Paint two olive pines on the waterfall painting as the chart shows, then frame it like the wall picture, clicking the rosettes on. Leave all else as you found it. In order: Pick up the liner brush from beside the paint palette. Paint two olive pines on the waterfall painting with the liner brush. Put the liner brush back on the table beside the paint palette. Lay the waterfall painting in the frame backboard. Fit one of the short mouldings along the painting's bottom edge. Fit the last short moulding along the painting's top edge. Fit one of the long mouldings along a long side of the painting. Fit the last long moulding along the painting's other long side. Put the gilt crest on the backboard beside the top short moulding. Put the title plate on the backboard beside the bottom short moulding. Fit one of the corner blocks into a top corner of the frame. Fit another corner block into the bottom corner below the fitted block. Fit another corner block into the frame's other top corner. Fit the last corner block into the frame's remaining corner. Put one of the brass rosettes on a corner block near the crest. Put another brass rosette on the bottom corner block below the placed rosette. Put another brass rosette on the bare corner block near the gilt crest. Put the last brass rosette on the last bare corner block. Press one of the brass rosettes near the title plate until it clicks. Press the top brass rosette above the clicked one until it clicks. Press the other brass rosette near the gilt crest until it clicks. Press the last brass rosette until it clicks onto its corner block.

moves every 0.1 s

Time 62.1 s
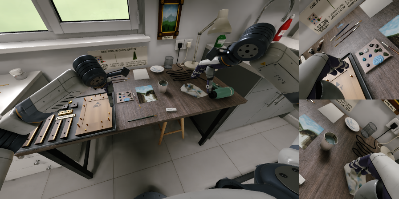C545 R558573352500600500474500597096t515488623i521606624m504606625r487607622l472604602e626565289 L452591349500600500525500403096t515512623i521394624m504394625r487393622l472396602e392575285

hold
Rm500498500
Ri498500500m500481499r500489501l500498501
Ri496500500m500456485r500458494l502476507
Ri495500500m502446462r502437467l506446496
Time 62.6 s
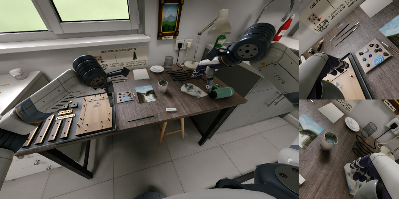C545 R558573352500600500474500597086t515488623i518605624m504571617r487575620l473588608e626565289 L452591349500600500525500403096t515512623i521394624m504394625r487393622l472396602e392575285

Rm502460457r503451448l507440468
Ri498500500m502484470l505463455
Rl501490466
Rm500499494l500500486
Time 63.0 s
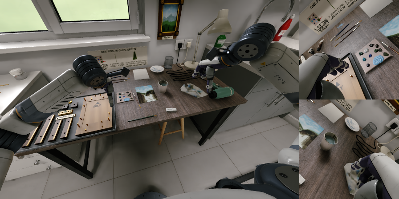C545 R558573352500600500474500597072t515488623i515605624m506544578r490540571l479538564e626565289 L452591349500600500525500403096t515512623i521394624m504394625r487393622l472396602e392575285

Rt500501500i500499500m500500496r500500495l500501494
R496502501500502500500t500512501i500489501m500500497 L495500499
R490506502500506500500t500515501i500487501 L488500497
R482511503500511500500t500513499i500485495 L481500495
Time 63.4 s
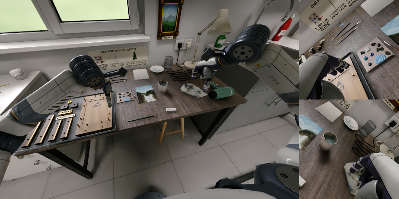C545 R556575352500600500480500598053t515501624i515593625m506544575r490540566l479539560e625566291 L449591348500600500525500403096t515512623i521394624m504394625r487393622l472396602e391575284

R475515504500515500500t500511493i500486487 L475501493
R470518505500518500500t501513484i501487483 L476500494
R468519505500519500500t501510485i501490489e468512535 L481500495
R468520505500520500500t501510489i501490495e470503532 L489500497
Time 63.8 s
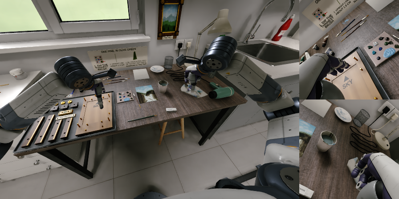C545 R544582354500600500505500600029t517516609i516575608m506544575r490540566l479539560e615573304 L441591346500600500525500403096t515512623i521394624m504394625r487393622l472396602e385576278

R468520506500520500500t501510496i501490499e471496530
R468520506500520500500t501512499i502488500e469494529
R468519506500520499500t501510500i501495500e466494529 L500500500
R468519506500520500500t500506500i500495500e465489527
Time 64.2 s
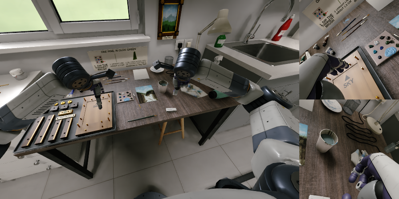C545 R531590357500600500532500595011t518529607i518564608m506544575r490540566l479539560e602571316 L440591346500600500525500403096t515512623i521394624m504394625r487393622l472396602e384576277

R467520505500519500500t500504500i500497500e465481525
R468520505500519500500t499496499i500496499m500500499l500500499e465473523
R469519505500520500500t500504496i502490495m500500497r500501498l500500498e463474521
R469519506500520500500t500502500i500499500m500500501r500501500l501500500e459478519
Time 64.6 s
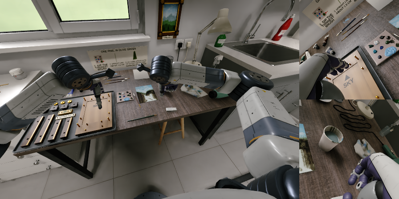C545 R518598359500600500557500582004t517531605i519557605m506544572r490540565l478539559e587562326 L440591346500600500525500403096t515512623i521394624m504394625r487393622l472396602e384576277

R469519506500520500500i499502502m500500501e457481517
R470520505500519500500t501501500i500501501m500500501e458487514
R471518505500517501500t500500501i499502500e461493511
R472517504500514501500i500502500e462493508 Le500498500
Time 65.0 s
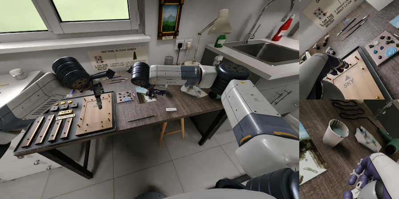C545 R506606361500600500576500565004t518533606i518560607m506544574r490541566l479539560e570556331 L440592346500600500525500403096t515512623i521394624m504394625r487393622l472396602e384576277

R471519504500512500500t500500501e461491506 Le500500500
R470519505500511500500e460490504
R470519506500511500500e458489502
R471520505500511500500e457491500
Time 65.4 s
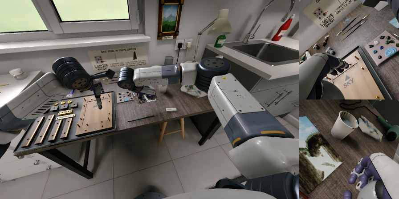C545 R494614363501600500585500552005t518533607i518561608m506544574r490541566l479539560e554553333 L440592346500600500525500403096t515512623i521394624m504394625r487393622l472396602e384576277

R471519505500511500500e457491497
R473517504500509501500e463496496
R478514504501507501500
R486509502500505500500
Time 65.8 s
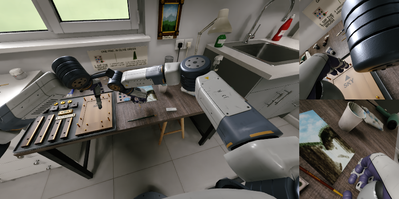C545 R484620365500600500591500541005t518533607i518562608m506544574r490541566l479539560e539551332 L440591346500600500525500403096t515512623i521394624m504394625r487393622l472396602e384575277

R494505501
L500500500
hold
hold
R500507500
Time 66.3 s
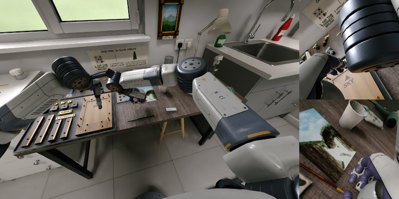C545 R483620365500600500592500540005t518533607i518562608m506544574r490541566l479539560e536552332 L440591346500600500525500403096t515512623i521394624m504394625r487393622l472396602e384576277

R500513500
R500515500500501500500
R500512500
R500510500
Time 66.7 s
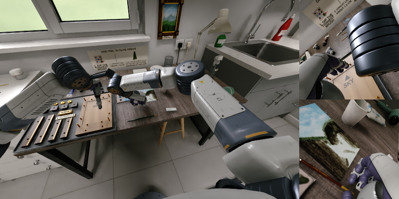C545 R483625365500600500592500539005t518533607i518562608m506544574r490541566l479539560e535555332 L440591346500600500525500403096t515512623i521394624m504394625r487393622l472396602e384576277

R500508500
hold
hold
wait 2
R500501500
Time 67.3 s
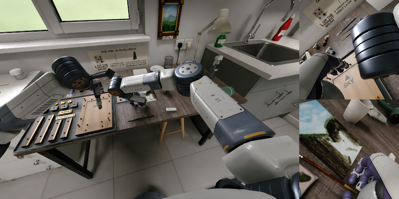C545 R483627365500600500592500539005t518533607i518562608m506544574r490541566l479539560e535556332 L440591346500600500525500403096t515512623i521394624m504394625r487393622l472396602e384576277

hold
R500502500
Rt500505499i500495500
hold
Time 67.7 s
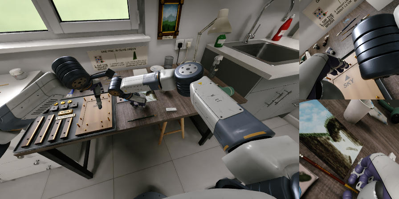C545 R483628365500600500592500539004t518534607i518561608m506544574r490541566l479539560e535556332 L440591346500600500525500403096t515512623i521394624m504394625r487393622l472396602e384576277

Rt500504500
Ri501495500m500500501
hold
Rt500501500i501495500
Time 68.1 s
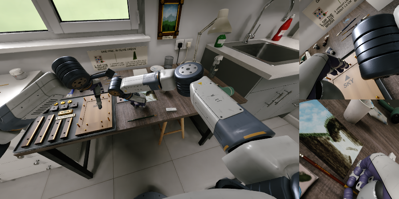C545 R483628365500600500592500539000t518538607i519554608m506543574r490541566l479539560e535556332 L440591346500600500525500403096t515512623i521394624m504394625r487393622l472396602e384576277

Rt500503500
R500501500t500499500i499500500
Rt500502498i500498498m500500499r500500499l500500499
R500502500t500503497i500496497m500500497r500500497l500500497
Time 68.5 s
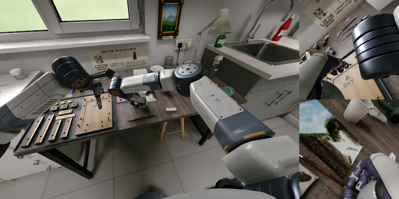C545 R483628365500600500592500539000t518538606i519553608m506543574r490541566l479539559e535556332 L440591346500600500525500403096t515512623i521394624m504394625r487393622l472396602e384576277

Ri501497498
Ri501496498m500500497r500500497l500500497
Rm500500497r500500497
Rm500500497l501501498
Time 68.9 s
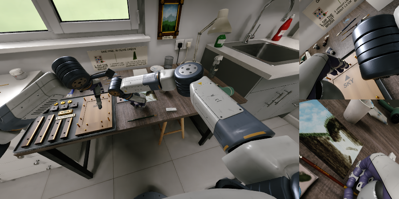C545 R483628365500600500592500539000t518538606i519553607m506544570r490540562l479539556e535556332 L440591346500600500525500403096t515512623i521394624m504394625r487393622l472396602e384576277

R500501500m500500497r500500497l501501498
hold
Rm500500497r500501497l500501498
hold
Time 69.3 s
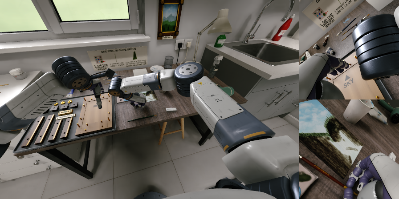C545 R483628365500600500592500539000t518538606i519553607m506544566r491541559l479541553e535556332 L440591346500600500525500403096t515512623i521394624m504394625r487393622l472396602e384576277

hold
R500498500i500497499m500501498r499501499l500501499
R500494500
R500491500
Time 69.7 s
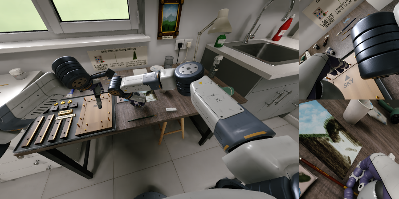C545 R483627365500600500592500539000t518538606i519553608m506545564r490542557l479542552e535556332 L440591346500600500525500403096t515512623i521394624m504394625r487393622l472396602e384576277

R501489500500499500500
R505487500500497500500
R510485501500494500500
R513485501500492500500
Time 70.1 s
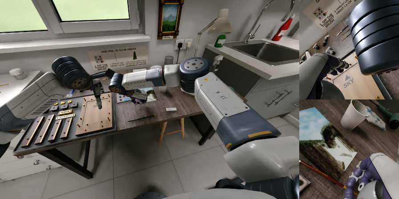C545 R486621365500600500590500544000t518538606i519553608m506545564r490542557l479542552e539552332 L440591346500600500525500403096t515512623i521394624m504394625r487393622l472396602e384576277

R514488501500491500500
R515493501500488500500
R516496502500485500500
R518499502500483500500
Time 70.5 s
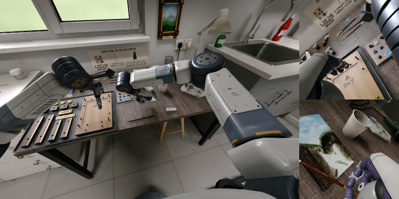C545 R492618366500600500580500560000t518538606i519553608m506545564r490542557l479542552e548548333 L440591346500600500525500403096t515512623i521394624m504394625r487393622l472396602e384576277

R520499502500482500500
R521500501500481500500
R521500502500481500500
R521500502500481500500
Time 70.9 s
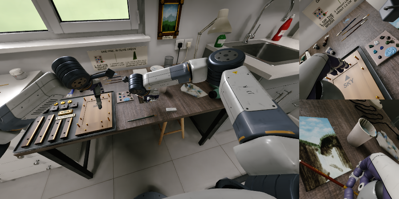C545 R501618367500600500561500579000t518538606i519553608m506545564r490542557l479542552e561545332 L440591346500600500525500403096t515512623i521394624m504394625r487393622l472396602e384576277

R521500502500481500500
R520501502500481500500
R518503501500481500500
R513505500500481500500
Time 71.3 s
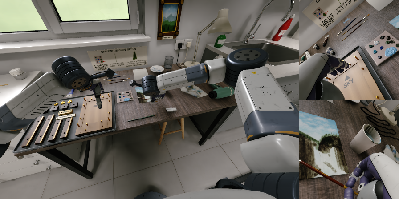C545 R508619367500600500538500592000t518538606i519553608m506545564r490542557l479542552e575544329 L440591346500600500525500403096t515512623i521394624m504394625r487393622l472396602e383576277

R507505500500480501500
R503505501500480501500i501496498
R503505501500481500500
R503506500500481500500
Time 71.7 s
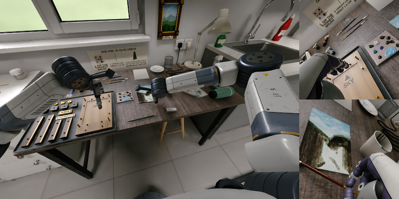C545 R510621367500600500512500599000t518538606i519552608m506545564r490542557l479542552e583544326 L440591346500600500525500403096t515512623i521394624m504394625r487393622l472396602e384576277

R502507500500481500500
R501507500500481500500
R501507500500482500500
R501506500500484501500e510501495
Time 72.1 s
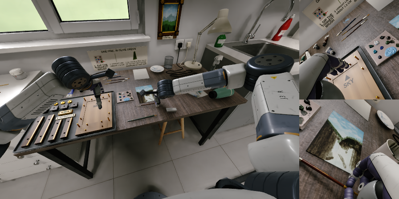C545 R511624367500600500485500599000t518538606i519552608m506545564r490542557l479542552e590546324 L440591346500600500525500403096t515512623i521394624m504394625r487393622l472396602e384576277

R501506500500487501500
R501505501500492500500
R501506500500495500500
R500507500
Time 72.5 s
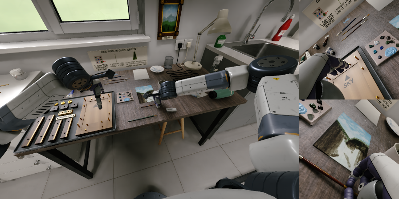C545 R511627367500600500474500597000t518538606i519552608m506545564r490542557l479542552e592547323 L440592346500600500525500403096t515512623i521394624m504394625r487393622l472396602e384576277

R500508500t500502499i500497498
R500506500t500501500i500499500
Rt500499500i500501500
Rt500497500i500504500
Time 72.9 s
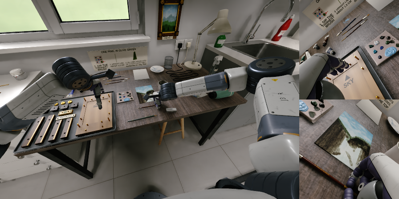C545 R511629367500600500474500597000t517537606i519553607m506545564r490542557l479542552e592548323 L440592346500600500525500403096t515512623i521394624m504394625r487393622l472396602e383576277

R500501500t500494501i500506500
Rt500495501i499510501m500499505r500499504l500500502
Ri498510501m500500506l501498505
Rt500498500i498508501m500500506l500499504
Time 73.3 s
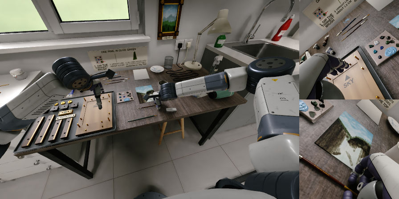C545 R511629367500600500474500597006t517532606i518563607m506544569r490541561l479540555e592548323 L440592346500600500525500403096t515512623i521394624m504394625r487393622l472396602e384576277

Rt500498500m500500505r500500502l500500503
Rt500499500m500499505r500499505l500499504
Rt500503499i500498499m500500502r500499503l501499503
Rt501505498i501496499m500500497r500500499l501499499
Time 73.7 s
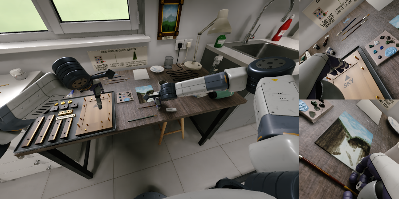C545 R511629367500600500474500597006t517533606i518564607m506543573r490540565l479539559e592548323 L440592346500600500525500403096t515512623i521394624m504394625r487393622l472396602e384576277

Rm500500497
Rt500502499m500500497r500500497
R495499498m500500497r500500497l500500498
R486497496i500499500m500500497l500500498
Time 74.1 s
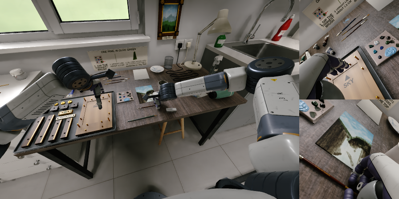C545 R510629367500600500474500597001t518536605i519561606m506544569r490540561l479539556e591548323 L440592346500600500525500403096t515512623i521394624m504394625r487393622l472396602e383576277

R476497493t500497502i500501502m500500505r500500502l500500503
R470498491500501500500
R468500490
R468500491500501500500r500500502
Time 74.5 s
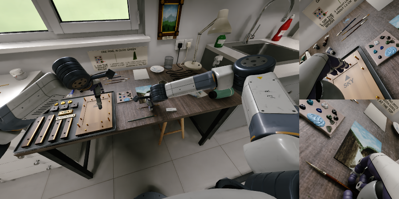C545 R498628363500600500475500597005t518533606i519561608m506543574r490540564l479539559e583548327 L440592346500600500525500403096t515512623i521394624m504394625r487393622l472396602e384576277

R473501492t500499500r500500502l500500501e472500509
R480502494r500500502e480499506
R489502496
R496502498
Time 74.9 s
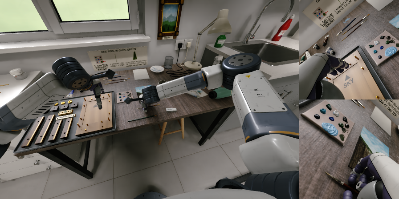C545 R491628361500600500476500597005t518533606i519561608m506544574r490540566l478539560e574548330 L440592346500600500525500403096t515512623i521394624m504394625r487393622l472396602e384576277

R499501500i499500500
hold
Ri499500500
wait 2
R500501500
hold
Rt500505500i501496500
hold
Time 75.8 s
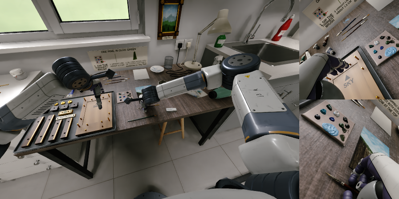C545 R491628361500600500476500597004t518534606i518560608m507544574r490540566l478539560e574548330 L440591346500600500525500403096t515512623i521394624m504394625r487393622l472396602e384576277

Ri501495500
Ri500496500
Ri500496500
Rt500501500i500496500
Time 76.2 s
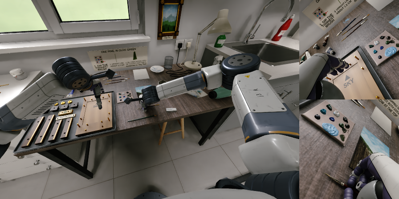C545 R491629361500600500476500597000t518538606i519555607m507544574r490540566l478539560e574548330 L440592346500600500525500403096t515512623i521394624m504394625r487393622l472396602e384576277

Rt500499500i500498500
Rt500500499i500499499m500500499l500500499
R500502500t500502498i500498498m500500497r500500497l501500497
hold
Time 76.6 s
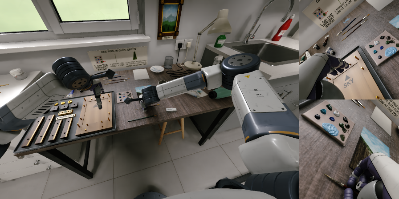C545 R491629361500600500476500597000t518537606i519554607m507544573r490540565l479539559e574548330 L440592346500600500525500403096t515512623i521394624m504394625r487393622l472396602e384576277

R500501500t500504498i500497499m500500497r500500497l501500497
Rt500503499m500500497r500500497l500500498
Rm500500497l500500498
Rm500500497r500500497l500500498
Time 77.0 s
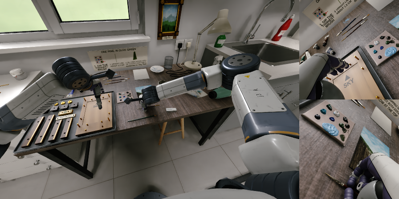C545 R490629361500600500476500597000t518537606i519554607m507544569r490540561l479539555e574548330 L440591346500600500525500403096t515512623i521394624m504394625r487393622l472396602e383576277

Rm500500497l500501498
hold
R500499500t500502499m500501498r500501499l500501499
R500496500i500498500r500502499
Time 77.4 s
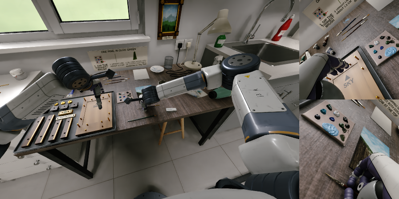C545 R491629361500600500476500597000t518537606i519554607m507544566r490540559l478540553e574548330 L440592346500600500525500403096t515512623i521394624m504394625r487393622l472396602e383576277

R500492500t500501500m500500501r500502500
R500490500r500501501l500500501
R498488502501500498500m500499502r500500502
R496487506501500494500m500500502l501499502
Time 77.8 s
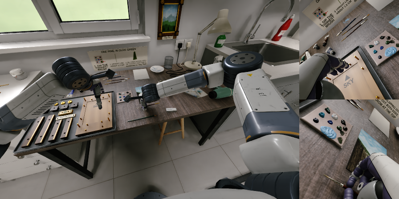C545 R490625362500600500476500597000t517537606i519553608m507544567r490542560l478541554e574546330 L440591346500600500525500403096t515512623i521394624m504394625r487393622l472396602e383576277

R493483510502500491500
R490480513503499489500r500499501
R489481514503499488500m500500501l500500501
R488484515504499487500
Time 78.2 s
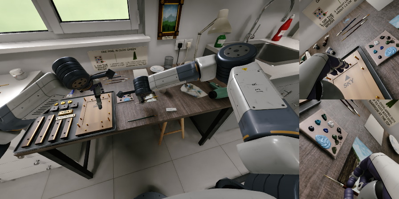C545 R488618366515599504475500597000t517537606i519553608m507544568r490541561l479540555e565540331 L440591346500600500525500403096t515512623i521394624m504394625r487393622l472396602e384576277

R487489516504499485500r500500501
R486493517505499483500
R486497519505499482500
R485499519505499482500
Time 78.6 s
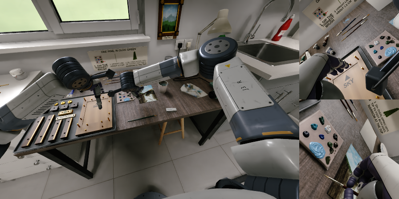C545 R483614374536593510474500596000t517537606i519553608m507544569r490541562l479540556e549537331 L440592346500600500525500403096t515512623i521394624m504394625r487393622l472396602e384576277

R486500519505499482500
R486500518505499484500e462514497
R489500515505499487500e471518498
R492501511504500490500e479514497
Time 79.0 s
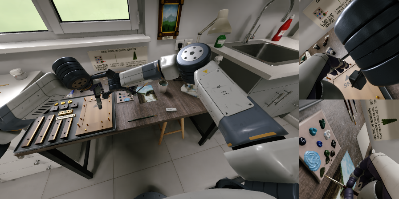C545 R479614381556581515473501596000t517537606i519553608m507544569r490541562l479540556e534542330 L440592346500600500525500403096t515512623i521394624m504394625r487393622l472396602e384576277

R496500506502500494500e485505497
hold
hold
R500500500
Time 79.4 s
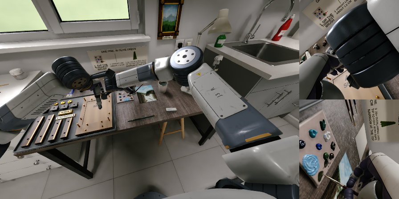C545 R478613383560578517473500596000t517537606i519553608m507544569r490541562l479540556e530543329 L440591346500600500525500403096t515512623i521394624m504394625r487393622l472396602e384576277

hold
R500501501
R504506503
R508511505
R509512505m499500501
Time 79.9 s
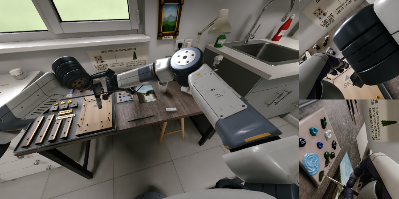C545 R479615384560578517473500596000t517537606i519553608m507544569r490541562l479540556e531544330 L440591346500600500525500403096t515512623i521394624m504394625r487393622l472396602e384576277

R507509503
hold
R500501500
R497497499
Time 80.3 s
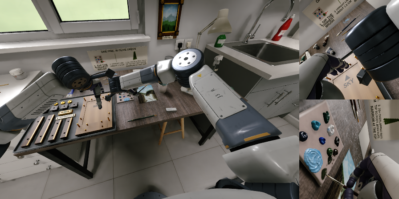C545 R481617385560578517473500596000t517537606i519553608m506544570r490541562l479540556e532545330 L440591346500600500525500403096t515512623i521394624m504394625r487393622l472396602e384576277

R495494500
R499494507
R506495515
R511497522
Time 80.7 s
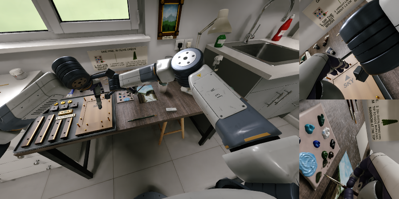C545 R481615387560578517473500596000t517537606i519553608m506544570r490541562l479540556e531545330 L440591346500600500525500403096t515512623i521394624m504394625r487393622l472396602e384576277

R513497526
R512499526
R511501524
R510503522
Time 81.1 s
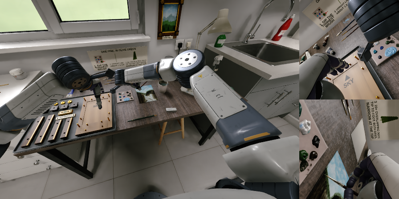C545 R485615397560578516473501596000t517537606i519553608m506544570r490541562l479540556e533546331 L440591346500600500525500403096t515512623i521394624m504394625r487393622l472396602e384576277

R510504522
R508504519
R506504515
R503502509
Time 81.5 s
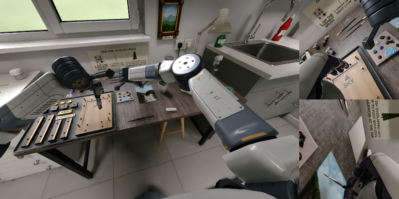C545 R489617405560578516473501596000t517537606i519553608m506544570r490541562l479540556e533549331 L440591346500600500525500403096t515512623i521394624m504394625r487393622l472396602e384576277

hold
hold
hold
R503503501
R506506501e507506502
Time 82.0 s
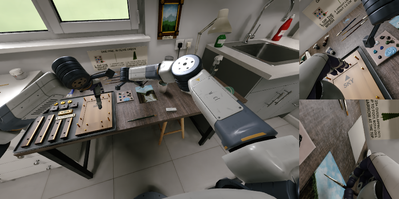C545 R489617406560578517473500596000t517537606i519553608m506544570r490541562l479540556e533550331 L440591346500600500525500403096t515512623i521394624m504394625r487393622l472396602e384576277

R506507501e509509502
R505506501e507509502
hold
hold
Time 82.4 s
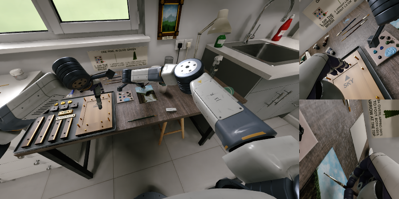C545 R491620406560578517473500596000t517537606i519553608m506544570r490541562l479540556e535553332 L440592346500600500525500403096t515512623i521394624m504394625r487393622l472396602e383576277

R500499498
R501499496
R501500495
R501500495
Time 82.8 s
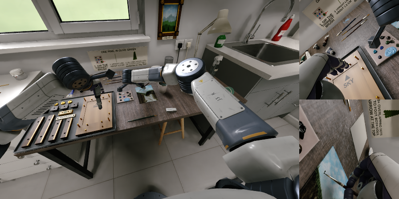C545 R492620405560578517473500596000t517537606i519553608m506544570r490541562l479540556e536553332 L440592346500600500525500403096t515512623i521394624m504394625r487393622l472396602e383576277

R501500494
R502500495
R501500496
R500499498
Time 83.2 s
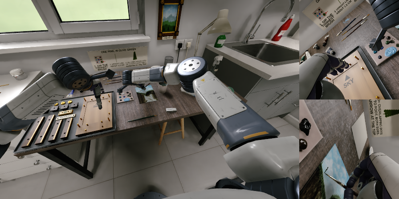C545 R492620403560578517473500596000t517537606i519553608m506544570r490541562l479540556e538552332 L440592346500600500525500403096t515512623i521394624m504394625r487393622l472396602e383576277

R498497498
R496495499
R494494502
R494495506
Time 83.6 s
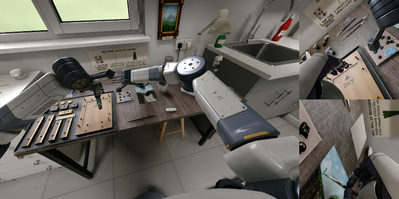C545 R491618403560578517473500596000t517537606i519553608m506544570r490541562l479540556e537551332 L440592346500600500525500403096t515512623i521394624m504394625r487393622l472396602e383576277

R496498508
R498501508
R499501505
hold
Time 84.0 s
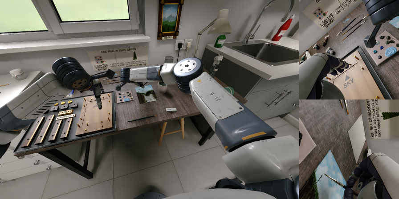C545 R490618406560578517473500596000t517537606i519553608m506544570r490541562l479540556e534552331 L440592346500600500525500403096t515512623i521394624m504394625r487393622l472396602e383576277

R500500500
hold
hold
R503503501
R505506501
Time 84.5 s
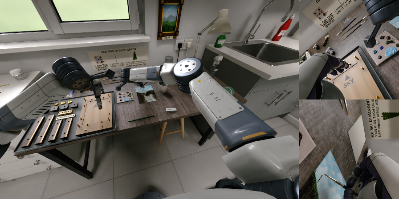C545 R490618406560578517473500596000t517537606i519553608m506544570r490541562l479540556e534552331 L440592346500600500525500403096t515512623i521394624m504394625r487393622l472396602e384576277

R506508502
R504506501
R500499500
R495493498
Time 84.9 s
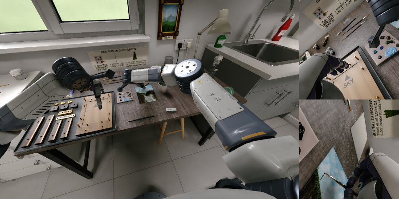C545 R491620406560578517473500596000t517537606i519553608m506544570r490541562l479540556e535553332 L440592346500600500525500403096t515512623i521394624m504394625r487393622l472396602e383576277

R496495498
R501501499
R505506501
R505505501
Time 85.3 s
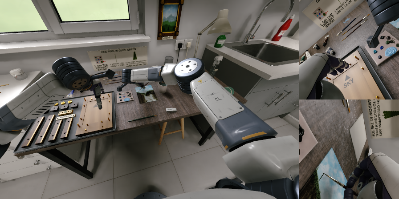C545 R491619406560578517473500596000t517537606i519553608m506544570r490541562l479540556e535553332 L440592346500600500525500403096t515512623i521394624m504394625r487393622l472396602e384576277

R499499500
R494493498
R495495498
R501502499
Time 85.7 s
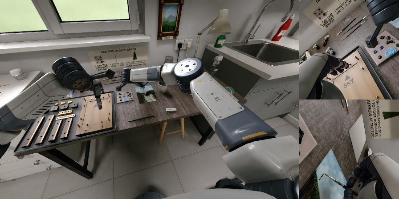C545 R490618406560578517473500596000t517537606i519553608m506544570r490541562l479540556e535552332 L440592346500600500525500403096t515512623i521394624m504394625r487393622l472396602e384576277

R505506501
R505505501
R500499500
R494493498
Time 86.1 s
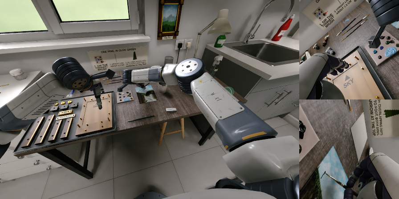C545 R492620406560578517473500596000t517537606i519553608m506544570r490541562l479540556e536553332 L440592346500600500525500403096t515512623i521394624m504394625r487393622l472396602e383576277

R494493498
hold
hold
hold
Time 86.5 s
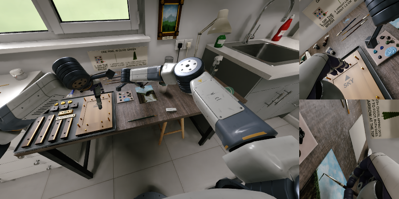C545 R490618405560578517473500596000t517537606i519553608m506544570r490541562l479540556e535552332 L440592346500600500525500403096t515512623i521394624m504394625r487393622l472396602e383576277

hold
R502502501
R505505502
R506507502
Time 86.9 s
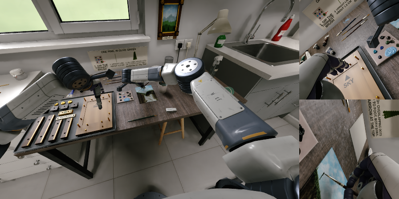C545 R491619406560578517473500596000t517537606i519553608m506544570r490541562l479540556e535553332 L440592346500600500525500403096t515512623i521394624m504394625r487393622l472396602e384576277

R504506501
R499500500
R495494498
R496495498
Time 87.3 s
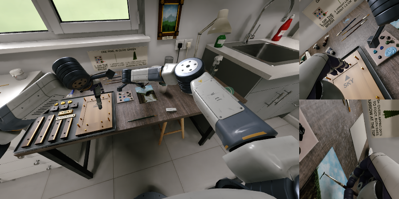C545 R491619405560578517473500596000t517537606i519553608m506544570r490541562l479540556e536553332 L440592346500600500525500403096t515512623i521394624m504394625r487393622l472396602e384576277

R501501499
R505505501
R505505501
R499499500
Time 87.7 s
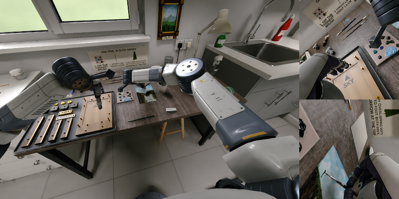C545 R492620405560578517473500596000t517537606i519553608m506544570r490541562l479540556e536553332 L440592346500600500525500403096t515512623i521394624m504394625r487393622l472396602e383576277

R494494498
R495495499
R500501500
R504506501
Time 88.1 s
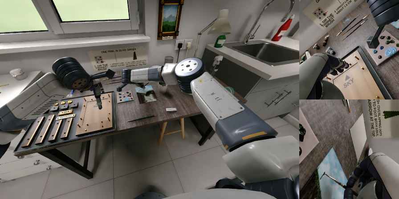C545 R491619405560578517473500596000t517537606i519553608m506544570r490541562l479540556e536553332 L440592346500600500525500403096t515512623i521394624m504394625r487393622l472396602e384576277

R504506501
R499499500
R495493498
R495492498
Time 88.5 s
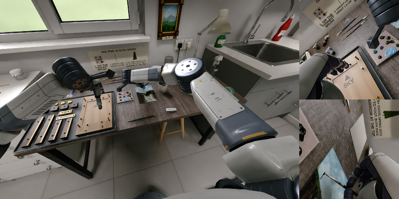C545 R491619405560578517473500596000t517537606i519553608m506544570r490541562l479540556e535552332 L440592346500600500525500403096t515512623i521394624m504394625r487393622l472396602e384576277

R498497499
hold
hold
R502502500
R503505500
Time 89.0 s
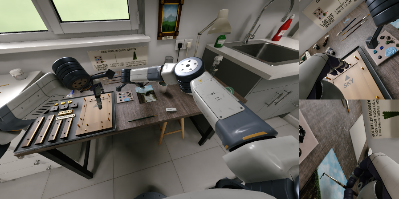C545 R491619405560578517473500596000t517537606i519553608m506544570r490541562l479540556e535552332 L440592346500600500525500403096t515512623i521394624m504394625r487393622l472396602e384576277

R504507501
R503505501
R500499500
R496494498
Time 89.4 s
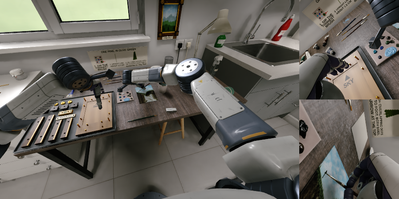C545 R492620405560578517473500596000t517537606i519553608m506544570r490541562l479540556e536553332 L440592346500600500525500403096t515512623i521394624m504394625r487393622l472396602e383576277

R498495499
R502501501
R505505502
R504506501
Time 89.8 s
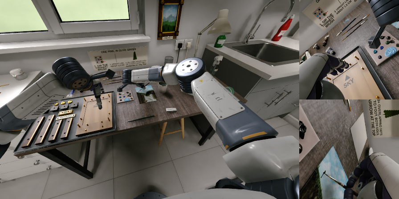C545 R492620405560578517473500596000t517537606i519553608m506544570r490541562l479540556e536553332 L440592346500600500525500403096t515512623i521394624m504394625r487393622l472396602e383576277

R500499499
R495494498
R496495498
R501501499
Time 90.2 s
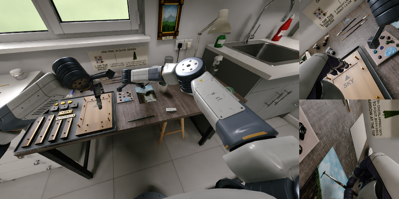C545 R491619405560578517473500596000t517537606i519553608m506544570r490541562l479540556e536552332 L440592346500600500525500403096t515512623i521394624m504394625r487393622l472396602e384576277

R505505501
R505505502
R500499500
R494493497
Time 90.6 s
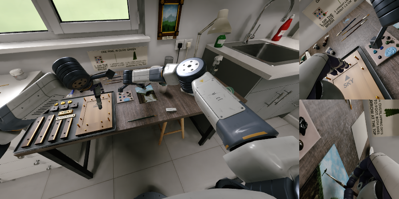C545 R492620405560578517473500596000t517537606i519553608m506544570r490541562l479540556e537553332 L440592346500600500525500403096t515512623i521394624m504394625r487393622l472396602e383576277

R490491491501500499500
R489493485501500498500
R487495479501500497500
R486495476501500497500
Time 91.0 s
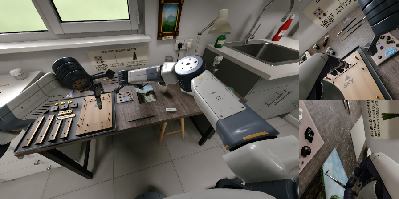C545 R488617400562577518473500596000t517537606i519553608m506544570r490541562l479540556e535550331 L440592346500600500525500403096t515512623i521394624m504394625r487393622l472396602e383576277

R486496475500500497500
R487497477500500497500
R488499478500500497500
R488500479501500498500
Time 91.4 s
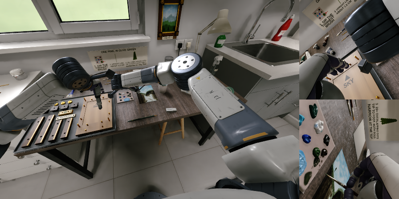C545 R483616390565574518472500596000t517537606i519553608m506544570r490541562l479540556e531548330 L440592346500600500525500403096t515512623i521394624m504394625r487393622l472396602e384576277

R489500481501500498500
R491500485
R495500492
hold
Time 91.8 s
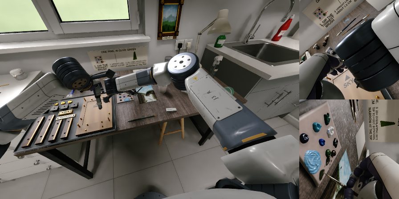C545 R479616384566573519472500596000t517537606i519553608m506544570r490541562l479540556e528548330 L440592346500600500525500403096t515512623i521394624m504394625r487393622l472396602e384576277

hold
hold
R502503501
R505506502
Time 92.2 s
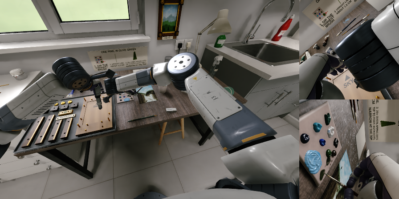C545 R480616384566573519472500596000t517537606i519553608m506544570r490541562l479540556e528548330 L440592346500600500525500403096t515512623i521394624m504394625r487393622l472396602e384576277

R506508503
R506507503
R503504502500500499500
R501501500
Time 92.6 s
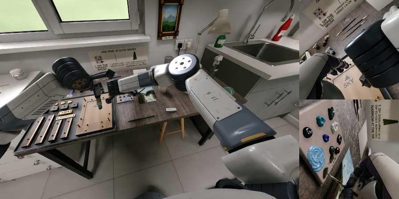C545 R481619385567572519472500596000t517537606i519553608m506544570r490541562l479540556e529549330 L440592346500600500525500403096t515512623i521394624m504394625r487393622l472396602e383576277

R497497499
R496494500
R501493508
R508494518
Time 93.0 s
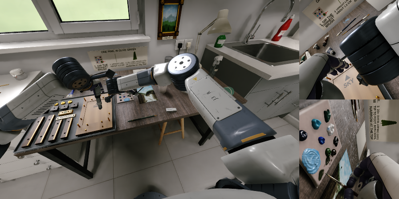C545 R481616387567572519473500596000t517537606i519553608m506544570r490541562l479540556e529548330 L440592346500600500525500403096t515512623i521394624m504394625r487393622l472396602e384576277

R514496526
R515498528
R515502527
R513504525
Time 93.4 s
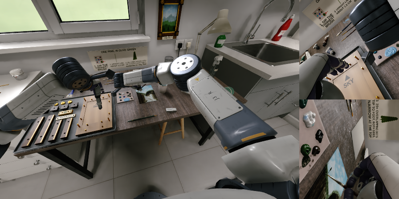C545 R487616398567572519473500596000t517537606i519553608m506544570r490541562l479540556e531549331 L440592346500600500525500403096t515512623i521394624m504394625r487393622l472396602e383576277

R510505522
R508504518
R504503511
hold
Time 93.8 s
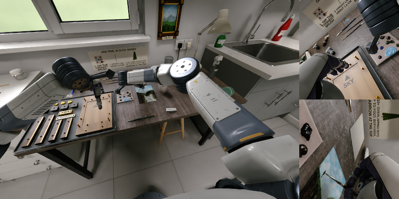C545 R490618404567572519473500596000t517537606i519553608m506544570r490541562l479540556e531552331 L440592346500600500525500403096t515512623i521394624m504394625r487393622l472396602e383576277

R500500500
hold
hold
R500498493499500504500
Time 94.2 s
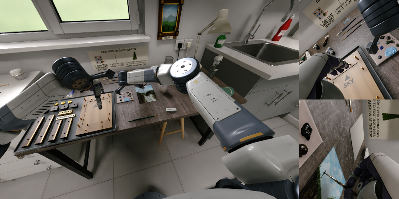C545 R490618404566572519472500596000t517537606i519553608m506544570r490541562l479540556e531552331 L440592346500600500525500403096t515512623i521394624m504394625r487393622l472396602e383576277

R501497486498500508500
R502495477497501512500
R503496471496501515500
R503496468495501517500e540492504
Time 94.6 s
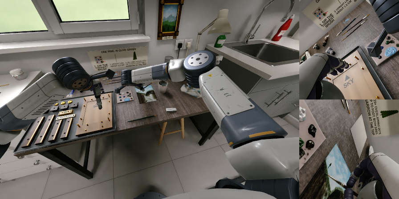C545 R490616394553584516473499596000t517537606i519553608m506544570r490541562l479540556e542547332 L440592346500600500525500403096t515512623i521394624m504394625r487393622l472396602e384576277

R504498468495501517500
R503501468495501516500
R503504467495501514500
R502507466495501513500
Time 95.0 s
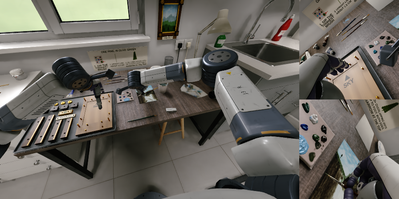C545 R491617380534594510474499597000t517537606i519553608m506544570r490541562l479540556e557546333 L440592346500600500525500403096t515512623i521394624m504394625r487393622l472396602e383576277

R503508466496501513500
R503509466496501514500
R503509467496501513500
R502510474496500511500
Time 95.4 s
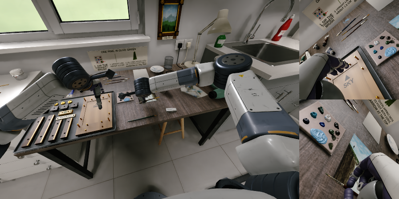C545 R491621367516599505475499597000t517537606i519553608m506544570r490541562l479540556e568548332 L440592346500600500525500403096t515512623i521394624m504394625r487393622l472396602e383576277

R502512482497500508500
R502513491498500506500
R501514497499500504500
R500513500
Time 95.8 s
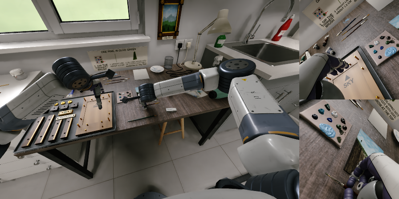C545 R491626363508600503475500597000t517537606i519553608m506544570r490541562l479540556e573552331 L440592346500600500525500403096t515512623i521394624m504394625r487393622l472396602e383576277

R500510501
R500506500t500501500i500499500
Rt500499500i500501500
Rt500496500i500504500
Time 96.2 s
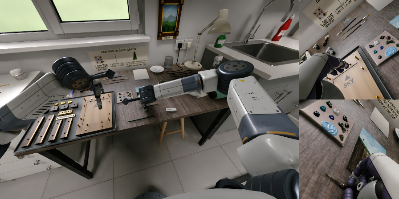C545 R491628363508600502475500597000t517537606i519554608m506544570r490541562l479540556e573554331 L440592346500600500525500403096t515512623i521394624m504394625r487393622l472396602e383576277

Rt500494500i499506500
Rt500497500i499508500m500500502r500500502l500500502
Ri499507500
Ri499506500m500500502
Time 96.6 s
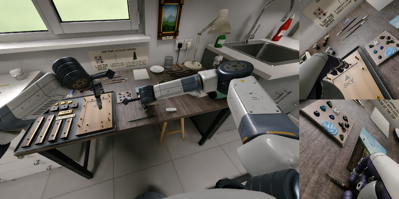C545 R491628363508600502475500597006t517533606i518562607m506544571r491541564l478540558e573554331 L440592346500600500525500403096t515512623i521394624m504394625r487393622l472396602e383576277

Ri499501500m500500502r500500502l500500501
Ri500499500m500500502l500500501
Ri500498500m500500502
Ri500498500
Rr500499501l501499501
hold
R500496500499500501500
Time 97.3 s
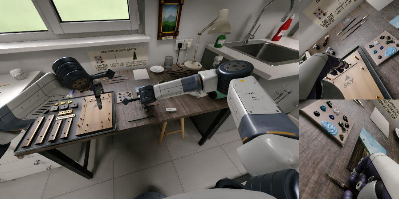C545 R491628363508600502475500597005t517533606i518562608m506543574r491540566l479539560e573554331 L440592346500600500525500403096t515512623i521394624m504394625r487393622l472396602e384576277

R500490499499500502500
R501482499499500503500
R502477498499500504500
R502481499499500505500
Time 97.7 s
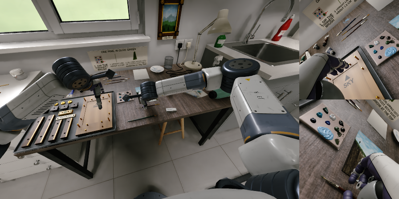C545 R491622363504600501475500597005t517533606i518562608m506543574r491540566l479539560e576551330 L440592346500600500525500403096t515512623i521394624m504394625r487393622l472396602e384576277

R502494499499500504500
R501503499
hold
R500501500500499501500
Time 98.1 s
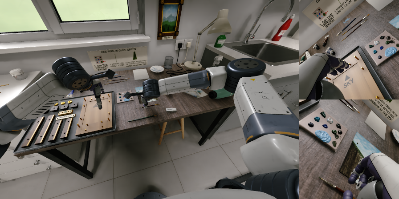C545 R492621362501600500475500597005t517533606i518562608m506543574r491540566l479539560e578551329 L440592346500600500525500403096t515512623i521394624m504394625r487393622l472396602e383576277

hold
R500500500500500500500
R500500500
hold
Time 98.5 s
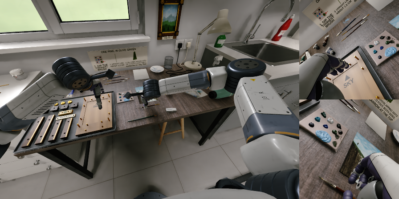C545 R492621362500600500475500597005t517533606i518562608m506543574r491540566l479539560e578551329 L440592346500600500525500403096t515512623i521394624m504394625r487393622l472396602e383576277

R500501500
R500507500
R500514500
R500515501
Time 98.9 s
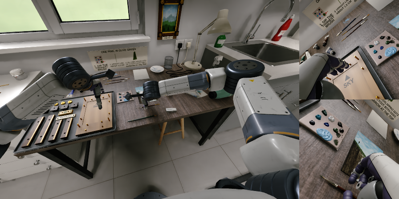C545 R492624363500600500475500597005t517533606i518562608m506543574r491540566l479539560e578553329 L440592346500600500525500403096t515512623i521394624m504394625r487393622l472396602e383576277

R500512501
R500509500
R500508499
R500505500
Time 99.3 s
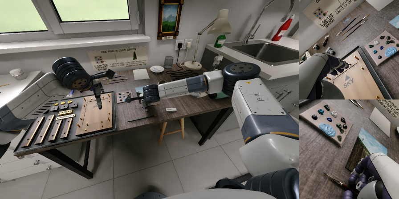C545 R492628363500600500475500597005t517533606i518562608m506543574r491540566l479539560e578555329 L440592346500600500525500403096t515512623i521394624m504394625r487393622l472396602e384576277

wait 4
R500501500
hold
R500502500
Rt500504500i501495500
hold
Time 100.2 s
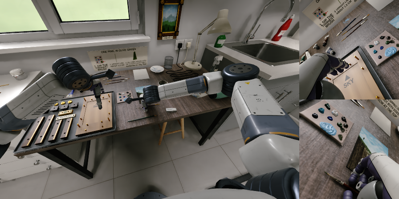C545 R492629363500600501475500597004t517534606i518561607m506543574r491540566l479539560e577556330 L440592346500600500525500403096t515512623i521394624m504394625r487393622l472396602e383576277

hold
Rt500502500i500496500
Ri500496500
Rt500497500i500496501
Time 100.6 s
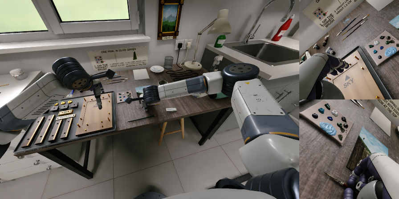C545 R492629363500600501475500597000t518537606i519555607m506544574r491540566l479539560e578556330 L440592346500600500525500403096t515512623i521394624m504394625r487393622l472396602e384576277

Rt500496500i500496500
Rt500500499i500499499
Rt500505498i500498498m500500498r499500498l500500498
Ri500498499m500500497r500500497l500500497
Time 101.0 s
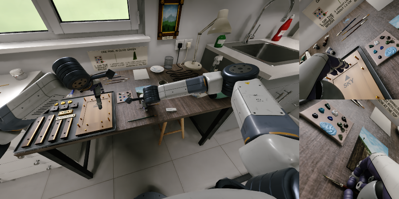C545 R492629363500600500475500597000t517536606i519553607m506544574r490540566l479539559e578556329 L440592346500600500525500403096t515512623i521394624m504394625r487393622l472396602e383576277

Rm500500497r500500497
R500502500m500500497r500500497l501500497
Rm500500497r500500497
Rm500500497r500500497l501501498
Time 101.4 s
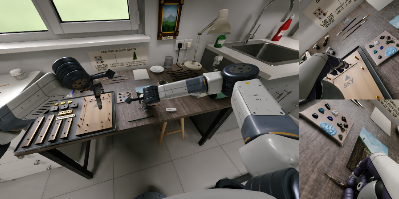C545 R492629363500600501475499597000t517537606i519553607m506544569r490540562l479539555e577556330 L440592346500600500525500403096t515512623i521394624m504394625r487393622l472396602e383576277

R500501500m500500497r500500497l500501498
hold
Rm500500497r500501498l500501498
hold
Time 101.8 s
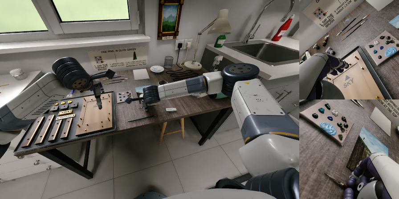C545 R492629363500600500475500597000t517537606i519553607m506544566r491540559l479540553e577556330 L440592346500600500525500403096t515512623i521394624m504394625r487393622l472396602e383576277

hold
R500498500t500502500m500501500r499502499
R500494500i500498499r499502500l500500501
R500491500t500501500m500500502r500501501
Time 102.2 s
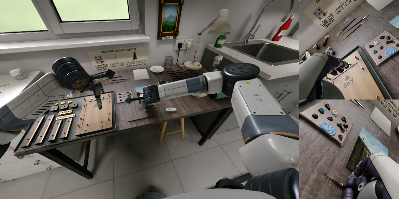C545 R492628363500600500475500597000t517537606i519553608m506544565r490542558l479541552e578555329 L440592346500600500525500403096t515512623i521394624m504394625r487393622l472396602e384576277

R500490501i500499499r500500502l500500502
R498488504501500497500m500499502
R495485507502500493500i500498499m500500502r500499502
R491482510502499490500m500500502l500499501
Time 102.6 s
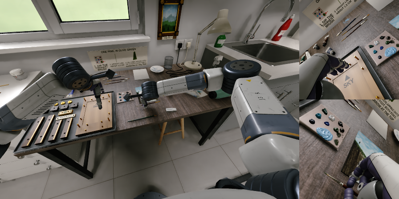C545 R491623364504600501475500597000t517537606i519554607m506544567r490542560l478541554e575552330 L440592346500600500525500403096t515512623i521394624m504394625r487393622l472396602e383576277

R489480512503499488500m500500502
R489482514504500487500r500500501l501500501
R488486515504500486500l501500501
R488491516504499485500m500500501
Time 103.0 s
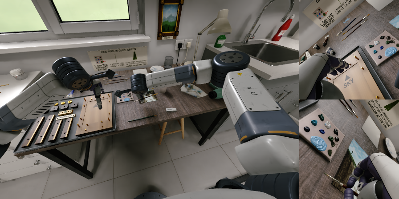C545 R487616370522597506474500597000t517537606i519553608m506543569r490541561l479540556e563546332 L440592346500600500525500403096t515512623i521394624m504394625r487393622l472396602e383576277

R486494517505499483500
R486498518505499482500
R485499518505499482500
R487500517505500483500
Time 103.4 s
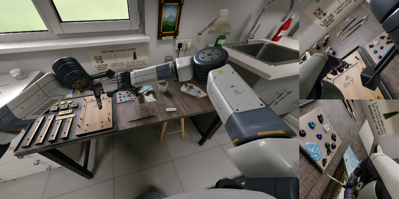C545 R483614377544589512473501596000t517537606i519553608m507543570r490541562l479540556e546544332 L440592346500600500525500403096t515512623i521394624m504394625r487393622l472396602e384576277

R488500515505500485500
R491500512504499489500
R494500508503499492500
R497500504
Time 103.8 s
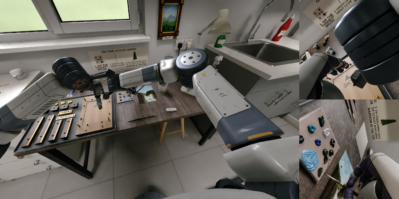C545 R480614382559579517472500596000t517537606i519553608m507543570r490541562l479540556e534545331 L440592346500600500525500403096t515512623i521394624m504394625r487393622l472396602e384576277

hold
hold
hold
R503507503
R505513505
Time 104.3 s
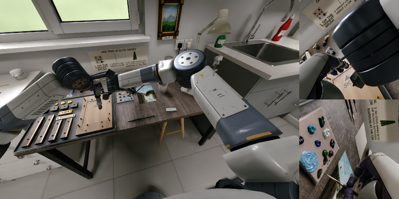C545 R479614383560578517472500596000t517537606i519553608m507543570r490541562l479540556e533546331 L440592346500600500525500403096t515512623i521394624m504394625r487393622l472396602e384576277

R507514505
R505509503
R503505501r500500501
R501501500
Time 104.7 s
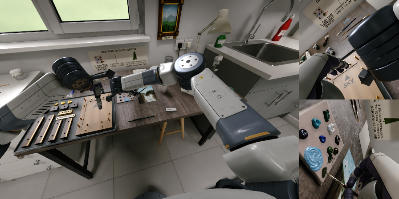C545 R481619384560578517472500596000t517537606i519553608m507543570r490541562l479540556e534548331 L440592346500600500525500403096t515512623i521394624m504394625r487393622l472396602e383576277

R498497499
R496494500
R499493506
R505495515
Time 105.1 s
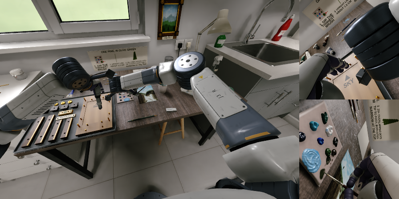C545 R481617385560578517472500596000t517537606i519553608m507543570r490541562l479540556e534548331 L440592346500600500525500403096t515512623i521394624m504394625r487393622l472396602e384576277

R510496522
R512498525
R512499525
R511501524
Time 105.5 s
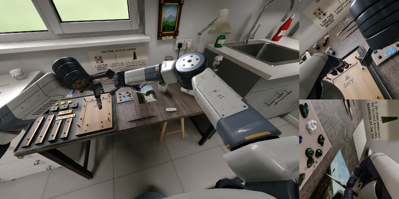C545 R485616394560578517473500596000t517537606i519553608m507543570r490541562l479540556e535548331 L440592346500600500525500403096t515512623i521394624m504394625r487393622l472396602e383576277

R510503523
R510504521
R508504518
R506504515
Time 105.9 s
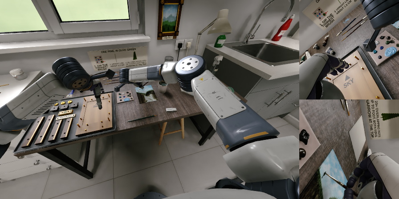C545 R489617403560578517473500596000t517537606i519553608m507543570r490541562l479540556e535551332 L440592346500600500525500403096t515512623i521394624m504394625r487393622l472396602e383576277

R503503509
hold
hold
hold
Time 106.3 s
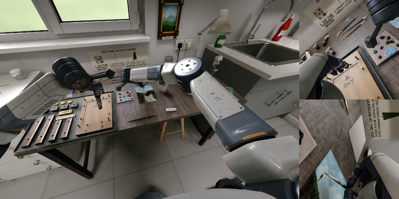C545 R490618405560578517472500596000t517537606i519553608m507543570r490541562l479540556e535552332 L440592346500600500525500403096t515512623i521394624m504394625r487393622l472396602e383576277

R501500496
R503501494
R504503495
R504504499
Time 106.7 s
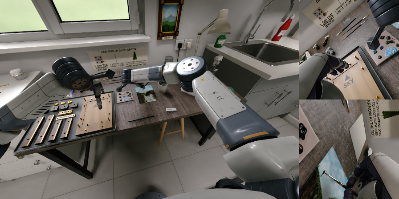C545 R491618404560578517472500596000t517537606i519553608m507543570r490541562l479540556e537551332 L440592346500600500525500403096t515512623i521394624m504394625r487393622l472396602e383576277

R504506501
R503505501
R499499499
R495494498
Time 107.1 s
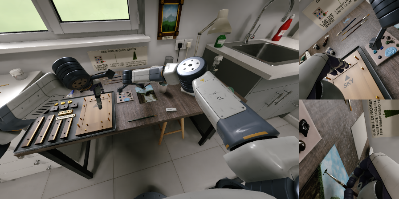C545 R492619404560578517472500596000t517537606i519553608m507543570r490541562l479540556e537552332 L440592346500600500525500403096t515512623i521394624m504394625r487393622l472396602e383576277

R496495498
R501501499
R504505501
R504506501
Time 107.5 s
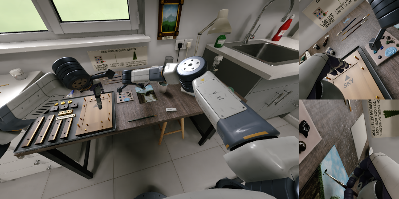C545 R492620404560578517472500596000t517537606i519553608m507543570r490541562l479540556e537552332 L440592346500600500525500403096t515512623i521394624m504394625r487393622l472396602e383576277

R500499500
R496494499
R497495499
R501501500
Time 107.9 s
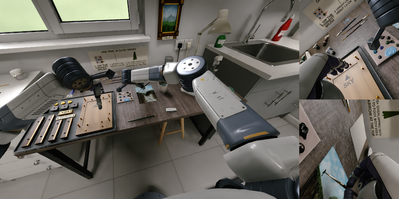C545 R491618403560578517472500596000t517537606i519553608m507543570r490541562l479540556e537551332 L440592346500600500525500403096t515512623i521394624m504394625r487393622l472396602e384576277

R505505501
R505505502
R500499500
R495493499
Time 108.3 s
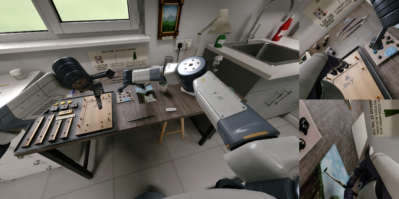C545 R492619403560578517472500596000t517537606i519553608m507543570r490541562l479540556e538552332 L440592346500600500525500403096t515512623i521394624m504394625r487393622l472396602e383576277

R494493498
R497497499
hold
hold
hold
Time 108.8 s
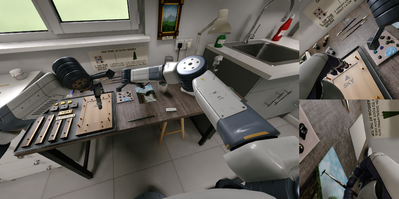C545 R491618403560578517472500596000t517537606i519553608m507543570r490541562l479540556e537551332 L440592346500600500525500403096t515512623i521394624m504394625r487393622l472396602e383576277

R503503501
R505506502
R506508502
R504505501
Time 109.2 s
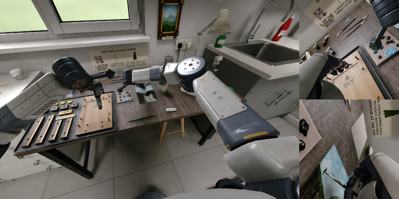C545 R492620404560578517472500596000t517537606i519553608m507543570r490541562l479540556e538552332 L440592346500600500525500403096t515512623i521394624m504394625r487393622l472396602e383576277

R500499500
R496493499
R497495499
R502501501
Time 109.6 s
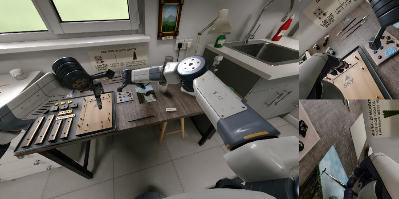C545 R492619404560578517472500596000t517537606i519553608m507543570r490541562l479540556e537551332 L440592346500600500525500403096t515512623i521394624m504394625r487393622l472396602e384576277

R505506501
R504505501
R499499500
R495493498
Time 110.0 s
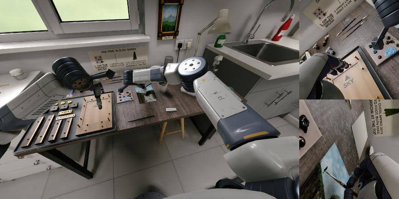C545 R493620404560578517472500596000t517537606i519553608m507543570r490541562l479540556e538552332 L440592346500600500525500403096t515512623i521394624m504394625r487393622l472396602e383576277

R497495498
R502501499
R505506501
R504506501
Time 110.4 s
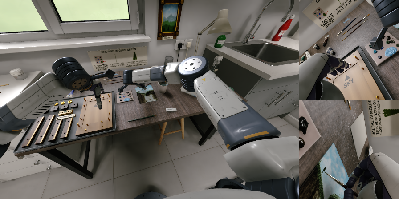C545 R493620404560578517472500596000t517537606i519553608m507543570r490541562l479540556e538551332 L440592346500600500525500403096t515512623i521394624m504394625r487393622l472396602e383576277

R499500500
R495493498
R494492498
hold
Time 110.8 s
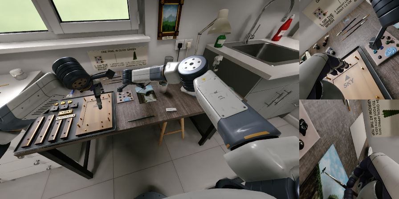C545 R492618403560578517472500596000t517537606i519553608m507543570r490541562l479540556e538551332 L440592346500600500525500403096t515512623i521394624m504394625r487393622l472396602e384576277

hold
hold
R501503501
R503505501
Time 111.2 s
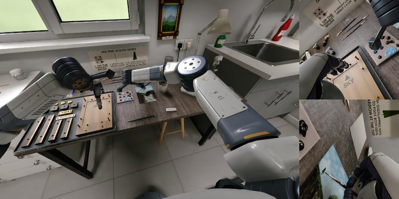C545 R492619403560578517472500596000t517537606i519553608m507543570r490541562l479540556e538551332 L440592346500600500525500403096t515512623i521394624m504394625r487393622l472396602e384576277

R504507501
R504505501
R499499500
R495493499
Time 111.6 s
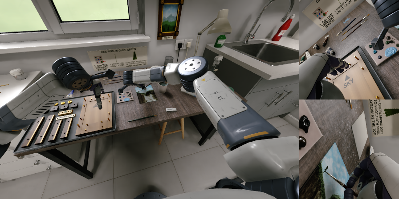C545 R492620403560578517472500596000t517537606i519553608m507543570r490541562l479540556e538552332 L440592346500600500525500403096t515512623i521394624m504394625r487393622l472396602e383576277

R495495499
R499501500
R503506500
R504505501
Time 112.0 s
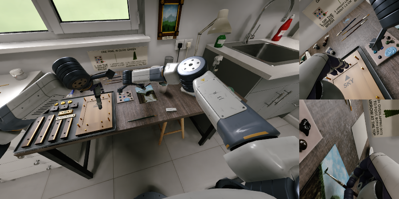C545 R492620403560578517472500596000t517537606i519553608m507543570r490541562l479540556e538552332 L440592346500600500525500403096t515512623i521394624m504394625r487393622l472396602e383576277

R500499500
R495493499
R495495499
R500501500
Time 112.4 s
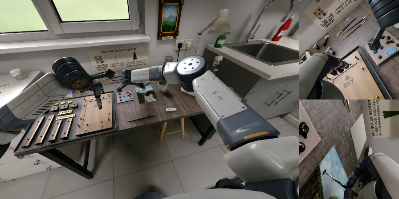C545 R491619403560578517472500596000t517537606i519553608m507543570r490541562l479540556e537551332 L440592346500600500525500403096t515512623i521394624m504394625r487393622l472396602e384576277

R503506501
R504505501
R500499500
R495493499
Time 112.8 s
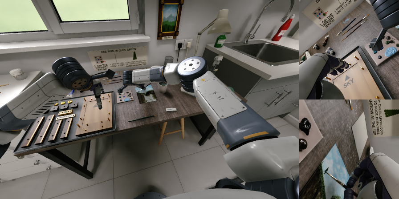C545 R492620403560578517472500596000t517537606i519553608m507543570r490541562l479540556e538552332 L440592346500600500525500403096t515512623i521394624m504394625r487393622l472396602e383576277

R494493499
hold
hold
hold
R502503499
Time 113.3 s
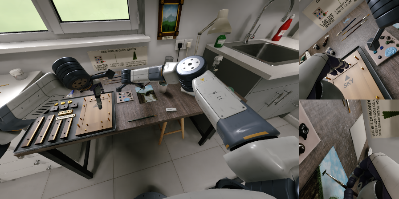C545 R491618403560578517472500596000t517537606i519553608m507543570r490541562l479540556e537551332 L440592346500600500525500403096t515512623i521394624m504394625r487393622l472396602e383576277

R504505499
R505506500
R504505501
R499499500
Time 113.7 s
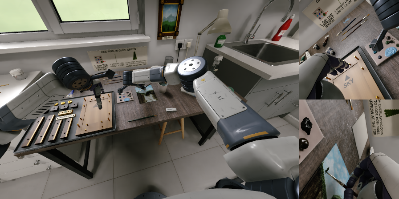C545 R492621403560578517472500596000t517537606i519553608m507543570r490541562l479540556e538552332 L440592346500600500525500403096t515512623i521394624m504394625r487393622l472396602e383576277

R496494498
hold
R501501499
R504506501
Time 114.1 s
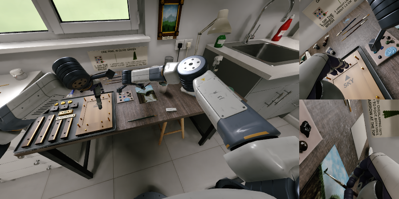C545 R492619403560578517472500596000t517537606i519553608m507543570r490541562l479540556e538551332 L440592346500600500525500403096t515512623i521394624m504394625r487393622l472396602e384576277

R504506501
R500499500
R496493499
R497495499
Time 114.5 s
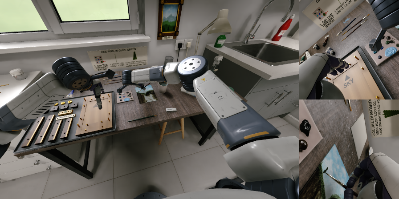C545 R491619403560578517472500596000t517537606i519553608m507543570r490541562l479540556e538551332 L440592346500600500525500403096t515512623i521394624m504394625r487393622l472396602e384576277

R501502501
R505506502
R504505502
R500499500
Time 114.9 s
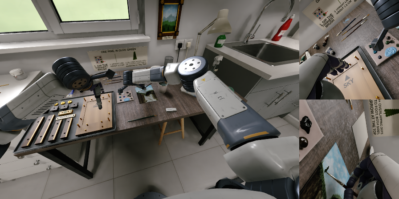C545 R493620403560578517472500596000t517537606i519553608m507543570r490541562l479540556e538552332 L440592346500600500525500403096t515512623i521394624m504394625r487393622l472396602e383576277

R495493498
R495493498
R497497499
hold
hold
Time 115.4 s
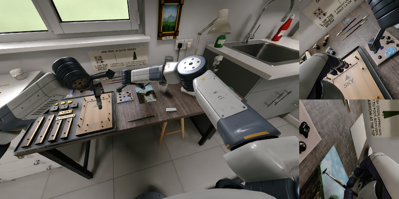C545 R491618403560578517472500596000t517537606i519553608m507543570r490541562l479540556e537551332 L440592346500600500525500403096t515512623i521394624m504394625r487393622l472396602e383576277

hold
R503502501
R506505502
R507506502
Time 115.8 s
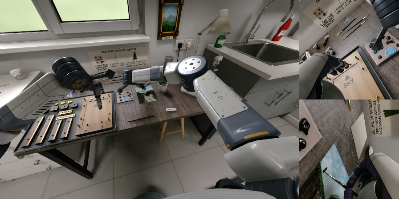C545 R493620403560578517472500596000t517537606i519553608m507543570r490541562l479540556e538551332 L440592346500600500525500403096t515512623i521394624m504394625r487393622l472396602e384576277

R504505501
R499499500
R495494499
R497495500
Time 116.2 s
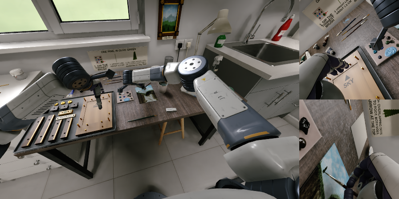C545 R492619403560578517472500596000t517537606i519553608m507543570r490541562l479540556e538551332 L440592346500600500525500403096t515512623i521394624m504394625r487393622l472396602e384576277

R502501501
R505505502
R504505501
R499499499
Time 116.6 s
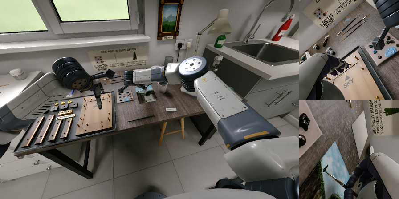C545 R494620403560578517472500596000t517537606i519553608m507543570r490541562l479540556e539551332 L440592346500600500525500403096t515512623i521394624m504394625r487393622l472396602e383576277

R495494498
R497495498
R502501500
R505506501
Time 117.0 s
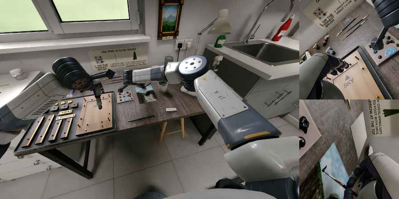C545 R493619403560578517472500596000t517537606i519553608m507543570r490541562l479540556e539551332 L440592346500600500525500403096t515512623i521394624m504394625r487393622l472396602e384576277

R504506501
R499499499
R495493498
R494493499
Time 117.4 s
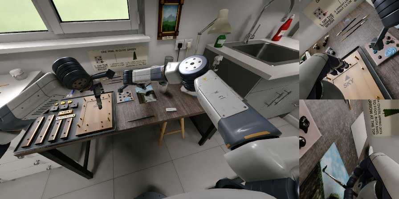C545 R493619403560578517472500596000t517537606i519553608m507543570r490541562l479540556e539551332 L440592346500600500525500403096t515512623i521394624m504394625r487393622l472396602e384576277

R497497500
hold
hold
R498500504
R496500508
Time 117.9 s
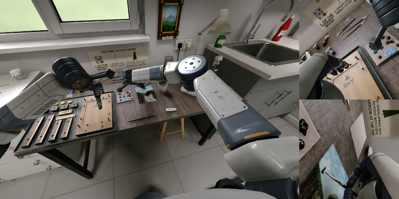C545 R492618403560578517472500596000t517537606i519553608m507543570r490541562l479540556e538551332 L440592346500600500525500403096t515512623i521394624m504394625r487393622l472396602e383576277

R497503508
R501505504
R503506502
R504504501
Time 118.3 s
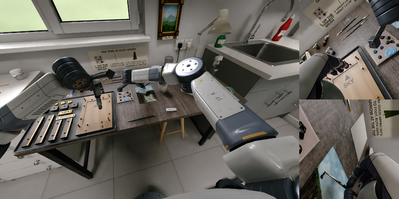C545 R492620405560578517472500596000t517537606i519553608m507543570r490541562l479540556e536552332 L440592346500600500525500403096t515512623i521394624m504394625r487393622l472396602e384576277

R499499499
R496494497
R496496496
R501501497
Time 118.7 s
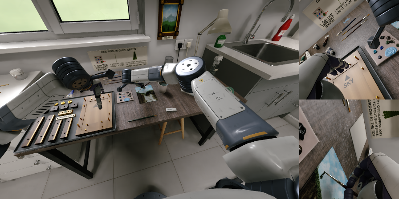C545 R491619405560578517472500596000t517537606i519553608m507543570r490541562l479540556e536552332 L440592346500600500525500403096t515512623i521394624m504394625r487393622l472396602e384576277

R504505499
R504505501
R499499500
R495493499
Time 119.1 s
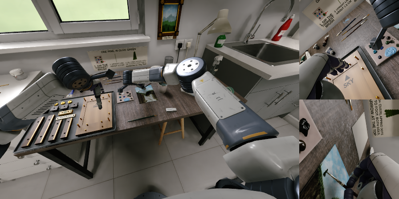C545 R492620404560578517472500596000t517537606i519553608m507543570r490541562l479540556e537552332 L440592346500600500525500403096t515512623i521394624m504394625r487393622l472396602e383576277

R495493498
R498497499
hold
hold
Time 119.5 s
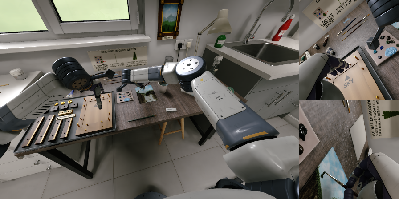C545 R491619404560578517472500596000t517537606i519553608m507543570r490541562l479540556e536551332 L440592346500600500525500403096t515512623i521394624m504394625r487393622l472396602e383576277

R496498493500500498500
R492496485501500497500
R488495478501500497500
R488495476501500497500
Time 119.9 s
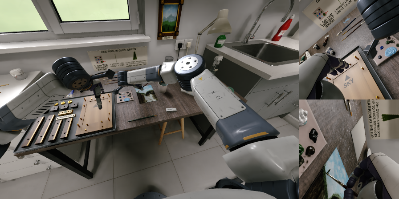C545 R488617398562576518472500596000t517537606i519553608m507543570r490541562l479540556e535550331 L440592346500600500525500403096t515512623i521394624m504394625r487393622l472396602e384576277

R488495476501500496500
R488496477501500496500
R488499478501501496500
R489500480500501497500
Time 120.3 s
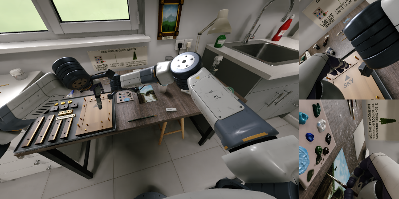C545 R483616389566572519473500596000t517537606i519553608m507543570r490541562l479540556e531547330 L440592346500600500525500403096t515512623i521394624m504394625r487393622l472396602e384576277

R490500482500500497500
R492499486
R495500491
hold
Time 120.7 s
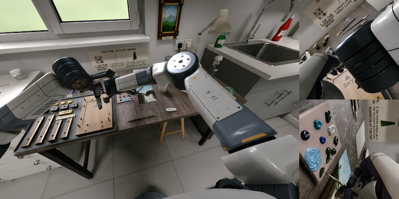C545 R480615384568571519472500596000t517537606i519553608m507543570r490541562l479540556e528547329 L440592346500600500525500403096t515512623i521394624m504394625r487393622l472396602e384576277

hold
hold
R502503501
R503505502
R504507503
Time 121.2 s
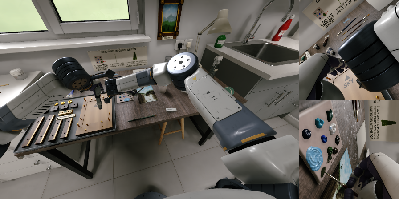C545 R481617384568571519472500596000t517537606i519553608m507543570r490541562l479540556e528547330 L440592346500600500525500403096t515512623i521394624m504394625r487393622l472396602e384576277

R504507502
R503505501
R501501500
R498497499
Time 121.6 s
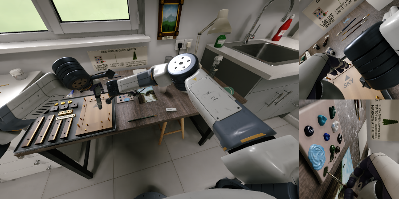C545 R482618385568571519473500596000t517537606i519553608m507543570r490541562l479540556e529548330 L440592346500600500525500403096t515512623i521394624m504394625r487393622l472396602e383576277

R496494500
R501494506
R510495514
R517496520
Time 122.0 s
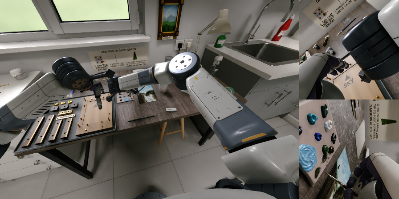C545 R484616388568571519473501596000t517537606i519553608m507543570r490541562l479540556e529547330 L440592346500600500525500403096t515512623i521394624m504394625r487393622l472396602e384576277

R519497523
R518499523
R517501522
R516503521
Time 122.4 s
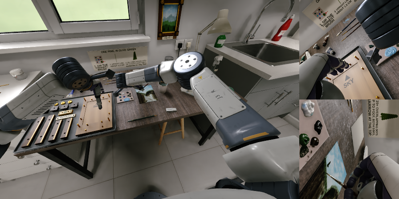C545 R491616397568571519473501596000t517537606i519553608m507543570r490541562l479540556e534548331 L440592346500600500525500403096t515512623i521394624m504394625r487393622l472396602e384576277

R515504520
R513504517
R511504514
R506502509501500500500
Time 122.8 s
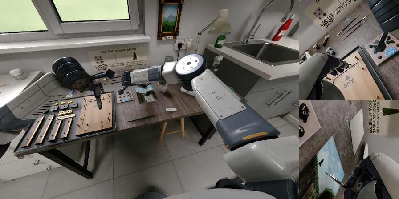C545 R496617404568571519473501596000t517537606i519553608m507543570r490541562l479540556e536550332 L440592346500600500525500403096t515512623i521394624m504394625r487393622l472396602e383576277

hold
hold
hold
hold
R500499493499500503500
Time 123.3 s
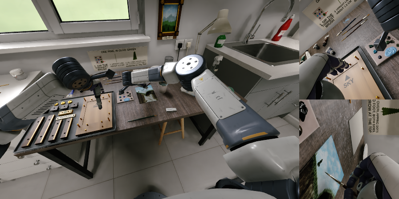C545 R496617404568571519473500596000t517537606i519553608m507543570r490541562l479540556e536550332 L440592346500600500525500403096t515512623i521394624m504394625r487393622l472396602e383576277

R499497485498500507500e520494502
R499495477496500513500
R499495472495501516500
R499496469495501517500
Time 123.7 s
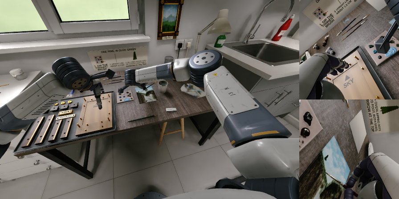C545 R495616394554583515473500596000t517537606i519553608m507543570r490541562l479540556e546547333 L440592346500600500525500403096t515512623i521394624m504394625r487393622l472396602e383576277

R499498468495500517500
R498501467495500516500
R498504466495501515500
R498507466495501514500
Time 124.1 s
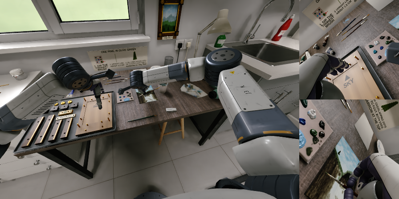C545 R493617380534594510473500596000t517537606i519553608m507543570r490541562l479540556e559545332 L440592346500600500525500403096t515512623i521394624m504394625r487393622l472396602e383576277

R498509466495500514500
R498509466496500514500
R498510467496500513500
R499510473496501511500
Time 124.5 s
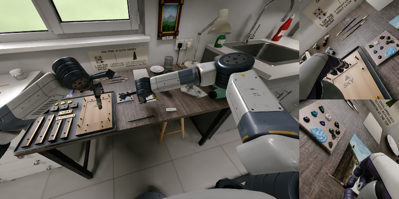C545 R491621367516599505473500596000t517537606i519553608m507543570r490541562l479540556e569548331 L440592346500600500525500403096t515512623i521394624m504394625r487393622l472396602e383576277

R499512481497500509500
R500514491498500506500
R501514497498500504500
R501513500
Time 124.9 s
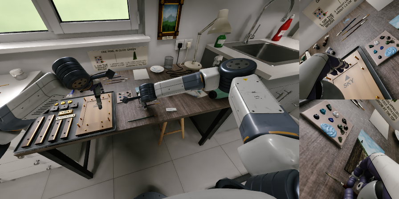C545 R491626363508600502474500597000t517537606i519553608m507543570r490541562l479540556e574552330 L440592346500600500525500403096t515512623i521394624m504394625r487393622l472396602e383576277

R500510501t500501500i500499499
R500506500t500501500
Rt500499500i500501500
Rt500496500i500503500
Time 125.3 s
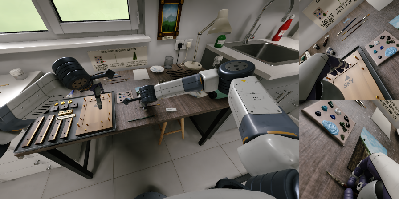C545 R491628363508600502474500596000t517536606i519554607m507543570r490541562l479540556e574554331 L440592346500600500525500403096t515512623i521394624m504394625r487393622l472396602e384576277

Rt500494500i499506500
Rt500497500i499506500m500500501r500500501l500500501
hold
hold
Ri500501500
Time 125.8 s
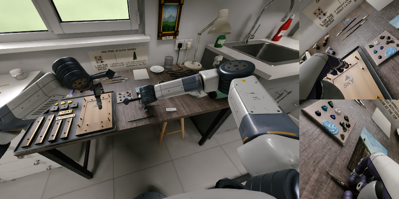C545 R491628363508600502474501596005t517533606i518561607m507543571r490541563l479540557e574554331 L440592346500600500525500403096t515512623i521394624m504394625r487393622l472396602e384576277

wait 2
R500493500500500501500
R500486500500500503500m500500501r500500501l500500501
R501478499499500504500m500500502
R502478499499501504500m500500502r500500502l500500501
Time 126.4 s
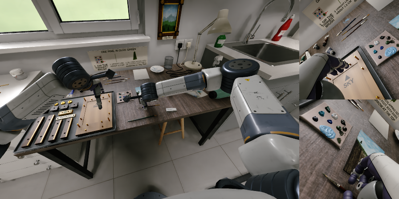C545 R491624363504600501474500596005t517533606i518561607m507543571r490541564l478540558e576552330 L440592346500600500525500403096t515512623i521394624m504394625r487393622l472396602e384576277

R501486499499501503500m500500502l500500501
R501499499499500503500m500500502r500499501
R500504499r500499501
Rl501499501
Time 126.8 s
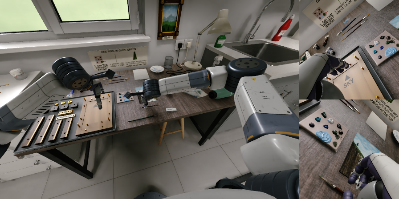C545 R492621362500600500474500597005t517533606i518561607m507543574r490540566l478540559e579551329 L440592346500600500525500403096t515512623i521394624m504394625r487393622l472396602e384576277

hold
hold
R500507501500502500500
R500514501500504500500
R500516500
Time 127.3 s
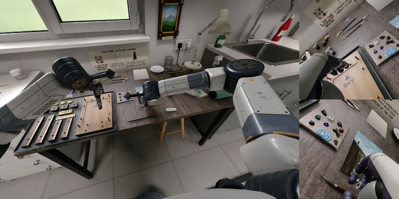C545 R491624362500600500477500597005t517533606i518561607m507543574r490540566l479539560e578553329 L440592346500600500525500403096t515512623i521394624m504394625r487393622l472396602e383576277

R500512500500502500500
R500509500
R500507500
R500505501
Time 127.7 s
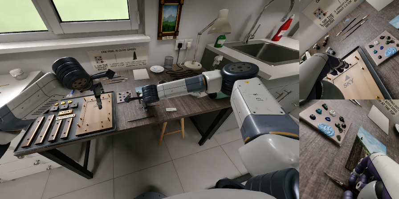C545 R491628362500600500478500598005t517533606i518561607m507543574r490540566l479539560e577555330 L440592346500600500525500403096t515512623i521394624m504394625r487393622l472396602e383576277

hold
R500500500
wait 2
R500500500
R500501500
R500502500
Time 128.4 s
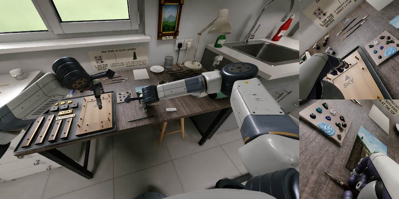C545 R491628362500600500478500598005t517533606i518561607m507543574r490540566l479539560e577555330 L440592346500600500525500403096t515512623i521394624m504394625r487393622l472396602e384576277

R500502500
Rt500505500i500496501
hold
R500502500i500496500
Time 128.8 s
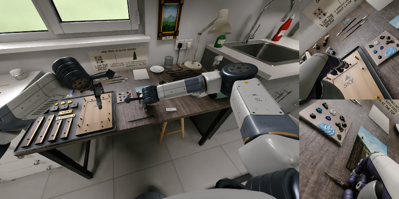C545 R491629363500600500478500598000t517536606i518558608m507543574r490540566l479539560e576555330 L440592346500600500525500403096t515512623i521394624m504394625r487393622l472396602e384576277

Ri500495500
hold
Rt500501500i500496500
Rt500499500i500500501
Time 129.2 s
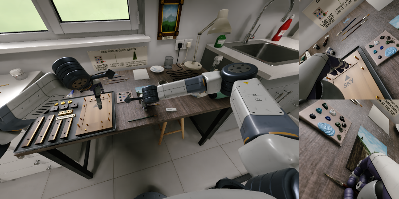C545 R491629363500600500478500598000t517538606i519555608m507543574r490540566l479539560e576555330 L440592346500600500525500403096t515512623i521394624m504394625r487393622l472396602e384576277

Rt500500499i500499499r500500499
R500502499t501502498i501497498m500500497r500500497l500500498
Rt501503498i501496498
R500501499m500500497r500500497l501500497
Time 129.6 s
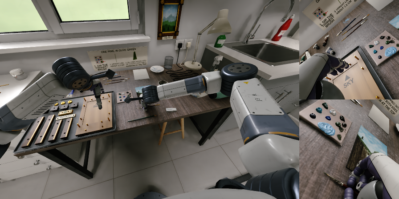C545 R491629363500600500479500598000t518538606i519554607m507543572r490540564l479539558e576555330 L440592346500600500525500403096t515512623i521394624m504394625r487393622l472396602e383576277

Rm500500497r500500497
Rm500500497r500500497l501500497
Rm500500497r500500497
Rm500500497l500501498
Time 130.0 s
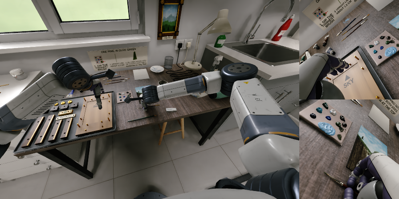C545 R491629363500600500478500598000t518537606i519554607m507543568r491540560l480539555e576555330 L440592346500600500525500403096t515512623i521394624m504394625r487393622l472396602e383576277

hold
Rm500501498r499501499l500501499
hold
R500498500t500502499i500497499r499501499l500501499
R500494500t500501500i500498500m500500501r500502500l500501500
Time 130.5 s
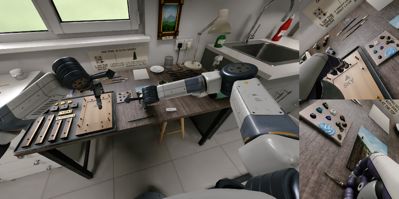C545 R491629362500600500478500598000t518537606i519554607m507544565r490540559l479540553e576555330 L440592346500600500525500403096t515512623i521394624m504394625r487393622l472396602e384576277

R500491501l500500501
R500490501500500499500m500500502r500501501
R498487504501500496500m500500502r500500502l500499501
R495485507502499493500r500499502l501499501
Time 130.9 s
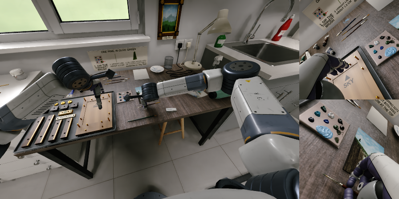C545 R491624363502600500478500598000t518537606i519553608m507544567r490542560l478540554e576553330 L440592346500600500525500403096t515512623i521394624m504394625r487393622l472396602e383576277

R491482510503499491500m500500502l501500501
R490480512503499488500
R489482514503499487500r500500501l500500501
R488486516504499486500
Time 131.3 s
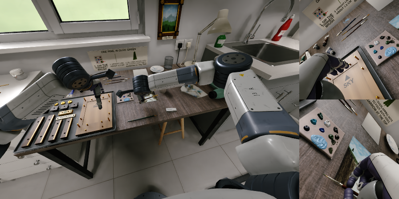C545 R488617368517598504477500597000t518537606i519553608m507544569r490541561l479540555e566547332 L440592346500600500525500403096t515512623i521394624m504394625r487393622l472396602e384576277

R487492517504498484500
R486494517505498482500
R486498517505498482500
R486499518505498482500
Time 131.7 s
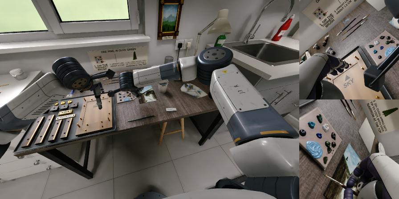C545 R484614375540591510475500597000t518537606i519553608m507544569r490541562l479540556e550544332 L440592346500600500525500403096t515512623i521394624m504394625r487393622l472396602e384576277

R487500518505498483500
R489500516505498485500
R491500512504499489500
R494500508502499492500
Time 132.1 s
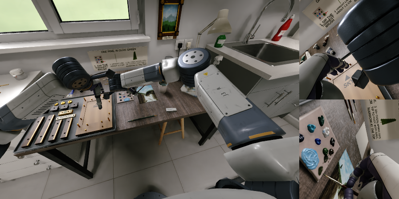C545 R480614382558580516472500596000t518537606i519553608m507544569r490541562l479540556e535545331 L440592346500600500525500403096t515512623i521394624m504394625r487393622l472396602e384576277

hold
R499500501
R500500500501500500500
hold
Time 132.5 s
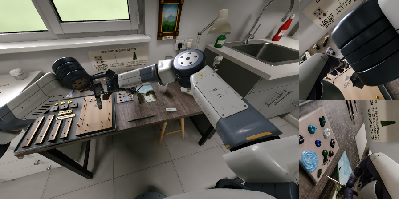C545 R479614383560578517472500596000t518537606i519553608m507544569r490541562l479540556e532545330 L440592346500600500525500403096t515512623i521394624m504394625r487393622l472396602e383576277

hold
R501505503
R503510505
R505511505m500500501
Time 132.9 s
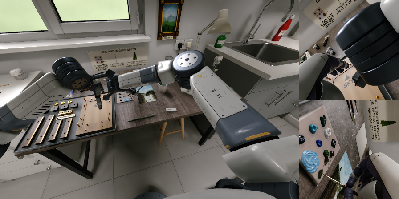C545 R480615384561578518472500596000t518537606i519553608m507544569r490541562l479540556e532547331 L440592346500600500525500403096t515512623i521394624m504394625r487393622l472396602e384576277

R505508503
R504505501
R501502500
R497497499
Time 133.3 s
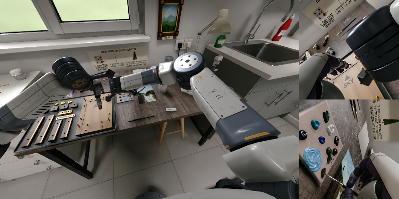C545 R481618385560578518472500596000t518537606i519553608m507544570r490541562l479540556e533548331 L440592346500600500525500403096t515512623i521394624m504394625r487393622l472396602e383576277

R495494500
R501493506
R510495514
R517496520
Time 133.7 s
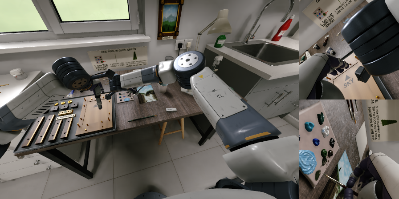C545 R482615387561578518472500596000t518537606i519553608m507544570r490541562l479540556e534547331 L440592346500600500525500403096t515512623i521394624m504394625r487393622l472396602e384576277

R519497523
R518499523
R517501522
R515503521
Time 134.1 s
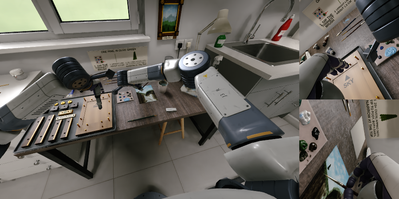C545 R489615396560578518472500596000t518537606i519553608m507544570r490541562l479540556e538547332 L440592346500600500525500403096t515512623i521394624m504394625r487393622l472396602e383576277

R515504520
R513505517
R511504514
R506502509
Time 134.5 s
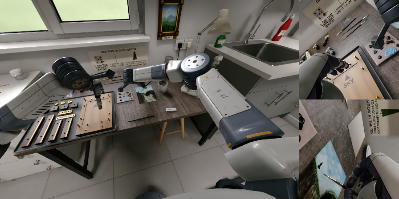C545 R494617403560578517472500596000t518537606i519553608m507544570r490541562l479540556e540549332 L440592346500600500525500403096t515512623i521394624m504394625r487393622l472396602e383576277

hold
hold
hold
R502503501
R504505502
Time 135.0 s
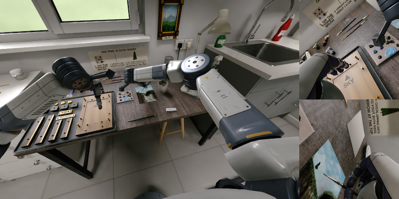C545 R495617404560578518472500596000t518537606i519553608m507544570r490541562l479540556e540550332 L440592346500600500525500403096t515512623i521394624m504394625r487393622l472396602e384576277

R506507502
R505506501
hold
hold
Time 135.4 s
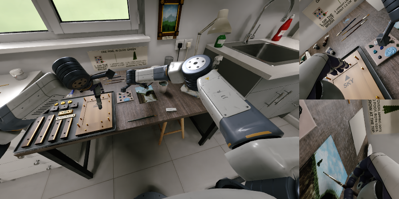C545 R497619405560578518472500596000t518537606i519553608m507544570r490541562l479540556e541551333 L440592346500600500525500403096t515512623i521394624m504394625r487393622l472396602e383576277

R500499498
R501499496
R501500494
R502500494
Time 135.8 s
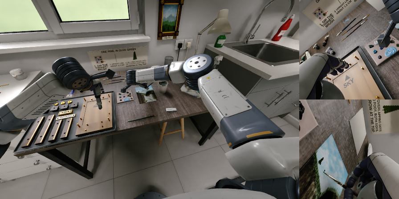C545 R497619403560578518472500596000t518537606i519553608m507544570r490541562l479540556e542550333 L440592346500600500525500403096t515512623i521394624m504394625r487393622l472396602e384576277

R502500495
R502500496
R501500496
R500499497
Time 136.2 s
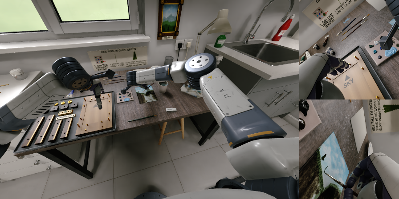C545 R498619401560578518472500596000t518537606i519553608m507544570r490541562l479540556e544549333 L440592346500600500525500403096t515512623i521394624m504394625r487393622l472396602e383576277

R497496498
R495494499
R494494502
R495496506
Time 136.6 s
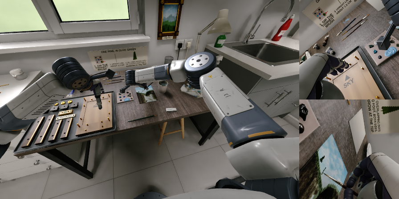C545 R496617401560578518472500596000t518537606i519553608m507544570r490541562l479540556e543548333 L440592346500600500525500403096t515512623i521394624m504394625r487393622l472396602e384576277

R496499508
R497501508
R499501505
hold
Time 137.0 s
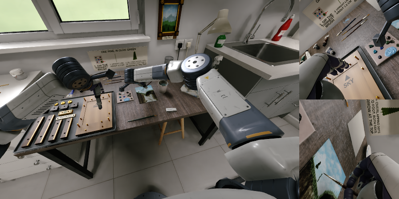C545 R495617404561578518472500596000t518537606i519553608m507544570r490541562l479540556e540549332 L440592346500600500525500403096t515512623i521394624m504394625r487393622l472396602e384576277

hold
R503503502
R505506503
R506507502
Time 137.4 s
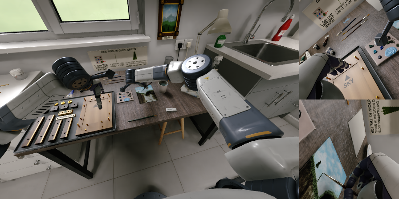C545 R496619405560578518472500596000t518537606i519553608m507544570r490541562l479540556e541550332 L440592346500600500525500403096t515512623i521394624m504394625r487393622l472396602e384576277

R505505501
R499499499
R495494498
R496496498
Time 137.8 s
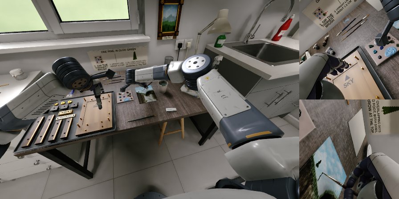C545 R496618404560578518472500596000t518537606i519553608m507544570r490541562l479540556e541550332 L440592346500600500525500403096t515512623i521394624m504394625r487393622l472396602e384576277

R501502499
R505506501
R504505501
R499499499
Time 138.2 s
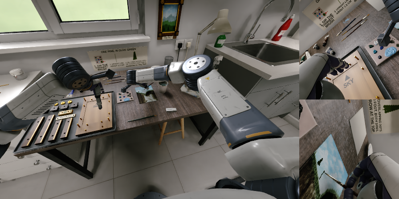C545 R497620404560578518472500596000t518537606i519553608m507544570r490541562l479540556e542550333 L440592346500600500525500403096t515512623i521394624m504394625r487393622l472396602e383576277

R494493497
R496495498
R501501500
R505506501
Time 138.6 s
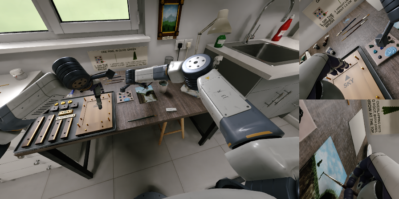C545 R496619404560578518472500596000t518537606i519553608m507544570r490541562l479540556e541550333 L440592346500600500525500403096t515512623i521394624m504394625r487393622l472396602e384576277

R505505501
R500499500
R494493498
R494493498
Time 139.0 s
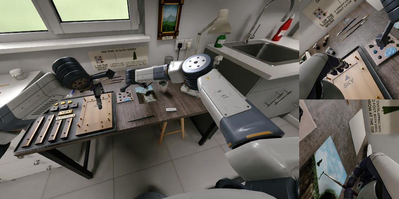C545 R496618404560578518472500596000t518537606i519553608m507544570r490541562l479540556e541550332 L440592346500600500525500403096t515512623i521394624m504394625r487393622l472396602e383576277

hold
hold
hold
R502502501
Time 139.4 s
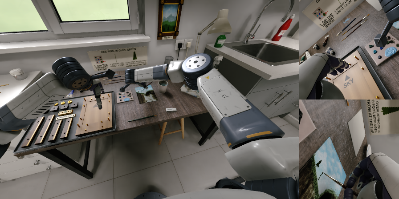C545 R496618403560578518472500596000t518537606i519553608m507544570r490541562l479540556e541549332 L440592346500600500525500403096t515512623i521394624m504394625r487393622l472396602e383576277

R504505502
R506507502
R505505501
R499499499
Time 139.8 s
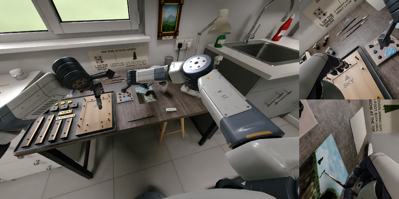C545 R498620404560578518472500596000t518537606i519553608m507544570r490541562l479540556e542550333 L440592346500600500525500403096t515512623i521394624m504394625r487393622l472396602e383576277

R495494498
R496495498
R502501499
R505505501
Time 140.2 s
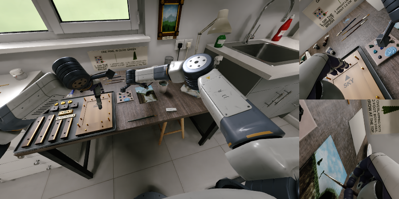C545 R497619404560578518472500596000t518537606i519553608m507544570r490541562l479540556e542550333 L440592346500600500525500403096t515512623i521394624m504394625r487393622l472396602e384576277

R504506501
R499500500
R495494498
R495495499
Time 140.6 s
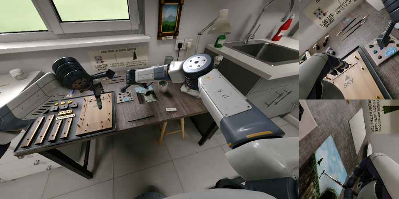C545 R497618403560578518472500596000t518537606i519553608m507544570r490541562l479540556e542550333 L440592346500600500525500403096t515512623i521394624m504394625r487393622l472396602e384576277

R500501500
R503505501
R504505501
R499499500
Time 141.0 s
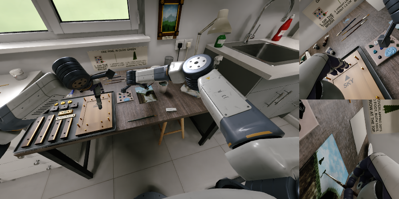C545 R497620404560578518472500596000t518537606i519553608m507544570r490541562l479540556e542550333 L440592346500600500525500403096t515512623i521394624m504394625r487393622l472396602e383576277

R495493498
hold
R498497499
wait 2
R501502500
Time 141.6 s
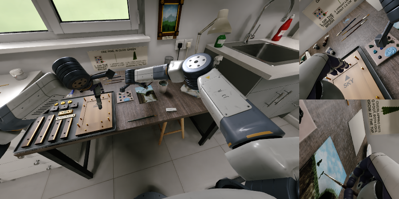C545 R496618403560578518472500596000t518537606i519553608m507544570r490541562l479540556e541549332 L440592346500600500525500403096t515512623i521394624m504394625r487393622l472396602e383576277

R503504500
R505506500
R504505501
R499500500
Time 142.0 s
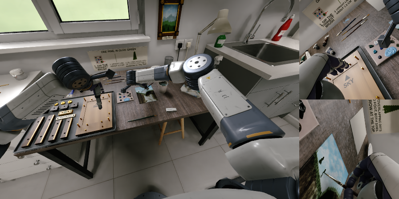C545 R497619403560578518472500596000t518537606i519553608m507544570r490541562l479540556e542550333 L440592346500600500525500403096t515512623i521394624m504394625r487393622l472396602e383576277

R496494498
R497495499
R502501500
R505506502
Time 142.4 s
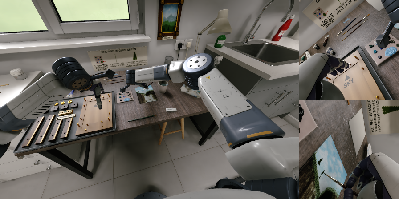C545 R497618403560578518472500596000t518537606i519553608m507544570r490541562l479540556e542549333 L440592346500600500525500403096t515512623i521394624m504394625r487393622l472396602e384576277

R505506502
R500499500
R496493498
R497495498
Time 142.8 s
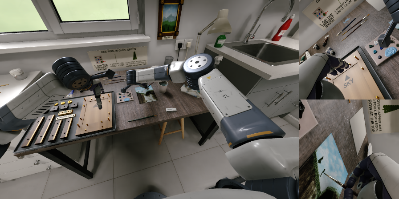C545 R497618403560578518472500596000t518537606i519553608m507544570r490541562l479540556e542549333 L440592346500600500525500403096t515512623i521394624m504394625r487393622l472396602e383576277

R501501499
R504506500
R504505501
R500499500
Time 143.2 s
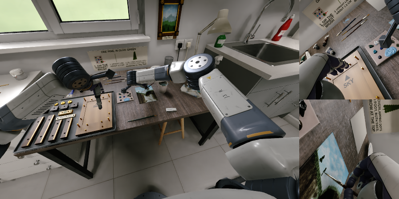C545 R498620403560578518472500596000t518537606i519553608m507544570r490541562l479540556e543550333 L440592346500600500525500403096t515512623i521394624m504394625r487393622l472396602e383576277

R494493498
R489491492
R486494486
R483495481
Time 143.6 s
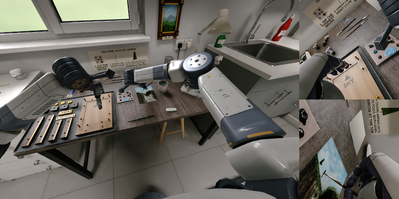C545 R494617400560578518472500596000t518537606i519553608m507544570r490541562l479540556e541548332 L440592346500600500525500403096t515512623i521394624m504394625r487393622l472396602e384576277

R480496478
R481497479
R482498480
R483499481
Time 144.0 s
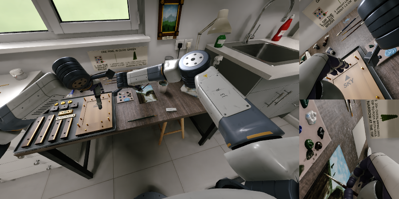C545 R487616392560578518472500596000t518537606i519553608m507544570r490541562l479540556e537547332 L440592346500600500525500403096t515512623i521394624m504394625r487393622l472396602e384576277

R484500482
R486501484
R489501487
R493500492
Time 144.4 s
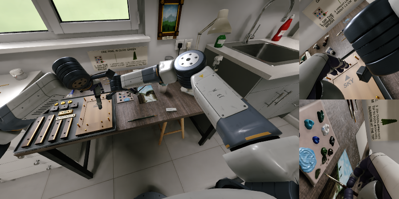C545 R481616385560578518472500596000t518537606i519553608m507544570r490541562l479540556e533546331 L440592346500600500525500403096t515512623i521394624m504394625r487393622l472396602e384576277

R497500497
hold
hold
R502503501
R503506502
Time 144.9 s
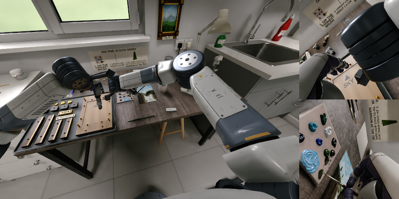C545 R480616385560578518472500596000t518537606i519553608m507544570r490541562l479540556e533546331 L440592346500600500525500403096t515512623i521394624m504394625r487393622l472396602e384576277

R504508502
R504507502
R503504501
hold
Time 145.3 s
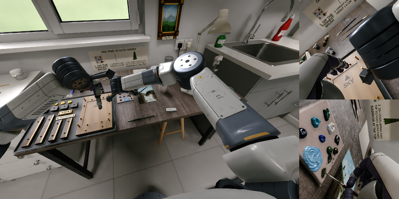C545 R482619385560578518472500596000t518537606i519553608m507544570r490541562l479540556e533548331 L440592346500600500525500403096t515512623i521394624m504394625r487393622l472396602e384576277

R498497499
R497494499
R502494505
R509495512
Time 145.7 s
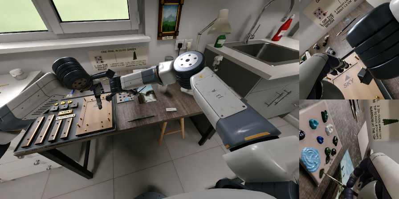C545 R482617386560578518472500596000t518537606i519553608m507544570r490541562l479540556e534547331 L440592346500600500525500403096t515512623i521394624m504394625r487393622l472396602e384576277

R516496518
R519497521
R519499521
R517501520
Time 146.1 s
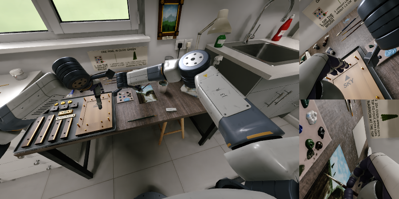C545 R489616393560578518472500596000t518537606i519553608m507544570r490541562l479540556e538547332 L440592346500600500525500403096t515512623i521394624m504394625r487393622l472396602e383576277

R516503519
R515504518
R513505515
R511504513
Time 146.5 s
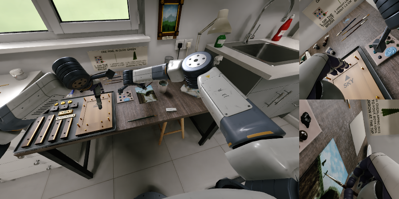C545 R495617401560578518472500596000t518537606i519553608m507544570r490541562l479540556e541548332 L440592346500600500525500403096t515512623i521394624m504394625r487393622l472396602e383576277

R506502507
R502500503
hold
hold
R501503500
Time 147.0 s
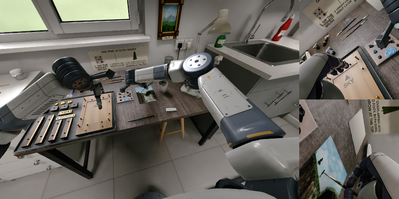C545 R496618403560578518472500596000t518537606i519553608m507544570r490541562l479540556e542549332 L440592346500600500525500403096t515512623i521394624m504394625r487393622l472396602e384576277

R503505501
R504507501
R503505501
R499499500
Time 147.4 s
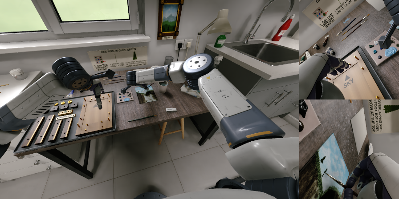C545 R497620403560578518472500596000t518537606i519553608m507544570r490541562l479540556e542550333 L440592346500600500525500403096t515512623i521394624m504394625r487393622l472396602e383576277

R496493498
R497495498
R500501499
R504506501
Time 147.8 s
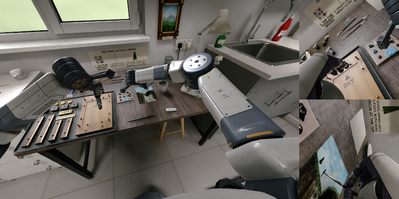C545 R497619402560578518472500596000t518537606i519553608m507544570r490541562l479540556e542549333 L440592346500600500525500403096t515512623i521394624m504394625r487393622l472396602e384576277

R504505501
R500499500
R496493498
R497495499
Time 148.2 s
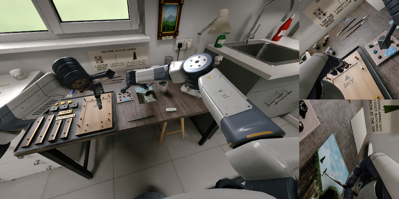C545 R497619402560578518472500596000t518537606i519553608m507544570r490541562l479540556e542549332 L440592346500600500525500403096t515512623i521394624m504394625r487393622l472396602e383576277

R501501500
R504506502
R504506502
R500499500
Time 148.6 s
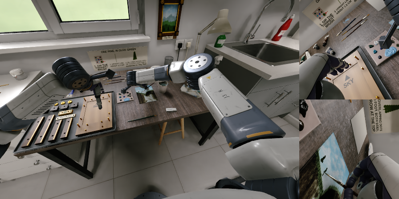C545 R498620403560578518472500596000t518537606i519553608m507544570r490541562l479540556e543550333 L440592346500600500525500403096t515512623i521394624m504394625r487393622l472396602e383576277

R496493498
R495493498
R497497499
hold
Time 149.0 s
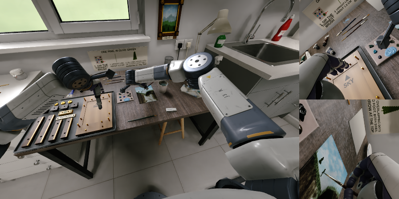C545 R496618402560578518472500596000t518537606i519553608m507544570r490541562l479540556e542549332 L440592346500600500525500403096t515512623i521394624m504394625r487393622l472396602e384576277

hold
hold
R502502501
R504505501
R506507502
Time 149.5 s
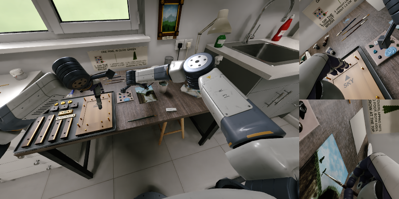C545 R497619402560578518472500596000t518537606i519553608m507544570r490541562l479540556e542549333 L440592346500600500525500403096t515512623i521394624m504394625r487393622l472396602e384576277

R504505501
R500498500
R496493498
R497495499
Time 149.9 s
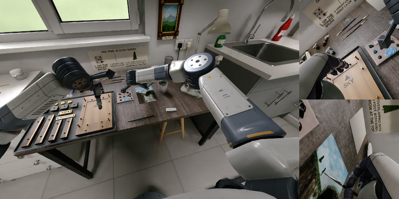C545 R497618402560578518472500596000t518537606i519553608m507544570r490541562l479540556e543549333 L440592346500600500525500403096t515512623i521394624m504394625r487393622l472396602e384576277

R501502501
R505506502
R505505501
R500499499
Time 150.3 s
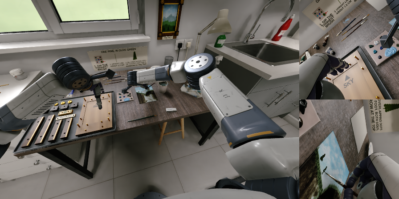C545 R498620403560578518472500596000t518537606i519553608m507544570r490541562l479540556e543549333 L440592346500600500525500403096t515512623i521394624m504394625r487393622l472396602e383576277

R495494498
R496495498
R501501500
R505506501
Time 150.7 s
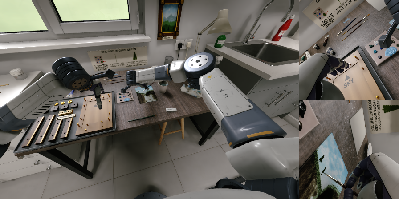C545 R498619402560578518472500596000t518537606i519553608m507544570r490541562l479540556e543549333 L440592346500600500525500403096t515512623i521394624m504394625r487393622l472396602e384576277

R504506501
R499499499
R495493498
R495492498
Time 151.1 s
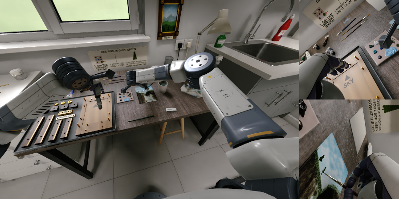C545 R497618402560578518472500596000t518537606i519553608m507544570r490541562l479540556e543549333 L440592346500600500525500403096t515512623i521394624m504394625r487393622l472396602e384576277

hold
hold
hold
R501503500
R502505501
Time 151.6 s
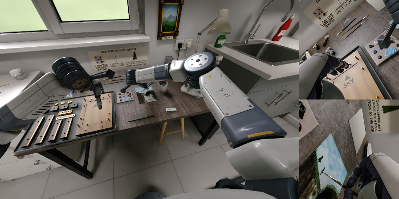C545 R497618402560578518472500596000t518537606i519553608m507544570r490541562l479540556e543548333 L440592346500600500525500403096t515512623i521394624m504394625r487393622l472396602e384576277

R503507501
R503505501
R499499500
R495493498
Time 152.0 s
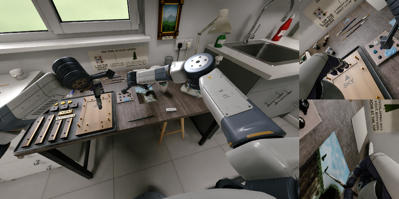C545 R498620402560578518472500596000t518537606i519553608m507544570r490541562l479540556e543549333 L440592346500600500525500403096t515512623i521394624m504394625r487393622l472396602e383576277

R496495499
R500501500
R503506501
R503505501
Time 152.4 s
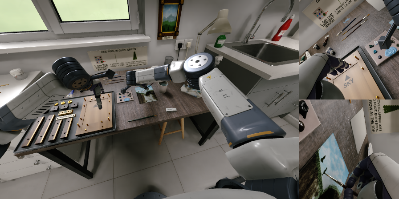C545 R497619402560578518472500596000t518537606i519553608m507544570r490541562l479540556e543549333 L440592346500600500525500403096t515512623i521394624m504394625r487393622l472396602e384576277

R499499500
R495494499
R496495499
R500501500
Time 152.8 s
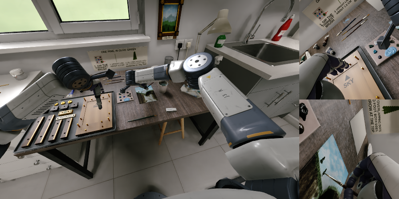C545 R497618402560578518472500596000t518537606i519553608m507544570r490541562l479540556e542549333 L440592346500600500525500403096t515512623i521394624m504394625r487393622l472396602e384576277

R504505501
R504506501
R499499500
R495493499
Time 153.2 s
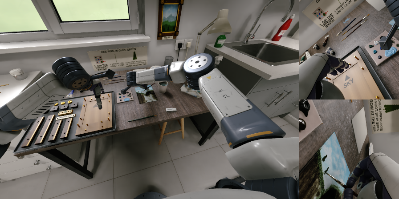C545 R497620402560578518472500596000t518537606i519553608m507544570r490541562l479540556e542549333 L440592346500600500525500403096t515512623i521394624m504394625r487393622l472396602e383576277

R495492499
R498497499
hold
hold
hold
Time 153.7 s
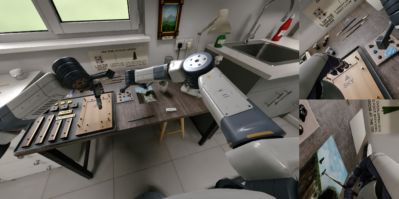C545 R496618402560578518472500596000t518537606i519553608m507544570r490541562l479540556e542548332 L440592346500600500525500403096t515512623i521394624m504394625r487393622l472396602e383576277

R501502500
R503505500
R505507500
R504505501
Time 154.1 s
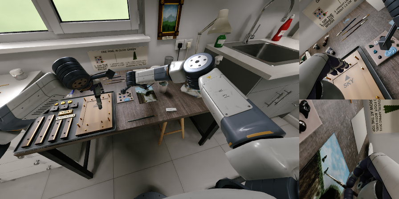C545 R497620402560578518472500596000t518537606i519553608m507544570r490541562l479540556e543549333 L440592346500600500525500403096t515512623i521394624m504394625r487393622l472396602e384576277

R500499500
R496493498
R497495498
R500501499
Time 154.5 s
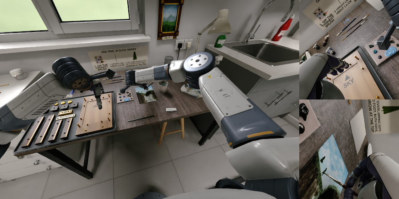C545 R497619401560578518472500596000t518537606i519553608m507544570r490541562l479540556e543548333 L440592346500600500525500403096t515512623i521394624m504394625r487393622l472396602e384576277

R504506500
R504506501
R500499500
R496493499
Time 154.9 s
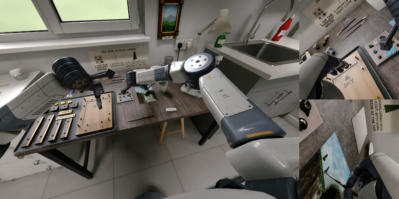C545 R497619401560578518472500596000t518537606i519553608m507544570r490541562l479540556e543549333 L440592346500600500525500403096t515512623i521394624m504394625r487393622l472396602e383576277

R497495500
R501502501
R504506502
R504505501
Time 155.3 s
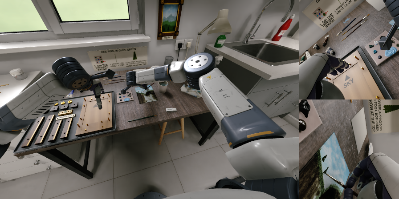C545 R498620402560578518472500596000t518537606i519553608m507544570r490541562l479540556e543549333 L440592346500600500525500403096t515512623i521394624m504394625r487393622l472396602e383576277

R500499500
R496493498
R495493498
R497497499
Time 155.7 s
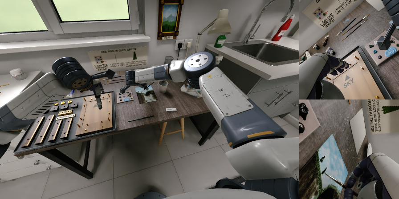C545 R497618401560578518472500596000t518537606i519553608m507544570r490541562l479540556e543548333 L440592346500600500525500403096t515512623i521394624m504394625r487393622l472396602e384576277

hold
hold
hold
R503502501
R506505501
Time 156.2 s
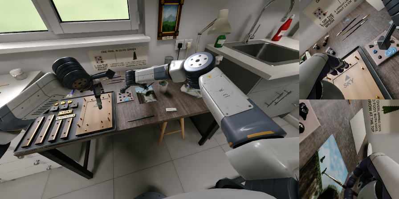C545 R497619401560578518472500596000t518537606i519553608m507544570r490541562l479540556e543548333 L440592346500600500525500403096t515512623i521394624m504394625r487393622l472396602e384576277

R507506502
R504505501
R499499500e501502500
R496494499e500501500
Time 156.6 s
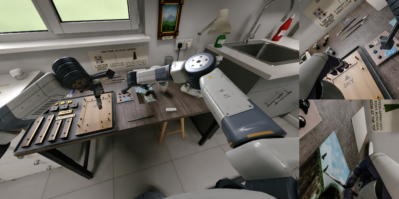C545 R498619402560578518472500596000t518537606i519553608m507544570r490541562l479540556e544549333 L440592346500600500525500403096t515512623i521394624m504394625r487393622l472396602e383576277

R498495500
R502501502
R504505502
R503505501
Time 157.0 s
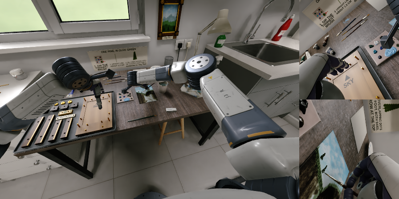C545 R499620402560578518472500596000t518537606i519553608m507544570r490541562l479540556e544550333 L440592346500600500525500403096t515512623i521394624m504394625r487393622l472396602e383576277

R499499499
R496494498
R497495498
R501501499
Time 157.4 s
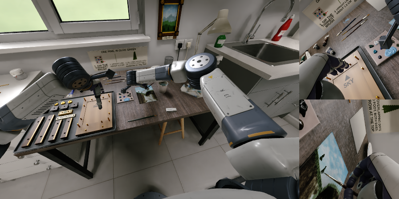C545 R498619401560578518472500596000t518537606i519553608m507544570r490541562l479540556e544549333 L440592346500600500525500403096t515512623i521394624m504394625r487393622l472396602e384576277

R504505501
R504505502
R500499500
R495494498
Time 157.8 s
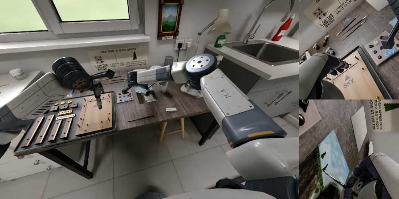C545 R499619402560578518472500596000t518537606i519553608m507544570r490541562l479540556e544550333 L440592346500600500525500403096t515512623i521394624m504394625r487393622l472396602e383576277

R495493498
hold
hold
hold
R498500503
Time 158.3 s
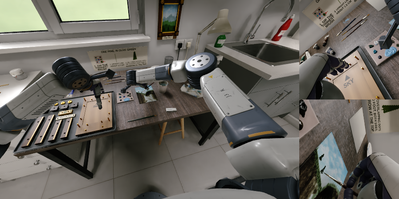C545 R498618401560578518472500596000t518537606i519553608m507544570r490541562l479540556e544549333 L440592346500600500525500403096t515512623i521394624m504394625r487393622l472396602e383576277

R496500505
R497502505
R502505503
R504506502
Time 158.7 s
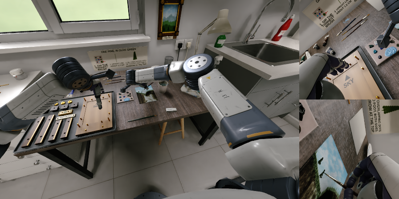C545 R497619403560578518472500596000t518537606i519553608m507544570r490541562l479540556e543550333 L440592346500600500525500403096t515512623i521394624m504394625r487393622l472396602e384576277

R504505501
R500499499
R497494497
R498495497
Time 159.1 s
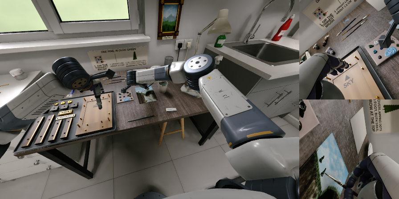C545 R497619403560578518472500596000t518537606i519553608m507544570r490541562l479540556e543550333 L440592346500600500525500403096t515512623i521394624m504394625r487393622l472396602e384576277

R502501498
R505506500
R504506500
R499499499
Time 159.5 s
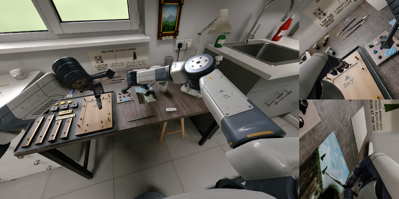C545 R498620402560578518472500596000t518537606i519553608m507544570r490541562l479540556e544550333 L440592346500600500525500403096t515512623i521394624m504394625r487393622l472396602e383576277

R495493498
R494493499
hold
R500499500
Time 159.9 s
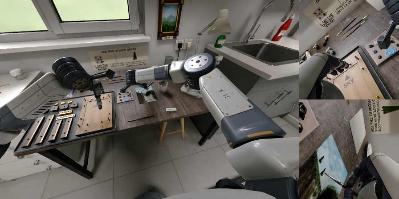C545 R497618402560578518472500596000t518537606i519553608m507544570r490541562l479540556e543549333 L440592346500600500525500403096t515512623i521394624m504394625r487393622l472396602e384576277

hold
hold
R498500503
R497501505
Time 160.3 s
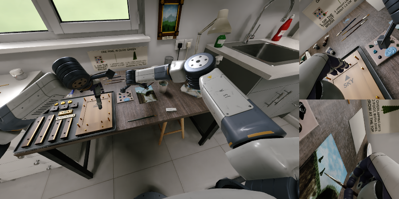C545 R497618402560578518472500596000t518537606i519553608m507544570r490541562l479540556e543549333 L440592346500600500525500403096t515512623i521394624m504394625r487393622l472396602e383576277

R498503505
R501505503
R504506501
R504505501
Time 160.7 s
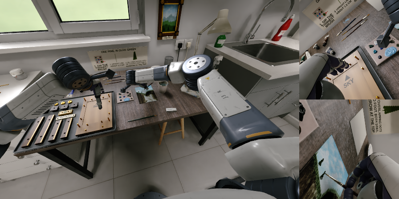C545 R497620404560578518472500596000t518537606i519553608m507544570r490541562l479540556e542550333 L440592346500600500525500403096t515512623i521394624m504394625r487393622l472396602e384576277

R500499499
R496494498
R498495497
R502501498
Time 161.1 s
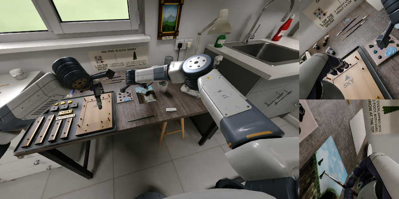C545 R497619403560578518472500596000t518537606i519553608m507544570r490541562l479540556e542550333 L440592346500600500525500403096t515512623i521394624m504394625r487393622l472396602e384576277

R505505500
R504505501
R500499500
R496494499
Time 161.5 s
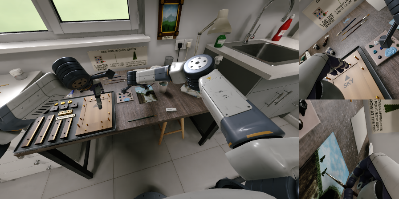C545 R498620403560578518472500596000t518537606i519553608m507544570r490541562l479540556e543550333 L440592346500600500525500403096t515512623i521394624m504394625r487393622l472396602e383576277

R495493498
hold
hold
hold
R499499499500504502500
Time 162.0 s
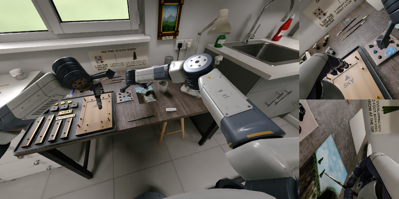C545 R497618402560578518472500596000t518537606i519553608m507544570r490541562l479540556e542549333 L440592346500600500525500403096t515512623i521394624m504394625r487393622l472396602e383576277

R497499497501508503500
R495498494503512505500
R494498492504514506500
R495497492504516508500
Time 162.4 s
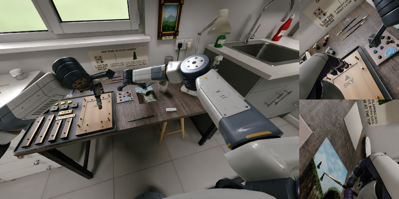C545 R495618400557581512486495599000t518537606i519553608m507544570r490541562l479540556e539550332 L440592346500600500525500403096t515512623i521394624m504394625r487393622l472396602e384576277

R495497491503518508500
R494497490503518508500
R494497490504518508500
R494498491504518507500
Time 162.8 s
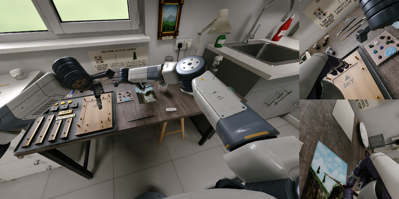C545 R492617396549587503512490599000t518537606i519553608m507544570r490541562l479540556e536551332 L440592346500600500525500403096t515512623i521394624m504394625r487393622l472396602e384576277

R495499491504518507500
R494499490503518508500
R494500489503518508500
R493501488504518508500
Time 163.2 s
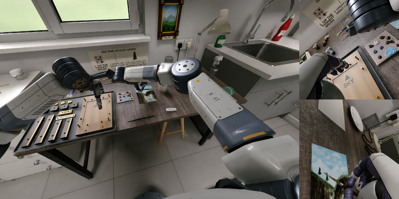C545 R489616392539592496538488592000t518537606i519553608m507544570r490541562l479540556e531553331 L440592346500600500525500403096t515512623i521394624m504394625r487393622l472396602e384576277

R493502487504517507500
R492503486504517507500
R493504487504518508500
R493505487503518508500
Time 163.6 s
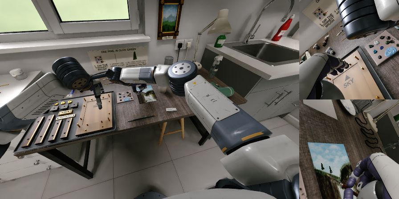C545 R486618386528596493561488579000t518537606i519553608m507544570r490541562l479540556e528555330 L440592346500600500525500403096t515512623i521394624m504394625r487393622l472396602e384576277

R493505486503518508500
R492505486503518508500
R492505486504518508500
R493505486504518507500
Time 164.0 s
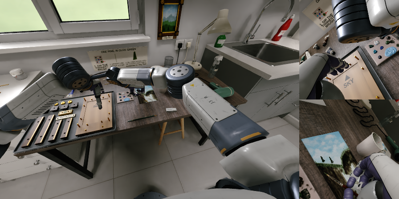C545 R482620381514599493580493560000t518537606i519553608m507544570r490541562l479540556e527557330 L440592346500600500525500403096t515512623i521394624m504394625r487393622l472396602e384576277

R493506486503517507500
R495508489503515507500
R496511493503513506500
R499512497502510504500
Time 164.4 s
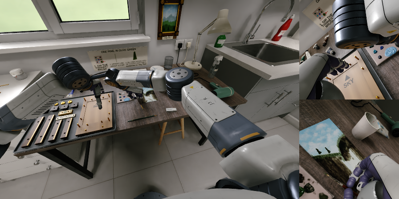C545 R480623376504600496591498541000t518537606i519553608m507544570r490541562l479540556e526560329 L440592346500600500525500403096t515512623i521394624m504394625r487393622l472396602e384576277

R500512499501506503500
R500510500
R500509500
R500506500500500500500t500501500i500499500
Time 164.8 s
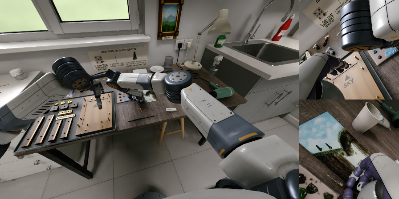C545 R479627376501600497593500536000t518537606i519553608m507544570r490541562l479540556e526563329 L440592346500600500525500403096t515512623i521394624m504394625r487393622l472396602e383576277

Rt500499500i500501500
Rt500497500i500504500
Rt500494500i499506500
Rt500497500i499509500m500500502r500500502l500500502
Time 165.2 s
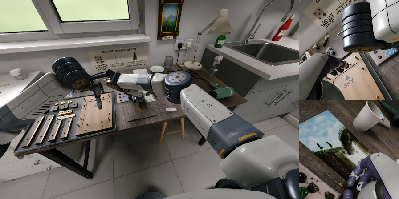C545 R480628376501600497593500536001t518534606i519556607m507544570r490541562l479540556e526563329 L440592346500600500525500403096t515512623i521394624m504394625r487393622l472396602e384576277

Ri499508501
Ri499506501m499499503r500500502l500499502
Rr500500502l500500502
Rm500500502
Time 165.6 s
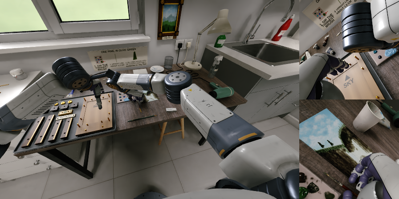C545 R480628376501600497593500536006t518533606i518564608m506543573r490541565l478539559e526563329 L440592346500600500525500403096t515512623i521394624m504394625r487393622l472396602e384576277

Rr500499501l501500501
Ri499500500r500499501
hold
Ri500499501
Lm500501500
Ri500498500 Li498500500m500515500r500508501l500501501
Ri500498500 Li496500500m500547485r500538496l502520507
Li495500500m501554465r502562471l505552498
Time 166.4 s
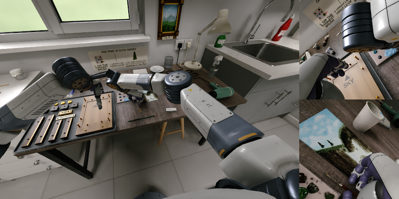C545 R480628376501600497593500536005t518533606i518562608m507544574r490540566l479539559e526563329 L440592346500600500525500403092t515512623i519395624m504416623r487408623l472402605e384576277

Lm502540454r502552451l507562471
Li498500500m502516466r503524452l505539452
Ri500499500 Ll502512464
Lm501501494l500499484
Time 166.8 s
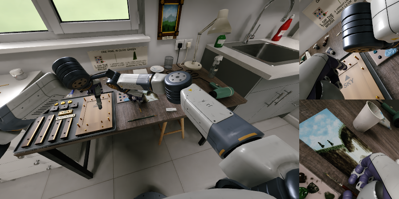C545 R480628376501600497593500536005t518533606i518561608m507544574r490540566l479539559e526563329 L440592346500600500525500403072t515512623i515395624m506456576r490460569l479462565e384576277

hold
R500495500 Lt500496501i500504501r500500499l500500497
R500487500 Lt500488503i500512503m500500498r500500497l501500497
R500481501500499500500t500499500i500501500 Lt500493502i500507502m499500500r500500499l500500498
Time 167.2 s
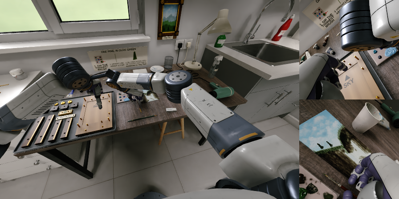C545 R480626376501600497593500536005t518533606i518561608m507544574r490540566l479539559e526562329 L440592346500600500525500403065t515508624i515400625m507456574r490460566l479461560e384576277

R501483503500497500500 Lt500503499i500497499m500500501l500499500
R502488507500493500500t500498500i500502499 Lr500500501l500500501
R503493510499488501500t500498500 Lt500505499
R504496513499483501500t500497500i500503500
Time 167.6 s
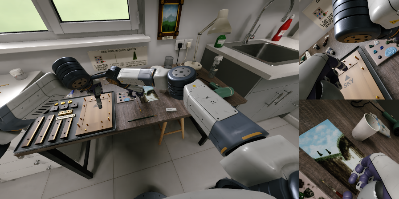C545 R480621378501600496589501545007t517531606i518563607m507544574r490540566l479539559e529558330 L440592346500600500525500403069t515510624i515397624m507456574r490460566l479461560e384576277

R505497515499481501500 Li500499500
R505498516499480501500t500497500i499503500 L504502502
R504498516499480501500 L511506507501501500500
R504498516499480501500t499496500i499503500 L522512512t500495502i500507502
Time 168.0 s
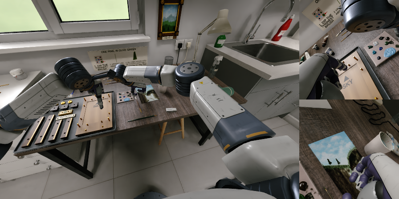C545 R482619385501600495574503568012t518528606i517566608m507544574r490540566l479539559e536556332 L442592347500600500525500403069t515510624i515396624m507456574r490460566l479461560e385576278

R505498516499480501500 L531517517501502500500t500483504i500518504m500500498r500500499l500500498
R505498516499480502500t500496500i500503500 L537520520502502501500t500494500i500505500m499500500r500500501l501500500
R505498516499480502500 L540521522503503501500t500500499i500500499r500500501
R505498516499480501500t500497500i500503500 L542522523503503500500t500497497i500503495m500500501l500500501e531507520
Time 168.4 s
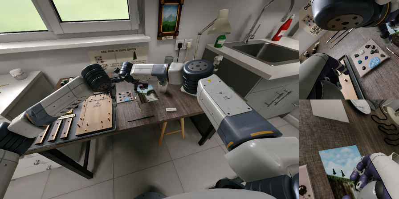C545 R484619391501600493552505585018t517524606i517569608m507544574r490540566l479539559e543554333 L456600354499600502522502402055t515501625i515406626m506456574r490460566l479461560e395580286

R504498516499480501500 L541522523502503500500t500494497i500502499
R504498516499480501500t499497500i499503500 L541522523502502500500t500492495i500507494
R505498517499480502500 L542522523503502500500t500495493i500506492
R505498516499480502500t499497501i499504500 L542522523503503500500t501491486i501511484
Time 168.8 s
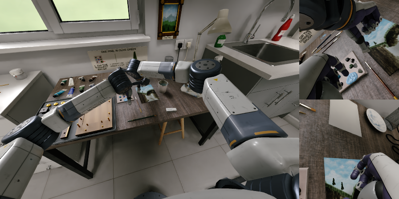C545 R486618398502600492526507596023t516521606i517573608m507544574r490540566l479539559e549554333 L473609364499600505519505402042t515493620i515415620m506456574r490460566l479461560e409583293

R505498516499481501500 L540522522503503501500t501489494i500505499m500500499r500500499l500500499
R504499515499481501500t500497500i500503500 L537520520t500488498i501511498m500500497r500500497l501500498e534502511
R504501516499480501500 L532516518502502500500t500498495i500503495m500501500r499500500l501500500
R504503516499480502500 L529513517502502500500t500496497i501506496m500501500r500500499l500500499
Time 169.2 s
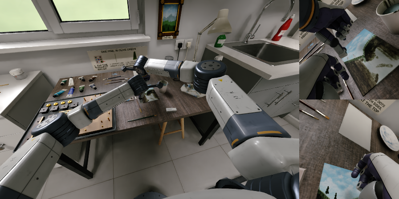C545 R487617404502600491498509600028t516518606i516576608m507544574r490540566l479539559e553555333 L488617372498600508515508401024t516480612i516427612m506456573r490460565l479461559e424584298

R505505516499480501500 L527512515502502500500t500488496i501510497m500500498r500499498l500499498e524494507
R505507516500481501500 L525511513502502500500t500502497i500497497m500500501r500500501l500500501e520486508
R504509515500482501500 L519507511e515483507
R503509512499485501500 L513505507i499492498m500500502e510488504
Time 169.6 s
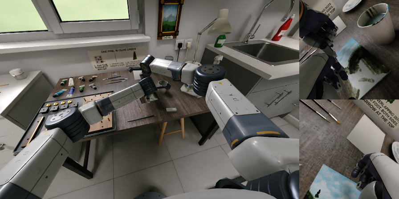C545 R489620410504599490472510595028t516517606i516576608m507544574r490540566l479539559e553559333 L498621378498599510513510401023t516480607i516426608m506457574r490460565l479461559e433580301

R502506509499488501500 Le504494502
R502504505500493501500
hold
L500500500
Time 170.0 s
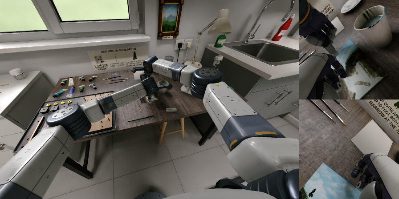C545 R490622413504599490461511591028t516517606i516576608m507544574r490540566l479539559e552562333 L499622378498599510513510401028t516483606i516423607m506457574r490460566l479461560e434578301

hold
hold
R500506502500498499500 L503506502501498500500e504496501
R500511503500496499500 L505511504501497500500e509493503
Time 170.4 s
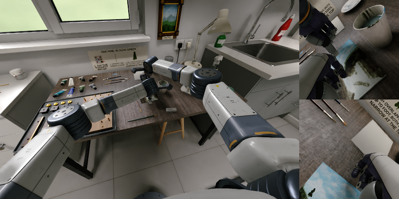C545 R490623413504599490460511591028t516517606i516576608m507544574r490540566l479539559e552562333 L500623379498599511515511402028t516483606i516423607m506457574r490460566l479461560e435578302

R500514503500495500500 L506513505500496500500e514496503
R501512502500496501500 L505511505500496500500
R501509500 L503509503500497500500
R501506498500499500500 L501506503
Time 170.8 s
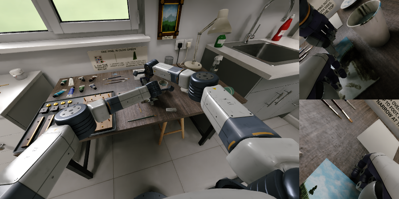C545 R490628414504599490455510589028t516517606i516576608m507544574r490540566l479539559e550565333 L501628381498599510519511402028t516483606i516423607m506457574r490460566l479461560e439578302

R501502497 L499503504
R502502496 L499502505
R502502495 L498502505
R502502496 L498502505
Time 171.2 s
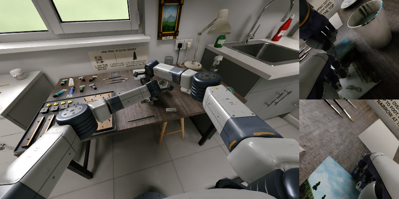C544 R491628412504599491455510589029t516517606i516578607m507544574r490540566l479539559e553565333 L501628382498599510519510402028t516483607i516423607m506457574r490460566l479461560e440578302

R501502497 L498502504
Ri500498500
hold
Ri500496500
hold
R500500500 L498500503
R501497500i500495499 L498497503
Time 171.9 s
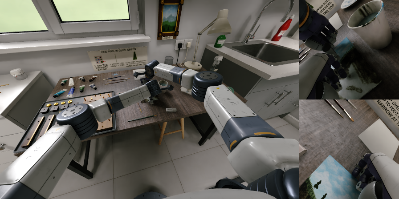C544 R491627412504599491455510589029t516517606i516579608m507544574r490540566l479539559e554565333 L501628383498599510519510402029t516484607i516423607m506457574r490460566l479461560e441578302

R501491498i500495499 L498490501t499498499
R501483495i501494499 L499482498
R501477491 L500476493
R503475487500500499500i501493498 L502475490t499497499
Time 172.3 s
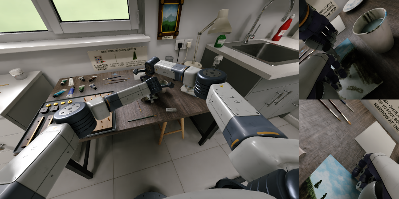C545 R492621410504599491455510589029t516517606i516579608m507544574r490540566l479539559e557561333 L501622381498599510519511402029t517484607i516423607m506457574r490460566l479461560e439575302

R506479481500501498500i501493498 L503477483501501498500e485485502
R508483473501502496500i501492498 L504482475501503496500e477483501
R510488467501503494500 L503487469502504495500t498497498e474489499
R510489464501504494500i501492498 L504489466502504494500e476497497
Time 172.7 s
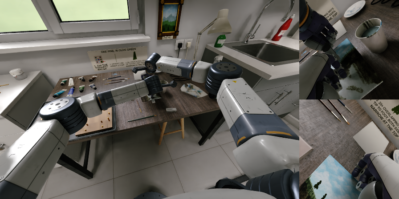C545 R495614401509599492458511590029t516517606i516579608m507544574r490540566l479539559e566555332 L504615372503599512516512402029t517484607i516423607m506457574r490460566l479461560e432570303

R510492466501504494500 L504491469501503494500e479501496
R508494471501503495500i501491498 L503492475501502495500t498497498
R506496480 L501495483501501497500
R503498489 L500497493
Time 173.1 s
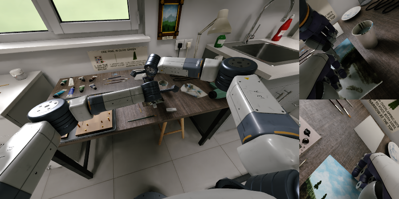C545 R498612391515599494463511592029t516517606i516579608m507544574r490540566l479539559e573551331 L506612360510598514514513402029t516483607i516423607m506457574r490460566l479461560e425571302

Ri501490497
hold
Lt498497498
hold
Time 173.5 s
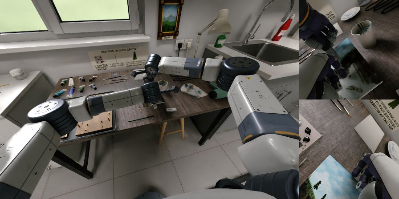C545 R499611390515599493463512592029t516517606i516578608m507544574r490540566l479539559e573551331 L506612360511598514513512402029t516483607i516423607m506457574r490460566l479461560e425571301

L497499502500500500500 B500506500
Ri502490497 B500516500
R498500497500500499500 Lt499497497 B500528500
Ri502490497 B500539501
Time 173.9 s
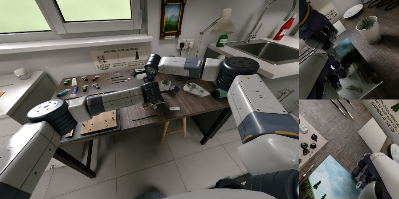C545 R498611390515599493464512592029t516517606i516578608m507544574r490540566l479539559e574551331 L506612359511599513513512402028t516483607i516423607m506457574r490460566l479461560e426572302

B500549501
Ri501489497 B500557500
B500562500
B500566501
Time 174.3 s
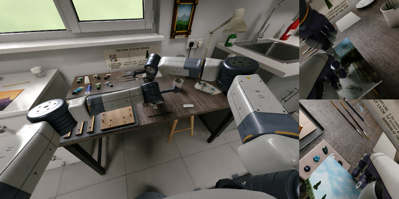C545 R498611390515599493464512592029t516517606i516578608m507544574r490540566l479539559e576550331 L506612359511599513513512402028t516483606i516423607m506457574r490460566l479461560e428572302

B500568501
B500566500
Lt498498498 B500564500
Ri502489496 B500560501
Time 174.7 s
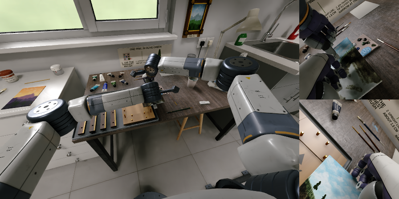C545 R499611390516599493464512592029t516517606i516577608m507544574r490540566l479539559e576550331 L506612359511598514513512402028t516483606i516423607m506457574r490460566l479461560e428572302

B500553501
B500544500
B501534500
B501524500
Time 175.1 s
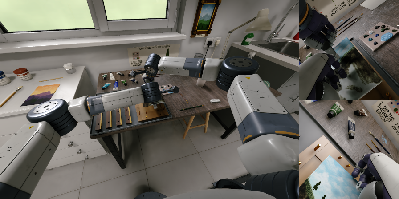C544 R499611390516599494464512592028t516517606i516577607m507544574r490540566l479539559e574551331 L507612359511598514513512402028t516483607i516423607m506457574r490460566l479461560e427572302

Ri502489497 Lt497497498 B499512500
hold
hold
hold
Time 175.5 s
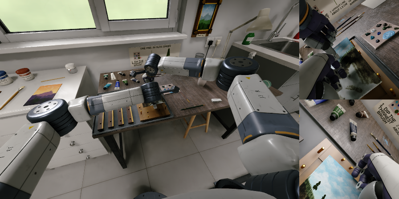C545 R498611390515599493464512592028t516517606i516577607m507544574r490540566l479539559e572550331 L506612359511598514513512402028t515483607i516423607m506457574r490460566l479461560e424572301

hold
hold
Lt499497497
hold
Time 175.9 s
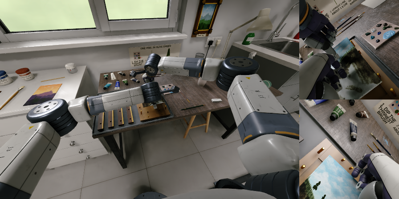C545 R499611390516599493464512592028t516517606i516577607m507544574r490540566l479539559e573550331 L506612359511598513513512402028t516483607i516423607m506457574r490460566l479461560e425572301

hold
hold
Ri502489498
R499503497i501489498 L497501504
R497508497499499501500 L495506504500500502500
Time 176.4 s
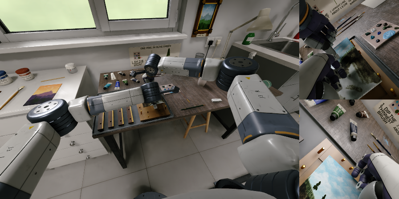C545 R498612390515599493464512592028t516517606i516577608m507544574r490540566l479539559e573551331 L506612359511599513513512402028t516483606i516423607m506457574r490460566l479461560e425572301

R496514497499499502500 L493512504499499503500
R496516497 L494514504
R498517497 L496514504t498498497
R499516497i502488496 L497513503501500500500
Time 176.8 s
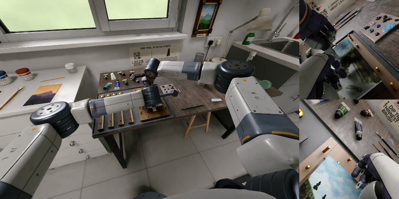C545 R497618390514599493463512592028t516517606i516577608m507544574r490540566l479539559e572553331 L505618359508599512513511402028t516483606i516423607m506457574r490460566l479461560e425574301

R500514497 L497512503t498498498
R500509497 L497507503
hold
Lt498498498
Ri502489496
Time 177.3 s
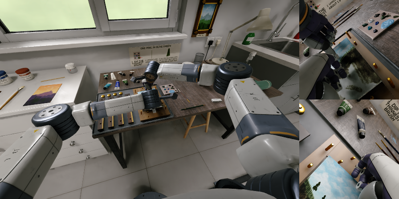C545 R497620390514599493463512592028t516517606i516576608m507544574r490540566l479539559e572555331 L505621359509599513513512402028t516483607i516423607m506457574r490460566l479461560e425576300

hold
R500504497 L496501504
R501507498499500500500i502490496 L496505505500500500500
R500509498 L496506505
R500509498 L497506505
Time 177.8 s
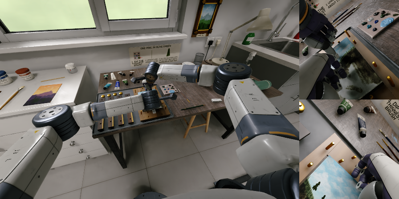C545 R497622390514599493463512592028t516517606i516576607m507544574r490540566l479539559e572556331 L505623360509599512513511401029t516483607i516423607m506457574r490460566l479461560e425577300

R499506496499499499500 L496503503500500499500
R498504495500499498500i501491497 L495501502
L494500502501499499500
R498501496500500499500
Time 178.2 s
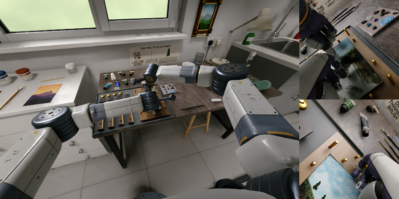C545 R497623390515599493463512592028t516517606i516577607m507544574r490540566l479539559e571556331 L505624359510599512513511401029t516483607i516423607m506457574r490460566l479461560e424578300

hold
L497500504500500500500
hold
Ri501490498
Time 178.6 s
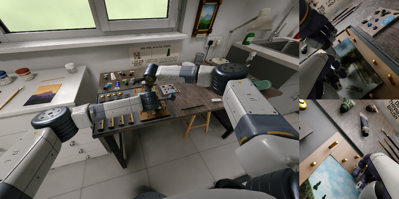C545 R497623390516599493464513592028t516517606i516577607m507544574r490540566l479539559e570556331 L505624359511599512513511401029t516483607i516423607m506457574r490460566l479461560e424578300

hold
R499501500 L498500501e499496501
R498501502 L499500499
R498501503 L499499497
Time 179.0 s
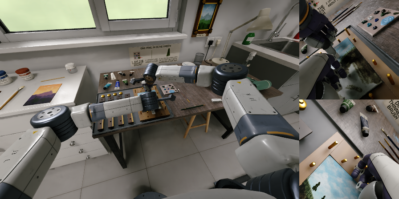C545 R497623391516598493463513592027t516517606i516574607m507544574r490540566l479539559e570556332 L505623359511599512513511401027t515482606i516423607m506457574r490460566l479461560e424577300

R498500503i501493497 L499499497
R498498503i501496498 L500498497
R498495502i500499499 L500495497
R499492501i500501500 L500492498t500502500
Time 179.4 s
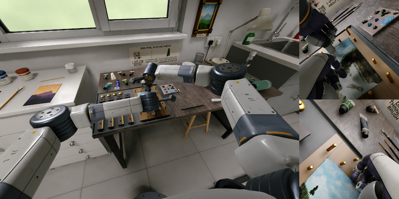C545 R496623392516598492463513592024t516517606i517569605m507544574r490540566l479539559e569556332 L505623358511599513514511402025t514480605i516423607m506457574r490460566l479461560e423577300

R500488501i499504501 L500488499t501503501
R500481501i499506502 L500481500t502503501
R500475500i499506502 L500475500
R500475500 L500475500
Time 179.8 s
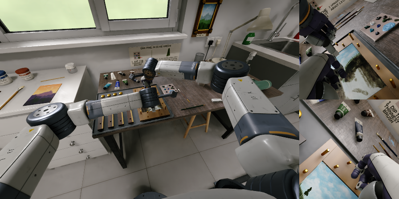C545 R496616392516598493463513592027t516517606i516575607m507544574r490540566l479539559e569553332 L504616357511599513513511402028t516483606i516423607m506457574r490460566l479461560e423574300

R500480500 L500480499
R500489500 L501489500
R500496500
hold
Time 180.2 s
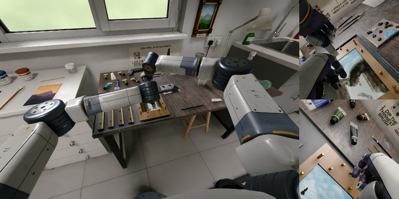C545 R496610392516598493463513592028t516517606i516577608m507544574r490540566l479539559e569551331 L505610357511599513513511402028t516483606i516423607m506457574r490460566l479461560e423572301

hold
Li500500501
Lt501502505i500496507m500500506
Lt502510513i502487515m499495523
Lt499519516i505477515m498472543
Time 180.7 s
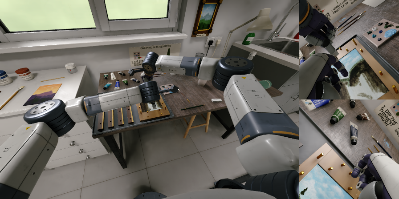C545 R496610392516598493463513592028t516517606i516577608m507544574r490540566l479539559e569551331 L505610357511599513513511402041t518489616i517413620m506455591r490460566l479461560e423572301

Lt500524511i506479509m499449543
Lt500518504i505490503m501444525
Lt499508500i503496500m502467506
Lt498503499i502498499m501484499
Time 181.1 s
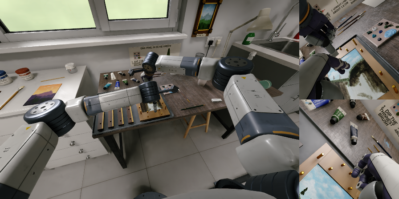C545 R496610392516598493463513592028t516517606i516577608m507544574r490540566l479539559e569551331 L505610357511599513513511402096t517511624i523396625m506398626r490460566l479461560e423572301

hold
R501499499 L499500500500501500500t499493501i501507501m501507500
R504493496500500501500 L497500499500504501500t500485501i500510500m501512500e493495499
R509486490500501501500 L493500498500508501500t500486501m500512500
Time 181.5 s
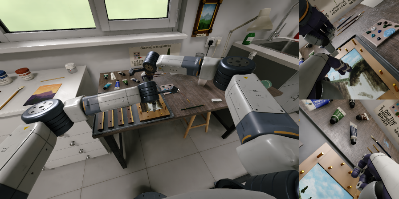C545 R497609391515599493463512592028t516517606i516577608m507544574r490540566l479539559e571550331 L504610357510599512510511401080t515500625i523407627m507404625r490460566l479461560e422571301

R517482481501502502500 L490499496500513501500t500489500i500504498m500512500
R525482472502503503500 L488499495500516502500t500489500i500507499m500512500
R530481467502503504500 L487499495500518502500t500488500i500511500m500512500
R533481465502503504500 L486499496500519502500t500489500i500512500m500512500
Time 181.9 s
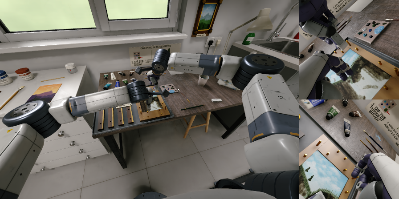C545 R507601380510599495466508594028t516517606i516577608m507544574r490540566l479539559e584547326 L499610355510599510487511402054t515486625i523417626m506419626r490460566l479461560e413570298

R533480464501503505500 L485499496499520502500t500491500i500512500m500512500
R532480464501503504500 L485499495499520503500t500492500i500511500m500505500
R532480465502503504500 L485499495500520503500t500498500i500505500m500504500e478492490
R532481465502504504500 L486500495500519502500i500501500m500501500e480493490
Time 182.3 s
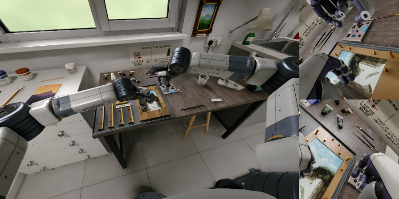C545 R520593365504600498470503595028t516517606i516577608m507544574r490540566l479539559e602546316 L493610353509599507460510409037t515479625i523428626m506428626r490460566l479461560e403568294

R529482468501503504500 L486500496499519502500t500493498i500504499m500506498r500500499l500500499e481493490
R525484472500503503500 L485500496499520503500t500498500i500501500m500501500r501500500
R519489479500502502500 L485500496499520503500t500492498i500504499m500504499r500500499
R513492486500501501500 L486500495499519502500t500502501i500499501m500498501r500500501
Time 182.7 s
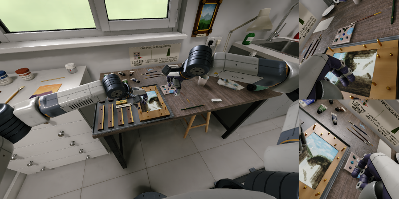C545 R529588355500600499474500596028t516517606i516577608m507544574r490540566l479539559e614546306 L487610351507600504436507423028t515474624i523431625m506432625r490460565l478461559e397566290

R507496493 L486500495499519502500i500499500l500500501
R502499498500500500500 L485500495500520502500
L485500496500520503500t500501500
L486500496500520503500
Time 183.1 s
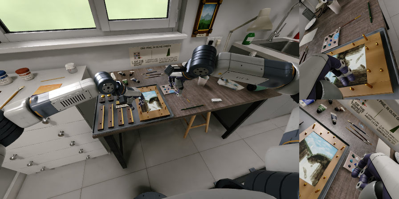C545 R530587354499600500474500596028t516517606i516577608m507544574r490540566l479539559e616546303 L481610349504600502418505443033t515477625i524429625m506429625r490460567l478461560e393566288

L486500496500520502500
L487502495499519502500
L485507494499517502500
L484512494500514502500
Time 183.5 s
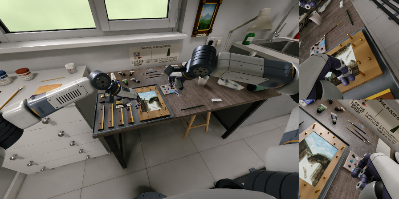C545 R530587354499600500474500596028t516517606i516577608m507544574r490540566l479539559e616546304 L475611347502600500406502466033t515477624i524429625m506429626r490460567l478461560e392568286

L485515495500511502500e495505495
L488514497500508501500
L494510498
L498504499
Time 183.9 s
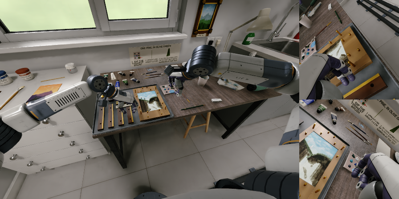C545 R530587354499600500474500596028t516517606i516577608m507544574r490540566l479539559e616546304 L471616346501600500403501475033t515477624i524429625m506429626r490460567l478461560e390570284

L500500500500500501500
hold
hold
L500505499
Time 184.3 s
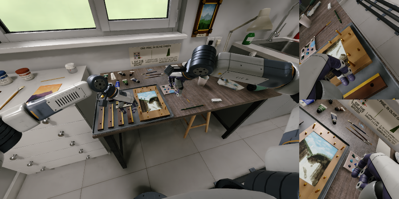C545 R530587354499600500474500596028t516517606i516577608m507544574r490540566l479539559e616546304 L471616346500600500403500475033t515477624i524429625m506429626r490460567l478461560e390570285

L500511497
L500516497
L500516499
L500513500
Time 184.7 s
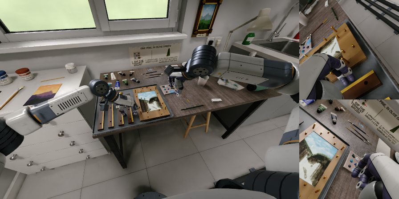C545 R530587354499600500474500596028t516517606i516577608m507544574r490540566l479539559e616546304 L471622345500600500403500475033t515477624i524429625m506429626r490460567l478461560e390573284

L500507500
hold
Lt500499500m500502500
Lt500495500i500510500m500505500
Lm500506500
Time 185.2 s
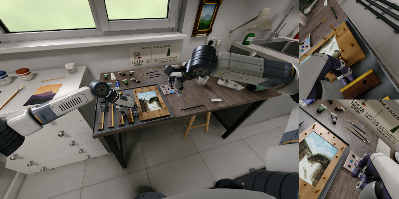C545 R530587354499600500474500596028t516517606i516577608m507544574r490540566l479539559e616546304 L471623345500600500403500475031t515477625i524431625m506431626r490460567l478461560e390574284

Lt500494500i500505500m500506500
Lt500499500i500499500m500506500
Lt500489497i499505498m500504498r500500498l501500499
Lt501480494i499510497m499507496r500500497l501500497
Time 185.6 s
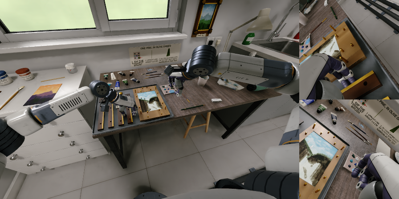C545 R530587354499600500474500596028t516517606i516577608m507544574r490540566l479539559e616546304 L471623345500600500403500475025t515476625i524436625m507436626r490460566l478461560e390574284

Lt502473491i498512496m499510495r500500497
Lr500500497l501500497
Li498512497r500500497l501499497
Lr500500497
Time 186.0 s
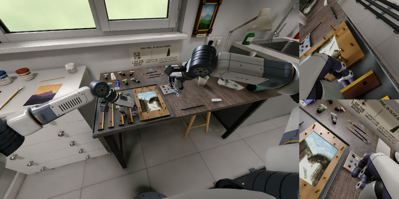C545 R530587354499600500474500596028t516517606i516577608m507544574r490540566l479539559e616546304 L471623345500600500403500475023t515474624i523437625m506436625r490460562l479461556e390574284

Lt502475492r500500497l500500498
Li499512496r500500497l500500498
hold
L500499500
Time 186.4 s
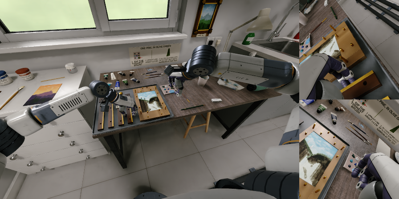C545 R530587354499600500474500596028t516517606i516577608m507544574r490540566l479539559e616546304 L471623345500600500403500475023t515474624i524437625m506436625r491460559l479460553e390574284

L501490500500499500500r499499498l500499498
L502479500500498500500
L505470501500497500500
L508470501500494500500r500498499l500499499e500480504
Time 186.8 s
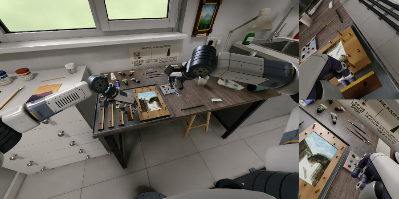C545 R530587354499600500474500596028t516517606i516577608m507544574r490540566l479539559e616546304 L473614345500600500404500472023t515474624i524437625m506436625r490459557l479459551e390571285

L512478502500484500500
L516488503500474500500
L521496503500467500500
L525499503500463500500
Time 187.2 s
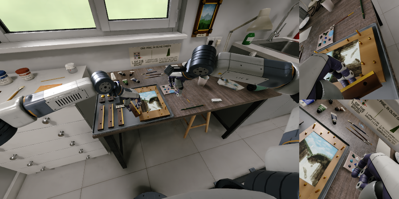C545 R530587354500600500474500596028t516517606i516577608m507544574r490540566l479539559e616546304 L480610346499600500421500439023t515474624i524437625m506436625r490458556l478459551e391563286

L528500504500461499500
L528499504501461499500
L528499505501460499500
L528499505500460500500
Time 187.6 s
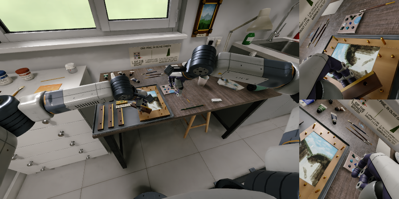C545 R530587354500600500474500596028t516517606i516577608m507544574r490540566l479539559e616546304 L491610348500600500464501407023t515474624i524437625m506436625r490458556l478459551e401561294

L528501504500461500500
L527502504500463500500e550499520
L524506504500469500500e548500516
L522509503500475500500e544502512
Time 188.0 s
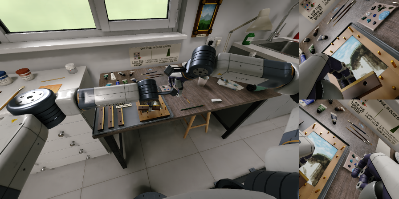C545 R530587354500600499474500596028t516517606i516577608m507544574r490540566l479539559e616546304 L501611350500600500511500401023t515474624i524437625m506436625r490458556l478459551e421561302

R500500500 L518513502500483500500
L514513502500489500500
L507510501
L503504501500498500500
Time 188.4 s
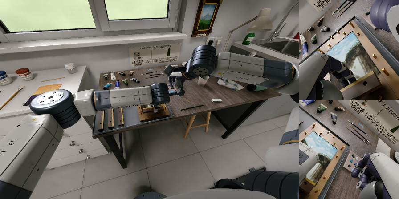C545 R530587354499600500474500596028t516517606i516577608m507544574r490540566l479539559e616546304 L506616350500600500524500403023t515474624i524437625m506436625r490458556l478459551e431564303

hold
hold
hold
L500500500501499500500
L501501501501497500500
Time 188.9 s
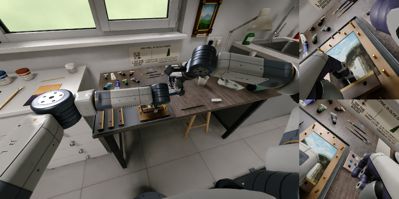C545 R530587354499600500474500596028t516517606i516577608m507544574r490540566l479539559e616546304 L506616350500600501526501403023t515474624i524437625m506436625r490458556l478459551e431564304

L502503502t503477493m500509496
L501505502t503479494i498511496m500508497
L500506501500499499500t503480494
L499506500t503481495i498510497
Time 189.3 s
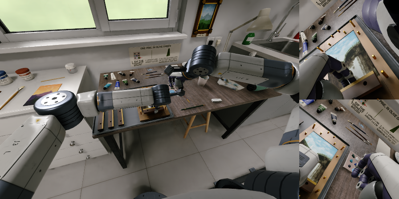C545 R530587354499600500474500596028t516517606i516577608m507544574r490540566l479539559e616546304 L506618351501600501528501404023t515474624i524437625m506436625r490458556l478459551e433565304

L500507499m500507497
L500506500t502488497i499506498m500505498
Lt500498500i500501500m500501500
L500501500t500502500i500499500m500499500
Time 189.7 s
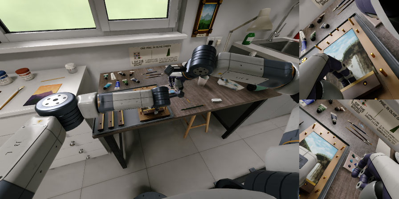C545 R530587354499600500474500596028t516517606i516577608m507544574r490540566l479539559e616546304 L506619351501600501528501404025t515475625i524436626m507435625r490458556l478459551e432566303

Lt500504500i500497500m500496500
Lt500504500i500495500m500495500
hold
Lt500500499i500497500r500502503l501502502
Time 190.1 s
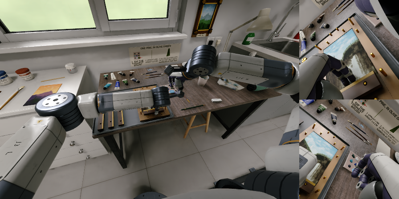C545 R530587354499600500474500596028t516517606i516577608m507544574r490540566l479539559e616546304 L506619351501600501528501404034t515479625i524431626m507430625r490458556l478459551e432566303

Lt500499500i500498500r500502506l500502505
L499492500500499500500t500498500m500499500r500500505l500501504
L498483500500498500500r500500503l500500503
L494477499500494500500r500500502
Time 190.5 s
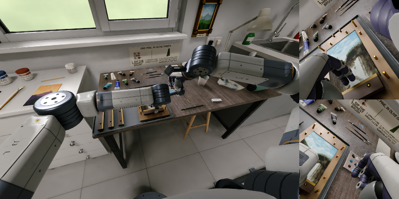C545 R530587354499600500474500596028t516517606i516577608m507544574r490540566l479539559e616546304 L506615351501600501530501405033t515477624i524430626m507429625r490459562l478460556e432565304

L489477498500490500500r500500502l500500502
L480484496500481500500r500500502e499490501
Re500497499 L472492495500473501500r500500502l500500502e497490499
L466498494499466500500r500500502e497489500
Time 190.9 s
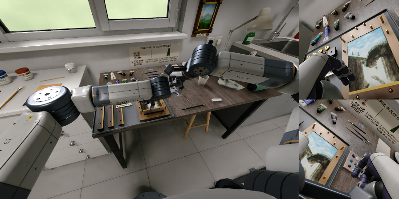C545 R530587354499600499474500596028t516517606i516577608m507544574r490540566l479539559e616546303 L497609349500600501556501417033t515477624i524429626m507429625r490459565l478461558e431561304

L463499493499464500500l501500502e497490500
L461500493499463500500r500501501e495488500
Re500501500 L461500494499463501500e493484499
L461501494499463501500e492480498
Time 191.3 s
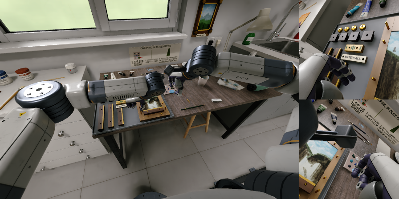C545 R530587354499600500474500596028t516517606i516577608m507544574r490540566l479539559e616546303 L481610347500600501590500456033t515477624i524429626m507429625r490460566l479461559e429556303

L462500493499463500500e491475497
L462500493500464500500e491472496
L464501494500466500500e492476496
L468505495499471500500e492482496
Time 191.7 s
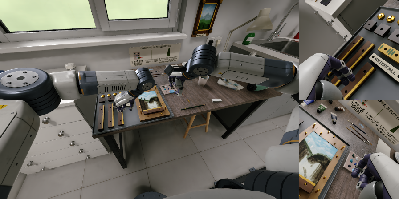C545 R530587354499600500474500596028t516517606i516577608m507544574r490540566l479539559e616546303 L466610344500600501600500504033t515477624i524429626m507429625r490460566l479461559e425546302

L474511495499478500500e494488497
L480515496499485500500e496493498
L486515498500490500500e499495499
L492510499500495500500e500498500
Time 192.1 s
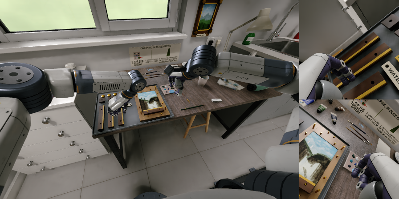C545 R530587354499600500474500596028t516517606i516577608m507544574r490540566l479539559e616545303 L459615343500600500597500524033t515477624i524429626m507429625r490460566l479461559e423542301

Le501498500
hold
L500500500500500500500
hold
L499503501
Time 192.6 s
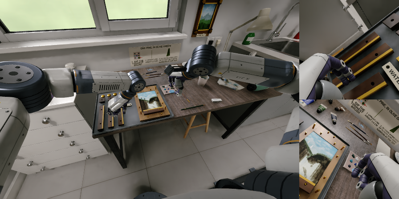C545 R530587354499600500474500596028t516517606i516577608m507544574r490540566l479539559e616545303 L458616343500600500597500525033t515477624i524429626m507429625r490460566l479461559e423542301

L499509502
L499515503
L499517502
L500514501
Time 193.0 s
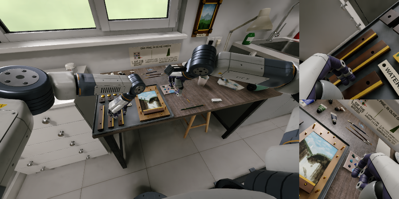C545 R530587354499600500474500596028t516517606i516577608m507544574r490540566l479539559e616545303 L458621343500600500597500525033t515477624i524429626m507429625r490460566l479461559e424545302

L500508500
L500504500
Lm499499500
hold
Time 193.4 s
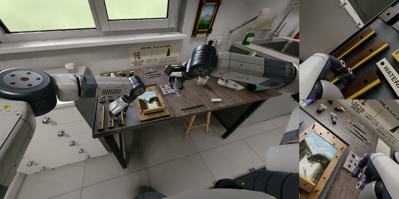C544 R530587354499600500474500596028t516517606i516577608m507544574r490540566l479539559e616546304 L458622344499600500597501525033t515477624i524429626m506430625r490460566l479461559e424546302

Lt500495500i500506500m500508501
Lm500509501
Lt500495500i500506500m500504500
L500503500t500497499i500502499m500501499
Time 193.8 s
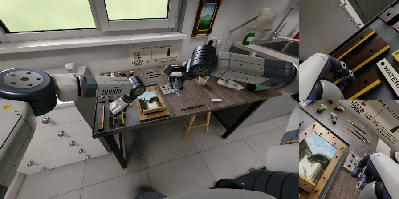C544 R530587354499600500474500596028t516517606i516577608m507544574r490540566l479539559e616546304 L458622344499600500597501525025t515475625i524435626m507435625r490460566l479461559e424546302

Lt501487497i499505498m500504498r500499498l500500499
Lt502479494i499509497m499509497r500500497l500500497
Lt502475492i498511497m499511496r500500497
Lr500500497l501500497
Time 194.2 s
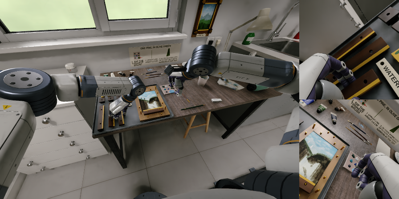C545 R530587354499600500474500596028t516517606i516577608m507544574r490540566l479539559e616546304 L458622344499600500597501525023t515473624i523435625m506436625r490460563l479460557e424546302

Li499512497m499511496r500500497
Lr500500497l501499498
Li499512496r500500497l500500498
L500500500500500500500
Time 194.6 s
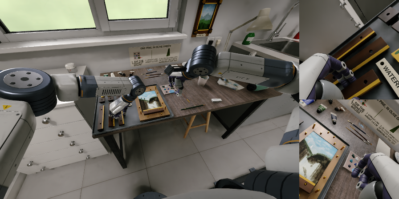C545 R530587354499600500474500596028t516517606i516577608m507544574r490540566l479539559e616545304 L458622344499600500597501525023t515473624i524436625m506436625r490460559l479460554e424546302

Lr500499497l500500498
hold
hold
Lt502476492r499499499l500499499
Lt501482495i499509498m500509497
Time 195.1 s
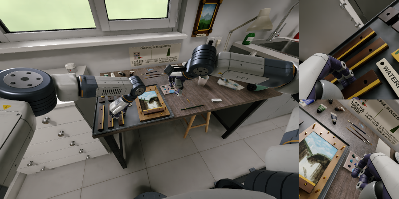C545 R530587354499600500474500596028t516517606i516577608m507544574r490540566l479539559e616545303 L458622344499600500597501525023t515473624i524436625m506436625r490459557l479459552e424546302

Lt500494499i500503499m500503499r500499500
Lt500501500i500499500m500499500r501501500l500501501
Lt500503500i500497500m500497500
Lt500504500i500496500m500496500
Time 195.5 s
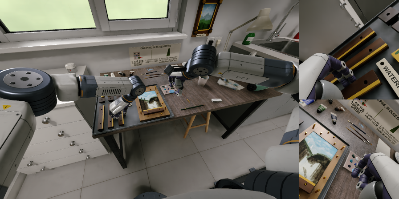C545 R530587354499600500474500596028t516517606i516577608m507544574r490540566l479539559e616545303 L458622344499600500597501525028t515476624i524433625m506433625r491459557l478460552e424546302

hold
Lt500501500i500497500m500497500r500500502l501500502
hold
Lm500498500
Lr499500501
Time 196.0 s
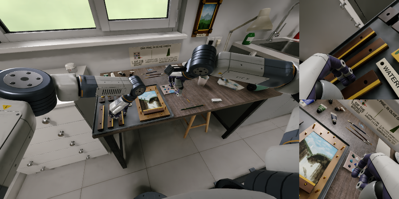C545 R530587354499600500474500596028t516517606i516577608m507544574r490540566l479539559e616545303 L458622344499600500597501525033t515478624i524430625m506430625r491459559l479460554e424546302

Lt500494500i499505500m500504500r499500507l500501505
hold
Lt500494500i500505500m500505500
Lt500499500i500501500m501500500
Lt501490498i500505499m500504499
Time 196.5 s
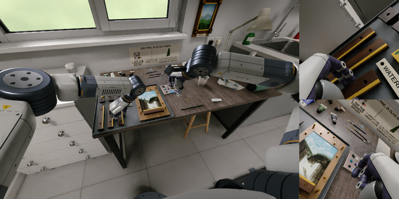C545 R530587354499600500474500596028t516517606i516577608m507544574r490540566l479539559e616545303 L458622344499600500597501525026t515474625i524434626m506434626r490460566l479461559e424546302

Lt502481494i499509497m500508496r500500497l501500498
Lt503475491i498512496m499512495
Li498512496r500500497l501500497
Li498513496m499512496r500500497
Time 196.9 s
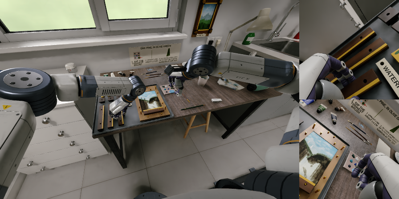C545 R530587354499600500474500596028t516517606i516577608m507544574r490540566l479539559e616545303 L458622344499600500597501525023t515472624i524434625m506434625r490460563l479461557e424546302

Lt502477492l501500497
Lr500500497
hold
L500495500r500499497l500500498
L501486501500501499500
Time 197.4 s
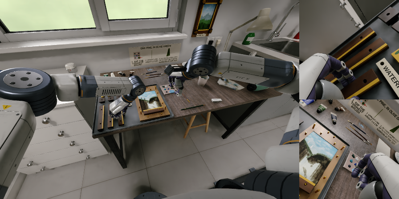C545 R530587354499600500474500596028t516517606i516577608m507544574r490540566l479539559e616545303 L458622344499600500597501525023t515472624i523434625m506434625r490460559l479461554e424546302

L502477503500503499500
L503472505500504500500r499499498l500499499
L508475512500510500500
L516484524500521500500
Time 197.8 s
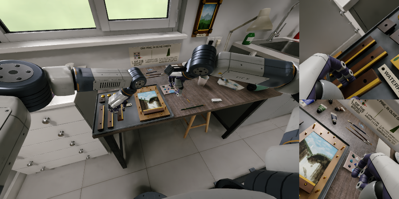C545 R530587354499600500474500596028t516517606i516577608m507544574r490540566l479539559e616546304 L460612346500600500598500518023t515472624i523434625m506434625r490458557l479460552e424541301

L523494535500531500500r500498499l500499499
L527498543500536500500e519513506
L530500546500538500500e515525506
L531501548500539500500e515531506
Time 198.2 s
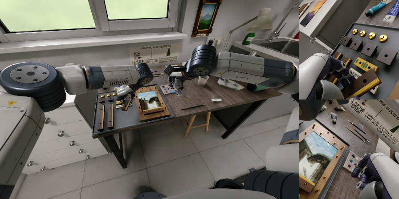C545 R530587354500600500474500596028t516517606i516577608m507544574r490540566l479539559e616545304 L470610362500600499596500472023t515472624i523434625m506434625r490457556l478459551e432544303

L531501548501539500500e516529505
L530500548501538500500e515528502
L530501547501538500500e519522502
L530501547501539500500
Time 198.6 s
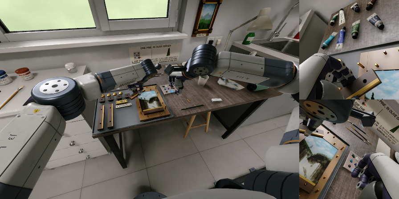C545 R530587354500600500474500596028t516517606i516577608m507544574r490540566l479539559e616545303 L482610381500600498568499427023t515472624i523434625m506435625r490457556l478459551e440555305

L527503543501535499500
L522508535501529499500
L517513527501522499500
L512515519501515499500
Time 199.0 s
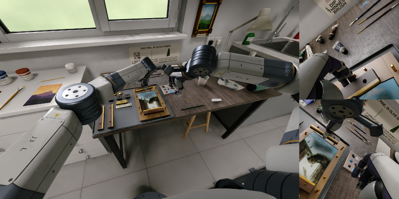C545 R530587354500600500474500596028t516517606i516577608m507544574r490540566l479539559e616546303 L491613395499600498532499405023t515472624i523434625m506435625r490457556l478459551e451559304

L508513512501508500500
hold
L501503501501501500500
hold
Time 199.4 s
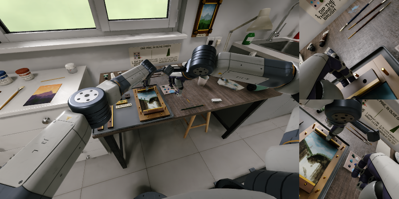C545 R530587354499600500474500596028t516517606i516577608m507544574r490540566l479539559e616546303 L494616398499600499525499403023t515472624i523434625m506435625r490457556l478459551e456562303

hold
L501500501
L502499501502502500500
L503499501503503500500t501478493l500499500
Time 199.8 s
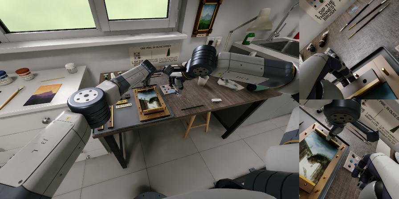C545 R530587354499600500474500596028t516517606i516577608m507544574r490540566l479539559e616546303 L494616398499600500524500403023t515472624i523434625m506435625r490457556l478459551e456562304

L500501501t501480494i499512497m500510496
L500503501t501481495i499511497
L500506500t501483495i499510497m500509496
L501506500t501483496i499508498m500508497
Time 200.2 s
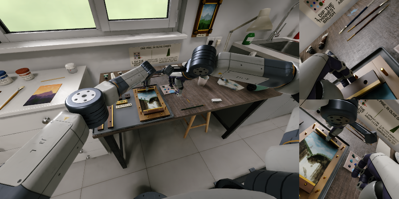C545 R530587354499600500474500596028t516517606i516577608m507544574r490540566l479539559e616546303 L494617399499600502522502403023t514473624i524435625m506435625r490457556l478458551e454563304

L500507500500501500500t501487497i499506498m500506498
L500505500t500494499i500503500m500502500
L500503499t500501500i500499500m500499500
L501501498t500502500i500497500m500497500
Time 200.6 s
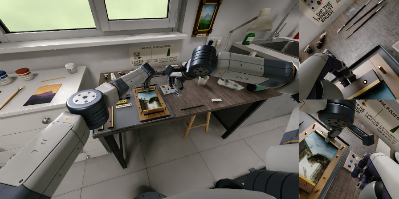C545 R530587354499600500474500596028t516517606i516577608m507544574r490540566l479539559e616546303 L494619399499600502522502402025t515474625i524434626m506434625r490457556l478458551e454564304

Lt500504500i500496500m500496500
Li500497500
hold
Lr500501502l500501501
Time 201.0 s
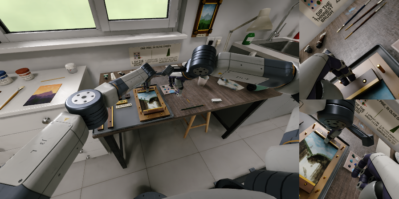C545 R530587354499600500474500596028t516517606i516577608m507544574r490540566l479539559e616546303 L494619398499600502522502402033t514478625i524430626m507430625r490457556l478458551e454564304

L499496500500499500500i500499500m500499500r500502506l501502505
L498486499500498500500r500501504
L495478497500495500500
L490476491500490500500r500502504l500500502
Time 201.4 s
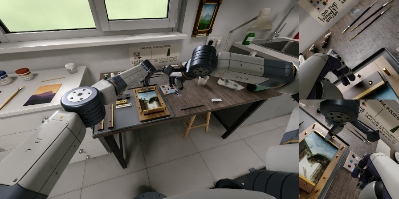C545 R530587354499600500474500596028t516517606i516577608m507544574r490540566l479539559e616546303 L493613397499600502526502404034t514478625i524429626m507429625r490458561l478460556e452561304

L481481483500485500500r500501505e473483503
L470489473500478499500t500499500r500501504l500500502
L461497466499472499500r500500502
L457500462499469499500r500500501l501500502
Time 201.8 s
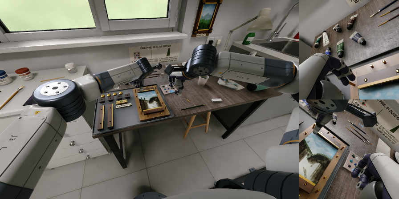C545 R530587354499600500474500596028t516517606i516577608m507544574r490540566l479539559e616545303 L480609386500600502556502417033t515477625i524429626m507429625r490460565l478460558e438556305

L457501461499469500500
L457500461499469500500
L457500461499469500500l500501501
L457501462499469500500
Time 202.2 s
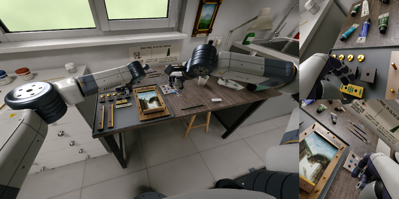C545 R530587354499600500474500596028t516517606i516577608m507544574r490540566l479539559e616545303 L463609371499600502585502448033t515477625i524429626m507429625r490460566l479461559e423556302

L457502461499469500500e470498492
Re500498500 L457501461499469499500e471485490
L457500462499469499500e471475488
L457501462498469499500e474472487
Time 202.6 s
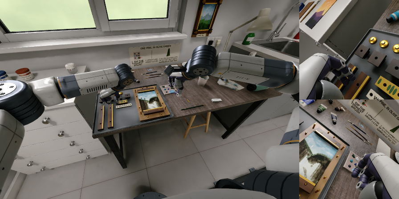C545 R530587354499600500474500596028t516517606i516577608m507544574r490540566l479539559e616545303 L446609355500600502599501488033t515477625i524429626m507429625r490460566l478461560e411552298

L460503464498471500500e476474486
L467508471499476500500e483479489
L476513478499481500500e489486492
L483516485499486500500e496490496
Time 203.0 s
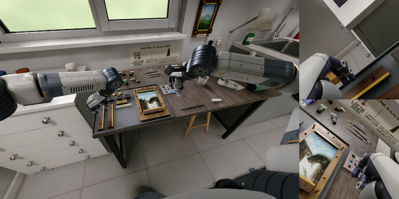C545 R530587354499600500474500596028t516517606i516577608m507544574r490540566l479539559e616545304 L433613344499600501598500519033t515477625i524429626m507429625r490460566l478461560e403543294

L490515491499491500500e499493498
L496508496
L499503498
hold
hold
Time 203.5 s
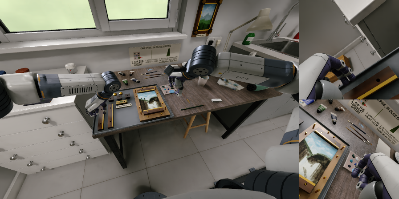C545 R530587354499600500474500596028t516517606i516577608m507544574r490540566l479539559e616545303 L432616343499600501597501525033t515477625i524429626m507429625r490460566l478461560e403542293

L499507502
L499514503500499500500
L499518502
L500515501
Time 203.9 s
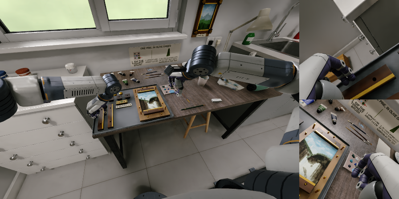C545 R530587354499600500474500596028t516517606i516577608m507544574r490540566l479539559e616545303 L431621343499600501597501526033t515477625i524429626m507429625r490460566l478461560e403545294

L500510500
hold
L500502500
Lt501494500i500506500m500505500
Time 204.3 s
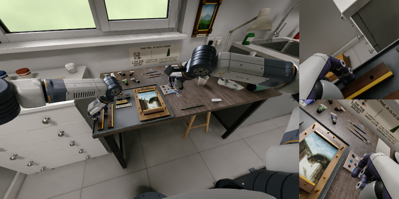C545 R530587354499600500474500596028t516517606i516577608m507544574r490540566l479539559e616545304 L431623343499600501597501526033t514477625i524429626m507429625r490460566l478461560e404546294

hold
Lt501494500i500507500m500505500
Lt500493500i500506500m500506500
Lt501493498i499503499m500502499
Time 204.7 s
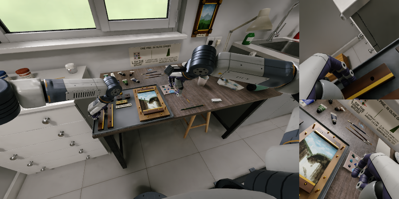C545 R530587354499600500474500596028t516517606i516577608m507544574r490540566l479539559e616545304 L431623344500600501597500525025t515475625i524435626m507435626r490460566l478461560e403546294

L499502499t502484495i498507497m499505497r500500498l501499498
Lt503475491i498510496m499509495r500500497
Lt503472491i498512496m499510496r500500497l501500497
L499501500r500500497l501500497
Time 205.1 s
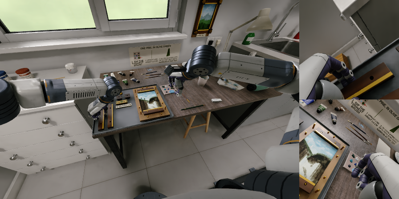C545 R530587354499600500474500596028t516517606i516577608m507544574r490540566l479539559e616545303 L431623343500600501597500525023t515473624i523436625m506435625r490460563l479461557e403546294

Lt502474491r500500497
Lr500500497l500500498
Lm500510496r500500497l500500498
hold
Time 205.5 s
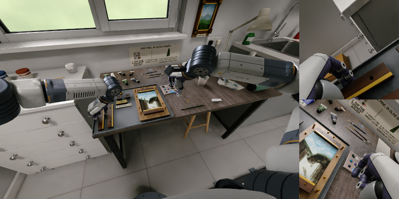C545 R530587354499600500474500596028t516517606i516577608m507544574r490540566l479539559e616545303 L431623343499600501597500525023t515473624i523436625m506435625r490460559l479460554e403546294

Lr500499497l500499498
L499496500
L499489500
L500479500t502475492i499513496r499499499l500499499
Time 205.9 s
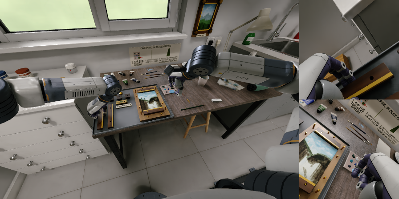C545 R530587354499600499474500596028t516517606i516577608m507544574r490540566l479539559e616545303 L431620343499600501597500526023t514473624i523435625m506435625r490459557l479459552e403545294

L501473500e500480496
L500473500e502474495
L500479500r500498499l500499499e504476496
L500487500
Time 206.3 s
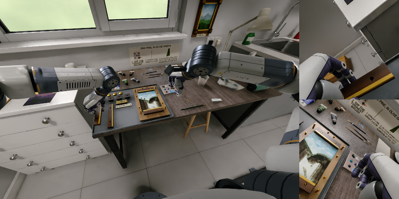C545 R530587354499600500474500596028t516517606i516577608m507544574r490540566l479539559e616545303 L431610343499600501597500525023t514473624i524436625m506435625r490457556l478458551e404537293

L500494500
hold
hold
hold
B500500496
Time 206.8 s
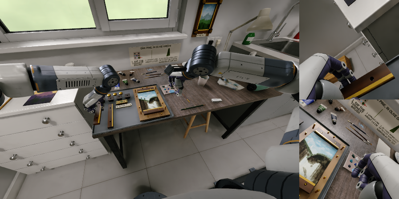C545 R530587354499600500474500596028t516517606i516577608m507544574r490540566l479539559e616545303 L431610343499600501597501525023t514473624i524436625m506435625r490457556l478458551e404535292

B500500485
B501500470
B501500455
B499500442
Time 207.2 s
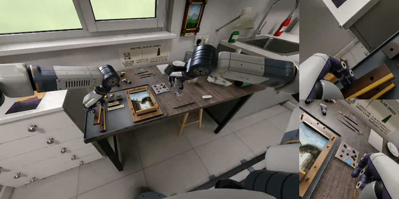C545 R530587354500600499474500596028t516517606i516577608m507544574r490540566l479539559e614545306 L431610343499600500597501526023t514473624i524436625m506435625r490457556l478458551e403535290

B499500433
B501500428
B501500429
B500500432
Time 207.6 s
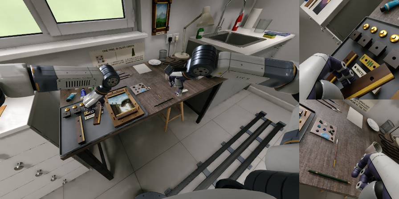C545 R530587354499600499474500596028t516517606i516577608m507544574r490540566l479539559e614545306 L431610343499600500597501526023t514473624i524436625m506435625r490457556l478458551e403535289

B499500438
Lt504475492 B500500449
B500500463
B500500480
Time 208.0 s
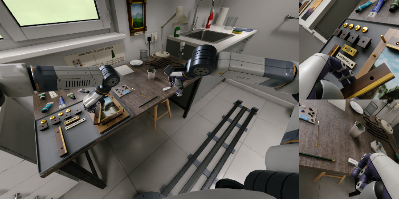C545 R530587354499600500474500596028t516517606i516577608m507544574r490540566l479539559e615545304 L431610343499600500597501526023t515473624i524436625m506435625r490457556l478458551e404535292

hold
hold
hold
hold
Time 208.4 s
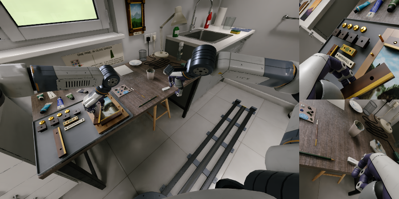C545 R530587354499600500474500596028t516517606i516577608m507544574r490540566l479539559e616545303 L431610343499600501597501526023t515473624i524436625m506435625r490457556l478458551e404535292

hold
L501500502500507500500
L502500504500515500500
L504500507500523500500
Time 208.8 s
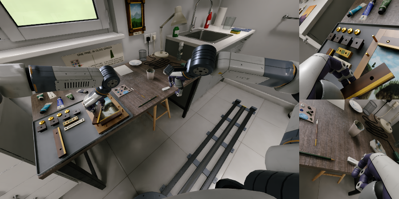C545 R530587354499600500474500596028t516517606i516577608m507544574r490540566l479539559e616545303 L432610344499600501599501512023t515473624i524436625m506435625r490457556l478458551e404535292

L505500509500529500500
L506500511500534500500e491492492
L506499511500536500500e489491490
L506499511500537500500e487492489
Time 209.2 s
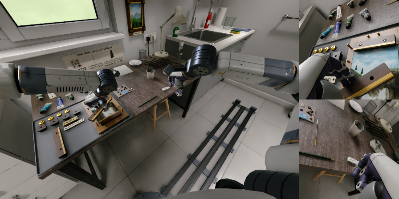C545 R530587354499600500474500596028t516517606i516577608m507544574r490540566l479539559e616545303 L434609349500600501594501466023t515473624i524436625m506435625r490457556l478458551e401532289

L506500511500537500500e484496488
L506500511501537500500e483497487
L506500511501536500500
L506500511500536500500
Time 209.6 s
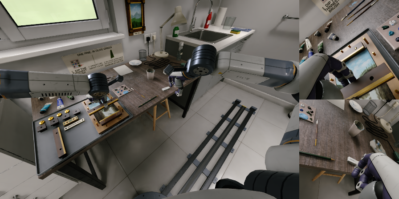C545 R530587354499600500474500596028t516517606i516577608m507544574r490540566l479539559e616545303 L437610353500600501565501424023t515473624i524436625m506435625r490457556l478458551e394531284

L506500511500537500500
L505500511500537500500e482503486
L505500511500536499500e484504487
L506499511500536499500e488504490
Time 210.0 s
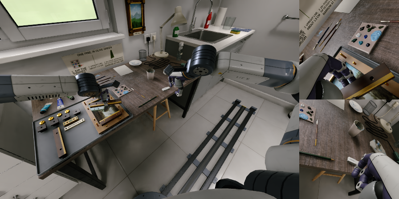C545 R530587354499600500474500596028t516517606i516577608m507544574r490540566l479539559e616545303 L439610358500600500518500402023t515473624i524436625m506435625r490457556l478458551e387533279

L506500511500537499500e489508492
L506500511500537500500e493507496
L505500511500536500500
L505500511501535500500
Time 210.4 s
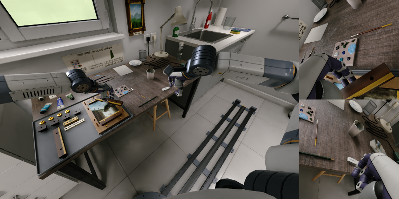C545 R530587354499600500474500596028t516517606i516577608m507544574r490540566l479539559e616545303 L442610362501600500468500405023t515473624i524436625m506435625r490457556l478458551e384536277

L505502511501534500500
L506505512500531500500e500539509
L507510514500529500500e506541513
L507514513500523500500
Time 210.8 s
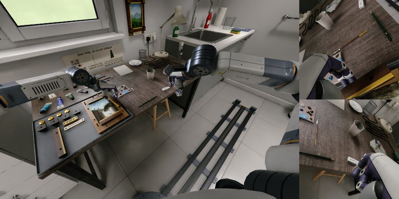C545 R530587354500600500474500596028t516517606i516577608m507544574r490540566l479539559e616545303 L444612367501600500432500427023t515473624i524436625m506435625r490457556l478458551e385549281

L507513512501517500500
L504508507500510500500
hold
L500501500
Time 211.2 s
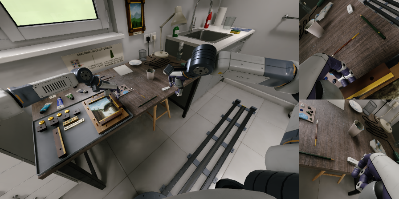C545 R530587354499600500474500596028t516517606i516577608m507544574r490540566l479539559e616545303 L446615370501600499424501435023t515473624i524436625m506435625r490457556l478458551e388555285

hold
hold
L500500499
L500500497500499500500
L501501496
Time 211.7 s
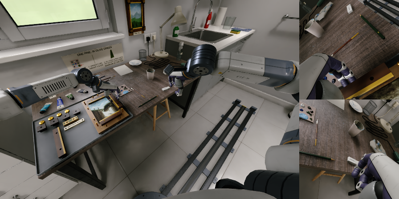C545 R530587354499600500474500596028t516517606i516577608m507544574r490540566l479539559e616545303 L446615369501600499424500435023t515473624i524436625m506435625r490457556l478458551e388555284

L501502496500499500500t502477493i498512496m500509497
L500505498t502479493
L500506499t502480494i498511497m500508497
L500507499i498510497m499508497
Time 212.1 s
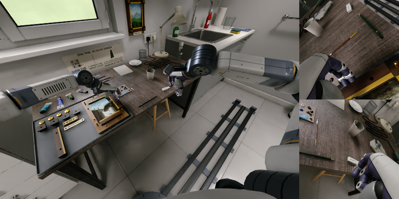C545 R530587354499600500474500596028t516517606i516577608m507544574r490540566l479539559e616545303 L446617368501600500425501434023t514473624i524436625m507435625r490457556l478458551e387555284

L500506500t502481495
L500505500t501487497i499507498m500505498
L500504500t500497500i500502500m500501500
Lt500501500i500499500m501498500
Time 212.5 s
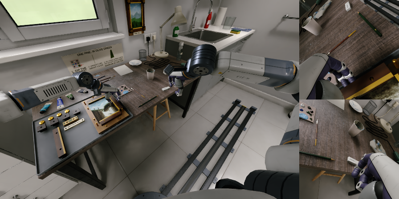C545 R530587354499600500474500596028t516517606i516577608m507544574r490540566l479539559e616545303 L446619368501600499425501434024t514474625i524435626m507434625r490457556l478458551e387557284

Lt500503500i500496500m500496500
Lt500504500i500494500m500495500r500501501l500500501
Li500495500r500502503l500502503
Lt501501500i500498500r500503505l501502505
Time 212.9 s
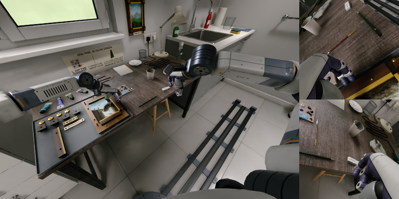C545 R530587354499600500474500596028t516517606i516577608m507544574r490540566l479539559e616545303 L446619368501600499425500434034t514478625i524429626m507429625r490458557l478458552e387557284

Lr500501506l501501503
L499493500r500501504l501502503
L499483499l501502503
L495475494r500500502l500501504e493484493
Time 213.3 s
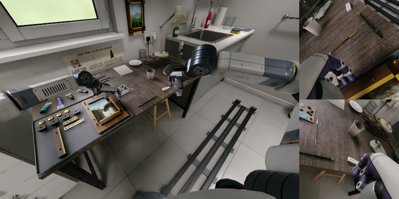C545 R530587354499600500474500596028t516517606i516577608m507544574r490540566l479539559e616545303 L446616368501600499425501434034t515478625i524429626m507429626r490460563l479461557e387555283

L490475487r500500502
L481482477r500500502
L473492467r500500502
L466499461500500500500l501500500
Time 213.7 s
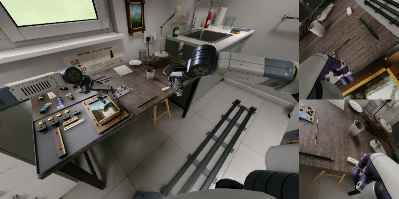C545 R530587354499600499474500596028t516517606i516577608m507544574r490540566l479539559e616545303 L439609360501600500425501434034t515478625i524429626m507429626r490460565l478461559e379551275

L464500458e469497457
L465500457
L465500456
L464500457
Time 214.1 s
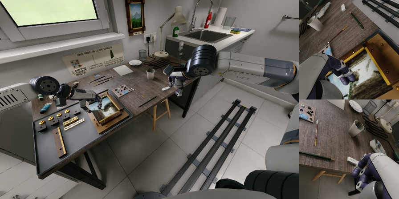C545 R530587354499600500474500596028t516517606i516577608m507544574r490540566l479539559e616545303 L424609342501600500425501434034t515478625i524429626m507429626r490460566l479461559e367551257

L463500457
L464500457500501501500
L465501457
L465500458e492502451
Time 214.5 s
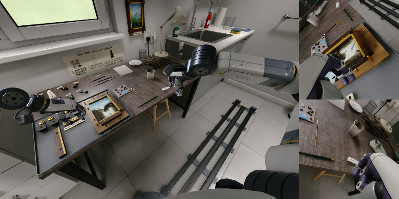C545 R530587354499600499474500596028t516517606i516577608m507544574r490540566l479539559e616545303 L409609325500600501424501435034t515478625i524429626m507429626r490460566l479461559e360554235

L466500459e495501453
L470505465
L476511471
L483516480
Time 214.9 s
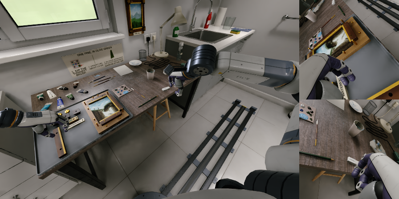C544 R530587354499600500474500596028t516517606i516577608m507544574r490540566l479539559e616545304 L397611311500600501424501435034t515478625i524429626m507429626r490460566l479461559e358555218

L489516487
L494512493
hold
hold
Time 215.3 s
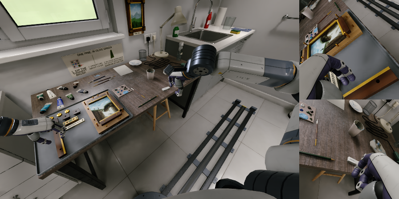C545 R530587354499600500474500596028t516517606i516577608m507544574r490540566l479539559e616545303 L394616307500600500424500435034t515478625i524429626m507429626r490460566l479461559e358556214

hold
L500507500
L501514500
L501518500500501500500
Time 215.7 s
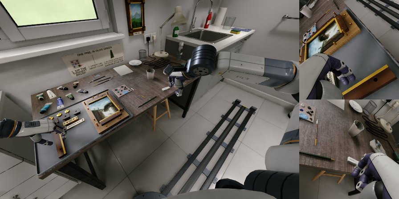C545 R530587354499600500474500596028t516517606i516577608m507544574r490540566l479539559e616545303 L394619307500600500424500435034t515478625i524429626m507429626r490460566l479461559e358556215

L500515501
L500510500
L500505500
hold
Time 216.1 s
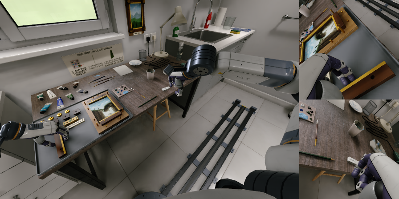C545 R530587354499600500474500596028t516517606i516577608m507544574r490540566l479539559e616545304 L394622307500600501424500436034t515478625i524429626m507429626r490460566l479461559e358557216

hold
Lt500494500i500506500m500506500
hold
Lt500493500i500507500m500506500
Lt500492499i500506499m499506499
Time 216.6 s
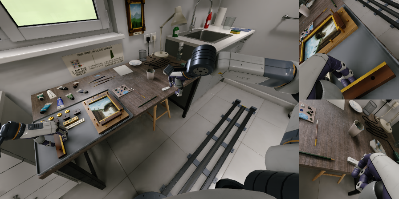C544 R530587354499600500474500596028t516517606i516577608m507544574r490540566l479539559e616545304 L394622307500600500424500436027t515476625i524435626m507434626r490460566l479461559e358557216

Lt500496499i500502500m499502500
Lt501486496i499505498m500504498r500500499l500500499
Lt502477493i498509497m500507496r500500497l500500498
Lt503471490i498512496m500511495l501500497
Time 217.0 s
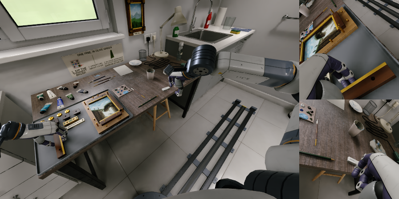C545 R530587354499600500474500596028t516517606i516577608m507544574r490540566l479539559e616545304 L394623307500600500424500436024t515475625i524437625m507436625r490460565l479461559e358557216

Lt503472491r500500497
Lr500500497l501499497
Lt502474492r500500497
Lr500500497l500500498
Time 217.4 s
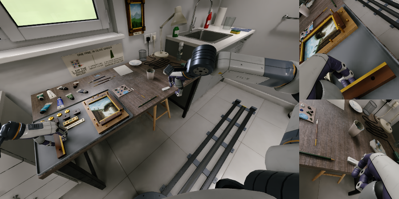C545 R530587354499600500474500596028t516517606i516577608m507544574r490540566l479539559e616545304 L394623307500600500424500436023t515474625i524437625m507436625r490460561l479460555e358557216

Lr500500497l500500498
hold
L501495501
L501485501r500499498l500499498
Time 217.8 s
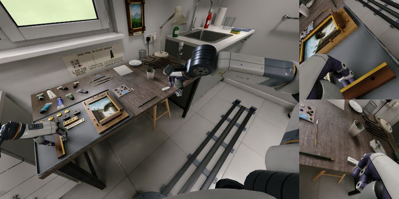C545 R530587354499600500474500596028t516517606i516577608m507544574r490540566l479539559e616545303 L394622307500600500424500436023t514474625i524437625m507436625r490460558l479460553e358557216

L502475503
L503469505
L508473514t503474492r499499499l500499499
L516483527
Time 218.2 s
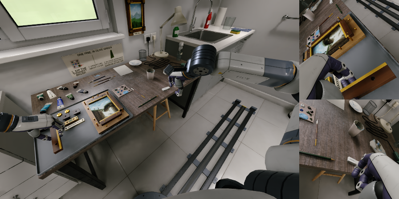C544 R530587354499600500474500596028t516517606i516577608m507544574r490540566l479539559e616545304 L396611309500600501424500435023t514474625i524437625m507436625r490459557l478459551e358556217

L523492539e501493542
L527497547r500498500e504492551
L529499549e508493555
L529500549e512494555
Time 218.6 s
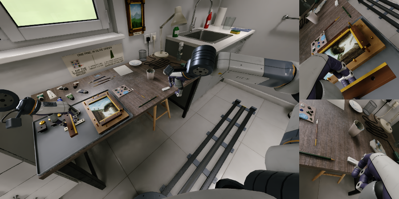C545 R530587354500600500474500596028t516517606i516577608m507544574r490540566l479539559e616545303 L406610327500600500423500436023t514474625i524436625m507436625r490457556l478459551e360553237

L527503545
L522507538
L517512528
L511514519
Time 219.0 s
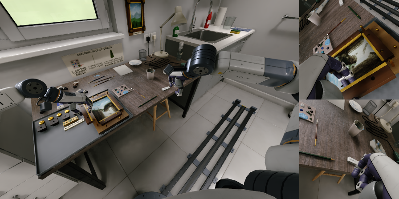C545 R530587354500600500474500596028t516517606i516577608m507544574r490540566l479539559e616545303 L416612342500600500423500436023t514473625i524436625m507436625r490457556l478459551e365553254

L506512511
hold
L501501501
hold
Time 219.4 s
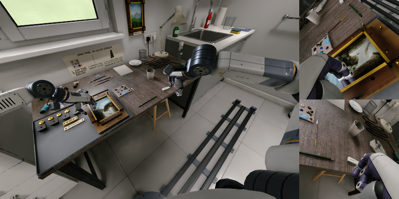C545 R530587354499600500474500596028t516517606i516577608m507544574r490540566l479539559e616545303 L417615345500600500424500436023t514473625i524436625m507436625r490457556l478459551e367554257

hold
L500500500
L501502500500498501500
L502503499499497501500t504475492
L502504499t503477493i498511496m499510496
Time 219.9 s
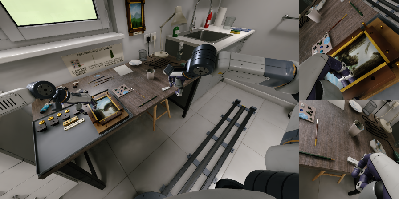C545 R530587354499600500474500596028t516517606i516577608m507544574r490540566l479539559e616545303 L418616345499600500425499434023t515474625i524436625m507436625r490457556l478459551e367554257

L501506500t503478494i498511497m499509497
L500507500t503479494i499510497
L500507500
L500506500t502485496i499508498m499507498
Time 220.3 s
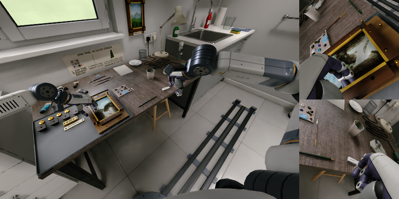C545 R530587354499600500474500596028t516517606i516577608m507544574r490540566l479539559e616545303 L418618345499600499425499434023t515474625i524436626m507436625r490457556l478459551e367555258

L500504500t500495499i499503499m500502499
Lt500501500i499499500m500499500
Lt500503500i500497500m500497500
Lt500504500i500495500m500495500
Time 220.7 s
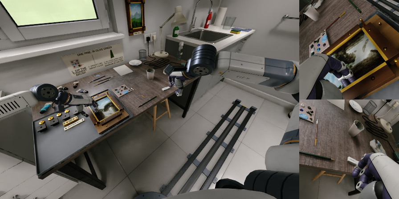C545 R530587354499600500474500596028t516517606i516577608m507544574r490540566l479539559e616545303 L418619345499600500425499434028t515476625i524434626m507433626r490457556l478459551e367555258

Lt500504500i500494500m500495500r500502503l500501503
Lt500501500i500496500r500501503
Lr500502506l501502506
L499496500t500509500i500490500m500490500r500500504l501501503
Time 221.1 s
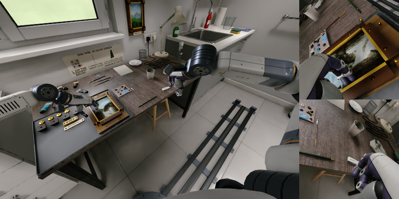C545 R530587354499600500474500596028t516517606i516577608m507544574r490540566l479539559e616545303 L418619345499600499425499434036t515479625i524428626m507428626r490459561l478461556e367555258

L499487499t500521500i500478500m500478500r500500504
L496479498r500500502l500500502e498490495
L492476496r500500502l500501502e497489493
L483480493r500500502l500500502e495492488
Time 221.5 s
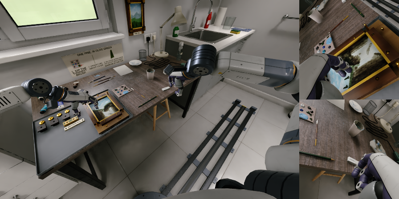C545 R530587354499600500474500596028t516517606i516577608m507544574r490540566l479539559e616545303 L415611344499600500425499434077t515499625i524407626m507407626r490459564l478461558e366552256

L472488488l500500502e492497481
L463496485500501499500r500501501
L460500483
L464505484
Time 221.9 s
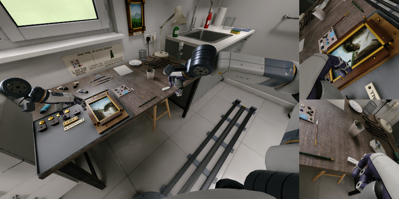C545 R530587354499600500474500596028t516517606i516577608m507544574r490540566l479539559e616545303 L401610338500600500425500434078t515500625i524407626m507407626r490460566l478461559e363553247

L472511487l501500500
L479515492
L486516494500501500500
L492511497
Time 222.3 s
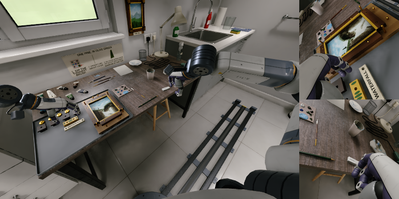C545 R530587354499600500474500596028t516517606i516577608m507544574r490540566l479539559e616545303 L393615335500600500424500435078t515500625i524407626m507407626r490460566l479461559e361556242

L496506498
hold
L500500500
hold
L500501501
L501507501
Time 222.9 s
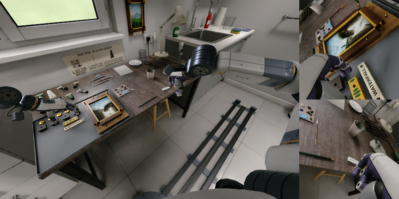C545 R530587354499600500474500596028t516517606i516577608m507544574r490540566l479539559e616545303 L393616334500600500424500435078t515500625i524407626m507407626r490460566l479461559e361556242

L502514501
L502517501e500501503
L501515501e501500502
L500509501e501502502
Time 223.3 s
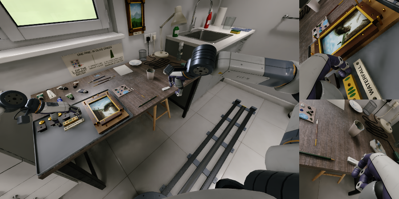C545 R530587354499600500474500596028t516517606i516577608m507544574r490540566l479539559e616545303 L393621335500600500424500435078t515500625i524407626m507407626r490460566l479461559e361557243

L500505500
hold
hold
Lt500496500i500504500m500506500
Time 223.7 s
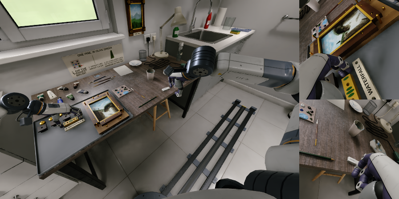C545 R530588354499600500474500596028t516517606i516577608m507544574r490540566l479539559e616545304 L393623335500600501424501435078t515499625i524407626m507407625r490460566l479461559e361559243

Lt500490500i500510500m500511500
Lt500490500i500510500
L499501499t500499500i500499500m500501500
Lt501490500i499502500m499503499r500500498l500500498
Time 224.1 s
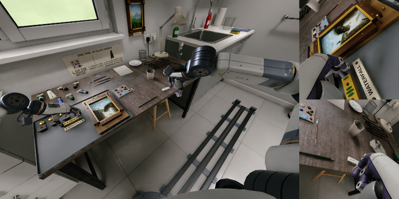C545 R530588354499600500474500596028t516517606i516577608m507544574r490540566l479539559e616545303 L393623335500600501424501435068t515495625i524412626m507412625r490460566l479461559e361559243

Lt502480499i499507500m499508499r500500497
Lt502477499i499511500m499511499r500500497l501500497
Lt502475497i499513499m500513498r500500497
Li499514499r500500497l501499497
Lt501476497m500513498r500500497
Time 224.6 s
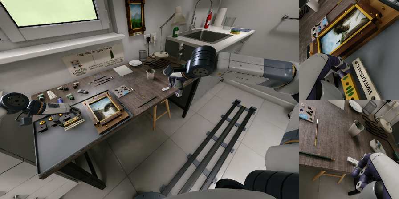C545 R530588354499600500474500596028t516517606i516577608m507544574r490540566l479539559e616545303 L393623335500600500424500435065t515493625i523413625m506413625r490460561l479461556e361559243

Lr500500497l500500498
Lr500499497l500500498
L500495501
L500486501
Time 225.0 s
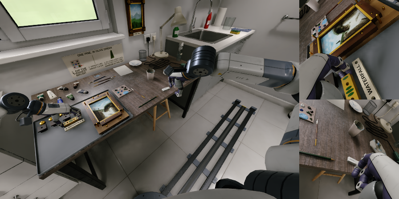C545 R530588354499600500474500596028t516517606i516577608m507544574r490540566l479539559e616545303 L393623335500600500424500435065t515493625i523413625m506413625r490459558l479460553e361558243

L501476503r499499498l500499499
L502471504
L505474511
L508482523r500498499l500499499
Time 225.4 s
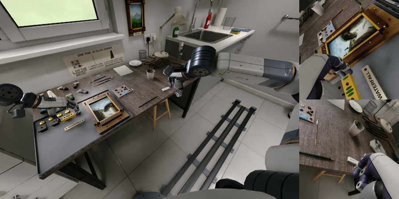C544 R530588354499600500474500596028t516517606i516577608m507544574r490540566l479539559e616545304 L394613337500600500424500435065t515493625i523413625m506413625r490458556l478459552e361556244

L512490536e513493536
L516496545
L518498550
L519499551
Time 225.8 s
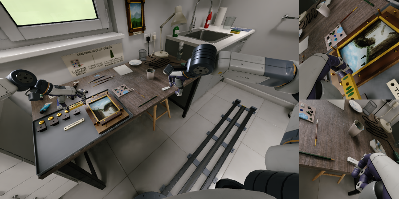C545 R530586354500600500474500596028t516517606i516577608m507544574r490540566l479539559e616545303 L400609354500600500424500435065t515493625i523413625m506413625r490457556l478458551e368553260

L518501550
L518501549
L516504544e537504544
L514508537
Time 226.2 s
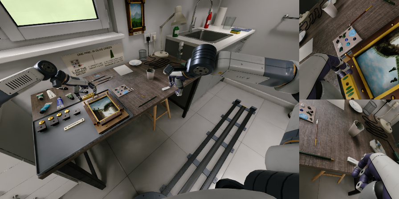C545 R530587354500600500474500596028t516517606i516577608m507544574r490540566l479539559e616545303 L407610373500600499424500435065t515493625i523413625m506413625r490457556l478458551e383556279

L509512527501500501500t500475497
L506515518
L503511511
L502506505
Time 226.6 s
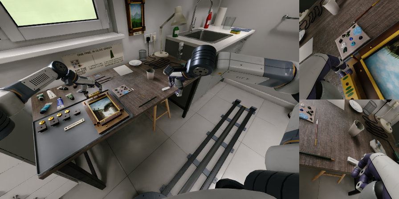C545 R530587354500600499474500596028t516517606i516577608m507544574r490540566l479539559e616545303 L410615382500600500424500435065t514493625i523414625m506413625r490457556l478458551e393560288

hold
hold
hold
hold
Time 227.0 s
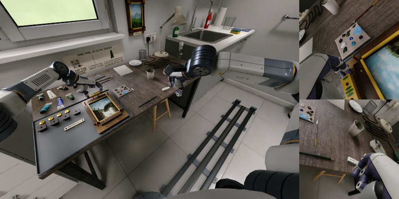C545 R530587354499600500474500596028t516517606i516577608m507544574r490540566l479539559e616545303 L410615382500600500424500435065t514493625i523414625m506413625r490457556l478458551e393560288

hold
L500501499
L500503498
L500505498t501478498i500511500m500511499
L500506499t501480498i500510500m500510499
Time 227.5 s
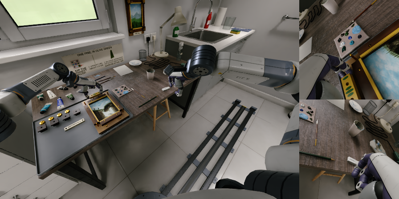C545 R530587354499600500474500596028t516517606i516577608m507544574r490540566l479539559e616545303 L410617381500600500424500435065t514493625i524413626m506413625r490457556l478458551e392560288

L500506500t501481499i500509500m500509499
L500506500t501482499
L500506500t501487500i499507500m500507500
L500505500t500496500i500502500m500502500
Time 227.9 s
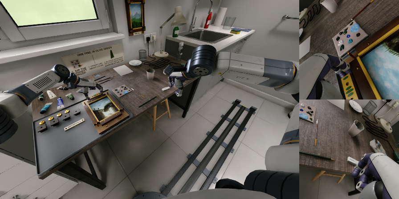C545 R530587354499600500474500596028t516517606i516577608m507544574r490540566l479539559e616545303 L410619381500600500424500435066t514493625i524413626m507413625r490457556l478458551e392562288

Lt500501500i500499500m500499500
Lt500503500i500496500m500497500
Lt500505500i500495500m500495500
Lt501505500i500494500m500495500r500501502l500501501
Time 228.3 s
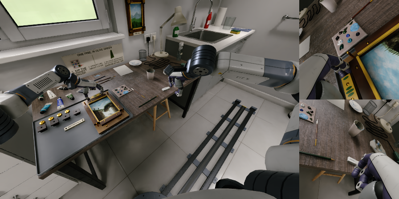C545 R530587354499600500474500596028t516517606i516577608m507544574r490540566l479539559e616545303 L410620381500600500424500435074t514498625i524409626m507408625r490457556l478458551e392562288

Li500495500r500502506l501502505
Lt501502500i500495500r500502504l500501504
L500494499t501513499i500486498m500487500r500502506l500501503
L500485498i500490499r500501505l501502503
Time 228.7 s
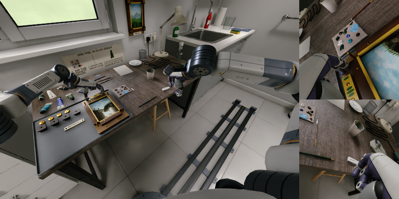C545 R530587354499600499474500596028t516517606i516577608m507544574r490540566l479539559e616545303 L410618381500600500424500435095t515508624i524396625m507399626r490460563l478460556e392562287

L499477494i500494499l501501503
L498475488r500500502e483483487
L495481477r500500501l500500501e474483476
L493490464500499500500l500500501
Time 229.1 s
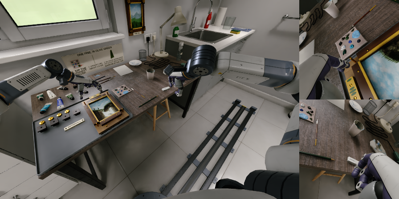C545 R530587354499600499474500596028t516517606i516577608m507544574r490540566l479539559e616545303 L409609375499600501424500435096t515512623i524395624m507394625r490460566l479461558e385555282

L491498454l500500501
L490499449
L490500447e467496451
L491500448e472496451
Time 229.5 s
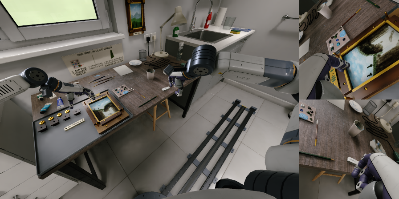C545 R530587354499600500474500596028t516517606i516577608m507544574r490540566l479539559e616546303 L405609354499600501425500434096t515512623i524395624m507394625r490460566l478461559e370554263

L491500449e477497453
L491502450e481500455
L492505457e486500461
L494511467
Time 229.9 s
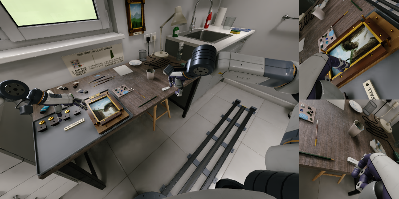C544 R530587354499600500474500596028t516517606i516577608m507544574r490540566l479539559e616545304 L402610336499600501425500434096t515512623i524395624m507394625r490460566l478461559e362552245

L496515477
L497516485
L498512491
L500506496
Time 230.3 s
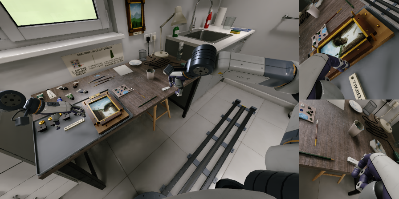C545 R530587354499600500474500596028t516517606i516577608m507544574r490540566l479539559e616545303 L400616330499600501424500434096t515512623i524395624m507394625r490460566l478461559e360554238

hold
hold
hold
L500507501
L500514501500501500500
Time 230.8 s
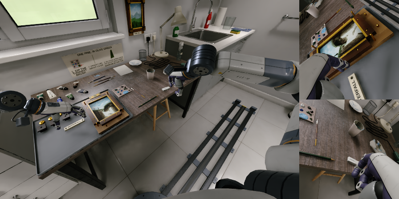C545 R530587354499600500474500596028t516517606i516577608m507544574r490540566l479539559e616545303 L401616330499600501424500434096t515512623i524395624m507394625r490460566l478461559e360555239

L500518500
L500515500
L500510500
hold
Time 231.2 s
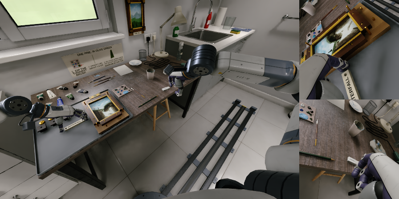C545 R530587354499600500474500596028t516517606i516577608m507544574r490540566l479539559e616545303 L401623330499600500424500435096t515512623i524395624m507394625r490460566l478461559e360557239

L500502500
Lm499500500
L500501500t500489501i500511501m499511500
Lt500495501i500503501m499503500
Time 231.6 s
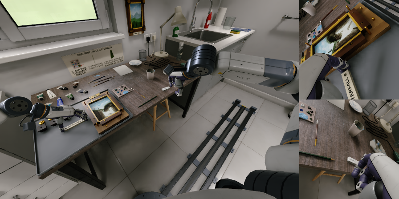C545 R530587354499600500474500596028t516517606i516577608m507544574r490540566l479539559e616545303 L401623330500600501424500435094t515508624i524400626m506398625r490460566l478461559e360557239

Lt500487503i500507502m500509501r500500498l501499498
Lt500481504i499510502m500509501r500500497
Lt501480503i499513502m500511500r500500497l501499497
Lt501480503r500500497
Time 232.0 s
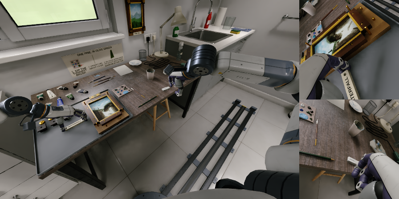C545 R530587354499600500474500596028t516517606i516577608m507544574r490540566l479539559e616545303 L401623330499600501424500435091t515506625i524400626m506400625r490460563l479460556e360557239

Lm500510501r500500497l500500498
Lr500500497l500500498
Lr500500497l500500498
L500500500
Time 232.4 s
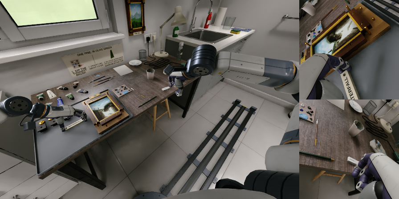C545 R530587354499600500474500596028t516517606i516577608m507544574r490540566l479539559e616545304 L401622330499600501424500435088t515505625i524405627m505399625r490460559l479460554e360557240

L500491500m501511500r500499497l500499498
L502481501i498503500m501513500
L504472501
L508471500t499482502i498501500m502515500r499499499l500499499e500490499
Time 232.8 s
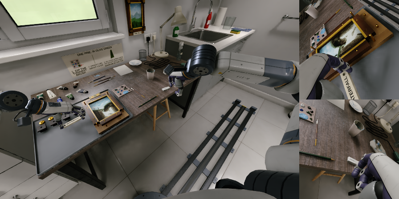C545 R530587354499600500474500596028t516517606i516577608m507544574r490540566l479539559e616545303 L402615330499600501424500435086t516503626i524407627m505398625r490459557l479459552e360555239

L519477501e501489503
L532486502e503491511
L545494503i498503500r500498499e505494518
L552498503e507494523
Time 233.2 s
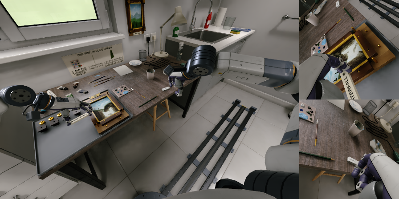C545 R530587354500600499474500596028t516517606i516577608m507544574r490540566l479539559e616545303 L416610331499600500424500435086t516503626i524407627m505398625r490457556l478458551e361552242

L555500502e509492526
L555500502e512491530
L554500503e513493531
L553501503500500499500t498483502m503515501e515493532
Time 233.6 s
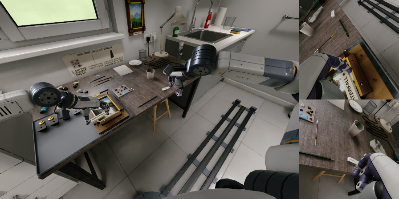C545 R530587354500600500474500596028t516517606i516577608m507544574r490540566l479539559e616545303 L438610332499600500424499435086t516503626i524407627m505398625r490457556l478458551e366549254

L545505502e515496529
L535510501e513499524
L524514501e510502518
L516514501e508502513
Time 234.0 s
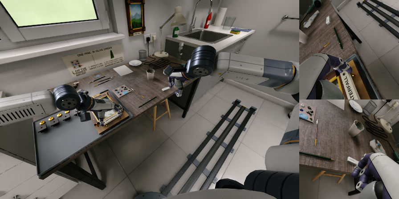C545 R530587354499600499474500596028t516517606i516577608m507544574r490540566l479539559e616545303 L451614332500600500424500435086t515503626i524407627m506397625r490457556l478458551e371548264

L508509501
L503503500
hold
hold
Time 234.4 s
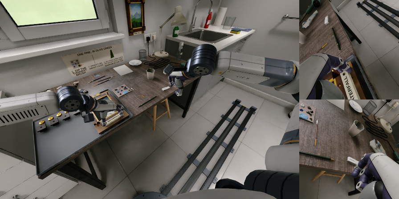C545 R530587354499600500474500596028t516517606i516577608m507544574r490540566l479539559e616545303 L452615332500600500424500435086t515503626i524407627m506397625r490457556l478458551e372548266

hold
L501501500501501500500
L502501500502503501500
L503503500502504501500t500485502i497502501
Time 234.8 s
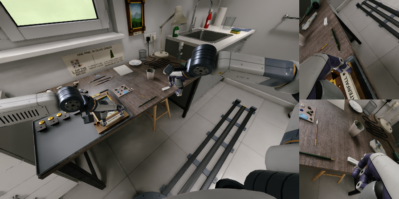C545 R530587354499600500474500596028t516517606i516577608m507544574r490540566l479539559e616545303 L453615332499600502422501437086t515503626i524407627m506397625r490457556l478458551e372548266

L502504500
L501506501t500487501i497501500
L500506501t500485502i497502500
L500506500t500483502
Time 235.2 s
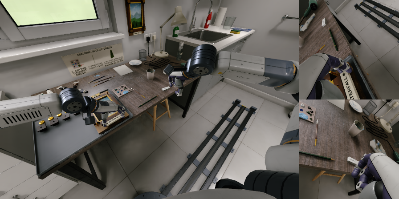C545 R530587354499600500474500596028t516517606i516577608m507544574r490540566l479539559e616545303 L453617333499600503421501438087t515504625i523407627m506398626r490457556l478458551e373549267

L500507499t500489502i499501500m502510501
Lt500497500i500501500m500502500
L499500501t500501500i500498500m500498500
L499499501t500503499i500496500m500497500
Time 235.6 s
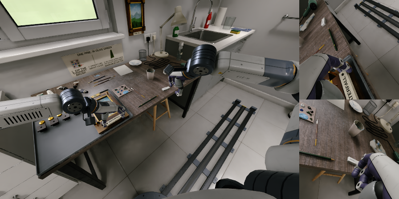C545 R530587354499600500474500596028t516517606i516577608m507544574r490540566l479539559e616545303 L453617333499600502421501438090t515506625i524406627m506396625r490457556l478458551e373549267

Lt500503499i500496500
L500500499i500497500m500499500
Lt500503499i500495499r500501502l500501501
Lt501503499i500494498m500499500r500502506l500500503
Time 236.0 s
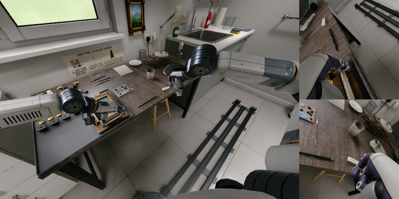C545 R530587354499600500474500596028t516517606i516577608m507544574r490540566l479539559e616545303 L453617333499600502421501438096t514509624i524401626m506395625r490458557l478459552e373549267

Lt501503499i500494498r500501504l500501503
L500499499t500492501i500501499m500509500r500502508l501502507
L498496499499499500500i500501499m500511499
L497493499498498500500i500500499m500504500
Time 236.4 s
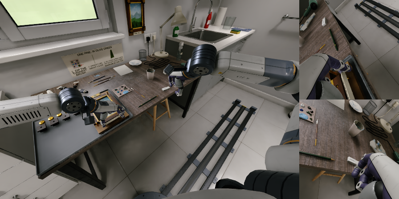C545 R530587354499600500474500596028t516517606i516577608m507544574r490540566l479539559e616545303 L453617332499600502422500437090t515507624i523404627m506399625r490460566l479461559e373549267

L497493500498497499500t500498500m500498500
L498494500
Lt500499501
Lt500491502i500495499m500505501r500500499
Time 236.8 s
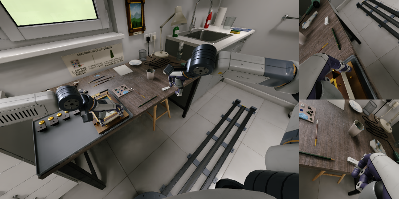C545 R530587354499600500474500596028t516517606i516577608m507544574r490540566l479539559e616545303 L452615332500600500423500436090t515506624i523404627m506397625r490460566l479461559e372548266

Lt500482502i500499500m500509501r500500497l500500498
Lt500476501i500503501m500513501l501500497
Lt500479501m500515501r500500497
L500496500t499482501r500500497l501499497
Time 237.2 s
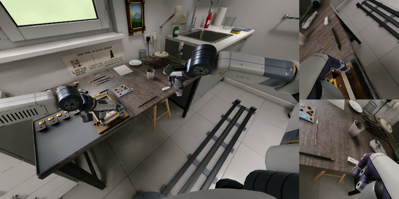C545 R530587354499600500474500596028t516517606i516577608m507544574r490540566l479539559e616545303 L452615332500600500423500436085t516500625i523406628m506395625r490460563l479461557e372548266

L500491499m501517500r500500497
L496489496r500500497l500500498
L491491492501500501500r500500497l500500498
L484494487503500502500
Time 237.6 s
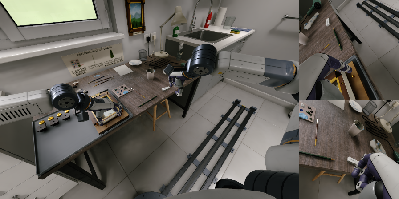C545 R530587354499600500474500596028t516517606i516577608m507544574r490540566l479539559e616545303 L450611330499600501423500436085t515501625i523407628m506396625r490460559l479460554e371547263

L479497483503500503500t499482500m500516501r500499498l500499498
L476499480503500504500e486497471
L476499479504500504500
L477499479504500503500r500499499l500499499
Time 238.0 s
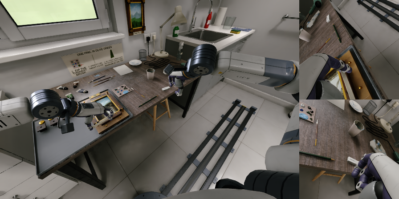C545 R530586354499600499474500596028t516517606i516577608m507544574r490540566l479539559e616545303 L440610322494600507423500436085t515500625i523407628m506395625r490459558l479459552e365546252

L476499479503500503500
L475500480503500504500
L475501481504500504500r499499499
L475503484505500504500
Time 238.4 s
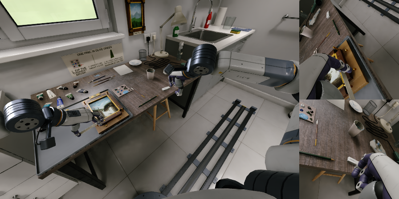C545 R530586354499600500474500596028t516517606i516577608m507544574r490540566l479539559e616545303 L430610315489599512423500436085t515500625i523407628m506395625r490458557l478458551e360549238

L475506488505500505500
L475509493506500505500
L476511496506500506500
L477511498506500506500
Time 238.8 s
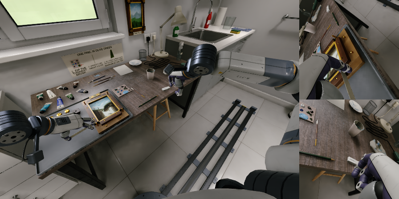C545 R530586354499600500474500596028t516517606i516577608m507544574r490540566l479539559e616545303 L420614312482596521423500436085t515500625i523407628m506395625r490458556l478458551e358552226

L477512498507500506500
L479511499506500505500
L484511499505500504500
L490509501503500503500
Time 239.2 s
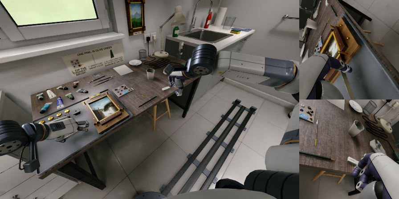C545 R530586354499600500474500596028t516517606i516577608m507544574r490540566l479539559e616545303 L412618312476593528423500436085t515500625i523407628m506395625r490458556l478458551e358555219

L494509501
L496508501e501498501
L498508501t499485501m500515501r500499499
L499505501t500494501m500506501
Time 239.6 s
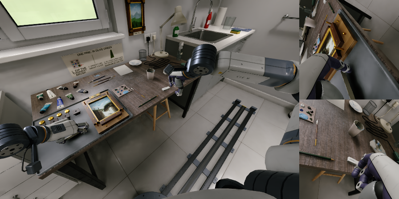C545 R530587354499600500474500596028t516517606i516577608m507544574r490540566l479539559e616545303 L411621313475593529423499436085t515501625i523407628m506395625r490458556l478458551e358555219

L501503501t500501500i500499500m500499500r500501500
L501501502t500502500i500498500m500498500r500501500
L501500502t500504500
Lt500510498i500494498r500501502l500501503
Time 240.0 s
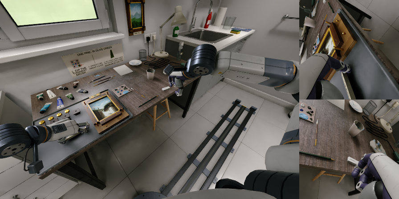C545 R530587354499600500474500596028t516517606i516577608m507544574r490540566l479539559e616545303 L411621313475593529423499436091t515505625i523407628m506393625r490459556l478458551e358555220

Li501489497r500501506
Li501488497r500500505l501503504
Lr500500503l501501505
Lr500500502
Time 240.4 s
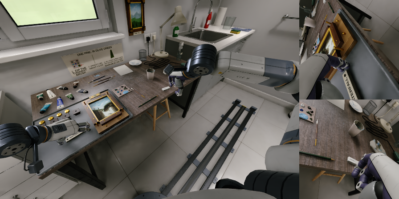C545 R530587354499600500474500596028t516517606i516577608m507544574r490540566l479539559e616545303 L411621313475593529423499436096t515512623i524395624m506393625r490459562l479461557e358555220

Lr500500502
Lr500500502l500500502
Lr500500502
Lr500500502
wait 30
L500495501
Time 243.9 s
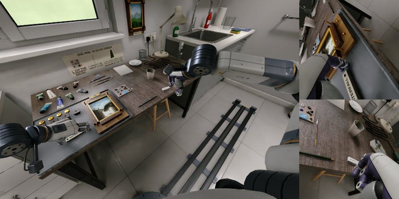C545 R530587354499600500474500596028t516517606i516577608m507544574r490540566l479539559e616545303 L411621313475593529423499436096t516513623i524394624m506393625r490459565l478461560e358555220

L499490501499500499500
L499490502496499496500
L498495503492499493500
L498499505489498490500
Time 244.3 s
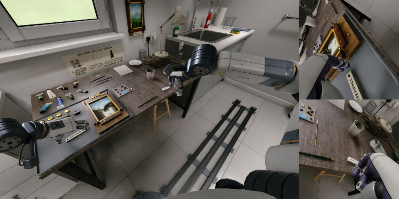C545 R530587354499600500474500596028t516517606i516577608m507544574r490540566l479539559e616545304 L411618314480595523424500435096t516513623i524394624m506393625r490459565l478461560e358554221

L498500506487498489500
L498500506487498489500
L498500505488499489500
L498501504491499491500
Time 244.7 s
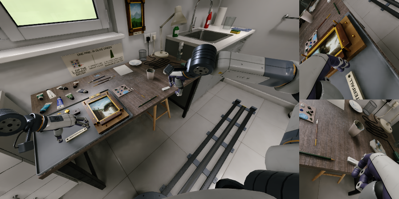C545 R530587354499600500474500596028t516517606i516577608m507544574r490540566l479539559e616545303 L410619315494600506426500433096t516513623i524394624m506393625r490459565l478461560e358553227

L499501503494499494500
L500500501497499497500
hold
hold
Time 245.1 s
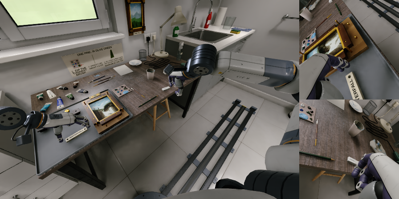C545 R530587354499600500474500596028t516517606i516577608m507544574r490540566l479539559e616545303 L410619316500600500426500433096t516513623i524394624m506393625r490459565l478461560e359553229

hold
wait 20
L499505500
L499509500
L499511500500500499500
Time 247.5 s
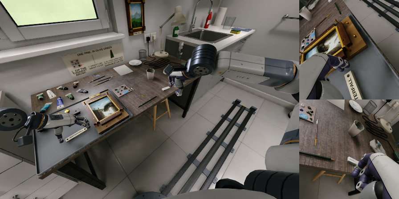C545 R530587354499600500474500596028t516517606i516577608m507544574r490540566l479539559e616545303 L410620316500600500426500433096t516513623i524394624m506393625r490459565l478461560e359553229

L500509501
L500505500
hold
Lm500501500
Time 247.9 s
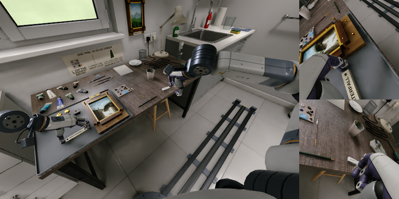C545 R530587354499600500474500596028t516517606i516577608m507544574r490540566l479539559e616545303 L410623316501600500426501433096t516513623i524394624m506393625r490459565l478461560e359554229

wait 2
Lm500501501
L500501500
hold
L500502500
Lt499493502i500504501m500504500
Lt499489502i500508501m500512500
Li500507501
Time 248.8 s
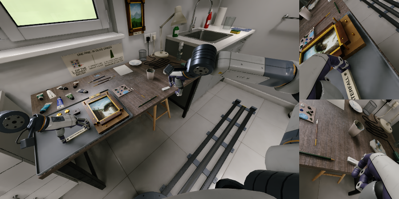C545 R530587354499600500474500596028t516517606i516577608m507544574r490540566l479539559e616545303 L410623316501600501426501433094t515507624i524399625m506398625r490459565l478461560e358554229

L499501500t500497501i500501501m500501501
Lt501489502i499505502m500501501r500500499l501500499
Lt501481503i499510502m500505501r500500497l501500497
L500502500t501477502i499513502m500509500
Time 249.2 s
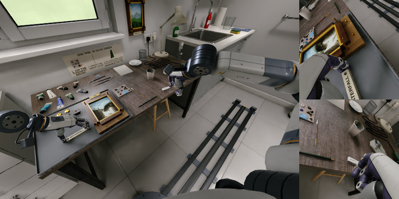C545 R530587354499600500474500596028t516517606i516577608m507544574r490540566l479539559e616545304 L410622316501600501426501433092t515505625i524398625m506398625r490459563l479461558e358554229

Li499513502m500509501r500500497l501500497
Li499514502m500509501r500500497
Lm500509501l500500498
Lr500500497l500500498
hold
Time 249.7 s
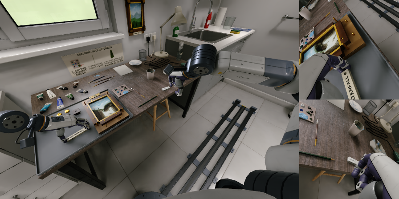C545 R530587354499600500474500596028t516517606i516577608m507544574r490540566l479539559e616545303 L410623316501600501426501433091t515504625i524399625m506398625r490460559l479461554e358554229

Lr500499497l500499498
hold
L500500500
L500495500r500499499l500499498
L500488500
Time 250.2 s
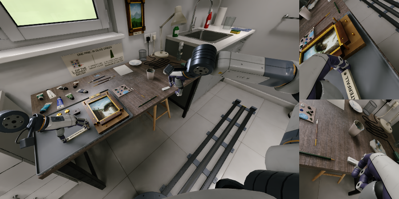C545 R530587354499600500474500596028t516517606i516577608m507544574r490540566l479539559e616545303 L410622316501600500426501433091t515505625i524399625m506399625r490459557l478459552e359554229

L501479501
L506474503r499499499
L514475506
L524480509
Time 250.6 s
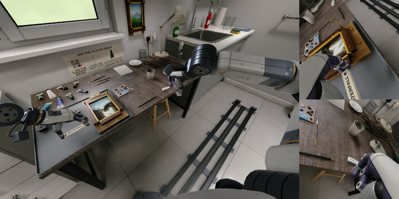C545 R530586354499600500474500596028t516517606i516577608m507544574r490540566l479539559e616545304 L413613317501600500426501432091t515505625i524399625m506399625r490457556l478459551e359552229

L534489514500501500500e505488528
L541497517
L544500518500502500500
L545500517
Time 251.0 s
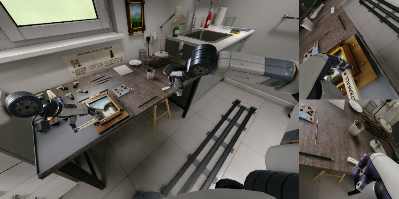C545 R530587354500600500474500596028t516517606i516577608m507544574r490540566l479539559e616545303 L428610323501600500425500434091t515505625i524399625m506399625r490457556l478459551e362548243

L545500517501501500500
L543502517501501500500e517493540
L539505516e518493537
L532509513500501500500e517498532
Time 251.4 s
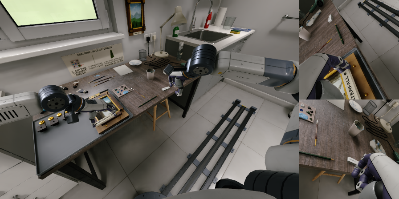C545 R530587354500600500474500596028t516517606i516577608m507544574r490540566l479539559e616545303 L445611330500600500424501435091t515505625i524399625m506399625r490457556l478459551e369545259

L523513509e513501523
L514512505
L506507502
hold
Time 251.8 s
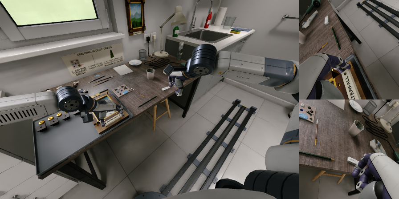C545 R530587354500600500474500596028t516517606i516577608m507544574r490540566l479539559e616545303 L452615332500600500424500435091t515505625i524399625m506399625r490457556l478459551e373546266

hold
hold
L499501500501500500500
L499503499503500502500
L499504498504501504500
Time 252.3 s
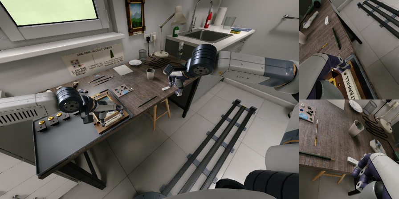C545 R530587354499600500474500596028t516517606i516577608m507544574r490540566l479539559e616545303 L452616332499600502424501435091t515505625i524399625m506399625r490457556l478459551e372546266

L499505499503501503500
L500505500
L500506500
L500506500
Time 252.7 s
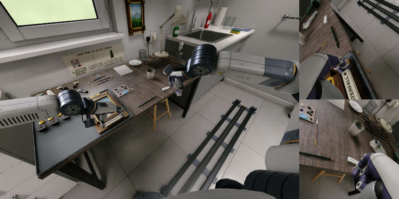C545 R530587354499600500474500596028t516517606i516577608m507544574r490540566l479539559e616545303 L452618332497600505423501436091t515505625i524399625m506399625r490457556l478459551e372546266

L500505500t501490502i499507502m500504501
L500503500t499500500i500501500m500501500
Lt500502500i500498500m500498500
Lt500503500i500497500m500496500
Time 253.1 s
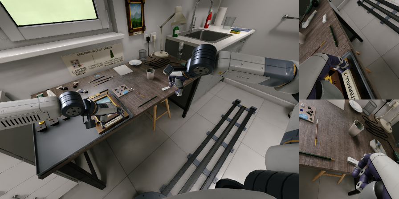C545 R530587354499600500474500596028t516517606i516577608m507544574r490540566l479539559e616545303 L452619332497600505423501436095t515507624i524398625m506398626r490457556l478459551e372547266

Lt500505499i500496499m500496500r500501502l500501501
Lm500496500r501503503l501502505
Lr500502506l500501504
Lm500500499r500501504l500501503
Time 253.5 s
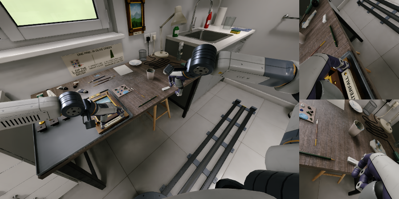C545 R530587354499600500474500596028t516517606i516577608m507544574r490540566l479539559e616545303 L452619332497600505423501436096t515512623i524396625m506393626r490460560l478460555e372547266

Lm500501500l500500502
Lr500500502
Lr500500502l501500502
Lr500500502
Lr500500502l501500502
Lr500500502
Lr500500502l500500502
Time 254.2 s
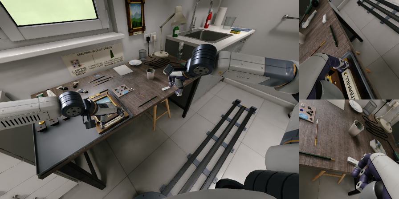C545 R530587354499600500474500596028t516517606i516577608m507544574r490540566l479539559e616545303 L452619332497600505423501436096t515512623i524396625m506394626r490460566l479461559e372547266

hold
hold
L499490500500499500500
L497481501500497500500t500495502i500506501m500506500
L493475503500493500500t500489502i500512501m500512500
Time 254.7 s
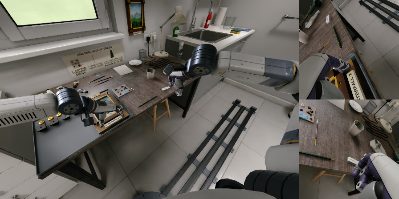C545 R530587354499600500474500596028t516517606i516577608m507544574r490540566l479539559e616545303 L451614332497600505425501434095t515509624i524401626m506398626r490460566l478461560e372546265

L487478504500489500500t500488501m500511500
L476485508500480499500t500488500i500505499m500511500e493491486
L465493511500472499500t500491500i500507499m500511500e492494484
L457499513500466499500t500490500i500509500m500512500e492499485
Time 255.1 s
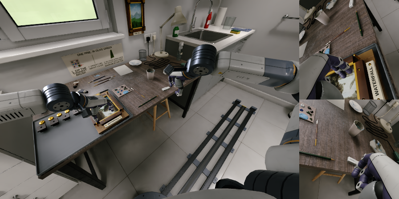C545 R530587354499600500474500596028t516517606i516577608m507544574r490540566l479539559e616545303 L440609336497600504449501414067t515494625i524412626m506413626r490460566l478461560e370542260

L455500514500465499500t500489500i500509500m500512500e493502487
L454500515500464498500t500491500i500510500m500505500e495501490
L454500515499463498500t500498500i500503500m500505500
L454500515499463499500t500498500i500504500
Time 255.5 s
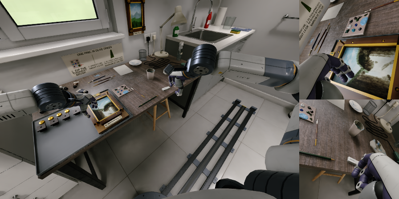C545 R530586354499600500474500596028t516517606i516577608m507544574r490540566l479539559e616545303 L421609342498600501497501400050t515486625i524421626m506422626r490460566l478461560e367543256

L454500514500464499500t500500499i500502499m500501499
L454500515500464499500t500493499i499506499m500503499r500500499l501500499
L456501514500465499500t500497500i500502500r500499500l501500500e504499508
L462504512499470499500t501491499i500505499m500505499r500499498l500500498
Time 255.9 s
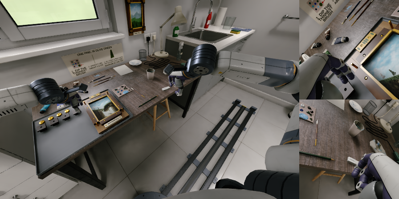C545 R530586354499600500474500596028t516517606i516577608m507544574r490540566l479539559e616545303 L403609347500600500546500411041t515481624i524425625m506425625r490460566l479461559e368544257

L468506510499476500500t500501500i500498500m500499500r500500501l500500501
L476510508500483500500l500500501
L483511506500488500500m500497501
L491508502500494500500
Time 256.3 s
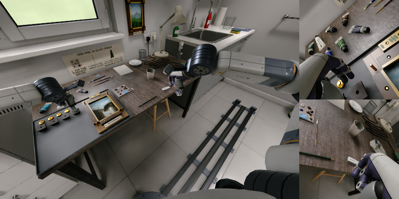C545 R530586354500600500474500596028t516517606i516577608m507544574r490540566l479539559e616545303 L394613350501600500564499424043t515482624i523424625m506424625r490460566l479461560e369545260

hold
hold
L501499500
hold
hold
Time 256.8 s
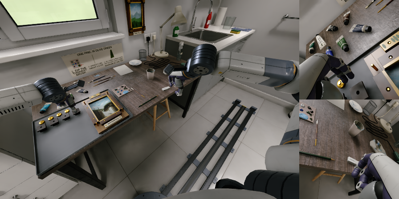C545 R530586354499600500474500596028t516517606i516577608m507544574r490540566l479539559e616545303 L394613350500600500565500424044t515482624i523424625m506424625r490460567l479461560e369546260

L500507501
L500513502
L500517502
L500515501t500494500i500505500m500506500
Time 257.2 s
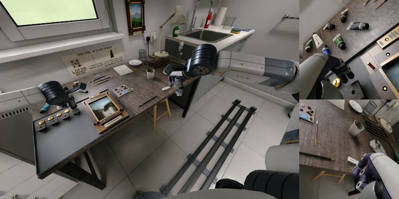C545 R530586354499600500474500596028t516517606i516577608m507544574r490540566l479539559e616545303 L394618351500600500565499424043t515482624i523424625m506424625r490460567l479461560e370547261

L500509500t500498500i500501500m500501500
L500504500t500491499i500504500m500504499r500500498l500500498
Lt500496500i500504500m500505500r500500499l500500499
Lm500505500
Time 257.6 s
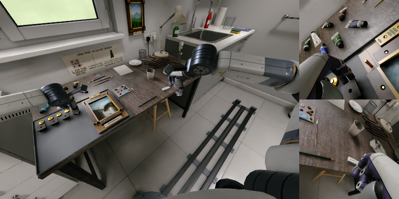C545 R530586354499600500474500596028t516517606i516577608m507544574r490540566l479539559e616545303 L394620351500600500565500424034t515477624i524428625m506429625r490460565l478461559e370549262

Lt500498500i500501500m500501500
Lt501488497i500504499m500503498r500500498l501500499
Lt502480494i499507498m500507497r500500497l501500497
L500495500t502480494i499509498m500508497e500494499
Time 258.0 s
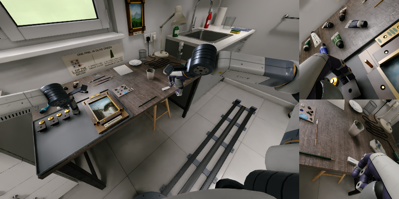C545 R530586354499600500474500596028t516517606i516577608m507544574r490540566l479539559e616545303 L394620351500600500565499424031t515474623i524428625m506428625r490460563l479461557e370549262

L500486500t502481495i499511498m500510497r500500497l501500498
L502477501r500500497l500500498
L502472502t501481495l500500498
L507474508m499510497r500500497l500500498
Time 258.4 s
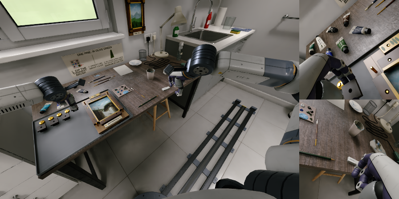C545 R530587354499600500474500596028t516517606i516577608m507544574r490540566l479539559e616545303 L395611352500600500565500424031t515475624i524429625m507429625r490460560l479461554e370545261

L515480517
L524490525r500499498l500499498e520492529
L531495533
L536499537
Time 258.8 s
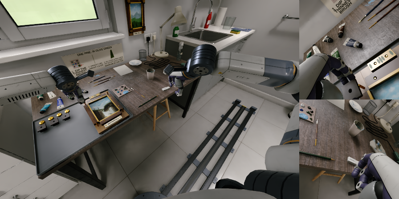C545 R530587354500600500474500596028t516517606i516577608m507544574r490540566l479539559e616545303 L405607362500600499565499424031t515475624i524429625m506429625r490459558l479460552e377542271

L537500538t502480495r499499499l500499499
L537501538
L536500538501500501500e539502534
L534501535r500499499l500499499e539502530
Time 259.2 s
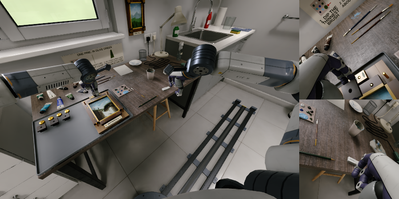C545 R530587354500600500474500596028t516517606i516577608m507544574r490540566l479539559e616545303 L420607377500600499565500424031t515475624i524429625m506429625r490459557l478459552e392544286

L530501531
L524503525
L517505518
L510504511
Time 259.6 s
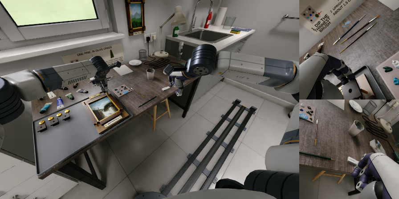C545 R530587354500600500474500596028t516517606i516577608m507544574r490540566l479539559e616545303 L429608387499600500565500424031t515475624i524429625m506429625r490458556l478458551e404546295

L504502505
hold
hold
hold
L501502501500501500500
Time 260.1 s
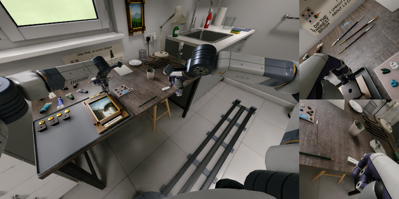C545 R530587354499600500474500596028t516517606i516577608m507544574r490540566l479539559e616545303 L429609388499600500565500424031t515475624i524429625m506429625r490458556l478458551e406547296

L501504502499502500500
L501505502
L500505501
L500506500
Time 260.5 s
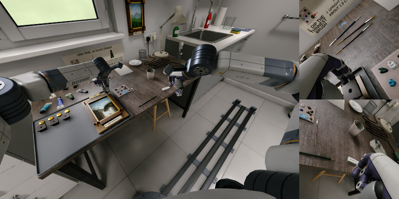C545 R530587354499600500474500596028t516517606i516577608m507544574r490540566l479539559e616545303 L430611388499600499563500423031t515475624i524429625m506429625r490458556l478458551e407548296

L500507500t502482495i499509498m500509498r500499499
L500507500t502483496m500508498
L500506500t502484496i499508498
L500506500t502485496
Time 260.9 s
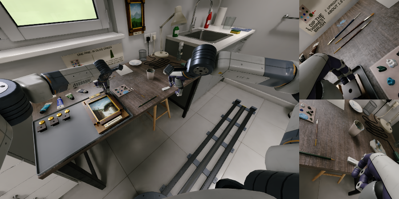C545 R530587354499600500474500596028t516517606i516577608m507544574r490540566l479539559e616545303 L430613388499600499563500423031t515475624i524429625m506429625r490457556l478458551e407550296

L500506500m500507497
L500506500
L500507500500500501500t501484496
L500508500t501489497i499506499m500505499
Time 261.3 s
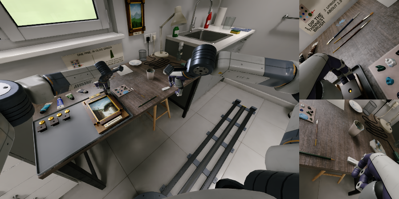C544 R530587354499600500474500596028t516517606i516577608m507544574r490540566l479539559e616545304 L430615389499600500563501423031t516475624i524429625m507429624r490457556l478458551e407551297

Lt500497499i500501500m500501500
L499506500t500501500i500498500m500498500
Lt500503500i500496500m500496500
Lt500505500i500495500m500495500
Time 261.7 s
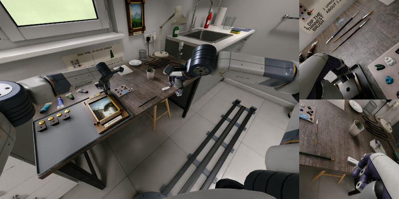C545 R530587354499600500474500596028t516517606i516577608m507544574r490540566l479539559e616545304 L430616388499600499563500423036t516477624i524426625m507426624r490457556l478458551e407552297

L500502500i500497500m500497500
Lt500504500
Lt500504501
Lt500504501
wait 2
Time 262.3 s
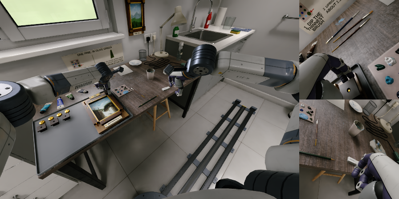C545 R530587354499600500474500596028t516517606i516577608m507544574r490540566l479539559e616545304 L430616388499600499563500423042t516481624i524424625m507424624r490457556l478458551e407552297

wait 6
L500500500499499501500
L500498500498499501500t501501500
L500496501497499502500
L500494501498498502500t500501500r500501502l500501501
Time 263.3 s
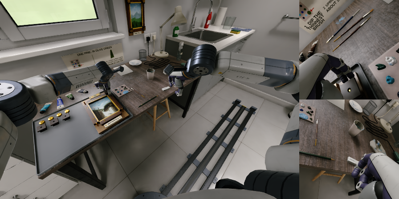C545 R530587354499600499474500596028t516517606i516577608m507544574r490540566l479539559e616545303 L429616388498600497564499423043t516482624i524424625m507424624r490457556l478458551e409551297

Lm500500501r500502504l500501503
Lt499500500m500499501r500502507l501503504
Ll501501504
Lt499489500i500511500m499511500r500501506l501501506
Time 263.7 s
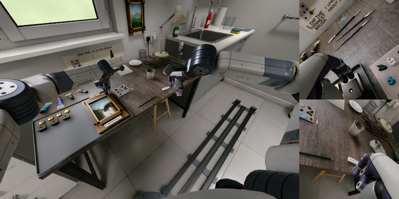C545 R530587354499600500474500596028t516517606i516577608m507544574r490540566l479539559e616545303 L429615388497600496565499424044t516482624i524424625m507424625r490460562l478460555e410551298

Lt499495500i500502500m499503500
Li500503500m500503500
Lt500496499i500503499m500503499
Lt501488498i499508499m500508498r500499498l500500498
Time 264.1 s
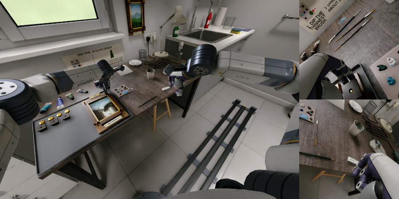C545 R530587354499600500474500596028t516517606i516577608m507544574r490540566l479539559e616545303 L429614388496600496565499424034t515478624i524429625m506429625r490460566l479461559e410551298

Lt502480495i499511498m500511497r500500497
Lt502478494r500500497l501500497
Lt502478494i499511498m499511497r500500497
Li499511497m499511496r500500497l501499498
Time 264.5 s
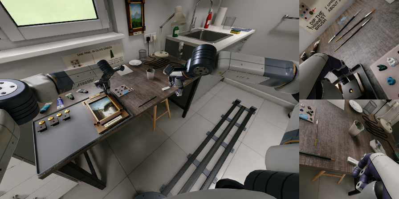C545 R530587354499600500474500596028t516517606i516577608m507544574r490540566l479539559e616545303 L429614388496600496565499424031t515476624i524431626m507430626r490460562l479461556e410551298

Lr500500497l500500498
Lr500500497l500500498
hold
L500499500501501499500r500499498l500499498
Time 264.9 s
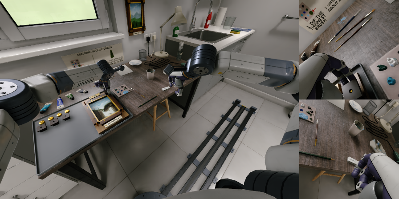C545 R530587354499600500474500596028t516517606i516577608m507544574r490540566l479539559e616545303 L429614388496600496565499424031t515477624i524431625m506431625r490460559l479460554e410551298

L499498500502501497500e494495497
L499499500502501497500
Lr499499498l500499498
L501504499
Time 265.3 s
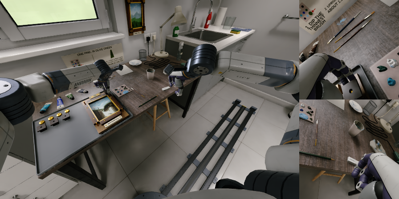C545 R530586354499600500474500596028t516517606i516577608m507544574r490540566l479539559e616545303 L429614388499600498564499423031t515477624i524431625m506431625r490459557l478459552e408549297

L500505500
L500506500r500498499
L500505500
hold
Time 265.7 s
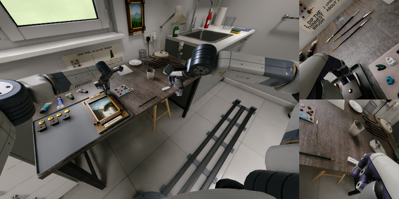C545 R530586354499600500474500596028t516517606i516577608m507544574r490540566l479539559e616545303 L429616388500600498564499424031t515477624i524431625m506431625r490457556l478458551e408551297

hold
Lt501483496i499508498m500508497
L500500501t500494499i500503499m500503499
Lt500501500i500499500m500499500
Lt500503500i500497500m500497500
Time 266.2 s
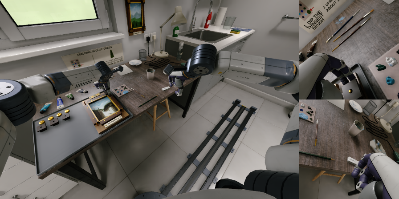C545 R530586354499600500474500596028t516517606i516577608m507544574r490540566l479539559e616545303 L429616388500600498564499424034t515478624i524430625m506429625r490457555l478458551e408551297

Lt500505500i500495500m500495500
Lt500506500i500494500m500494500r500502504l500501504
Lm500496500l500501503
L500499499r500502507l501502505
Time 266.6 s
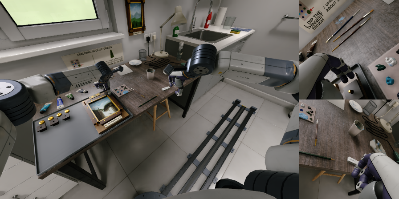C545 R530586354499600500474500596028t516517606i516577608m507544574r490540566l479539559e616545303 L429616388499600498564499424046t515484624i524424625m506423625r490459559l478460554e408551297

L499491498t501500500l500500503
L496481496t500499500r500500504l500500503
L488480488r500500502l500500502
L478487478501500499500r500500502
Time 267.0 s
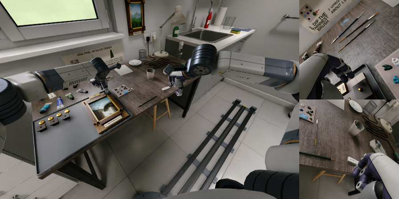C545 R530587354499600500474500596028t516517606i516577608m507544574r490540566l479539559e616545303 L426610385499600498564499423045t515483624i524423625m506423625r490460564l478460558e405548295

L468494469r500500502l501500501
L462498463l501500501e456490468
L461499460e458490465
L461500459l500501501e460493462
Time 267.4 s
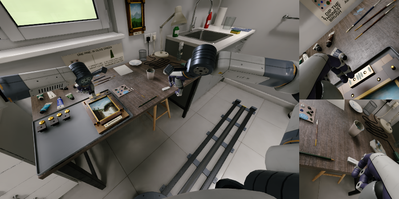C545 R530587354499600500474500596028t516517606i516577608m507544574r490540566l479539559e616545303 L412609370500600500564500424045t515483624i524423625m506423625r490459566l479460559e388544283

L461500459500500500500
L460501459
L460500460
L461500460500500500500e472499455
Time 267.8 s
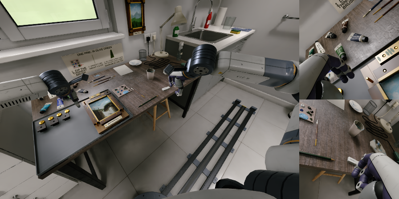C545 R530587354499600500474500596028t516517606i516577608m507544574r490540566l479539559e616545303 L395609354500600500564500424045t515483624i524423625m506423625r490460566l478461559e373544266

L466503465e477502459
L472506470e483504466
L479510478
L485511485
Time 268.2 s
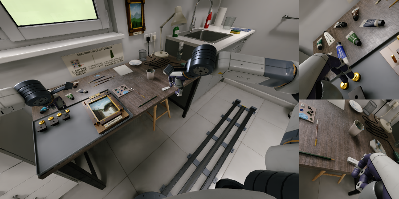C545 R530587354499600500474500596028t516517606i516577608m507544574r490540566l479539559e616545303 L385612343500600500564500424045t515483624i524423625m506423625r490460566l478461559e365545251

L492509492
hold
hold
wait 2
L500507501
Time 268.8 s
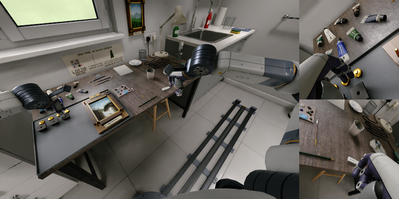C545 R530587354499600500474500596028t516517606i516577608m507544574r490540566l479539559e616545303 L383613342500600500564500424045t515483624i524423625m506423625r490460566l478461559e364546249

L501514501500499500500
L501517500
L500515500t500494500i500506500m500506500
L499510500t500498500i499501500m500501500
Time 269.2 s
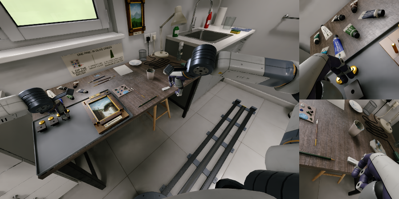C545 R530587354499600500474500596028t516517606i516577608m507544574r490540566l479539559e616545303 L384619342500600500565500424043t515482624i524425625m506425625r490460566l478461559e364549250

Lt501491499i499504500m500504499r500500499l501500499
Lt500496500i500505500m500505500r500501500l501500500
Lt500496500i500505500m500505500
Lt500499500i500501500m499500500l500500501
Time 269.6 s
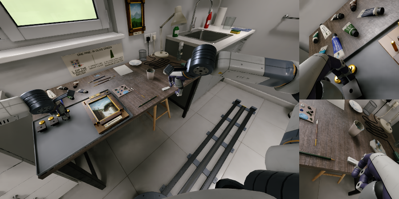C545 R530587354499600500474500596028t516517606i516577608m507544574r490540566l479539559e616545303 L383620342500600500565500424034t515478625i524429625m506429626r490460566l479461559e364549250

Lt501489498i499502499m500502499r500499498l500499499
Lt502481495i499506498m500506497r500500497l500500497
L501495500t502479494i499510498m500509497r500500497l501500497
L502485500t501481495r500500497l501500497
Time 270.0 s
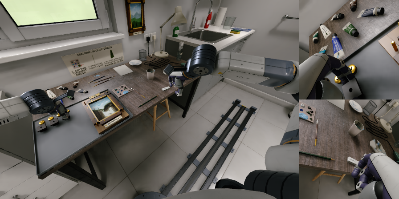C545 R530587354499600500474500596028t516517606i516577608m507544574r490540566l479539559e616545303 L384620342500600500565500424031t516474624i523428625m506428625r490460563l479461557e364549250

L503476500t501481495i499512498m500511497r500500497
L504471500r500500497l500500498e501486498
L512474501r500500497l500500498
L526482503
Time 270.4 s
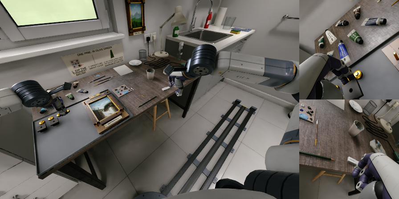C545 R530587354499600500474500596028t516517606i516577608m507544574r490540566l479539559e616545303 L386609342500600500565500424031t515475624i524429625m507429625r490460560l479461554e365544250

L540491505r500499497l500499498
L549496506
L554499506500501500500e518493533
L555500506t502480494r499499499l500499499e521493535
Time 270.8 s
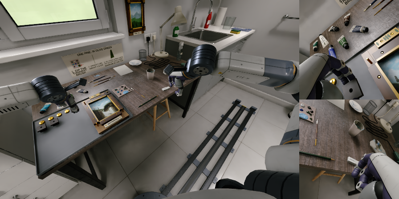C545 R530587354500600500474500596028t516517606i516577608m507544574r490540566l479539559e616545303 L404607344500600500565500424031t515475624i524429625m507429625r491459557l479460552e370542260

L555500507e524493536
L555500506e526497536
L555500506r500498499l500499499e530495536
L555500506
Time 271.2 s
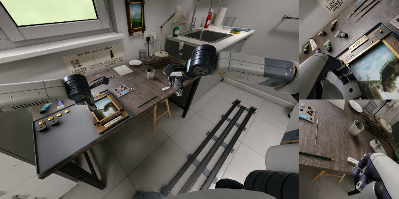C545 R530587354500600500474500596028t516517606i516577608m507544574r490540566l479539559e616545303 L427607346500600500565500424031t516475624i524429625m507429625r490458556l478459551e380540275

L554500506
L555501506
L551501506500501500500e535499528
L546501505e534498524
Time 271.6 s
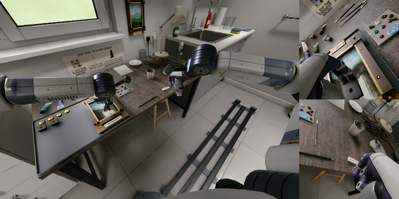C545 R530587354500600500474500596028t516517606i516577608m507544574r490540566l479539559e616545303 L448607348500600500564500423031t516475624i524429625m507429625r490457556l478458551e395540288

L537502504
L527505503
L516505502
L507503501
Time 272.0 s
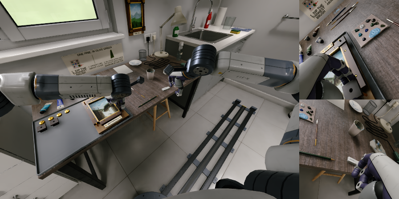C545 R530587354499600500474500596028t516517606i516577608m507544574r490540566l479539559e616545303 L460609350500600500564500423031t516475624i524429625m507429625r490457556l478458551e404541294

hold
hold
hold
L500501500
L501503501
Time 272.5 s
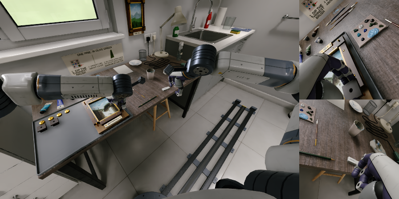C545 R530587354499600500474500596028t516517606i516577608m507544574r490540566l479539559e616545303 L461609350500600500564500423031t516475624i524429625m507429625r490457556l478458551e405541294

L501505501500500501500
L501506501
L500506500
L500506500t502481495i499510498m499509497
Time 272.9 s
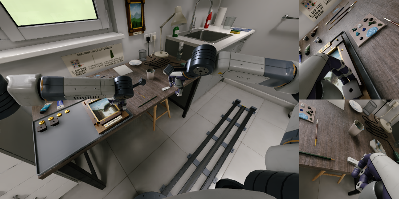C545 R530587354499600500474500596028t516517606i516577608m507544574r490540566l479539559e616545303 L461611350499600500564501423031t516475624i524429625m507429625r490457556l478458551e405542295

L500506500t502482495
L500506500t501483496i499509498m499508498
L500506500
L500506500t501484496
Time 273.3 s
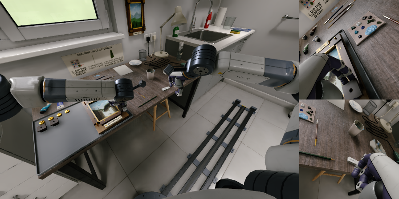C545 R530587354499600500474500596028t516517606i516577608m507544574r490540566l479539559e616545303 L461614350499600500564501423031t516475624i524429626m506429625r490457556l478458551e406544295

L500506500i499508498
L500507500t501485496m500507498
L500508500499500500500t501488498i500506499m500505499
L500508500t500496500i500502500m500502500
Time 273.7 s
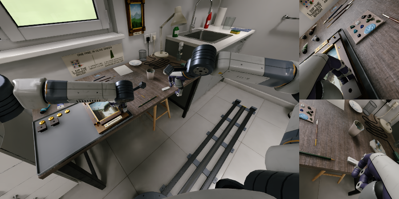C544 R530587354499600500474500596028t516517606i516577608m507544574r490540566l479539559e616545304 L461616350499600500564501423031t516475624i523430625m506430625r490457556l478458551e406545295

Lt500501500i500498500m500499500
L500501500t500507500i500494500m500494500
Lt500508500i500492500m500493500
Lt500507500i500491500m500494500r500502504l500502504
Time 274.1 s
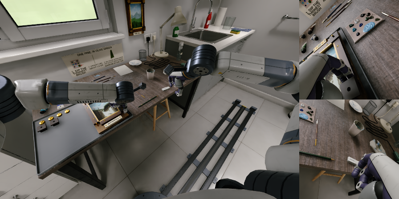C544 R530587354499600500474500596028t516517606i516577608m507544574r490540566l479539559e616545304 L461616350499600500564501423036t516478624i523428625m506427625r490457556l478458551e406546296

Li500492501m500495500r500501504l500501503
Lm500496501r500502507l501502506
Lt499501500i501496501l501500503
Lm500501500r500500503l500500503
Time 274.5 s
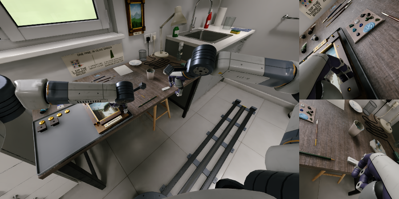C544 R530587354499600500474500596028t516517606i516577608m507544574r490540566l479539559e616545304 L461616350499600500564501423046t515482624i523422625m506422625r490460563l479460556e406546296

Lr500500502l500500502
L500502500m500502500r500500502
Li500499500
Lr500500501l500500501
Lr500500501
Li501500500
Li500501500l501501501
hold
L500499500501500501500
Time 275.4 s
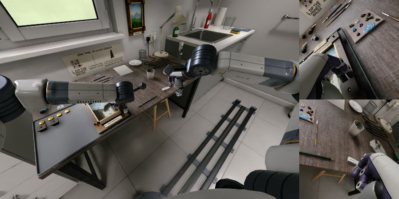C545 R530587354499600500474500596028t516517606i516577608m507544574r490540566l479539559e616545304 L461616350498600500564501423045t515483624i524422625m506424625r490460566l479461560e406546295

L500497500502500502500e504494501
L501495500503499502500i500502500
L501495500503499502500
L500497500
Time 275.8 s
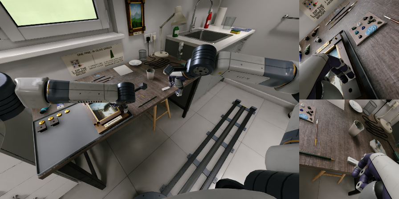C545 R530587354499600500474500596028t516517606i516577608m507544574r490540566l479539559e616545303 L461615350496600504564505424044t515483624i524423625m506424625r490460566l479461560e407544296

hold
hold
Lt500488500i500512500m500511500
Lt501495500i500503500m500503500
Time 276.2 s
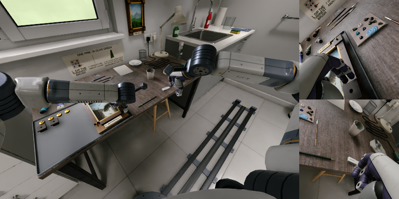C545 R530587354499600500474500596028t516517606i516577608m507544574r490540566l479539559e616545303 L461615350495600504565506424039t515480624i524427626m506426626r490460566l479461560e407543296

Lt500497500i500504500m500503500
Lt500496499i499504499m500503499
Lt501487497i499509498m500508498r500500497l500500498
Lt502479495i499511498m500511497
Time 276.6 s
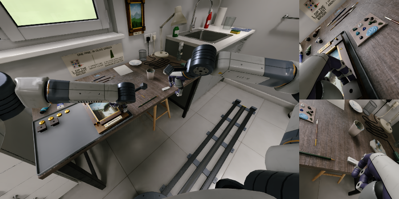C545 R530587354499600500474500596028t516517606i516577608m507544574r490540566l479539559e616545303 L461615350495600504565506424032t515477624i524431625m506430625r490460565l479461559e407543296

Lt502478494i499511497m500510496r500500497l501500497
Lm499510496r500500497
Lr500500497l501499497
Lr500500497
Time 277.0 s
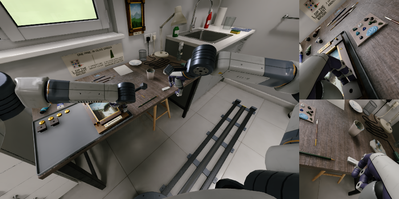C545 R530587354499600500474500596028t516517606i516577608m507544574r490540566l479539559e616545303 L461615350495600504565506424031t515477624i524431625m506431625r490460561l479461556e407543296

Lm500510497r500500497l500500498
Ll500500498
L500499500498499498500r500499497l500500498
L500498500497499497500
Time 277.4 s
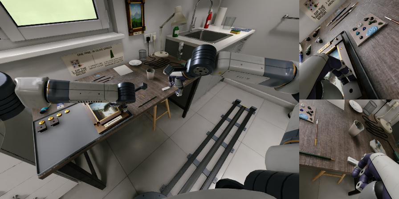C545 R530587354499600500474500596028t516517606i516577608m507544574r490540566l479539559e616545303 L461614350496600503565505424031t515476624i524431625m506431625r490460558l479460553e407544296

L500499500497499497500l500499499
L500501500
L500502500499499499500t501479494i498511497r499499499l500499499
L500504500
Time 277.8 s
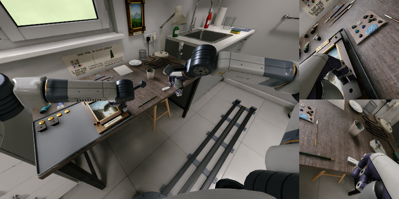C545 R530587354499600500474500596028t516517606i516577608m507544574r490540566l479539559e616545303 L461615350499600500566501425031t515476624i524431625m506430625r490459557l479459552e406544295

L500505500
L500505500r500498499l500499499
hold
Lt501484496i500509498m500508497r500499500
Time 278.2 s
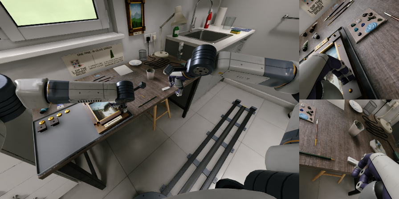C545 R530587354499600500474500596028t516517606i516577608m507544574r490540566l479539559e616545303 L461616350499600500566501425031t515476624i523431625m506430625r490457556l478458551e406545296

Lt500495499i500503499m500503499r500501500l500501501
Lt500501500i500499500m500499500
Lt500503500i499497500m500497500r500501500
Lt500504500i499495500m500495500
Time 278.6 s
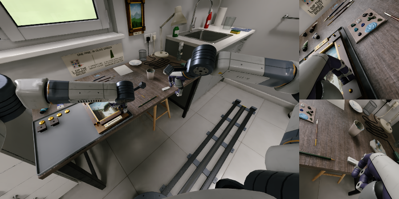C545 R530587354499600500474500596028t516517606i516577608m507544574r490540566l479539559e616545303 L461616350499600500566501425035t514479624i524429625m507428625r490458556l478459551e406545296

Lt500505500i500494500m500494500r500501504l501500502
Lt501503500m500496500l501501506
Lm500499500r500501507
hold
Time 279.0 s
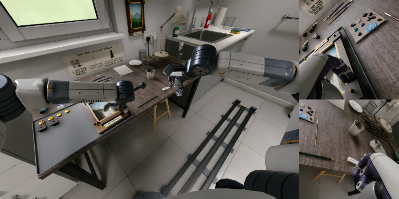C545 R530587354499600500474500596028t516517606i516577608m507544574r490540566l479539559e616545303 L461616350499600500566501425045t515483624i523423625m507423625r490459561l478460556e406545296

Lr500501505l500500502
Lr500500502
Lr500500502l500500501
hold
hold
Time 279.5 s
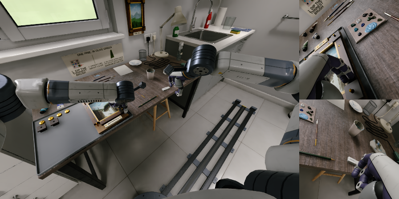C545 R530587354499600500474500596028t516517606i516577608m507544574r490540566l479539559e616545303 L461616350499600500566501425045t515483624i523423625m507424625r490460566l478460559e406545296

L498490500l501501501
L494481499
L482480496
L468487493e473489482
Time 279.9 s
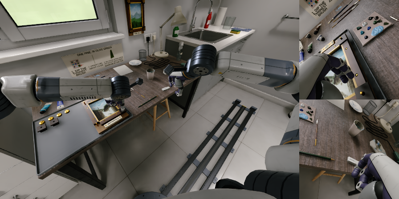C545 R530587354499600500474500596028t516517606i516577608m507544574r490540566l479539559e616545303 L456610349499600500566501425045t515483624i523423625m507424625r490460566l479461559e403542293

L454494491500501500500e464492475
L447498490e460495470
L444500489
L443501488
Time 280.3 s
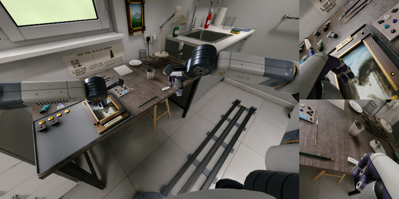C545 R530587354499600500474500596028t516517606i516577608m507544574r490540566l479539559e616545303 L435609345499600500565501424045t515483624i523423625m507424625r490460566l479461559e388540282

L443500489
L444500489e467501460
L444500489e470501459
L444500489e473504459
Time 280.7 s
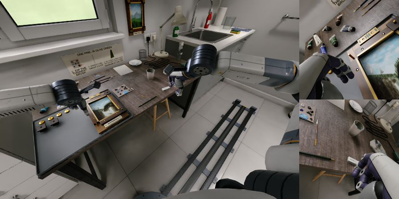C545 R530587354499600500474500596028t516517606i516577608m507544574r490540566l479539559e616545303 L412609341499600500565501424045t515483624i523423625m507424625r490460566l479461559e373541266

L444500489e476506459
L444500489500501500500e479505458
L444499489
L445500489
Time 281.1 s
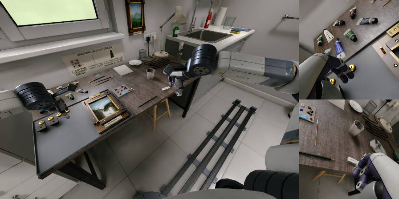C545 R530587354499600500474500596028t516517606i516577608m507544574r490540566l479539559e616545303 L390609337500600500565500424045t515483624i523423625m507424625r490460566l479461559e364544249

L451503490
L460506492
L471510494
L480511496
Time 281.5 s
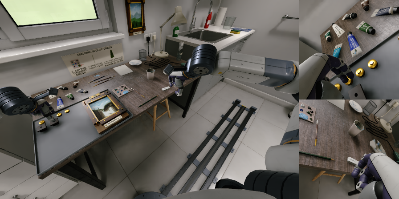C545 R530587354499600500474500596028t516517606i516577608m507544574r490540566l479539559e616545303 L375612334500600500565500424045t515483624i523423625m507424625r490460566l479461559e361547238

L490508498e499500496
hold
L500500500500500500500
hold
hold
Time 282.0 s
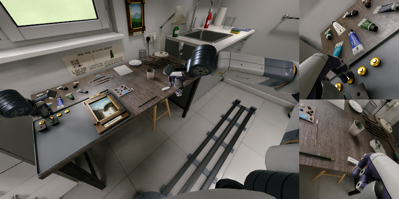C545 R530587354499600500474500596028t516517606i516577608m507544574r490540566l479539559e616545303 L373613333500600500565500424045t515483624i523423625m507424625r490460566l479461559e360548237

L500507500
L501514499
L501518499
L501515500t500494500i500506500m500506500
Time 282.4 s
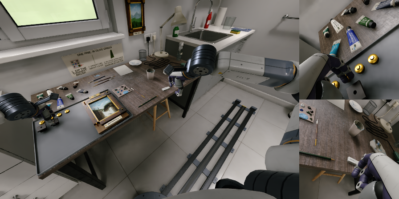C545 R530587354499600500474500596028t516517606i516577608m507544574r490540566l479539559e616545303 L373618333500600500565500424045t515483624i523423625m507424625r490460566l479461560e360549238

L500510500t500489500i500512500m500511500
Lt500498500i500501500m500501500
L500501500t500492498i500502499m500503498r500500498l500500499
Lt501484496i499505498m499506497r500500497l500500497
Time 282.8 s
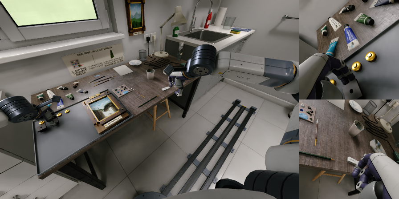C545 R530587354499600500474500596028t516517606i516577608m507544574r490540566l479539559e616545303 L373620333500600500565500424034t515477624i524428625m507429625r490460566l479461559e360550238

Lt502480495i499510498m499510497r500500497
Lr500500497l501500497
L500500500t501481495i499510498m500510497r500500497
L500495500m500510497r500500497l501499498
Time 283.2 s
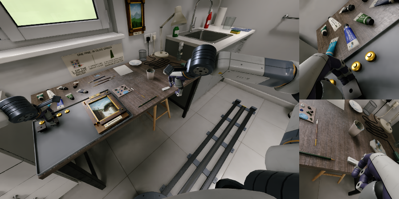C545 R530587354499600500474500596028t516517606i516577608m507544574r490540566l479539559e616545303 L373620333500600500565500424031t515475624i523429625m506430625r490460562l479461556e360550238

L501486501r500500497l500499498
L502476502l500500498
L503471503r500499497l500500498
L507474508e503488507
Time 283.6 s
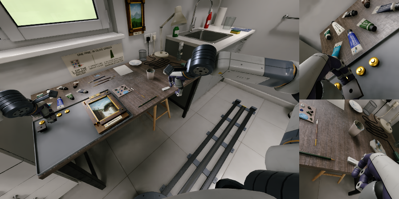C545 R530587354499600500474500596028t516517606i516577608m507544574r490540566l479539559e616545303 L374612334500600500565500424031t515476624i523430625m506430625r490460559l479460553e360548238

L515482518
L524490528r499499499l500499499
L531496536
L534499540
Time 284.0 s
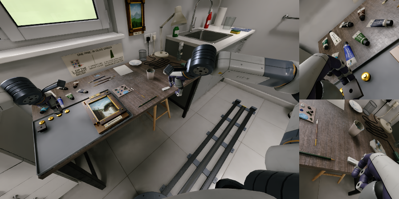C545 R530587354500600500474500596028t516517606i516577608m507544574r490540566l479539559e616545303 L382607344500600500565500424031t515476624i523430625m506430625r490459557l479459552e364544249

L536500541r500499499l500499499e524493549
L534500538
L530501533
L523503526
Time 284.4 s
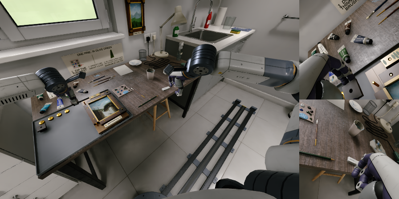C545 R530587354500600500474500596028t516517606i516577608m507544574r490540566l479539559e616545303 L396607359500600500565500424031t515476624i523430625m506430625r490458556l478458551e374542267

L517505520
L510505512
hold
L500500501
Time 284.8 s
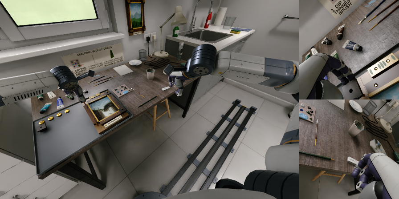C545 R530587354499600500474500596028t516517606i516577608m507544574r490540566l479539559e616545303 L401609364500600500565500424031t515476624i523430625m506430625r490458556l478458551e378543273

hold
hold
L500500500
L501502500500501500500
L501504500500502500500
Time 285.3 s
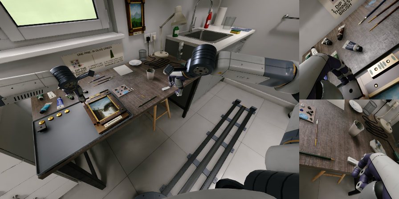C545 R530587354499600500474500596028t516517606i516577608m507544574r490540566l479539559e616545303 L401609364500600500564500423031t515476624i523430625m506430625r490458556l478458551e378544273

L501506500
L500507500
L500507500
L500506500
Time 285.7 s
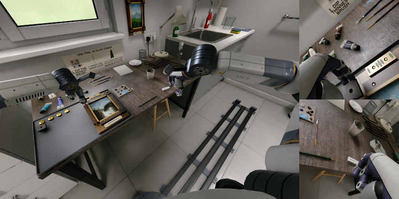C545 R530587354499600500474500596028t516517606i516577608m507544574r490540566l479539559e616545303 L401611365500600500563500423031t515476624i523430625m506430625r490458556l478458551e378545273

L500506500
L500506500e501499501
L500506500
L500506500
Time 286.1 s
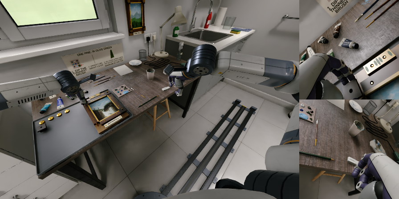C545 R530587354499600500474500596028t516517606i516577608m507544574r490540566l479539559e616545303 L401614364500600500563500423031t515476624i523430625m506430625r490458556l478458551e378545274

L500507500
L500506500t501487497i499506499m500506498
Lt500497500i500501500m500502500
L500501500t500502500i500498500m500499500
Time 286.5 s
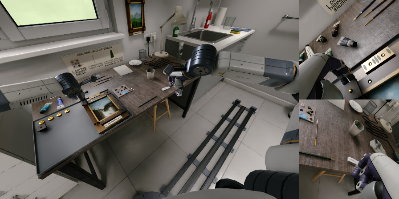C545 R530587354499600500474500596028t516517606i516577608m507544574r490540566l479539559e616545303 L401616364500600500563500423032t515476624i523429625m507429625r490458556l478458551e378546274

Lt500503500i500497500m500496500
Lt500504500i500496500m500496500
Lt500503500m500497500
Li500499500
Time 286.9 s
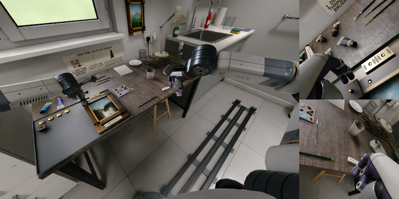C545 R530587354499600500474500596028t516517606i516577608m507544574r490540566l479539559e616545303 L401616365500600500563500423040t515480624i523425625m507425625r490458556l478458551e378546274

Lt500502500
Lt500501500
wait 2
L498490498
L495481495
L487479486t500501500r500501502l500501501
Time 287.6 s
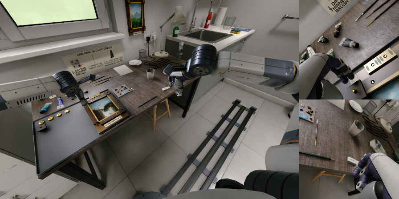C545 R530587354499600499474500596028t516517606i516577608m507544574r490540566l479539559e616545303 L400612364500600500563500423041t515481624i523425625m507425625r490458556l478458551e377545272

L477487476i500499500m500499500r500502506l501502505
L467494466l500501504e477497464
L462498461500499500500t500501500l500501503e475499456
L460500458r500500502l500500502e476502452
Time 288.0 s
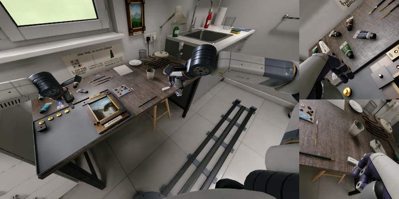C545 R530587354499600499474500596028t516517606i516577608m507544574r490540566l479539559e616545303 L389609352499600500564501423043t515482624i523424625m507424625r490460562l478460555e369543258

L461500458r500500502e479505451
L461501458r500500502l501500502e482506449
L462501459r500500502
L466503464r500500502l500500502
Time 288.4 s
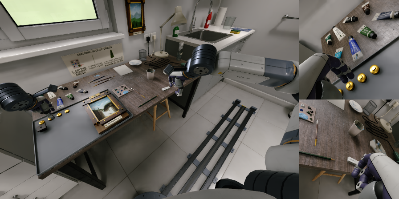C545 R530587354499600499474500596028t516517606i516577608m507544574r490540566l479539559e616545303 L373609335500600500564501423044t515482624i523424625m507424625r490460564l479460557e361546238

L472506470499499500500r500500502l500500502
L479510479
L486512485
L493508492500500500500
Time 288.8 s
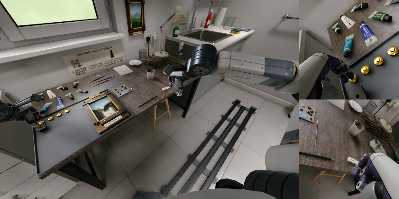C545 R530587354499600500474500596028t516517606i516577608m507544574r490540566l479539559e616545303 L363612325500600500565500424044t515482624i523424625m507424625r490460566l478461559e359550226

hold
hold
L500500501
hold
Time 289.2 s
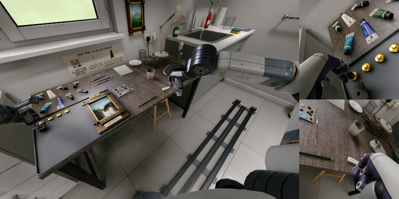C545 R530587354499600500474500596028t516517606i516577608m507544574r490540566l479539559e616545303 L363613324500600500565500424044t515482624i523424625m507424625r490460566l478460559e358550225

L500504500
L501511500
L501516500
L500517500
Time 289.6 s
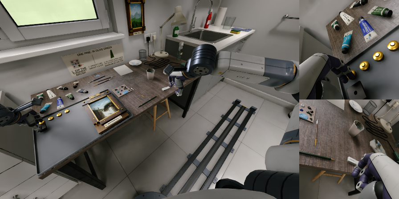C545 R530587354499600500474500596028t516517606i516577608m507544574r490540566l479539559e616545303 L363617324500600500565500424044t515482624i523424625m507424625r490460566l478460559e358551226

L500512500t500489500i500511500m500511500
L500507499t501495500i500502500m500502500r500500499
Lt500497500i500503500m500503500r500500499
L500501500t500497499i500503499m500503499
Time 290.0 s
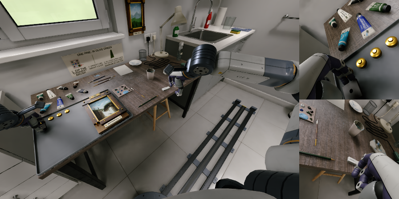C545 R530587354499600500474500596028t516517606i516577608m507544574r490540566l479539559e616545303 L363620324500600500565500424034t515478624i524429625m507429625r490460565l478460559e358552227

Lt501488498i499508499m499508498r500500498l501500498
Lt502480495i499511498m499510497r500500497
Lt502479495m499510497r500500497l501500497
L500498500t502479494i499511497m500510497r500500497
L501490500r500500497l500500498
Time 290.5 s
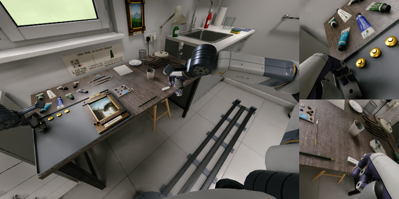C545 R530587354499600500474500596028t516517606i516577608m507544574r490540566l479539559e616545303 L363620324500600500565500424031t515476624i524431625m506431625r490460562l479460556e358552227

L502479500r500500497l500500498
L504471500r500500497l500500498
L509470500e501490500
L522478501r500499498l500499498
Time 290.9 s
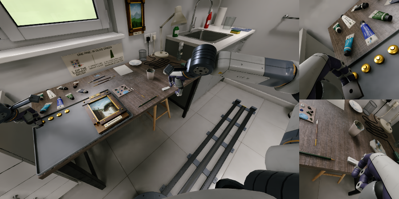C545 R530587354499600500474500596028t516517606i516577608m507544574r490540566l479539559e616545303 L365610324500600500565500424031t515476624i524431625m506430625r490460559l479460554e358550225

L536487502
L548496502
L554499502t501479495r500499499l500499498
L557500502e506490531
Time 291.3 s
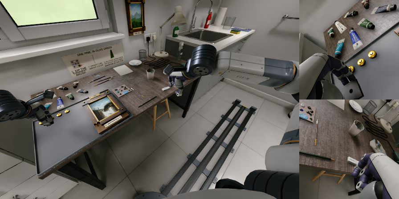C545 R530587354500600500474500596028t516517606i516577608m507544574r490540566l479539559e616545303 L382607325499600500565500424031t515476624i524431625m506430625r490459557l478459552e360547232

L558500503e508488535
L557500503t502479494r499499499e512488540
L557500502e515490542
L557500502e518490544
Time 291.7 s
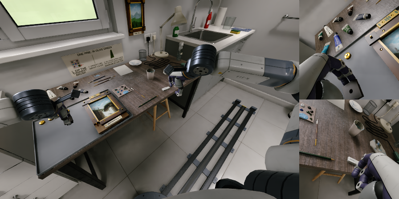C545 R530587354500600500474500596028t516517606i516577608m507544574r490540566l479539559e616545303 L406607326499600500565501424031t514476624i524431625m506430625r490458556l478458551e364542248

L556501502e521492545
L552501502e523493543
L545502502e522495537
L534504501e519498529
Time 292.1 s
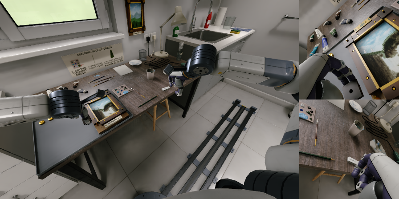C545 R530587354500600500474500596028t516517606i516577608m507544574r490540566l479539559e616545303 L427607326499600500565500424031t514476624i524431625m506430625r490458556l478458551e373539265

L523505501500500499500e513500519
L512504501
hold
hold
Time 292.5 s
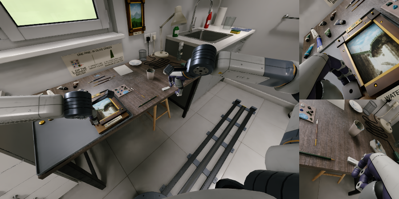C545 R530587354499600500474500596028t516517606i516577608m507544574r490540566l479539559e616545303 L433609327500600500565500424031t514476624i524431625m506430625r490458556l478458551e377539271

hold
L500501500
L500504500
L500506500500499501500
L500506500
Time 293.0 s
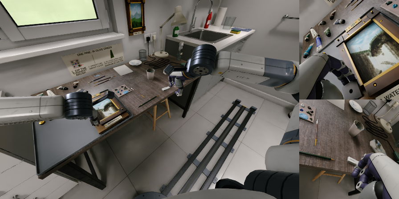C545 R530587354499600500474500596028t516517606i516577608m507544574r490540566l479539559e616545303 L433610327500600500565500424031t514476624i524431625m506430625r490458556l478458551e377540271

L500506500
L500506499
L500506499
L500506500
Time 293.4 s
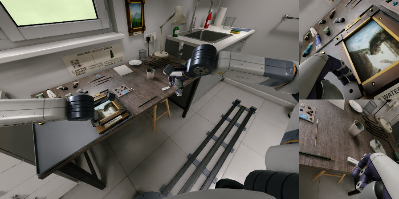C545 R530587354499600500474500596028t516517606i516577608m507544574r490540566l479539559e616545303 L433612326499600500565501424031t515476624i524431625m507430625r490458556l478458551e378541272

L500507500
L500507500
L500506499
L500506499t502482495i499509498m499509497r500499500
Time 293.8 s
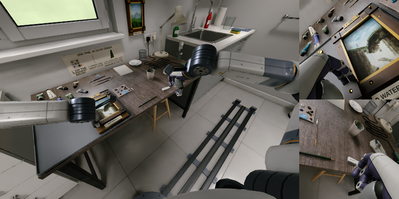C545 R530587354499600500474500596028t516517606i516577608m507544574r490540566l479539559e616545303 L433615326499600500565501424031t515476624i524431625m507430625r490458556l478458551e378543273

L500504500t501492498i500504499m500504499
L500503500t500501500i500499500m500499500r500501500
Lt499503500i500497500m500497500r500501500
Lt500504500i500496500m500495500
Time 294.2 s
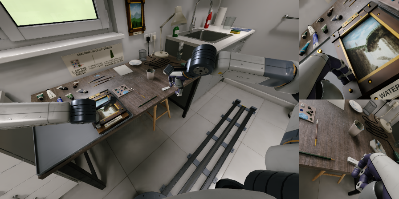C545 R530587354499600500474500596028t516517606i516577608m507544574r490540566l479539559e616545303 L433616326499600500565501424035t515478624i524429625m506428625r490458556l478458551e378544273

Lt500506500i500494500m500494500r500500503l500501503
Lt500504500r500501504
Lr500503504l501502506
Lr500501505l500501504
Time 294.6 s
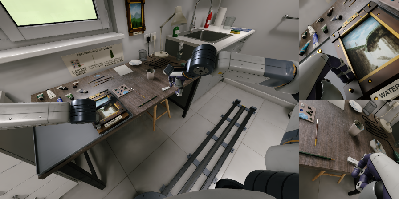C545 R530587354499600500474500596028t516517606i516577608m507544574r490540566l479539559e616545303 L433616326499600500565501424045t515483624i524423625m506423625r490460560l478460554e378544273

Li500501500r500500504l500500503
Lr500499503l500500502
Lm500501500r500500502l501501502
Lr500500502l501500501
Ll501500501
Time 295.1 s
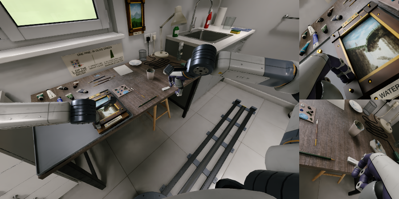C545 R530587354499600500474500596028t516517606i516577608m507544574r490540566l479539559e616545303 L433616326499600500565501424045t515483624i524424625m506424625r490460565l479461559e378544273

L499496500
L498487501
L492481504t500495500i500505500m500505500
L481483509e491490485
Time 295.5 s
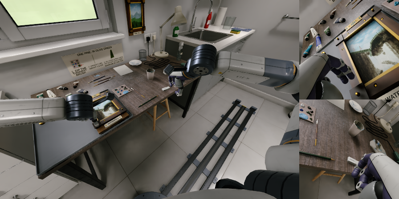C545 R530587354499600500474500596028t516517606i516577608m507544574r490540566l479539559e616545303 L431611327499600500565501424040t515481624i524427625m506426625r490460566l479461559e377542271

L468489515i500505500m500505500e487494480
L458495520t500499500i500501500m500501500e484500477
L452499522t501493499i500503499m500503499r500500499l500500499e485503477
L450501524t500499500i500501500m500501500r500500501l500500501
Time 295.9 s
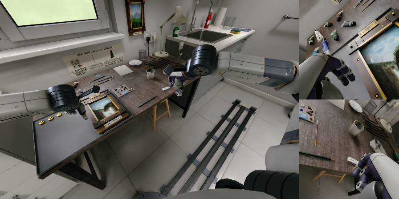C545 R530587354499600500474500596028t516517606i516577608m507544574r490540566l479539559e616545303 L414609336499600500565500424031t515476624i524430625m506430625r490460565l479461559e371541263

L450500524t501492499i499505500m500505499r500500499l500500499
L450500524t500502501i500499501m500499501r500500501l500500501
L450500523
L451500523e496502493
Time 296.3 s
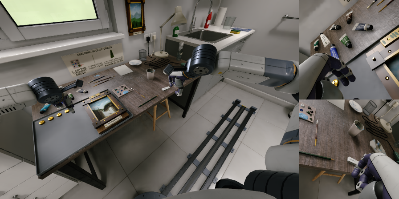C545 R530587354499600500474500596028t516517606i516577608m507544574r490540566l479539559e616545303 L394609346500600500565500424031t515476625i524430626m506430626r490460566l479461560e368543257

L455502522t500501500m500499500
L463507518
L473513513
L481515509
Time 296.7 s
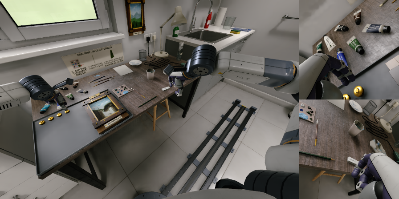C545 R530587354499600500474500596028t516517606i516577608m507544574r490540566l479539559e616545303 L380613352500600500565500424032t515476624i524430626m506430625r490460566l479461560e367546257

L488513506
L495508502
L499503501
hold
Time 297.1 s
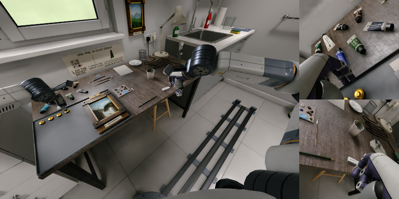C545 R530587354499600500474500596028t516517606i516577608m507544574r490540566l479539559e616545303 L377615354499600500565500424032t515476624i524430626m506430625r490460566l479461560e367547258

hold
L500507499500501499500
L500514499
L500517499500500500500
L500515500t500495500i500506500m500505500
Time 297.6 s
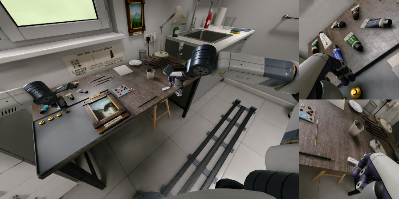C545 R530587354499600500474500596028t516517606i516577608m507544574r490540566l479539559e616545303 L378620353500600500565500424032t515476624i524430626m506430625r490460566l479461560e367549258

L500510500
L500504500t500495500i500507500m500505500e501499502
Lt500495500i500505500m500506500e501496501
hold
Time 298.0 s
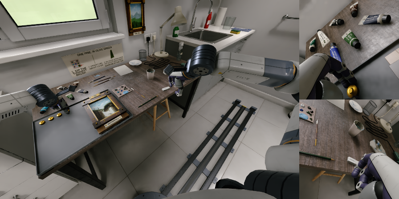C545 R530587354499600500474500596028t516517606i516577608m507544574r490540566l479539559e616545303 L378622353500600500565500424019t515471625i524438626m506436626r490460566l479461560e368550258

Lt500499499i500503499m500501499
Lt500495498i499504498m500502498r500500498l500500499
Lt501490497i499506498m500504498r500500497l501500497
L501495500t501492498i499503499m500503499r500500497
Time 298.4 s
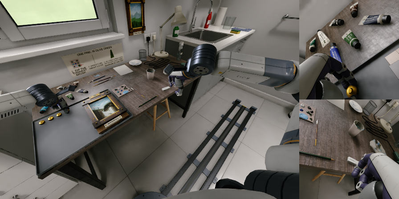C545 R530586354499600500474500596028t516517606i516577608m507544574r490540566l479539559e616545303 L378622353500600500565500424015t515469624i523440625m507438625r490460565l479461559e368549258

L501486501r500500497l501500497
L502477502t500494499r500500497
L503472502r500500497l500500498
L509474506r500500497l500500498
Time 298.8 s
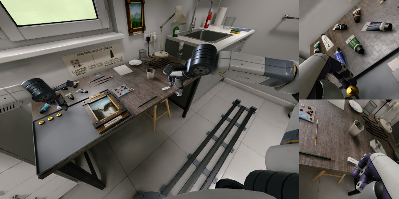C545 R530586354499600500474500596028t516517606i516577608m507544574r490540566l479539559e616545303 L378614354500600500565500424015t515468624i523440625m507438625r490460561l479461556e368547258

L518481512
L529489520t501494498m499503499r500499497l500499498e515492525
L538495526e521493533
L542499529e525496536
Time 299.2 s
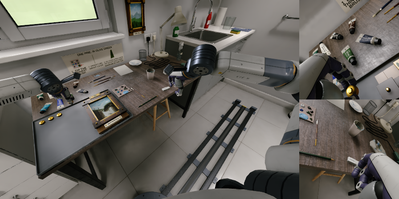C545 R530587354500600500474500596028t516517606i516577608m507544574r490540566l479539559e616545303 L389609361500600500565500424015t515468624i523440625m506438625r490459558l479460553e373544266

L544501530m500504499r500499499l500499499e528500537
L544501530e530501535
L543500530e533501535
L544500530r499499499l500499499e535503533
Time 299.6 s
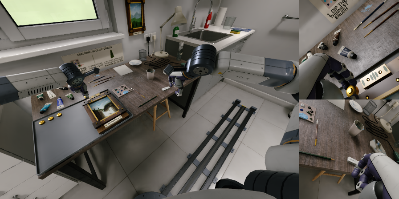C545 R530587354500600500474500596028t516517606i516577608m507544574r490540566l479539559e616545303 L407609373500600500565500424015t515468624i523440625m506438625r490459557l478459552e385544281

L543499530e537503531
L541500528e537505528
L535501524e534505523
L529504519
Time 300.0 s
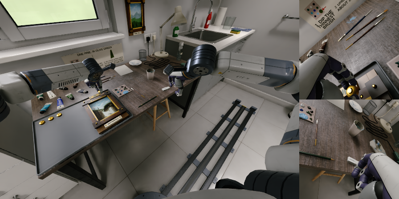C545 R530587354500600500474500596028t516517606i516577608m507544574r490540566l479539559e616545303 L423609384500600500565500424015t515468624i523440625m506438625r490458556l478458551e400546292

L521504514
L513504509
hold
L501501501
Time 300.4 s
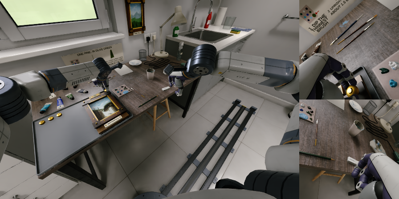C545 R530587354499600500474500596028t516517606i516577608m507544574r490540566l479539559e616545303 L429611388500600500565500424015t515468624i523440625m506438625r490458556l478458551e407548296

hold
hold
L500501500
L501503500
L501505501500500501500
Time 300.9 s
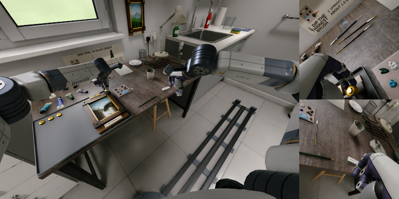C545 R530587354499600500474500596028t516517606i516577608m507544574r490540566l479539559e616545303 L429611388500600500565500424015t515468624i523440625m506438625r490458556l478458551e407548296

L501506501
L500506500t500495499i500502500r500499500
L500505500t500498500i500501500m500501500
Lt500501500i500499500m500499500r500501500
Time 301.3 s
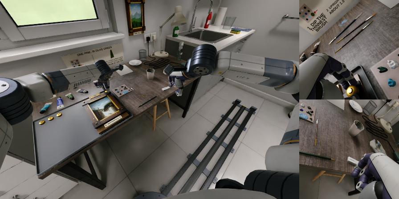C545 R530587354499600500474500596028t516517606i516577608m507544574r490540566l479539559e616545303 L429613388499600500565501424015t515469624i523440625m506438625r490457556l478458551e407549297

Lt500503500i500497500m500497500r500501500
Lt500505500i500495500m500495500
Lt500507500i500492500m500493500r500501502l500500502
Lt500504500i500493500r500501506l501502505
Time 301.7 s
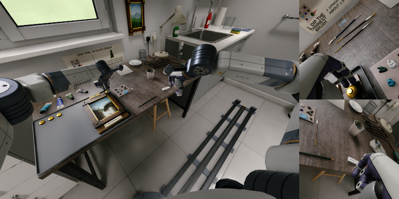C545 R530587354499600500474500596028t516517606i516577608m507544574r490540566l479539559e616545303 L429614388499600500565501424026t515474624i523435625m506433625r490459557l478458552e408549297

Lt500502500l500501503
Ll501502505
L498494498r500500502
L495486496r500500502
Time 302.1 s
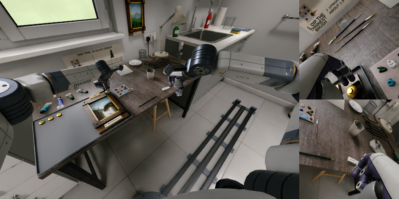C545 R530587354499600500474500596028t516517606i516577608m507544574r490540566l479539559e616545303 L429613388499600500565501424031t515476624i523430625m506430625r490459563l479461558e407549296

L484485489r500500502l500500502
L473491481r500500502e471488482
L463498474r500500502e463491476
L458500471e460494471
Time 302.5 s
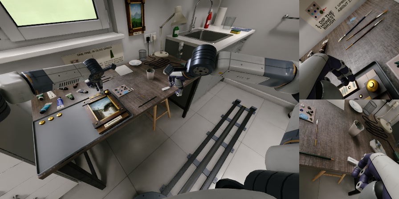C545 R530587354499600500474500596028t516517606i516577608m507544574r490540566l479539559e616545303 L420609381499600500565501424032t515476624i523430625m506430625r490460565l478461559e397545290

L456500470e461497469
L456500469e463495466
L456499469e466495465
L457500469
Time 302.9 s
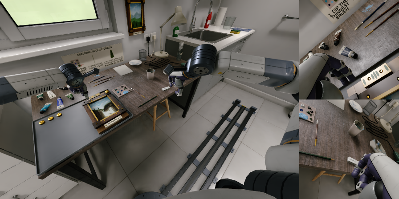C545 R530587354499600500474500596028t516517606i516577608m507544574r490540566l479539559e616545303 L402609369499600500565501424032t515476624i523430625m506430625r490460566l478461560e381543277

L457500470
L456500470499500499500
L457500470
L458501470e479501462
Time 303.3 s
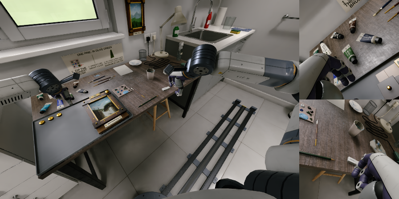C545 R530587354499600500474500596028t516517606i516577608m507544574r490540566l479539559e616545303 L384609357500600500565500424032t515476624i523430625m506430625r490460566l478461560e370544261

L464505474500500500500
L472510480
L480515486
L486516491
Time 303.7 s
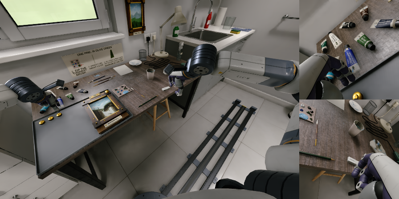C545 R530586354499600500474500596028t516517606i516577608m507544574r490540566l479539559e616545303 L372612348500600500565500424032t515476624i523430625m506430625r490460566l478461560e365546251

L492511495
hold
hold
hold
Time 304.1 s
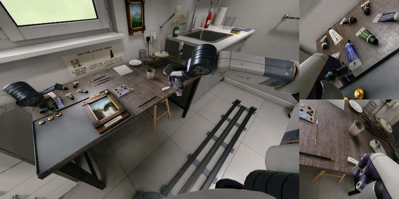C545 R530586354499600500474500596028t516517606i516577608m507544574r490540566l479539559e616545303 L370615347500600500565500424032t515476624i523430625m506430625r490460566l478461560e364548249

L501507500
L500514500
L500517500
L500515500t500496500i500505500m500505500
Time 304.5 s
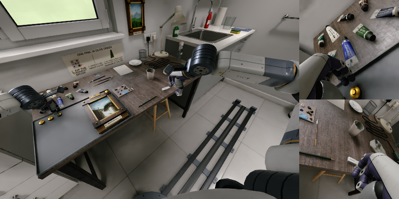C545 R530586354499600500474500596028t516517606i516577608m507544574r490540566l479539559e616545303 L370620347500600500565500424031t515476624i523430625m506430625r490460566l478461560e364549250

L500510500
L500504500t500496500i500505500m500505500
Lt500496500i500505500m500505500
Li500504500m500505500
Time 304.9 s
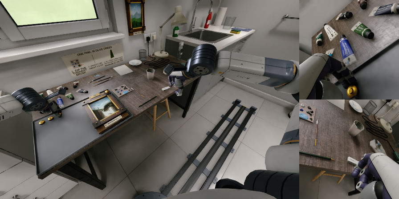C545 R530586354499600500474500596028t516517606i516577608m507544574r490540566l479539559e616545303 L370622347500600500565500424019t515471624i523437625m506437625r490460566l478461560e364550251

Lt500496500
Lt500501500m500501500
Lt500496499i500502499m500502499r500500499l501500499
L500495500t501492498i500504499m500504498r500500497l501500497e500495499
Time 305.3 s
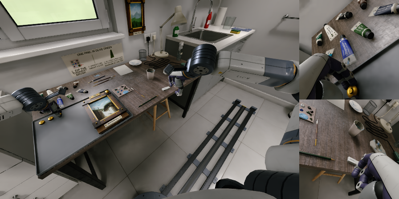C545 R530586354499600500474500596028t516517606i516577608m507544574r490540566l479539559e616545303 L370622347500600500565500424016t515470624i523440625m506439625r490460565l479461559e364550251

L501485500t501489497i499505499m500505498e500491498
L503475500i499504499m500505498r500500497l501500497e500489497
L505470500t500492498r500500497e500490497
L514474501t500494499l500500498e501489499
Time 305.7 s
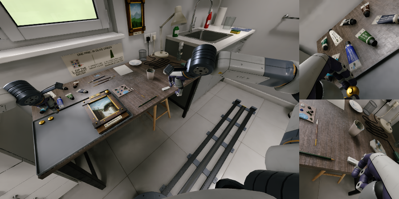C545 R530587354499600500474500596028t516517606i516577608m507544574r490540566l479539559e616545303 L371612347500600500565500424014t515469624i523440625m506439625r490460561l479461556e364547250

L527483501i500503499r500500497l500500498
L541491502l500500498
L550496503r500499497l500499498
L555499503e512494524
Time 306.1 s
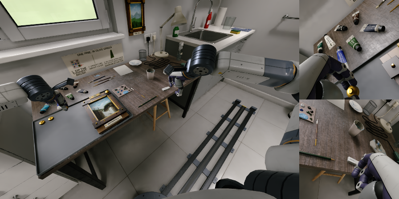C545 R530587354500600500474500596028t516517606i516577608m507544574r490540566l479539559e616545303 L388609348500600500565500424015t515469624i524441625m506439625r490459558l479460553e366544254

L557501502e514493526
L557500502t501492498m500504499r500499499l500499499e517493529
L556500503e519495530
L556500503e522496532
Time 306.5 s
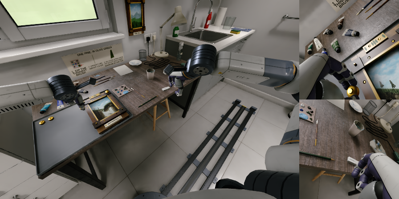C545 R530587354500600500474500596028t516517606i516577608m507544574r490540566l479539559e616545303 L411609348499600500565500424015t515469624i524441625m506439626r490458557l478459552e373541266

L556501502t501493498r499499499e525495532
L556500502
L556500502
L556500503500501499500
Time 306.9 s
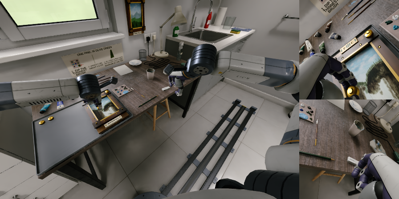C545 R530586354500600500474500596028t516517606i516577608m507544574r490540566l479539559e616545303 L434609349500600500565500424015t515469624i524441625m506439626r489458557l478459552e384540279

L556500503e536498531
L552500503e535497527
L548501502e536499525
L538503501
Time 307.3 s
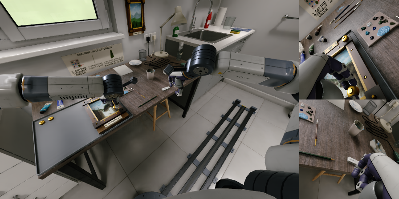C545 R530587354500600500474500596028t516517606i516577608m507544574r490540566l479539559e616545303 L455609350500600500564500423015t515469624i524441625m506439626r489458557l478459552e398540290

L528505501
L517505501
hold
hold
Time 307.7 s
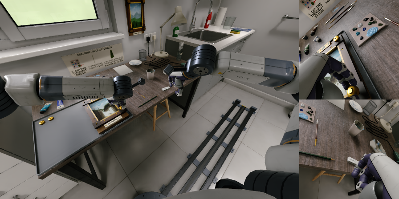C545 R530587354499600500474500596028t516517606i516577608m507544574r490540566l479539559e616545303 L461611350500600500564500423015t515469624i524441625m506439626r489458557l478459552e405542294

hold
hold
L500500500
L501501500500500501500
L502503501
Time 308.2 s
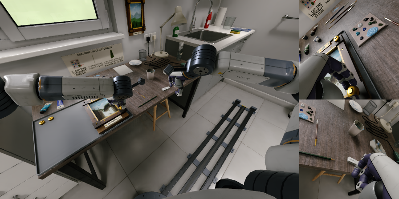C545 R530587354499600500474500596028t516517606i516577608m507544574r490540566l479539559e616545303 L461611350500600500564500423015t515469624i524441625m506439626r489458557l478459552e405542294

L502505501499500501500
L501506501499500501500
L500506500t501494498i500502499
L500505500t500497499i500501500m500502499
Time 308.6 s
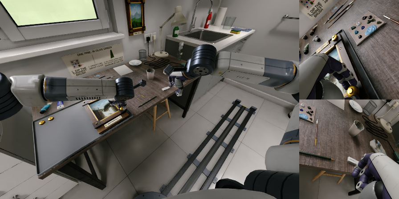C545 R530587354499600500474500596028t516517606i516577608m507544574r490540566l479539559e616545303 L461613350498600499564500423015t515469624i524440625m506439626r489458557l478459552e406543295

Lt500501500i500499500m500499500
Lt500503500i500497500m500497500
Lt500505500i500495500m500495500
Lt500508500i500491500m500491500r500500502l500501502
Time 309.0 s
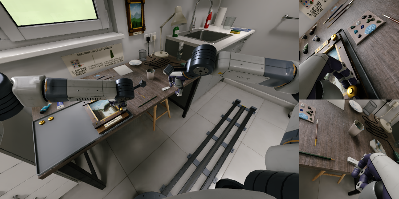C545 R530587354499600500474500596028t516517606i516577608m507544574r490540566l479539559e616545303 L461614350499600499564500423021t515472624i524437625m506436626r489458557l478459552e406543295

L500500500t500505500m500493499r501503504l500500503
Lt500502500r500502506l500501504
L499497500l500500503
L495489499
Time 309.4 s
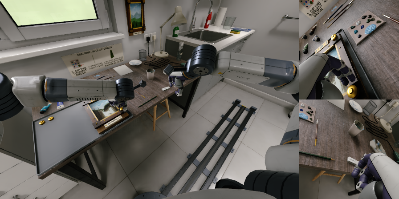C545 R530587354499600500474500596028t516517606i516577608m507544574r490540566l479539559e616545303 L461614350498600499564500423033t515477624i524430625m506429625r490460562l478460556e406543295

L485484498m500501500r500500502l500500502
L470488497e475491484
L456495495r500500502e466495478
L448499495r500500502l501500501e462497473
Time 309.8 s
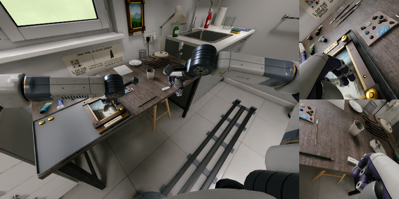C545 R530587354499600500474500596028t516517606i516577608m507544574r490540566l479539559e616545303 L450609349499600499564500423032t515477624i524430625m506430625r490460564l478460558e397540290

L445500494e460500469
L445501494l501501501e462500467
L444500494e465501466
L444500494e468501465
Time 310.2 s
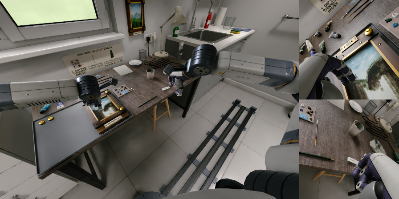C545 R530587354499600500474500596028t516517606i516577608m507544574r490540566l479539559e616545303 L428609347499600499564500423032t515477624i524430625m506430625r490460566l479460559e382540277

L444500494501499500500l500501501e470504464
L444500494e473505464
L445500494e476504464
L445500494500500500500e480504466
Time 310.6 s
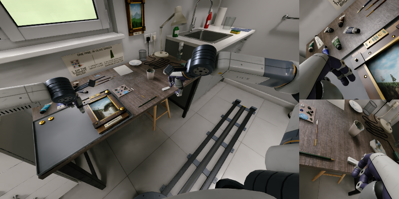C545 R530587354499600500474500596028t516517606i516577608m507544574r490540566l479539559e616545303 L406609345499600500565500424032t515477624i524430625m506430625r490460566l478461560e371542262

L445500494e482505466
L444500494e484506467
L445500494e487505470
L446500494
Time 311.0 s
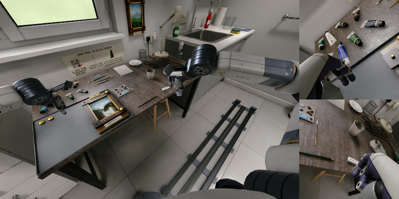C545 R530587354499600500474500596028t516517606i516577608m507544574r490540566l479539559e616545303 L383609343499600500565500424032t515477624i524430625m506430625r490460566l478461560e364544249

L451502495
L458508496
L469513497
L479516497
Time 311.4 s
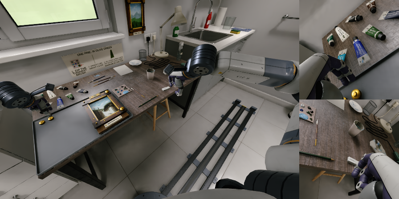C545 R530587354499600500474500596028t516517606i516577608m507544574r490540566l479539559e616545303 L366612341500600500565500424032t515477624i524430625m506430625r490460566l478461560e362547242

L487513498
L494508499
hold
hold
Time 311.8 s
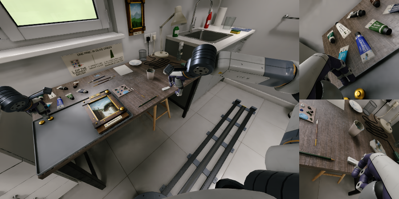C545 R530587354499600500474500596028t516517606i516577608m507544574r490540566l479539559e616545303 L362615340499600500565500424032t515477624i524430625m506430625r490460566l478461560e361549242

L501500500500500499500
hold
L500502500
L500509500
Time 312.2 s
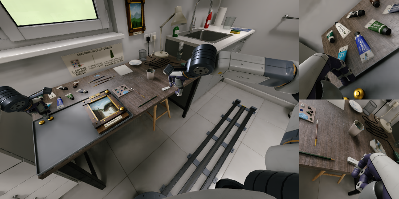C545 R530587354499600500474500596028t516517606i516577608m507544574r490540566l479539559e616545303 L362616340500600500565500424032t515477624i524430625m506430625r490460566l478461560e361549242

L500515500
L500517500e501501504
L500513500t500491500i500508500m500508500
L500507500t500497500i500501500m500501500l501500499
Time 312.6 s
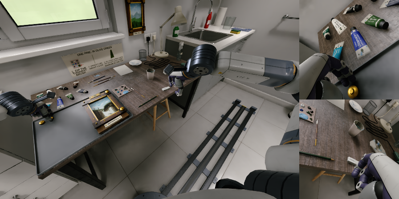C545 R530587354499600500474500596028t516517606i516577608m507544574r490540566l479539559e616545303 L362622340500600500565500424024t515473624i524434625m506434625r490460566l478461560e362550243

L500503500i500501500m500501500l501500500
L500501500t500497500i500504500m500504500
Li500504500m500504500
Li500505500m500504500
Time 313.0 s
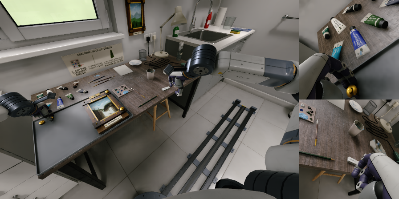C545 R530587354499600500474500596028t516517606i516577608m507544574r490540566l479539559e616545303 L362622340500600500565500424019t515470624i524437625m506437625r490460566l479461560e362550243

Lt500501500i499500500m500499500
L500499500t500496499i499502500m500502500r500500499l500500499
L501492500t500491498i499504499m500504499r500500497l500500498
L501482501t501489497i500505498m500506498l501500497
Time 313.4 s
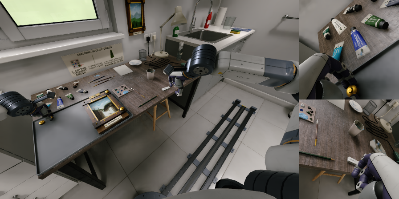C545 R530587354499600500474500596028t516517606i516577608m507544574r490540566l479539559e616545303 L363620340500600500565500424015t515468624i523439625m507437625r490460564l479461558e362550243

L503473502r500500497
L505470503i499504499m499506498r500500497l501499497
L515476509r500500497
L527485517r500500497l500500498
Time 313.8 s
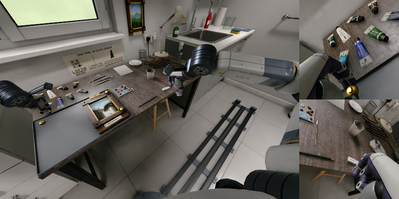C544 R530587354499600500474500596028t516517606i516577608m507544574r490540566l479539559e616545304 L367610343500600500565500424014t515467624i523439625m506438625r490460561l479460555e362547243

L538493525r500499497l500500498e512491532
L544498529e516491538
L547500530r500499498l500499498e519493541
L547500529e522496542
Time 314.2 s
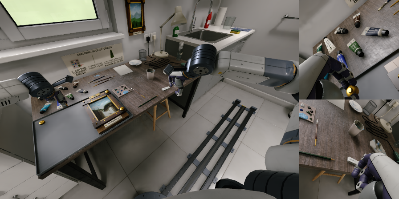C545 R530587354500600500474500596028t516517606i516577608m507544574r490540566l479539559e616545303 L385609354500600500565500424014t515467624i523439625m506438625r490459558l479460552e368544257

L543500527e522498538
L538502524t500491498r500499499l500499499e522499534
L530504519
L522505514
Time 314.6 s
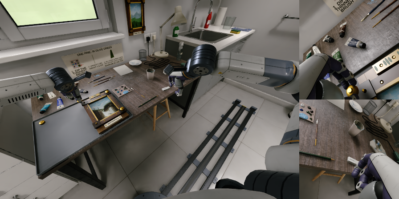C545 R530587354500600499474500596028t516517606i516577608m507544574r490540566l479539559e616545303 L399610363500600500565500424014t515468624i523439625m506438625r490458557l478459551e376543271

L512504508i500504499r499499499l500499499
hold
hold
Lt500490497i499505499m500507498r500499500
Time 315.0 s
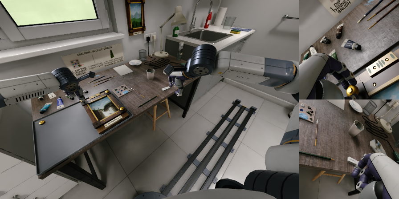C545 R530587354499600500474500596028t516517606i516577608m507544574r490540566l479539559e616545303 L401611364500600500565500424014t515468624i524440625m506438625r490458556l478458551e378544273

hold
L500501500
L501503500500500501500
L502505499
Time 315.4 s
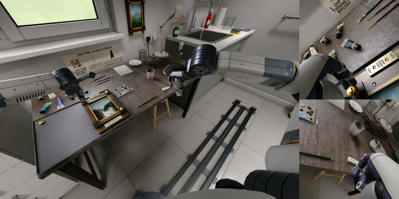C545 R530587354499600500474500596028t516517606i516577608m507544574r490540566l479539559e616545303 L401611364499600500565500424014t515468624i523440625m506438626r490457556l478458551e378544273

L502506499
L501506500
L501505500t501495499i500502500m500503499
L500504500t500499500i500501500m500501500
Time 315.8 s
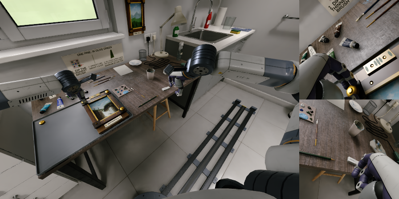C545 R530587354499600500474500596028t516517606i516577608m507544574r490540566l479539559e616545303 L402614364499600500565500424015t515468624i523440626m506438626r490457556l478458551e379545274

Lt500502500i500498500m500498500
Lt500504500i500496500m500496500
Lt500508500i500490500m500491500r500501502l500501501
Lr500503503l500501503
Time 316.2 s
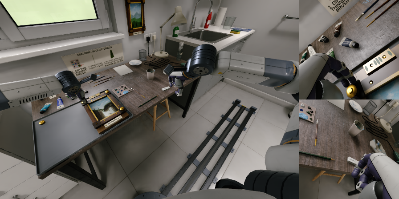C545 R530587354499600500474500596028t516517606i516577608m507544574r490540566l479539559e616545303 L401614364499600500565500424028t515474624i523433626m506431626r490458557l478459551e379545274

Lt500504500m500496500r500502506l501503504
L500500500r500501505l501502505
L499497499m500501499r500501504l501500502
L495488497r500501503l500500502
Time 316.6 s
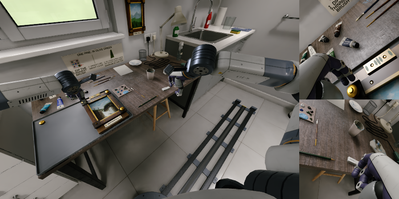C545 R530587354499600500474500596028t516517606i516577608m507544574r490540566l479539559e616545303 L401613364499600500565500424032t515477624i523429626m506430625r490460563l478460556e379545274

L488483492r500500502l500500502
L475488483r500500502e484493477
L463496475l501500502e478497467
L454500470r500500501e476499461
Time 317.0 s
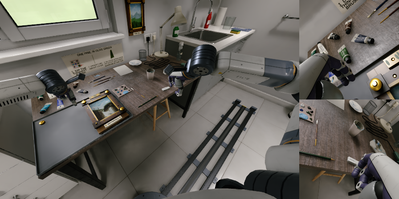C545 R530587354499600499474500596028t516517606i516577608m507544574r490540566l479539559e616545303 L390609357499600500565501424032t515477624i523429626m506430625r490460565l479461558e373543266

L452500469
L453500469l500500501
L453500469
L453500470
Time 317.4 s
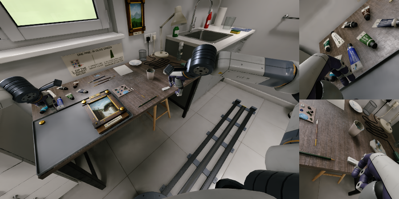C545 R530587354499600500474500596028t516517606i516577608m507544574r490540566l479539559e616545303 L371609344499600500565500424032t515477624i523429626m506430625r490460566l479461559e364545248

L456502471e488506462
L464507476e492505470
L473512482
L481516488
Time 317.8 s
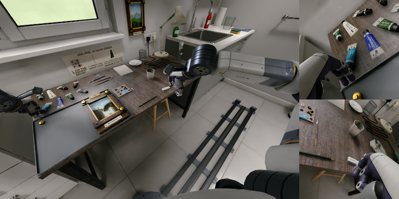C545 R530587354499600500474500596028t516517606i516577608m507544574r490540566l479539559e616545303 L357612335499600500565500424032t515477624i523429626m506430625r490460566l479461560e360547236

L488514492
L495509496
hold
hold
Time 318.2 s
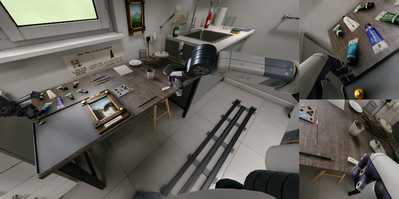C545 R530586354499600500474500596028t516517606i516577608m507544574r490540566l479539559e616545303 L355615334499600500565500424032t515477624i523429626m506430625r490460566l479461560e360549234

L500507500
L500514500
L500518500
L500515500t500495500i500506500m500505500
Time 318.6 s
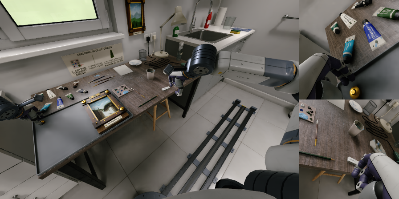C545 R530587354499600500474500596028t516517606i516577608m507544574r490540566l479539559e616545303 L355620334499600500565500424032t515476624i523430626m506430625r490460566l479461560e360550235

L500509500m500510500
L500504500t500495500i500506500m500504500
Lt500496500i500506500m500505500
Lt500496500
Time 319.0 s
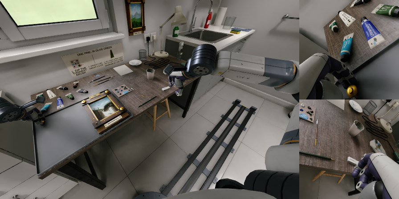C545 R530587354499600500474500596028t516517606i516577608m507544574r490540566l479539559e616545303 L355622334499600500565500424018t515470624i524438626m506438625r490460566l479461560e360551235

Lt500498500i500502499m501500500
Lt501496499i500502499m500501499
Lt501492497i499504498m500503498r500499498l500500498
L501495500t501490497i499505499m499505498r500500497l501500497
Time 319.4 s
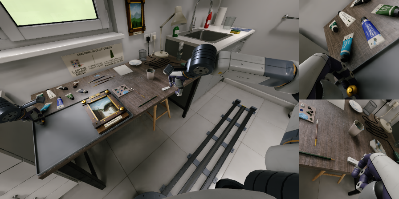C545 R530587354499600500474500596028t516517606i516577608m507544574r490540566l479539559e616545303 L355622334499600500565500424015t515468624i523439625m506438625r490460565l478461558e360551235

L501485500t501493498r500500497
L503475500t500495499i500504499m500504499r500500497l501499497
L504470499r500500497e500490495
L513474499i500503499r500500497l500500498e500491496
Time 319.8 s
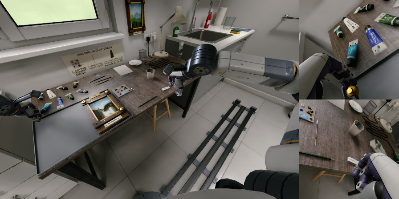C545 R530587354499600500474500596028t516517606i516577608m507544574r490540566l479539559e616545303 L356612334499600500565501424015t515469624i524441625m506438625r490460561l479460555e360549234

L527482498r500500497l500500498e501492501
L540491497t501493498l500500498e501496504
L549496496e502494508
L554500495500500499500r500499498l500499498
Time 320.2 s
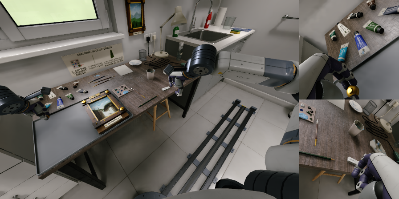C545 R530587354499600500474500596028t516517606i516577608m507544574r490540566l479539559e616545303 L373609332499600500565501424015t515469624i524440625m506438625r490460558l479460553e360547235

L555500495t501492498i499504499m500505498
L556500496t501491498r500499499
L555500496t501489498i499505499m499506498r500499499l500499499e507493525
L555501495t501489497e510490529
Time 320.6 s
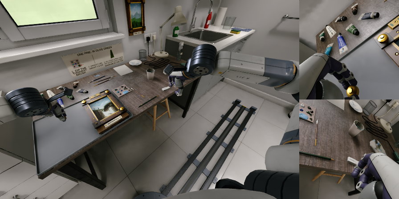C545 R530587354500600500474500596028t516517606i516577608m507544574r490540566l479539559e616545303 L395609330500600500565500424014t515468624i524441625m506439625r490459557l478458551e362545243

L555500495r499499499
L556500495t501491497r499498499
L556500496t501492498i499504499m500505498
L552501496e522493539
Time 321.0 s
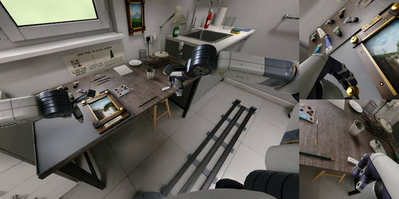C545 R530587354500600500474500596028t516517606i516577608m507544574r490540566l479539559e616545303 L418609328500600500565501424014t515469624i524440626m506439625r490457556l478458551e368542257

L547502496
L537503497
L527505497t501495499i500502499m500503499
L516504498r500500501l501501501
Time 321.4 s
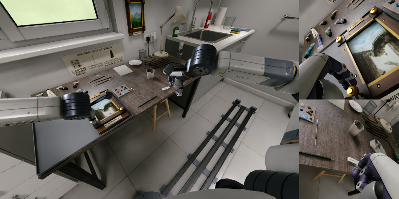C545 R530587354500600500474500596028t516517606i516577608m507544574r490540566l479539559e616545303 L432610326499600500565500424015t515469624i524440625m506439625r490457556l478458551e376541269

L508502499r500501502l501501502
hold
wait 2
L500502501t500492498i499503499m500504498
L500504501
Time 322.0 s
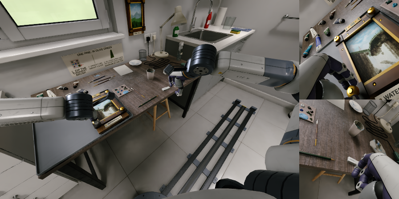C545 R530587354499600500474500596028t516517606i516577608m507544574r490540566l479539559e616545303 L433611327500600500565500424015t515469624i524440625m506439625r490458558l479459553e377541271

L501506501499500500500
L501506501
L501506500m500504499l500500499
L500504500t500497499i500501499m500502499
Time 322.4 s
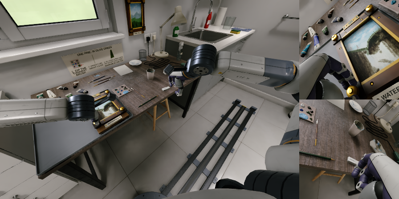C545 R530587354499600500474500596028t516517606i516577608m507544574r490540566l479539559e616545303 L433613327500600499565499424015t515469624i523440625m506439625r490458558l478459552e378542272

Lt500501500i500499500m500499500l500500501
L500501500t500503500i500497500m500497500l500500501
Lt500504500i500495500m500495500
Lt500507500i500491500m500492500r500500502l500500502
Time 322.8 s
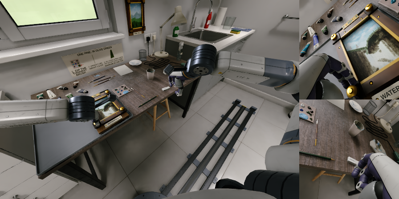C545 R530587354499600500474500596028t516517606i516577608m507544574r490540566l479539559e616545303 L433614327500600499565500424021t514472624i523437625m506436625r490458558l478459553e378543272

Lt500505500m500494500
Lr501503504l501502503
L500498500r500502504l501502503
L500490500t501500500l501501504e500492498
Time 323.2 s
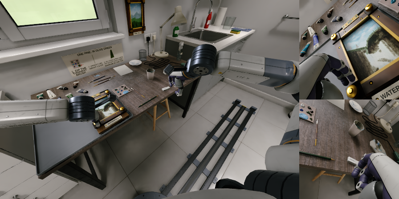C545 R530587354499600500474500596028t516517606i516577608m507544574r490540566l479539559e616545303 L433614327500600499565499424032t514477624i523430625m506430625r490460562l478461556e378543272

L500483500r500500502e499488496
L500481500r500500502
L500485500r500500502l500500501
L499492500
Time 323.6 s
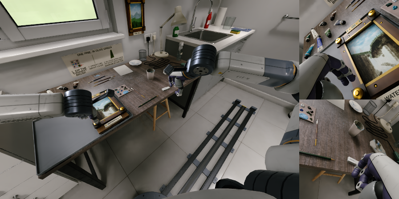C545 R530587354499600500474500596028t516517606i516577608m507544574r490540566l479539559e616545303 L433607327500600499565500424032t515477624i523430625m506430625r490460565l479461559e378539271

L499497500
L500500500
hold
hold
Lt508497500i501493501m500498501r500500501
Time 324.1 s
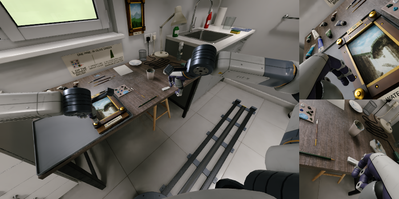C545 R530587354499600500474500596028t516517606i516577608m507544574r490540566l479539559e616545303 L433606327500600499565500424032t515477624i523430625m506430625r490460565l478461559e377539271

Lt533481496i502476500m500483504r500500511l501501503
Lt549461482i503450490m500460502r498485540l499497522
Lt542445465i502443477m499432484r493439552l490470543
Lt511440456i501459477m498441478r493405524l482427529
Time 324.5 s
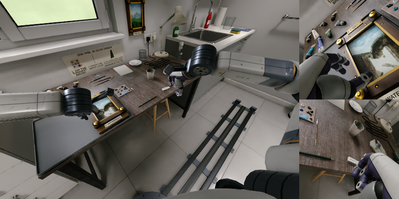C545 R530587354499600500474500596028t516517606i516577608m507544574r490540566l479539559e616545303 L433607327500600499565499424043t566440608i527381617m506385627r488443610l478456586e377539271

Lt488455465i500480485m498467481r495413489l483425503
Lt491480484i500492493l488453485
Lt494496498i498503503m499501500r500487488l497487492
Lt498510509i492528520m499530516r500512508l499500500
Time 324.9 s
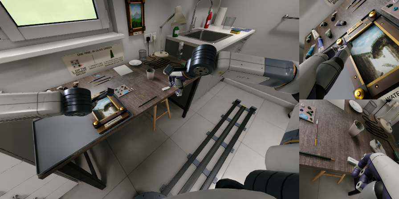C545 R530587354499600500474500596028t516517606i516577608m507544574r490540566l479539559e616545303 L433607327500600499565500424027t561399575i526361602m504353608r483357600l459382590e377539271

Lt491524513i490561527m500575512r503560520l503523512
Lt480537510i494578517m502594474r506594493l513563504
Lt469544498i498558504m502567454r507581459l517573473
Lt474533493i501534496m502526461r501540453l511549459
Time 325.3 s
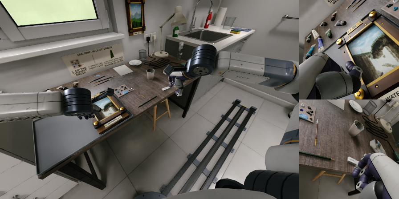C545 R530587354499600500474500596028t516517606i516577608m507544574r490540566l479539559e616545303 L433607327500600499565499424000t539435587i517439628m505452593r489452597l471447594e377539271

Lt484520495i501512497m501504485r501508471l506513469
Lt494506497i501505498m500501494r501500489l503501490
Lt498502499i500502500m500500495r500500495l501500495
L500501499502500502500t497502498i500501500
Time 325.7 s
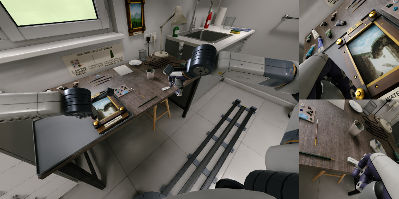C545 R530587354499600500474500596028t516517606i516577608m507544574r490540566l479539559e616545303 L433607327500600499565500424000t524454582i518452624m506457576r490460567l477462562e377539271

L500503498504500504500r500500499
L501505497506500505500
L501506497508500506500
L501505497508501506500
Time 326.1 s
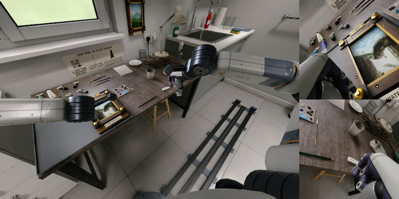C545 R530587354499600500474500596028t516517606i516577608m507544574r490540566l479539559e616545303 L433608326493600507565510424000t521456580i517452625m506457574r490460566l477461560e379539273

L501504497507501505500
hold
hold
hold
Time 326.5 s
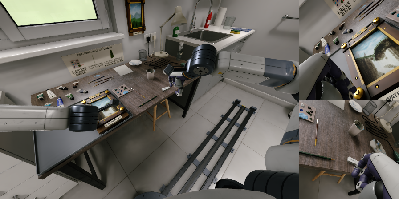C545 R530587354499600500474500596028t516517606i516577608m507544574r490540566l479539559e616545303 L433609326489598513563517425000t521456580i517452625m506457574r490460566l477461560e380540274

L499504500
L499508499
L499508499e502501502
L499506500
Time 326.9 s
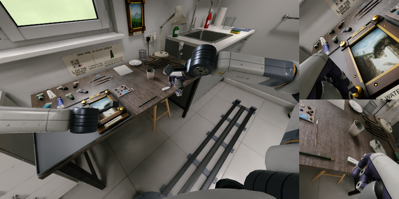C545 R530587354499600500474500596028t516517606i516577608m507544574r490540566l479539559e616545303 L433611325489598513563517425000t521456580i518453624m506457574r490460566l477461560e380541274

L500506500
L500508500
L500508500
L500508500499500500500i499499500
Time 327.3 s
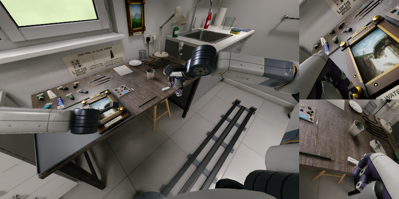C544 R530587354499600500474500596028t516517606i516577608m507544574r490540566l479539559e616545304 L433612326489598514564518425000t521456580i518453624m506457574r490460566l477461560e380541275

hold
Li499498501
Li499498501
L500502499i499497501
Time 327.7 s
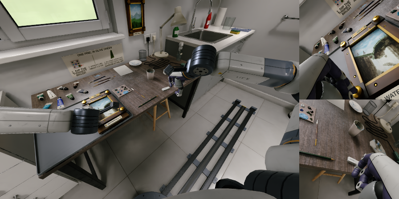C544 R530587354499600500474500596028t516517606i516577608m507544574r490540566l479539559e616545304 L433612326489598515564518425000t521456580i517453624m506457574r490460566l477461560e380542275

L500493500
L494487506
L485485517
L476490528i500501500e492495488
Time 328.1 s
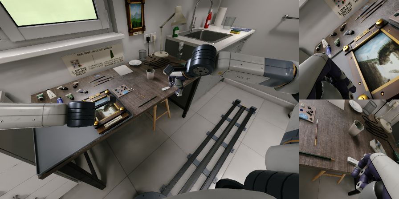C544 R530587354499600500474500596028t516517606i516577608m507544574r490540566l479539559e616545304 L429607330489598513563517425000t521456580i517451625m506457574r490460566l477461560e378540272

L469496536e494497490
L465499540
L464500541
L465499541
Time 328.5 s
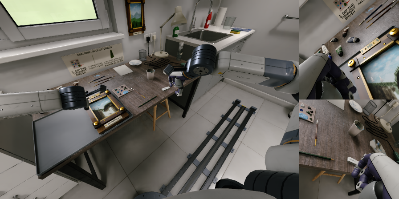C545 R530587354499600500474500596028t516517606i516577608m507544574r490540566l479539559e616545303 L415607346489599513564517425000t521456580i517452625m506457574r490460566l477461560e376540269

L466499541500499501500e501501502
L469500537e504502506
L474501531e503503505
L480504523e502504504
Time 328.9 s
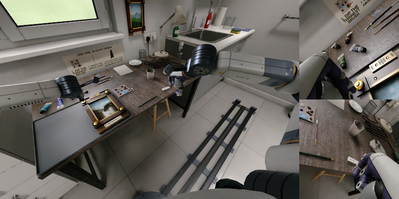C545 R530587354499600500474500596028t516517606i516577608m507544574r490540566l479539559e616545303 L404607360488599512564517425000t521456580i517452625m506457574r490460566l477461560e377541270

L487508516
L493509509
L497506504
hold
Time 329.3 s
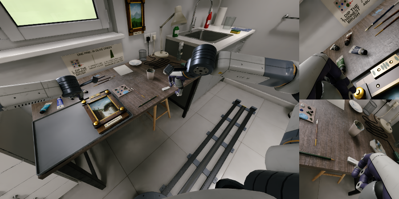C545 R530587354499600500474500596028t516517606i516577608m507544574r490540566l479539559e616545303 L401609363488599512564517425000t521456580i517452625m506457574r490460566l477461560e377542272

hold
L501503500
L501506500
L501507500
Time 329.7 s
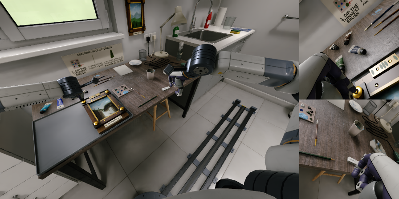C545 R530587354499600500474500596028t516517606i516577608m507544574r490540566l479539559e616545303 L401611363488598513564517425000t521456580i517452625m506457574r490460566l477461560e377543272

L500506500
L500505500
L500507500
Li500501500
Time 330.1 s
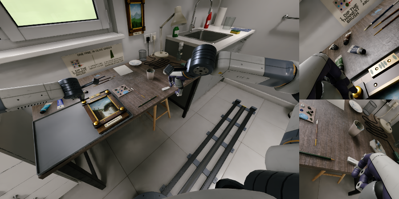C544 R530587354499600500474500596028t516517606i516577608m507544574r490540566l479539559e616545304 L401612364488598513564518425000t521456580i517452625m506457574r490460566l477461560e377544273

L500507499
hold
hold
L500497500
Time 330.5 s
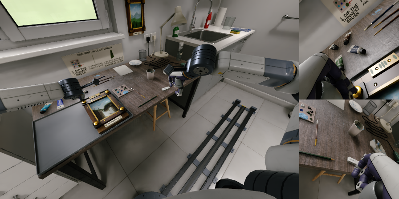C544 R530587354499600500474500596028t516517606i516577608m507544574r490540566l479539559e616545304 L401612364488598513564518425000t521456580i517452624m506457574r490460566l477461560e377544273

L502488501i500499500
L510484509i500499500
L521487517e516492517
L531493526501500500500i500498501e526497528
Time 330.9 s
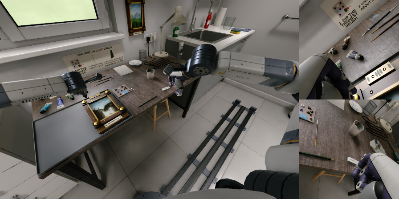C544 R530587354500600500474500596028t516517606i516577608m507544574r490540566l479539559e616545304 L407607368488598513564517425000t521456580i518454624m506457574r490460566l477461560e381542276

L536498532i500498501e532500532
L539500534500501499500e536503533
L538499533e537505531
L534499528e533504524
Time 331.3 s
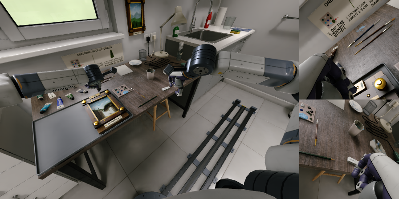C545 R530587354500600500474500596028t516517606i516577608m507544574r490540566l479539559e616545303 L422606381489599513564517425000t521456580i518453624m506457574r490460566l477461560e394543288

L527502522501500500500
L518506516
L511509510
L505507505
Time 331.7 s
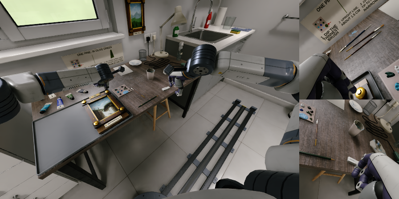C545 R530587354500600500474500596028t516517606i516577608m507544574r490540566l479539559e616545303 L429609387489598513564517425000t521456580i518453624m506457574r490460566l477461560e404545294

hold
L500500500
hold
hold
L500504500
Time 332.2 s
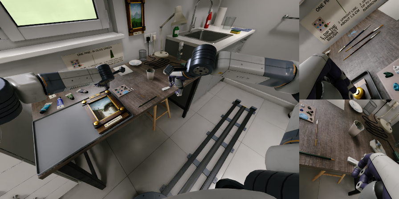C545 R530587354499600500474500596028t516517606i516577608m507544574r490540566l479539559e616545303 L429609387489598514564518425000t521456580i518453624m506457574r490460566l477461560e404546294

L500507499
L500508499
L500506500
L500506500
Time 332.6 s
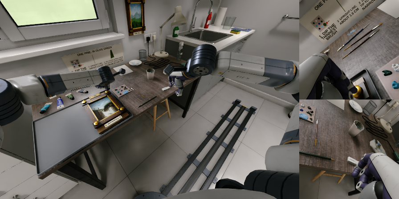C545 R530587354499600500474500596028t516517606i516577608m507544574r490540566l479539559e616545304 L429611387489598514564518425000t521456580i518453624m506457574r490460566l477461560e404547295

L500507500i499499500
L500507500
hold
hold
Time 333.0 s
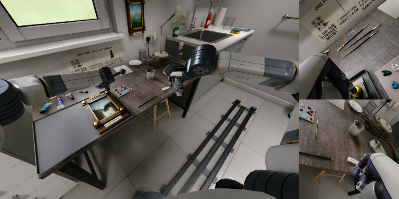C544 R530587354499600500474500596028t516517606i516577608m507544574r490540566l479539559e616545304 L429612387489598515564518425000t521456580i518454624m506457574r490460566l477461560e404548295

hold
L500509499i499497501
L500511499
Li499496501
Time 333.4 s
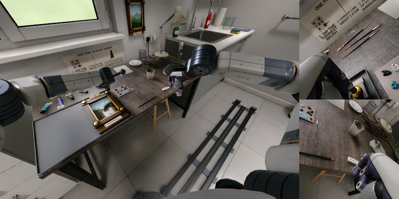C544 R530587354499600500474500596028t516517606i516577608m507544574r490540566l479539559e616545304 L429612388489598515564519425000t521456580i517453624m506457574r490460566l477461560e404548295

L499511500
Li499496501
Li499497501
hold
L500505500i499495501
L499495500
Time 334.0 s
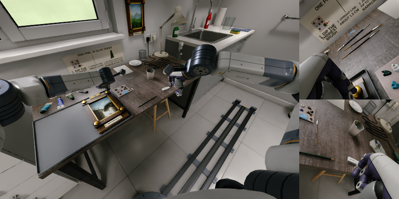C544 R530587354499600500474500596028t516517606i516577608m507544574r490540566l479539559e616545304 L429612388489598515564519425000t521456580i517453624m506457574r490460566l477461560e404548295

L503488495i499495502
L511483487i499496501e497485496
L522487475i500499500e497485496
L530493466i500502499e498488497
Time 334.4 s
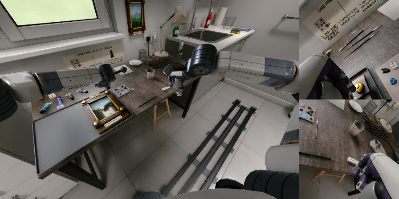C545 R530586354499600500474500596028t516517606i516577608m507544574r490540566l479539559e616545304 L433607382489598514564518425000t521456580i517450625m506457574r490460566l477461560e403543294

L535499460i501503499e500489498
L537500458i501503499
L537500458
L537499458
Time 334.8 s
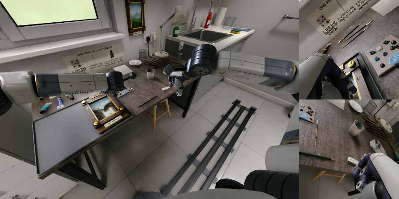C545 R530587354499600499474500596028t516517606i516577608m507544574r490540566l479539559e616545303 L448606365489598514564518425000t521456580i518454624m506457574r490460566l477461560e403540293

L534500462i500501500e511496505
L529502468e511496505
L522505476i499499500e511499505
L515509483i499498501
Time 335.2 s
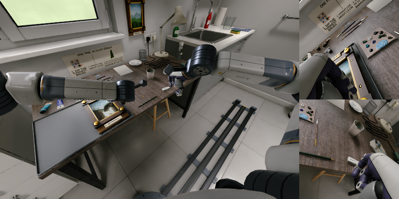C545 R530587354499600499474500596028t516517606i516577608m507544574r490540566l479539559e616545303 L459607352489598514563518425000t521456580i518454624m506457574r490460566l477461560e408539295

L508509490
Li500500501
Li500501500
hold
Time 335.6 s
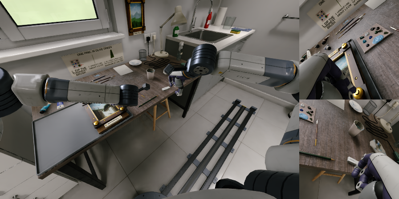C545 R530586354499600500474500596028t516517606i516577608m507544574r490540566l479539559e616545303 L461609349489598514564518425000t521456580i517453624m506457574r490460566l477461560e409540296

hold
L500503500i500499500
L499507499
L499508499
L499507500
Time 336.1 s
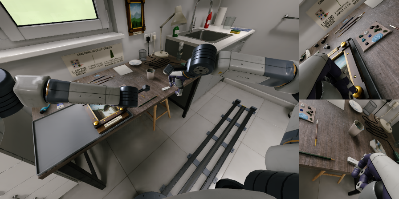C545 R530586354499600500474500596028t516517606i516577608m507544574r490540566l479539559e616545303 L461611349489598514564518425000t521456580i517452624m506457574r490460566l477461560e409541296

L500506500i499497501
L500508500
L500510500
L500511500
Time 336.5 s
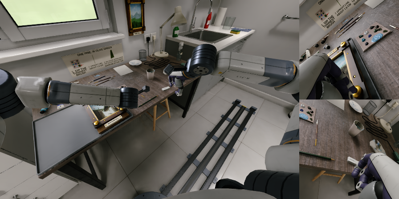C544 R530586354499600500474500596028t516517606i516577608m507544574r490540566l479539559e616545304 L461611350489598515564519425000t521456580i517452624m506457574r490460566l477461560e409542297

Li500498501
hold
Li500499500
Li500499500
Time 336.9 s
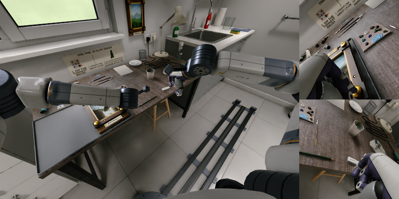C544 R530586354499600500474500596028t516517606i516577608m507544574r490540566l479539559e616545304 L461611350489598515564519425000t521456580i517453624m506457574r490460566l477461560e409542297

Li500501500
L500506500i499497501
L500496500i500498501
L499485499i500499500e498489497
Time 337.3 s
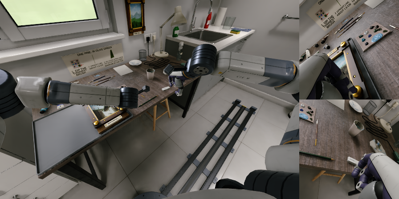C545 R530586354499600500474500596028t516517606i516577608m507544574r490540566l479539559e616545304 L461611349489598514564518425000t521456580i517451625m506457574r490460566l477461560e409542296

L496474497i500501500e495482494
L490472489499501499500e485481488
L479477479498503498500e472484480
L469482471497505498500
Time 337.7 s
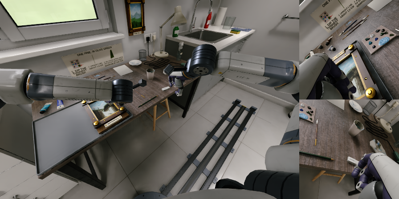C545 R530587354499600500474500596028t516517606i516577608m507544574r490540566l479539559e616545303 L457601345490599513563516424000t521456580i517452625m506457574r490460566l477461560e402535291

L464484465496506498500
L463484462495506497500
L463484462496506497500e454493453
L463484463496506497500e456495448
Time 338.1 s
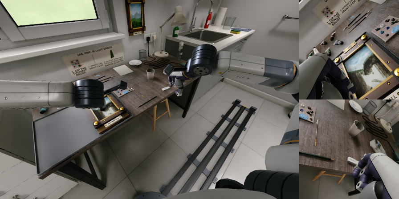C545 R530587354499600500474500596028t516517606i516577608m507544574r490540566l479539559e616545303 L443595330495600508556510418000t521456580i517452625m506457574r490460566l477461560e383532275

L463485463495507498500e459499444
L464486464495506498500e463504442
L466486466496506498500e468507441
L472488472497505498500e476508449
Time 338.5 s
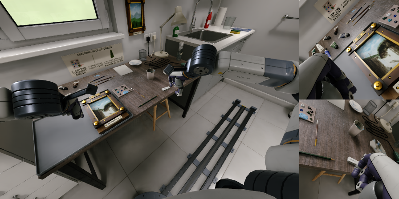C545 R530587354499600499474500596028t516517606i516577608m507544574r490540566l479539559e616545303 L428589315499600503549503413000t521456580i517452625m506457574r490460566l477461560e368533252

L480492480498503498500
L488495489498502499500
L495498495
hold
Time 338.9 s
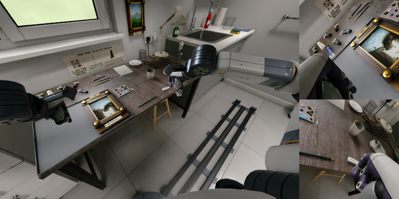C545 R530587354499600500474500596028t516517606i516577608m507544574r490540566l479539559e616545303 L422587310501600501546500411000t521456580i517452625m506457574r490460566l477461560e363536241

hold
hold
Lt500499502i500497501m500500501
Lt499502518i499483504m500499512r500501505l501500501
Lt497519538i500464504m499488532r499499524l501502514
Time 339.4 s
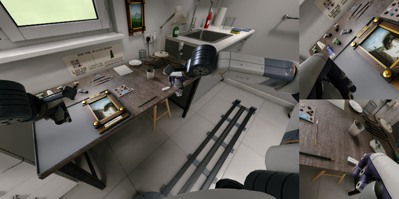C545 R530587354499600500474500596028t516517606i516577608m507544574r490540566l479539559e616545303 L422587310500600501546500411000t521456586i517447626m506457578r490460568l478461560e363536241

Lt495542540i502455500m498459546r498473550l499490538
Lt496551523i504461496m499446537r498445549l494458546
Lt498536505m499457516r498437526l493438527
Lt499517498i502488497m500477501l497452505
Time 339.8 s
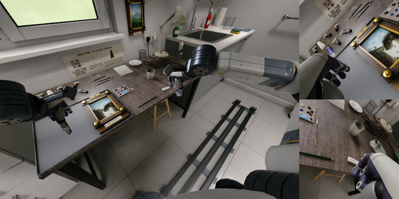C545 R530587354499600500474500596028t516517606i516577608m507544574r490540566l479539559e616545303 L422587310501600501546500411088t516505625i520399626m504406626r488411624l473423610e363536241

Lt500507498m500488499r500482497l500477494
Ll500489495
hold
Lt500501500
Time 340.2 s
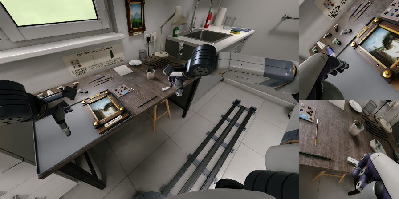C545 R530587354499600500474500596028t516517606i516577608m507544574r490540566l479539559e616545303 L422587310500600501546500411096t515512623i521395624m504394625r488393621l472398604e363536241

hold
hold
hold
hold
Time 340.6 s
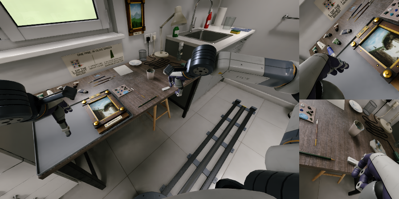C545 R530587354499600500474500596028t516517606i516577608m507544574r490540566l479539559e616545303 L422587310500600501546500411096t515513623i521395624m504394625r488393621l472397603e363536241

hold
hold
hold
hold
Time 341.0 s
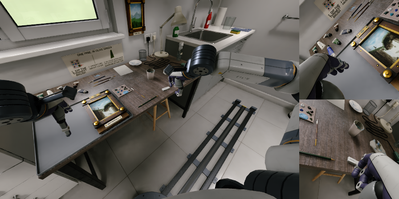C545 R530587354499600500474500596028t516517606i516577608m507544574r490540566l479539559e616545303 L422587310500600501546500411096t515512623i521395624m504394625r488393621l472397603e363536241

hold
hold
hold
hold
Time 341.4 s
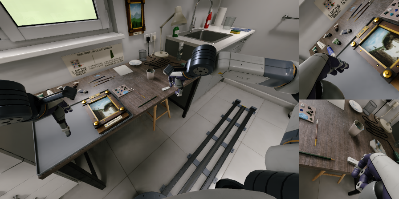C545 R530587354499600500474500596028t516517606i516577608m507544574r490540566l479539559e616545303 L422587310500600501546500411096t515512623i521395624m504394625r488393621l472397603e363536241

done
